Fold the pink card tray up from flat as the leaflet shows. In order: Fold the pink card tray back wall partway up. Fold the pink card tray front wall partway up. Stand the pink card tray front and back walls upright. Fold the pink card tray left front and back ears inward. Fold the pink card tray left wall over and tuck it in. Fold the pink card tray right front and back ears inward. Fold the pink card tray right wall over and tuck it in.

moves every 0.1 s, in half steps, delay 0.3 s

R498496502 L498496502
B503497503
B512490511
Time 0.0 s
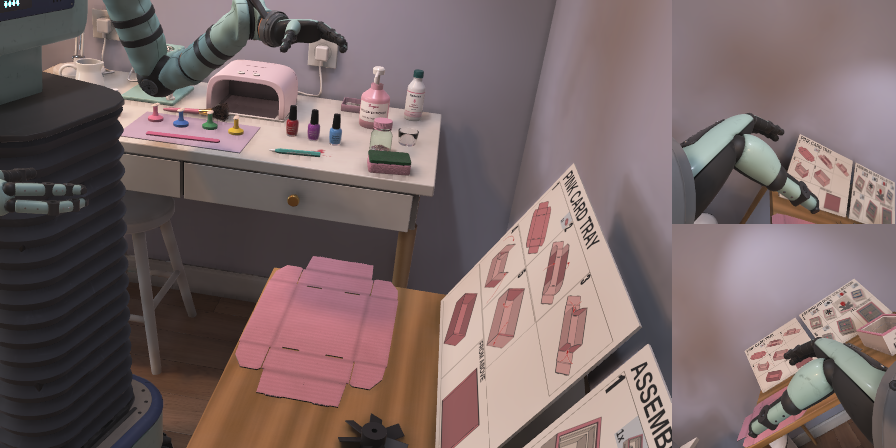C526 R425589445562514577578493438081t513490603i518589604m503590605e329607475 L496570565518516403402513484081t513510603i518411604m503411605e414609636

B523481522
B533474531
B541468537
B545465541
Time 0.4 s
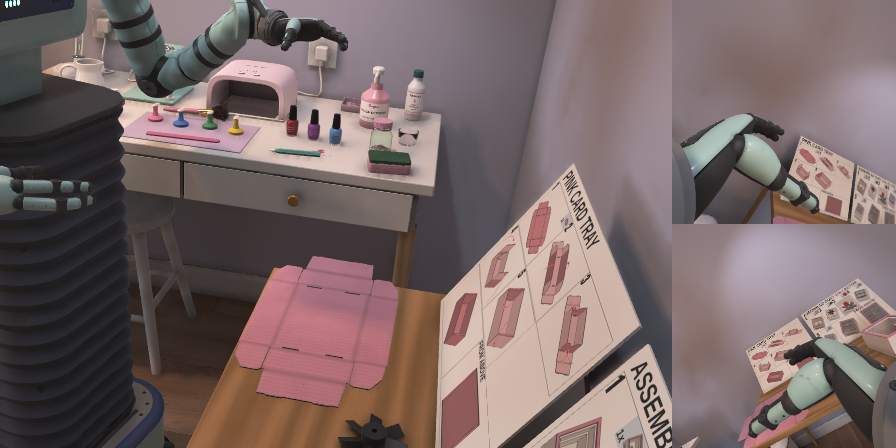C526 R428588445561514578580492440081t513490603i518589604m503590605e331607471 L496570566521515403403513481081t513510603i518411604m503411605e414609635

B544465541
B541468538
B534474532
B524481523
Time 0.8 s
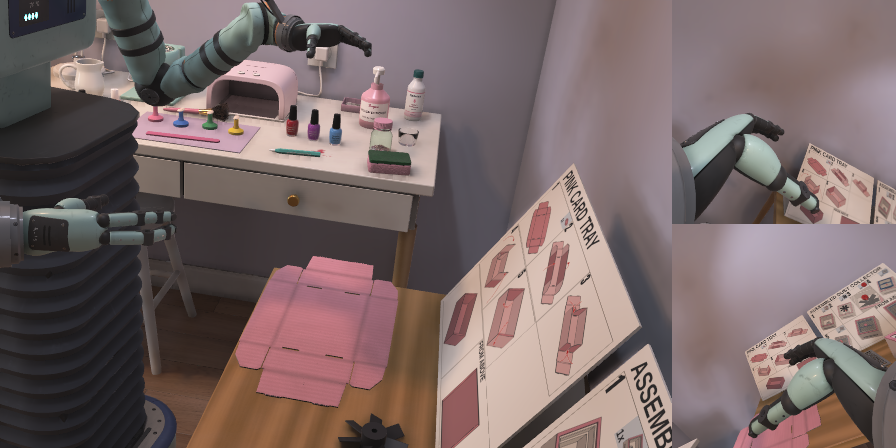C526 R458590429550514586587494451081t513490603i518589604m503590605e358607444 L510570558533516407406513469081t513510603i518411604m503411605e418609617

B513490512
hold
hold
hold
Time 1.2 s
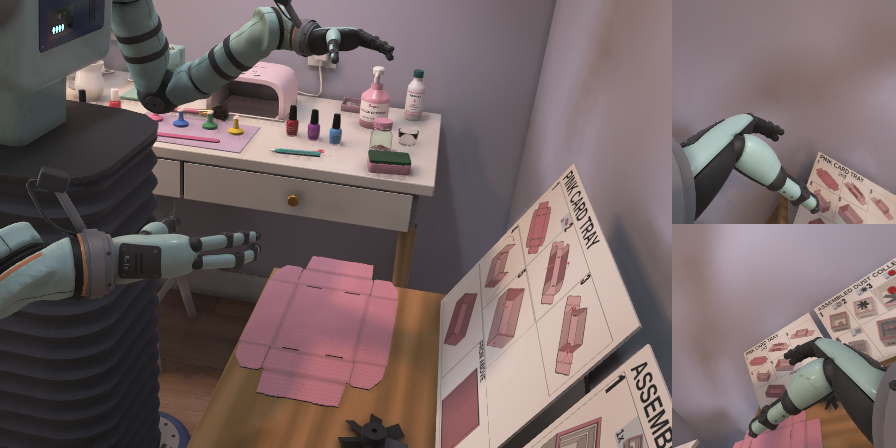C526 R475590424543514589590494457081t513490603i518589604m503590605e373607431 L517570556540516410408513462081t513510603i518411604m503411605e420609609

hold
hold
hold
hold
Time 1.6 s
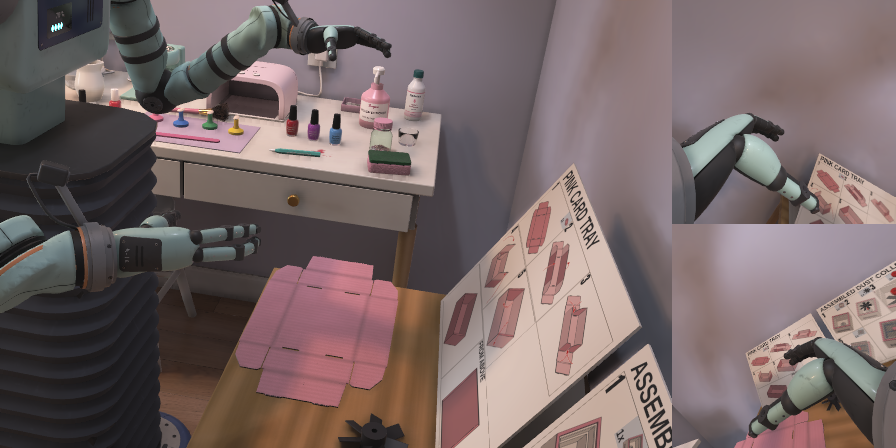C526 R474589426543514589590493457081t513490603i518589604m503590605e374607431 L515570558540516410408513462081t513510603i518411604m503411605e420609609

L495496503
hold
hold
Rm500499500
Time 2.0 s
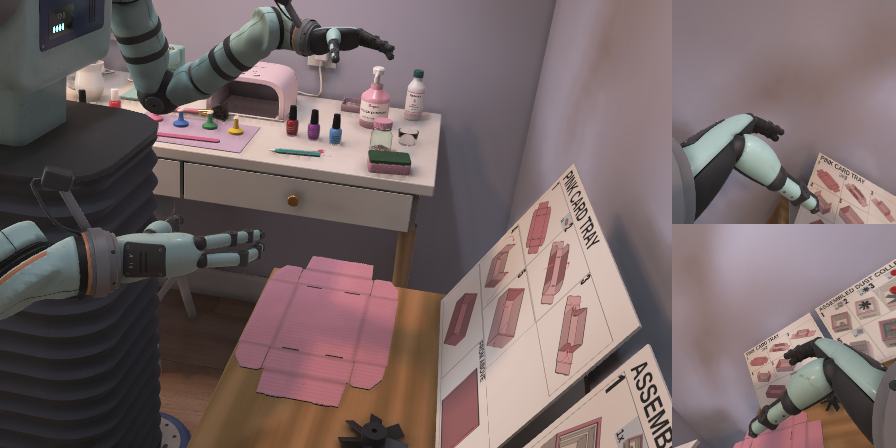C526 R474589425543514589590493457081t513490603i518589604m503590605e374607431 L516570557540516410408513462081t513510603i518411604m503411605e420609608

Ri498500500m500487500
Ri497500500m500460488
Ri496500500m501453471
Ri497500500m502464460
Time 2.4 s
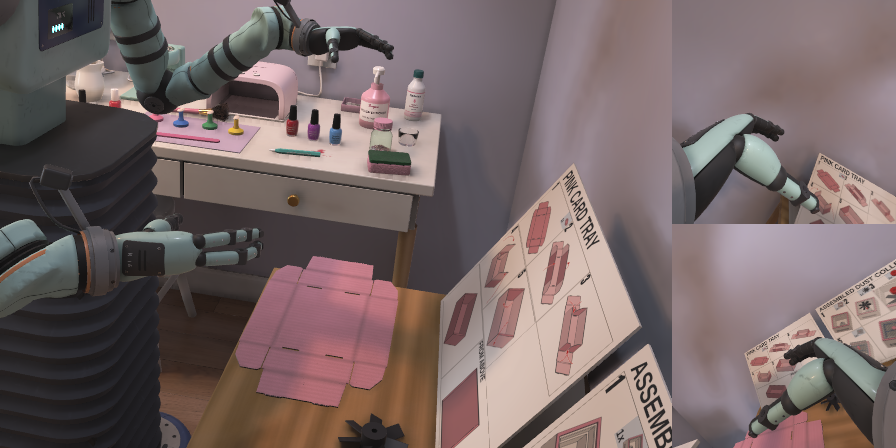C526 R474589425543514589590493457081t513490603i517589604m503586605e374607431 L516570557540516410408513462081t513510603i518411604m503411605e420609608

Rm502484469
Ri499500500
Rm500499495
Rm500500498
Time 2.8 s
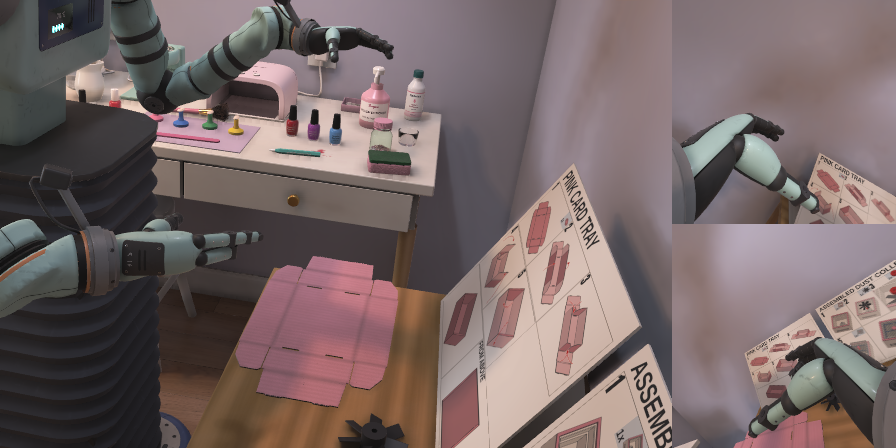C526 R474589425543514589590493457061t513490603i513589604m505538568e374607431 L516570557540516410408513462081t513510603i518411604m503411605e420609608

R503500507496500501500t500505501i500495501 L495498491502504498500t500495501i500505501m500505500
R512508518492498503500t500509500i500490499 L491502475509510493500
R522514529487496504500t500512495i500489495 L488506460516516490500i500505501m500505500
R529520536481494507500t500513488i500488488 L485510447520520487500t500495500i500504500m500505500
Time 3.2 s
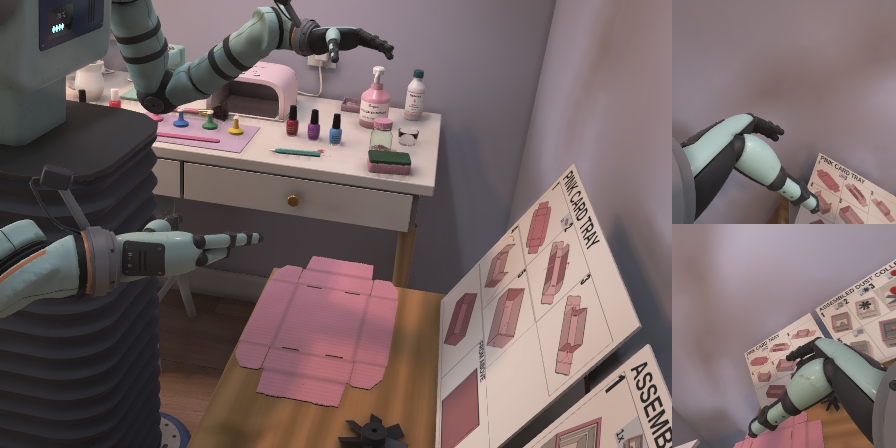C526 R475590425543515589590493457059t513490604i513588604m505537563e374607431 L516570556539516409408513463081t513509604i518412605m503411605e421609609

R531524539479494509500t500511490i499492492 L484514443522524485500t500495501i500503501m500501500
R529524538479496507500t500507499i500494499m500500499 L482516445524524485500t500487501i500508501m500504500
R529522538479496507500t500500498i500500498m500499500 L479516447524524485500t500498500i500501500m500501500
R529522536479494509500t500502497i500500499e530504502 L477518446524524487500t500493500i500504500m500504500
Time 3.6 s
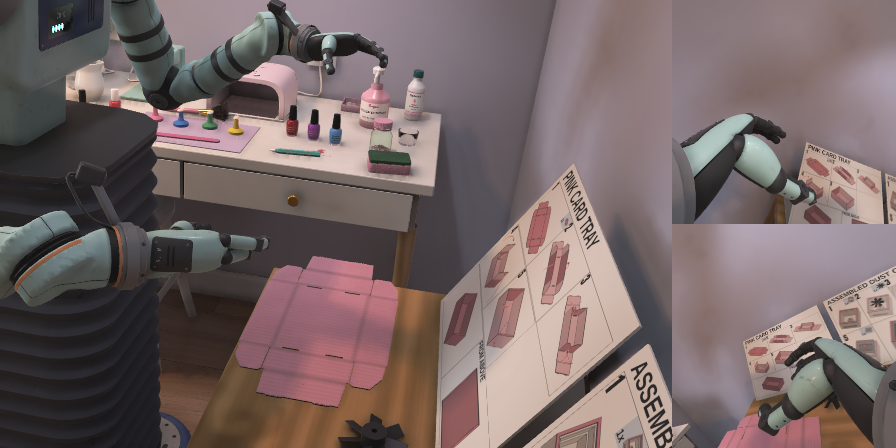C526 R480594432539526588592493462037t513505597i513572597m505537563e377607431 L513573546529525408406525477073t513503604i518418606m504417605e423608611

R529522534479494509500t500508497i501492498m500500498 L479520449524524487500t500506499i500497499m500501500
R528522532479496507500t501516497i502485497m500500497 L479522451522526485500
R528524530479496507500t500498498i500501497m500500501 L478524454522526485500m500499500
R528522530479494509500t500499498i500501497m500500501 L478526456524524487500t500502500
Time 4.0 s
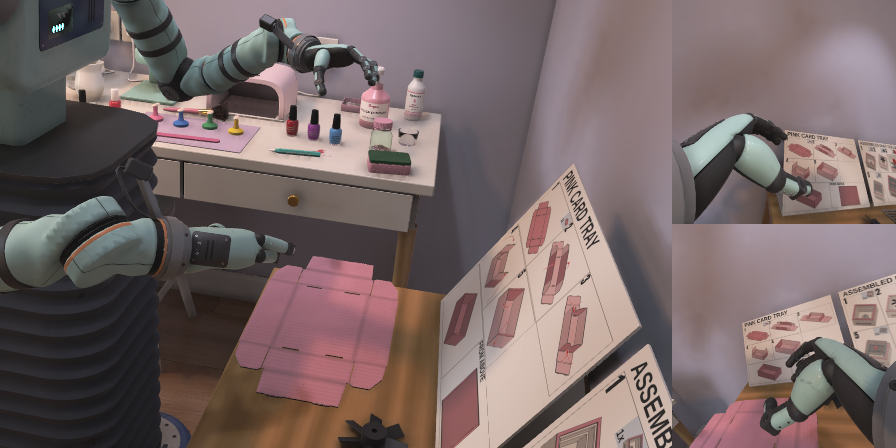C526 R488602441533545583594492467029t513511593i513569595m505536562e385608431 L508579533514542410408538503063t513496605i518422606m504420605e431603616

R526522530480494509500t500494498i499507498m500500502 L478526458524524485500
R526522528481494507500t499495499i499505499 L480526459522524485500
R526520528479494507500 L479528463522524487500
R527520526479496507500 L479530465524524487500
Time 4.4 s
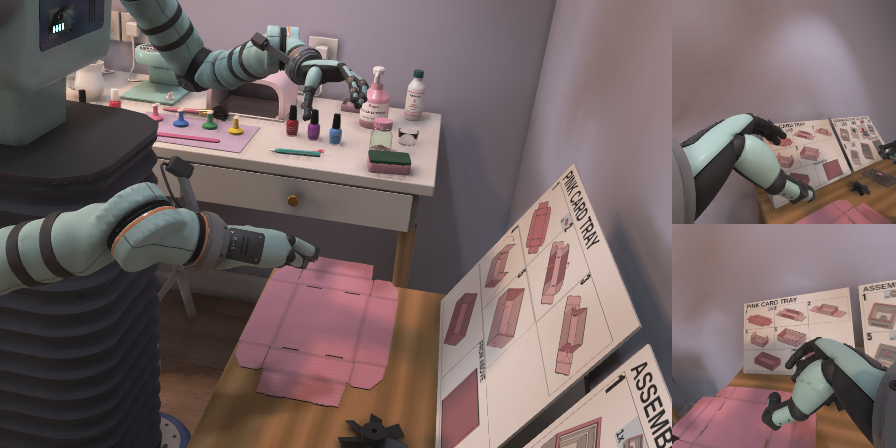C526 R493607447527558577596494472024t513514591i514565592m505536562e390608431 L504585524505554416414545524070t513502605i518420605m504420605e437599619

R527520524479496507500e539498512 L480530467524524485500e537480493
R525520524479494509500 L480530471522524485500
R525518524479494509500 L482530473522524485500
R525516520479496507500 L483532475524524485500
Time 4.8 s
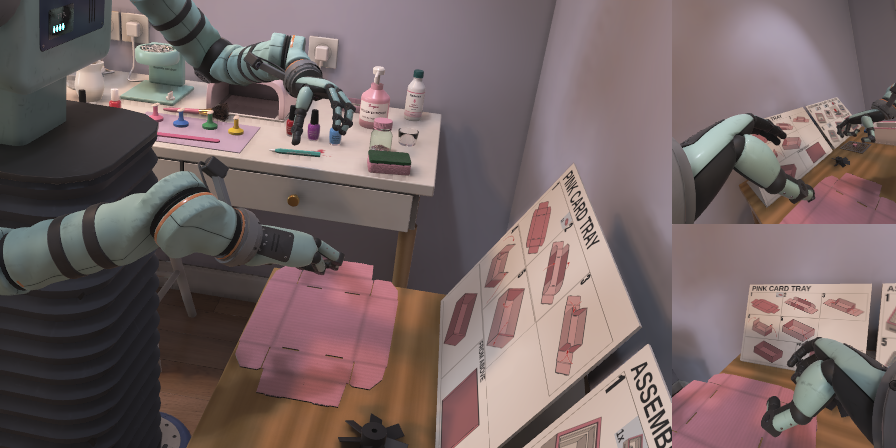C526 R500614453519572567597495477031t512509591i513570591m505536562e399607432 L499594515496570429428547550070t513502605i518420605m504420605e448593618

R525516520479496507500 L483532475524524487500
R525516520479494507500 L485532478522524487500
R524516518479494507500 L486532482522524485500
R524514518481496507500 L488534484524524485500
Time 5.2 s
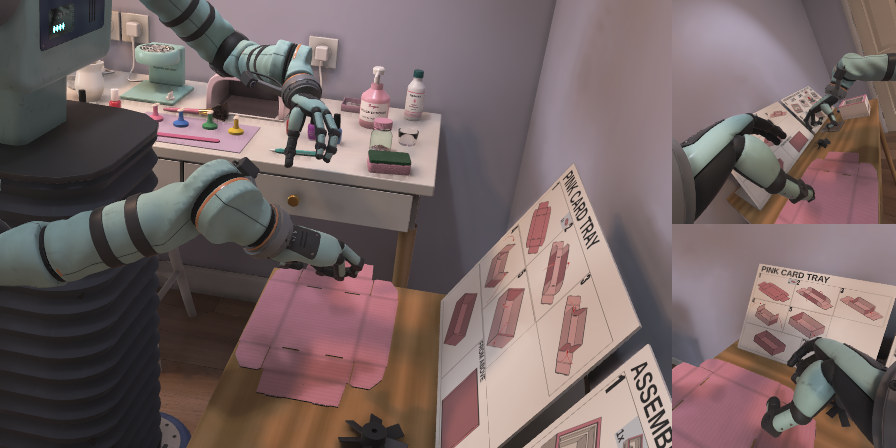C526 R506618457513582556598498481031t512509591i513570591m505536562e406606433 L496601510493581442442544568070t513502605i518420605m504420605e453590617

R526514518481496507500 L490532486524524487500
R526516516479494507500 L492532489522524487500
R526516516479494509500 L493534489522524485500
R526516516479494509500 L495534489524522485500
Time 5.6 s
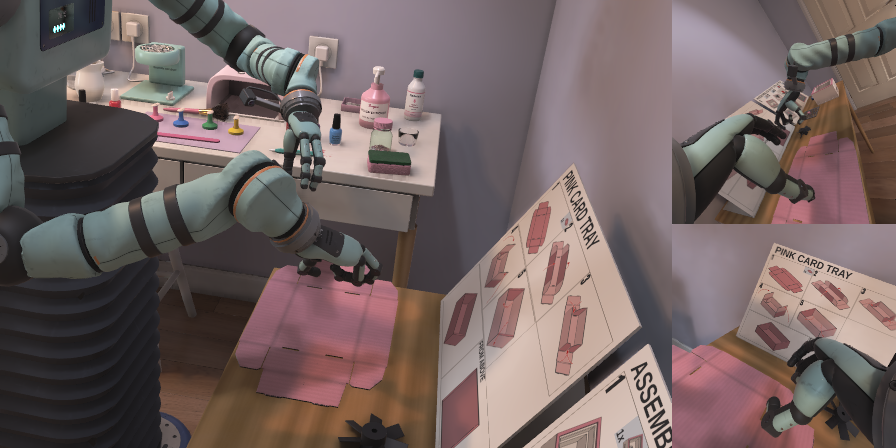C526 R511623460505590543599501485031t512509591i513570591m505536562e414604435 L493610506493591459461536585070t513502605i518420605m504420605e461585613

R528520518479494507500 L497534492524522485500
R530522518479496507500 L501534492522524485500
R530528518481496505500 L505534493522524485500
R529534520485496504500 L507536491524524487500
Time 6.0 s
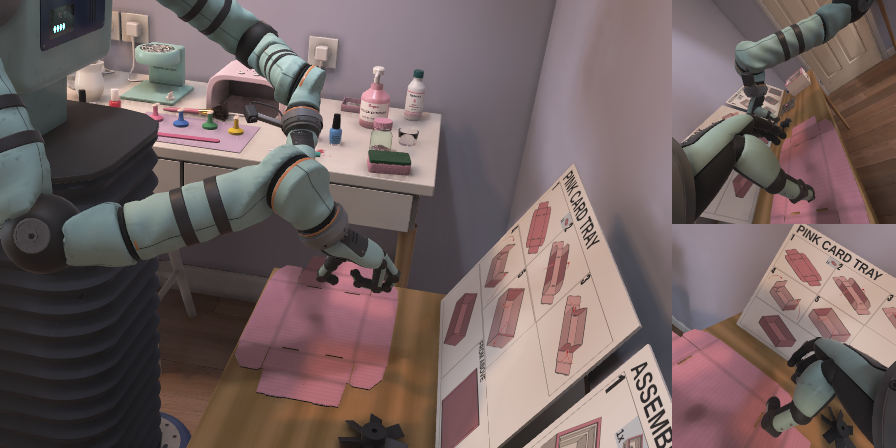C526 R518629464496596526599506490031t512509591i513570591m505536562e426600439 L493619504499598478483521596070t513502605i518420605m504420605e468581605

R523536519492498503500 L514542488524522487500
R516536516 L523550483522522487500
R510532512498500500500 L525552479516516488500
R507524511 L524548475507506493500
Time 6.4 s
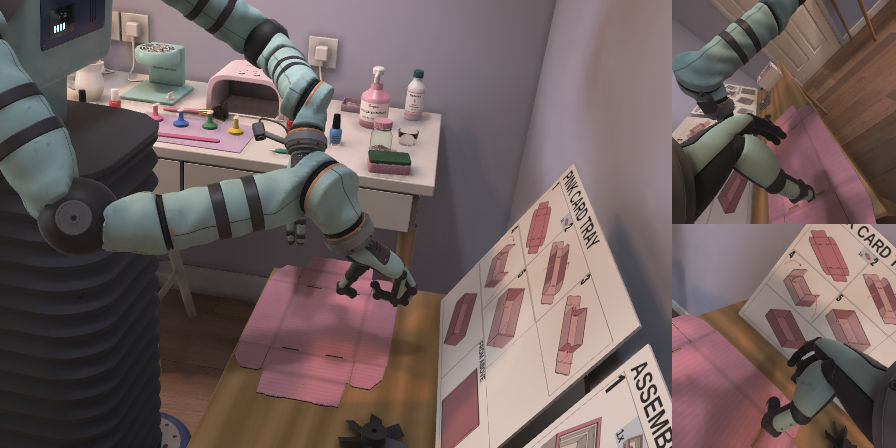C526 R525637468492598515599510492031t512509591i513570591m505536562e434597444 L496629502507600496502504600070t513502605i518420605m504420605e473578596

R505520509 L522540475
R505516509 L517530480
R503510507 L510518487500500500500
L505506495
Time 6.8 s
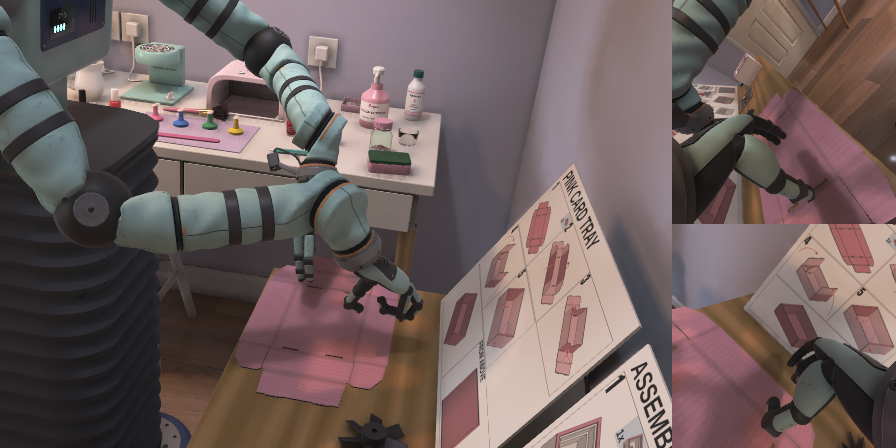C526 R527644470491599514599510492031t512509591i513570591m505536562e436596447 L502640497511599503510496599070t513502605i518420605m504420605e474581585

R498498502
hold
hold
hold
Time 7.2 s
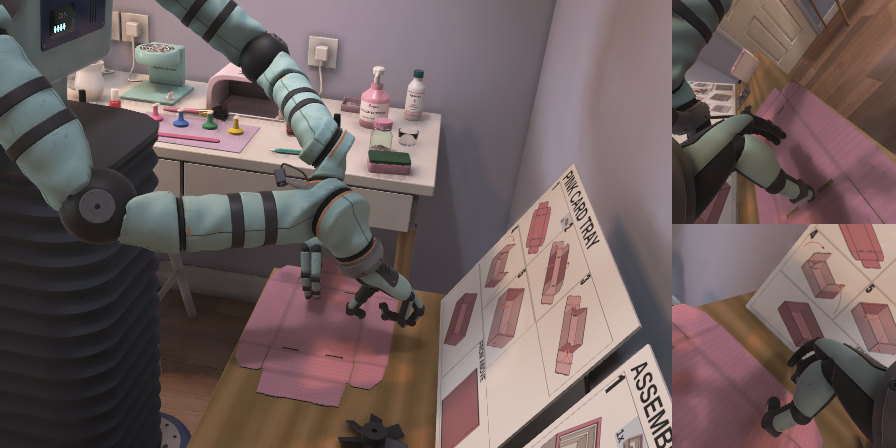C526 R528646471492599514599510492031t512509591i513570591m505536562e436596448 L503643496511599503510496599070t513502605i518420605m504420605e473581581

hold
R498494502 L496494501
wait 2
R498496500
hold
R498498500 L498498500
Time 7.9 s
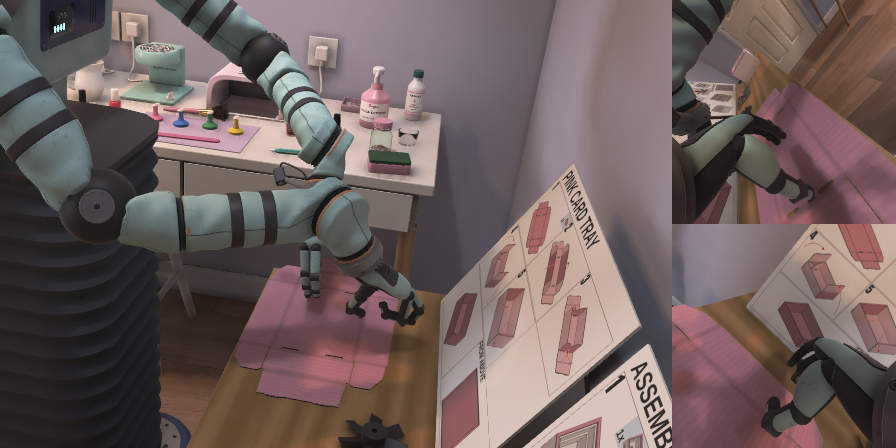C526 R528645471492599514599510492031t512509591i513570591m505536562e436596448 L503643496511599503510496599070t513502605i518420605m504420605e473581582

R496514499 L498512498
R494532497 L499526496498500498500
R494536497500500498500 L499518496
R494532497 L498504500
R496518499
hold
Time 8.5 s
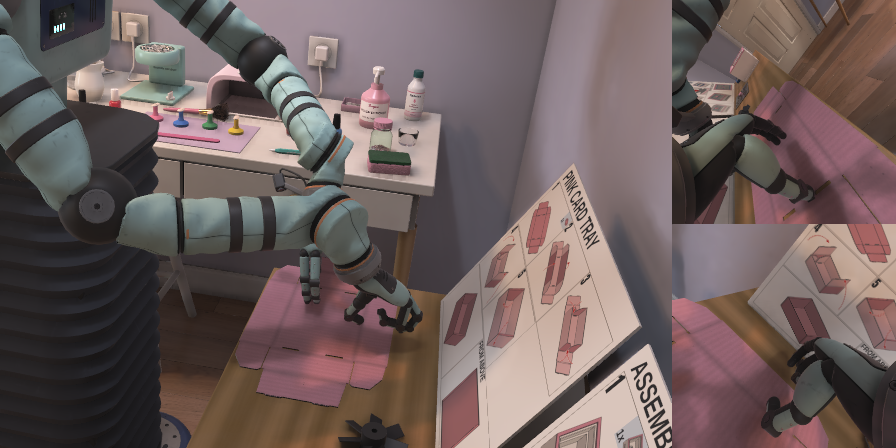C526 R528649470492599515599510492031t512509591i513570591m505536562e436596448 L503646495512599502510497599070t513502605i518420605m504420605e472583580

hold
R490498503
R481498503
R475498503
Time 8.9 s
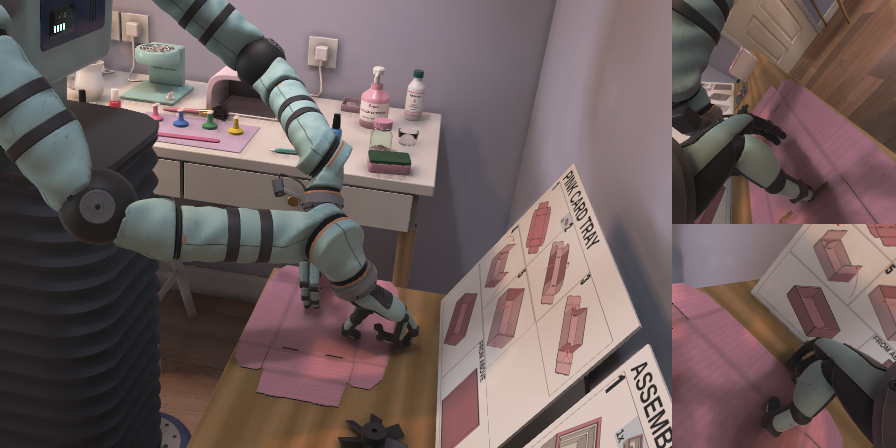C526 R527654470492599515599509492031t512509591i513570591m505536562e436597449 L503647495512599502510497599070t513502605i518420605m504420605e472583580

R473498504i500499501
R475498505 L498502500
R479498505 L498510500
R485500504 L498516500
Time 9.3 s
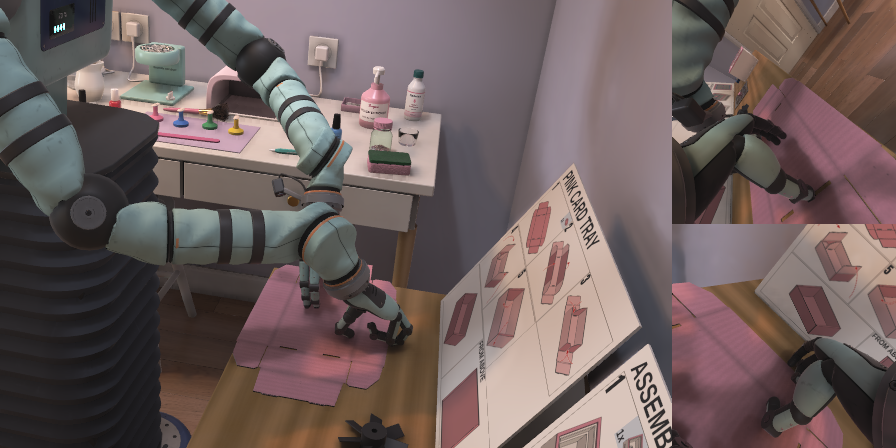C526 R523654471493599515599509492031t512509591i513570591m505536562e431600448 L503647495512599502510497599070t513502605i518420605m504420605e472583580

R492500501 L498518502
L498512502
R496500501 L500512502
R494500501
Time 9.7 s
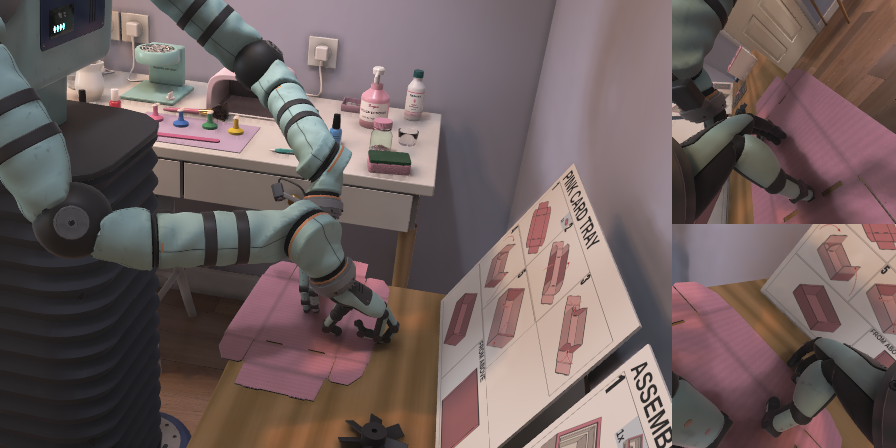C526 R520654471493599515599508492031t512509591i513570591m505536562e429601447 L503650495512599502510497599069t513502605i518420605m504420605e471585579

R492500501
R494500501i500496500
Ri501495500 Li501499500
hold
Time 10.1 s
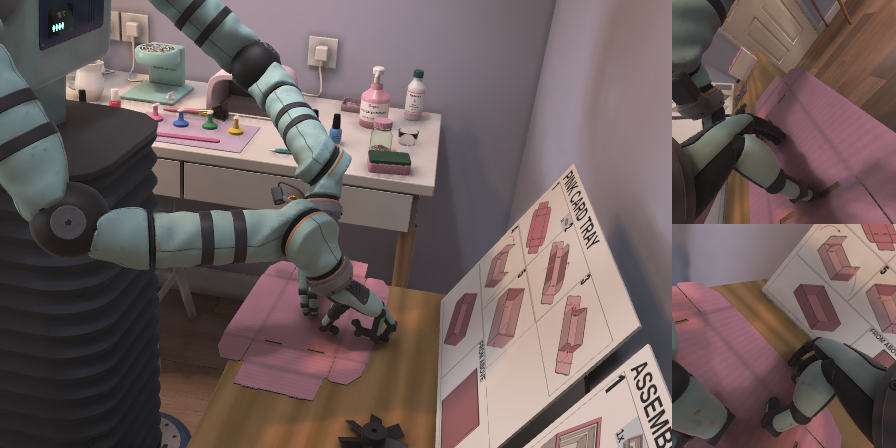C526 R519654472493599514599508492033t512509591i512572592m505536562e428602447 L503651495512599500510499599069t513502605i517420605m504420605e470585579

Ri501494499
Ri501493499
R494500501500506502500 L498510502
R493498503500512502500i501492499e498502500
R493494503501508504500i501491499 Li500499500
R493490503501502506500e509492491 L500510502506500499500
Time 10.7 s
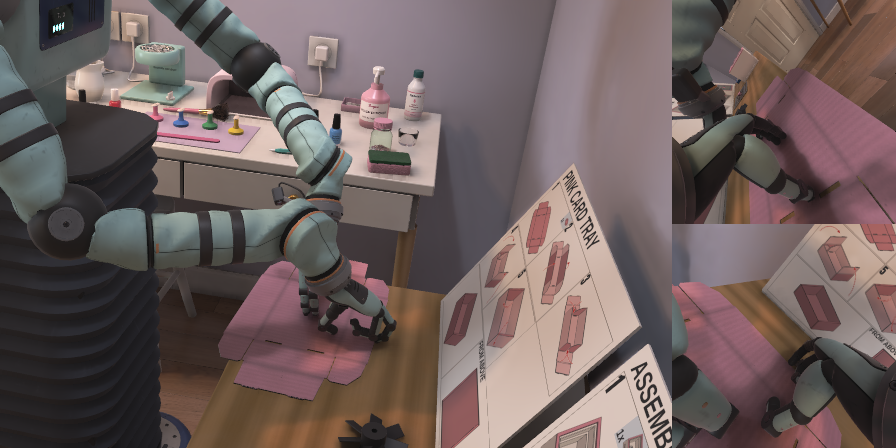C526 R519654472493599515599508491033t512509591i512573591m505536562e427602448 L503651495512599499510499599069t513502605i518420605m504420605e470585579

R493486503501500506500i501490499
R493484503501500506500i502488498
R491486505501500506500
R489486505501500506500i502487498
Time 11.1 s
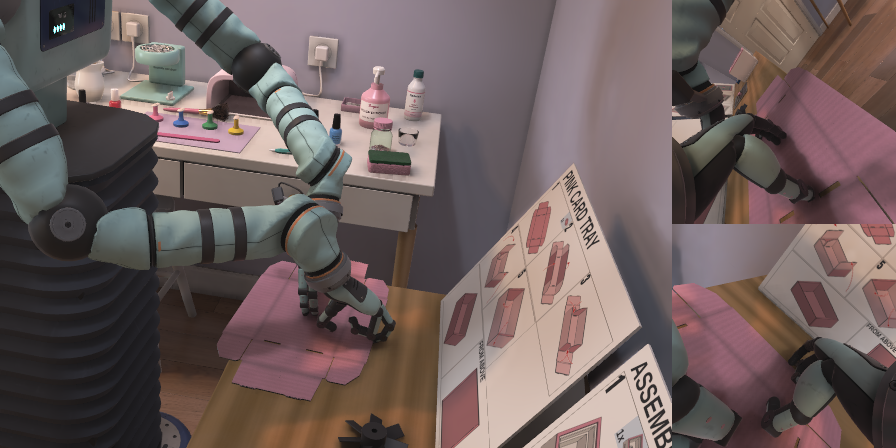C526 R518652472491598515598511486033t512509591i512574592m505536562e429601446 L503651495511599499510499599070t513502605i518419605m504420605e470585579

R489486505i502486497
R493488503502500502500i502485497
R508492501 Li498499501
R521498497500498498500i502485497
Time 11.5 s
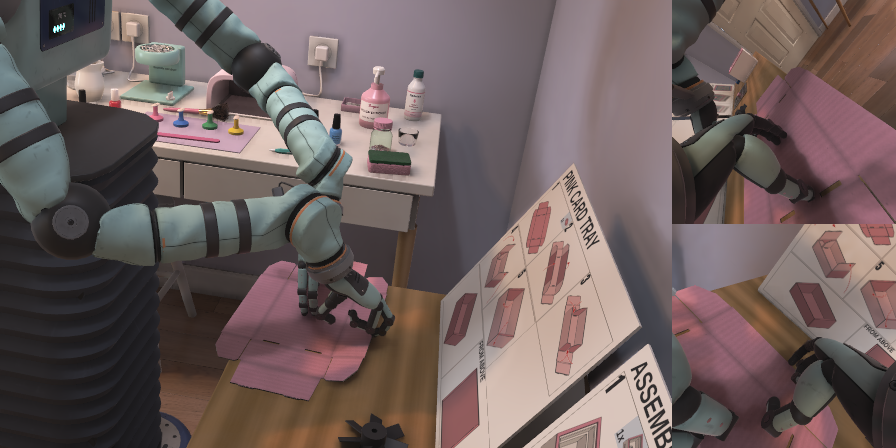C526 R517650472487598516598515485033t512509591i512574592m505536562e429601446 L503651495511599499511499599070t513502605i519420605m504420605e470585579

R521508495499498494500i501493498 Li497499500
R515516494499500492500i499506502
R508512497i498510502
hold
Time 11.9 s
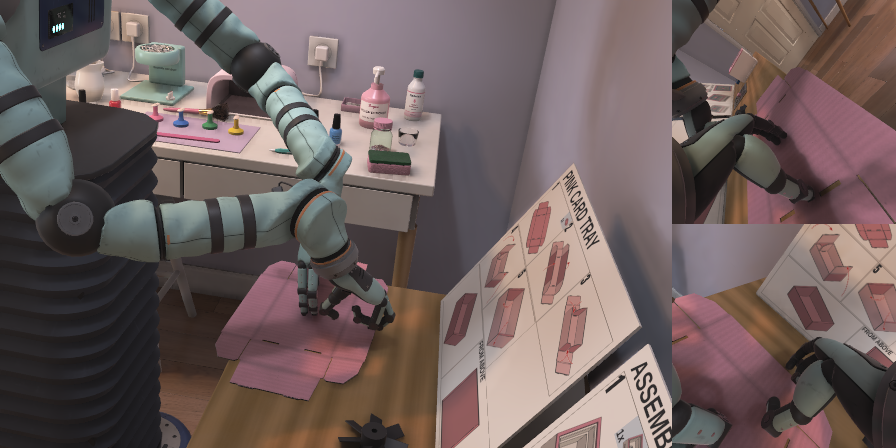C526 R520649472488598516598515486026t512509591i514560589m505536562e432599447 L503650495511599499511499599070t513502605i518419606m504420605e470586579

hold
hold
hold
Li498500500
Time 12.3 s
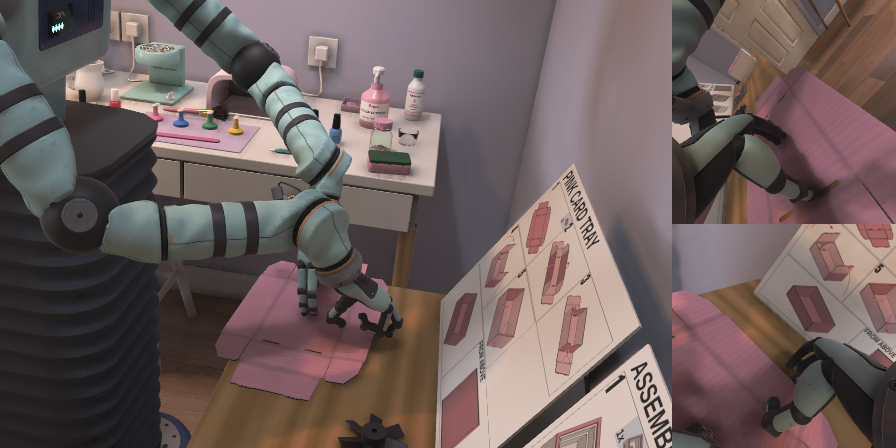C526 R521651472490598516598512486031t512509591i513568591m505536562e432599447 L503651495511599499511499599070t513502605i518419606m504420605e470586579

R500500498
R503502496
Li497501500
hold
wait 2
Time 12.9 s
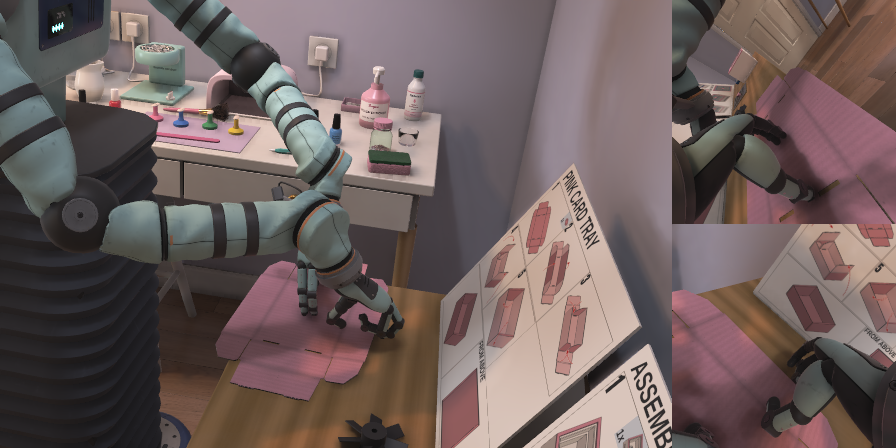C526 R522651471490598516598512486031t512509591i513569591m505536562e432599447 L503651495511599499511499599070t513502605i518419606m504420605e470586579

R494510499499502496500
R488520500
R488514500498502498500 Li498501500
R492504501 Li499502500
R490500501i500500501
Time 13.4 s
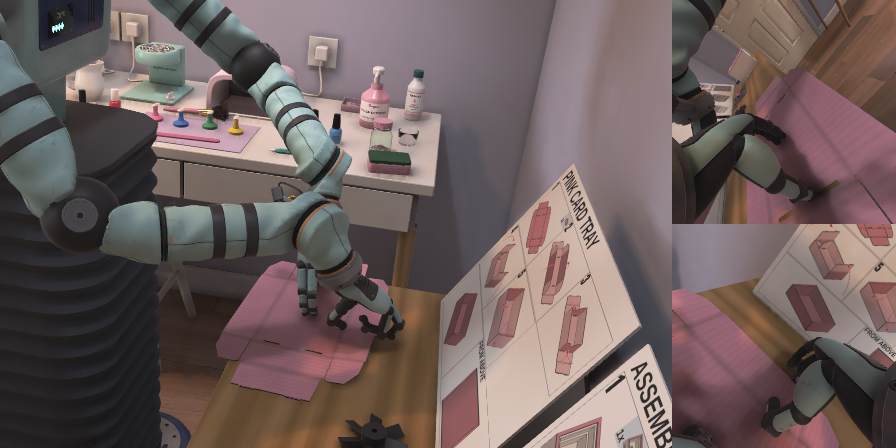C526 R521653471492599515598510485031t512509591i513569591m505536562e430600447 L503651495511599499511499599070t513502605i517419605m504420605e470586579

R490500501502500502500i500500501 Li499502500
R490500503
R488498502
R490494501500500502500i500496500
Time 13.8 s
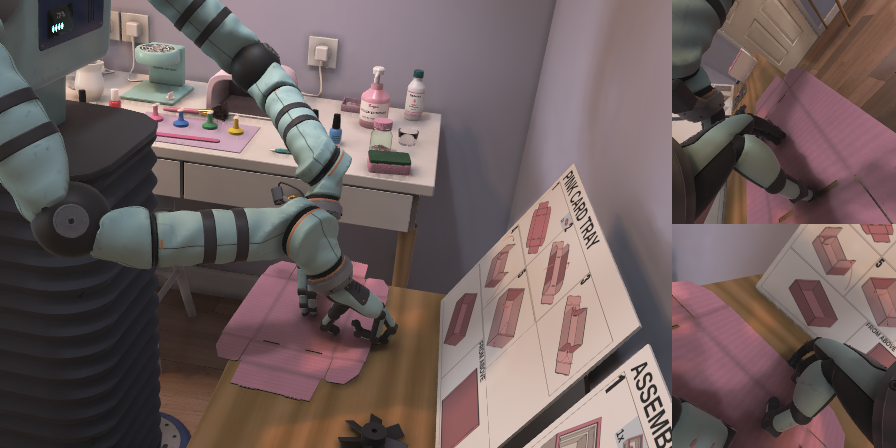C526 R519654471493599515598509484032t512509591i513571591m505536562e428601447 L503651495511599500511499599070t513502605i517419605m504420605e470586579

R494490501499500504500i501493500
R494486501i501492500
R494484501i501491499 Li498502501
R494482501502500502500i501490499
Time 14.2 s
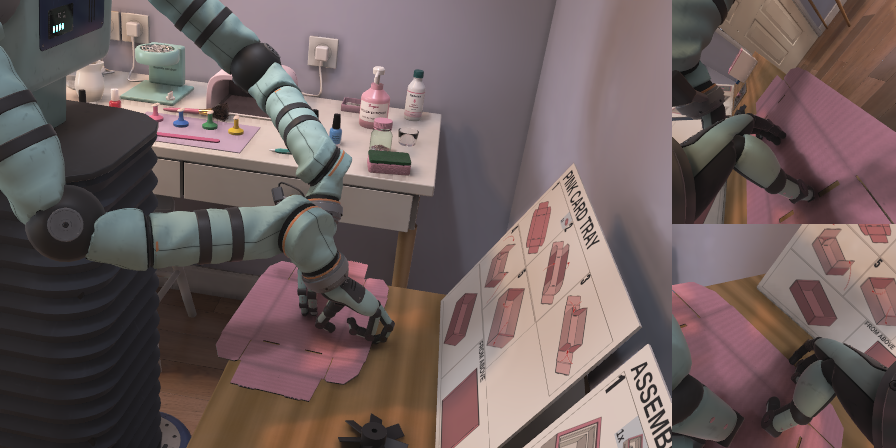C526 R518653472492599515598510484034t512509591i512575592m505536562e427602447 L503651495511599499511499599070t513502605i518419605m504420605e470586579

R492482503i501489499 Li498503501
R488480502i501488498
R483480504501500504500i502487498
R479482505501498506500
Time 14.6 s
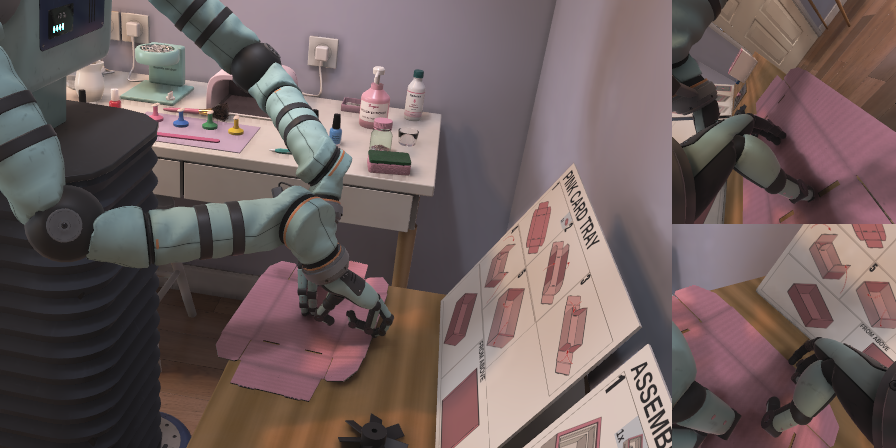C526 R517649472491598515598512484034t512509591i512574592m505536562e427602446 L503651495511599499511499599070t513502605i518419605m504419605e470586579

R477486505501498506500i502487498
R477490507501500510500i502488498
R475492507502500516500i501489499
R475494507503500521500i500494501 Li499503500
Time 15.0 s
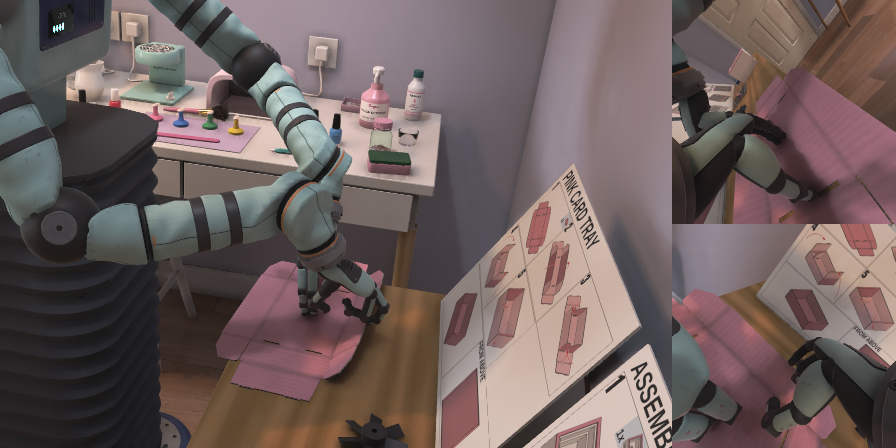C526 R514645473489598516598514485032t512509591i513571591m505536562e425603446 L503651495511599499511499599070t513502605i518419605m504419605e470585579

R479494507505500523500i500498502
R481496505503500519500i499501502
R479500505502500514500i499502501 L502510502
R479504505i499503501e494502497
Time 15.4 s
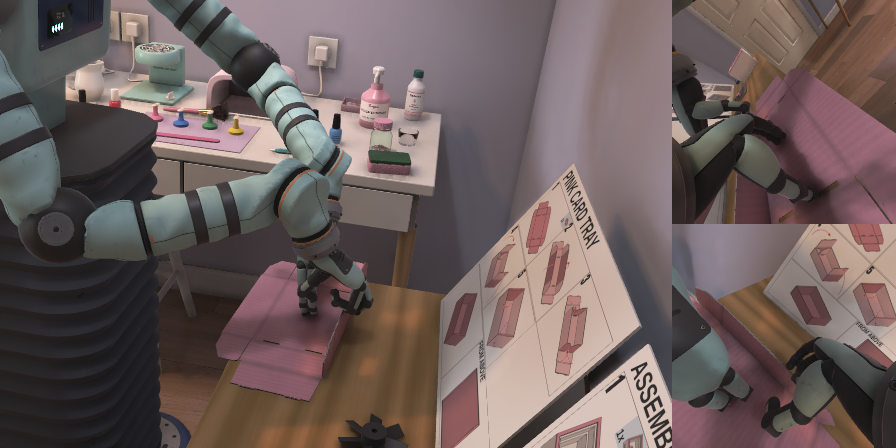C526 R509643474479596517596523485027t512509591i514561589m505536562e426603447 L503651495511599499511499599070t513502605i517419605m504419605e470586579

R481506505i499504501
R481508503i499504501
R481506503i499504500
R481484503500500498500
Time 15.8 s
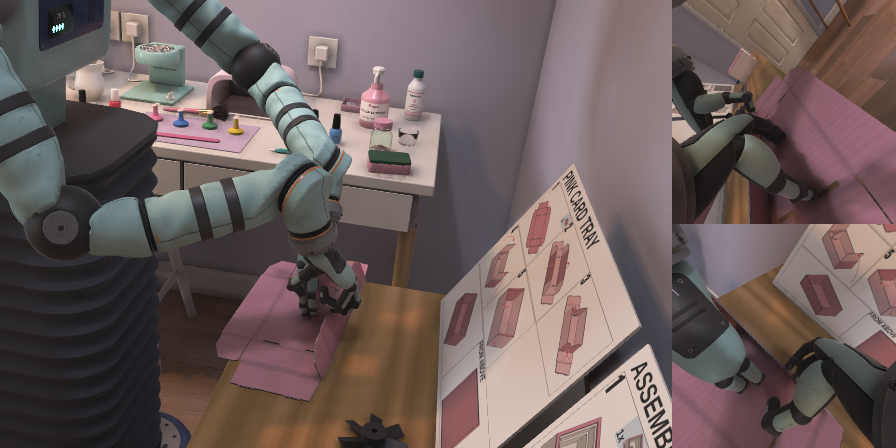C526 R505643475469593519593534485028t512509591i513564591m505536562e426603448 L503651495511599499511499599070t513502605i518419605m504419605e470586579

R477464503501500492500i500502500
R475470503503500482500 Li499503501
R475482503502500472500
R477490503503502468500i500499500 Li499504501
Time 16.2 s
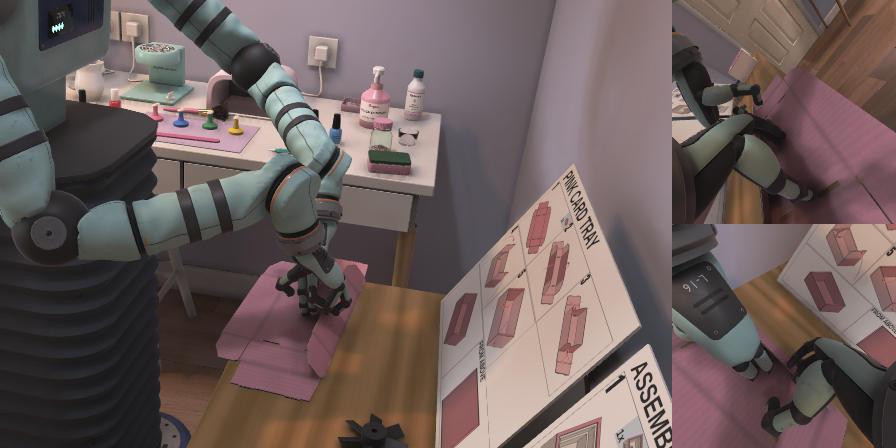C526 R500642476471594519594532485031t512509591i513570591m505536562e421606447 L503651495511599499511499599070t513502605i518419605m504419605e470586579

R479496503503502468500i500499500
R481500503503500468500
R480502501503500468500
R480502501503500466500
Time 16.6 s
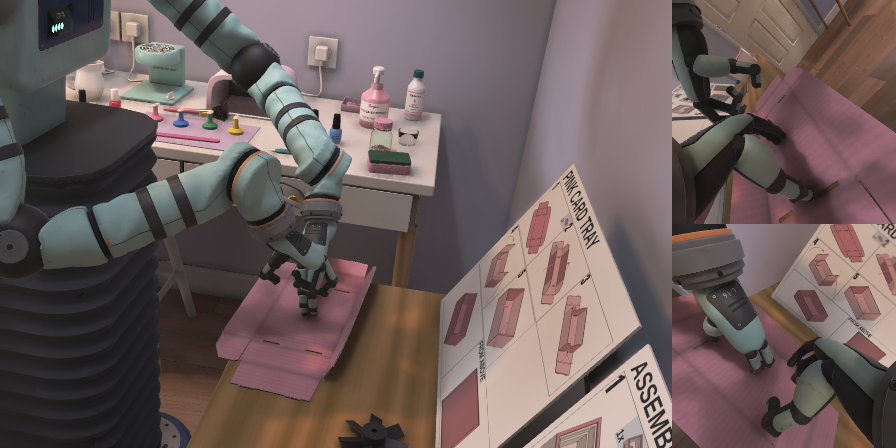C526 R495638477492598521598511484031t512509591i513570592m505536562e407610444 L503651495511599500511499599070t513502605i518419605m504419605e470586579

R482504501503500466500
R482504501503502466500
R482504501503502466500
R482502501503500466500
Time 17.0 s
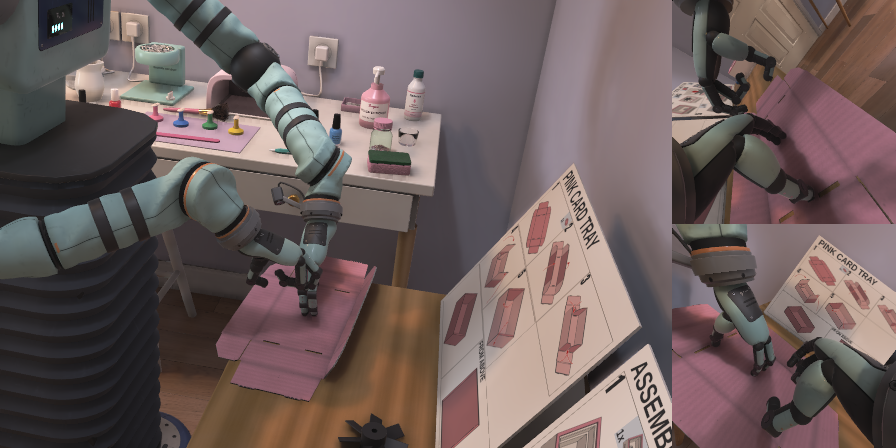C526 R492639477517596522598486484031t512509591i513569592m505536562e393612441 L503651494511599499511499599070t513502605i518419605m504419605e470586579

R481502503505500466500
R481504503505500466500
R482504501503502468500
R484504502503502466500
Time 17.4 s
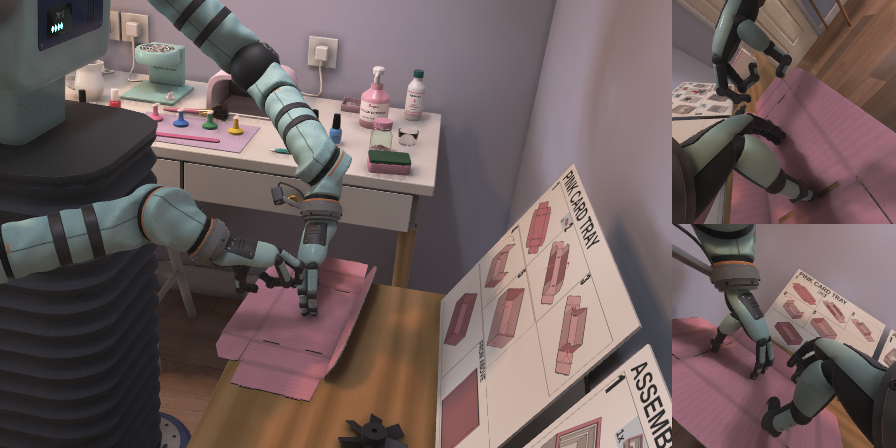C526 R489639478541588524591462483031t512509591i513569592m505536562e380612443 L503651494511599499511499599070t513502605i518419605m504419605e470586579

R484504502503500468500
R490502503501500482500
hold
hold
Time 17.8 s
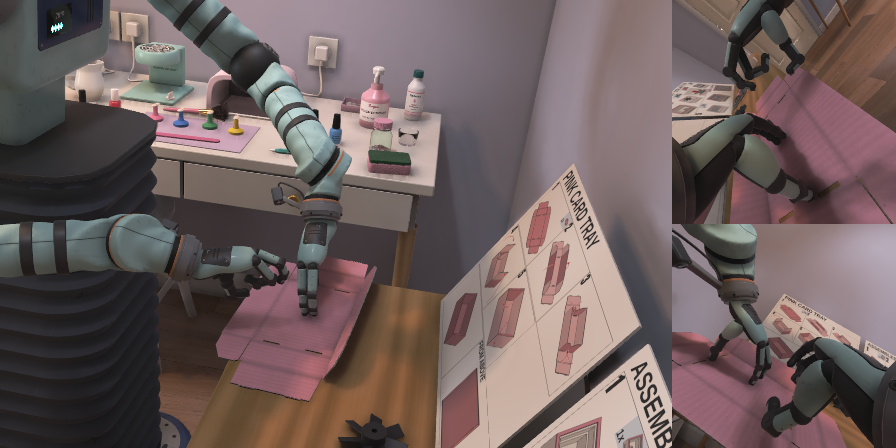C526 R485640478562574525579441481031t512509591i513569592m505536562e368613455 L503651494511599499511499599070t513502605i518419605m504419605e470586579

hold
Rt501499501i500502501
R500498500t501492507i500511503m499504510
Rt502480509i502526503m498521528
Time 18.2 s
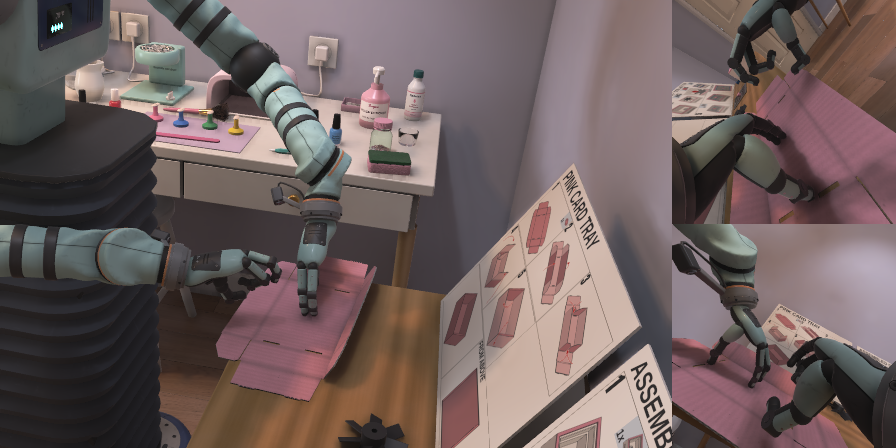C526 R484640478566571525575437481031t512509591i513569592m505536562e368613457 L503651494512599499511499599070t513502605i518419605m504419605e470586579

Rt501470504i504533499m498555533
Rt499467492i505528495m499567518
Ri504516494m500551502
Rm500525494
Rm500511495
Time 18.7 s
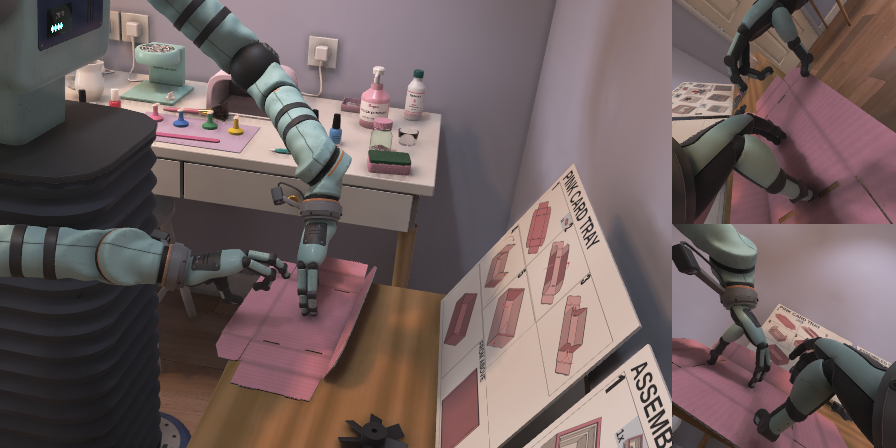C526 R484640478566571525575437481081t514486600i515599594m503569597e368613457 L503651494512599499511499599070t513502605i518419605m504419605e470586579

Rt500498497
R498504498t500506505i500495505m500495505
R496514497t500512509i500489509m500488509 Li500504501
R496522497502500500500i500489509m500488509
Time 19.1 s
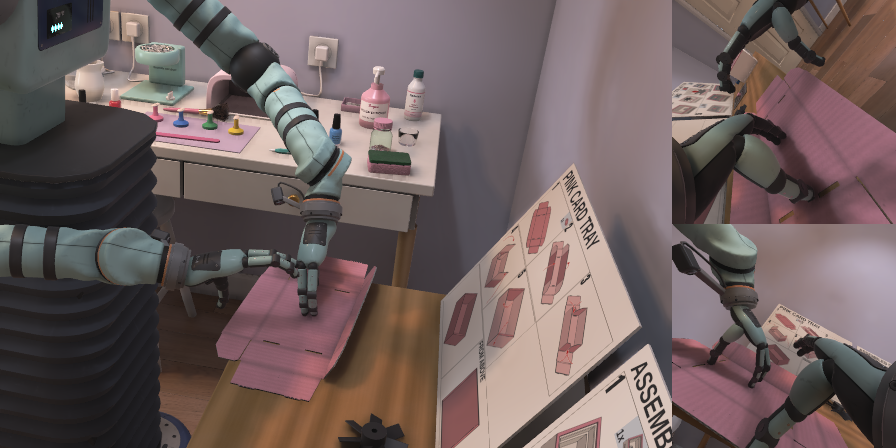C526 R484640478566571525575437481081t513469590i518609590m503609592e368613457 L503651494512599499511499599070t513502605i518419605m504419605e470586579

R494526499t500508505i500487508m500487508
R494524499t500505503i500488507m500492505
R496518497i500494504
R498510498t500504503i500495503m500496502
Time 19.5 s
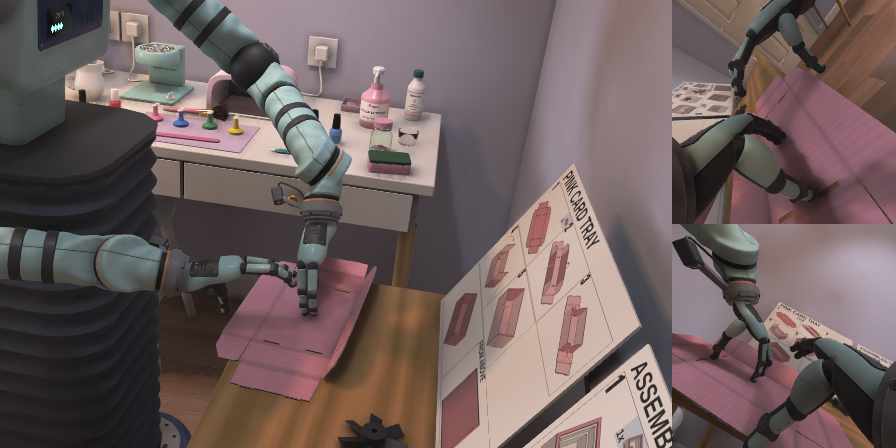C526 R484644478565571526576437481081t513479597i518600598m503598600e367613460 L503651494512599499511499599070t513502605i518419606m504419605e470585579

R500504498t500506503
R503502496t500502500i500496501m500498500
Rt500501500i500499500m500499500
Rt500503501
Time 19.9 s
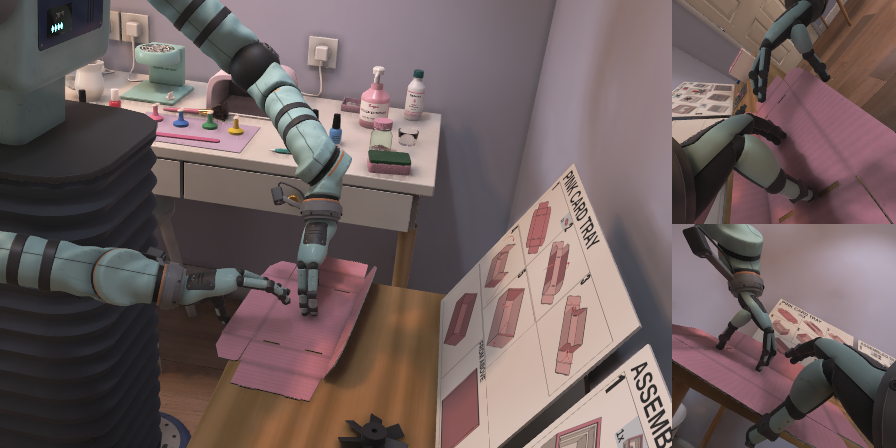C526 R483648478565571526576437481081t513484601i518591604m503591605e367613461 L503651495512599499510499599070t513502605i518419606m504419605e470586579

R502500498t500504502
R503500496t500503502
hold
R502496498
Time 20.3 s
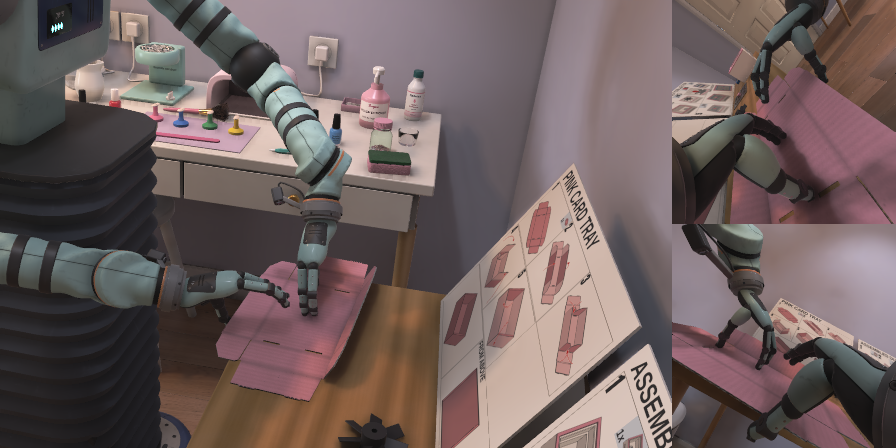C526 R483648477565571526576437481081t513487602i518589604m503589605e368613461 L503651494512599499510499599070t513502605i518419606m504419605e470586579

R502490500
R502484500t500504501
R504480499
R508476497t499505502
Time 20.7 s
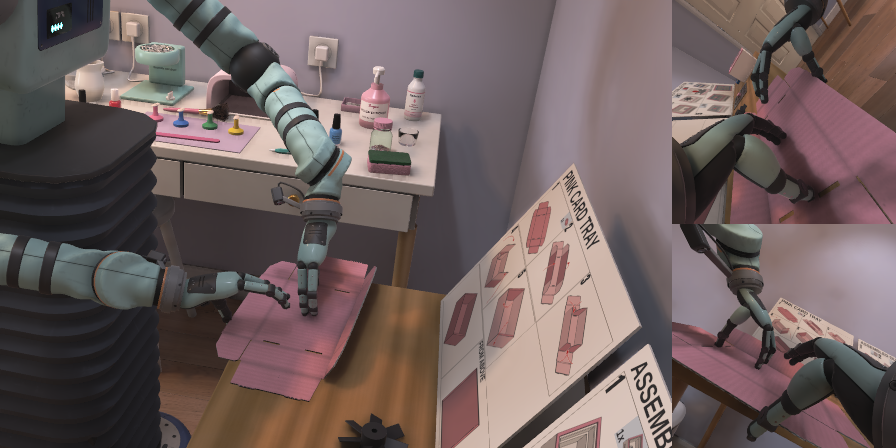C526 R483648477565571526576437481081t513486602i518589604m503589605e368613460 L503651495512599499510499599070t513502605i518419606m504419605e470586579

R510476497t499507502 Li499504500
R512476498t499507503 Li500504500
R517476496t500508503
R515480496t500509503
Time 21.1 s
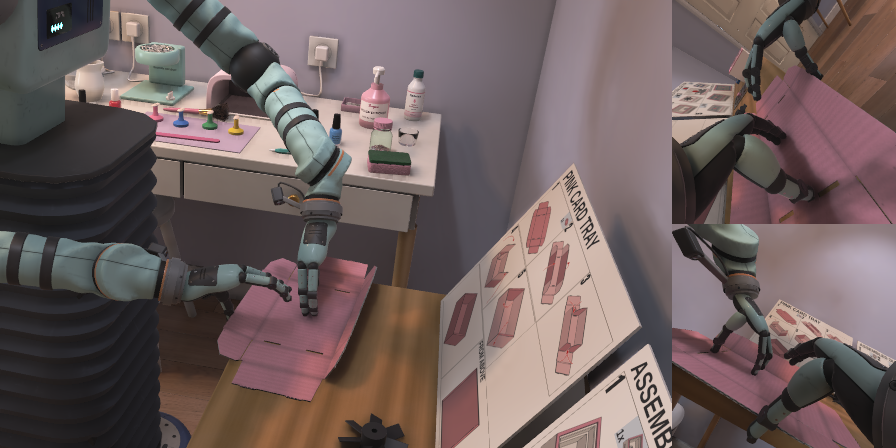C526 R484644477565571526576438481081t513486602i518589604m503589605e368613457 L503651494512599500510499599070t513502605i517419605m504419605e470586579

Rt500509503 Li502504501
R504496501t500509502 Li502505501
hold
Li502505501
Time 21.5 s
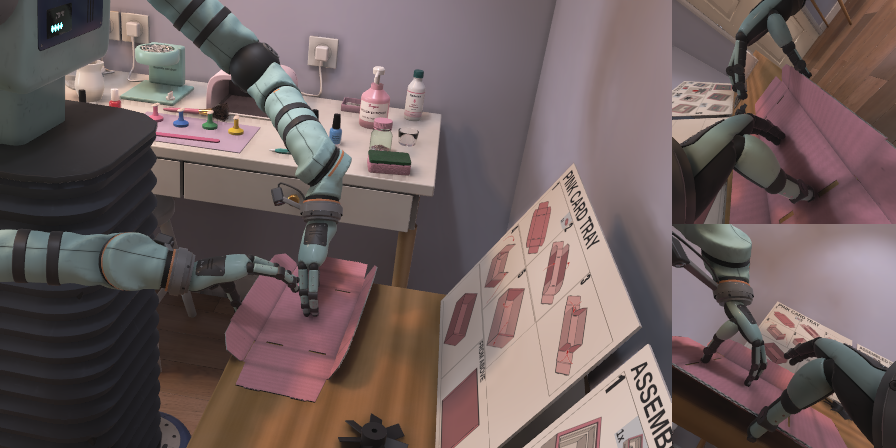C526 R486640476565571526576438481081t513487602i518589604m503589605e370613455 L503651494512599500510499599070t513502605i516419605m503419605e470586578

hold
Rt499504501 Li503505502
Rt499503501
R506494499500498502500t499500500i500503499m500503499
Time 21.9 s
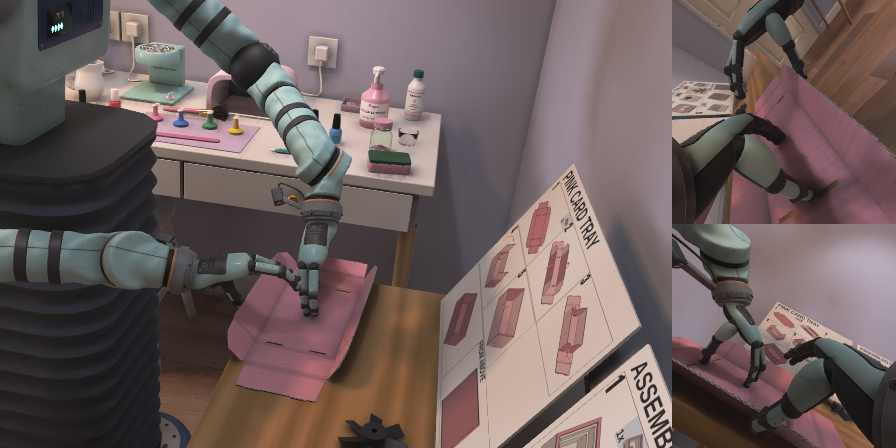C526 R487640476565571526576438481081t513492604i518589604m503589605e370613454 L503651494512599500510499600070t513502605i516419605m504419605e470586579

R513490496501496504500t499493497i500509495m500509495 Li503506501
R519486493503496507500t502487493i500514492m500511493
R525486491503498510500t500482488i500514491m500517489e538494447
R527490494502498512500t497482482i500514490m500512492e544492448
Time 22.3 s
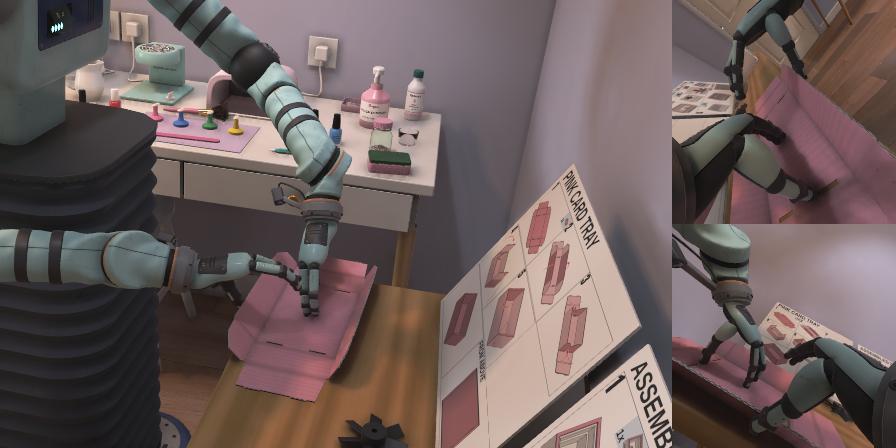C526 R487640476565572526576438481081t513491603i518589604m503590605e371613453 L503651495512599500510499600070t513502605i517419606m504419605e470585579

R527492494504500517500t497487482m500510493e547492454 Li503506500
R527494494503500519500t495492486e548490458
R529498496503500519500t494496490e550490463
R529502496503500519500t500497495i500500499
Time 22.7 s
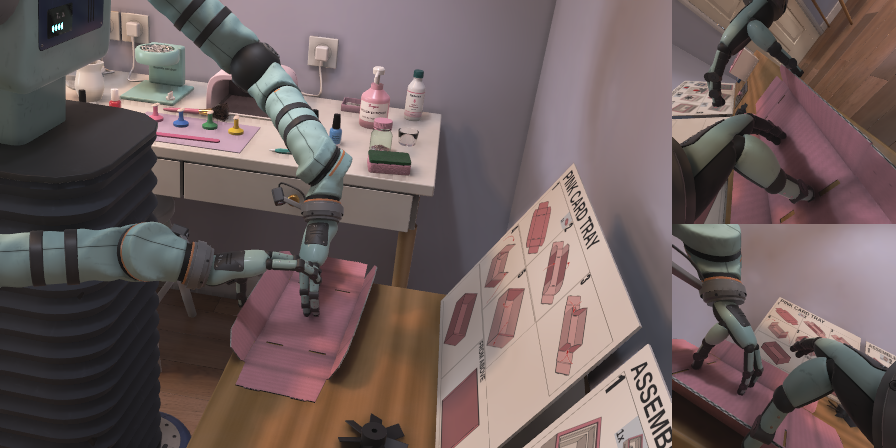C526 R493638475557576529582446481081t515471592i518607593m503608594e381612441 L503651494512599499510499600070t513502605i518419606m504419605e470585579

R529504496503500519500t501498497
R529506496505500521500t503498500
R529510496507500525500
R531516496506498527500 Li502506502
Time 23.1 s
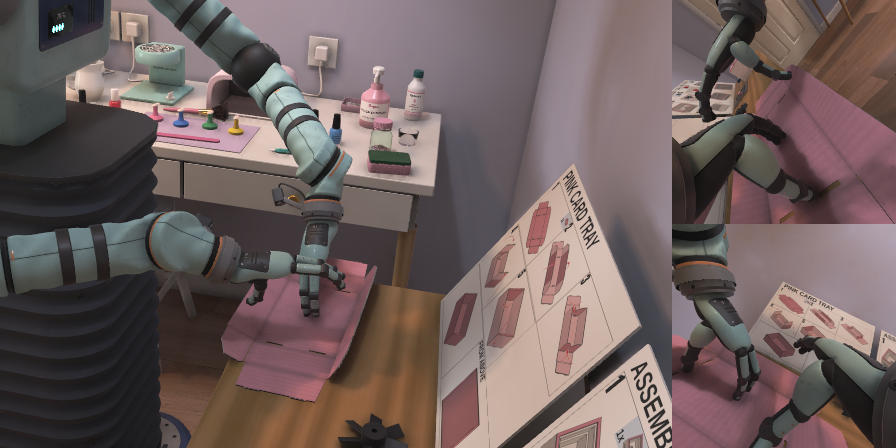C526 R498638474547582531588457480081t509471589i518610590m503611591e389610435 L503651494512599499509499600070t513502605i518419605m504419605e470586579

R531520496504498527500t501500500
R527522496504500527500
R523522495506500527500
R512516498505500523500
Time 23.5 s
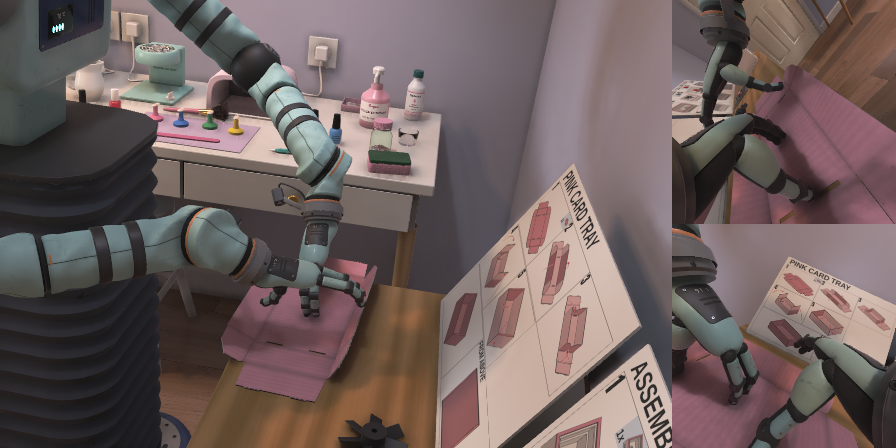C526 R506642473529589536595477479081t512469589i518610590m503611591e405605429 L503651494512599500509499600070t513502605i518419605m504419605e470586579

R498506502504500517500
R481496505504500515500
R467486507502500514500
R465484507502500512500
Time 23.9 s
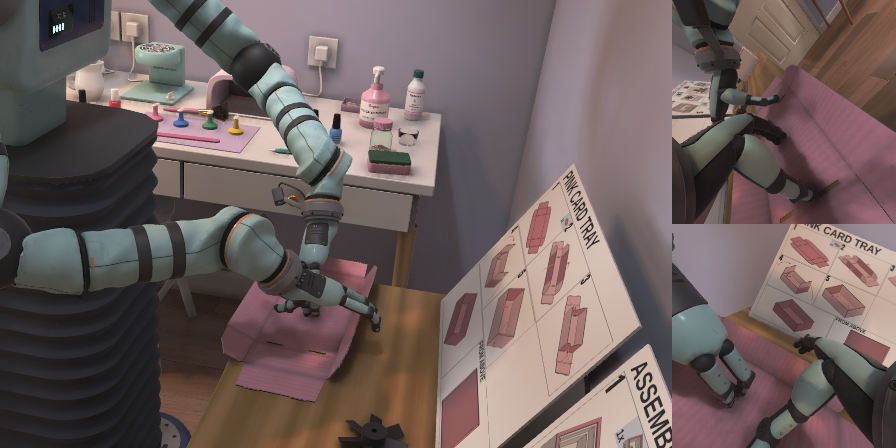C526 R509647472514591539597495478081t513469589i518610590m503611591e413602429 L503651494512599499510499600070t513502605i518419606m504419605e470586579

R473490506
R483498504
R492502503 Li502506500
R498502502i499499501 L497504504
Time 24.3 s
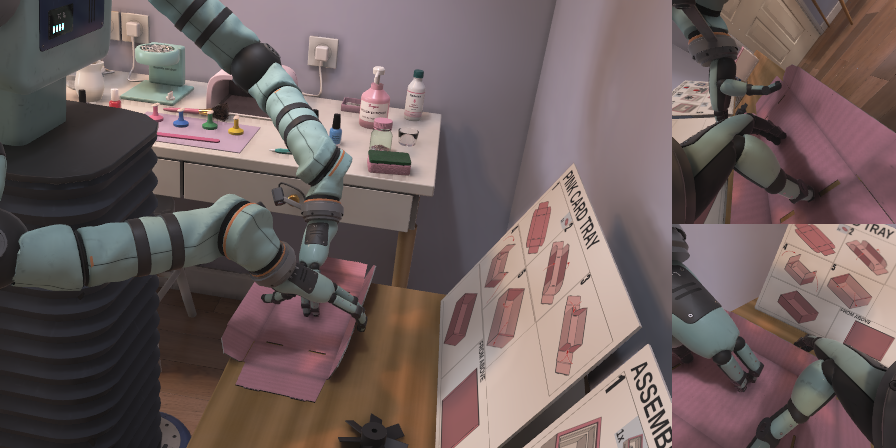C526 R502645474504591541597506478081t513469589i518611589m503611591e411602427 L503651494512599499509499600070t513502605i518419606m504419605e470586579

L497492504
Ri499498502 L497486504i502506501
Li500501501
Ri500499500 Li499496500
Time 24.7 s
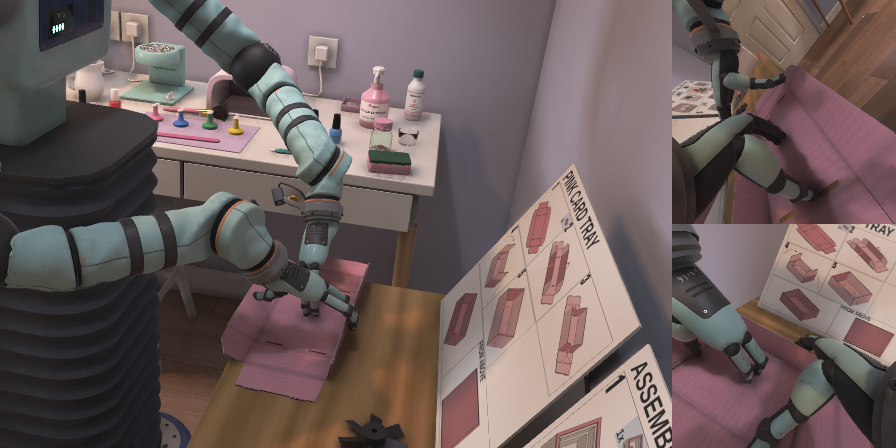C526 R501646474504591541597506478081t513469589i518611589m503611591e410602427 L503650494512599500510499600069t513502605i518421605m504419605e471585579

Ri500501499 L498496502i498495499
L498496502
hold
R498498502
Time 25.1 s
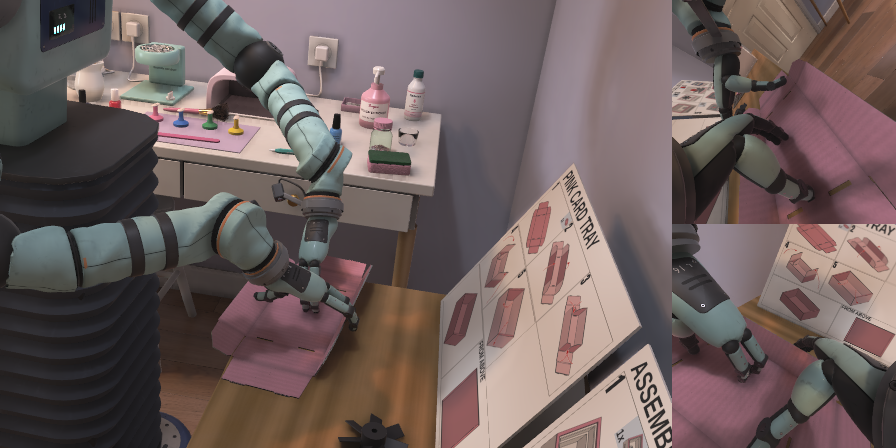C526 R501646474504591541597506478081t513469589i517609590m503611591e410602427 L503649495512599502510497599068t513502605i519422606m504419605e471584579

hold
R497496504
hold
R498498502
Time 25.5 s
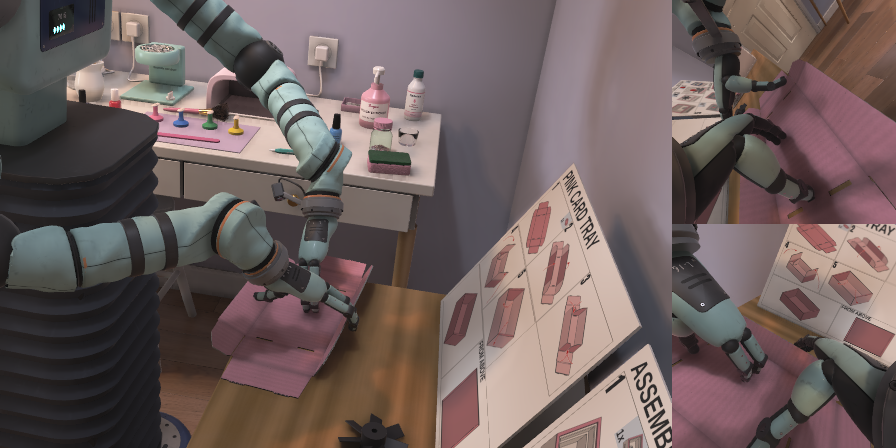C526 R501646474504591541597506478081t513469589i517610589m503611591e410602427 L503649495512599502510497599070t513502605i518420605m504419605e471584579

hold
L500496502500498502500
L501492506497492506500
L505488511495484509500
L508484517494476513500
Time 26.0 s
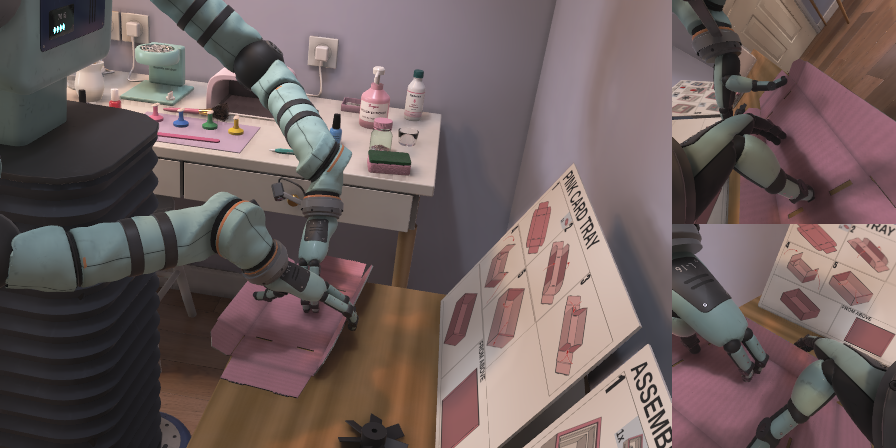C526 R501646474504591541597506478081t513469589i517610589m503611591e410602427 L503649495512599502510497599070t513502605i518420605m504419605e471584579

L509482521494472515500
L509482521494470515500
L511484522494470517500
L509486521492470517500
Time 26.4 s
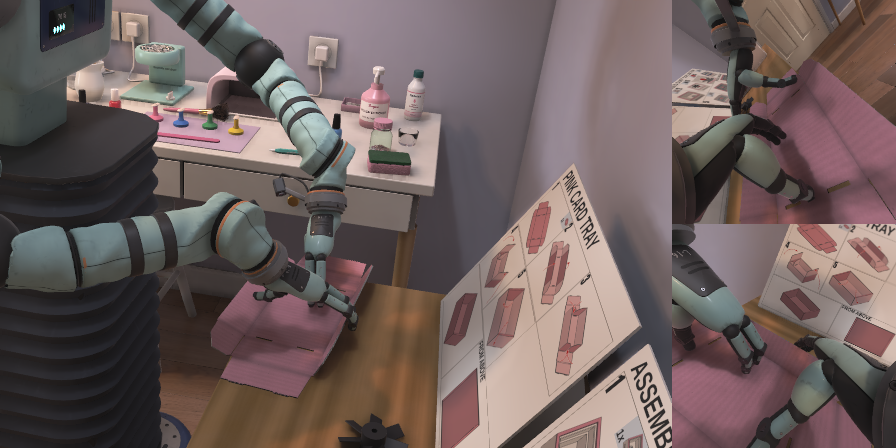C526 R501646474504591541597506478081t513469589i517610589m503611591e410602427 L505647497503600499496501600070t513502605i518420605m504419605e471584584

L507486521490470515500
L507490521490470515500
L507494521490470515500
L507494521488470514500
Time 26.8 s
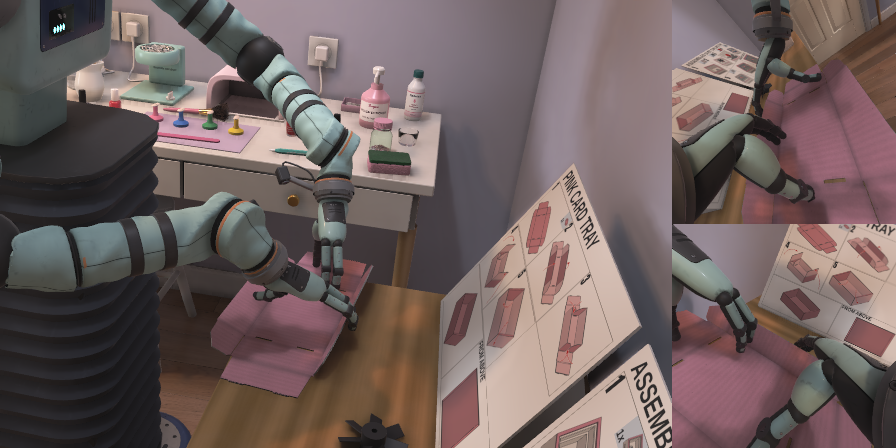C526 R501646474504591541597506478081t513469589i517610589m503611591e410602427 L507644501493600494475504597070t513502605i518420605m504419605e471584588

L505496523488470514500
L505498523488470512500
L503500523488470512500
L503500523486470512500
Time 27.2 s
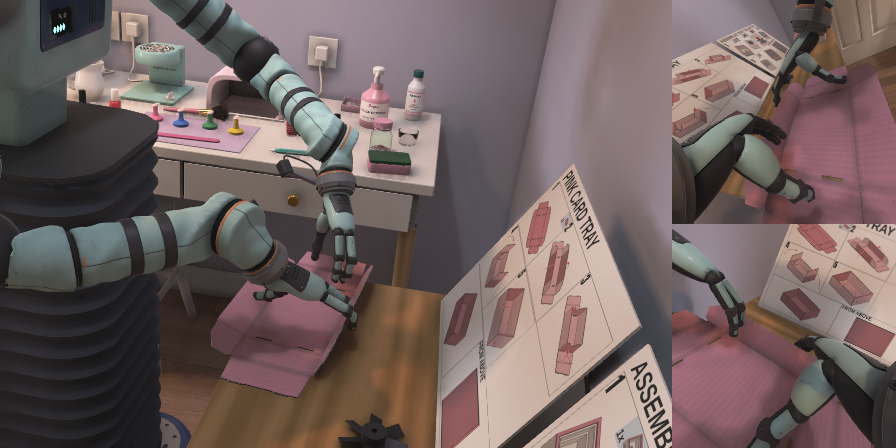C526 R501646474504591541597506478081t513469589i517610589m503611591e410602427 L508643505484597483453507588070t513502605i518420605m504419605e468586595

L503500523486470510500
L503502523486470510500
L503502521486470512500
L501502520486470512500
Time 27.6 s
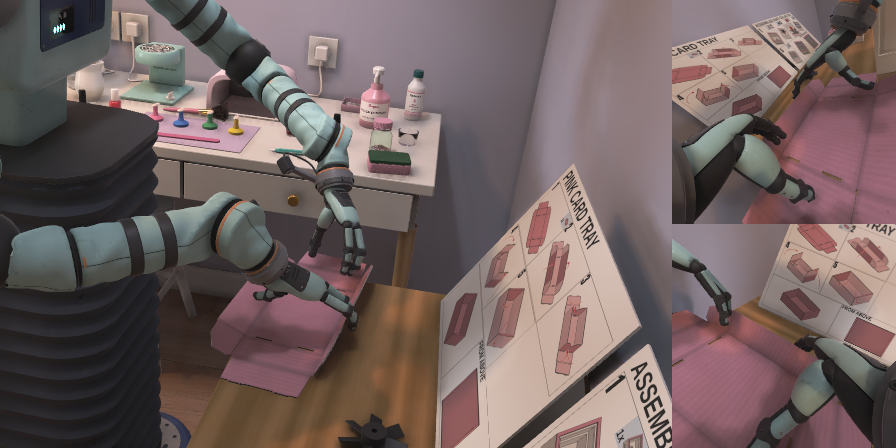C526 R501646474504591541597506478081t513469589i517610589m503611591e410602427 L510643511480592468430510571070t513502605i518420605m504419605e462590602

L501504522488470510500
L501504522486470510500
L501502520486470512500
L501502518486470512500
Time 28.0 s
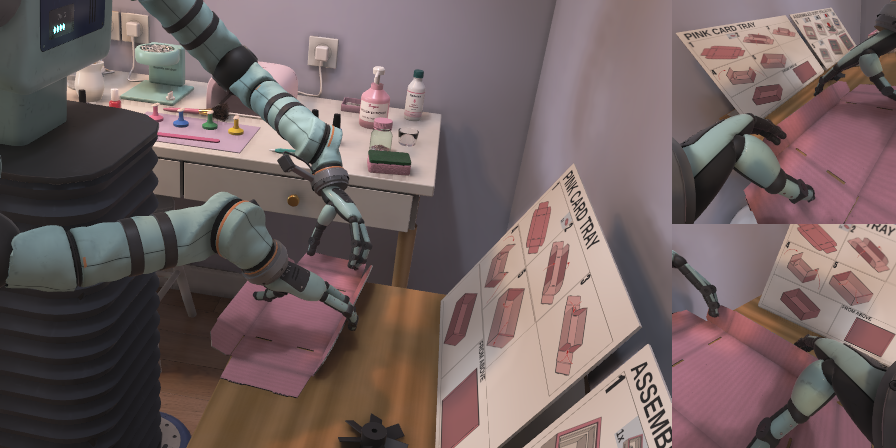C526 R501646474504591541597506478081t513469589i517610589m503611591e410602427 L510644515481586454415509552070t513502605i518420605m504419605e454595606

L501504520486468510500
L501504522488468510500
L501502520488472510500
L500500512491484505500
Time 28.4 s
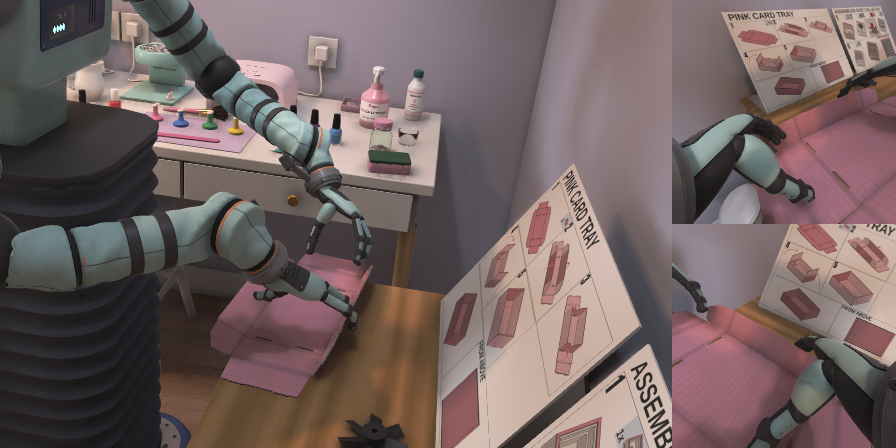C526 R501646474504591541597506478081t513469589i517610589m503611591e410602427 L511645519485579441405505530070t513502605i518420605m504419605e445601606

L499498504498494502500
hold
hold
L498498500
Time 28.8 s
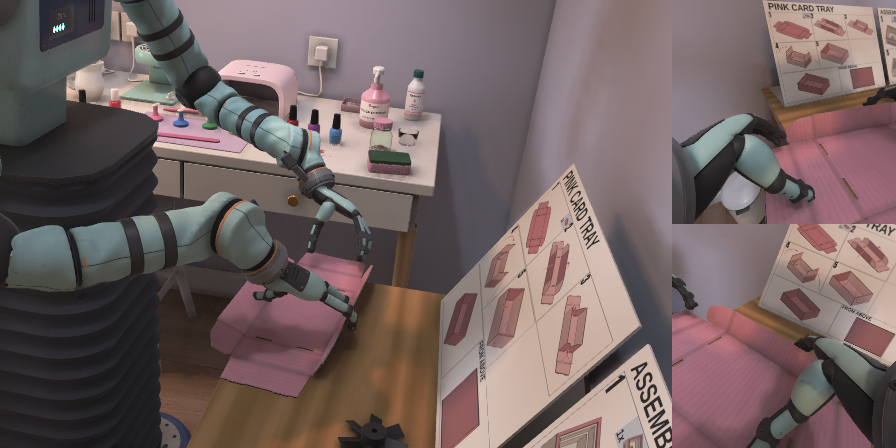C526 R501646474504591541597506478081t513469589i517610589m503611591e410602427 L512645522491574433401501514070t513502605i518420605m504419605e440605606

hold
Lt500504500i500495499m500498500
Lt500514497i500485495m500490497
Lt500522490i500479490m500480492
Lt500524486i500480489m500479490
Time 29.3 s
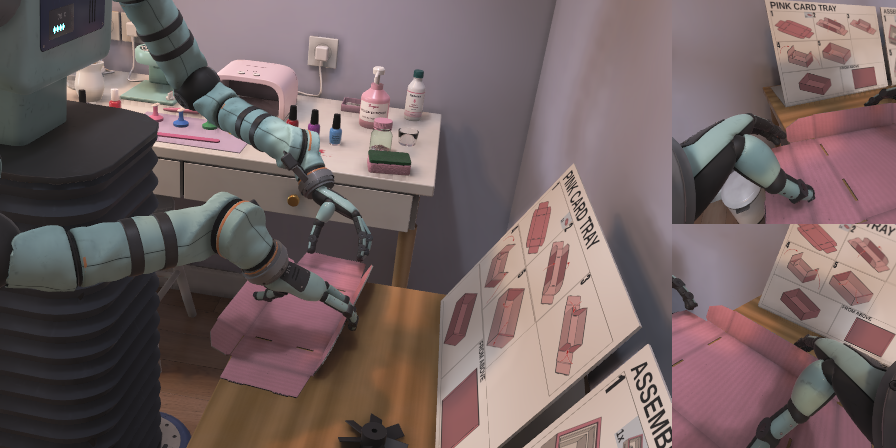C526 R501646474504591541597506478081t513469589i517610589m503611591e410602427 L512645522491574433401500513070t513502605i518420605m504419605e439605605

Lt500517487i500483489m500481489
Lt500509492m500487492
Lt500503496
Lm500497498
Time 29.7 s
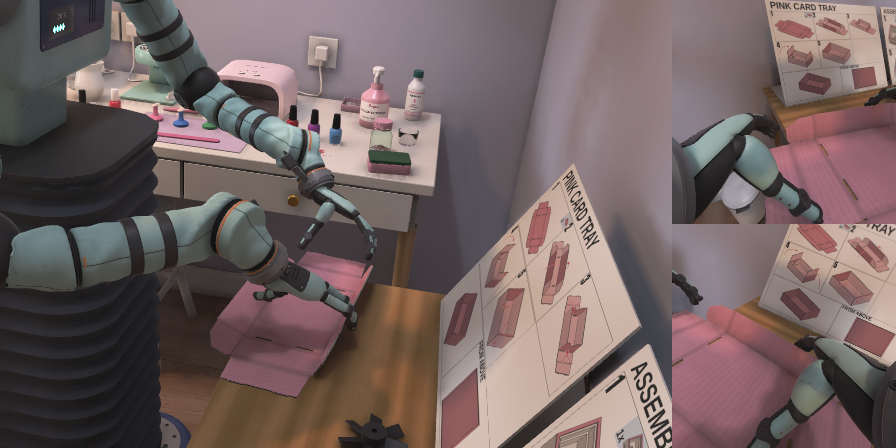C526 R501646474504591541597506478081t513469589i517610589m503611591e410602427 L512645522491574433401500513081t513522597i518400597m504402599e439605605

R500492500498502498500t500502503i500497503m500496503 L498496500500502498500t500498502i500504503m500503503
R504468503496506487500t500508507i500491507m500490507 L497492495503508496500t500492506i500510507m500509507
R506448503493512479500t500511509i500488509m500487509e485508508 L497490492507516495500t500489509i500513509m500512509
R498460502495510481500t500510507i500487509m500487508 L495486489511526493500t500490507i500512508m500513508
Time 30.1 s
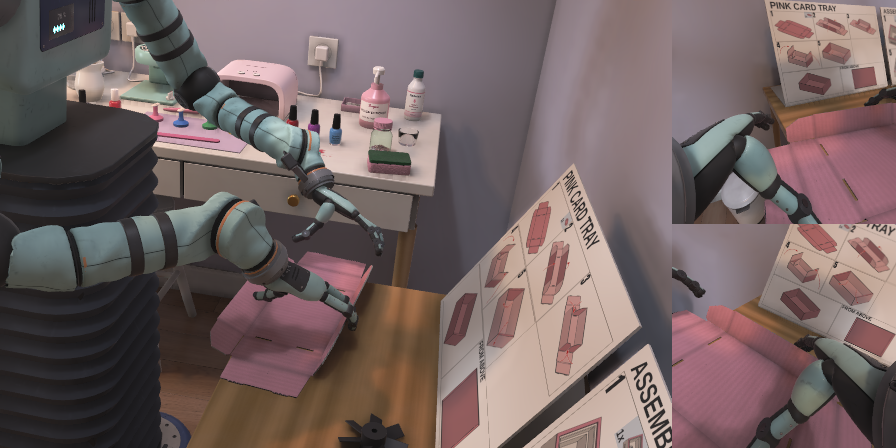C526 R501646474504591541597506478081t513469589i517610589m503611591e410602427 L512645522491574433401500513081t513531589i518390590m503390591e439605605

R490482503498502488500i500488508m500488507 L494482487511530492500i500511507m500512507
R485494504497500490500t500504502i500491505m500495503 L494482485512530490500t500496502i500510506m500512505
R481494503496500487500t500504503i500493504m500496503 L494482485514532490500t500496503i500510505m500511504
R479492505496500487500t500505503m500497502 L494484485513532492500t500495503i500512503m500511502
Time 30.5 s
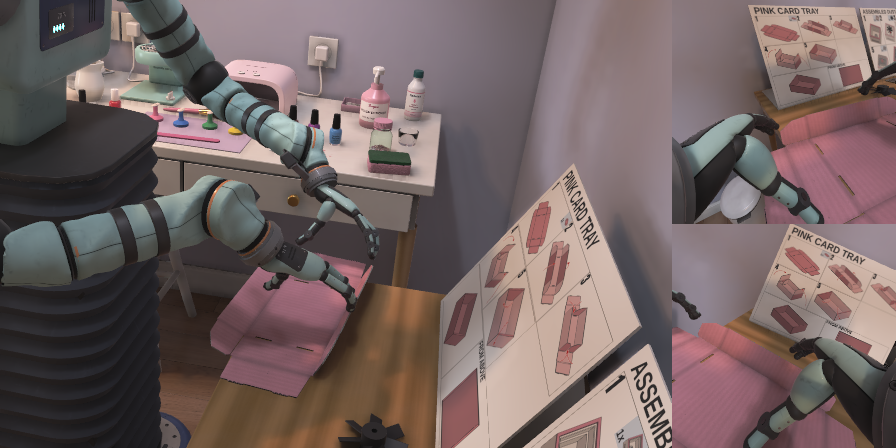C526 R502638474517591537596494472081t513478597i517599598m503599600e407604428 L511644521486578439403503525081t513521597i518402599m503401600e445601607

R479492505498500488500t500506503 L494484485511530492500t500494504i500508502m500506501
R479494505498500488500t500503501i500497501m500497501 L494482485511530492500t500493503i500504500m500504500
R479492505498500488500t500504501i500495502m500496501 L494482485512532490500t500489503i500501500
R479494505495500489500t500502501i501500500m500499500 L494486483512532490500t500496501
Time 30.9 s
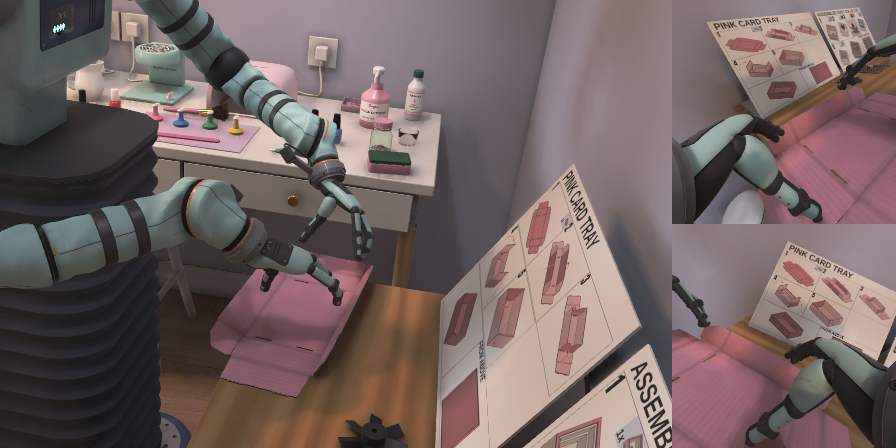C526 R498637475526590535595483472081t513485601i517590604m503591605e399606429 L510641517479585452414507551081t513515601i518417606m504417606e457592608

R481494505495500489500m500501500 L492488483512530490500t500488503i500507501m500504500
R481492505498500488500 L492490483512530490500t500496500i500500499m500501500
R479492503498500488500 L492492483510530487500t500490502i500504501m500502500
R479494503496500487500i500501500 L491494480510530487500t500502499i500497499m500499500
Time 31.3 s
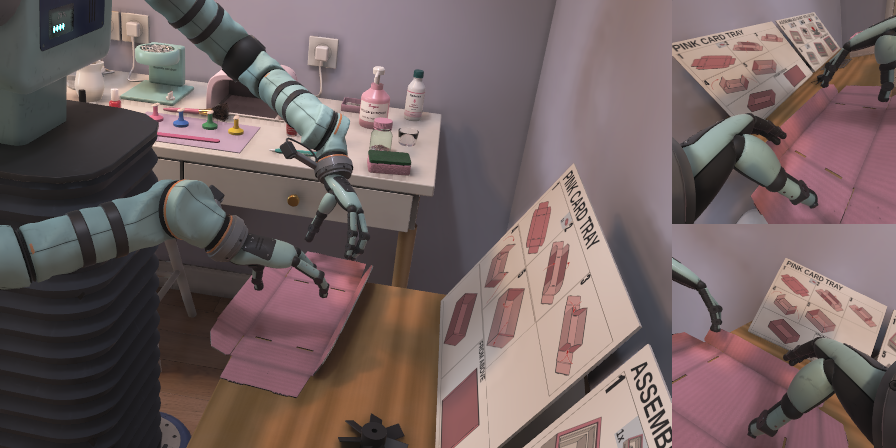C526 R494636476534589532593474473081t513489603i518587605m503588605e392608431 L509638514476591466429507570074t513506604i518419606m504419605e464587605

R479494505496500487500 L491496480510530487500t500501500i500501500m500500499
R481494505498500488500 L490498482510530485500t500494500i500505500m500503500
R481494505497500490500 L492500483508530485500t500503499i500499500m500499500
R479494505495500489500 L490504482508530485500t500502499i500496499
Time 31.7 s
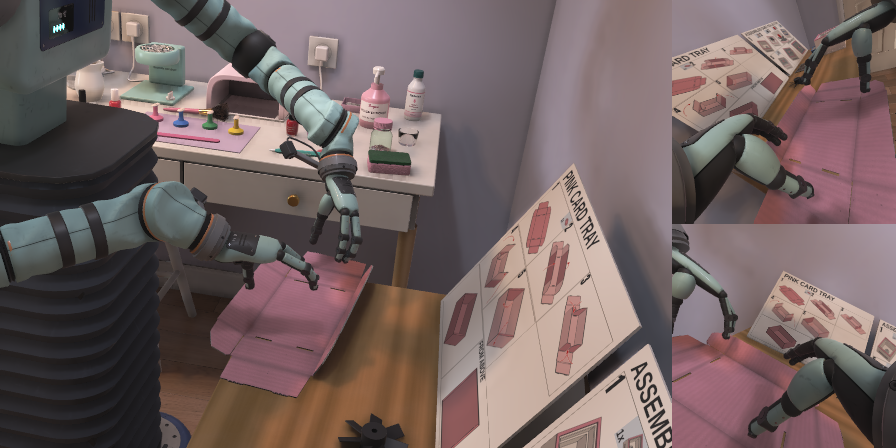C526 R490635477542586530590465474081t513489603i518589604m503590605e385609433 L508638510478595479448507585066t513500606i518422606m504421605e468584600

R479496505496500487500 L489506480508530485500i500495499
R479498505498500488500 L491508480506530485500
R481500505498500488500e472502512 L489510480506530485500
R481504503496500487500 L489512480506530483500
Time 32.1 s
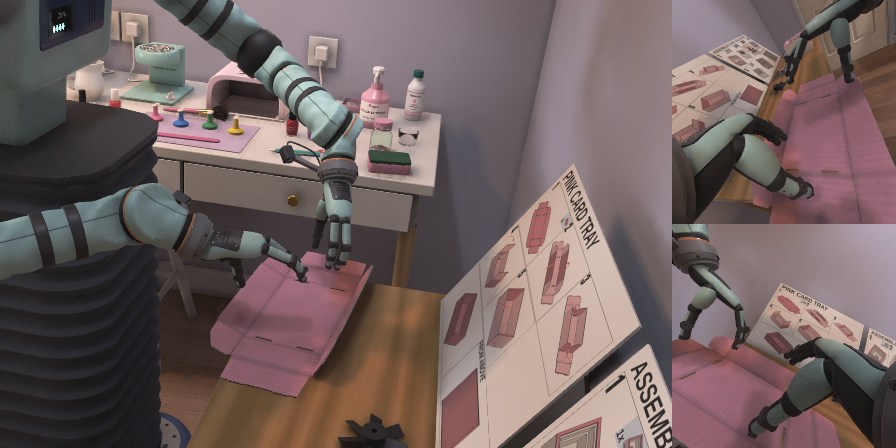C526 R486634478550582527586456475081t513489603i518589604m503590605e378610436 L506639507486598490470505595068t513501605i518421605m504420605e471583594

R481508503496500487500 L491512480505528482500
R481510505498500488500 L489510480505528482500
R481514505498500488500 L488512482506530483500
R481520505496500487500 L488512482506530485500
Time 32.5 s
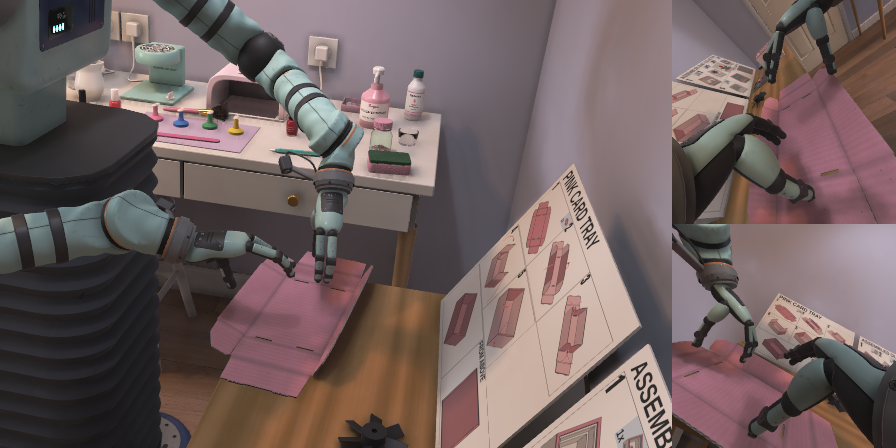C526 R482635479557578525582448476081t513489603i518589604m503590605e371610441 L505642502497600497494503600069t513502605i518420605m504420605e471583588

R485524504495500489500 L490514482506528485500
R492530503497500493500 L493520489503516490500
R498530502499500496500 L496526497
R500518502 L500524502
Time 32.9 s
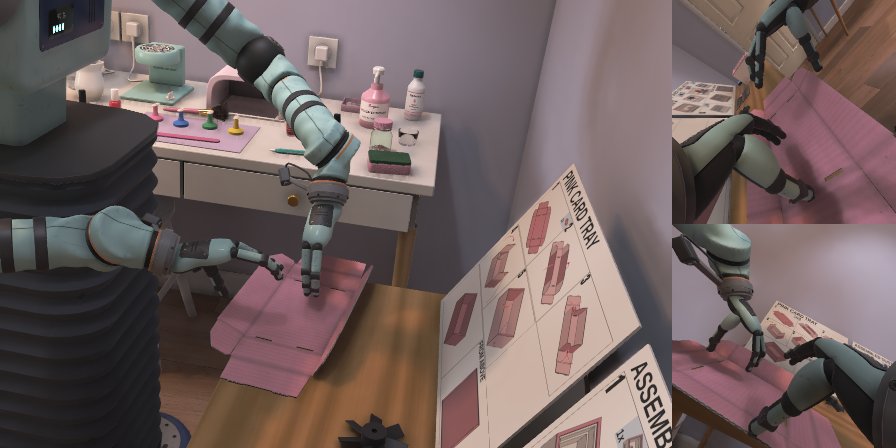C526 R479639480564573524577440478081t513489603i518589604m503590605e363611452 L503646498509600500517498599069t513502605i518420605m504420605e472584582

L500518502
L498512502
L498512502502500498500
hold
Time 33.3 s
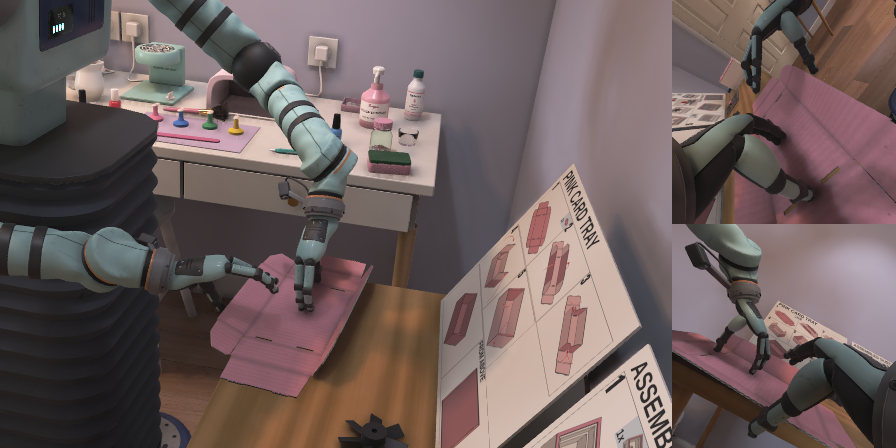C526 R479644480566571523575437478081t513489603i518589604m503590605e362612461 L503650497512599501521497598069t513502605i518420605m504420605e470585579

Li501499501
hold
hold
R501496496
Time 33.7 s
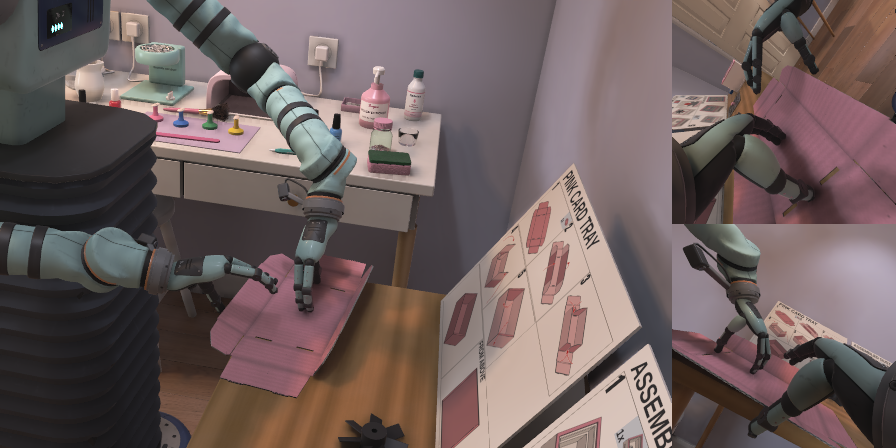C526 R478644480566571523575437478081t513489603i518589604m503590605e362612461 L502651497512599499522499598069t513502605i517420605m504420605e470586580

Li502499500
hold
hold
R509498495 Li502498500
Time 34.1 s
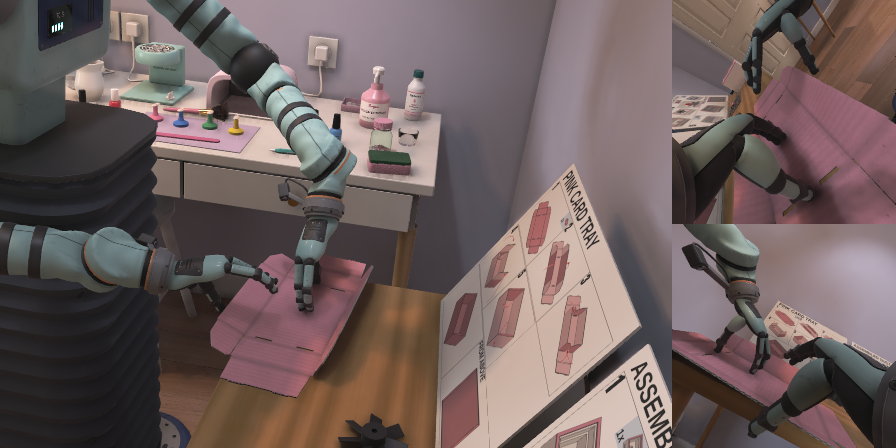C526 R478644480566571523575437478081t513489603i518589604m503590605e362612460 L502650497512599498522499598069t513502605i517420606m504420605e470586580

R515498492 Li502498499
R513496494
R511492495
R511486495
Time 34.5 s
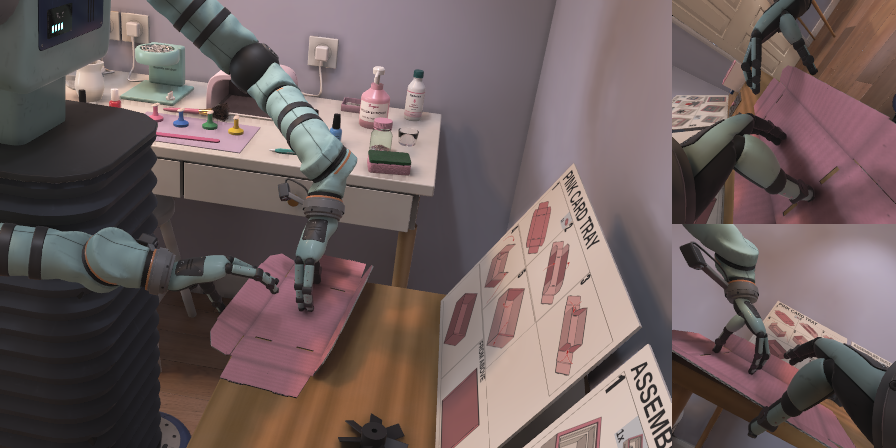C526 R480644479566571523575437478081t513489603i518589604m503590605e364612459 L502650497512599498521499598069t513502605i517420606m504420605e470586580

R511484495
R513482496t499502501
R515482496t499503501
R517484494501500504500t499504501
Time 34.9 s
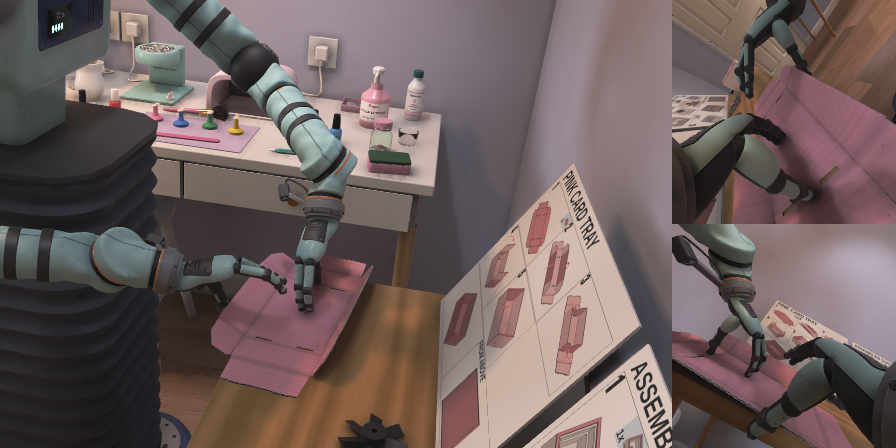C526 R482642478566571523575437478081t514487603i518589604m503590605e367612454 L502651497512599498521499598069t513502605i518420605m504420605e470586580

R517486494503498508500t499505502
R519488493504500513500t499506502e543492439 Li502498501
R521492493506500517500
R523494493505500519500
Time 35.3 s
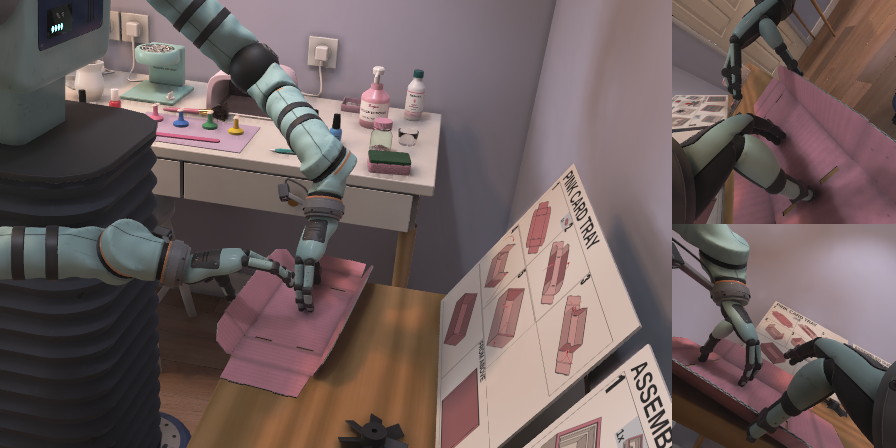C526 R485639478564573523576439478081t513487602i518589604m503590605e372612446 L502651497512599498521499598069t513502605i518420605m504420605e470586580

R525496491507500521500t499505502
R525500491507500523500
R523502493505498521500
R515500494504498513500t500504501
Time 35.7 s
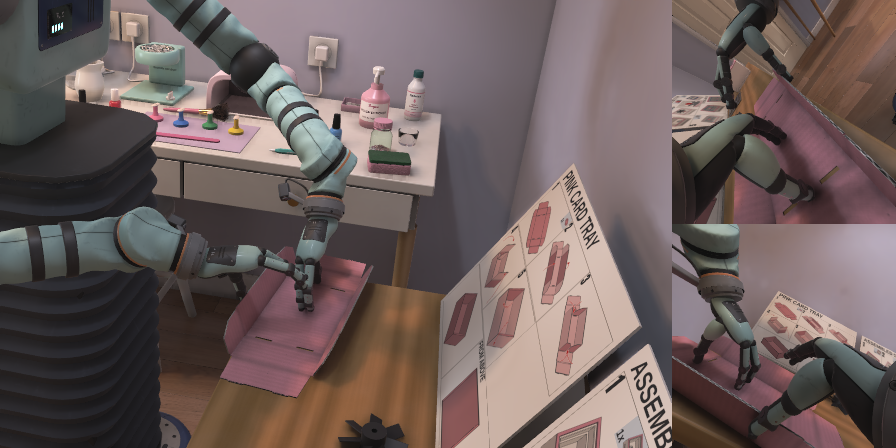C526 R489638477556579526583449476081t512489603i518589604m503590605e380610437 L502650497512599498521499598069t513502605i518420606m504420605e470586580

R505498497501500504500 L498512500i502497499
R500496498
Rt500504501
R502498498
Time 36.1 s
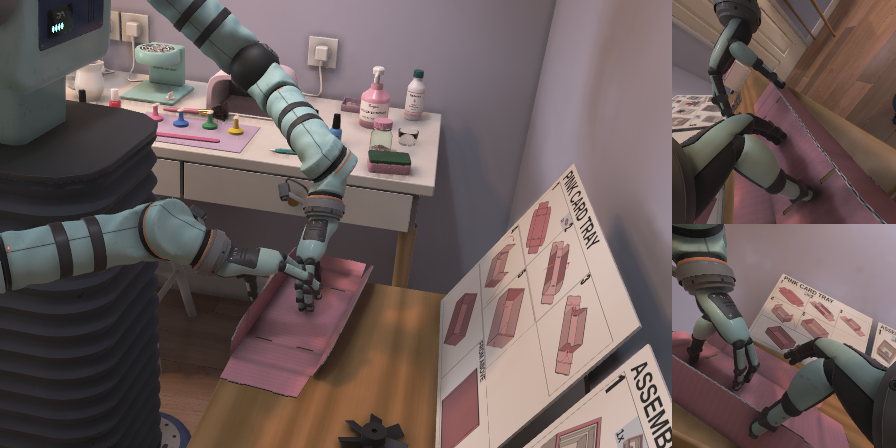C526 R493639475544585530589462475081t512489603i518589604m503590605e389608431 L503650497512599498521499598069t513502605i518420606m504420605e470586580

R513498496501500504500t500497499i500506497m500506497
R525500491503500507500t498494496i500509495m500508495
R529504492503500508500t498493496i500509495
R527506492501500508500t498496497i500507496 Li502497499
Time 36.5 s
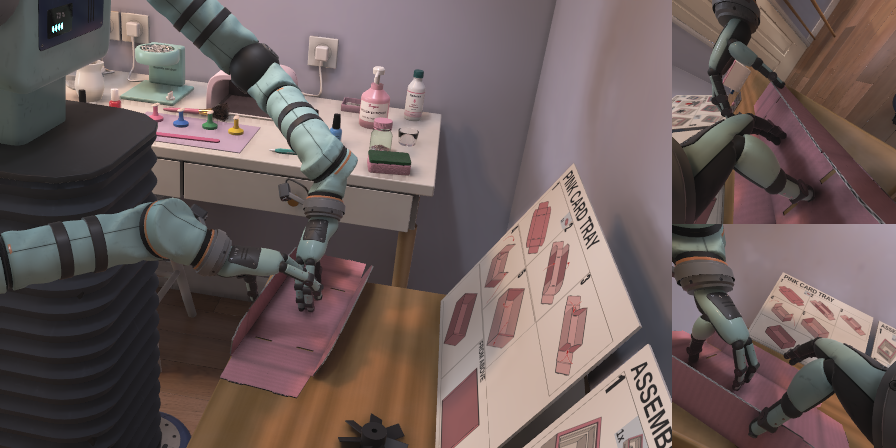C526 R493639475544585530589463475081t512489603i518589604m503590605e390608430 L503651497512599498521499598069t513502605i518420605m504420605e470586580

R523506493501500508500t499499498i500505497
R517506494503500508500i500504497
R511502495t501501499
hold
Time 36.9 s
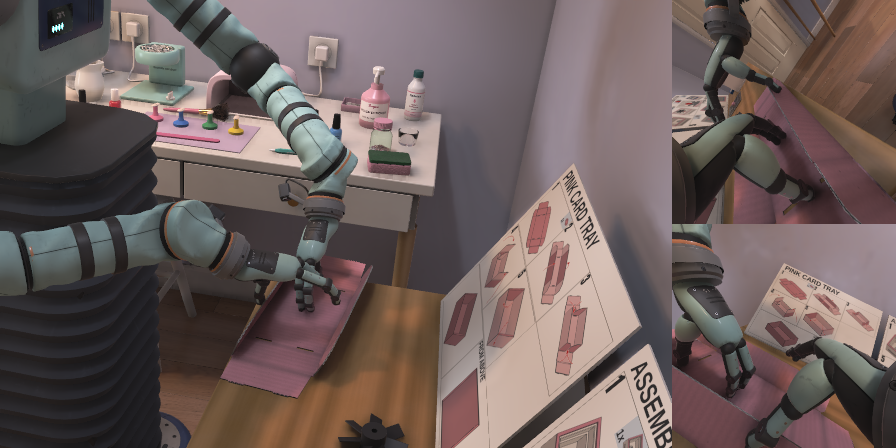C526 R499640474539587531591468474081t512480598i518595602m503597601e396606429 L503651497512599498521499598070t513502605i518419605m504420605e470586580

Rt501502499
Rt497502500 Li501498501
R500500500t500500499i500504497m500502499
R504502499500500502500t499492494i500510493m500508495
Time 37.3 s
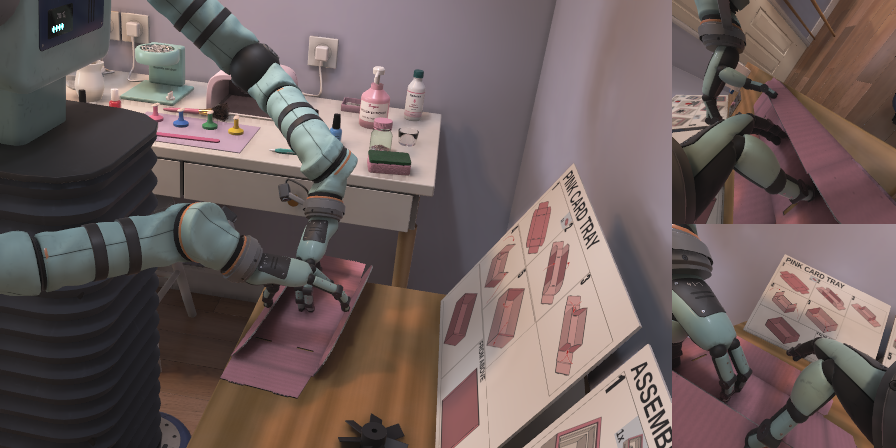C526 R501641473536588532592472474081t513480597i518596601m503598601e400605428 L503651497512599498521499598070t513502605i518419605m504420605e470586580

R506502499501500504500t500487488i500514488m500511492e515492494
R506504499503500507500t501489488m500510492
R508504499503500508500t501494490i500506493
R506506501503500510500t502496492i500503497m500503497 Li502498499
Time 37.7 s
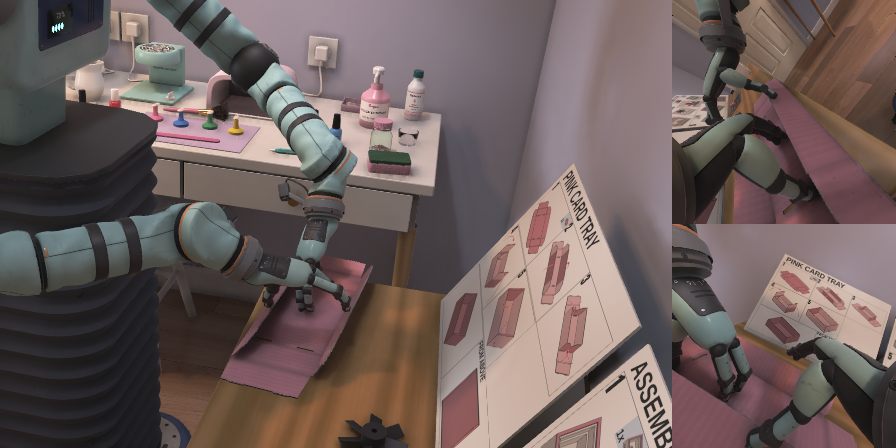C526 R502641473535588532593473474081t512478596i518598600m503600599e400605428 L503650497512599498521499598070t513502605i518419606m504419605e470586580

R506508501502500512500t503495492
R506510499504500515500
R506512501506500515500t505494492
R502512500505500519500
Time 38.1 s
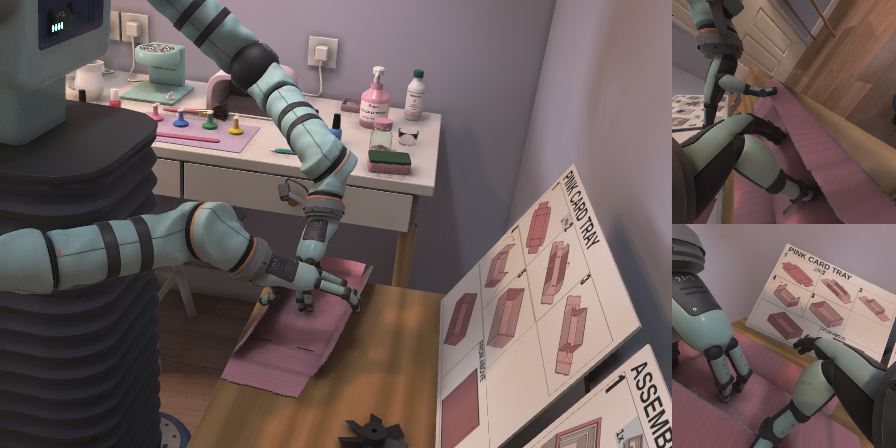C526 R503643474528590534594481473081t510471589i518610590m503610591e405603427 L503651497512599498521499598070t513502605i518419605m504419605e470586580

R498510502507500523500t506494492
R483500504507500521500t506495492
R471488508504500517500t506495493
R471490508
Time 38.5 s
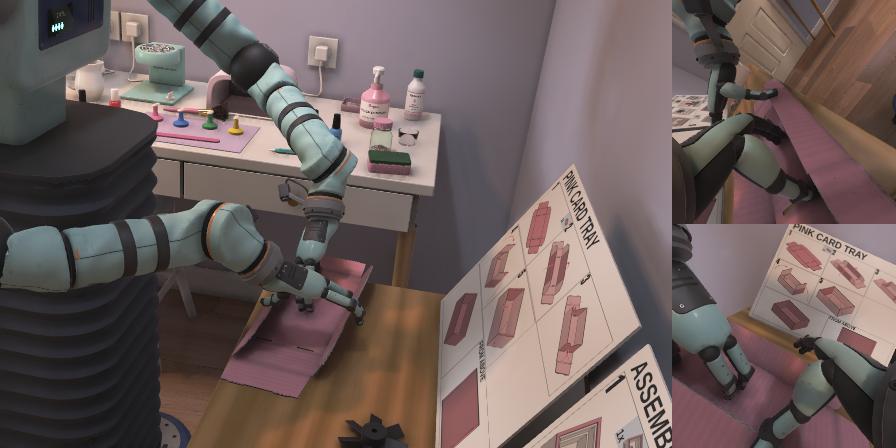C526 R504646474517591537596493473081t511470588i518610590m503611591e410601426 L503651497512599498521499598070t513502605i518419605m504419605e470586580

R477494505
R488500502
R496504501t499498499i500498501 L498508502
Rt498500500 L498498502
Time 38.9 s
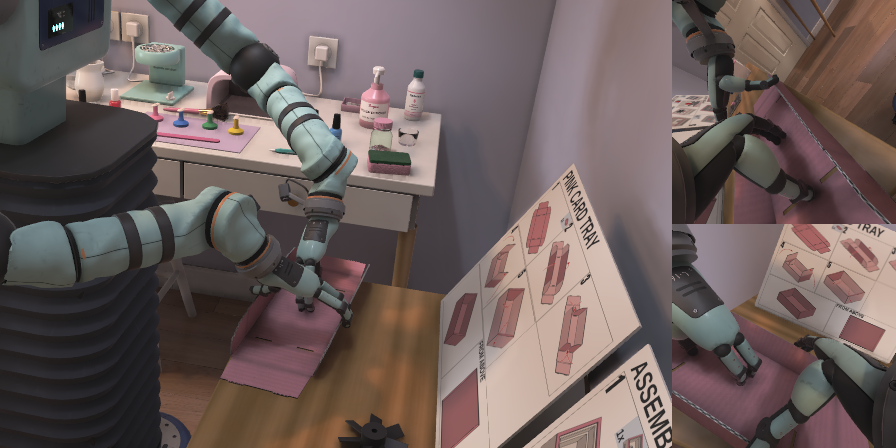C526 R498645475506591540596505472081t515468588i518611589m503611591e409601424 L503651497512599498521499598070t513502605i518419605m504419605e470586580

R500500500t498500501 L498488502506498501500i501499501
R502498498 L501482504503492505500
R506496499 L507482509499482508500i499502500
R508496499 L510482514496474512500
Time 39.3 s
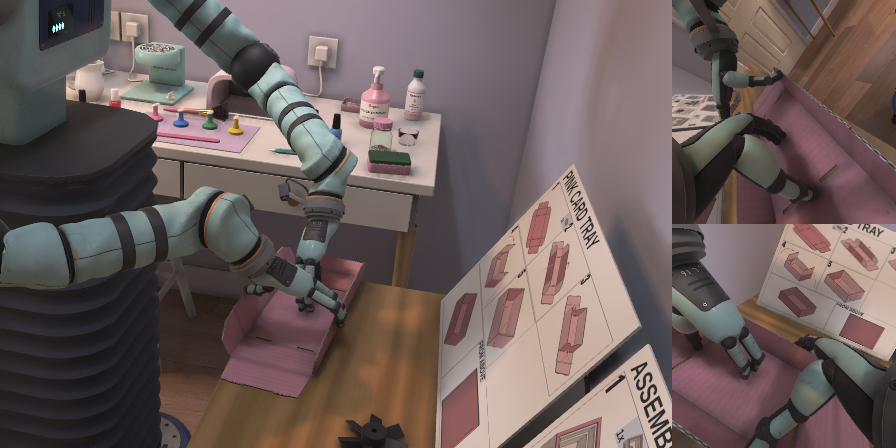C526 R497646476506591540596505473081t514468588i518611589m503611591e408601424 L503650497512599499521498598070t513502605i518418605m504419605e470586580

R510496499 L512482516496470516500
R512496498i500501500 L512484516494470517500
R512498498 L514484516494468517500
R508498497 L512484516494468515500
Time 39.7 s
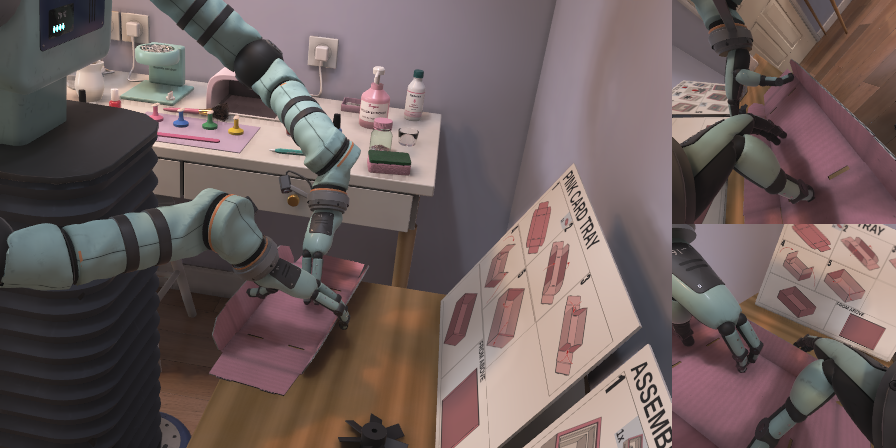C526 R499646475506591540596506473081t513468589i518610590m503611591e410600425 L504647499504600500506500600070t513502605i518420605m504419605e471584584

R506496499 L512486518494468515500
L511490520492468515500
L509492520490470515500
L509494520490470515500
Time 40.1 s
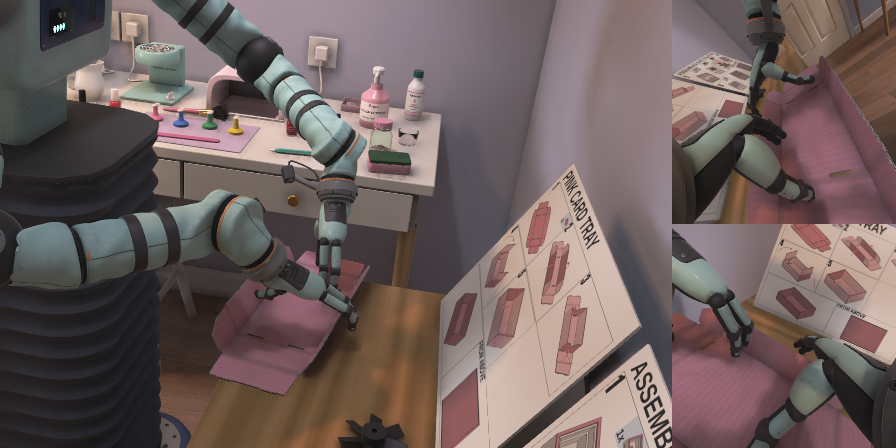C526 R501646474506591540596506473081t513468589i518611590m503611591e412600425 L507644502492600495481504598070t513502605i518419605m504419605e471584589

L507496519490468515500
L507498521488468514500
L507498521488470512500
L507500521488470512500
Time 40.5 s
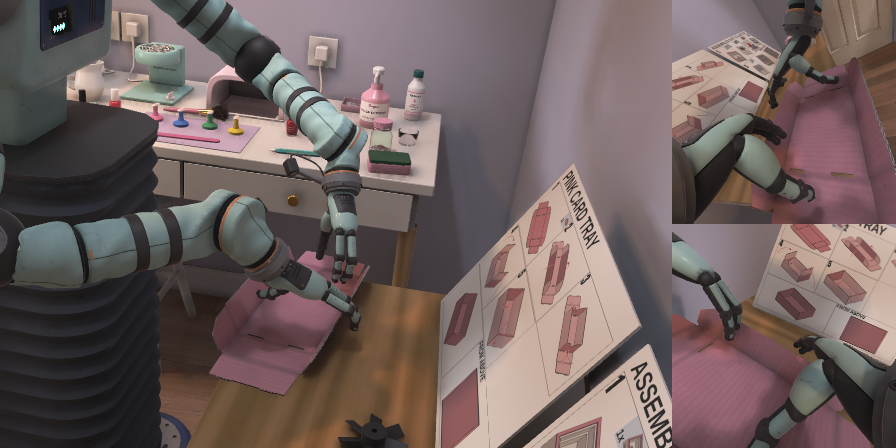C526 R502645474506591540596505473081t513468589i518611590m503611591e412600425 L510643506483597484458507590070t513502605i518419605m504419605e468586594

L507502521488468512500
L507502521486468512500
L505504523486468512500
L505504523488470512500
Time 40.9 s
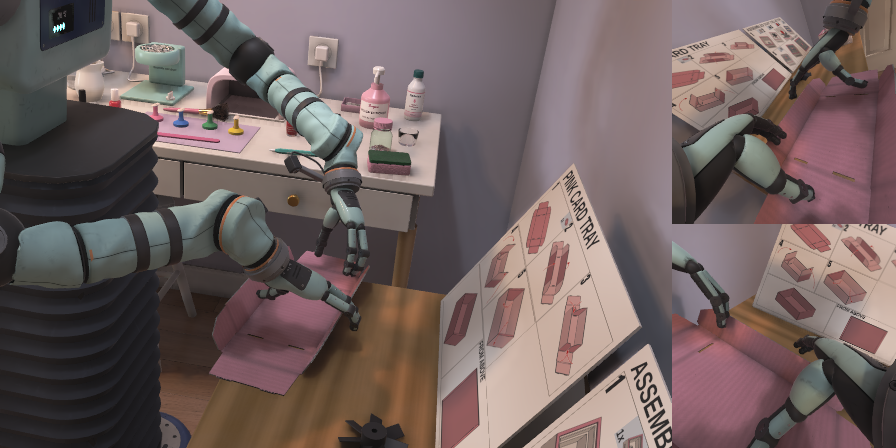C526 R502645474506591540596505473081t513468589i518611590m503611591e412600425 L512643510478593470436509577070t513502605i518419605m504419605e464588600

L503502521488470512500
L505502521486468512500
L505502521486468512500
L505502521486468512500
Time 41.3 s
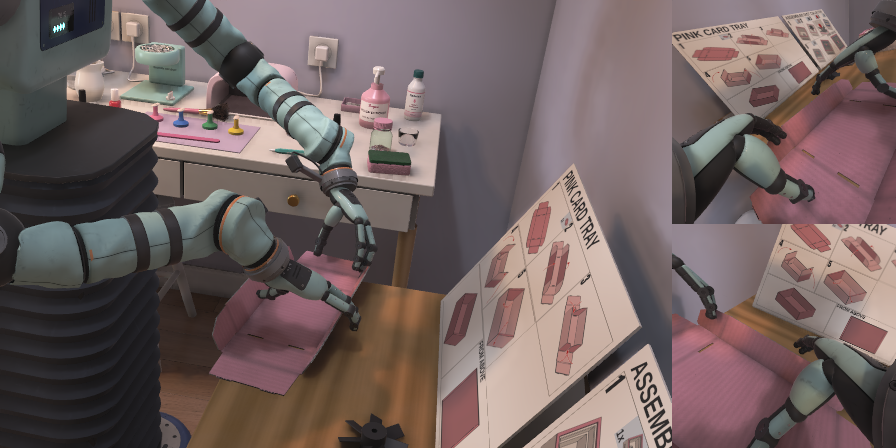C526 R502645474506591540596505473081t513468589i518611590m503611591e412600425 L513644515478587456419509558070t513502605i518419605m504419605e459592604

L505504521488470512500
L503504521488470512500
L503502521488470510500
L502500512493482505500
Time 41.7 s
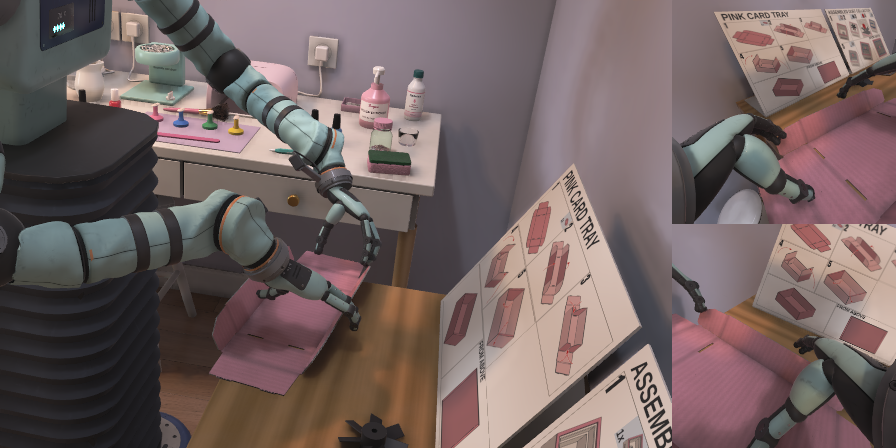C526 R502645474506591540596505473081t513468589i518611590m503611591e412600425 L515645519482580442407505536070t513502605i518419605m504419605e451597606

L499498504498494502500
hold
L498498500
hold
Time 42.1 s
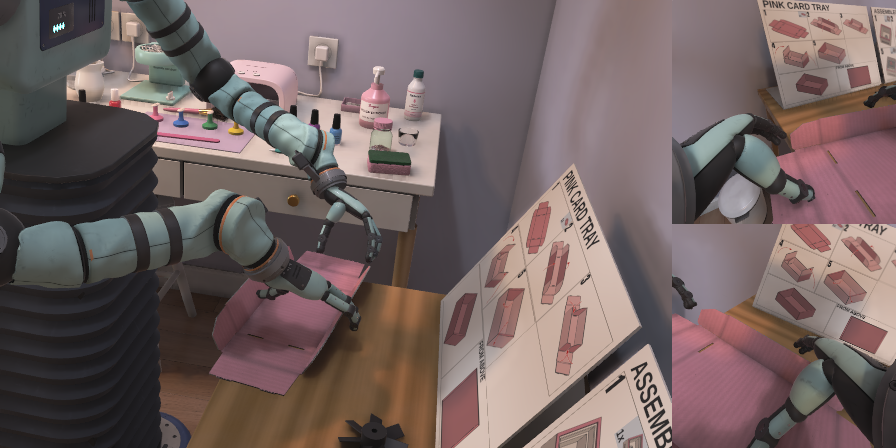C526 R502645474506591540596505473081t513468589i518611590m503611591e412600425 L516645522487574434402500519070t513502605i518419605m504419605e446601606

R498498500
Lt500506500i500494500m500494500
Lt500511498i500489498m500489499
Lt500515494i500485494m500484495
Lt502517492i499484491m500484493
Lt498517490i499484489m500482489
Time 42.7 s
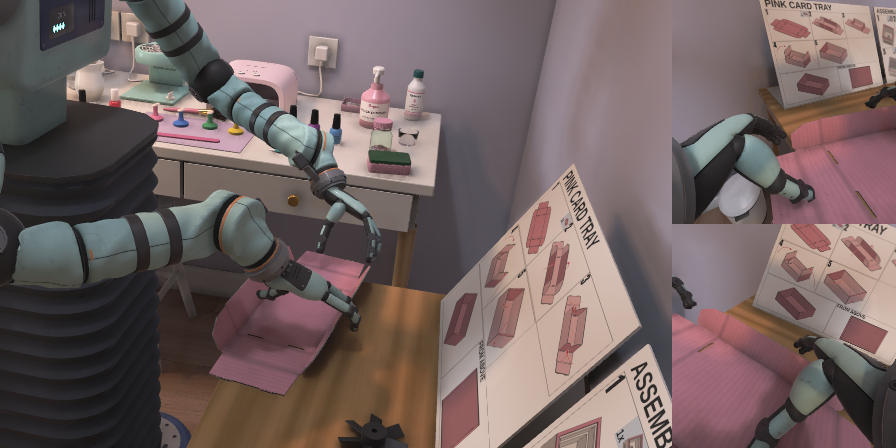C526 R502646474506591540596505473081t513468589i518611590m503611591e412600425 L516645522487574434402500519076t513505604i518415605m504416605e446601606

Lt499515489i500486489m500488491
Lt499509492m500491493
Lm500495496
Lt501501498
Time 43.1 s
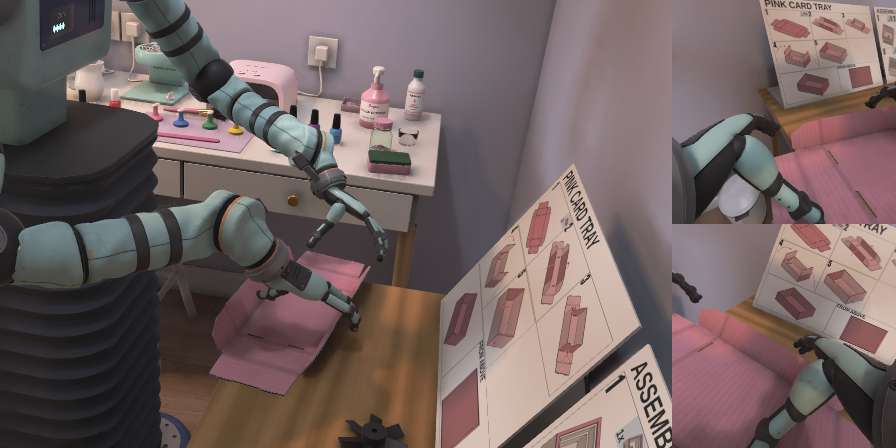C526 R502646474506591540596505473081t513468589i518611590m503611591e412600425 L516645522487574434402500519081t513525596i517397595m503396597e446601606

R498490502501500496500 L496494497502504498500t500495504i500505504m500507505
R493478503498502488500e488502496 L495490491505514495500t500490508i500511509m500512509
R487468504495504481500 L496486487507522493500t500489509m500512509
R481464505493506477500 L494482485509528491500t500491506i500511508m500512508
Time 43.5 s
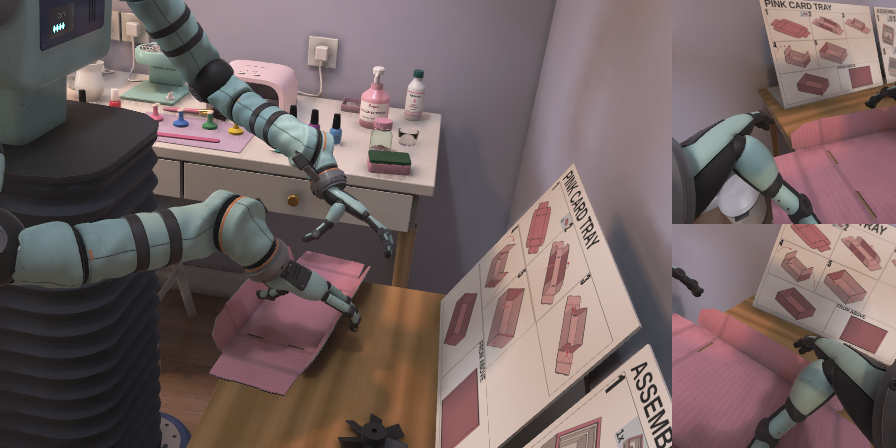C526 R502646474506591540596505473081t513468589i518611590m503611591e412600425 L516645522487574434402500519081t513531590i518390590m503390591e446601606

R475466509492504473500 L494482483512530490500i500512507m500512506
R466474511492502471500 L494482483514532490500t500496502i500512507m500513504
R458482514492502473500 L492480483514532490500t500495502i500512504m500512502
R453490516492500473500 L492480483512532490500t500494503i500511502m500507500
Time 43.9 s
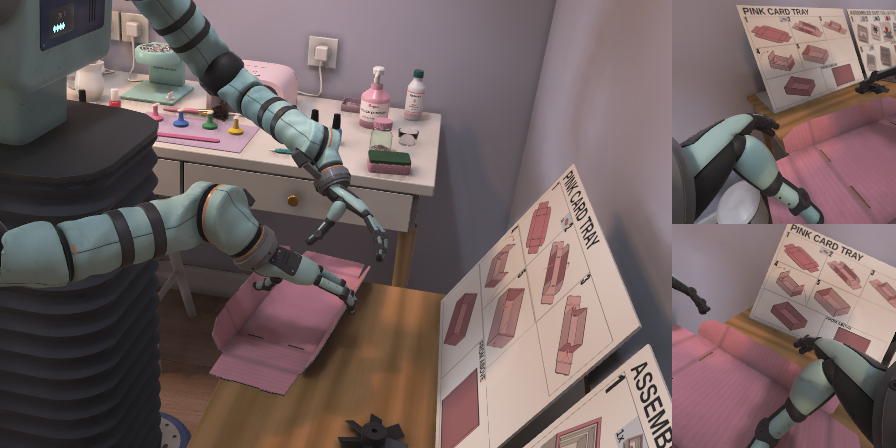C526 R500640475519591537595492470081t513468589i518611590m503611591e406602425 L515643520482579441406504534081t513520598i518401599m503403601e452596607

R462506513493500479500 L492482483512532490500t500493503i500507501m500505500
R477528509496500487500e469510516 L493482481512532490500t500491503
R493532503 L495484481512532488500t500490502
R508514497 L495488481512530488500t500495501i500505500m500503500
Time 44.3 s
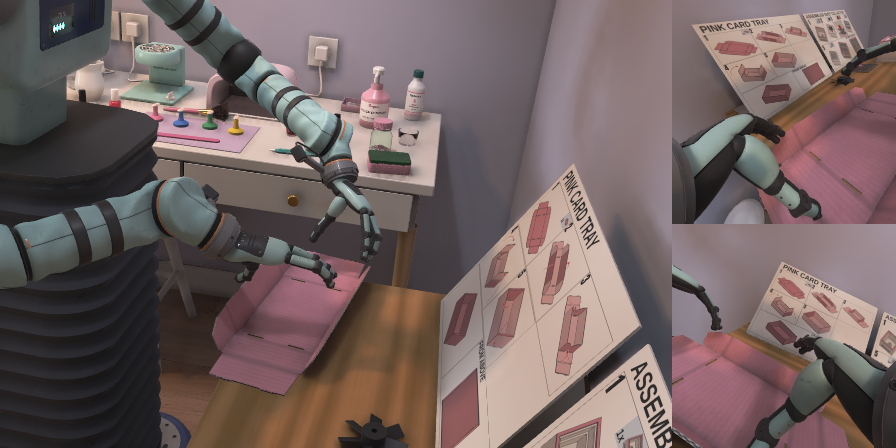C526 R492636477539587531591470470081t513468589i518611590m503611591e392606429 L514640516476586454418506556081t513514601i518417605m504417605e460590606

R517502492t499500500 L491490480512530488500t500497500i499500500m500500501
R523498491t500501500 L491492480512532488500t500498500i500499500m500499500
R523496493 L491494480510532485500m500499500
R521496493 L491496480510530485500
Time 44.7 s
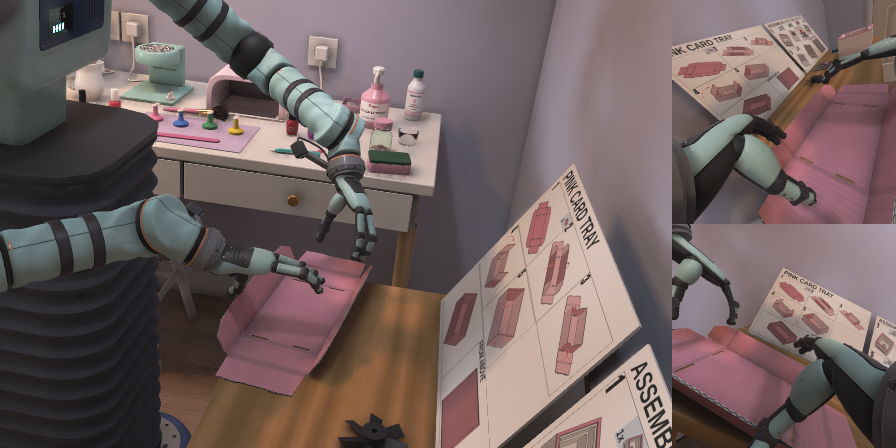C526 R491641478543585529589465471081t513468589i518611590m503611591e390608431 L512638512475592471436507577070t513504604i518422605m504420605e467585601

R515496494 L489500480510530485500
R508496497 L489504480508530485500
R504498499 L489506480506530483500
L489508480506530483500
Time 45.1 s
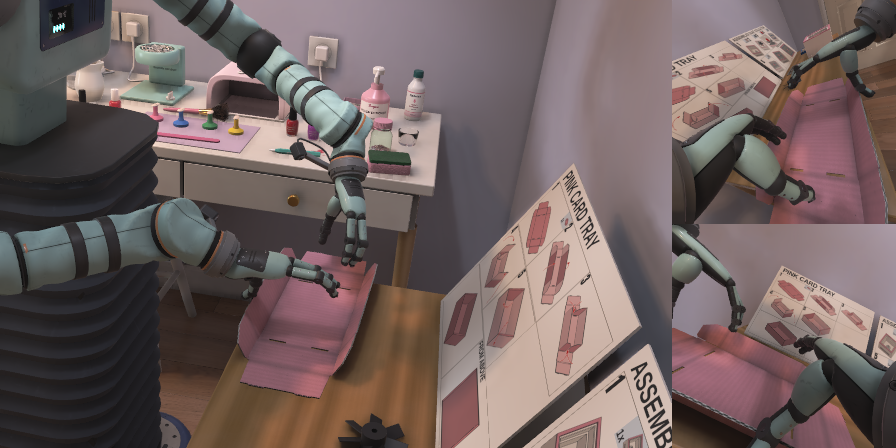C526 R497641476543585529589465471081t513469589i518611590m503611591e394607430 L511638508480597484458506590070t513502604i518420605m504419605e471583595

L489510480508530483500
L489512480507530481500
L489514480507528481500
L489516480507528481500
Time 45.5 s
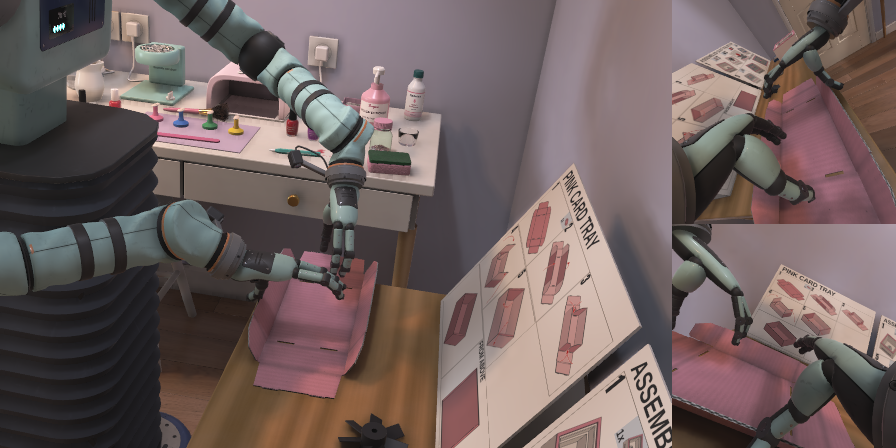C526 R498641476543585529589465471081t513469589i518611590m503611591e395607430 L509640504490599493481504598070t513502604i518420605m504419605e472583588

L489516480507530481500
L489514478506530483500
L490518484504522486500
L495524495501510492500
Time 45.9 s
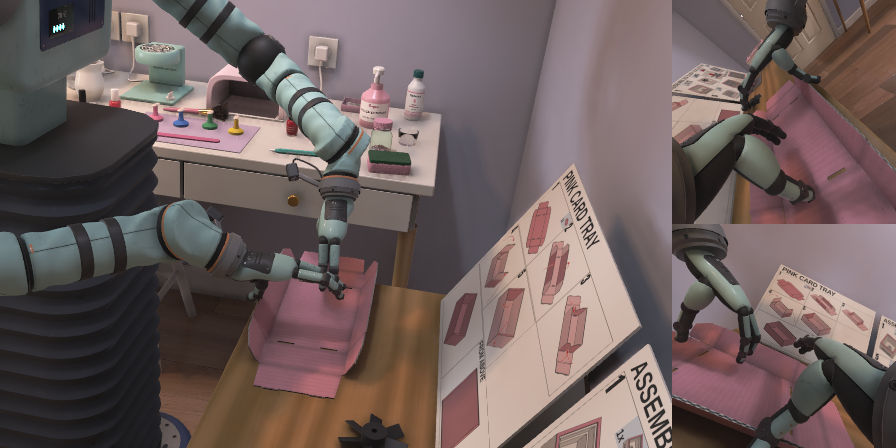C526 R498641476543585529589465471081t513469589i518611590m503611591e395607430 L507644499504600500504500600070t513502604i518420605m504419605e472583582

L498526502500502498500
L498522502
L498512502
L498512502
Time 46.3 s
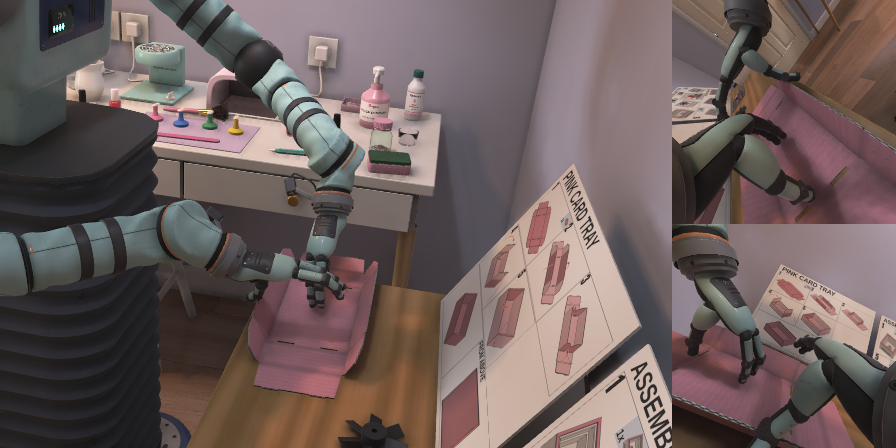C526 R498641476543585529589465471081t513469589i518611590m503611591e395607430 L506649497512599501517497598070t513502604i518420605m504419605e470585578

hold
Li501499500
L500512502
hold
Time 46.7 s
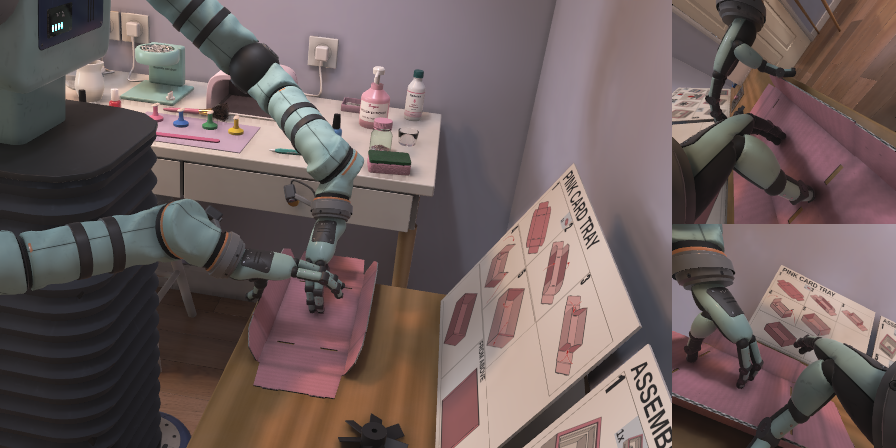C526 R497641476543585529589465471081t513469589i518611590m503611591e395607430 L506650497512599499517499598070t513502604i517420605m504419605e470586577

Li501498500
R502496500500494500500
R508496501500486500500
R512496500500480502500
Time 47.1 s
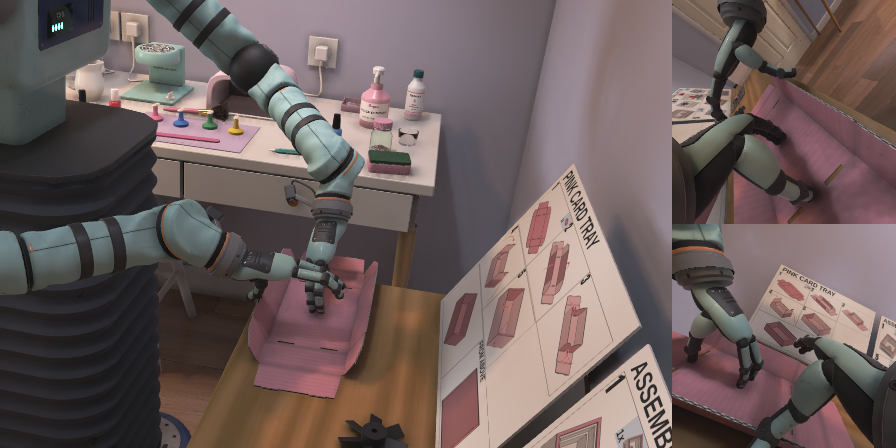C526 R497641476543585529589465471081t513469589i518611590m503611591e395607430 L506651497511599499517499598070t513502604i517420605m504419605e470586577

R512496502502478502500t500499500
R514496498501482504500
R521496495501490506500
R527500494503498510500 Li502498500
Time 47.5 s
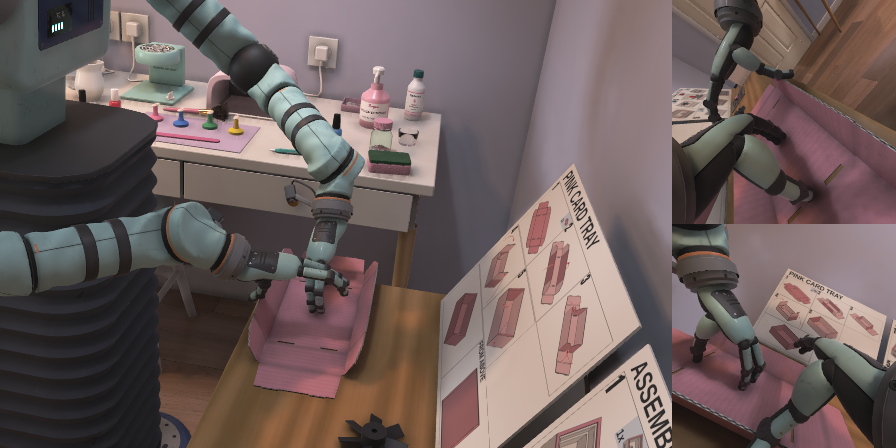C526 R499641477539586534592465481081t513469589i518611590m503611591e401602424 L506651497511599499517499598070t513502604i517420605m504419605e470586577

R529506494502500514500t497501500 Li502497500
R533512495501500518500t496501500
R537516495503500525500t497501500
R529520494504500529500e570458492
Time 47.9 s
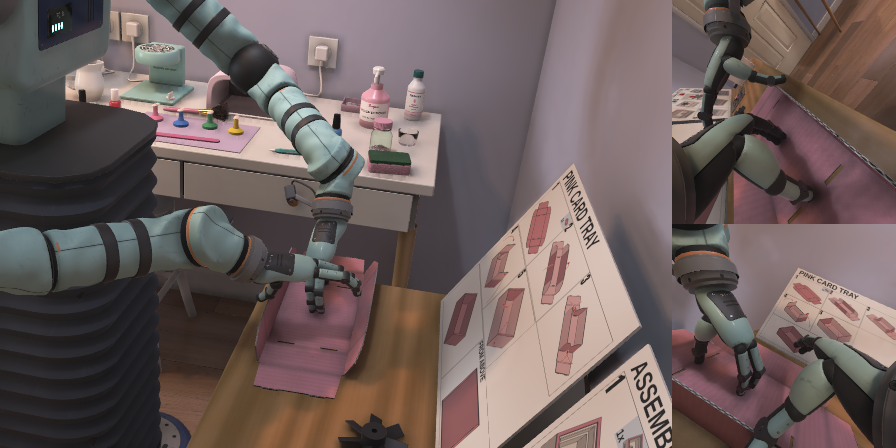C526 R503641476533587537594470486081t514468589i518611590m503611591e407599420 L506651497511599499517499599070t513502604i517420605m504419605e470586577

R515520496506500531500t497500500
R496512497504500529500
R480500501503498523500t498500501 Li501497499
R471494504502498514500
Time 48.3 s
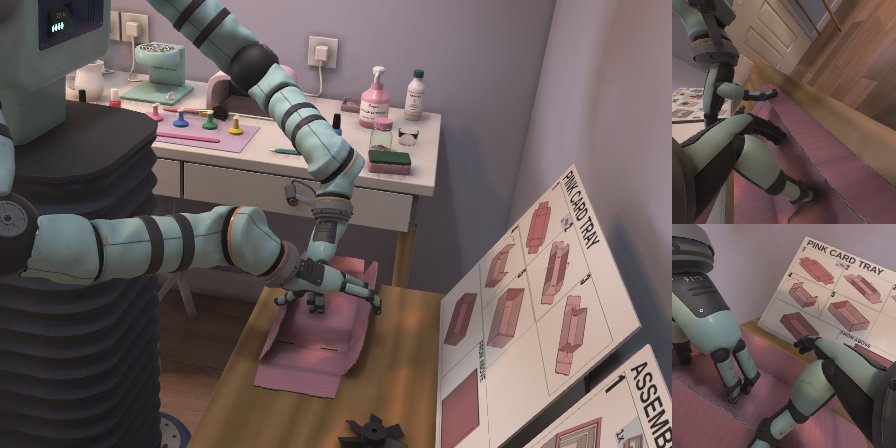C526 R510645475514591540599492485081t513469588i518611590m503611591e424590419 L506651497511599499517499599070t513502604i518420606m504419605e470586578

R473494502
R482496501i499498501
R492498501t499501500
Ri499498501
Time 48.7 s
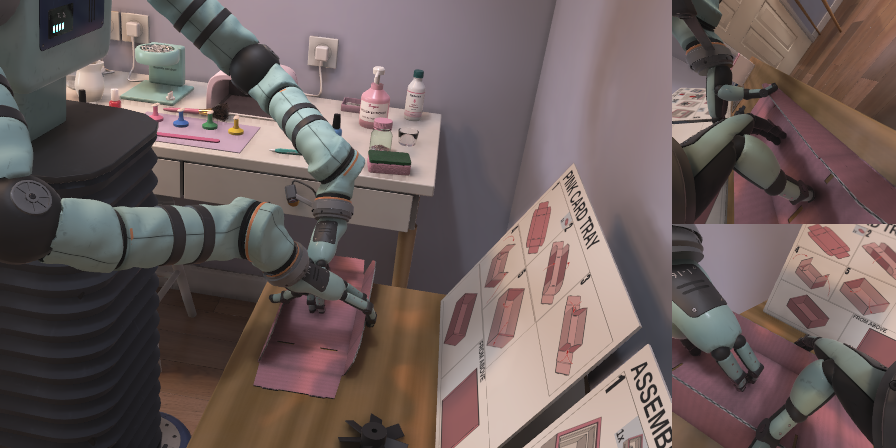C526 R505646476500591541599506486081t512469589i519612589m503611591e425587416 L506651497511599499517499599070t513502604i518419605m504419605e470586578

Ri499498501
hold
Ri499498501 L498504500
Rt500500499 L498492500
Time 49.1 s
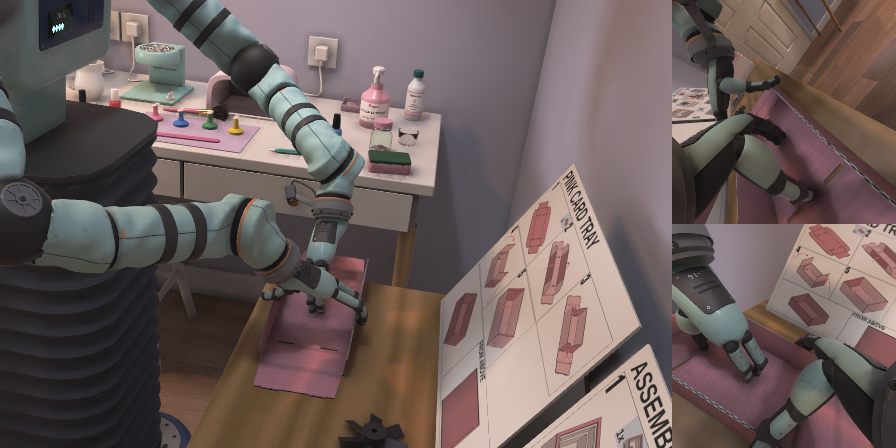C526 R504645476500591541599506486081t511469589i518611589m503611591e424587416 L506651497511599499517499599070t513502604i518419605m504419605e470586578

R498498500 L498484502504494501500i501498500
L499482506501486504500i500501500
Rt501500500 L502484514497478510500
L501484518494472513500i499502500
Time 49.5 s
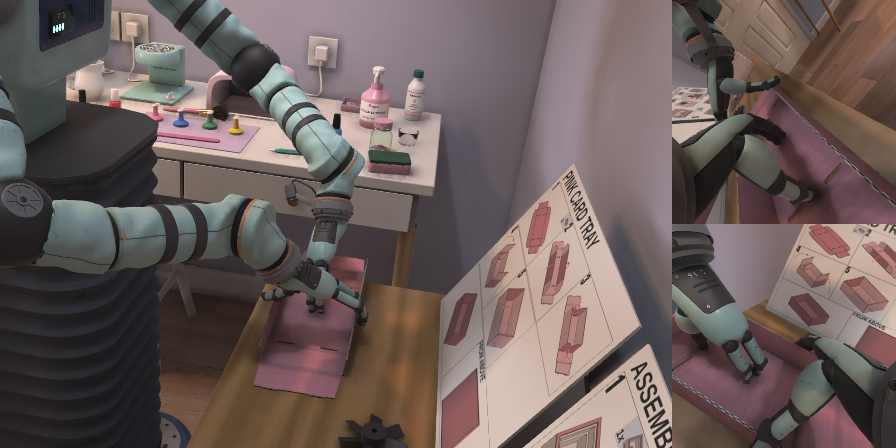C526 R504646476500591541599507486081t512469588i518609590m503611591e424587416 L506650497511599500517498599071t513502604i519417605m504419605e471585579

Rt502500501i500500501 L503484519494470513500
L504484517494470513500
L504486517494468513500
Rt499500501 L503488519494468513500
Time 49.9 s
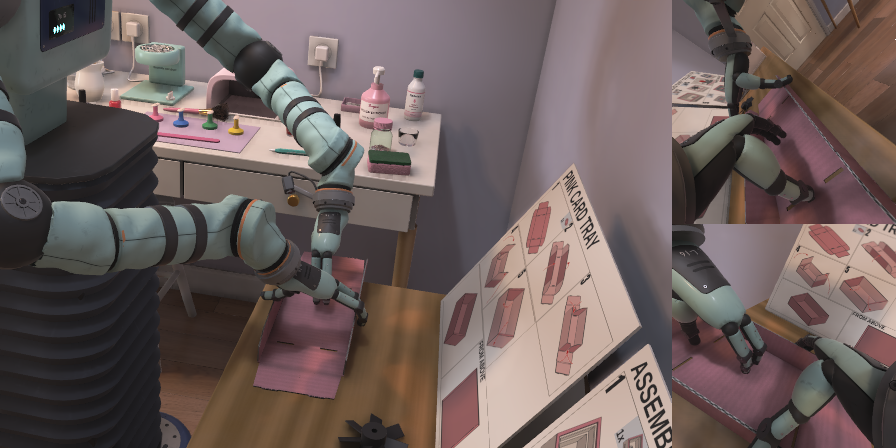C526 R504646476500591541599507486081t513469588i517609590m503611591e424587416 L507647499504600499499501600070t513502604i518419605m504419605e470585584

L503488521494470513500
L503488519492470515500
Rt498501500 L503492521490468515500
Rt497501500i501499500 L501494520490468513500
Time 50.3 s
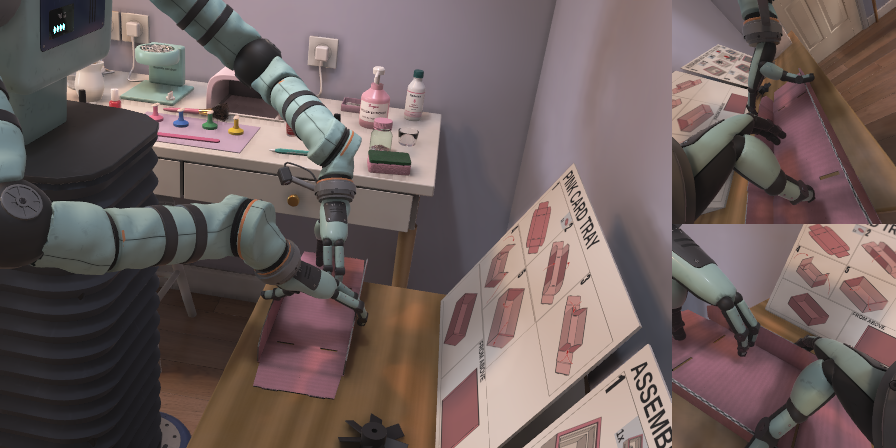C526 R504646476500591542599506486081t514469589i517610590m503611591e424587416 L508644503494600494474504597070t513502604i518419605m504419605e469586590

L501494520488470510500
Rt499500500 L503496521488470510500
L503498523488470512500
L501498522488470512500
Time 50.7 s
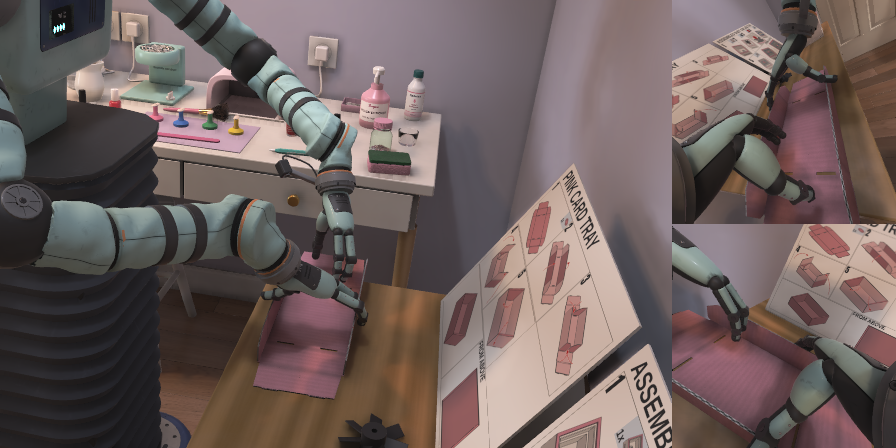C526 R504646476500591542599507486081t512469589i518610590m503611591e424587416 L508643507486598485451507587070t513502604i518419605m504419605e466588596

L501500522486470510500
L501502522486470510500
L501502522486470510500
L501502522486470510500
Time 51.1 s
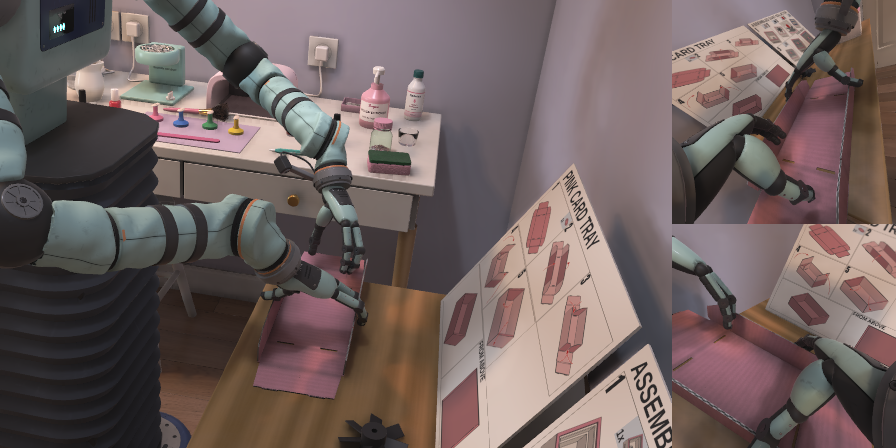C526 R504646476500591541599507486081t512469589i518610590m503611591e424587416 L509643511482594472432509572070t513502604i518419605m504419605e460592602

Rt500500499 L501502520486470510500
L501504520486470510500
Ri499500500 L499504522486470510500
L499502522484468510500
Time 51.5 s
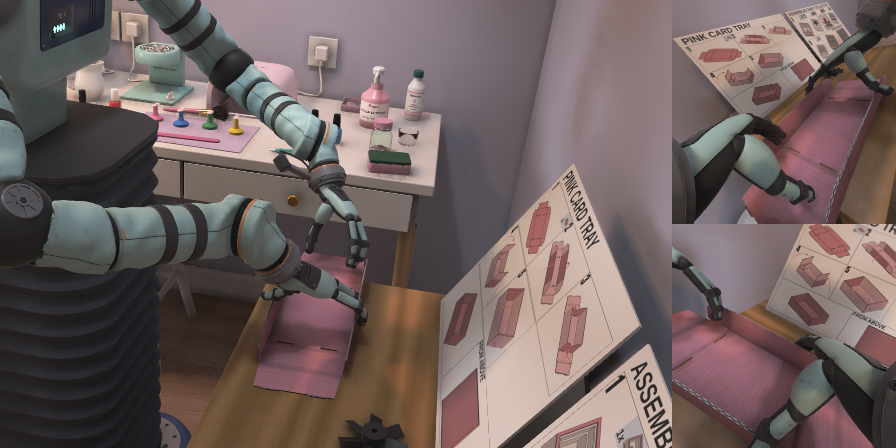C526 R504646476500591541599507486081t512469589i518610590m503611591e424587416 L510643516483589458416509553070t513502604i518419605m504419605e453597606

Rt500500501 L499502520484468510500
L499504520486470510500
L501504520486470510500
L501504522486470510500
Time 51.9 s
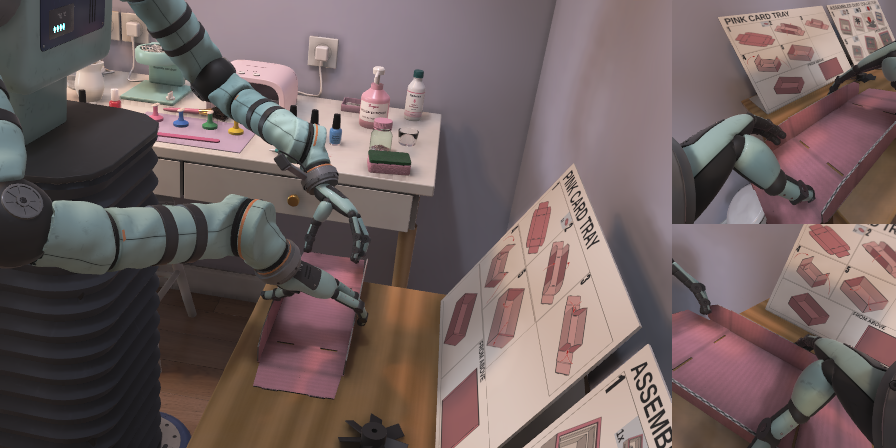C526 R504646476500591541599507486081t513469588i517610589m503611591e424587416 L510644520487582444405506531070t513502604i518419605m504419605e443603606

L500502516489476507500
Rt499501500i500500501
hold
hold
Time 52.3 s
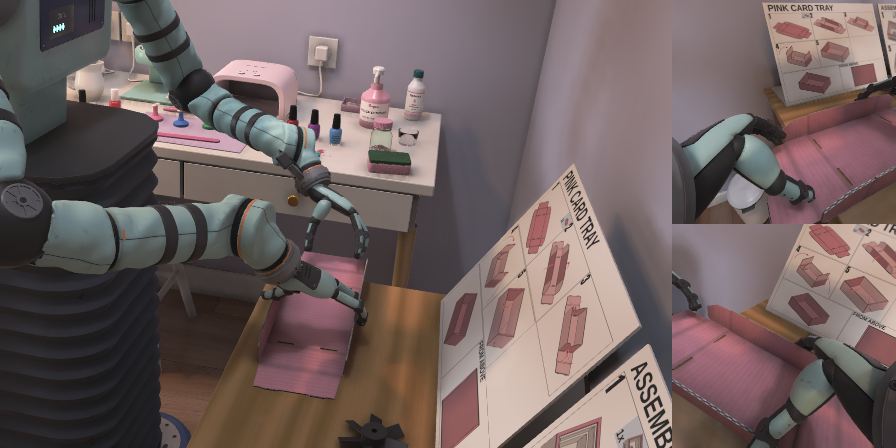C526 R504646476500591541599507486081t513468589i517610589m503611591e424587416 L511645524494576435401501511070t513502604i518419605m504419605e435607605

Ri501499501
L498496502
Lt500505500i500495500m500494500
Lt500511498i500490498m500489499
Lt500515495i500485495m500484496
Rt500501501i500498500 Lt501517492i500483492m500484493
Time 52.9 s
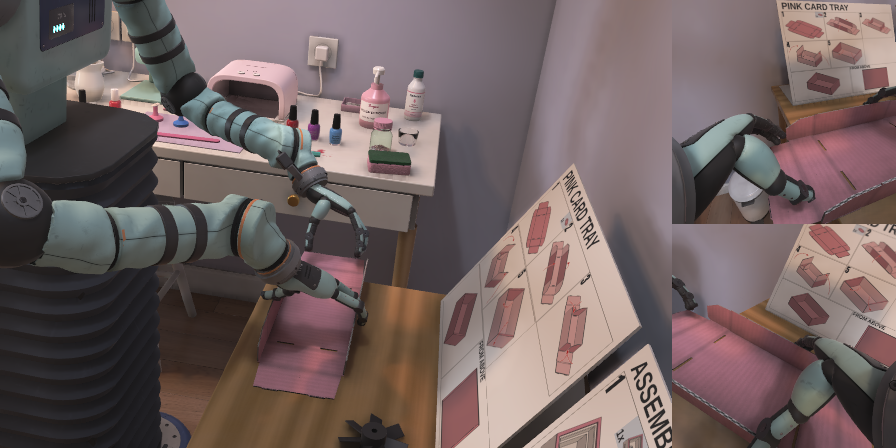C526 R504646476500591541599507486081t513469588i518611590m503611591e424587416 L511645525496574433400500506070t513502604i518419605m504419605e433608604

Lt499516490i500483489m500482488
Lt499514489i500486490m500488491
Lt500509491i500491492m500491492
Lt500504495
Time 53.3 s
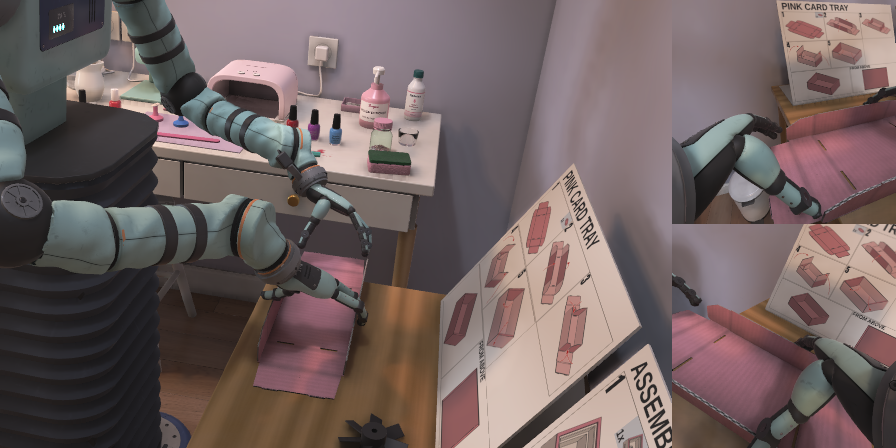C526 R504646476500591541599507486081t513469588i518610590m503611591e424587416 L511645525496574433400500506081t513517600i518404601m503404602e433608604

Rt499501501i499500501 Lt500502498
L497504493
L494514483
L493518479
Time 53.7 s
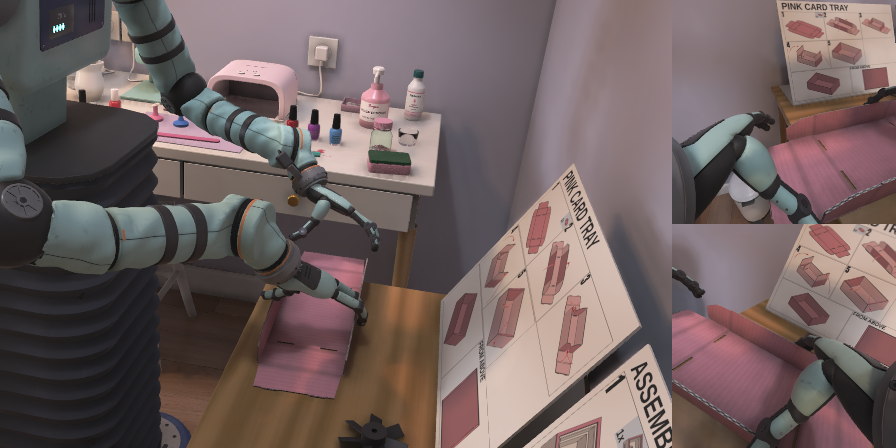C526 R504646476500591541599507486081t513469589i518609589m503611591e424587416 L511645525496574433400500506081t513531589i518390590m503391591e433608604

Rt499500501 L495516481502500500500
L496512485
L497508490
Rt499500500 L497502492
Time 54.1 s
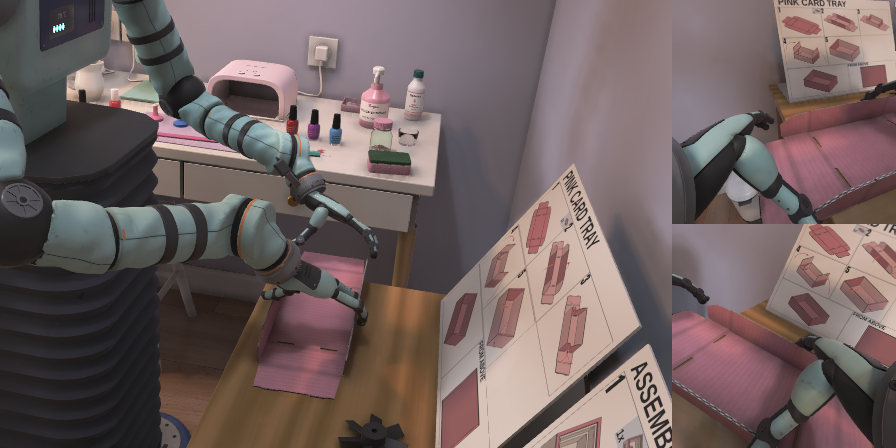C526 R504646476500591541599507486081t513469589i517610590m503611591e424587416 L510648522496574433400500506081t512531589i518390589m503390591e433609601

L499500496
Lt500499500
Ri501499500 L498498500
L498498500500498500500t501500500
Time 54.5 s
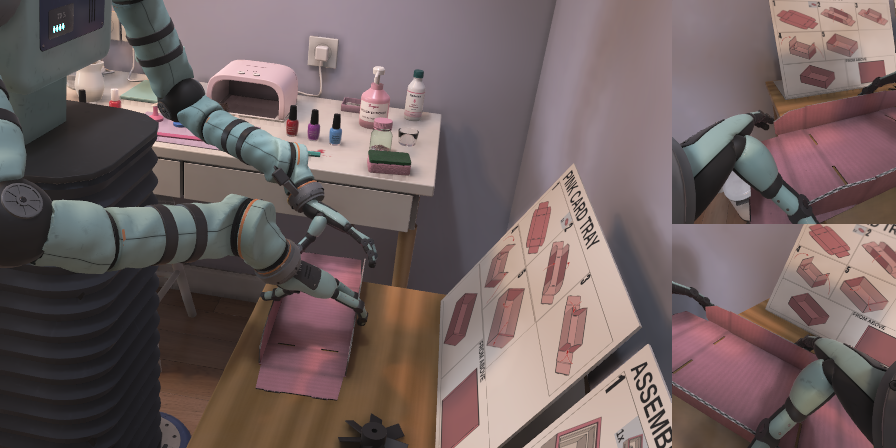C526 R504646476500591541599507486081t512469590i517610590m503611591e424587416 L510651519496575433400500506081t512532589i518390589m503390591e433609598

hold
Lt502500500
L498494500t502495505i500506505m500505505
Rt500500499 L501492496t501490509i500511509m500511509
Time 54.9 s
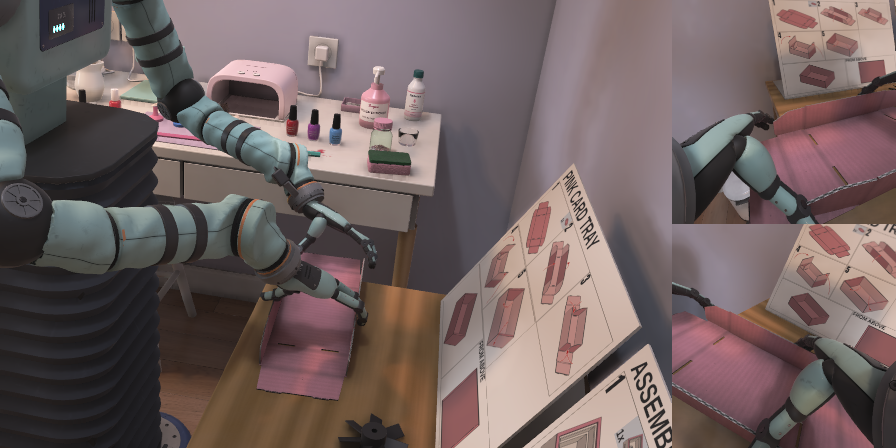C526 R504646476500591541599507486081t512469589i518610589m503611591e424587416 L510651519496574433400500506081t511531589i518390589m503390591e433610598

Ri500500501 L501490494t501489509i500511509m500511509
L499490496t501491506i500512508m500512508
Rt501501500 L498490498t502499502i500501500m500499499
L498492500t502504497i500500499m500498498
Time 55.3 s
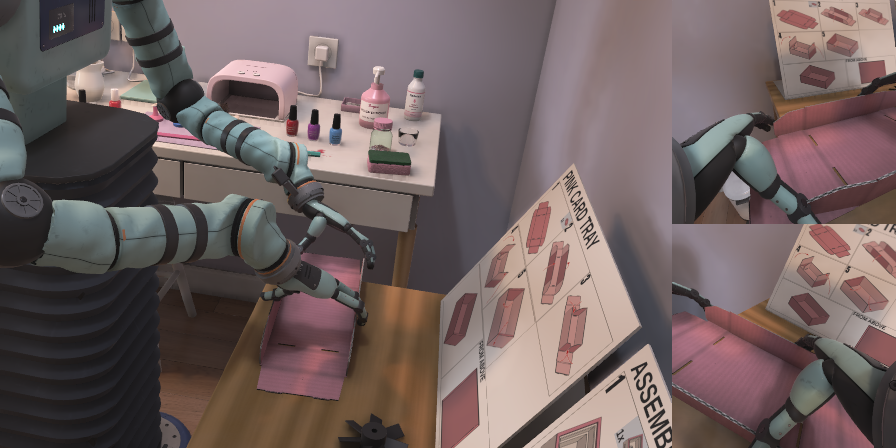C526 R504646476500591541599507486081t511469589i518610589m503611591e424587416 L510650519496574433400500506081t511526594i518397595m503396597e433610598

Rt502501500i500499501 L498492500t501499500i500504501m500502500
Lt501496501
Rt502500501 Lt500494503i500506503
Rt503500501i500498501 Lt500494502i500505502m500503501
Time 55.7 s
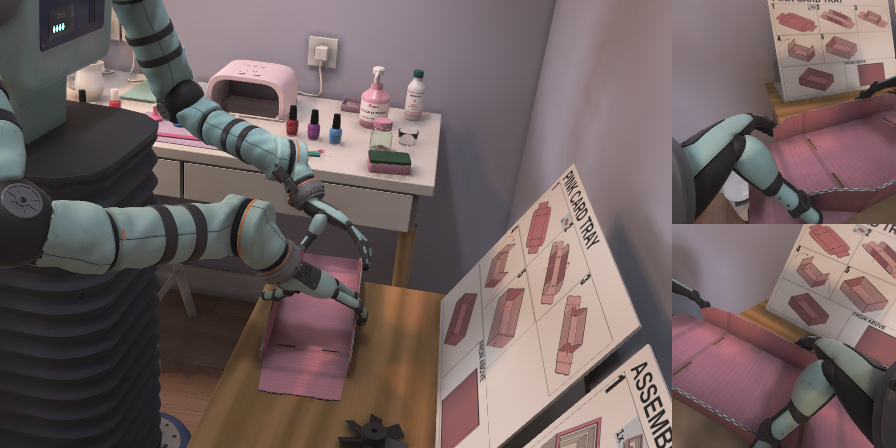C526 R504646476500591541599507486081t512469588i518611590m503611591e424587416 L510649518496575433400500505081t512523597i518402598m503400599e432610597

Lt500494502i500505502m500503501
Rt500500501 Li500504502m500503502
Rt499500500 Lt500496502i500503502m500503502
Rt498500500 Lt500496502i500503502m500503502
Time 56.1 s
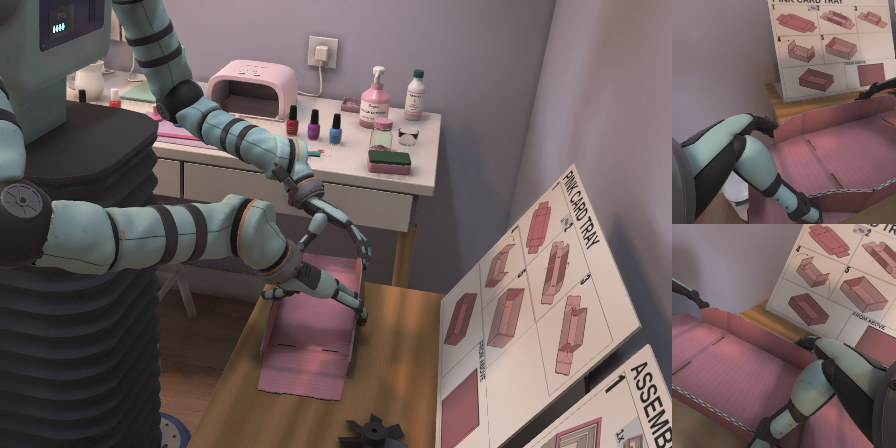C526 R504646476500591541599506486081t515469589i518610590m503611591e424587416 L510649518496575433400500505081t513517599i518408601m504405601e432610597

Lt500496502i500504502m500504502
Rt498500500 Lt500495502i500505502m500504502
Ri499500500 Lt500493502i500507503m500507502
L498496500t500492502i500508502m500507501
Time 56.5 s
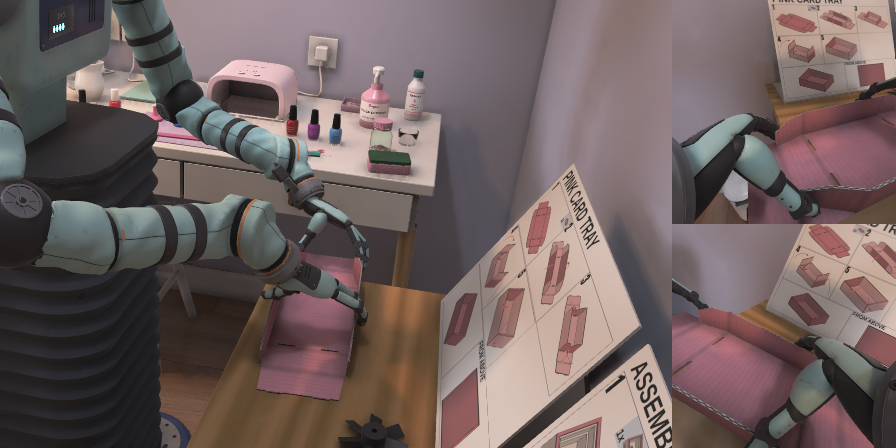C526 R504646476500591541599507486081t514469589i518609590m503611591e424587416 L510649518496575433400500505081t513512601i518412604m504409603e432610597

L500494498t500493502
Ri500500499 L501496496t500495502i500504501m500503500
L499498494t500495502i500502501
L497496493t500491503i500508500m500507500
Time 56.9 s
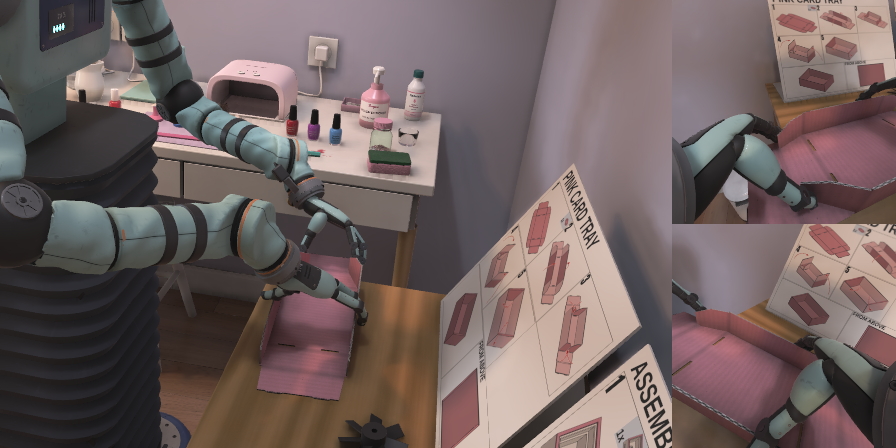C526 R504646476500591541599507486081t513469589i517610590m503611591e424587416 L510648518496575433400500505075t513506603i518419606m504416605e433610597

L495496491m500507500
Rt499501500 L496498487
Ri500500501 L496498485i500502499
L496496483t500502499i500499499m500499500
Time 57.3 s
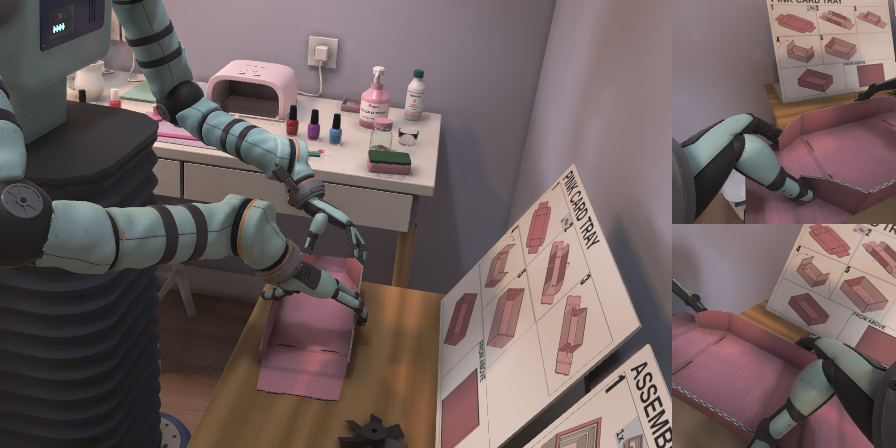C526 R504646476500591541599507486081t513469589i517610589m503611591e424587416 L510648517496575433400500505068t512501606i518422607m504419605e433610596

L495496479m500499500
Ri501500501 L493496475t501501499i500499500m500501500
L494492473i500501500
Ri501499501 L494492471t501498500i500502500m500502500
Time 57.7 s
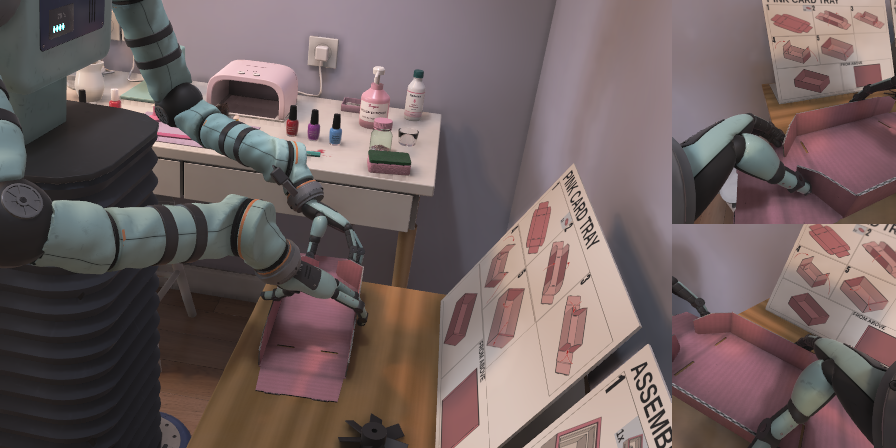C526 R504646476500591541599507486081t512469588i517611589m503611591e424587416 L509648513496575434400500505058t512496606i517428606m504424605e432611592

L496496473t501497500i500503500m500502500e512498486
Ri500498501 L495498475t501496500i500504500m500503500e517494492
Rt501500501 L495496477t501495500i500504500m500503500e513496492
L494496483t501494500i500505500m500504500e511496493
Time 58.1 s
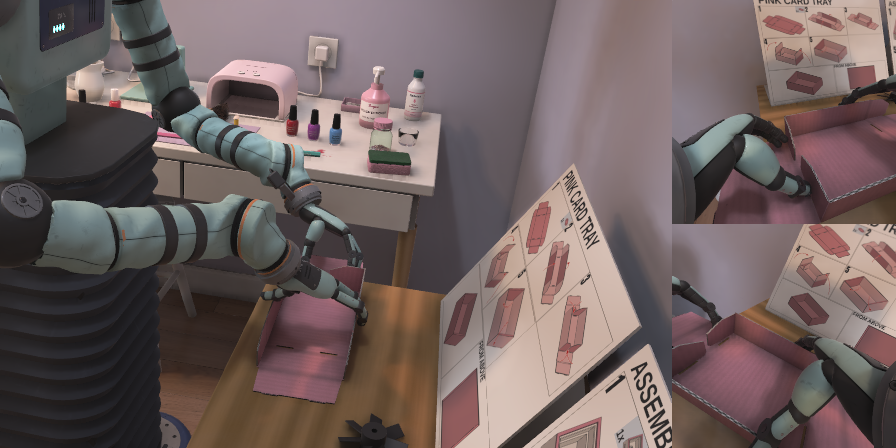C526 R504646476500591541599507486081t512469588i518611589m503611591e424587416 L509647508496575433400500505058t512496606i517427606m504425605e432611588

L495498489t501494499e510496497
hold
L500498500i501499500
Lt500501500i501497500m500499500
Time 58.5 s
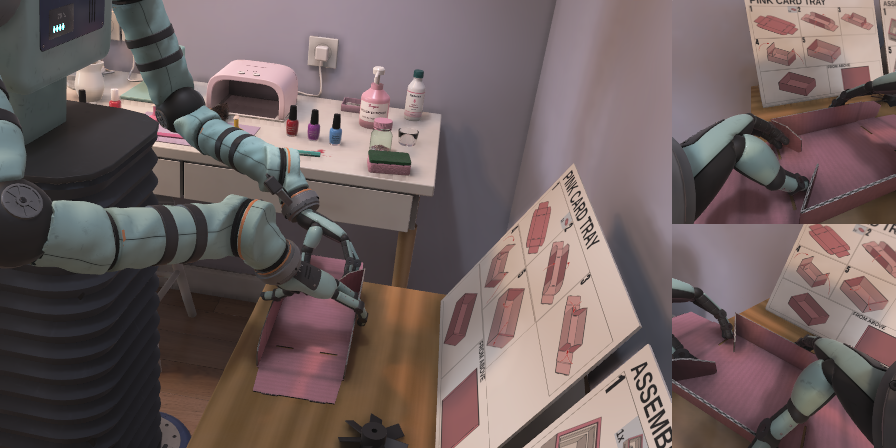C526 R504646476500591542599507486081t513469589i518610590m503611591e424587416 L508647502496575433400500505046t513490606i517433606m504429605e435610587

Lt500503500i500496500m500498500
L498496500t500504500i500496500
Lt500504500i500496500
Lt500504500m500499500
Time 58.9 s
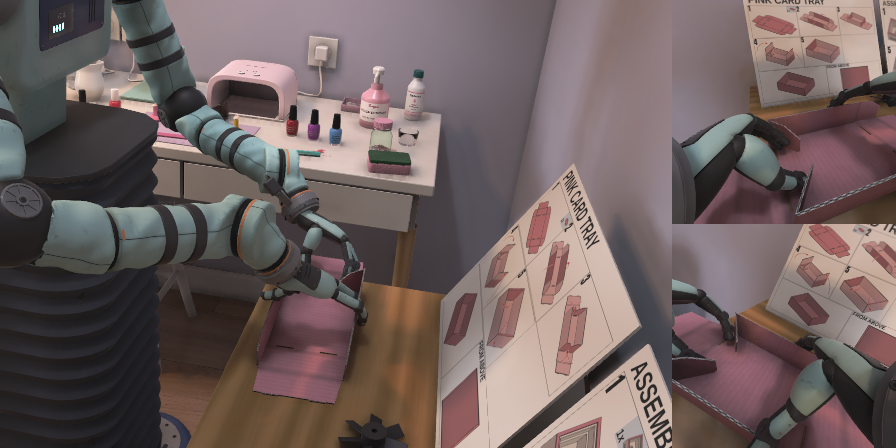C526 R504646476500591542599507486081t513469589i518610590m503611591e424587416 L508648502496575433400500505043t513487605i518433606m504430605e436610587

Ri499499500
Lt500503500i500498500m500499500
Lt500506500i500495500m500496500
Rt501500499 Lt500511500i500490500m500491500
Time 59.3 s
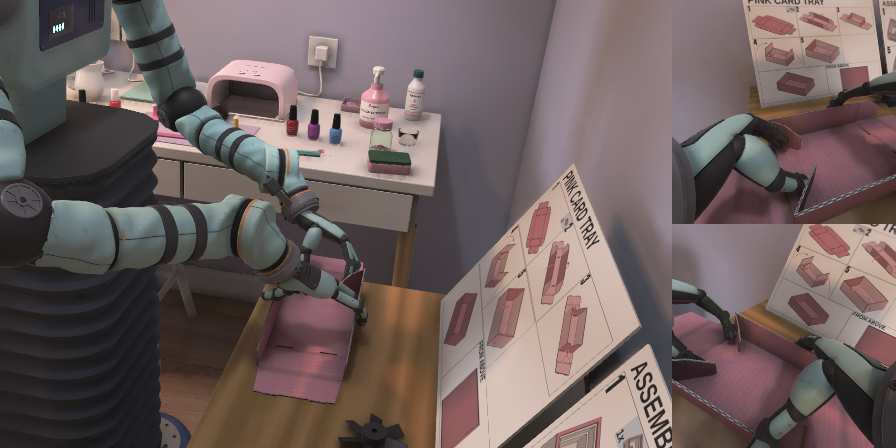C526 R504646476500591542599507486081t513469589i518610590m503611591e424587416 L508647502496575433400500505048t513490605i517430606m504428605e435610587

Ri500499501 Lt500513500i500488500m500489500
Lt500512499i500490499m500491500
Lt500509499i500492499
L499496510
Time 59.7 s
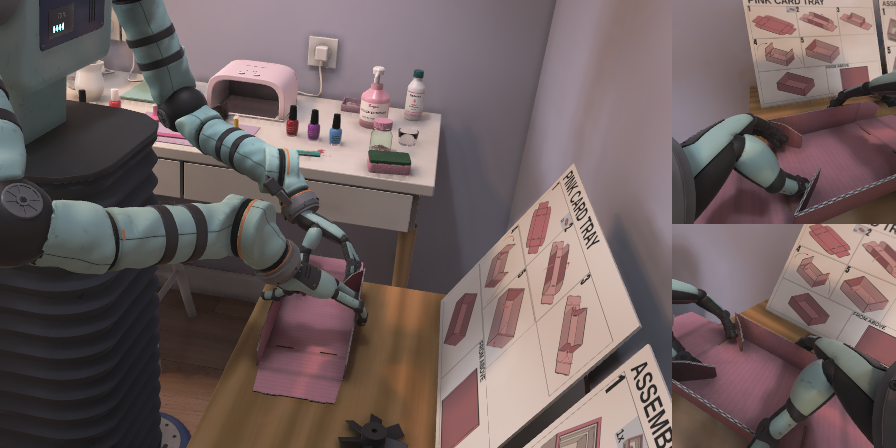C526 R504646476500591542599507486081t513469589i517610589m503611591e424587416 L508647502496575433400500505063t513498605i517423606m504422605e435610587

L503490533t500504499i500496499
L509484552502500500500
Ri500500501 L516480561509496505500t500496501i500502501m500501500
Rt500501501 L522480560517490510500t500490502i500505501m500503500
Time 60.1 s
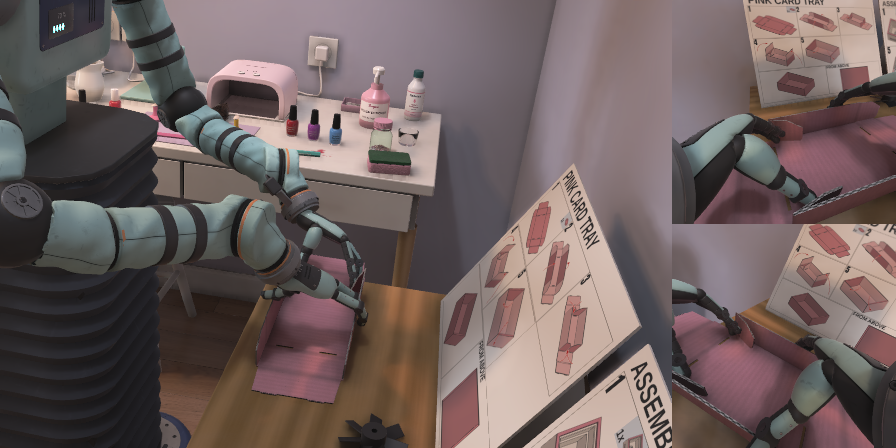C526 R504646476500591542599507486081t514469588i518610590m503611591e424587416 L508647504496575434400500505080t513507604i518414605m504415605e435610590

L522484544522488513500t500488502i500506501
L522488527526488514500t500499500i500498500m500499500
L522488517526486514500t500505499i500497499
L522488513526486514500t500507499
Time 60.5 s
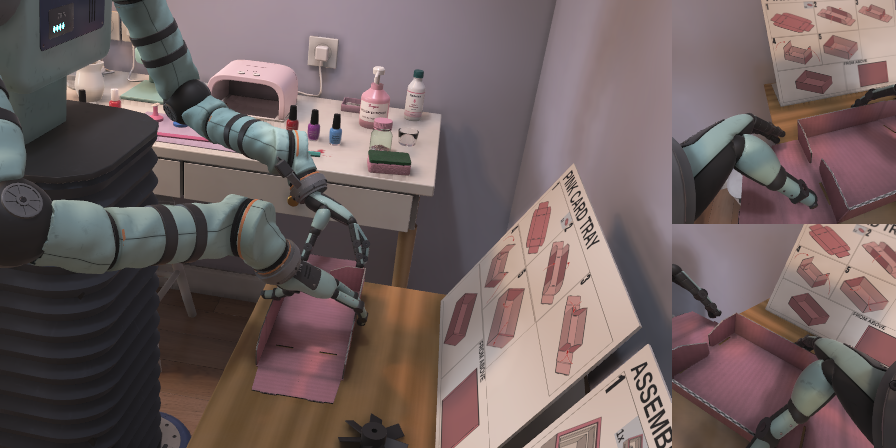C526 R504646476500591541599507486081t514469588i518611590m503611591e424587416 L512644516495580440400494500073t513503605i517417606m504417605e438608594

L521490511528486514500
L521492511528486514500
Ri500498500 L521492511526486514500e542480461
L521490511526486514500e549472469
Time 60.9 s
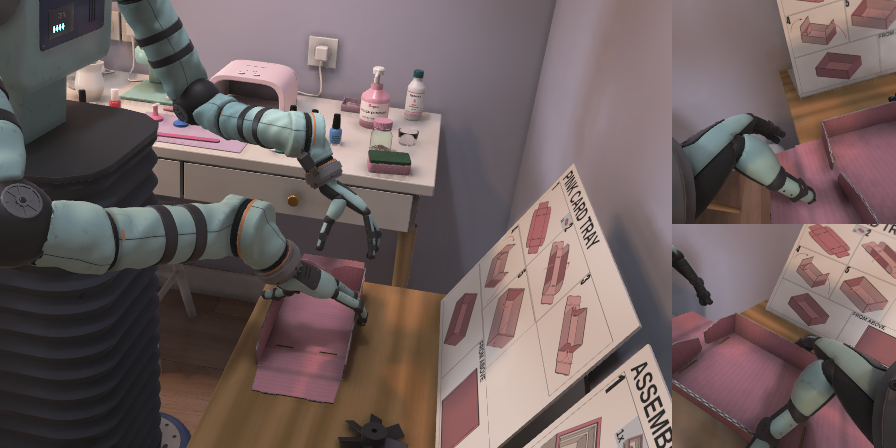C526 R504646476500591541599506486081t514469588i518611590m503611591e424587416 L517642521491590457402484488077t512505605i517416605m504416605e444606587

Rt499501501 L521490511526486514500e553466471
L519492509524488514500e548466473
L511494508515494508500e529478482
Rt499501501
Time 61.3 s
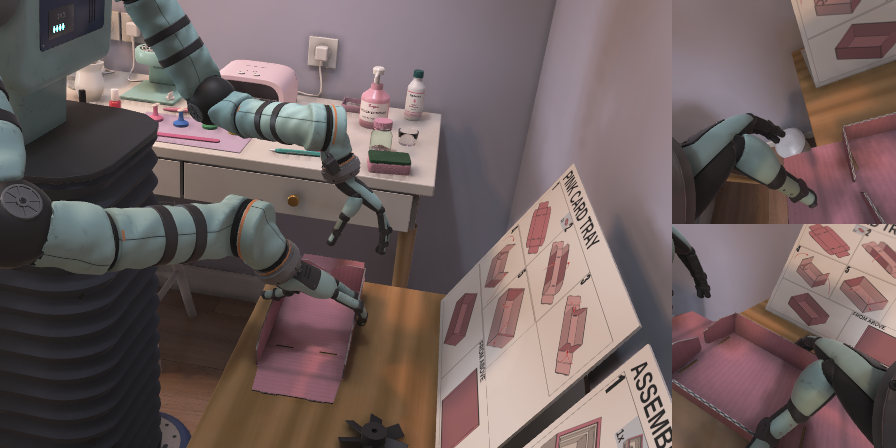C526 R504646476500591541599507486081t514469588i518609590m503611591e424587416 L522641523484595474406477473078t513506605i517416605m504416605e454601580

Ri500501500
hold
Rt498500501 Lt501500500i500499500
Lt517490501i501492497m500496500
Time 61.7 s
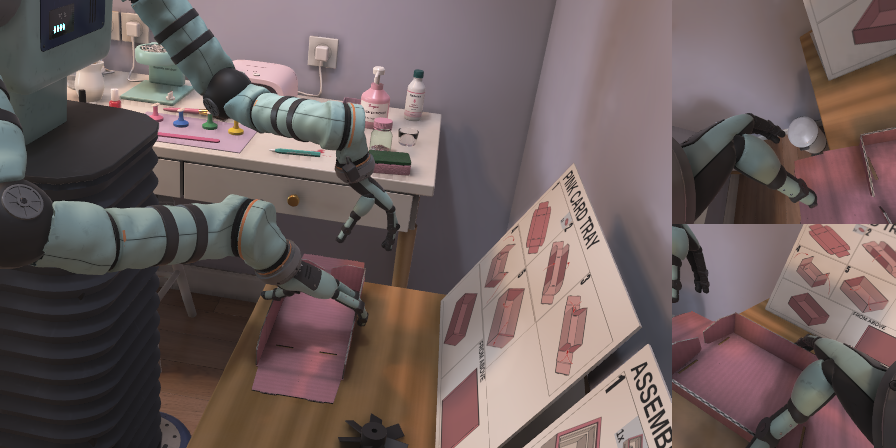C526 R504646476500591541599507486081t514469589i518609590m503611591e424587416 L524641525480596482409475467078t513506605i517416605m504416605e457598578

Lt541466495i502482492m500488498
Ri500499501 Lt548443480i504474485m500473493
Lt529429464i504476483m500466486
Lt499436462i503481483m500471484
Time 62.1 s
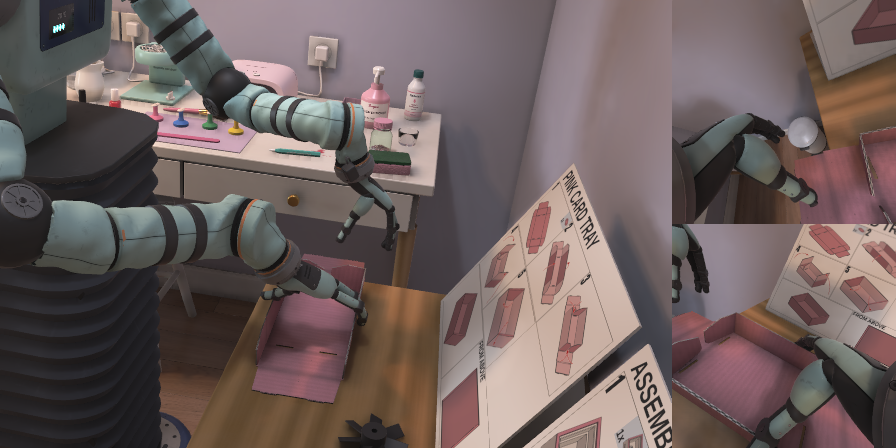C526 R504646476500591541599507486081t513469589i518611589m503611591e424587416 L524641525480596482409475467078t516504605i518413605m504415606e457598578

Rt498501500 Lt485459474m500486490
Lt486482489i501495495m500495495
Lt492495499i500507505m500502502
Rt498500500 Lt499500501i498527513m500518510
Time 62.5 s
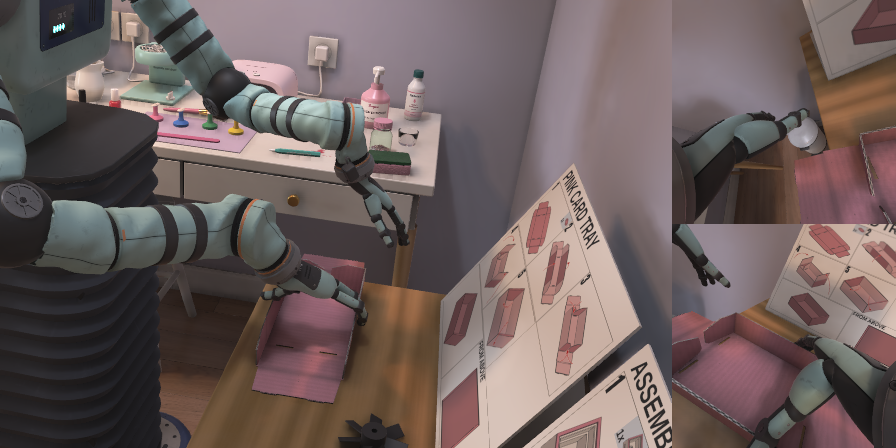C526 R504646476500591541599507486081t513469590i518610590m503611591e424587416 L524641525480596482409475467038t565433574i522385587m503380594e457598578

Lt502503502i497540508m500537510
Ri500499501 Lt503504503i498538499m501542503
Lt502503502i499524496m501533495
Lt502502501i500511498m500518495
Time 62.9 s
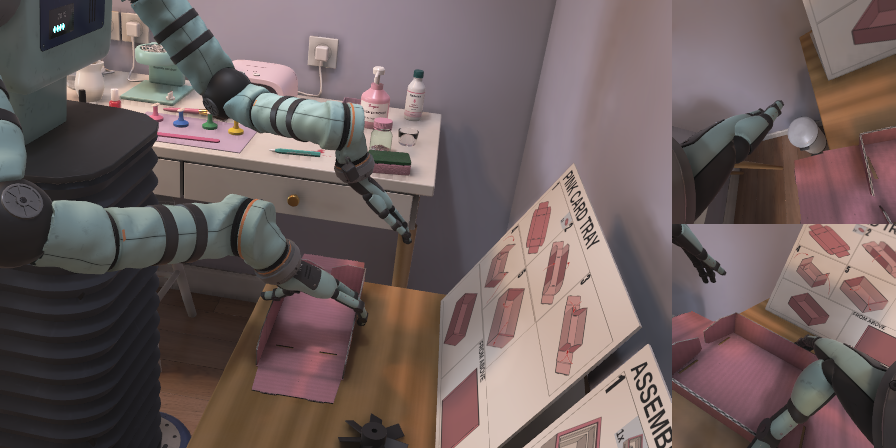C526 R504646476500591541599507486081t512469589i518610590m503611591e424587416 L524641525480596482409475467011t551416565i521398592m503386597e457598578

Li500506498
Rt499500499 Lm500504498
L498500500
Ri500498500 L500512498e509492505
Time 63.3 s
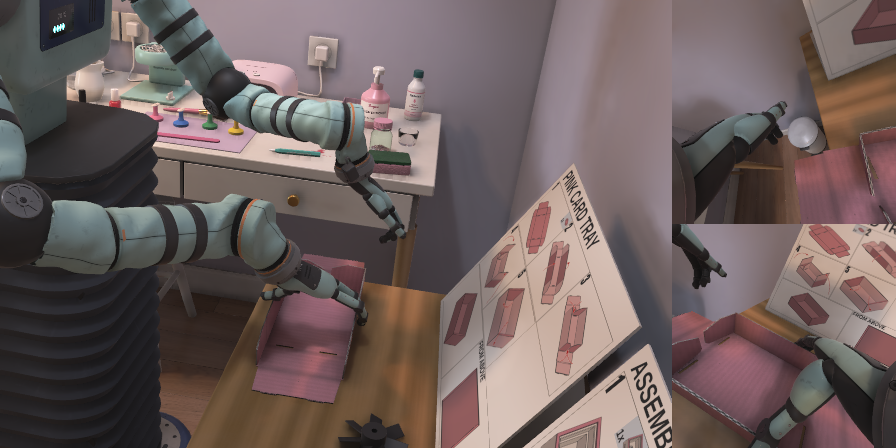C526 R504646476500591541599507486081t512469589i518610590m503611591e424587416 L524641525480596482409475467000t553419567i520429590m504426595e457598578

L501526496e515488510
Rt499501500 L500536498500500498500e510492503
L501544496e503498494
Ri500500501 L501546494e502498488
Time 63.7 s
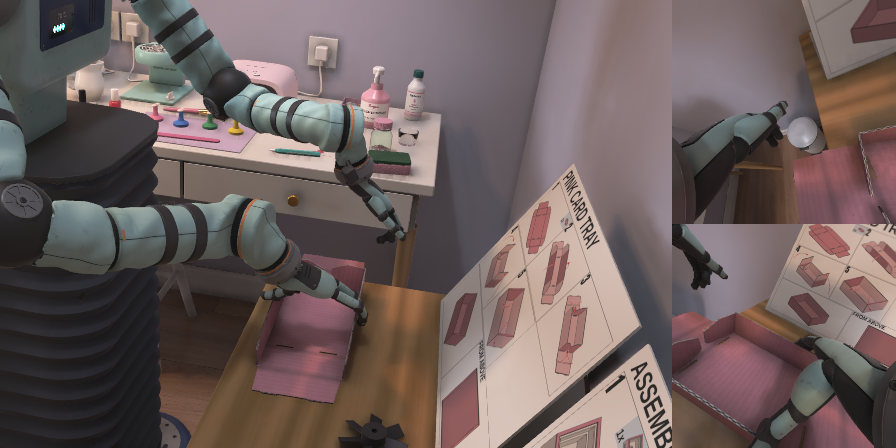C526 R504646476500591541599507486081t512469588i518609590m503611591e424587416 L524643524480596482409475467000t554420567i520432588m504429593e459597579

Rt500501501 L495544495e500500488
Rt501500501i500500501 L480532495
L466520497
L454508498
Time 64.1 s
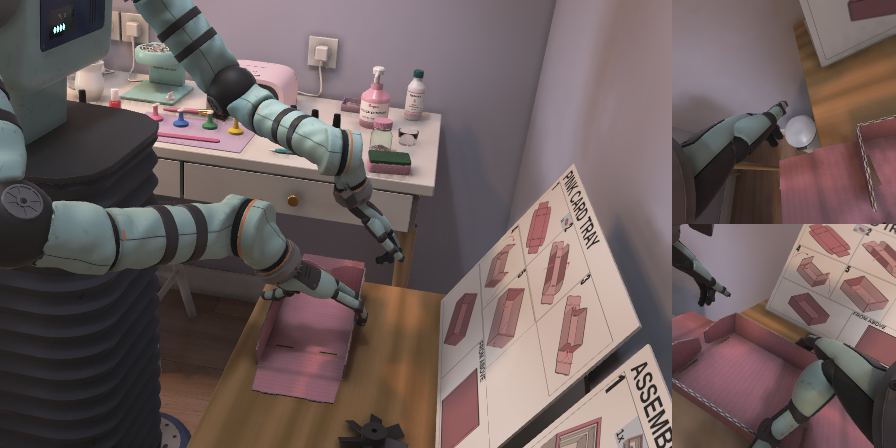C526 R504646476500591541599507486081t512469588i518609589m503611591e424587416 L524653523481597483409476467000t554420567i520432588m504429593e459597578

Rt499501501 L453498501
L467488501
L486480502
Rt498500500 L496474501
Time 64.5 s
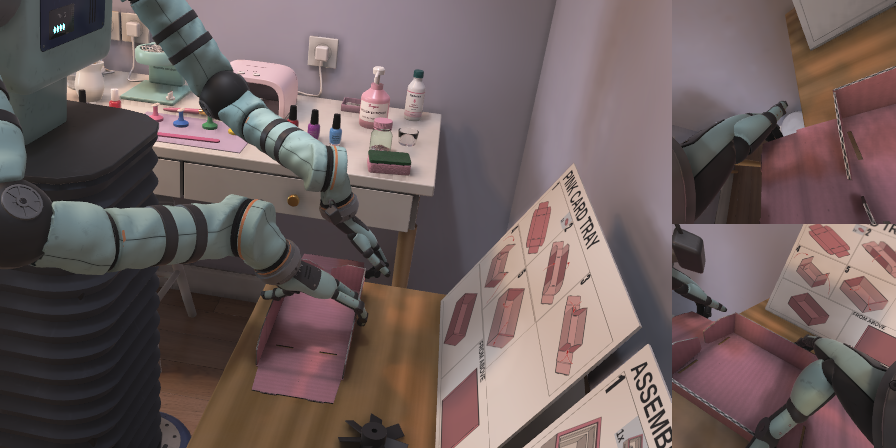C526 R504646476500591541599507486081t514469589i518610590m503611591e424587416 L517658522481597482409476467000t554420567i520432588m504429593e453601579

L498472500
Ri499500500 L498472498i500501500
L498474498498500500500
L497476495496502497500
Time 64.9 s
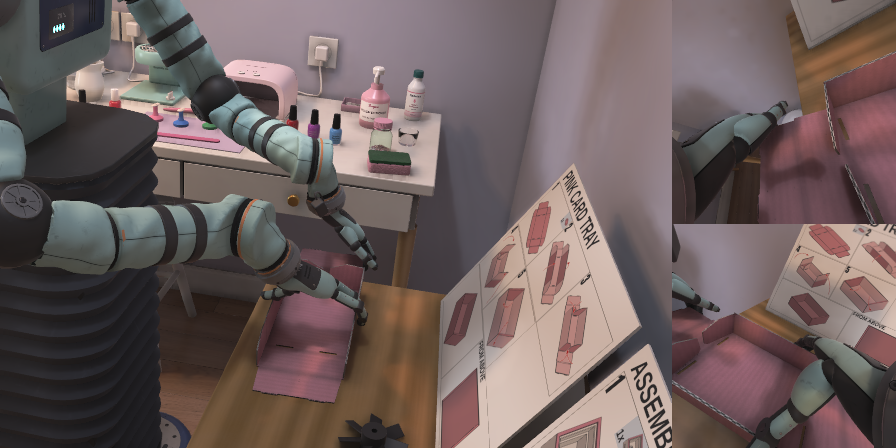C526 R504646476500591541599507486081t513469589i518610590m503611591e424587416 L514655522481597482409476467000t554420567i520432588m504429593e452602580

L497476495494506497500
L497478495492506497500i499501500
L497480495492506497500
L497482493492506499500
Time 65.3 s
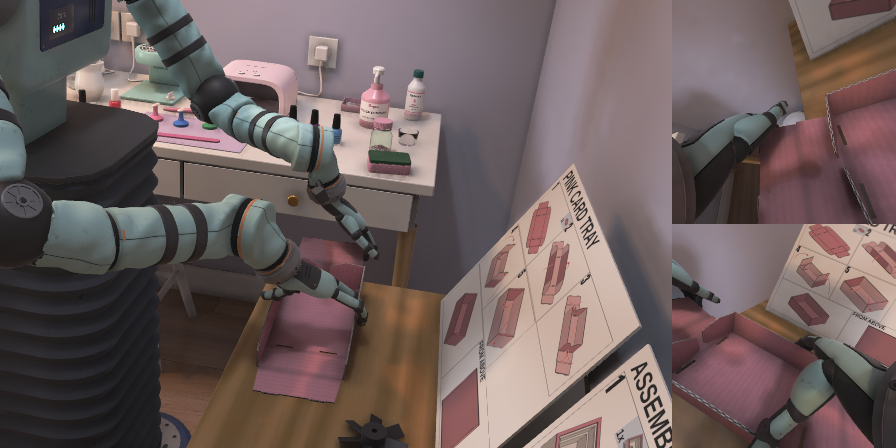C526 R504645476500591542599507486081t512469589i518610590m503611591e424587416 L513649521482596481408476469000t554420567i520432588m504429593e452602581

L497480492490506499500
L497478490488508496500
Rt500501500 L496476487488508496500i501500500
L495476481486510498500
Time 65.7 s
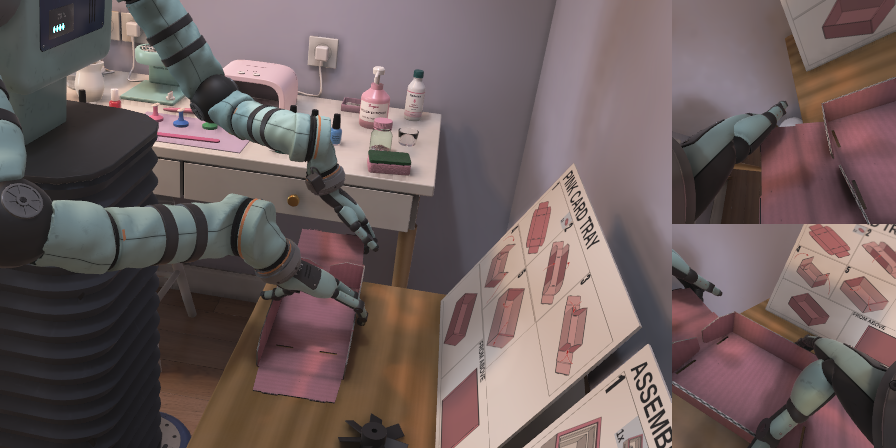C526 R504645476500591541599507486081t512469589i518610590m503611591e424587416 L513645520482595476406476475000t554420567i519433588m504429593e451603583

L495478477484512498500
Rt499501501 L495478475484512498500
Rt500501501 L494482473486510498500
L494484471484510498500
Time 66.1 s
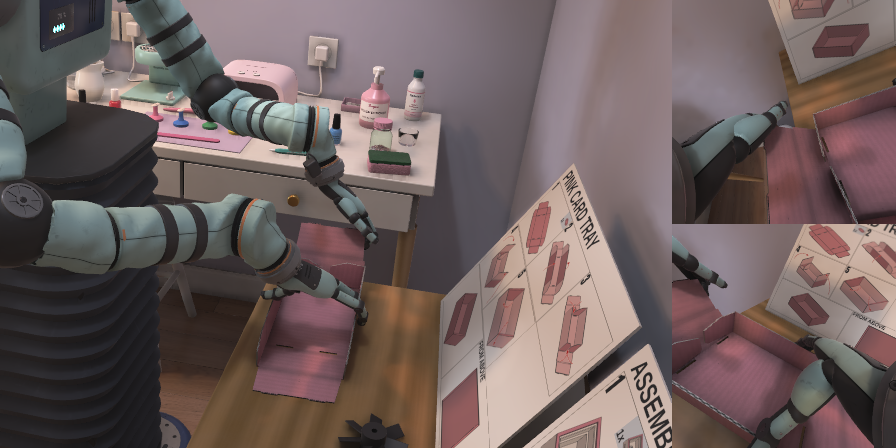C526 R504645476500591541599507486081t513469588i518611589m503611591e424587416 L513640516482593468404476484000t554420567i519432588m504429593e451603585

Ri500498501 L500488472486510498500
Rt499501501i501498501 L524492487492506499500
L543490508
L536476544500502498500
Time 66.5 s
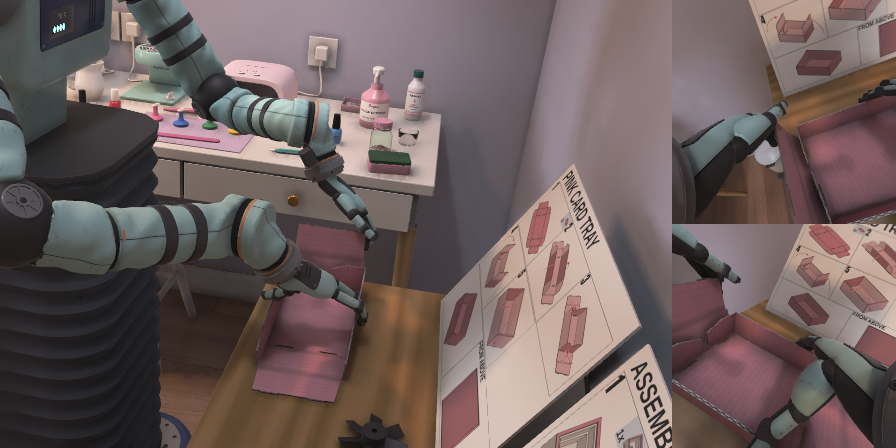C526 R504646476500591541599507486081t513469588i517611589m503611591e424587416 L512637509481589459403476495000t554420567i519432588m504429593e452602585

L516466569501506496500
L491474563503516490500
L473488549508524485500
Ri500501500 L468494538511526481500
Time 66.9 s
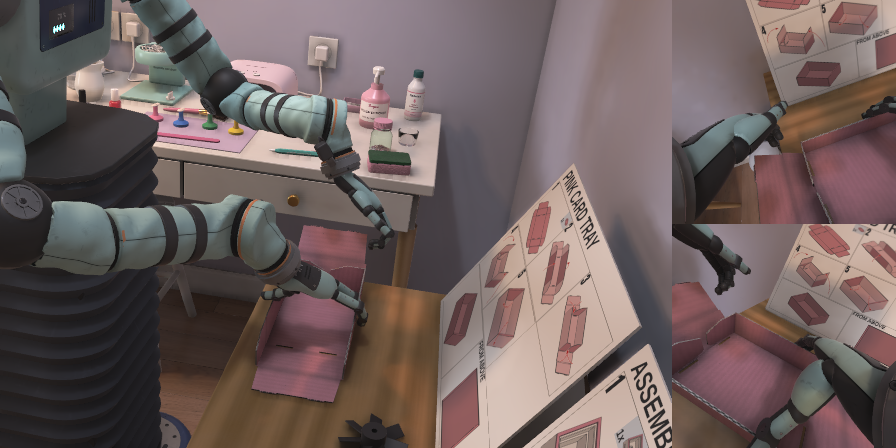C526 R504646476500591542599507486081t513469589i518609590m503611591e424587416 L519634514480589458403477498000t554420567i520433588m504429593e455599590

L467496534511526481500
L465496531508526483500
L465496533508528483500
L467496534508528483500
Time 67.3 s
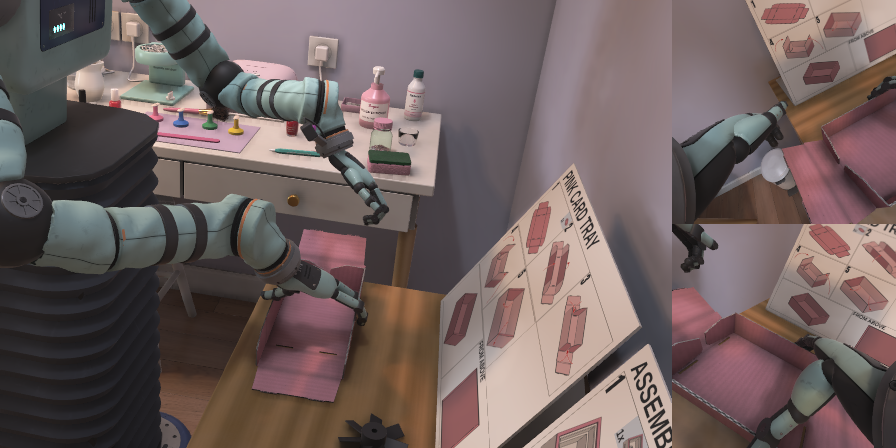C526 R504646476500591541599507486081t513469589i518610590m503611591e424587416 L514631525485593467402489514000t554420567i520433588m504429593e451600602

Ri500499501 L467498534508526483500
Rt499500501 L467498534510526483500
Ri500498501 L469496530508524485500
L481496518505514491500
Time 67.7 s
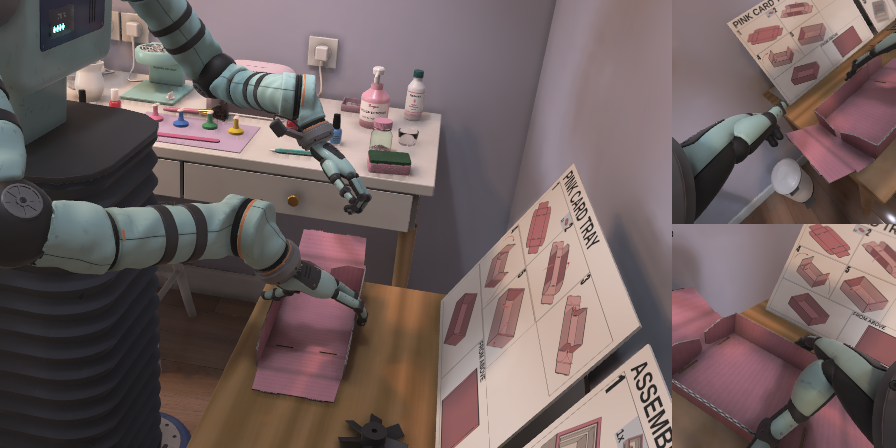C526 R504646476500591541599507486081t513469589i518611589m503611591e424587416 L507631532492597476406501534000t554420567i520433588m504429593e445598613

hold
Rt498501500i499499500
hold
hold
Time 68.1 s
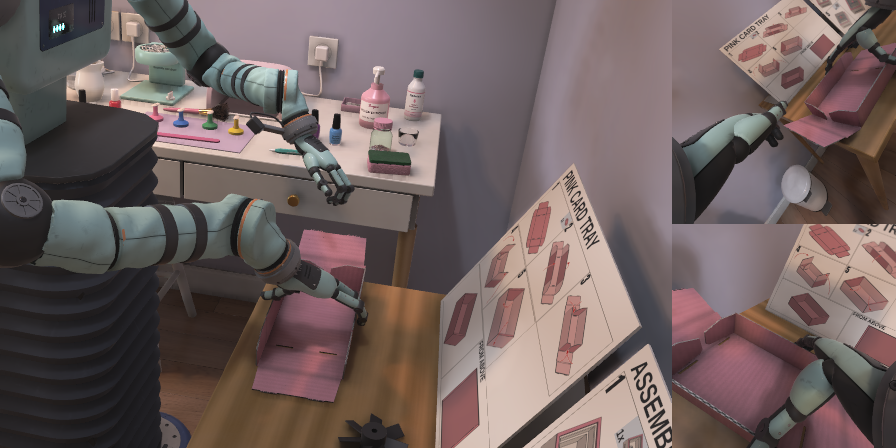C526 R504645476500591541599507486081t513469590i518610590m503611591e424587416 L502631538498598482412507547000t554420567i520433588m504429593e442596619

Rt499500500
Lt502503502i500499502
Lt510520513i499494510m500498503
Lt504546529i499485515m500493507
Ri500500501 Lt480569535i499478512m499488510
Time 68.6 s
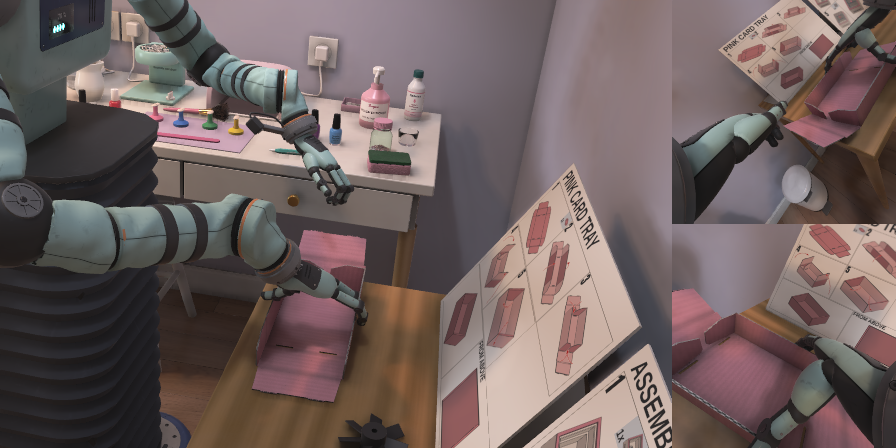C526 R504646476500591541599507486081t512469589i517609590m503611591e424587416 L502631538498598482412507547000t554420567i520433588m504429593e443596619

L498498500t454569526i499486506m499484509
Lt457550511i499497502
Rt500501500 Lt471526500i499501501
Lt488513497
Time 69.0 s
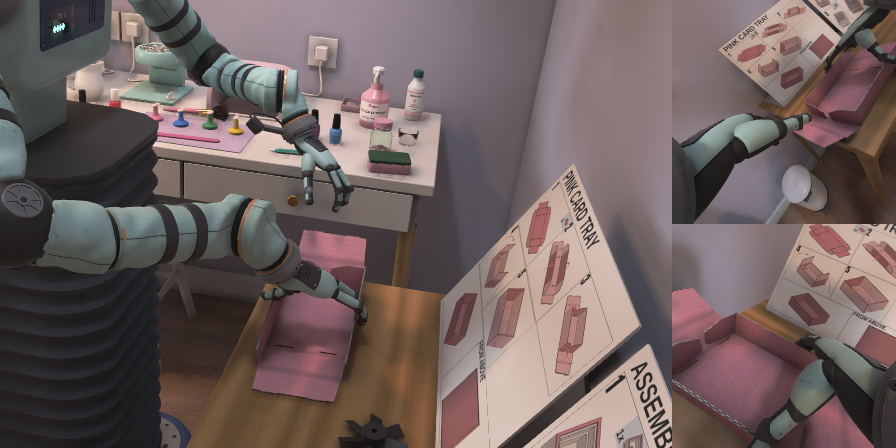C526 R504646476500591541599507486081t512469589i517610590m503611591e424587416 L502631538498598482412507547043t553471600i519412604m504419602e443596619

Rt500501500i501499500 Lt494502499i500501500
Rt499500500 L502514502498508498500t497493500i500506501m500506500
Rt500500501 L505540507495522495500t498488501i500512501m500512500
L507554505493530493500t499488500i500513500
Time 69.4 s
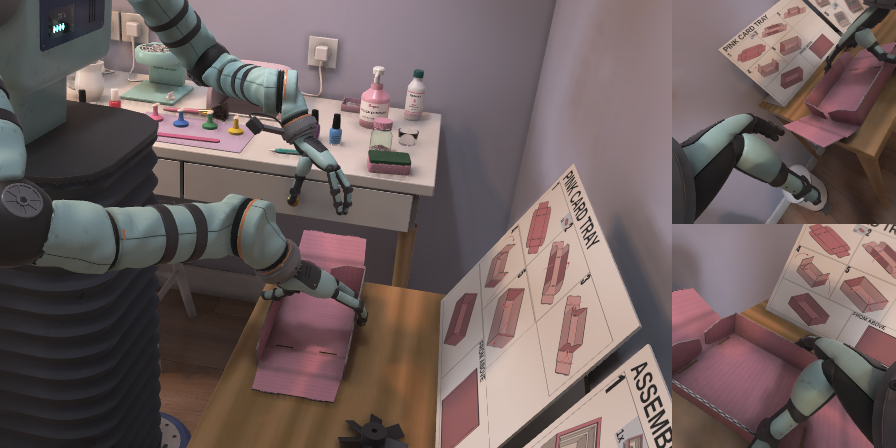C526 R504646476500591541599507486081t513469588i518610590m503611591e424587416 L502631538498598482412507547081t515508604i518412604m503410606e443596619

Rt499500500 L510556501495532493500t500489500i500511500m500511500
Ri499500500 L508532483499532492500t500490500i500511500m500511500
L504492456506532489500t500494500i500511500m500512500
L502470442508532487500t500495500i500505500m500511500
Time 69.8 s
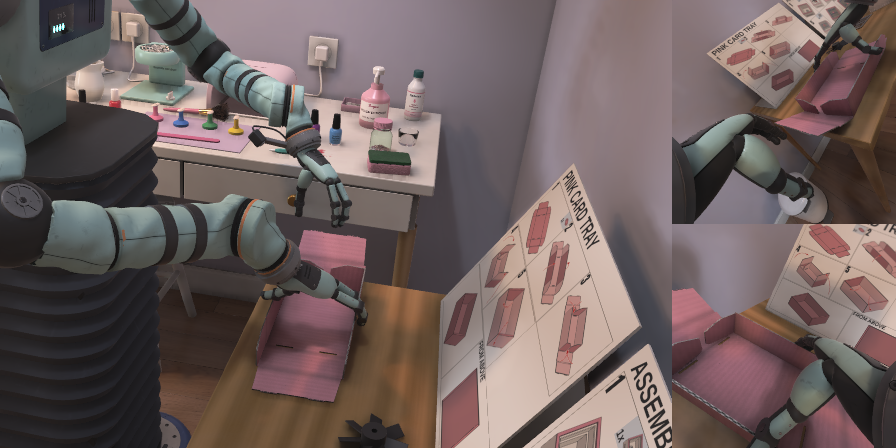C526 R504646476500591541599507486081t513469589i518610589m503611591e424587416 L504641538498598479422512561060t513496605i518425605m503421606e444593621

L502468446504530484500t500496500i500504500m500506500
Ri500500501 L501472452500528484500m500503500
Rt499501501 L500474456500528484500t500501500i500501500
L502476458501528482500t500496499i500504499m500503499
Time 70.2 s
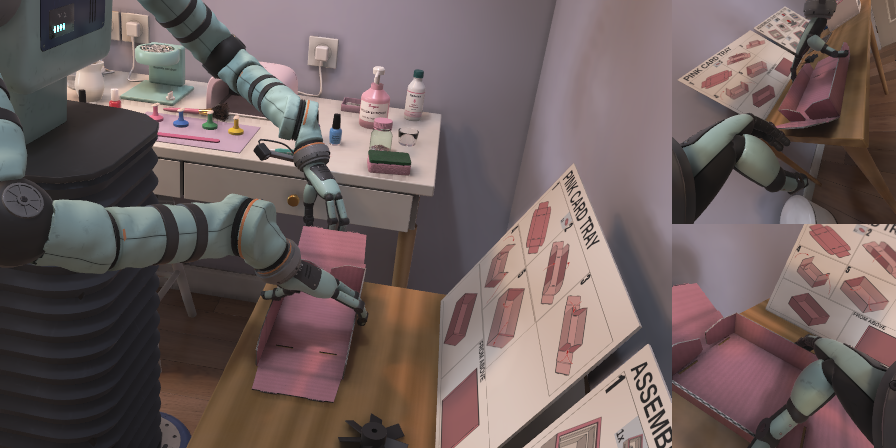C526 R504646476500591541599507486081t513468588i518610589m503611591e424587416 L505641530501598482438515577042t513489605i518435605m503433606e452591618

L502480460500528484500t500498500i501500500m500501500
Ri500498501 L502488460500528484500i500499500
L504496460500528484500m500499500
L501500464500528486500i500498500
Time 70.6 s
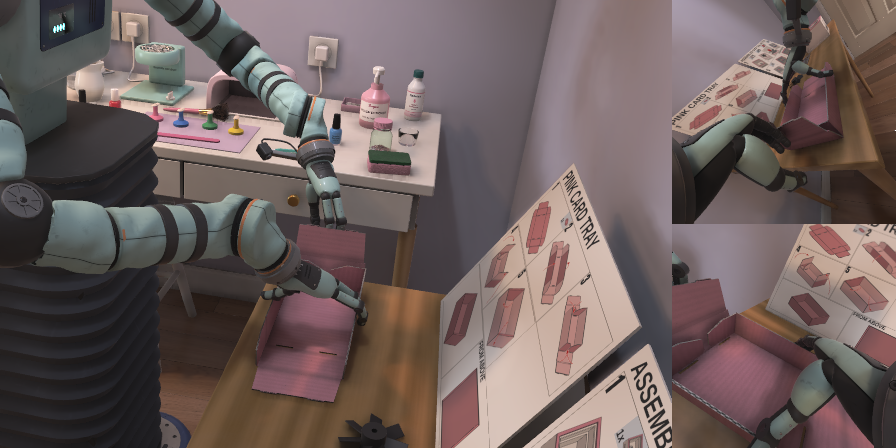C526 R504646476500591541599507486081t513469589i518611589m503611591e424587416 L506636520511598482458521588037t513486605i517438605m503437605e459588613

L502502470500528486500
L502506474502524486500
L498508473503516490500i500497501
L495512475507510495500
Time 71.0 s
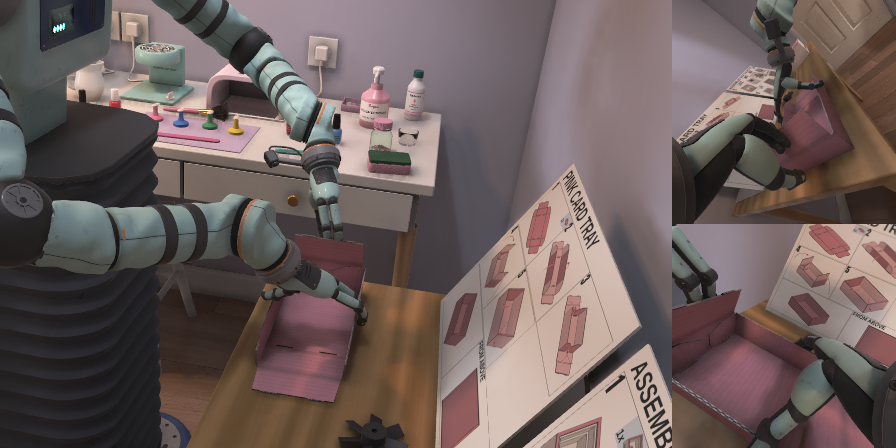C526 R504646476500591541599507486081t513469589i518610590m503611591e424587416 L507635511518596479481524595034t513484605i517438605m503437605e465584607

Rt501500500 L497516479508504499500i500496501
L498516486512500500500
L497518490516500500500i501497500
L499518496518500501500
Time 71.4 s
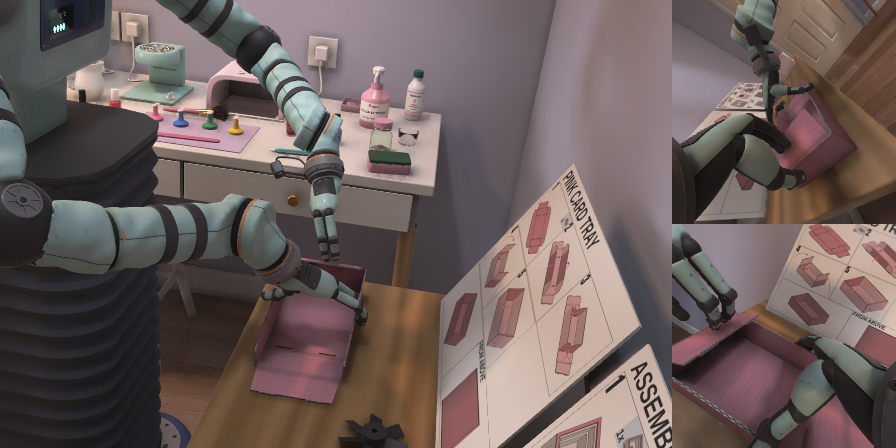C526 R504646476500591541599507486081t512469589i518610590m503611591e424587416 L508638505522595480497522598035t513484605i517437606m503437605e469583600

L499516496520500501500
L498518498520500501500i500501500
L498518498514500500500
Ri501499501 L498512500508500499500i499502500
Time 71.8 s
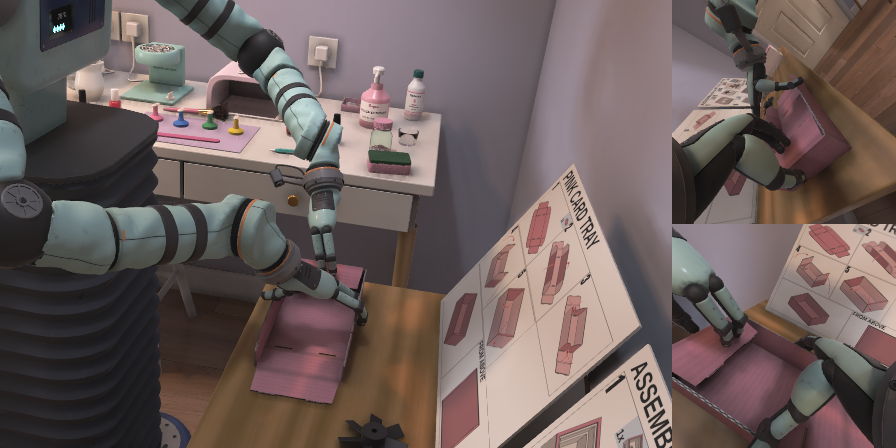C526 R504646476500591541599507486081t513469589i518610590m503611591e424587416 L508642503521597491497510599036t513484605i518434606m503437605e471582593

hold
Rt500500499
Li500501500
Lt500499500i500502500
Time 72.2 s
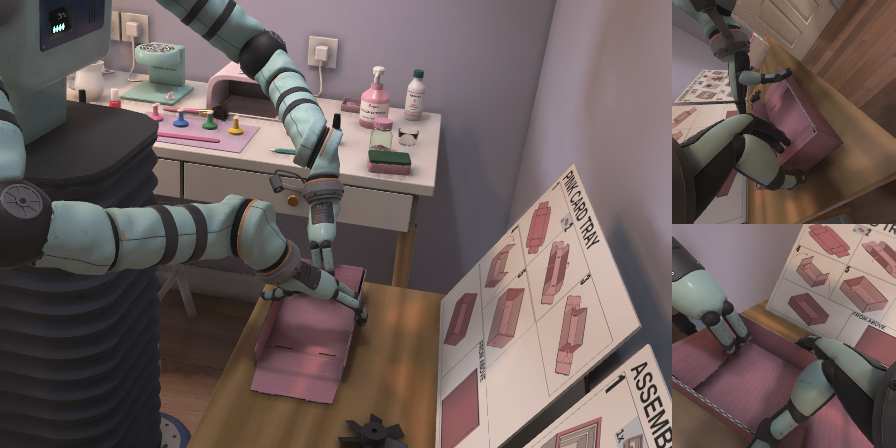C526 R504646476500591542599507486081t513469589i518610590m503611591e424587416 L508646503521598500497500600036t513484605i518436606m503437605e472582590

Rt501500500i499499500 L502504498504500501500t500494500
Rt502500500 L507512493508502501500
L507514495508502499500t500494500
Rt502500500 L502510502t500498499i500502499
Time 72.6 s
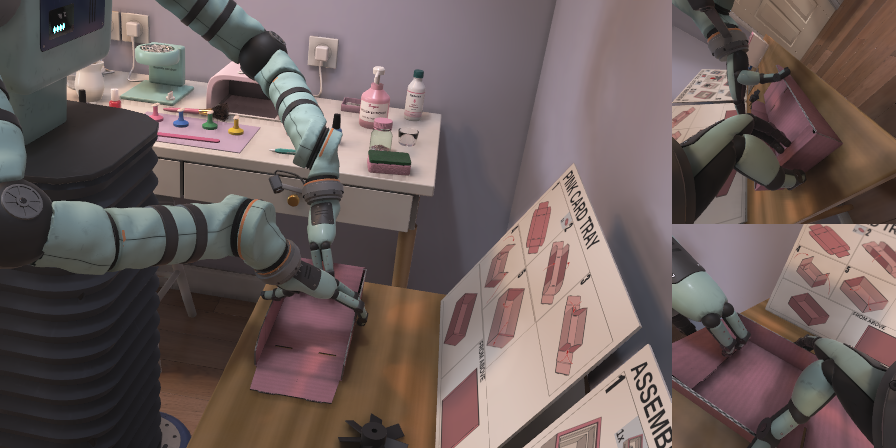C526 R504646476500591541599507486081t513469588i518610590m503611591e424587416 L508646503521598502497499600034t513483605i518437606m503437605e472582589

Rt501500500 L499504506498500500500t501486496i500510498m500504499
L499500508494500501500t502476492i500517496m500508498
Rt500500501 L499496510494500499500t503471488i500520494m500510497
L497494508494500499500t503479491
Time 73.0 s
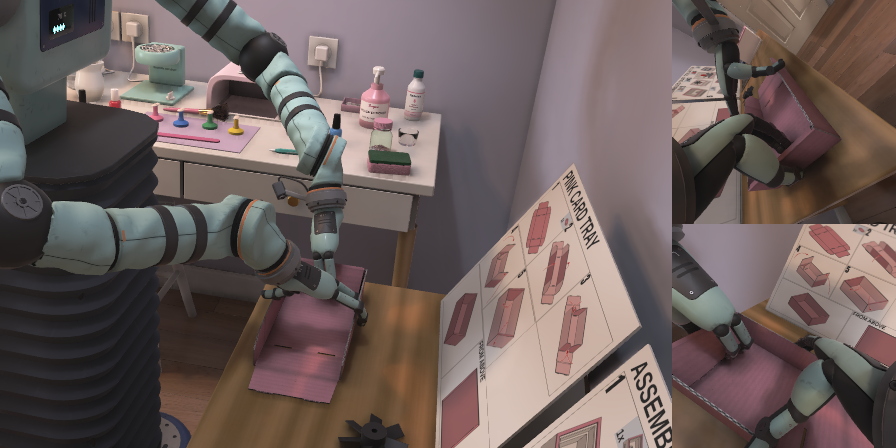C526 R504646476500591542599507486081t515468588i518610590m503611591e424587416 L509649502521598504498496600028t513479604i517439605m503437605e472582587

Rt501500501i500501500 L497494506t503479491i499517494m500508498
Rt500501500 L497494504
Rt499501500 L497494504i499514495m500507499
Lt502484493i499514495m500506499
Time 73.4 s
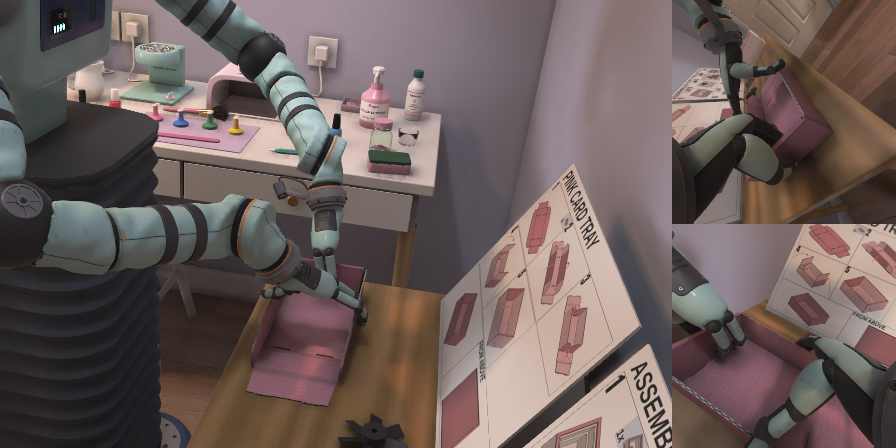C526 R504645476500591541599507486081t516468589i518610589m503611591e424587416 L509649504521598500498500600006t514466601i518449603m503445603e472583590

Rt498501501 L498496502t501487495i499512496
Rt499501501i500499501 Lt501491497i499509497m501504499
hold
Rt499501501 Lt500495498i500504498m500502499
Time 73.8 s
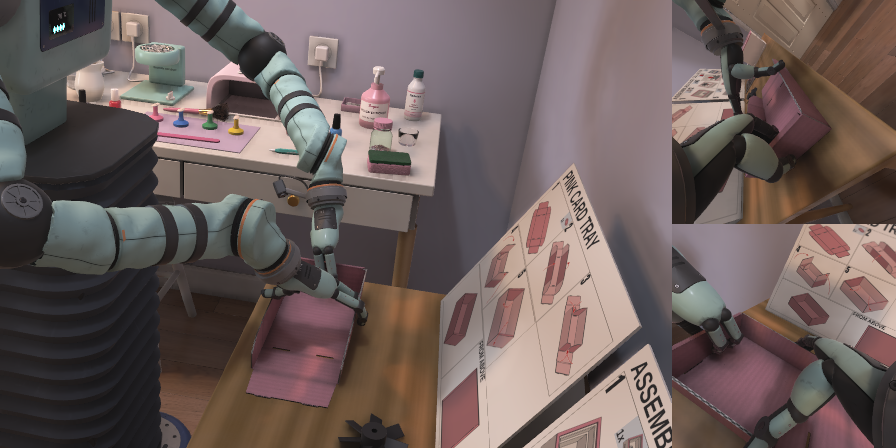C526 R504645476500591542599507486081t516468588i518611589m503611591e424587416 L509649504521598500498500600002t514464601i518451604m503447604e472583590

Lt500500499i501500500m499500500
Ri500499500 Li500499500m499499500
Lt500501500i500499500m500498500
Ri500499500 Lt500501500i500498500m500498500
Ri500499501
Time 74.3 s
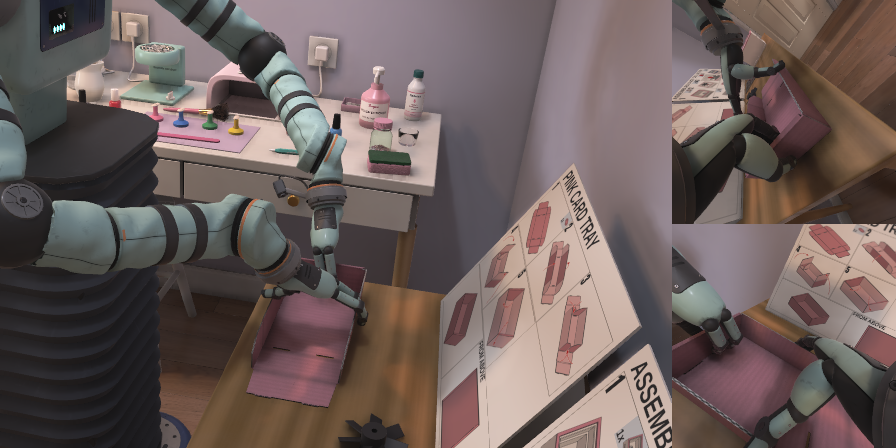C526 R504645476500591542599507486081t515468588i518611590m503611591e424587416 L509649504521598500498500600005t513466602i518450604m503447604e472583590

L498492502
L498486502
L496474499499500510500
L494462499499500524500
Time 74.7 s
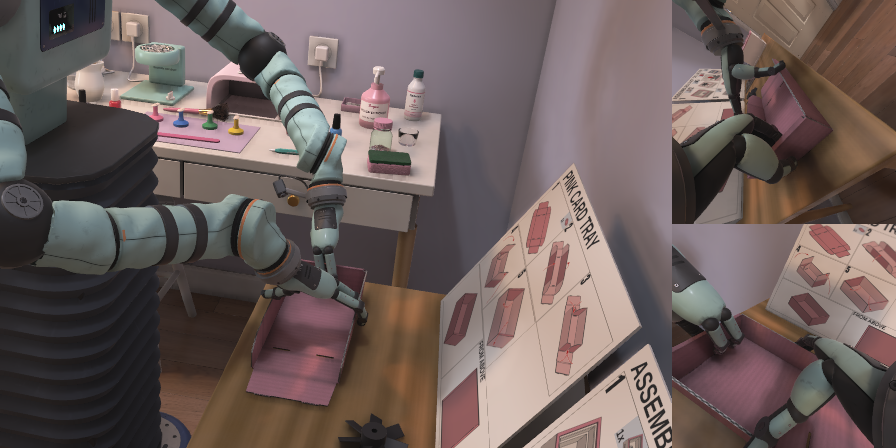C526 R504646476500591541599507486081t515469588i518610589m503611591e424587416 L509649504521598500498500600008t513467602i518448604m503445604e472583590

L494454501499500524500t500501500i500501500m500501500
L495454503t500501500m500503500
L499466510i500501500
L499484518t500505501i500499500m500501500
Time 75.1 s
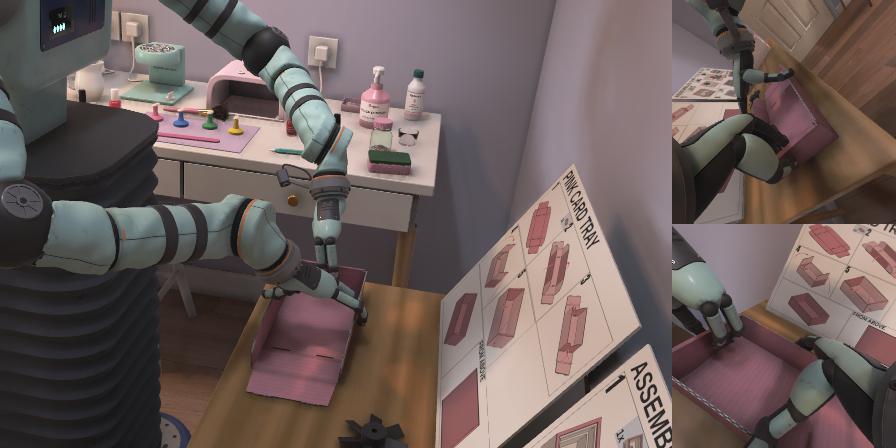C526 R504646476500591541599507486081t515469589i518610590m503611591e424587416 L508642504510599500498500600009t513467602i518448604m503445604e475578591

Ri499499500 L502498516t500507502i500497501m500498501
L499508508t500507502
L498514502t500505502
L498514500t500503501i500499500
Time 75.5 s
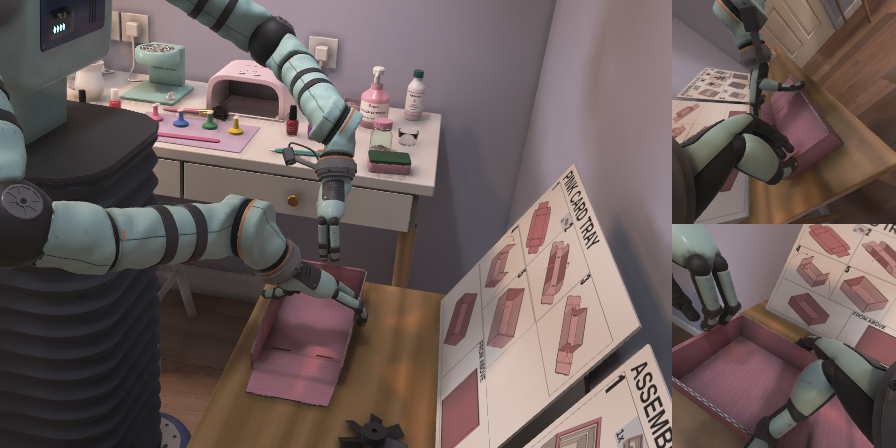C526 R504646476500591541599507486081t515469589i518610590m503611591e424587416 L508637507507600499498501600010t513470602i518448604m503447604e475576594

L498512502502500500500i500498501
L499516504i500496501
Ri500500501 L499518504m501499500
Li500495502
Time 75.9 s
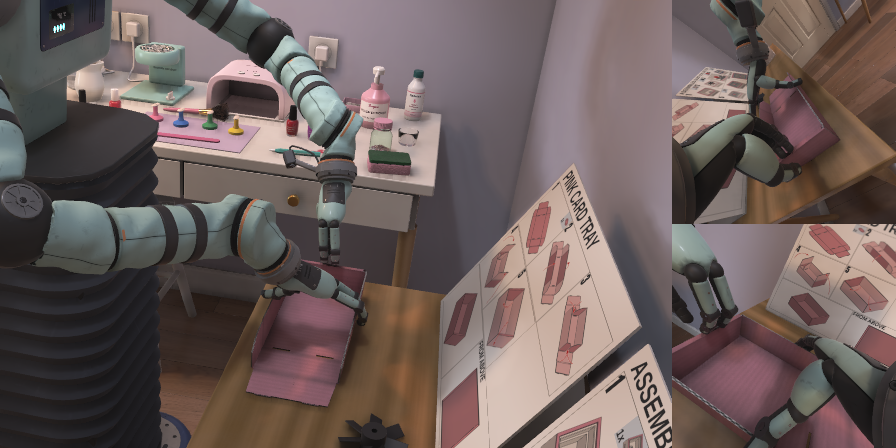C526 R504646476500591541599507486081t515469589i517609590m503611591e424587416 L508639507507600499498501600017t513476604i518447604m503445605e475577594

Li500494502
Rt499500500i501500500 Li500493503
L499516506t500501500i500491503m500497501
L499504506t500507500i500484503m500491501
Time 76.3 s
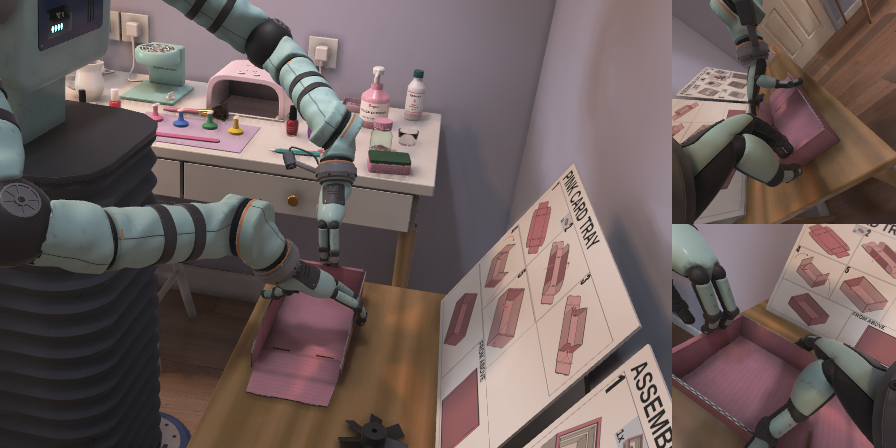C526 R503646476500591541599506486081t515469589i518610590m503611591e424587416 L508639507507600498498502600017t513476604i518448604m504445605e475578593

L499486506t500513500i500476501m500486500
R500490500 L500472500502496500500t500517500i500469499m500484500
R498476500 L497464493497488504500t500518500i500482498m500484500
R496464497502500498500t499500500 L494472487495480505500t500519500i500489499m500483500
R495458491504502499500t499500500 L494486483495472507500t500516499i500494500m500483500
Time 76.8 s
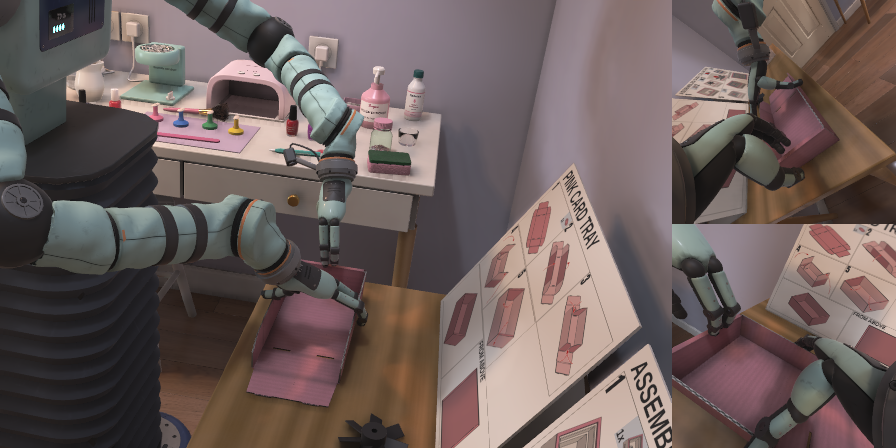C526 R504645476500591541599507486081t515469589i518610590m503611591e424587416 L508637507506600500497501600046t513487605i518426606m504432605e476576594

R493466479507504497500t499500500 L497496481492468511500t500512499
R493482465511504495500 L497500479492468511500i500496500
R491494460513504494500 L497502479492468511500
R490500458515506494500 L495502479492466511500
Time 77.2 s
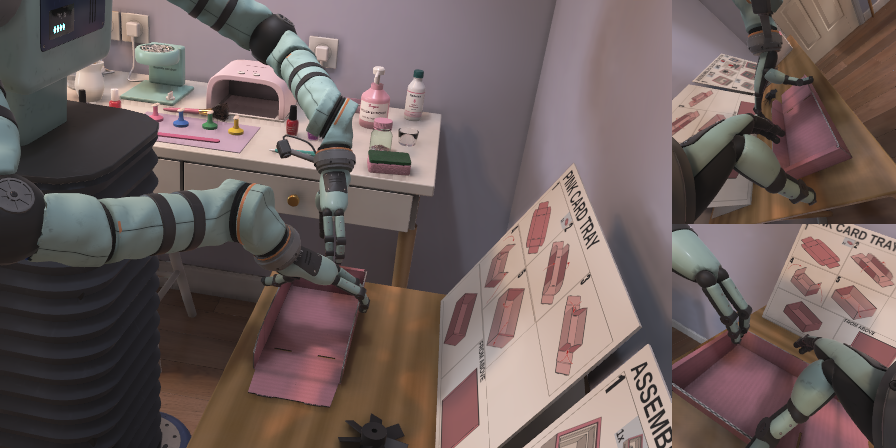C526 R503638473502590544599506485081t514469589i518610590m503611591e422584412 L508633503500600496477504597081t513508604i518413605m504412606e475576594

R490500458515506494500 L495502481493466509500
R490502458513506494500 L495502481493466509500
R492502458513506494500 L497500481492466511500
R491502460515506494500 L497502481492466511500
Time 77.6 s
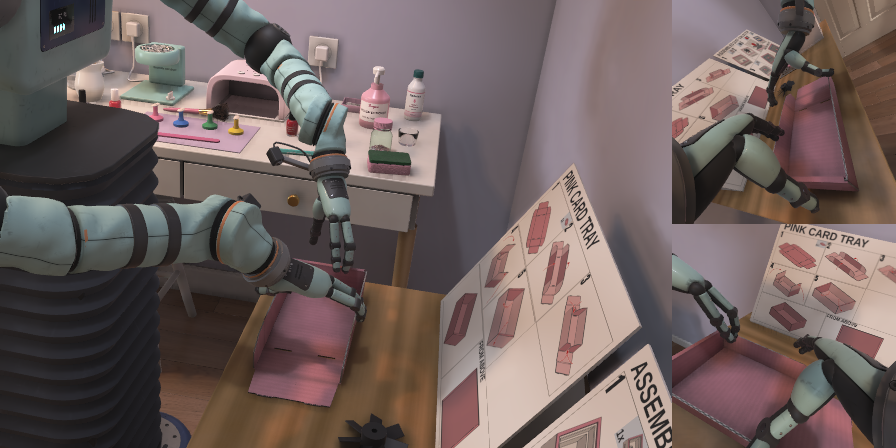C526 R502637464507584554598503481081t513469589i518610590m503611591e415582406 L507634498494599490452506588081t513510603i518412605m504410605e473581591

R491504460515506494500 L497502481492466511500
R490508458513506496500 L495502481492468511500
R489512460508504497500 L495500481493468509500
R491518460505502497500 L495500481493466509500
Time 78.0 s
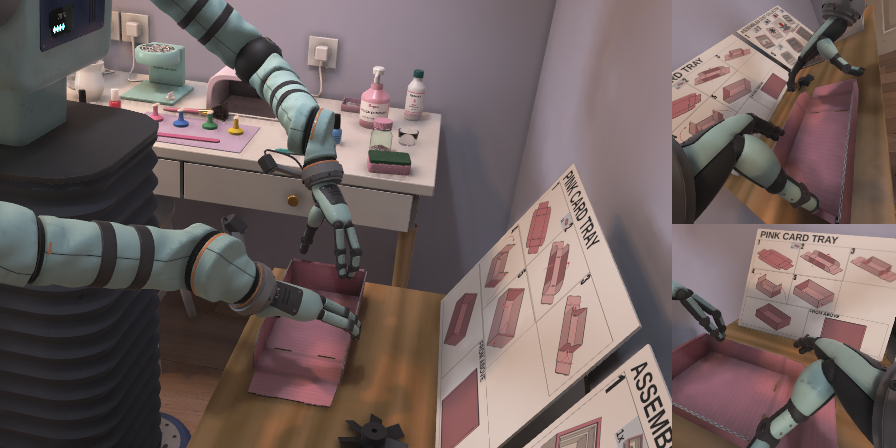C526 R501638456513578561597501478081t513469589i518610590m503611591e411580403 L506635494489598483433506574081t513510603i518412605m504410605e470585589

R493522463 L495502481493466509500
R493524467 L495502481492466511500e480520473
R495518477 L495502481492466511500
R497506490 L495502481493466509500
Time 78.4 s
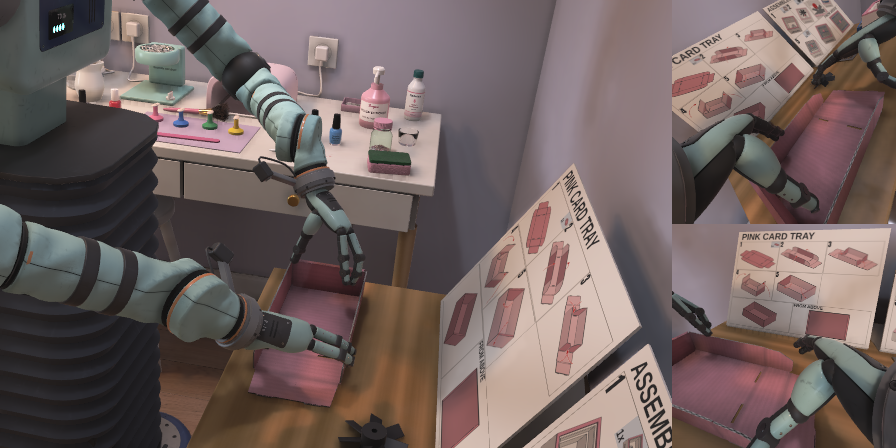C526 R499643446517574565597500475081t513469589i518610590m503611591e411573399 L505636488487595473414502551081t513510603i518412605m504410605e464593582

L494500483493468509500
L494500483493468509500
L496500487495476507500
L497500495497490504500
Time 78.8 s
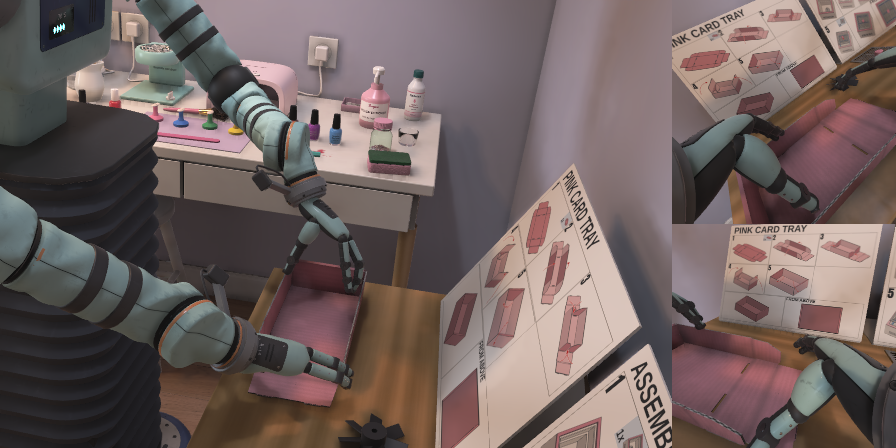C526 R498646442517574565597500475081t513469589i518610590m503611591e415569399 L505637484487592464404497528081t513510603i518412605m504410605e459597575

hold
hold
hold
hold
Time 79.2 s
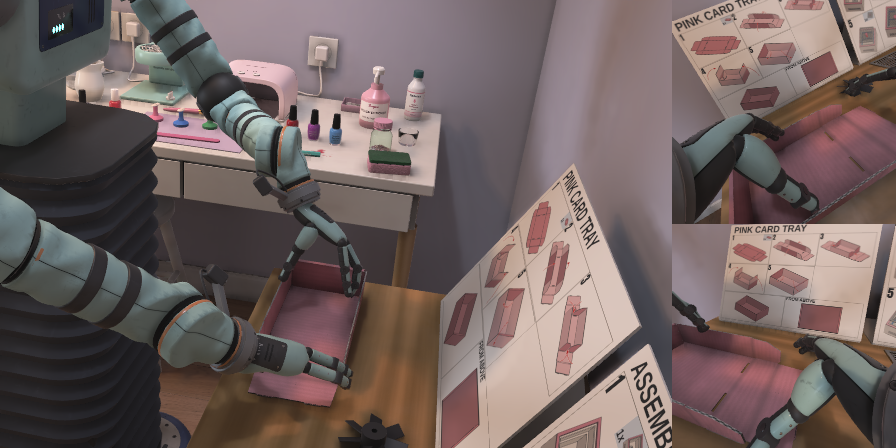C526 R498646442517574565597500475081t513469589i518610590m503611591e415569399 L504637481487591460402494517081t513510603i518412605m504410605e456598572

R495496505
hold
R497496506
hold
hold
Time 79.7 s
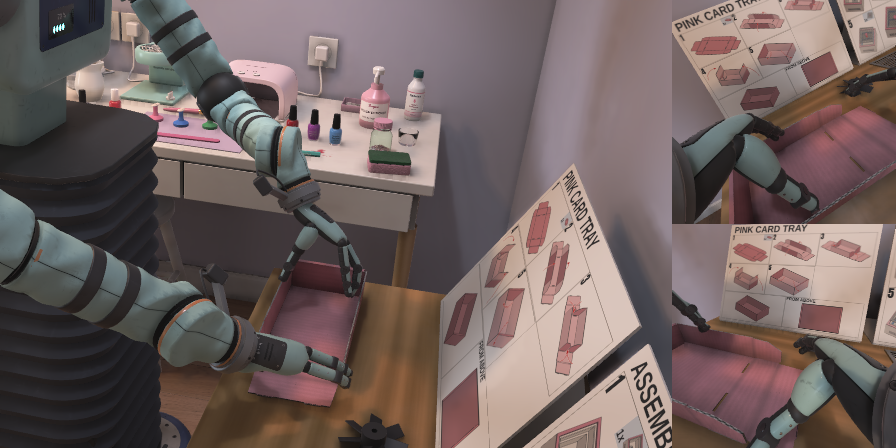C526 R498646443517574565597500475081t513469589i518610590m503611591e414570399 L504637481487591461402494517081t513510603i518412605m504410605e456598572

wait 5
Lt500501500i500497499
Lt500506498i500492496m500496498
Lt498513493i500487493m500489493
Lt499517489i500483489m500486491
Lt500514489i500484488m500486490
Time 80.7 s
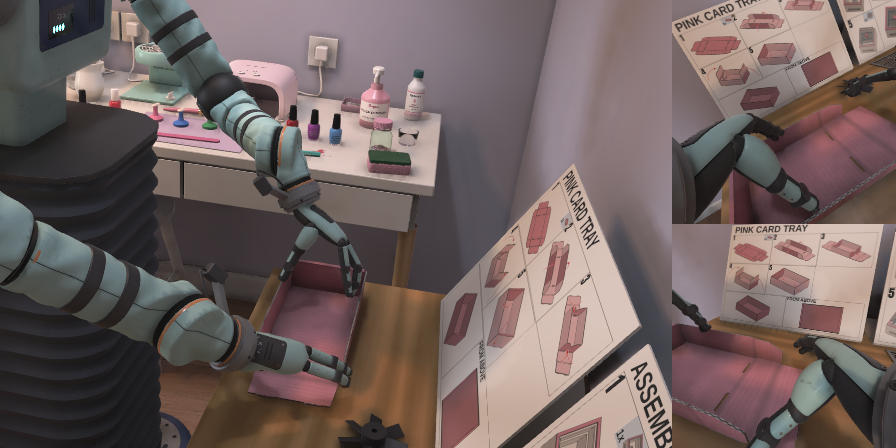C526 R498646443517574565597500475081t513469589i518610590m503611591e414570399 L504637482487591461402494517081t513512603i518410604m504409605e456598572

Lt501509492i500488490m500490492
Li500492492m500493494
Li500497496
hold
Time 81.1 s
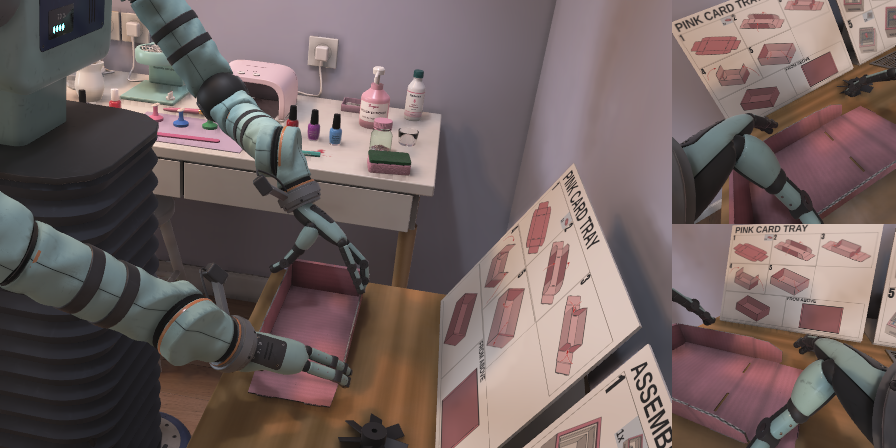C526 R498646443517574565597500475081t513469589i518610590m503611591e414570399 L504637482487591461402494517081t512529591i517393594m504394594e456598572

R499498504 L500504502
R501502508 L502520502500498500500t500500499
R500506514 L502530502
R499508518 L502532502
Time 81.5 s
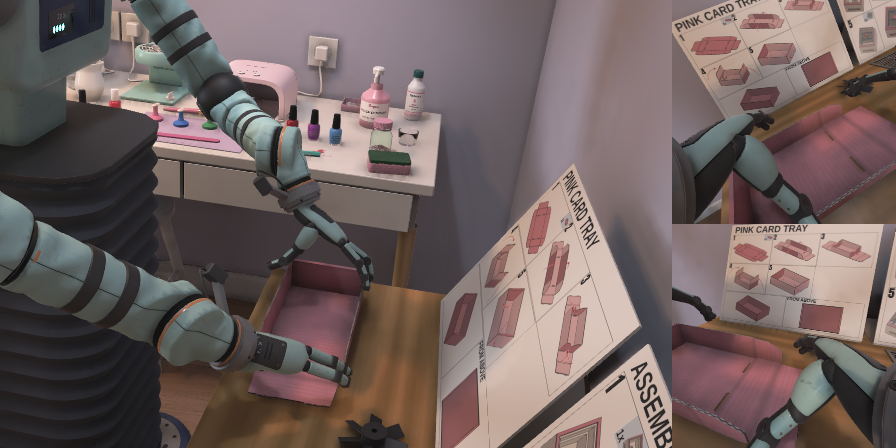C526 R498646443517574565597500475081t513469589i518610590m503611591e414570399 L504638481487591460402494517081t512531590i518390590m504390591e456598572

R501510518 L499524504500498498500
R501512518500502500500
R499512518 L498498502500500500500
R500506512
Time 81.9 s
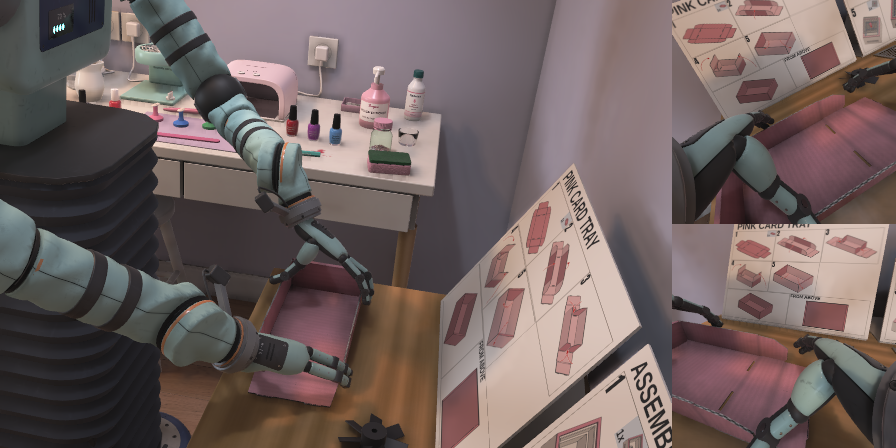C526 R499648446516574565597500475081t513469589i518610590m503611591e413573400 L505644482488591461402494516081t512531589i518390590m504390591e455599571

R501502508 L500498502
hold
hold
hold
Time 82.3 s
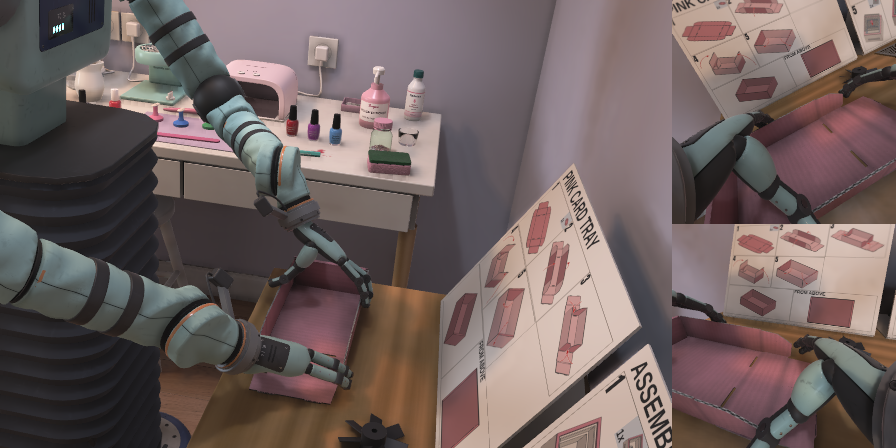C526 R499651448517574565597501474081t513469589i518610590m503611591e412578403 L505645482488591461401494516081t513531589i518390590m504390591e455599570

R499492506t499505505i500494505m500494505 Lt500495505i500505504m500505504
R501488508t500510509i500488509m500489509 L500494502
R499488506t500511509i500487509m500488509 Lt500496504i500500501m500502502
R499490506t501509506i500487508m500488508 Lt500499500i500499499m500498498
R499492506t501500501i500500499m500501499 L498498502t501498501i500501500m500499498
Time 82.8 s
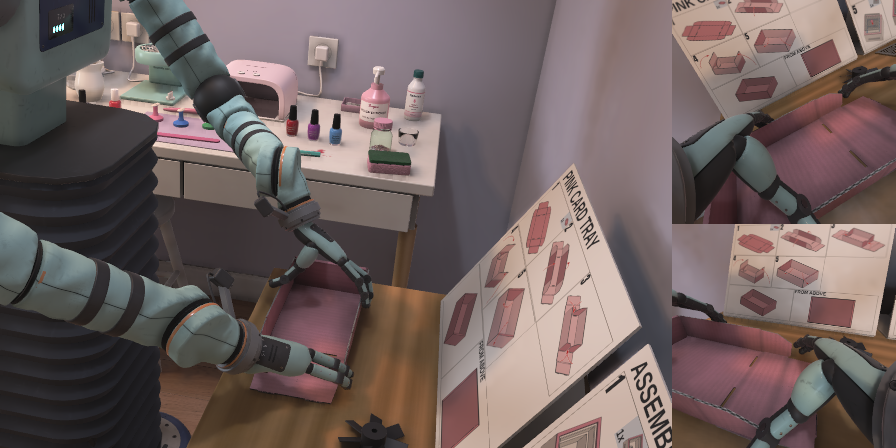C526 R499650449517574565597501474081t512471591i518607592m503608593e412579403 L505645482488591461401494516081t512530590i517392591m504392593e455599571

R499492504t501496497i500501499m500503497
R497492504t501497496 Lt500496503i500503502m500502501
R498492502t500504501i499495503m500497501
Rt500506503i499494503m500495502
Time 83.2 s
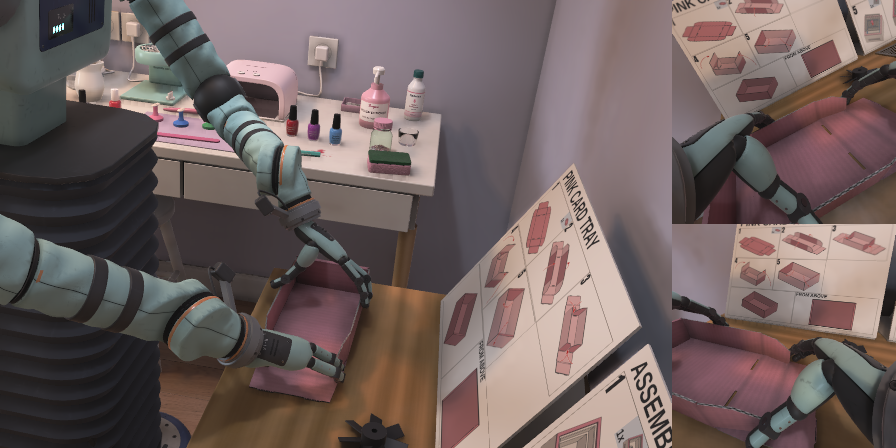C526 R500649450517574565597501475081t512479598i518597599m503599600e411579403 L505645482488591461401494516081t513529591i517392591m504392592e455599571

Rt501506503i500494503m500495503
Rt501505503i500495503m500496503
Rt501505502i500495502m500497502 Lm500501501
Rt501505502i500495502m500497502
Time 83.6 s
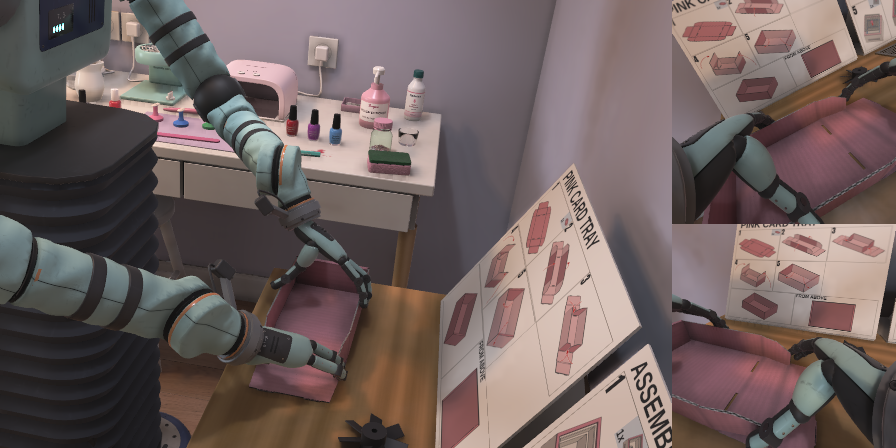C526 R500648450517574565597500474081t512480597i517595600m503598599e411579403 L505645482488591461401494516081t513527592i517393592m504393593e455599571

Rt500505502i500495502m500496502
Rt500504502i500496502
Rt500504502i500496502m500496502 Li500502502
Rt500507502i500493503m500494503
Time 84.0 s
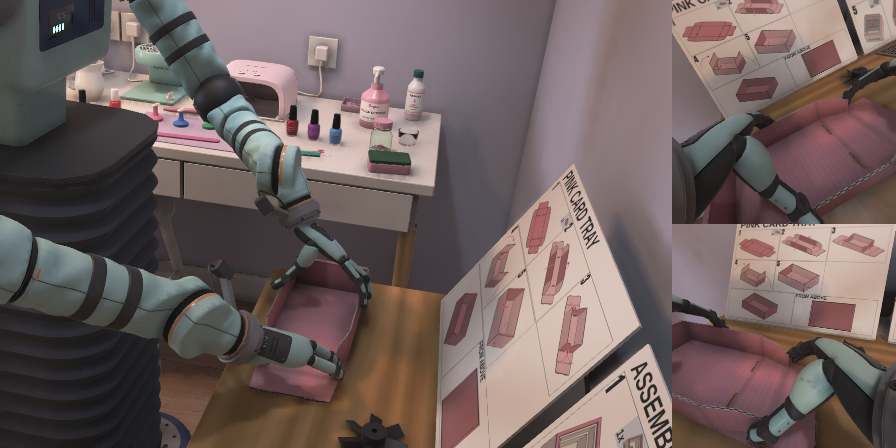C526 R500648449517574565597500474081t513486600i518590603m503594602e411579403 L505645482488591461401494516081t513527593i517394592m504393594e455599571

R499496504t499507502m500494502
R501496506t499508502i500493502m500494501 Lm500502501
R501496508 Lt499497502
R501496508t500504501
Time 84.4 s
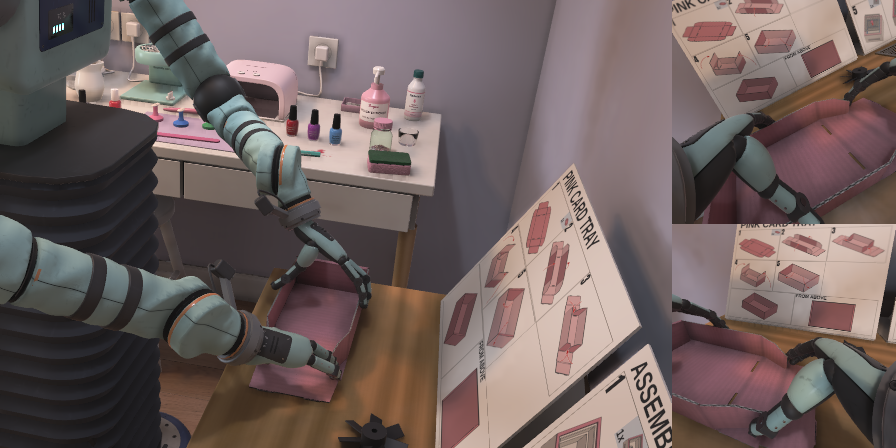C526 R500648449517574565597500474081t513492603i518585606m503588605e411579403 L505645482488591461401494516081t513527593i517394593m504394594e455599571

R501496510t501506502i500496500m500493500
R500496512t501508502i500492499 Li501503501
R500498514t501507502m500494500 Lm500502501
R501496518t500506501i500495499m500497500
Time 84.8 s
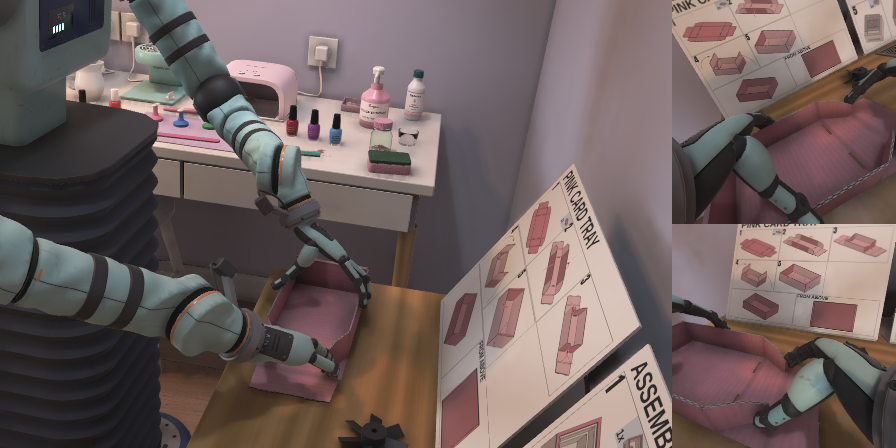C526 R500648451517574565597501474071t512498604i517579607m503583606e410581404 L505645482488591461401494516081t512526593i517394593m504394594e455599571

R501496522t500502500m500498500
R503496525t500499500 Li500501501
R504494529m500498500
R504490531t501500500
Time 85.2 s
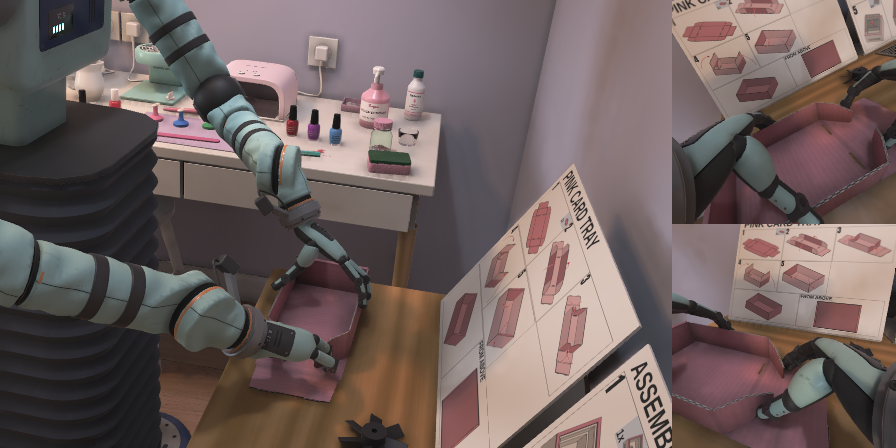C526 R500648453517574565597501474057t512504606i517572606m503576606e410583405 L505645482488591461401494516081t512526594i518395593m504395594e455599571

R504492531t501502500i500499500
R504496531t501503500i501498500m500498500
R502496529t501504500i501497500
R503496525t501505499i500497499m500497499
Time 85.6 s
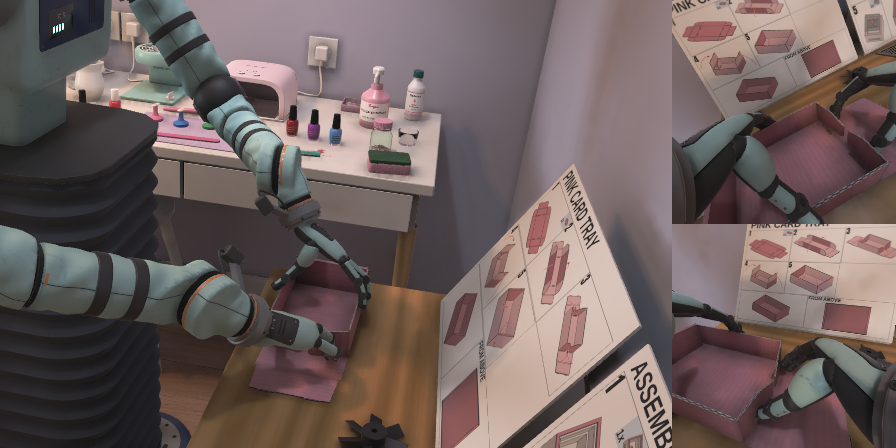C526 R501647459517574565597501474056t511504606i517571606m503574606e409589410 L505645482488591461401494516081t512526594i518395593m504395594e455599571

R502498516t501505499i500497499
R501498510t501504499i500497500m500497500 Lm500502501
R499498506t501504499i500499500
Rt500501499i500502500m500500501 Lt500499501
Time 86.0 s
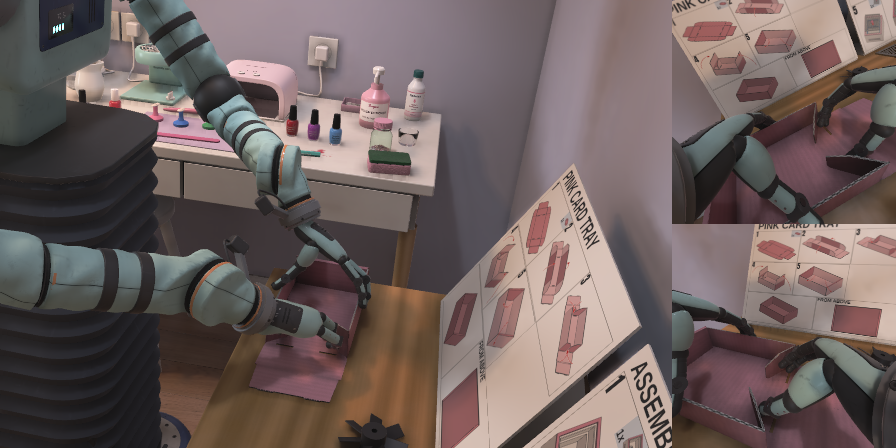C526 R502647465517574565597501474048t512510606i517567605m504572605e409592413 L505645482488591461401494516081t512526594i518395593m504395594e455599570

Rt500498499i500504500m500501500
Rt500496500i500505500m500502500 Li499502501
Rt500495500 Lt500498501
Ri500503500
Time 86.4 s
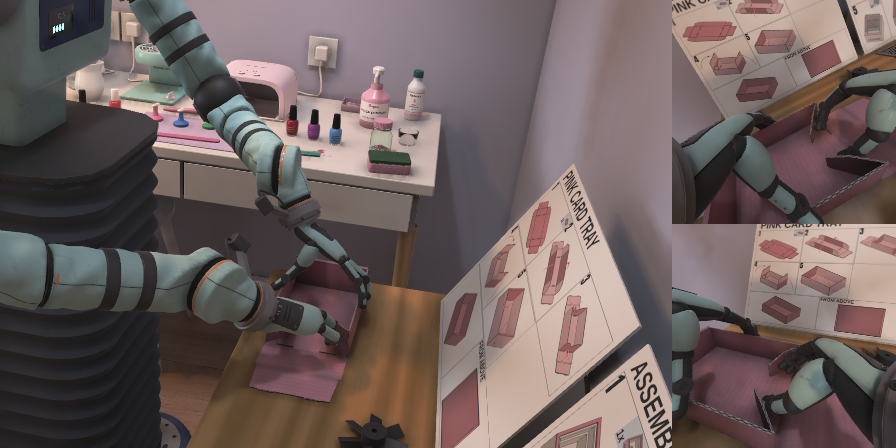C526 R503647466517574565597501474042t513514605i517566605m504570605e409592413 L505645482488591461401494516081t512526594i518395593m504395594e455599570

Rt500496500m500501500 Lt499497502i500502502
R500496500i500502500
hold
Li500503502m500503502
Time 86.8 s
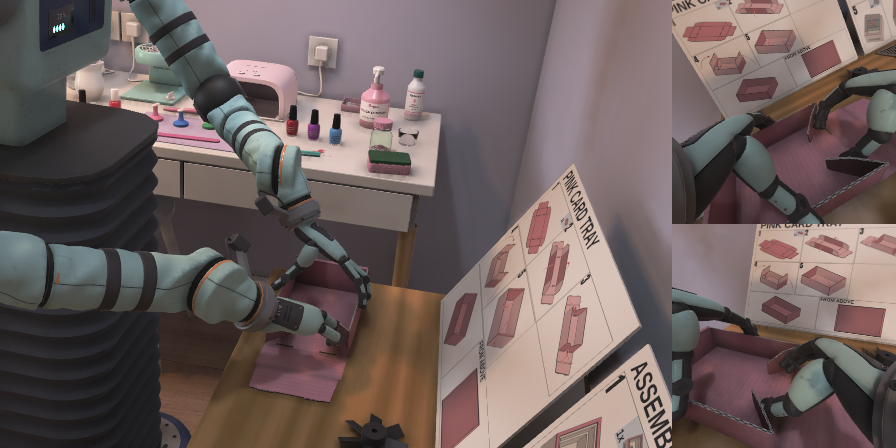C526 R503647466517574565597501474048t513510604i517570605m504572605e409592413 L505645482488591461401494516081t513526593i517395593m504395595e455599570

Rt500498500i500502500 Lt500497502
hold
R497496504t500497500i500503500m500502500
Rt500492501i500508501m500507500 Lt499498501i500502501
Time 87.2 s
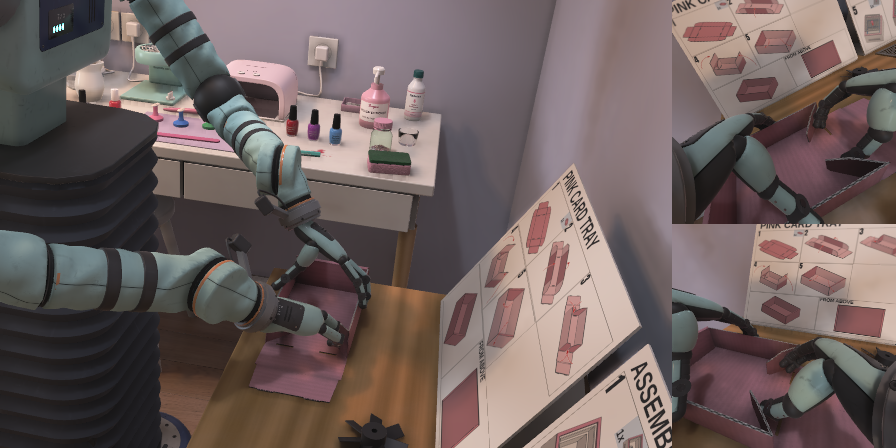C526 R503647465517574565597501474051t512508604i517571605m504572605e409592413 L505645482488591461401494516081t512526594i517395594m504395595e455599570

Rt500488500i501511500m500511500 Lm500502501
Rt500488500m500510500 Lt500499501i500501501
R498496500t501491499i500508499 Lm500501501
R498496498t501494499i500507499
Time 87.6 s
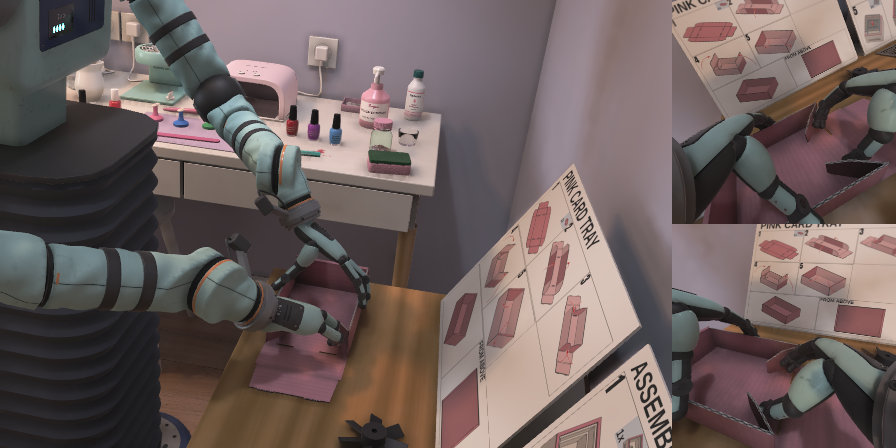C526 R503647466517574565597501474061t512503605i517576606m503576605e409592413 L505645482488591461401494516081t512526594i517395594m504395595e455599571

R497492481t501496499 Lt500499500
R492488458 Li500501500m500501500
R492484442495502505500e503454462
R499480437488508512500t499500500i500499500e507456467 Lt499499501
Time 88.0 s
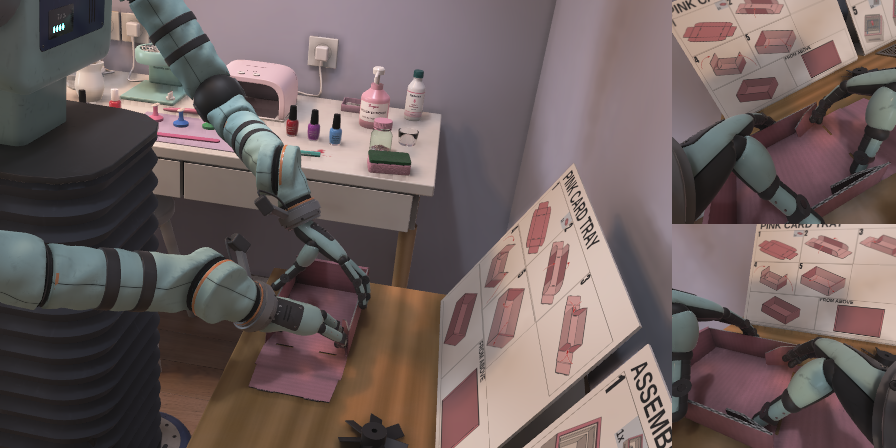C526 R502647465517574565597501474079t513493605i518586605m503584605e409591412 L505645482488591461401494516081t513526594i518395594m504395596e455599570

R507480449483510518500t500502501e513472482 Lt499496502i500502501
R511486463481512520500i500498501e519486495 Lt499494504i500504502m500502501
R516488476479514521500
R517488482477514523500t500501500 Lt499496503i500502502
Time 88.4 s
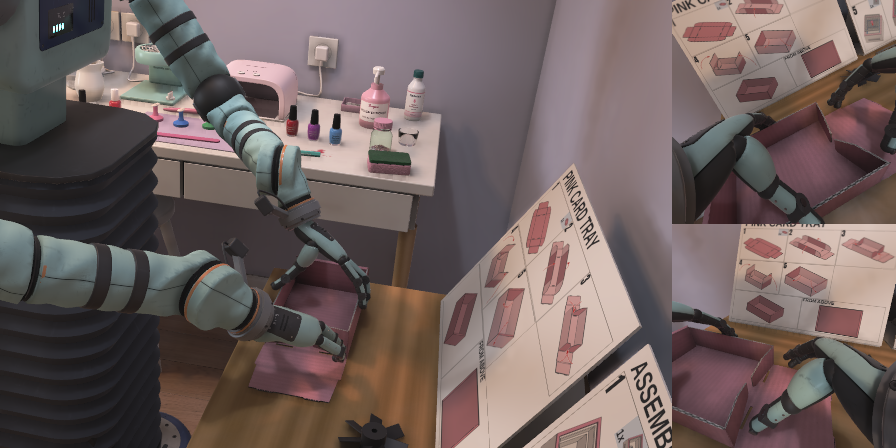C526 R502644453515577561596504472081t513491604i518587605m503584605e409584406 L505645482488591461401494516081t513527593i518395593m504395595e455599570

R516490484479514523500
R516490484479514521500
R516490484479512521500
R518490486479512521500 Lt499497501
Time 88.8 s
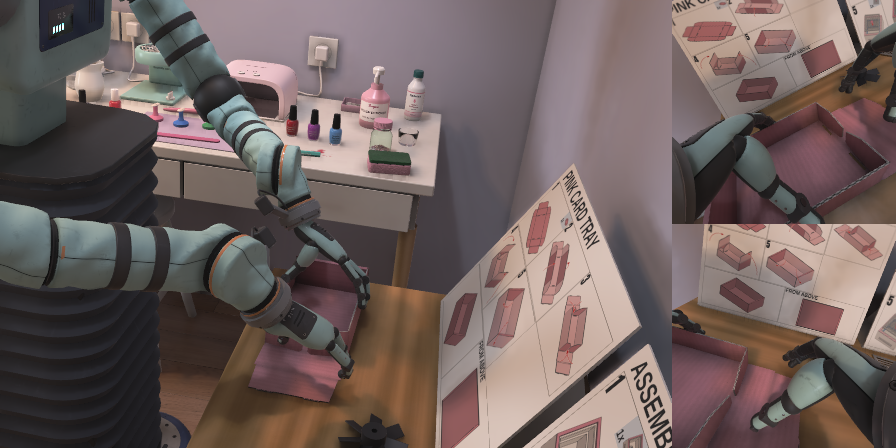C526 R505643446507588547591514461079t513494605i518585606m503584605e414581406 L505645482488591461401494516081t513526594i518396594m504395595e455599571

R518490486479514521500 Lt499498501i500502501m500501501
R516490484479514521500 Lt499499501i500501501
R512492490484510516500 Lt499499501i500501500
hold
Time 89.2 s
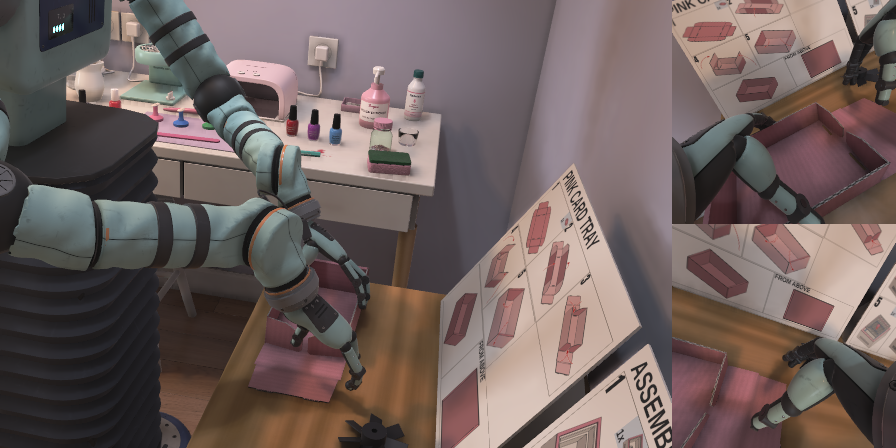C526 R509641442496594533583521449078t513494604i518585606m503584605e424579409 L505645482488591461401494516081t513526594i518395594m504395596e455599570

hold
Lt499499500
hold
Rt507504501i500503499m500501500 Lm501500500
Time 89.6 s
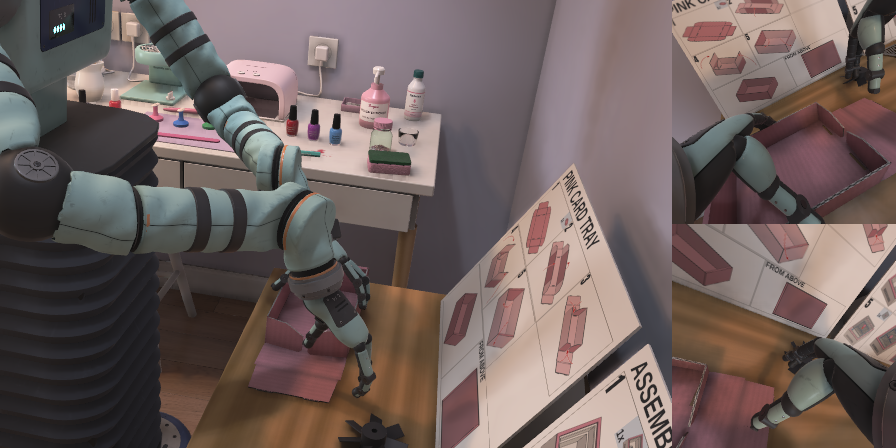C526 R511641439487596523577524441078t513494604i518585606m503584605e431577413 L505645482488591461401494516081t513526594i518395594m504395596e455599570

Rt532524499i502514494m500511499
Rt548548487i503525486m500526494
Rt540567470i504531478m500535486
Rt507571460i503523482m500529485
Rt488550469i502512489m500519486
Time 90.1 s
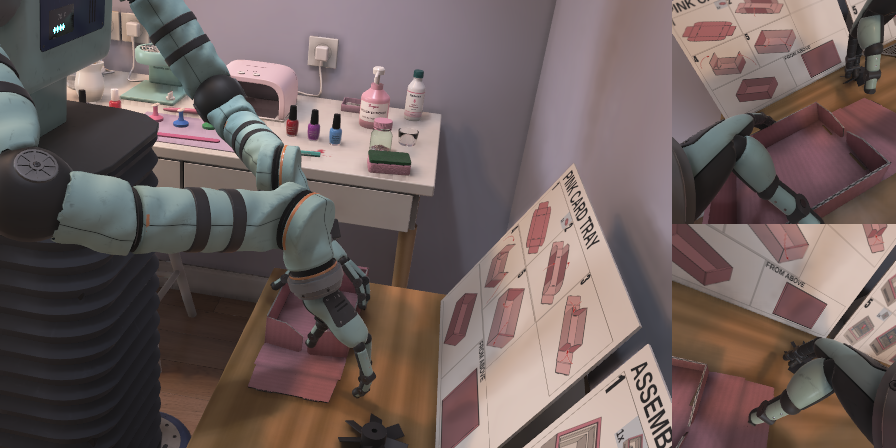C526 R511641439487596523577524441074t533505606i519592603m503591605e431577413 L505645482488591461401494516081t513527593i518395594m504395596e455599570

Rt488525483i501505495m500509492
Rt492509493i500500499m500503497
Rt497502499i499484508m500490507
Rt500499502i498464508m501468514 Lt500498502m499500500
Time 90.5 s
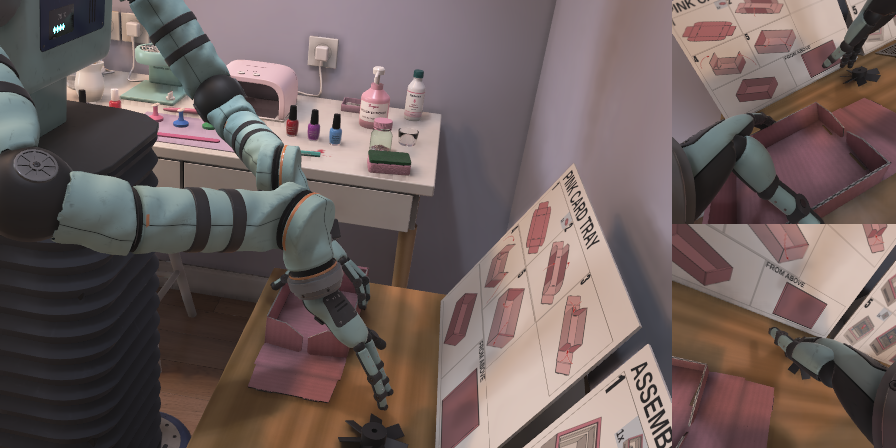C526 R511641439487596523577524441028t555580567i522616587m503626589e431577413 L505645482488591461401494516081t513527593i518395594m504395596e455599570

Rt503496503i498456500m501453508
Rt503496503i499471494m501459500
Rm500476495
Ri500495497
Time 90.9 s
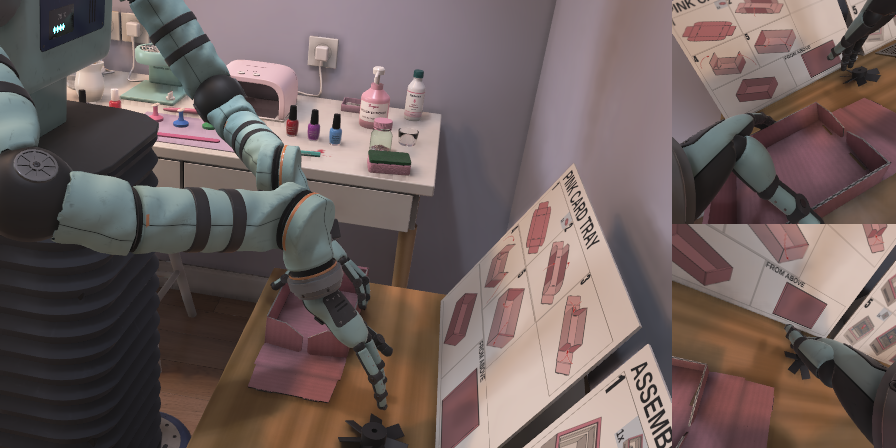C526 R511641439487596523577524441002t552583565i520590596m504606599e431577413 L505645482488591461401494516081t513527594i518395594m504395596e455599570

Ri500497498m500495497
Lt500499500i499500500m500501500
R495506507 L493494505499500494500t500498501i500501501
R492520513 L485490508498500484500t499498501e489510519
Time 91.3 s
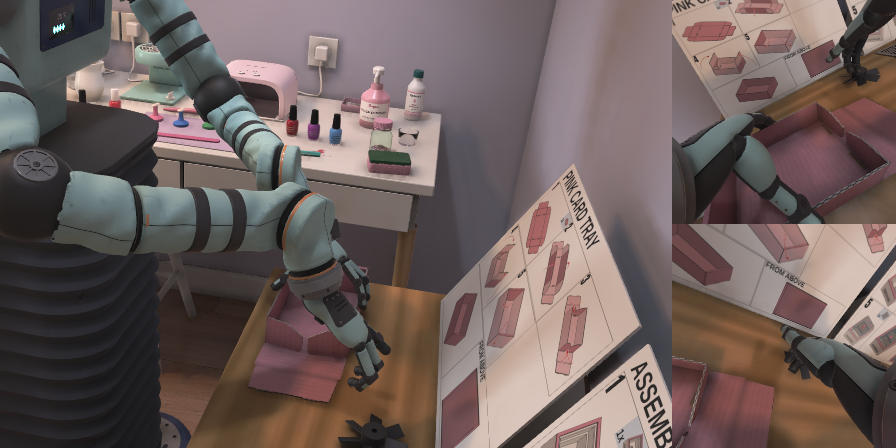C526 R511641439487596523577524441000t554580567i520569589m504573595e431577413 L505645482488591461401494516081t513526594i518395594m504395596e455599571

R489526519 L480488509495500479500t499497502m500502501
R487528520 L478488511495500479500
R487528518500502500500 L478488511495500479500t499498501
R490526517 L481488507495500477500t499499500i500501500
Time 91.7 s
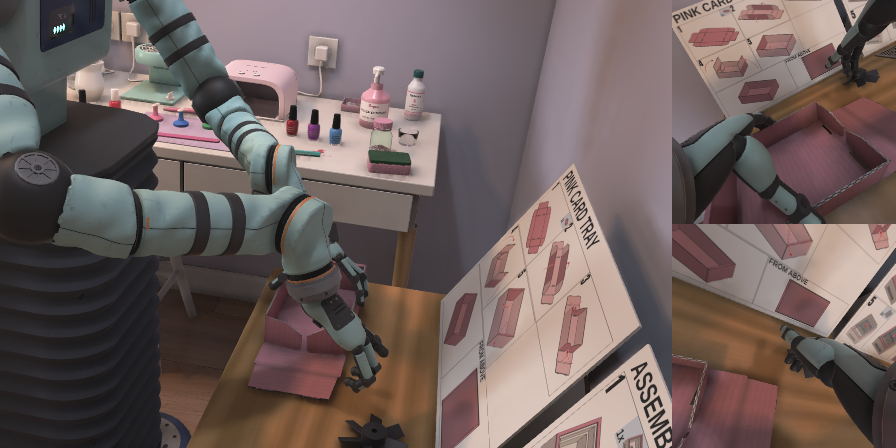C526 R510644440487596523577524441000t554580567i520568588m504571593e431579414 L504644483495591460401502516081t513526594i518395594m504395596e453601574

R492516511 L483490506495500477500m500501500
R495504505 L485490506497500479500
R497498504498500500500 L489492505498500486500t499497502m500502501
Lt499494504i499503502m500503502
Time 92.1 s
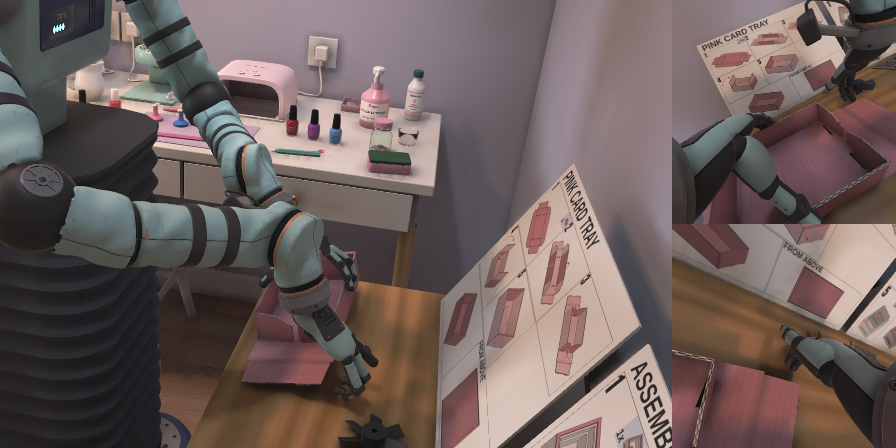C526 R508650444487596524576525440000t554580567i520568588m504571593e430582417 L500641484510590457403518516081t513526593i518395594m504395596e447605578

L498498502498500498500t499493504
Lt499495503m500504501
Lt499497502i500502501
Lt499499501i500501501m500503501
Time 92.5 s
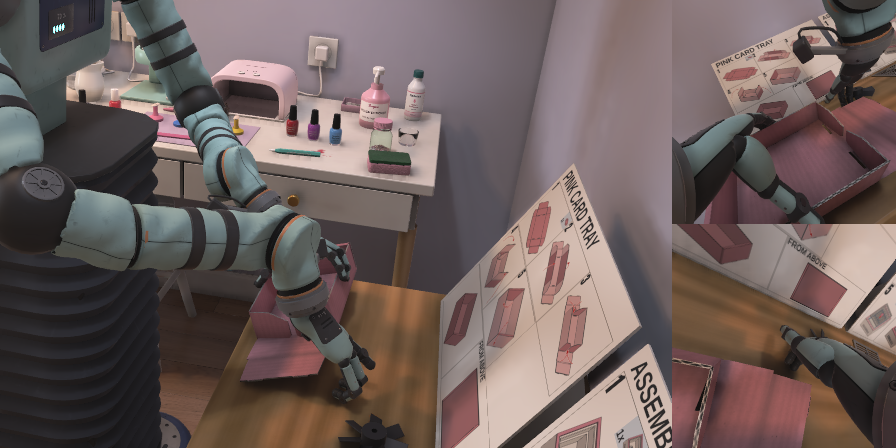C526 R508651444488597523576524440000t554580567i520568588m504571593e430583417 L499640485517588456405527516081t513525594i518395594m504395596e445606579

R492496503 Lm500502501
R481496505 Lt499499500m500501500
R473496506 Lt499499500i500501500
R469496508 Lt499499500m500501500
R470498510
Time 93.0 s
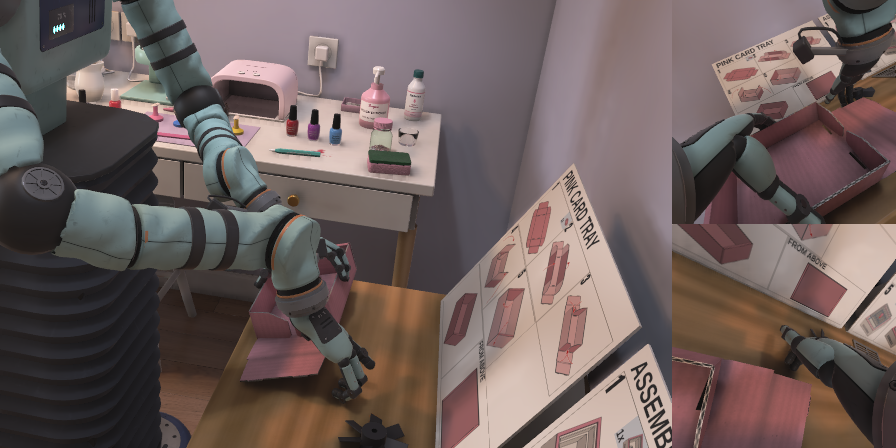C526 R507651445487597523576524440000t554580567i520568588m504571593e429583416 L499641485518588456405527515081t513526594i518395594m504396596e445607579

R477498509 Lt499496502i500502501m500503501
R483498506 L504502501501500508500t499494504i500503503m500504502
L510506499503500519500t499493504i499504503
L514508500505500525500t499494504m500505502e530482486
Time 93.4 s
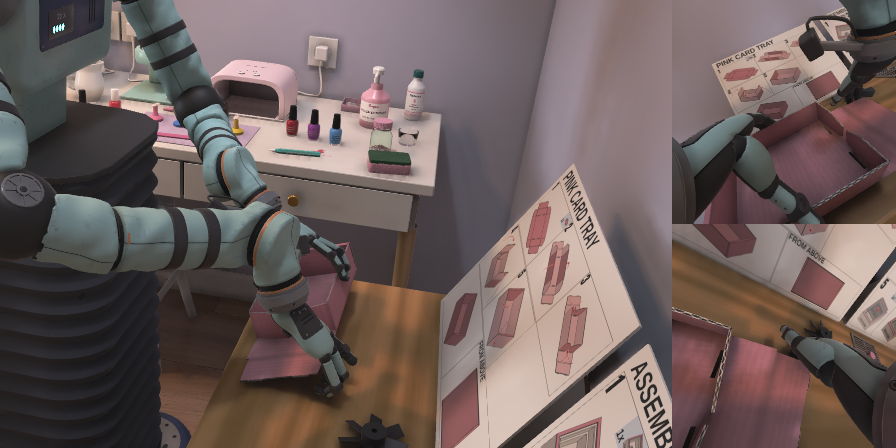C526 R501651446488597523576524440000t554580567i520568588m504571593e425583414 L498641485518588456405527515081t513526593i518395593m504395595e445607579

L514510500504500527500t499496503i500503502m500504502e532480486
L512510500505500525500t499498501i500502500
L508508499505500521500t498499501i500501500m500502501
L506506501504500517500m500501500
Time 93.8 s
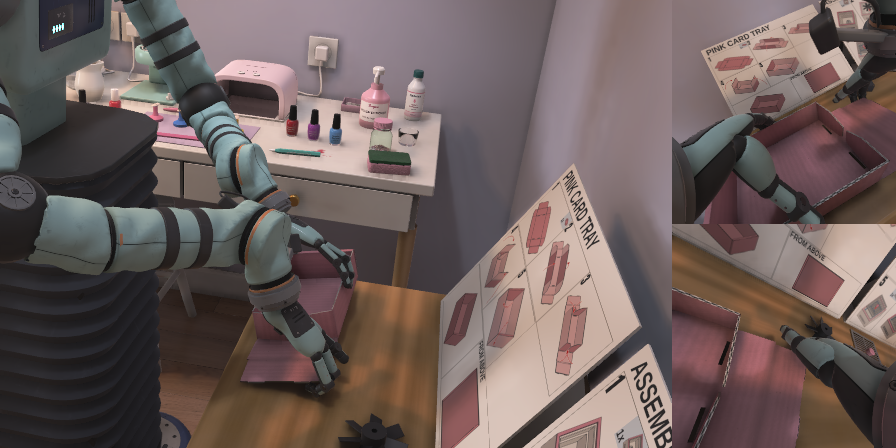C526 R499651447488597523576524440000t554580567i520568588m504571593e424584413 L500642484504591458402512516081t513525594i518395594m504396596e450603576

L504504501502500512500t499498501
hold
Lt499499501i500500501
Ri500500499 Lt499498501
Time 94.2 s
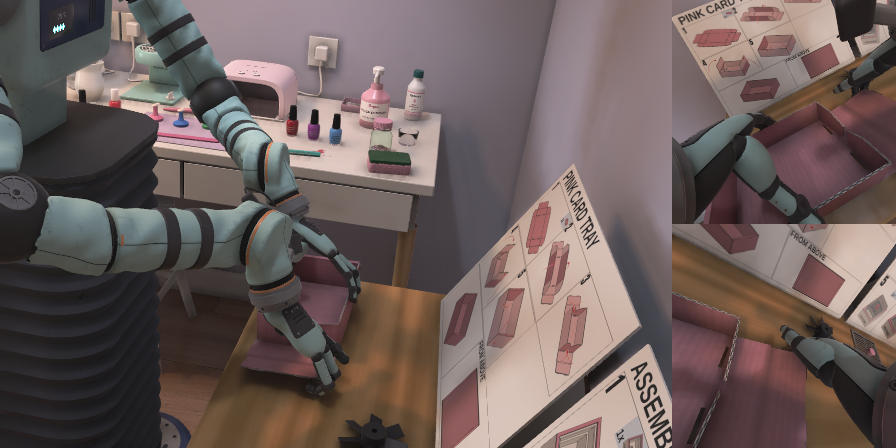C526 R499651447487597523576524440000t554580567i520568588m504571593e424584413 L502644484489591461401495516081t513526594i518395594m504395596e454601574

hold
hold
R497492504 Lt499499501m499501500
R497486508502498498500
R497484508505496497500
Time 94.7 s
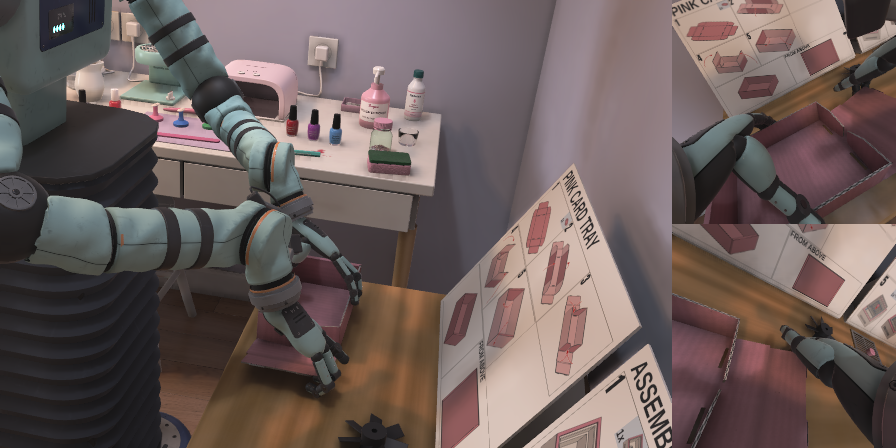C526 R499651447487597523576524440000t554580567i520568588m504571593e424584413 L502645484488591461402494516081t513527593i518394594m504395596e454601573

R497484506505496497500i499499500
R497482506505496497500 Lm500500501
R499480508505496495500e497488490 Lt500499500i499501500
R501480510507494495500i500498500 Lm500501500
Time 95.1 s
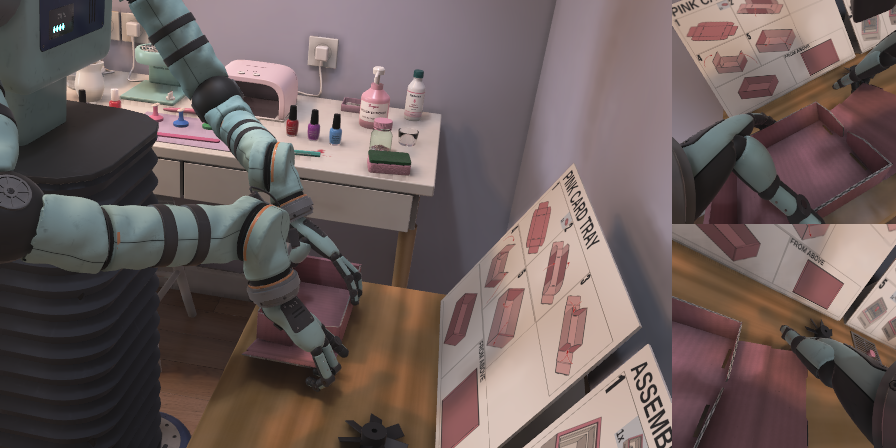C526 R499649448488596525578524442000t554580567i519568588m504571593e423583412 L502645484488591461402494516081t513527594i518394594m504395595e454601573

R501480510507494495500 Lm500501500
R500478512509492495500 Lt499497502
R500476516509492493500i501499500 Lt499495504i500503502m500502501
R501474520511490493500 L498498502t499493504
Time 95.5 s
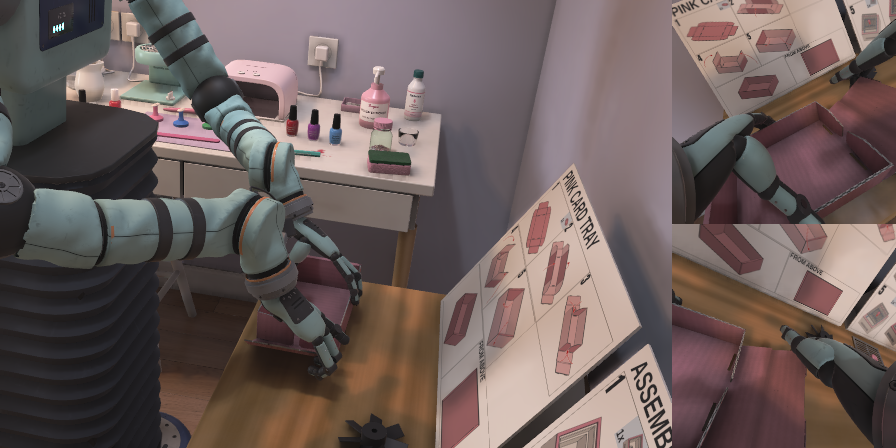C526 R499645449490595529581524446000t554580567i519568588m504571593e422581410 L502645484488591461402494516081t513528592i518394593m504395596e454600573

R503476525513490494500 Lt499494504m500503501
R502478527513490492500 Lt499495503
R502480529513490492500 Lt499497502
R504484531515488494500 Lt499498501i500501500
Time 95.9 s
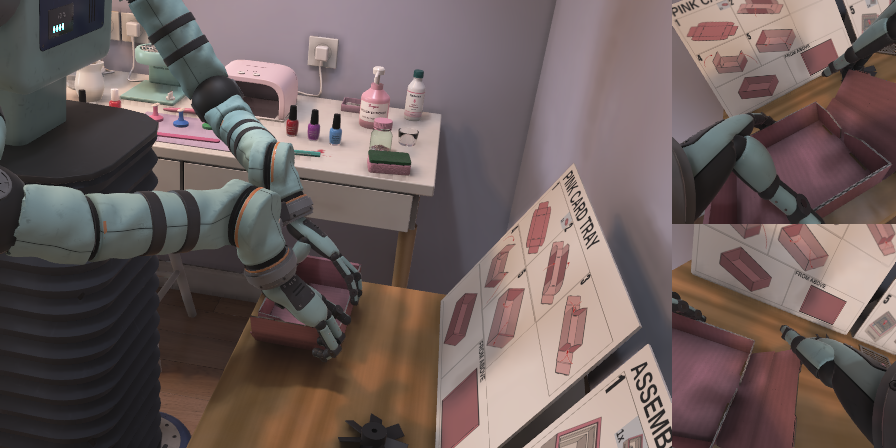C526 R500640454493593537586524455000t554580567i520567588m504571593e421579408 L502645484488591461402494516081t513526594i518395594m504395596e454600574

R505486533515488494500 Lm500501501
R520490517509492495500i500501500 Lt499499501
R540492491
R532482460 Lm500501500
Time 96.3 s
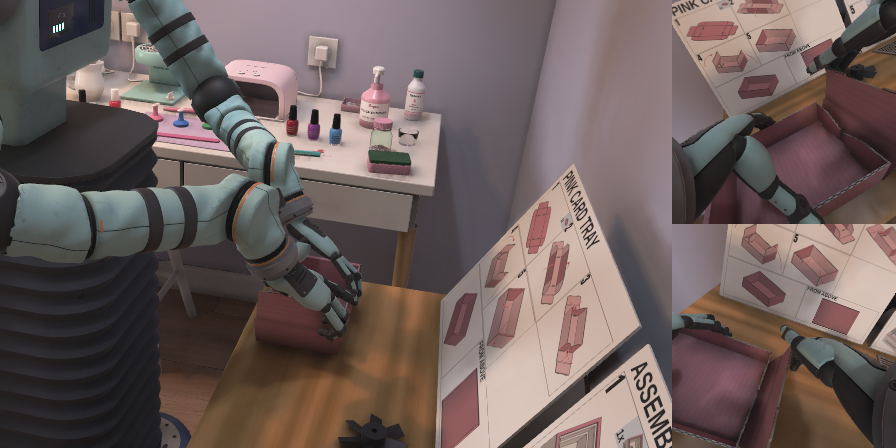C526 R501637460494589546591524465000t554580567i520567588m504571593e420580408 L502645484488591461402494516081t513526594i518395594m504396596e454600573

R503468434498498498500 Lt500499500
R478470438495488493500 Li500500501
R463482458490478488500
R457492474486474486500 Lt499496503i500501501m500502501
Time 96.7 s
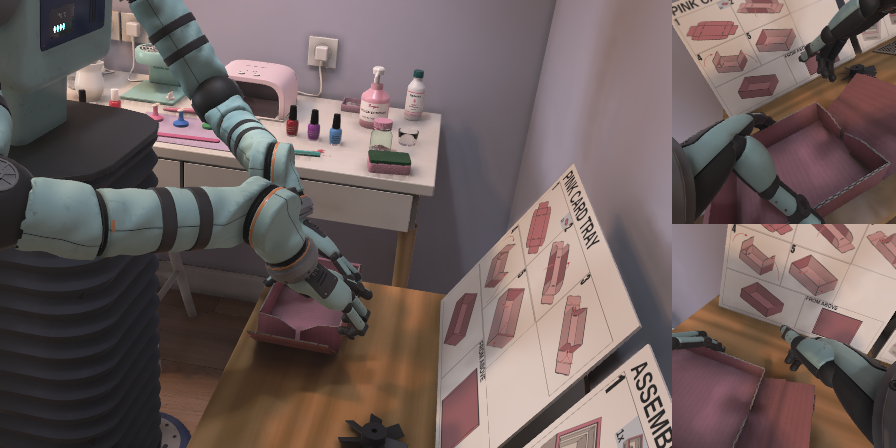C526 R506633452494588546592523467000t554580567i520568588m504571593e422576406 L502645484488591461402494516081t513527594i518396594m504396596e454600573

R456496480484474486500
R458496482484474486500 Lt499497502
R458496482486474486500 Lt499498501i500501500m500501501
R458496480486474488500 Lt499499500m500501500
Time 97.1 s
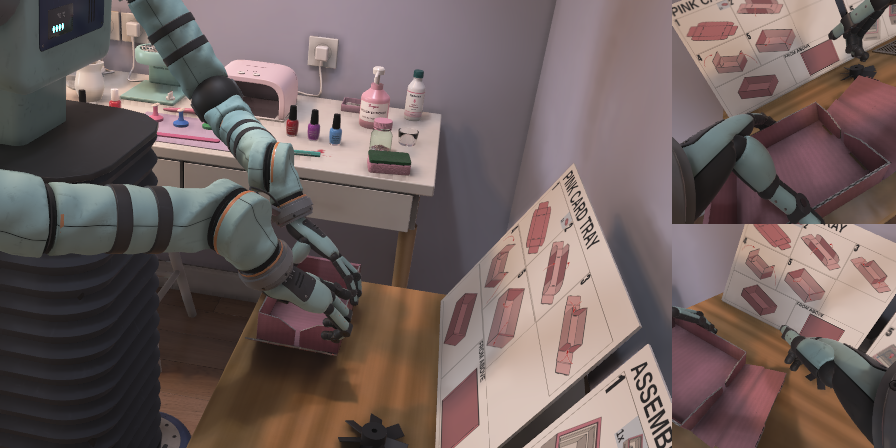C526 R498632444496593536598511483000t554580567i520568588m504571593e412571399 L502645484488591461402494516081t513526594i518395594m504396596e454600574

R458494480486472488500
R458496482486472486500
R458496482486474486500 Lt499498502
R469496488491482491500 Lt499495503i499501501m500502501
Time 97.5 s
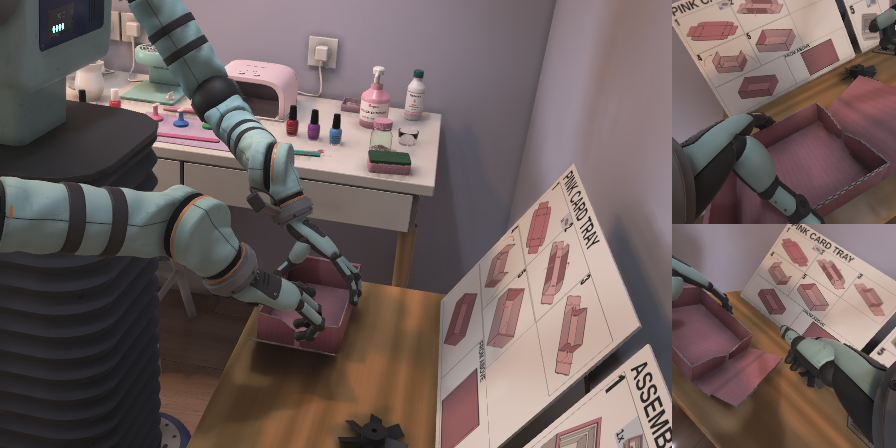C526 R490631440499596526600501500000t554580567i520568588m504571593e406568396 L502645484488591461402494516081t513527593i518395594m504396596e454600573

hold
hold
R500498502500500500500 Lt499498501
Li500501500
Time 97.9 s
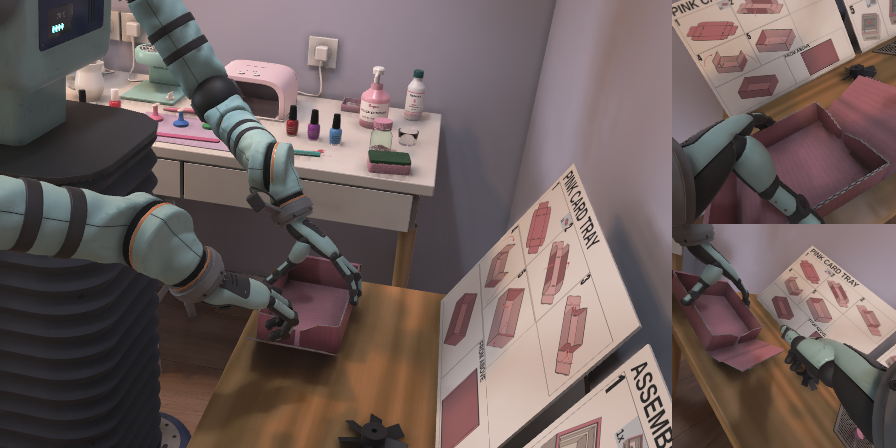C526 R483631436504598519598493517000t554580567i520568588m504571593e398562392 L502645484488591461402494516081t513526594i517395594m504396596e454600573

R498496502 Lt499499501m500501501
Rt503497502i500501503
Rt510478514i499506511m500503504
Rt503452530i499514516m500510509
Rt477430534i499520511m499515510
Rt452429523i499511505m499514507
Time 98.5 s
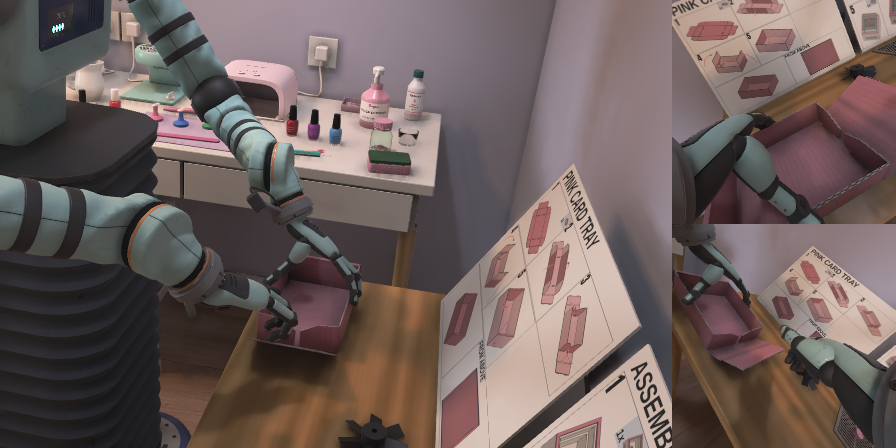C526 R483631436504598519598493517000t556578568i520569590m504571593e398562392 L502645484488591461402494516081t513526594i517395594m504396596e454600573

Rt456452509i499503501
Rt472475499i499501500m500504501
Rt490489498
Rt495495499
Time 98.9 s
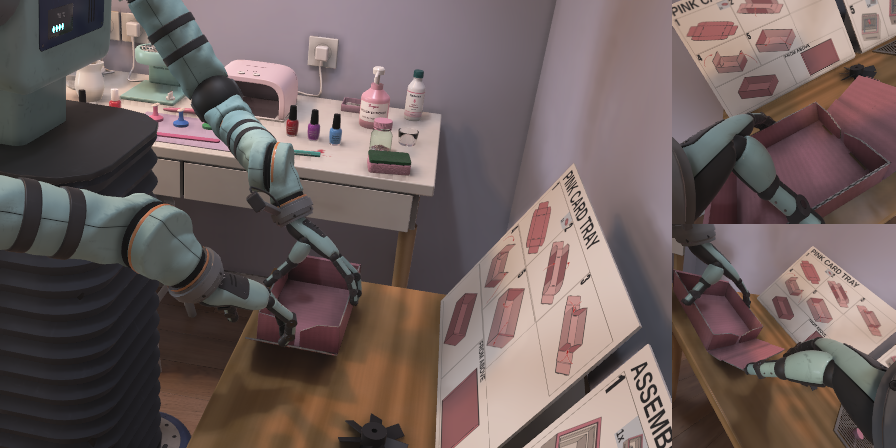C526 R483631436504598519598493517069t532506606i518588604m503587604e398562392 L502645484488591461402494516081t513526594i518395594m504396596e454600573

Rt498501500i500498501m500498500 Lm500501500
R500514500498492498500t499508501i500489501m500492500 Lt500499500
R500540498501480494500t500512501i500484501m500487500
R504550499501474492500t500514500m500487500
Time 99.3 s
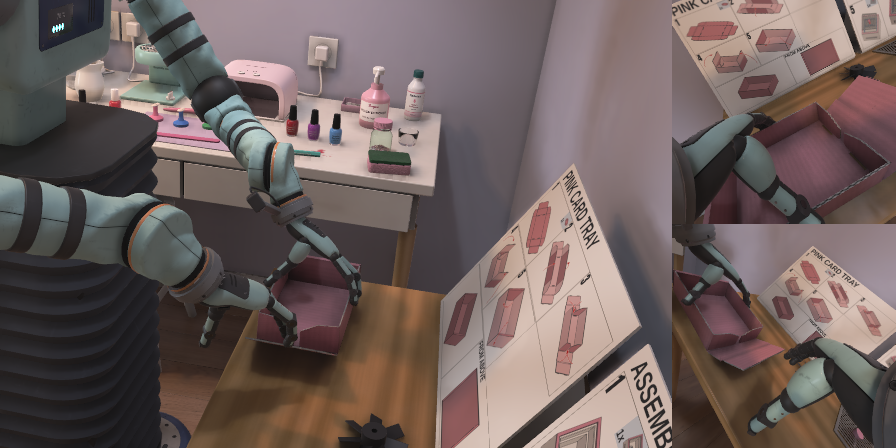C526 R483631436504598519598493517081t513490603i518589604m503590605e398562392 L502645484488591461402494516081t513526594i518395594m504395596e454600573

R506546501501474492500t500512500i500490500m500487500 Lt499497502i500501501m500502501
R509534505501474494500t500512500i500489500m500488500e543496508 Lt499495504
R516504527493472493500t500507500i500495500m500489500
R521478549487468490500t500506500i500495500m500495500 Lm500502501
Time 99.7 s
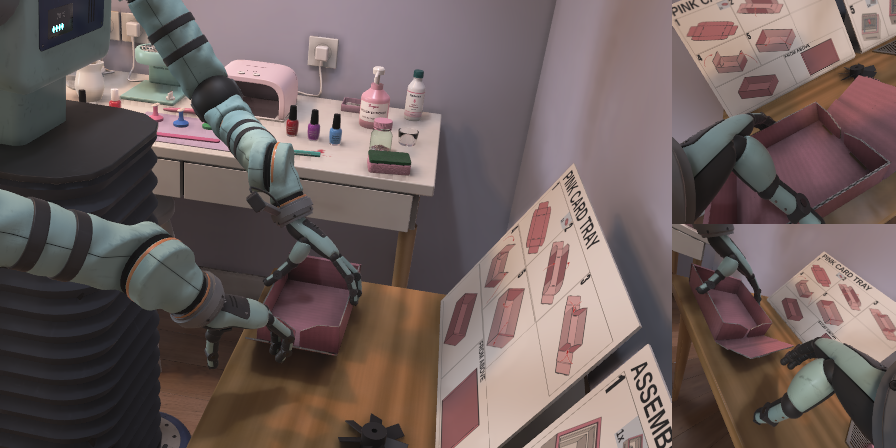C526 R484640436505598520594489532059t513504605i518573605m504576605e405562393 L502645484488591461402494516081t513527593i518395594m504396596e454600573

R519470553490468488500t500504500i500497500m500496500 Lt499496502
R517470549492470487500t499500500i500499500m500500501 Lt499498501
R518472547492472485500t500504500i500497500m500498500 Lt499499500m500501500
R518474545494472483500t500509499i500494499m500496499 Li501500500
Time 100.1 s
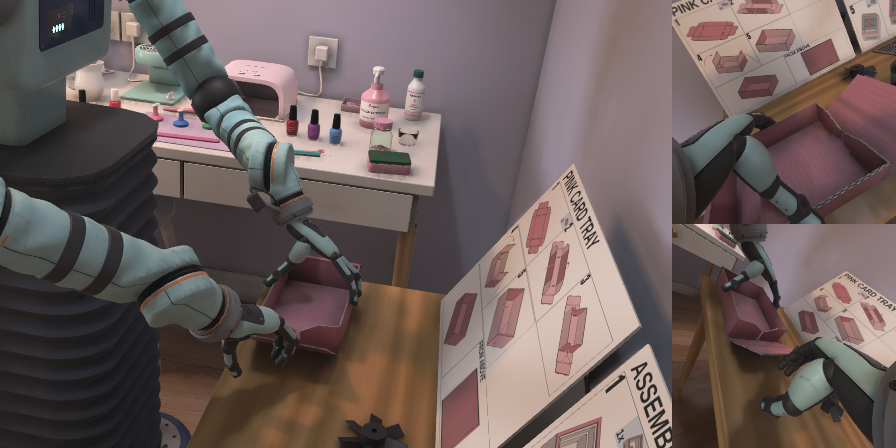C526 R488641442507598516584485552040t513513605i517565605m504565605e411562395 L502645484488591461402494516081t513526595i518395594m504396596e454600574

R516478541494472485500t501511498i500492499m500495499
R514484540494472485500t500499500i500502500m500501500
R515490538494472485500i501506501m500502501 Li499500500m500501500
R513498536494472485500i500506501m500503501 Lm500501500
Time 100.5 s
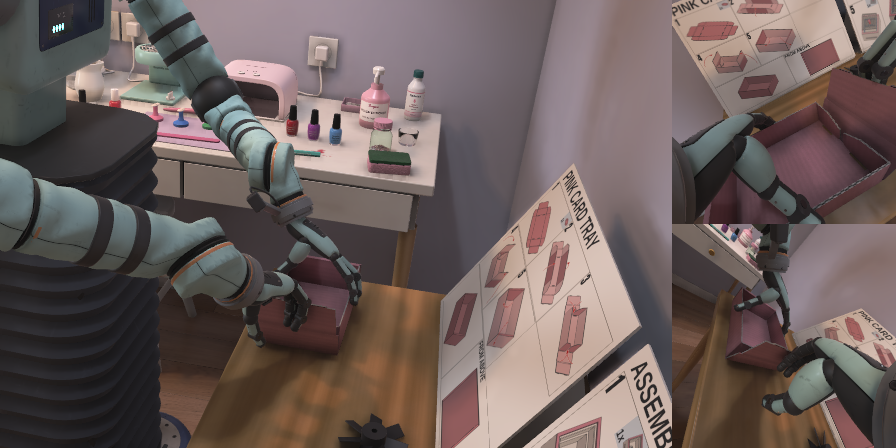C526 R492636451515598514568479570030t513519604i517560605m504562605e415564397 L502645484488591461401494516081t513526594i518395594m504396596e454600573

R511502534494472485500
R512504530494474487500
R510508528493480491500
R508512527495486495500i501504500
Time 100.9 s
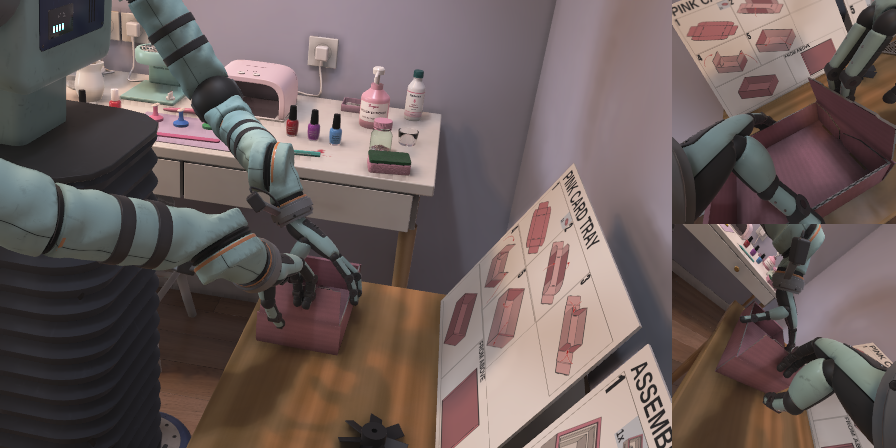C526 R496635458523597513551477583034t513517604i518562606m504563605e417569400 L502645484488591461401494516081t513526594i518395594m504396596e454600573

R505514523492494499500
R503516519490498503500i501505500
R502518514487500506500
R501518510485502506500
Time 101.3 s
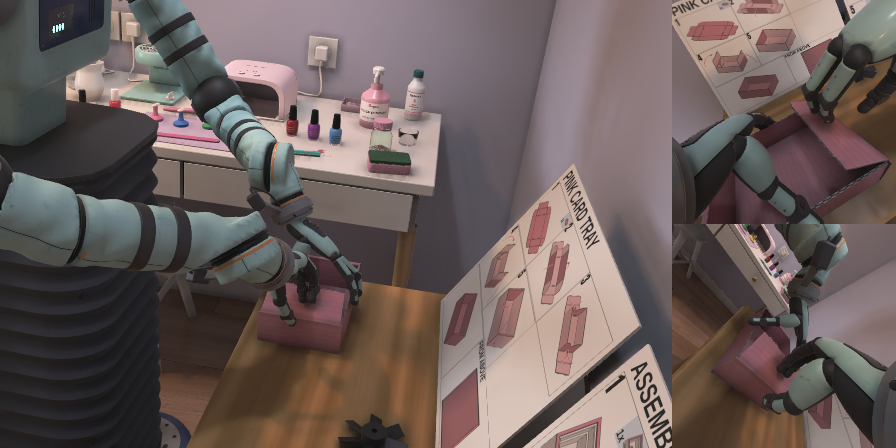C526 R499637465527595513535478591034t513516604i518562605m504563606e422574405 L502645484488591461402494516081t512526594i517395594m503395595e454600574

R499518506481500507500e533482511
R499516504481500507500
R499516504485500506500i500498500
R499516506489500505500
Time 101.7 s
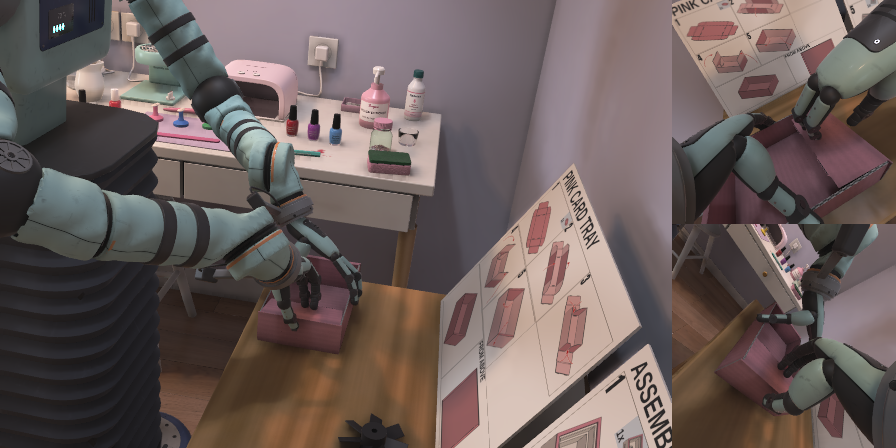C526 R499642467523597503536489593036t513516604i518565605m504563605e428571407 L502645484488591461402494516081t512526594i517395594m503396595e454600573

hold
hold
R500500500498500500500
R506508503494498501500t500505500i500495500
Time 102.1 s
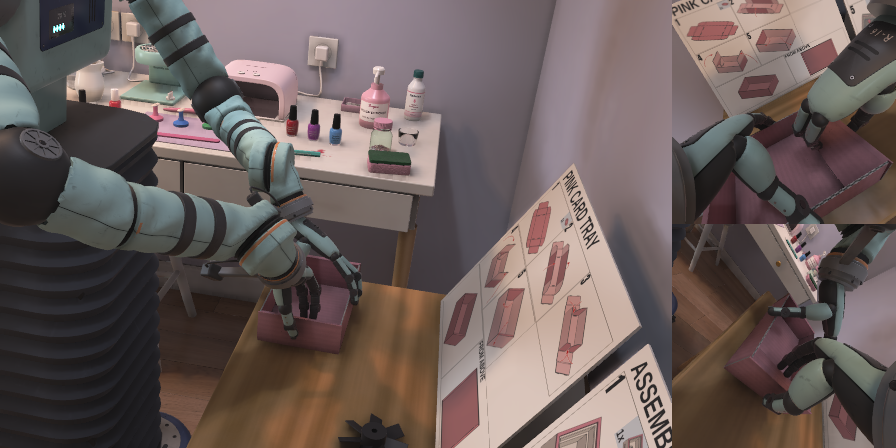C526 R499646467519598493536500593036t513516604i518564605m504564605e432571409 L502645484488591461402494516081t512526594i517395594m503396595e454601573

R509514505490496503500
R506512501492496503500i499500500
R498506498t500501500
R497502493502500498500t501510498i499493499m500496499
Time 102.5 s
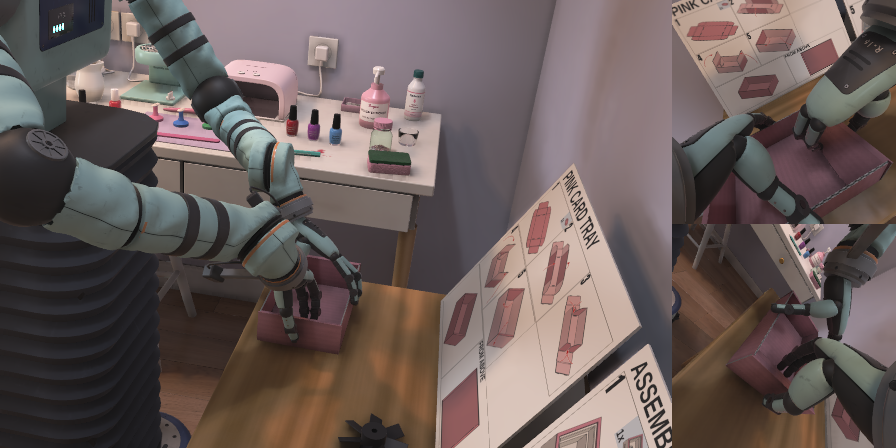C526 R500648468519598490535503594033t513518604i518562605m504564606e434572412 L502645484488591461402494516081t512526594i517395593m503395595e454600573

R497498493507500497500t502520494i500485497m500492498
R495496493507500497500t501512497i500489498m500495499
R497494495506500499500t501511497i500492498m500495499
R496492499t501511497i500492498m500496499
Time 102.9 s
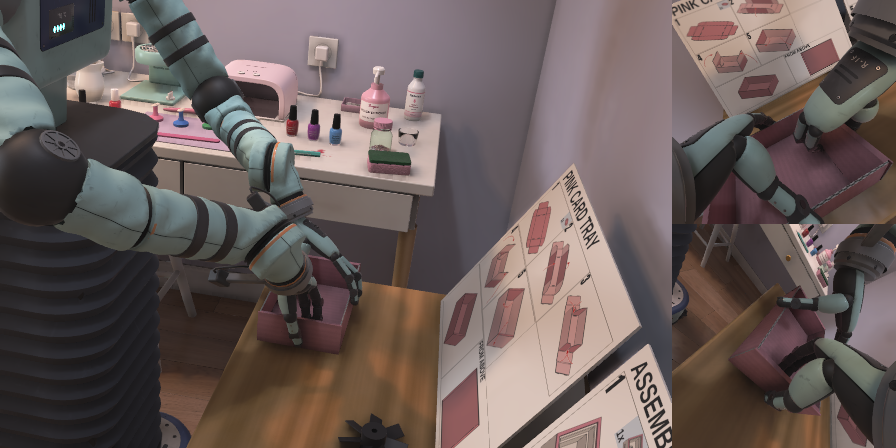C526 R500650466519598489533504594025t513523604i517560605m504562605e433572411 L502645484488591461402494516081t512526594i517395594m504396595e454601573

R496492499t501512496i500491497
Rt501513496i500490497m500496499
Rt501514495i499489497m500495499
Rt501515495i499489497
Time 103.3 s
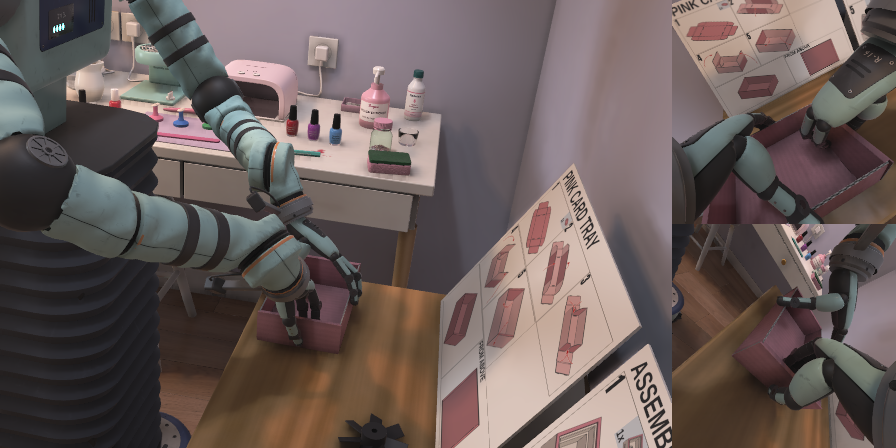C526 R500649465519598493533500594015t513528603i518555604m504557604e432573411 L502645484488591461402494516081t512526594i517395594m504396595e454601574

Rt502516494i499488497m500494499
Rt502518493i500487496m500494498
Rt502519492i500486495m500493498
Rt502520492i499486495
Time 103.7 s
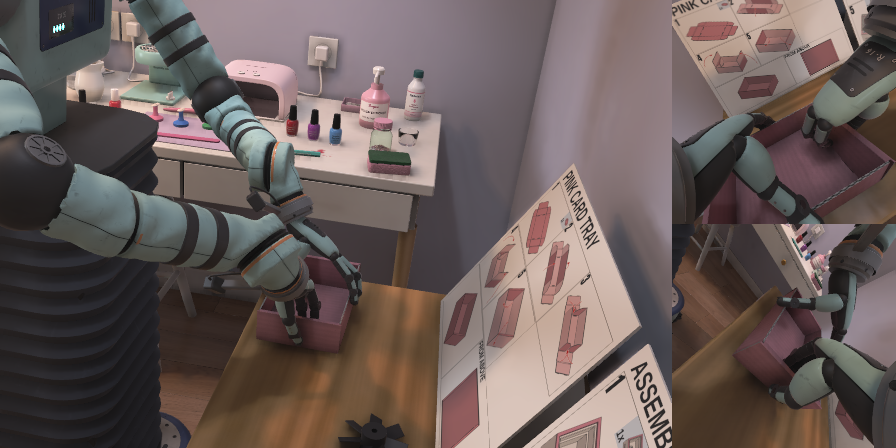C526 R500649465519598493533500594013t513529603i517553605m503555604e431573410 L502645484488591461402494516081t512526594i517395594m504396595e454600574

Rt502520491m500494498
R497494504t502518492i499489496m500495498 Lt501498501m500501501
R498492502t503519491i500488495m500494498
Rt503520490i500487495 Li501501501m500502501
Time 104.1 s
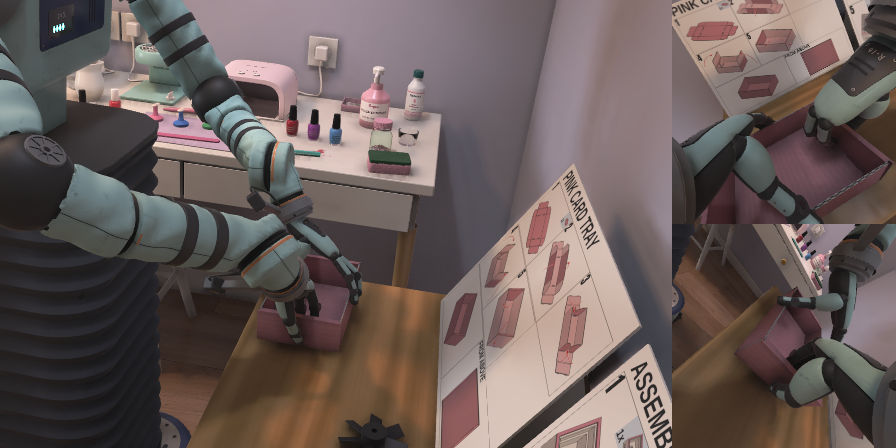C526 R500649465519598493534500594003t513534602i518547603m503551603e431573410 L502645484488591461402494516081t512526593i517395593m504396595e454600574

Rt504522489i500486494m501493498 Lt500496503i501502501
R498494502t504523489i499485494m501492497 Lt500495503m500503501
Li500502501
Rm500492496
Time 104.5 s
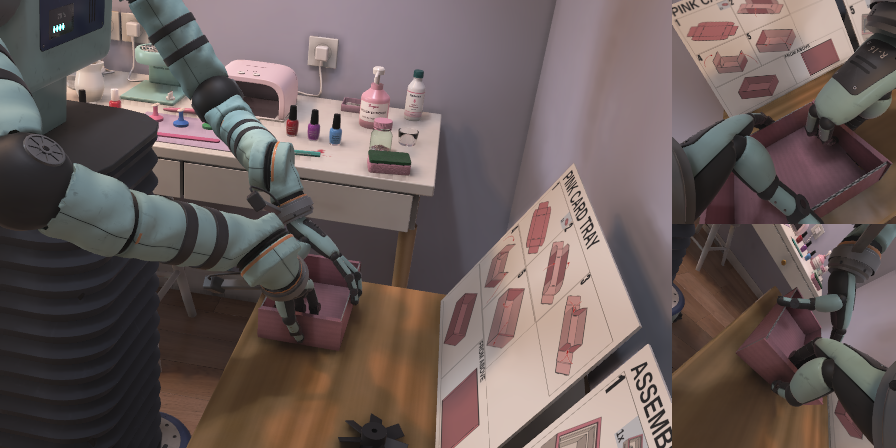C526 R500649465519598493533500594002t513534602i518547604m503550604e431572410 L502645484488591461402494516081t512527593i518394593m504396596e454600574

Rt502515494i500490496m500495498
Rt501503499i501498499m500499500
Rt501499500i501501500m500501500
Rt500499500i501502500m500502500
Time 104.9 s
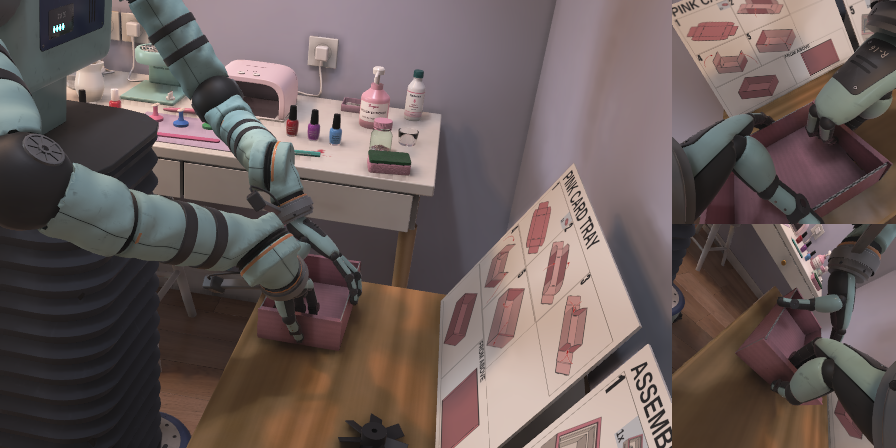C526 R500648465519598493533500594002t513534603i517547604m503550604e431572410 L502644484488591461402494516081t513527593i518395594m504396596e454600574

Rt500499499m500502499
Rt500498499i500502500m500503500
Rt500497499i500503500m500503500
Rm500502500
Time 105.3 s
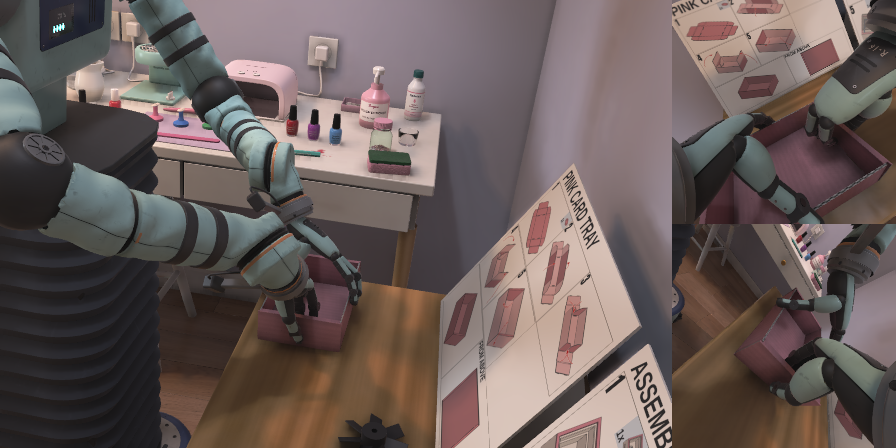C526 R500648465519598493533500594007t513531603i519549605m504552604e431572410 L502645484488591461402494516081t513526593i518396594m504396596e454600574

Rt500496501i500503500
Rt500495502i499503501m500500501
R500494502m500501501
R500488502t500497501i499502500
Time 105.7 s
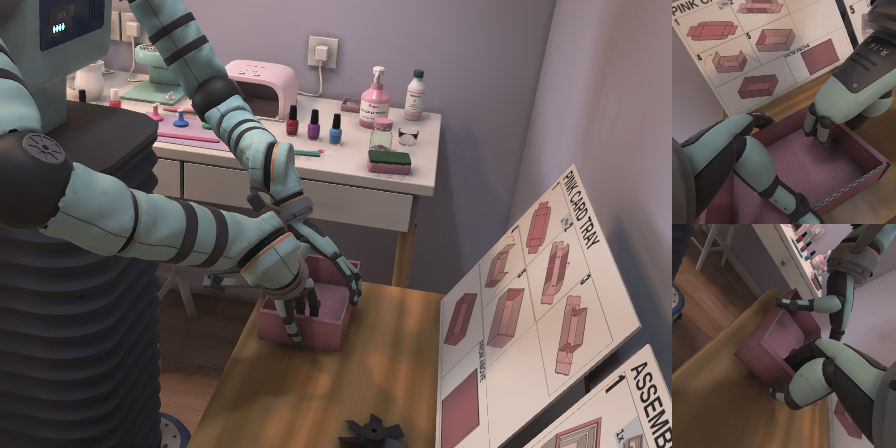C526 R500648465519598493533500594013t513528603i519552605m503554604e431572410 L502645484488591461402494516081t513526593i518395594m504396596e454600573

R498480502501500504500
R494468501505500519500t500499500i500501500
R492458501509500523500t500499500
R496456499506500515500
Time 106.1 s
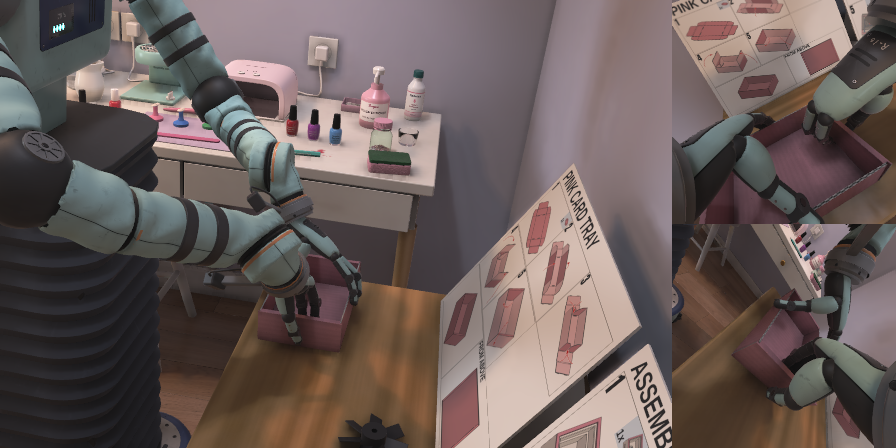C526 R500647465519598493533500594018t513524604i518555605m503555605e431572410 L502645484488591461402494516081t513526593i518395594m504396596e454600573

R497462493
R496476487
R496494485
R497508492
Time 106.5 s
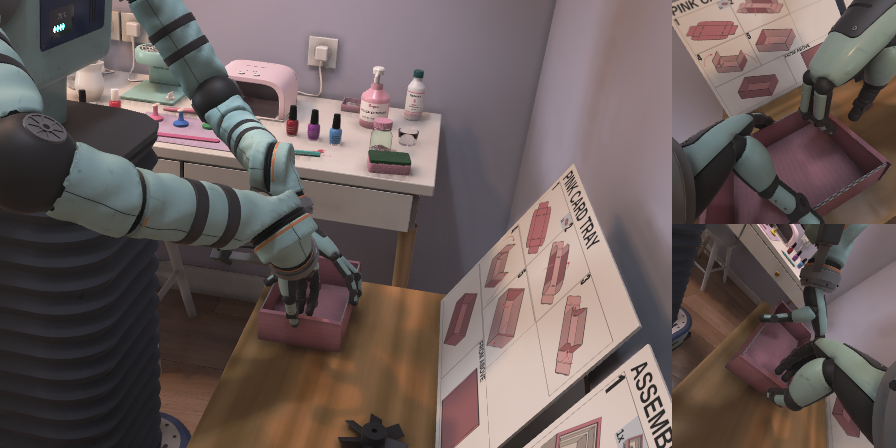C526 R498638464506600497533500594020t513523604i518556605m503555605e433566408 L502645484488591461402494516081t513526593i518396594m504396596e454600573

R498512498
R498512502
R498512502
R496516499m500501501
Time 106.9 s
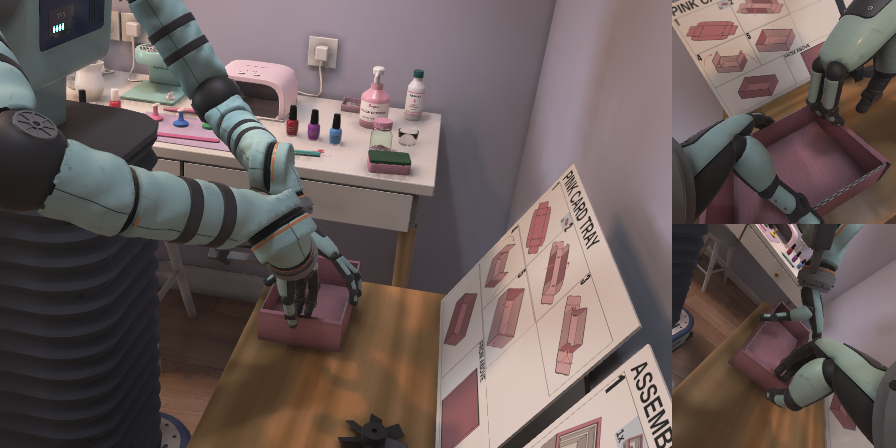C526 R498639462506600497534500594020t513523604i518556605m503555605e432566407 L502645484488591461402494516081t513526594i518395594m504396596e454600573

R496518497
Ri500502501m500503502
Ri500503501
Rm500504502
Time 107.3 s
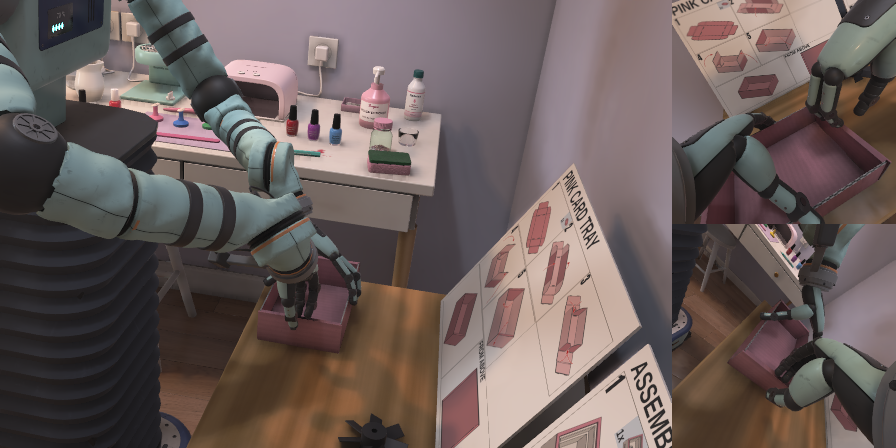C526 R498639462507600498534499594018t513523604i518554604m503554604e432567408 L502645484488591461402494516081t513526594i518395594m503396596e454600573

Ri500504501
R496506497t500495500i500509501m500510502 Lt499498501m500502501
R496480497498502500500t500489500i500517501m500516502 Lt500499500i500501500m500501500
R495456495505504497500t500485500i500524500m500521502e491470479 Lt500501499i500499499m500499499
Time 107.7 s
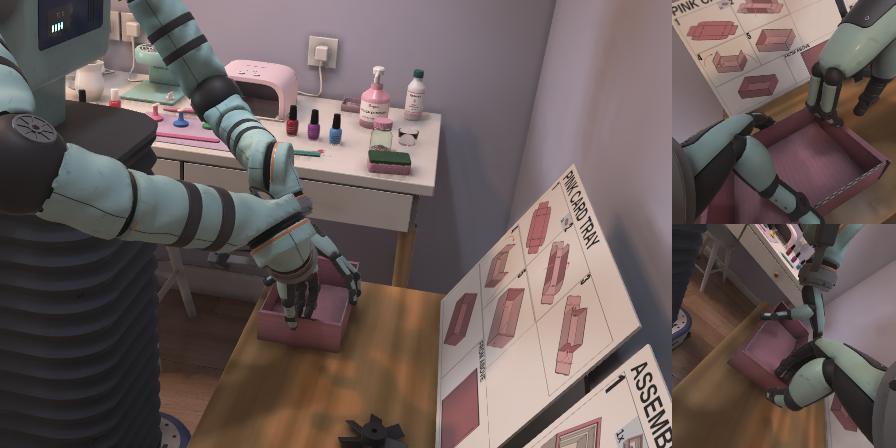C526 R498639462507600498534499594018t513523604i518554604m503554604e432568408 L502645484488591461402494516081t513526594i518395594m503396596e454600573

R492444489515510492500t500482500i500518499m500519499 Lt500501499i500498498m500498498
R488450484522516487500t500481500i500514499m500516499 L498486502t500501499i500497498m500497498
R486464482526518486500t500482499i500511499m500514499 L498460502t501502498i500496498m500497498
R489474480528518486500t500486499i500509500m500510500 L497440508499500496500t500502498i500497498m500495497
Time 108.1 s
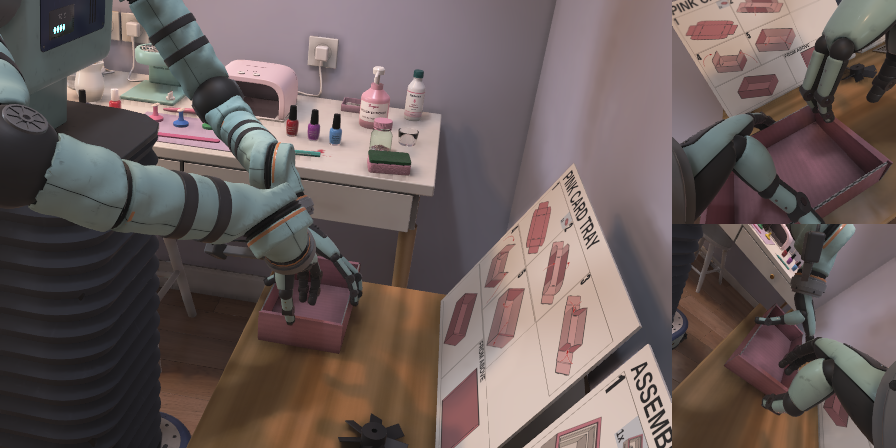C526 R498632460510599503537494593054t513509605i518576605m503574606e428563403 L502645484488591461402494516081t513528592i518395593m503395595e454601573

R489478480526518486500m500506500 L497432524496502485500t499502498i500498498m500496497e505498533
R488480482526520486500i500502500 L498436542495504477500
R488478484526520486500 L497452552494506471500t499501499i500499499
R488478482526518486500 L496464556493506467500t500501499
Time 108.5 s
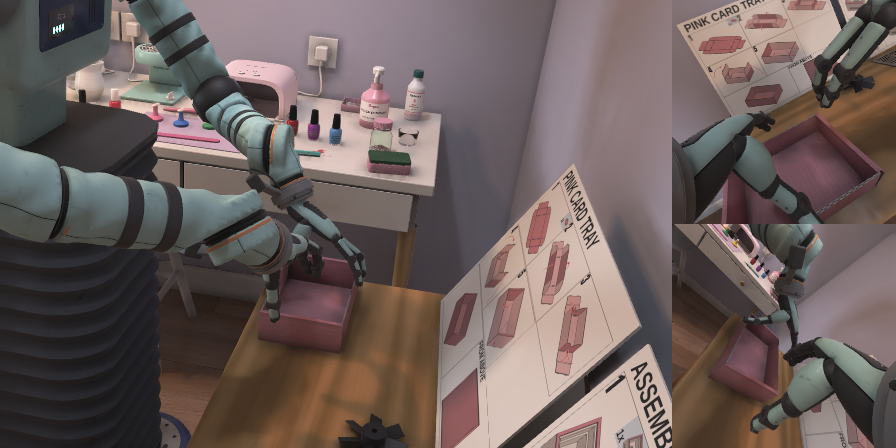C526 R496626456522595521548471583081t512490603i518589604m503589605e415566398 L502634486493591460401500517081t513530590i518391591m503390592e454601577

R488480482526518486500 L496470558493506467500
R488480482527518484500 L496472558493508467500
R488480482527518484500 L498472558493508465500e480494572
R488482482526520486500 L498472558493506465500e478492570
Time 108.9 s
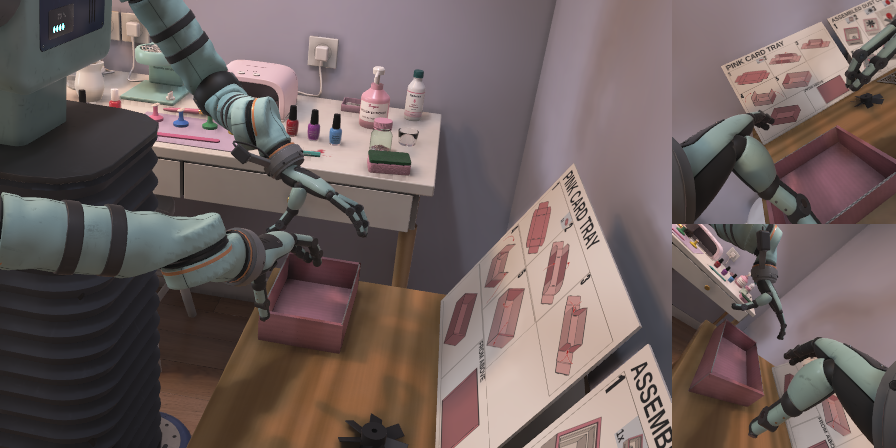C526 R494622453534588533554453570081t512489603i518589604m503589605e405571397 L503626496510589456404520520081t513531589i518390590m503389591e452602588

R488482484526520486500 L496472558493506467500
R488480484527520484500e446566551 L496472558493506467500
R488480482527518484500e451570564 L498472556493506465500
R488484484522516487500e464556557 L498472556493506465500
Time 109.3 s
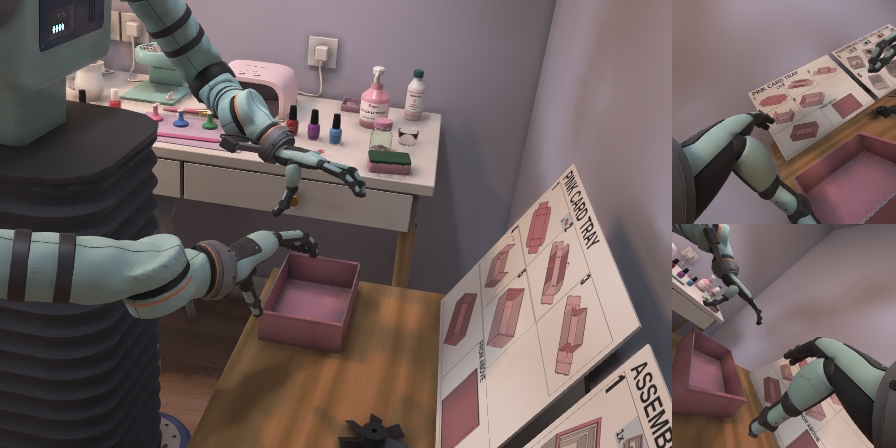C526 R492617449549575544556434550081t512489603i518589604m503589605e392582401 L503619509530582451414545523081t513531589i518390590m503389591e447601604

R493492493513510494500 L498472558493508465500
L497478548494506471500
L498490526498502486500
hold
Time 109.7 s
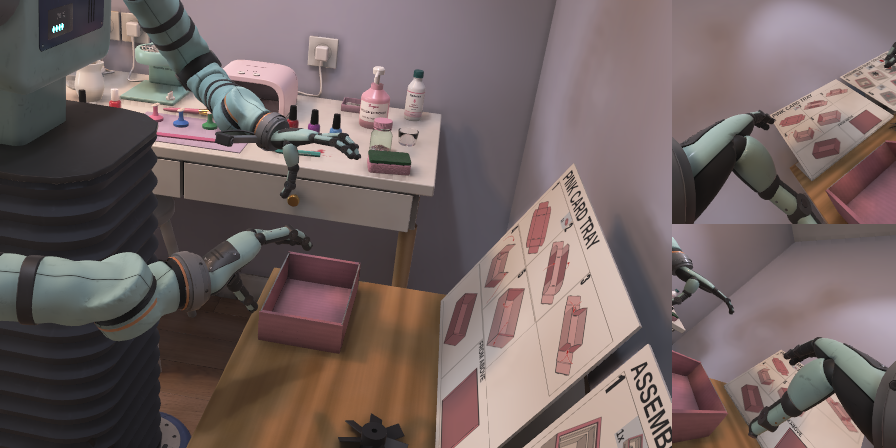C526 R490613445562561549554421530081t512489603i518589604m503589605e380596413 L503612523549567444433570524081t513531589i518390590m503389591e435599620

L498500500500500498500
hold
hold
hold
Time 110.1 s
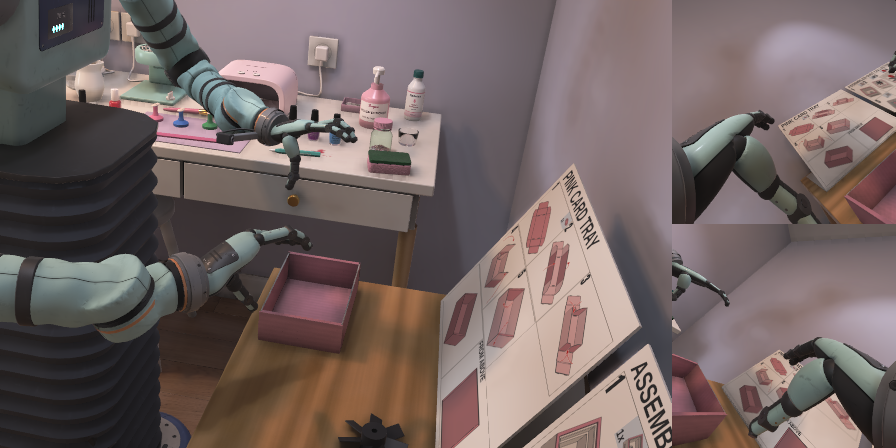C526 R490613445562561549554421530081t512489603i518589604m503589605e380596413 L503611526553563444438574524081t513531589i518390590m503389591e431600622

hold
hold
hold
hold
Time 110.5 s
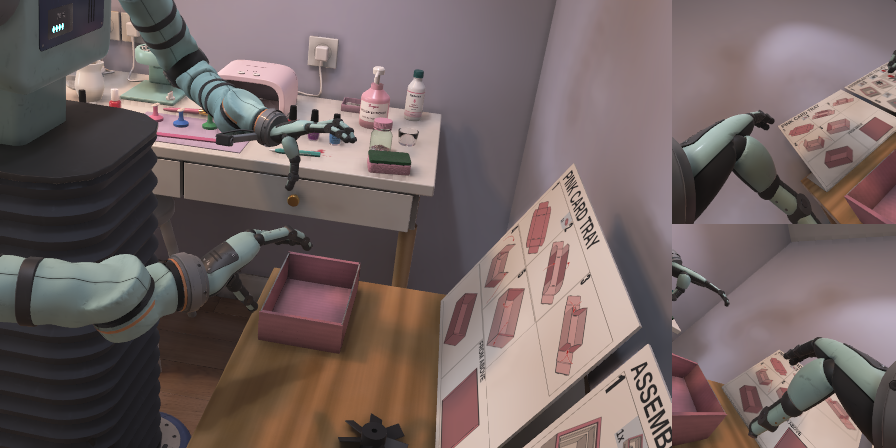C526 R490613446562561549554421530081t512489603i518589604m503589605e380596413 L503611526553563444438575524081t513531589i518390590m503389591e431600622

hold
hold
hold
hold
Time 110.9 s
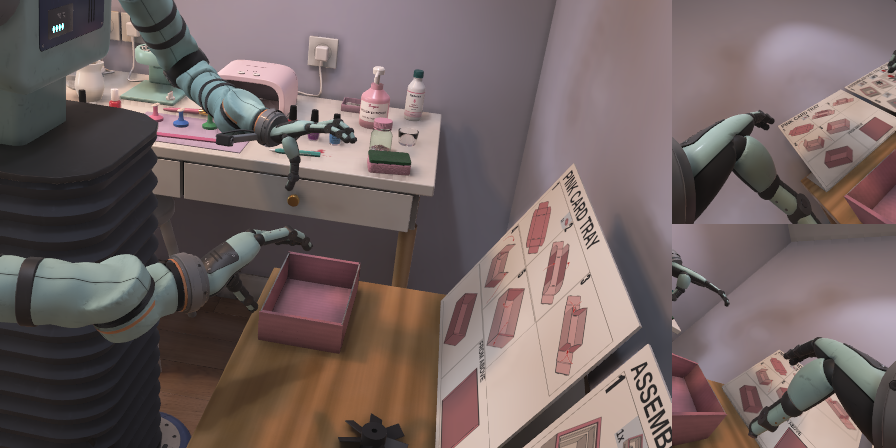C526 R490613445562561549554421530081t512489603i518589604m503589605e380596413 L503611526553563444438574524081t513531589i518390590m503389591e431600622

done
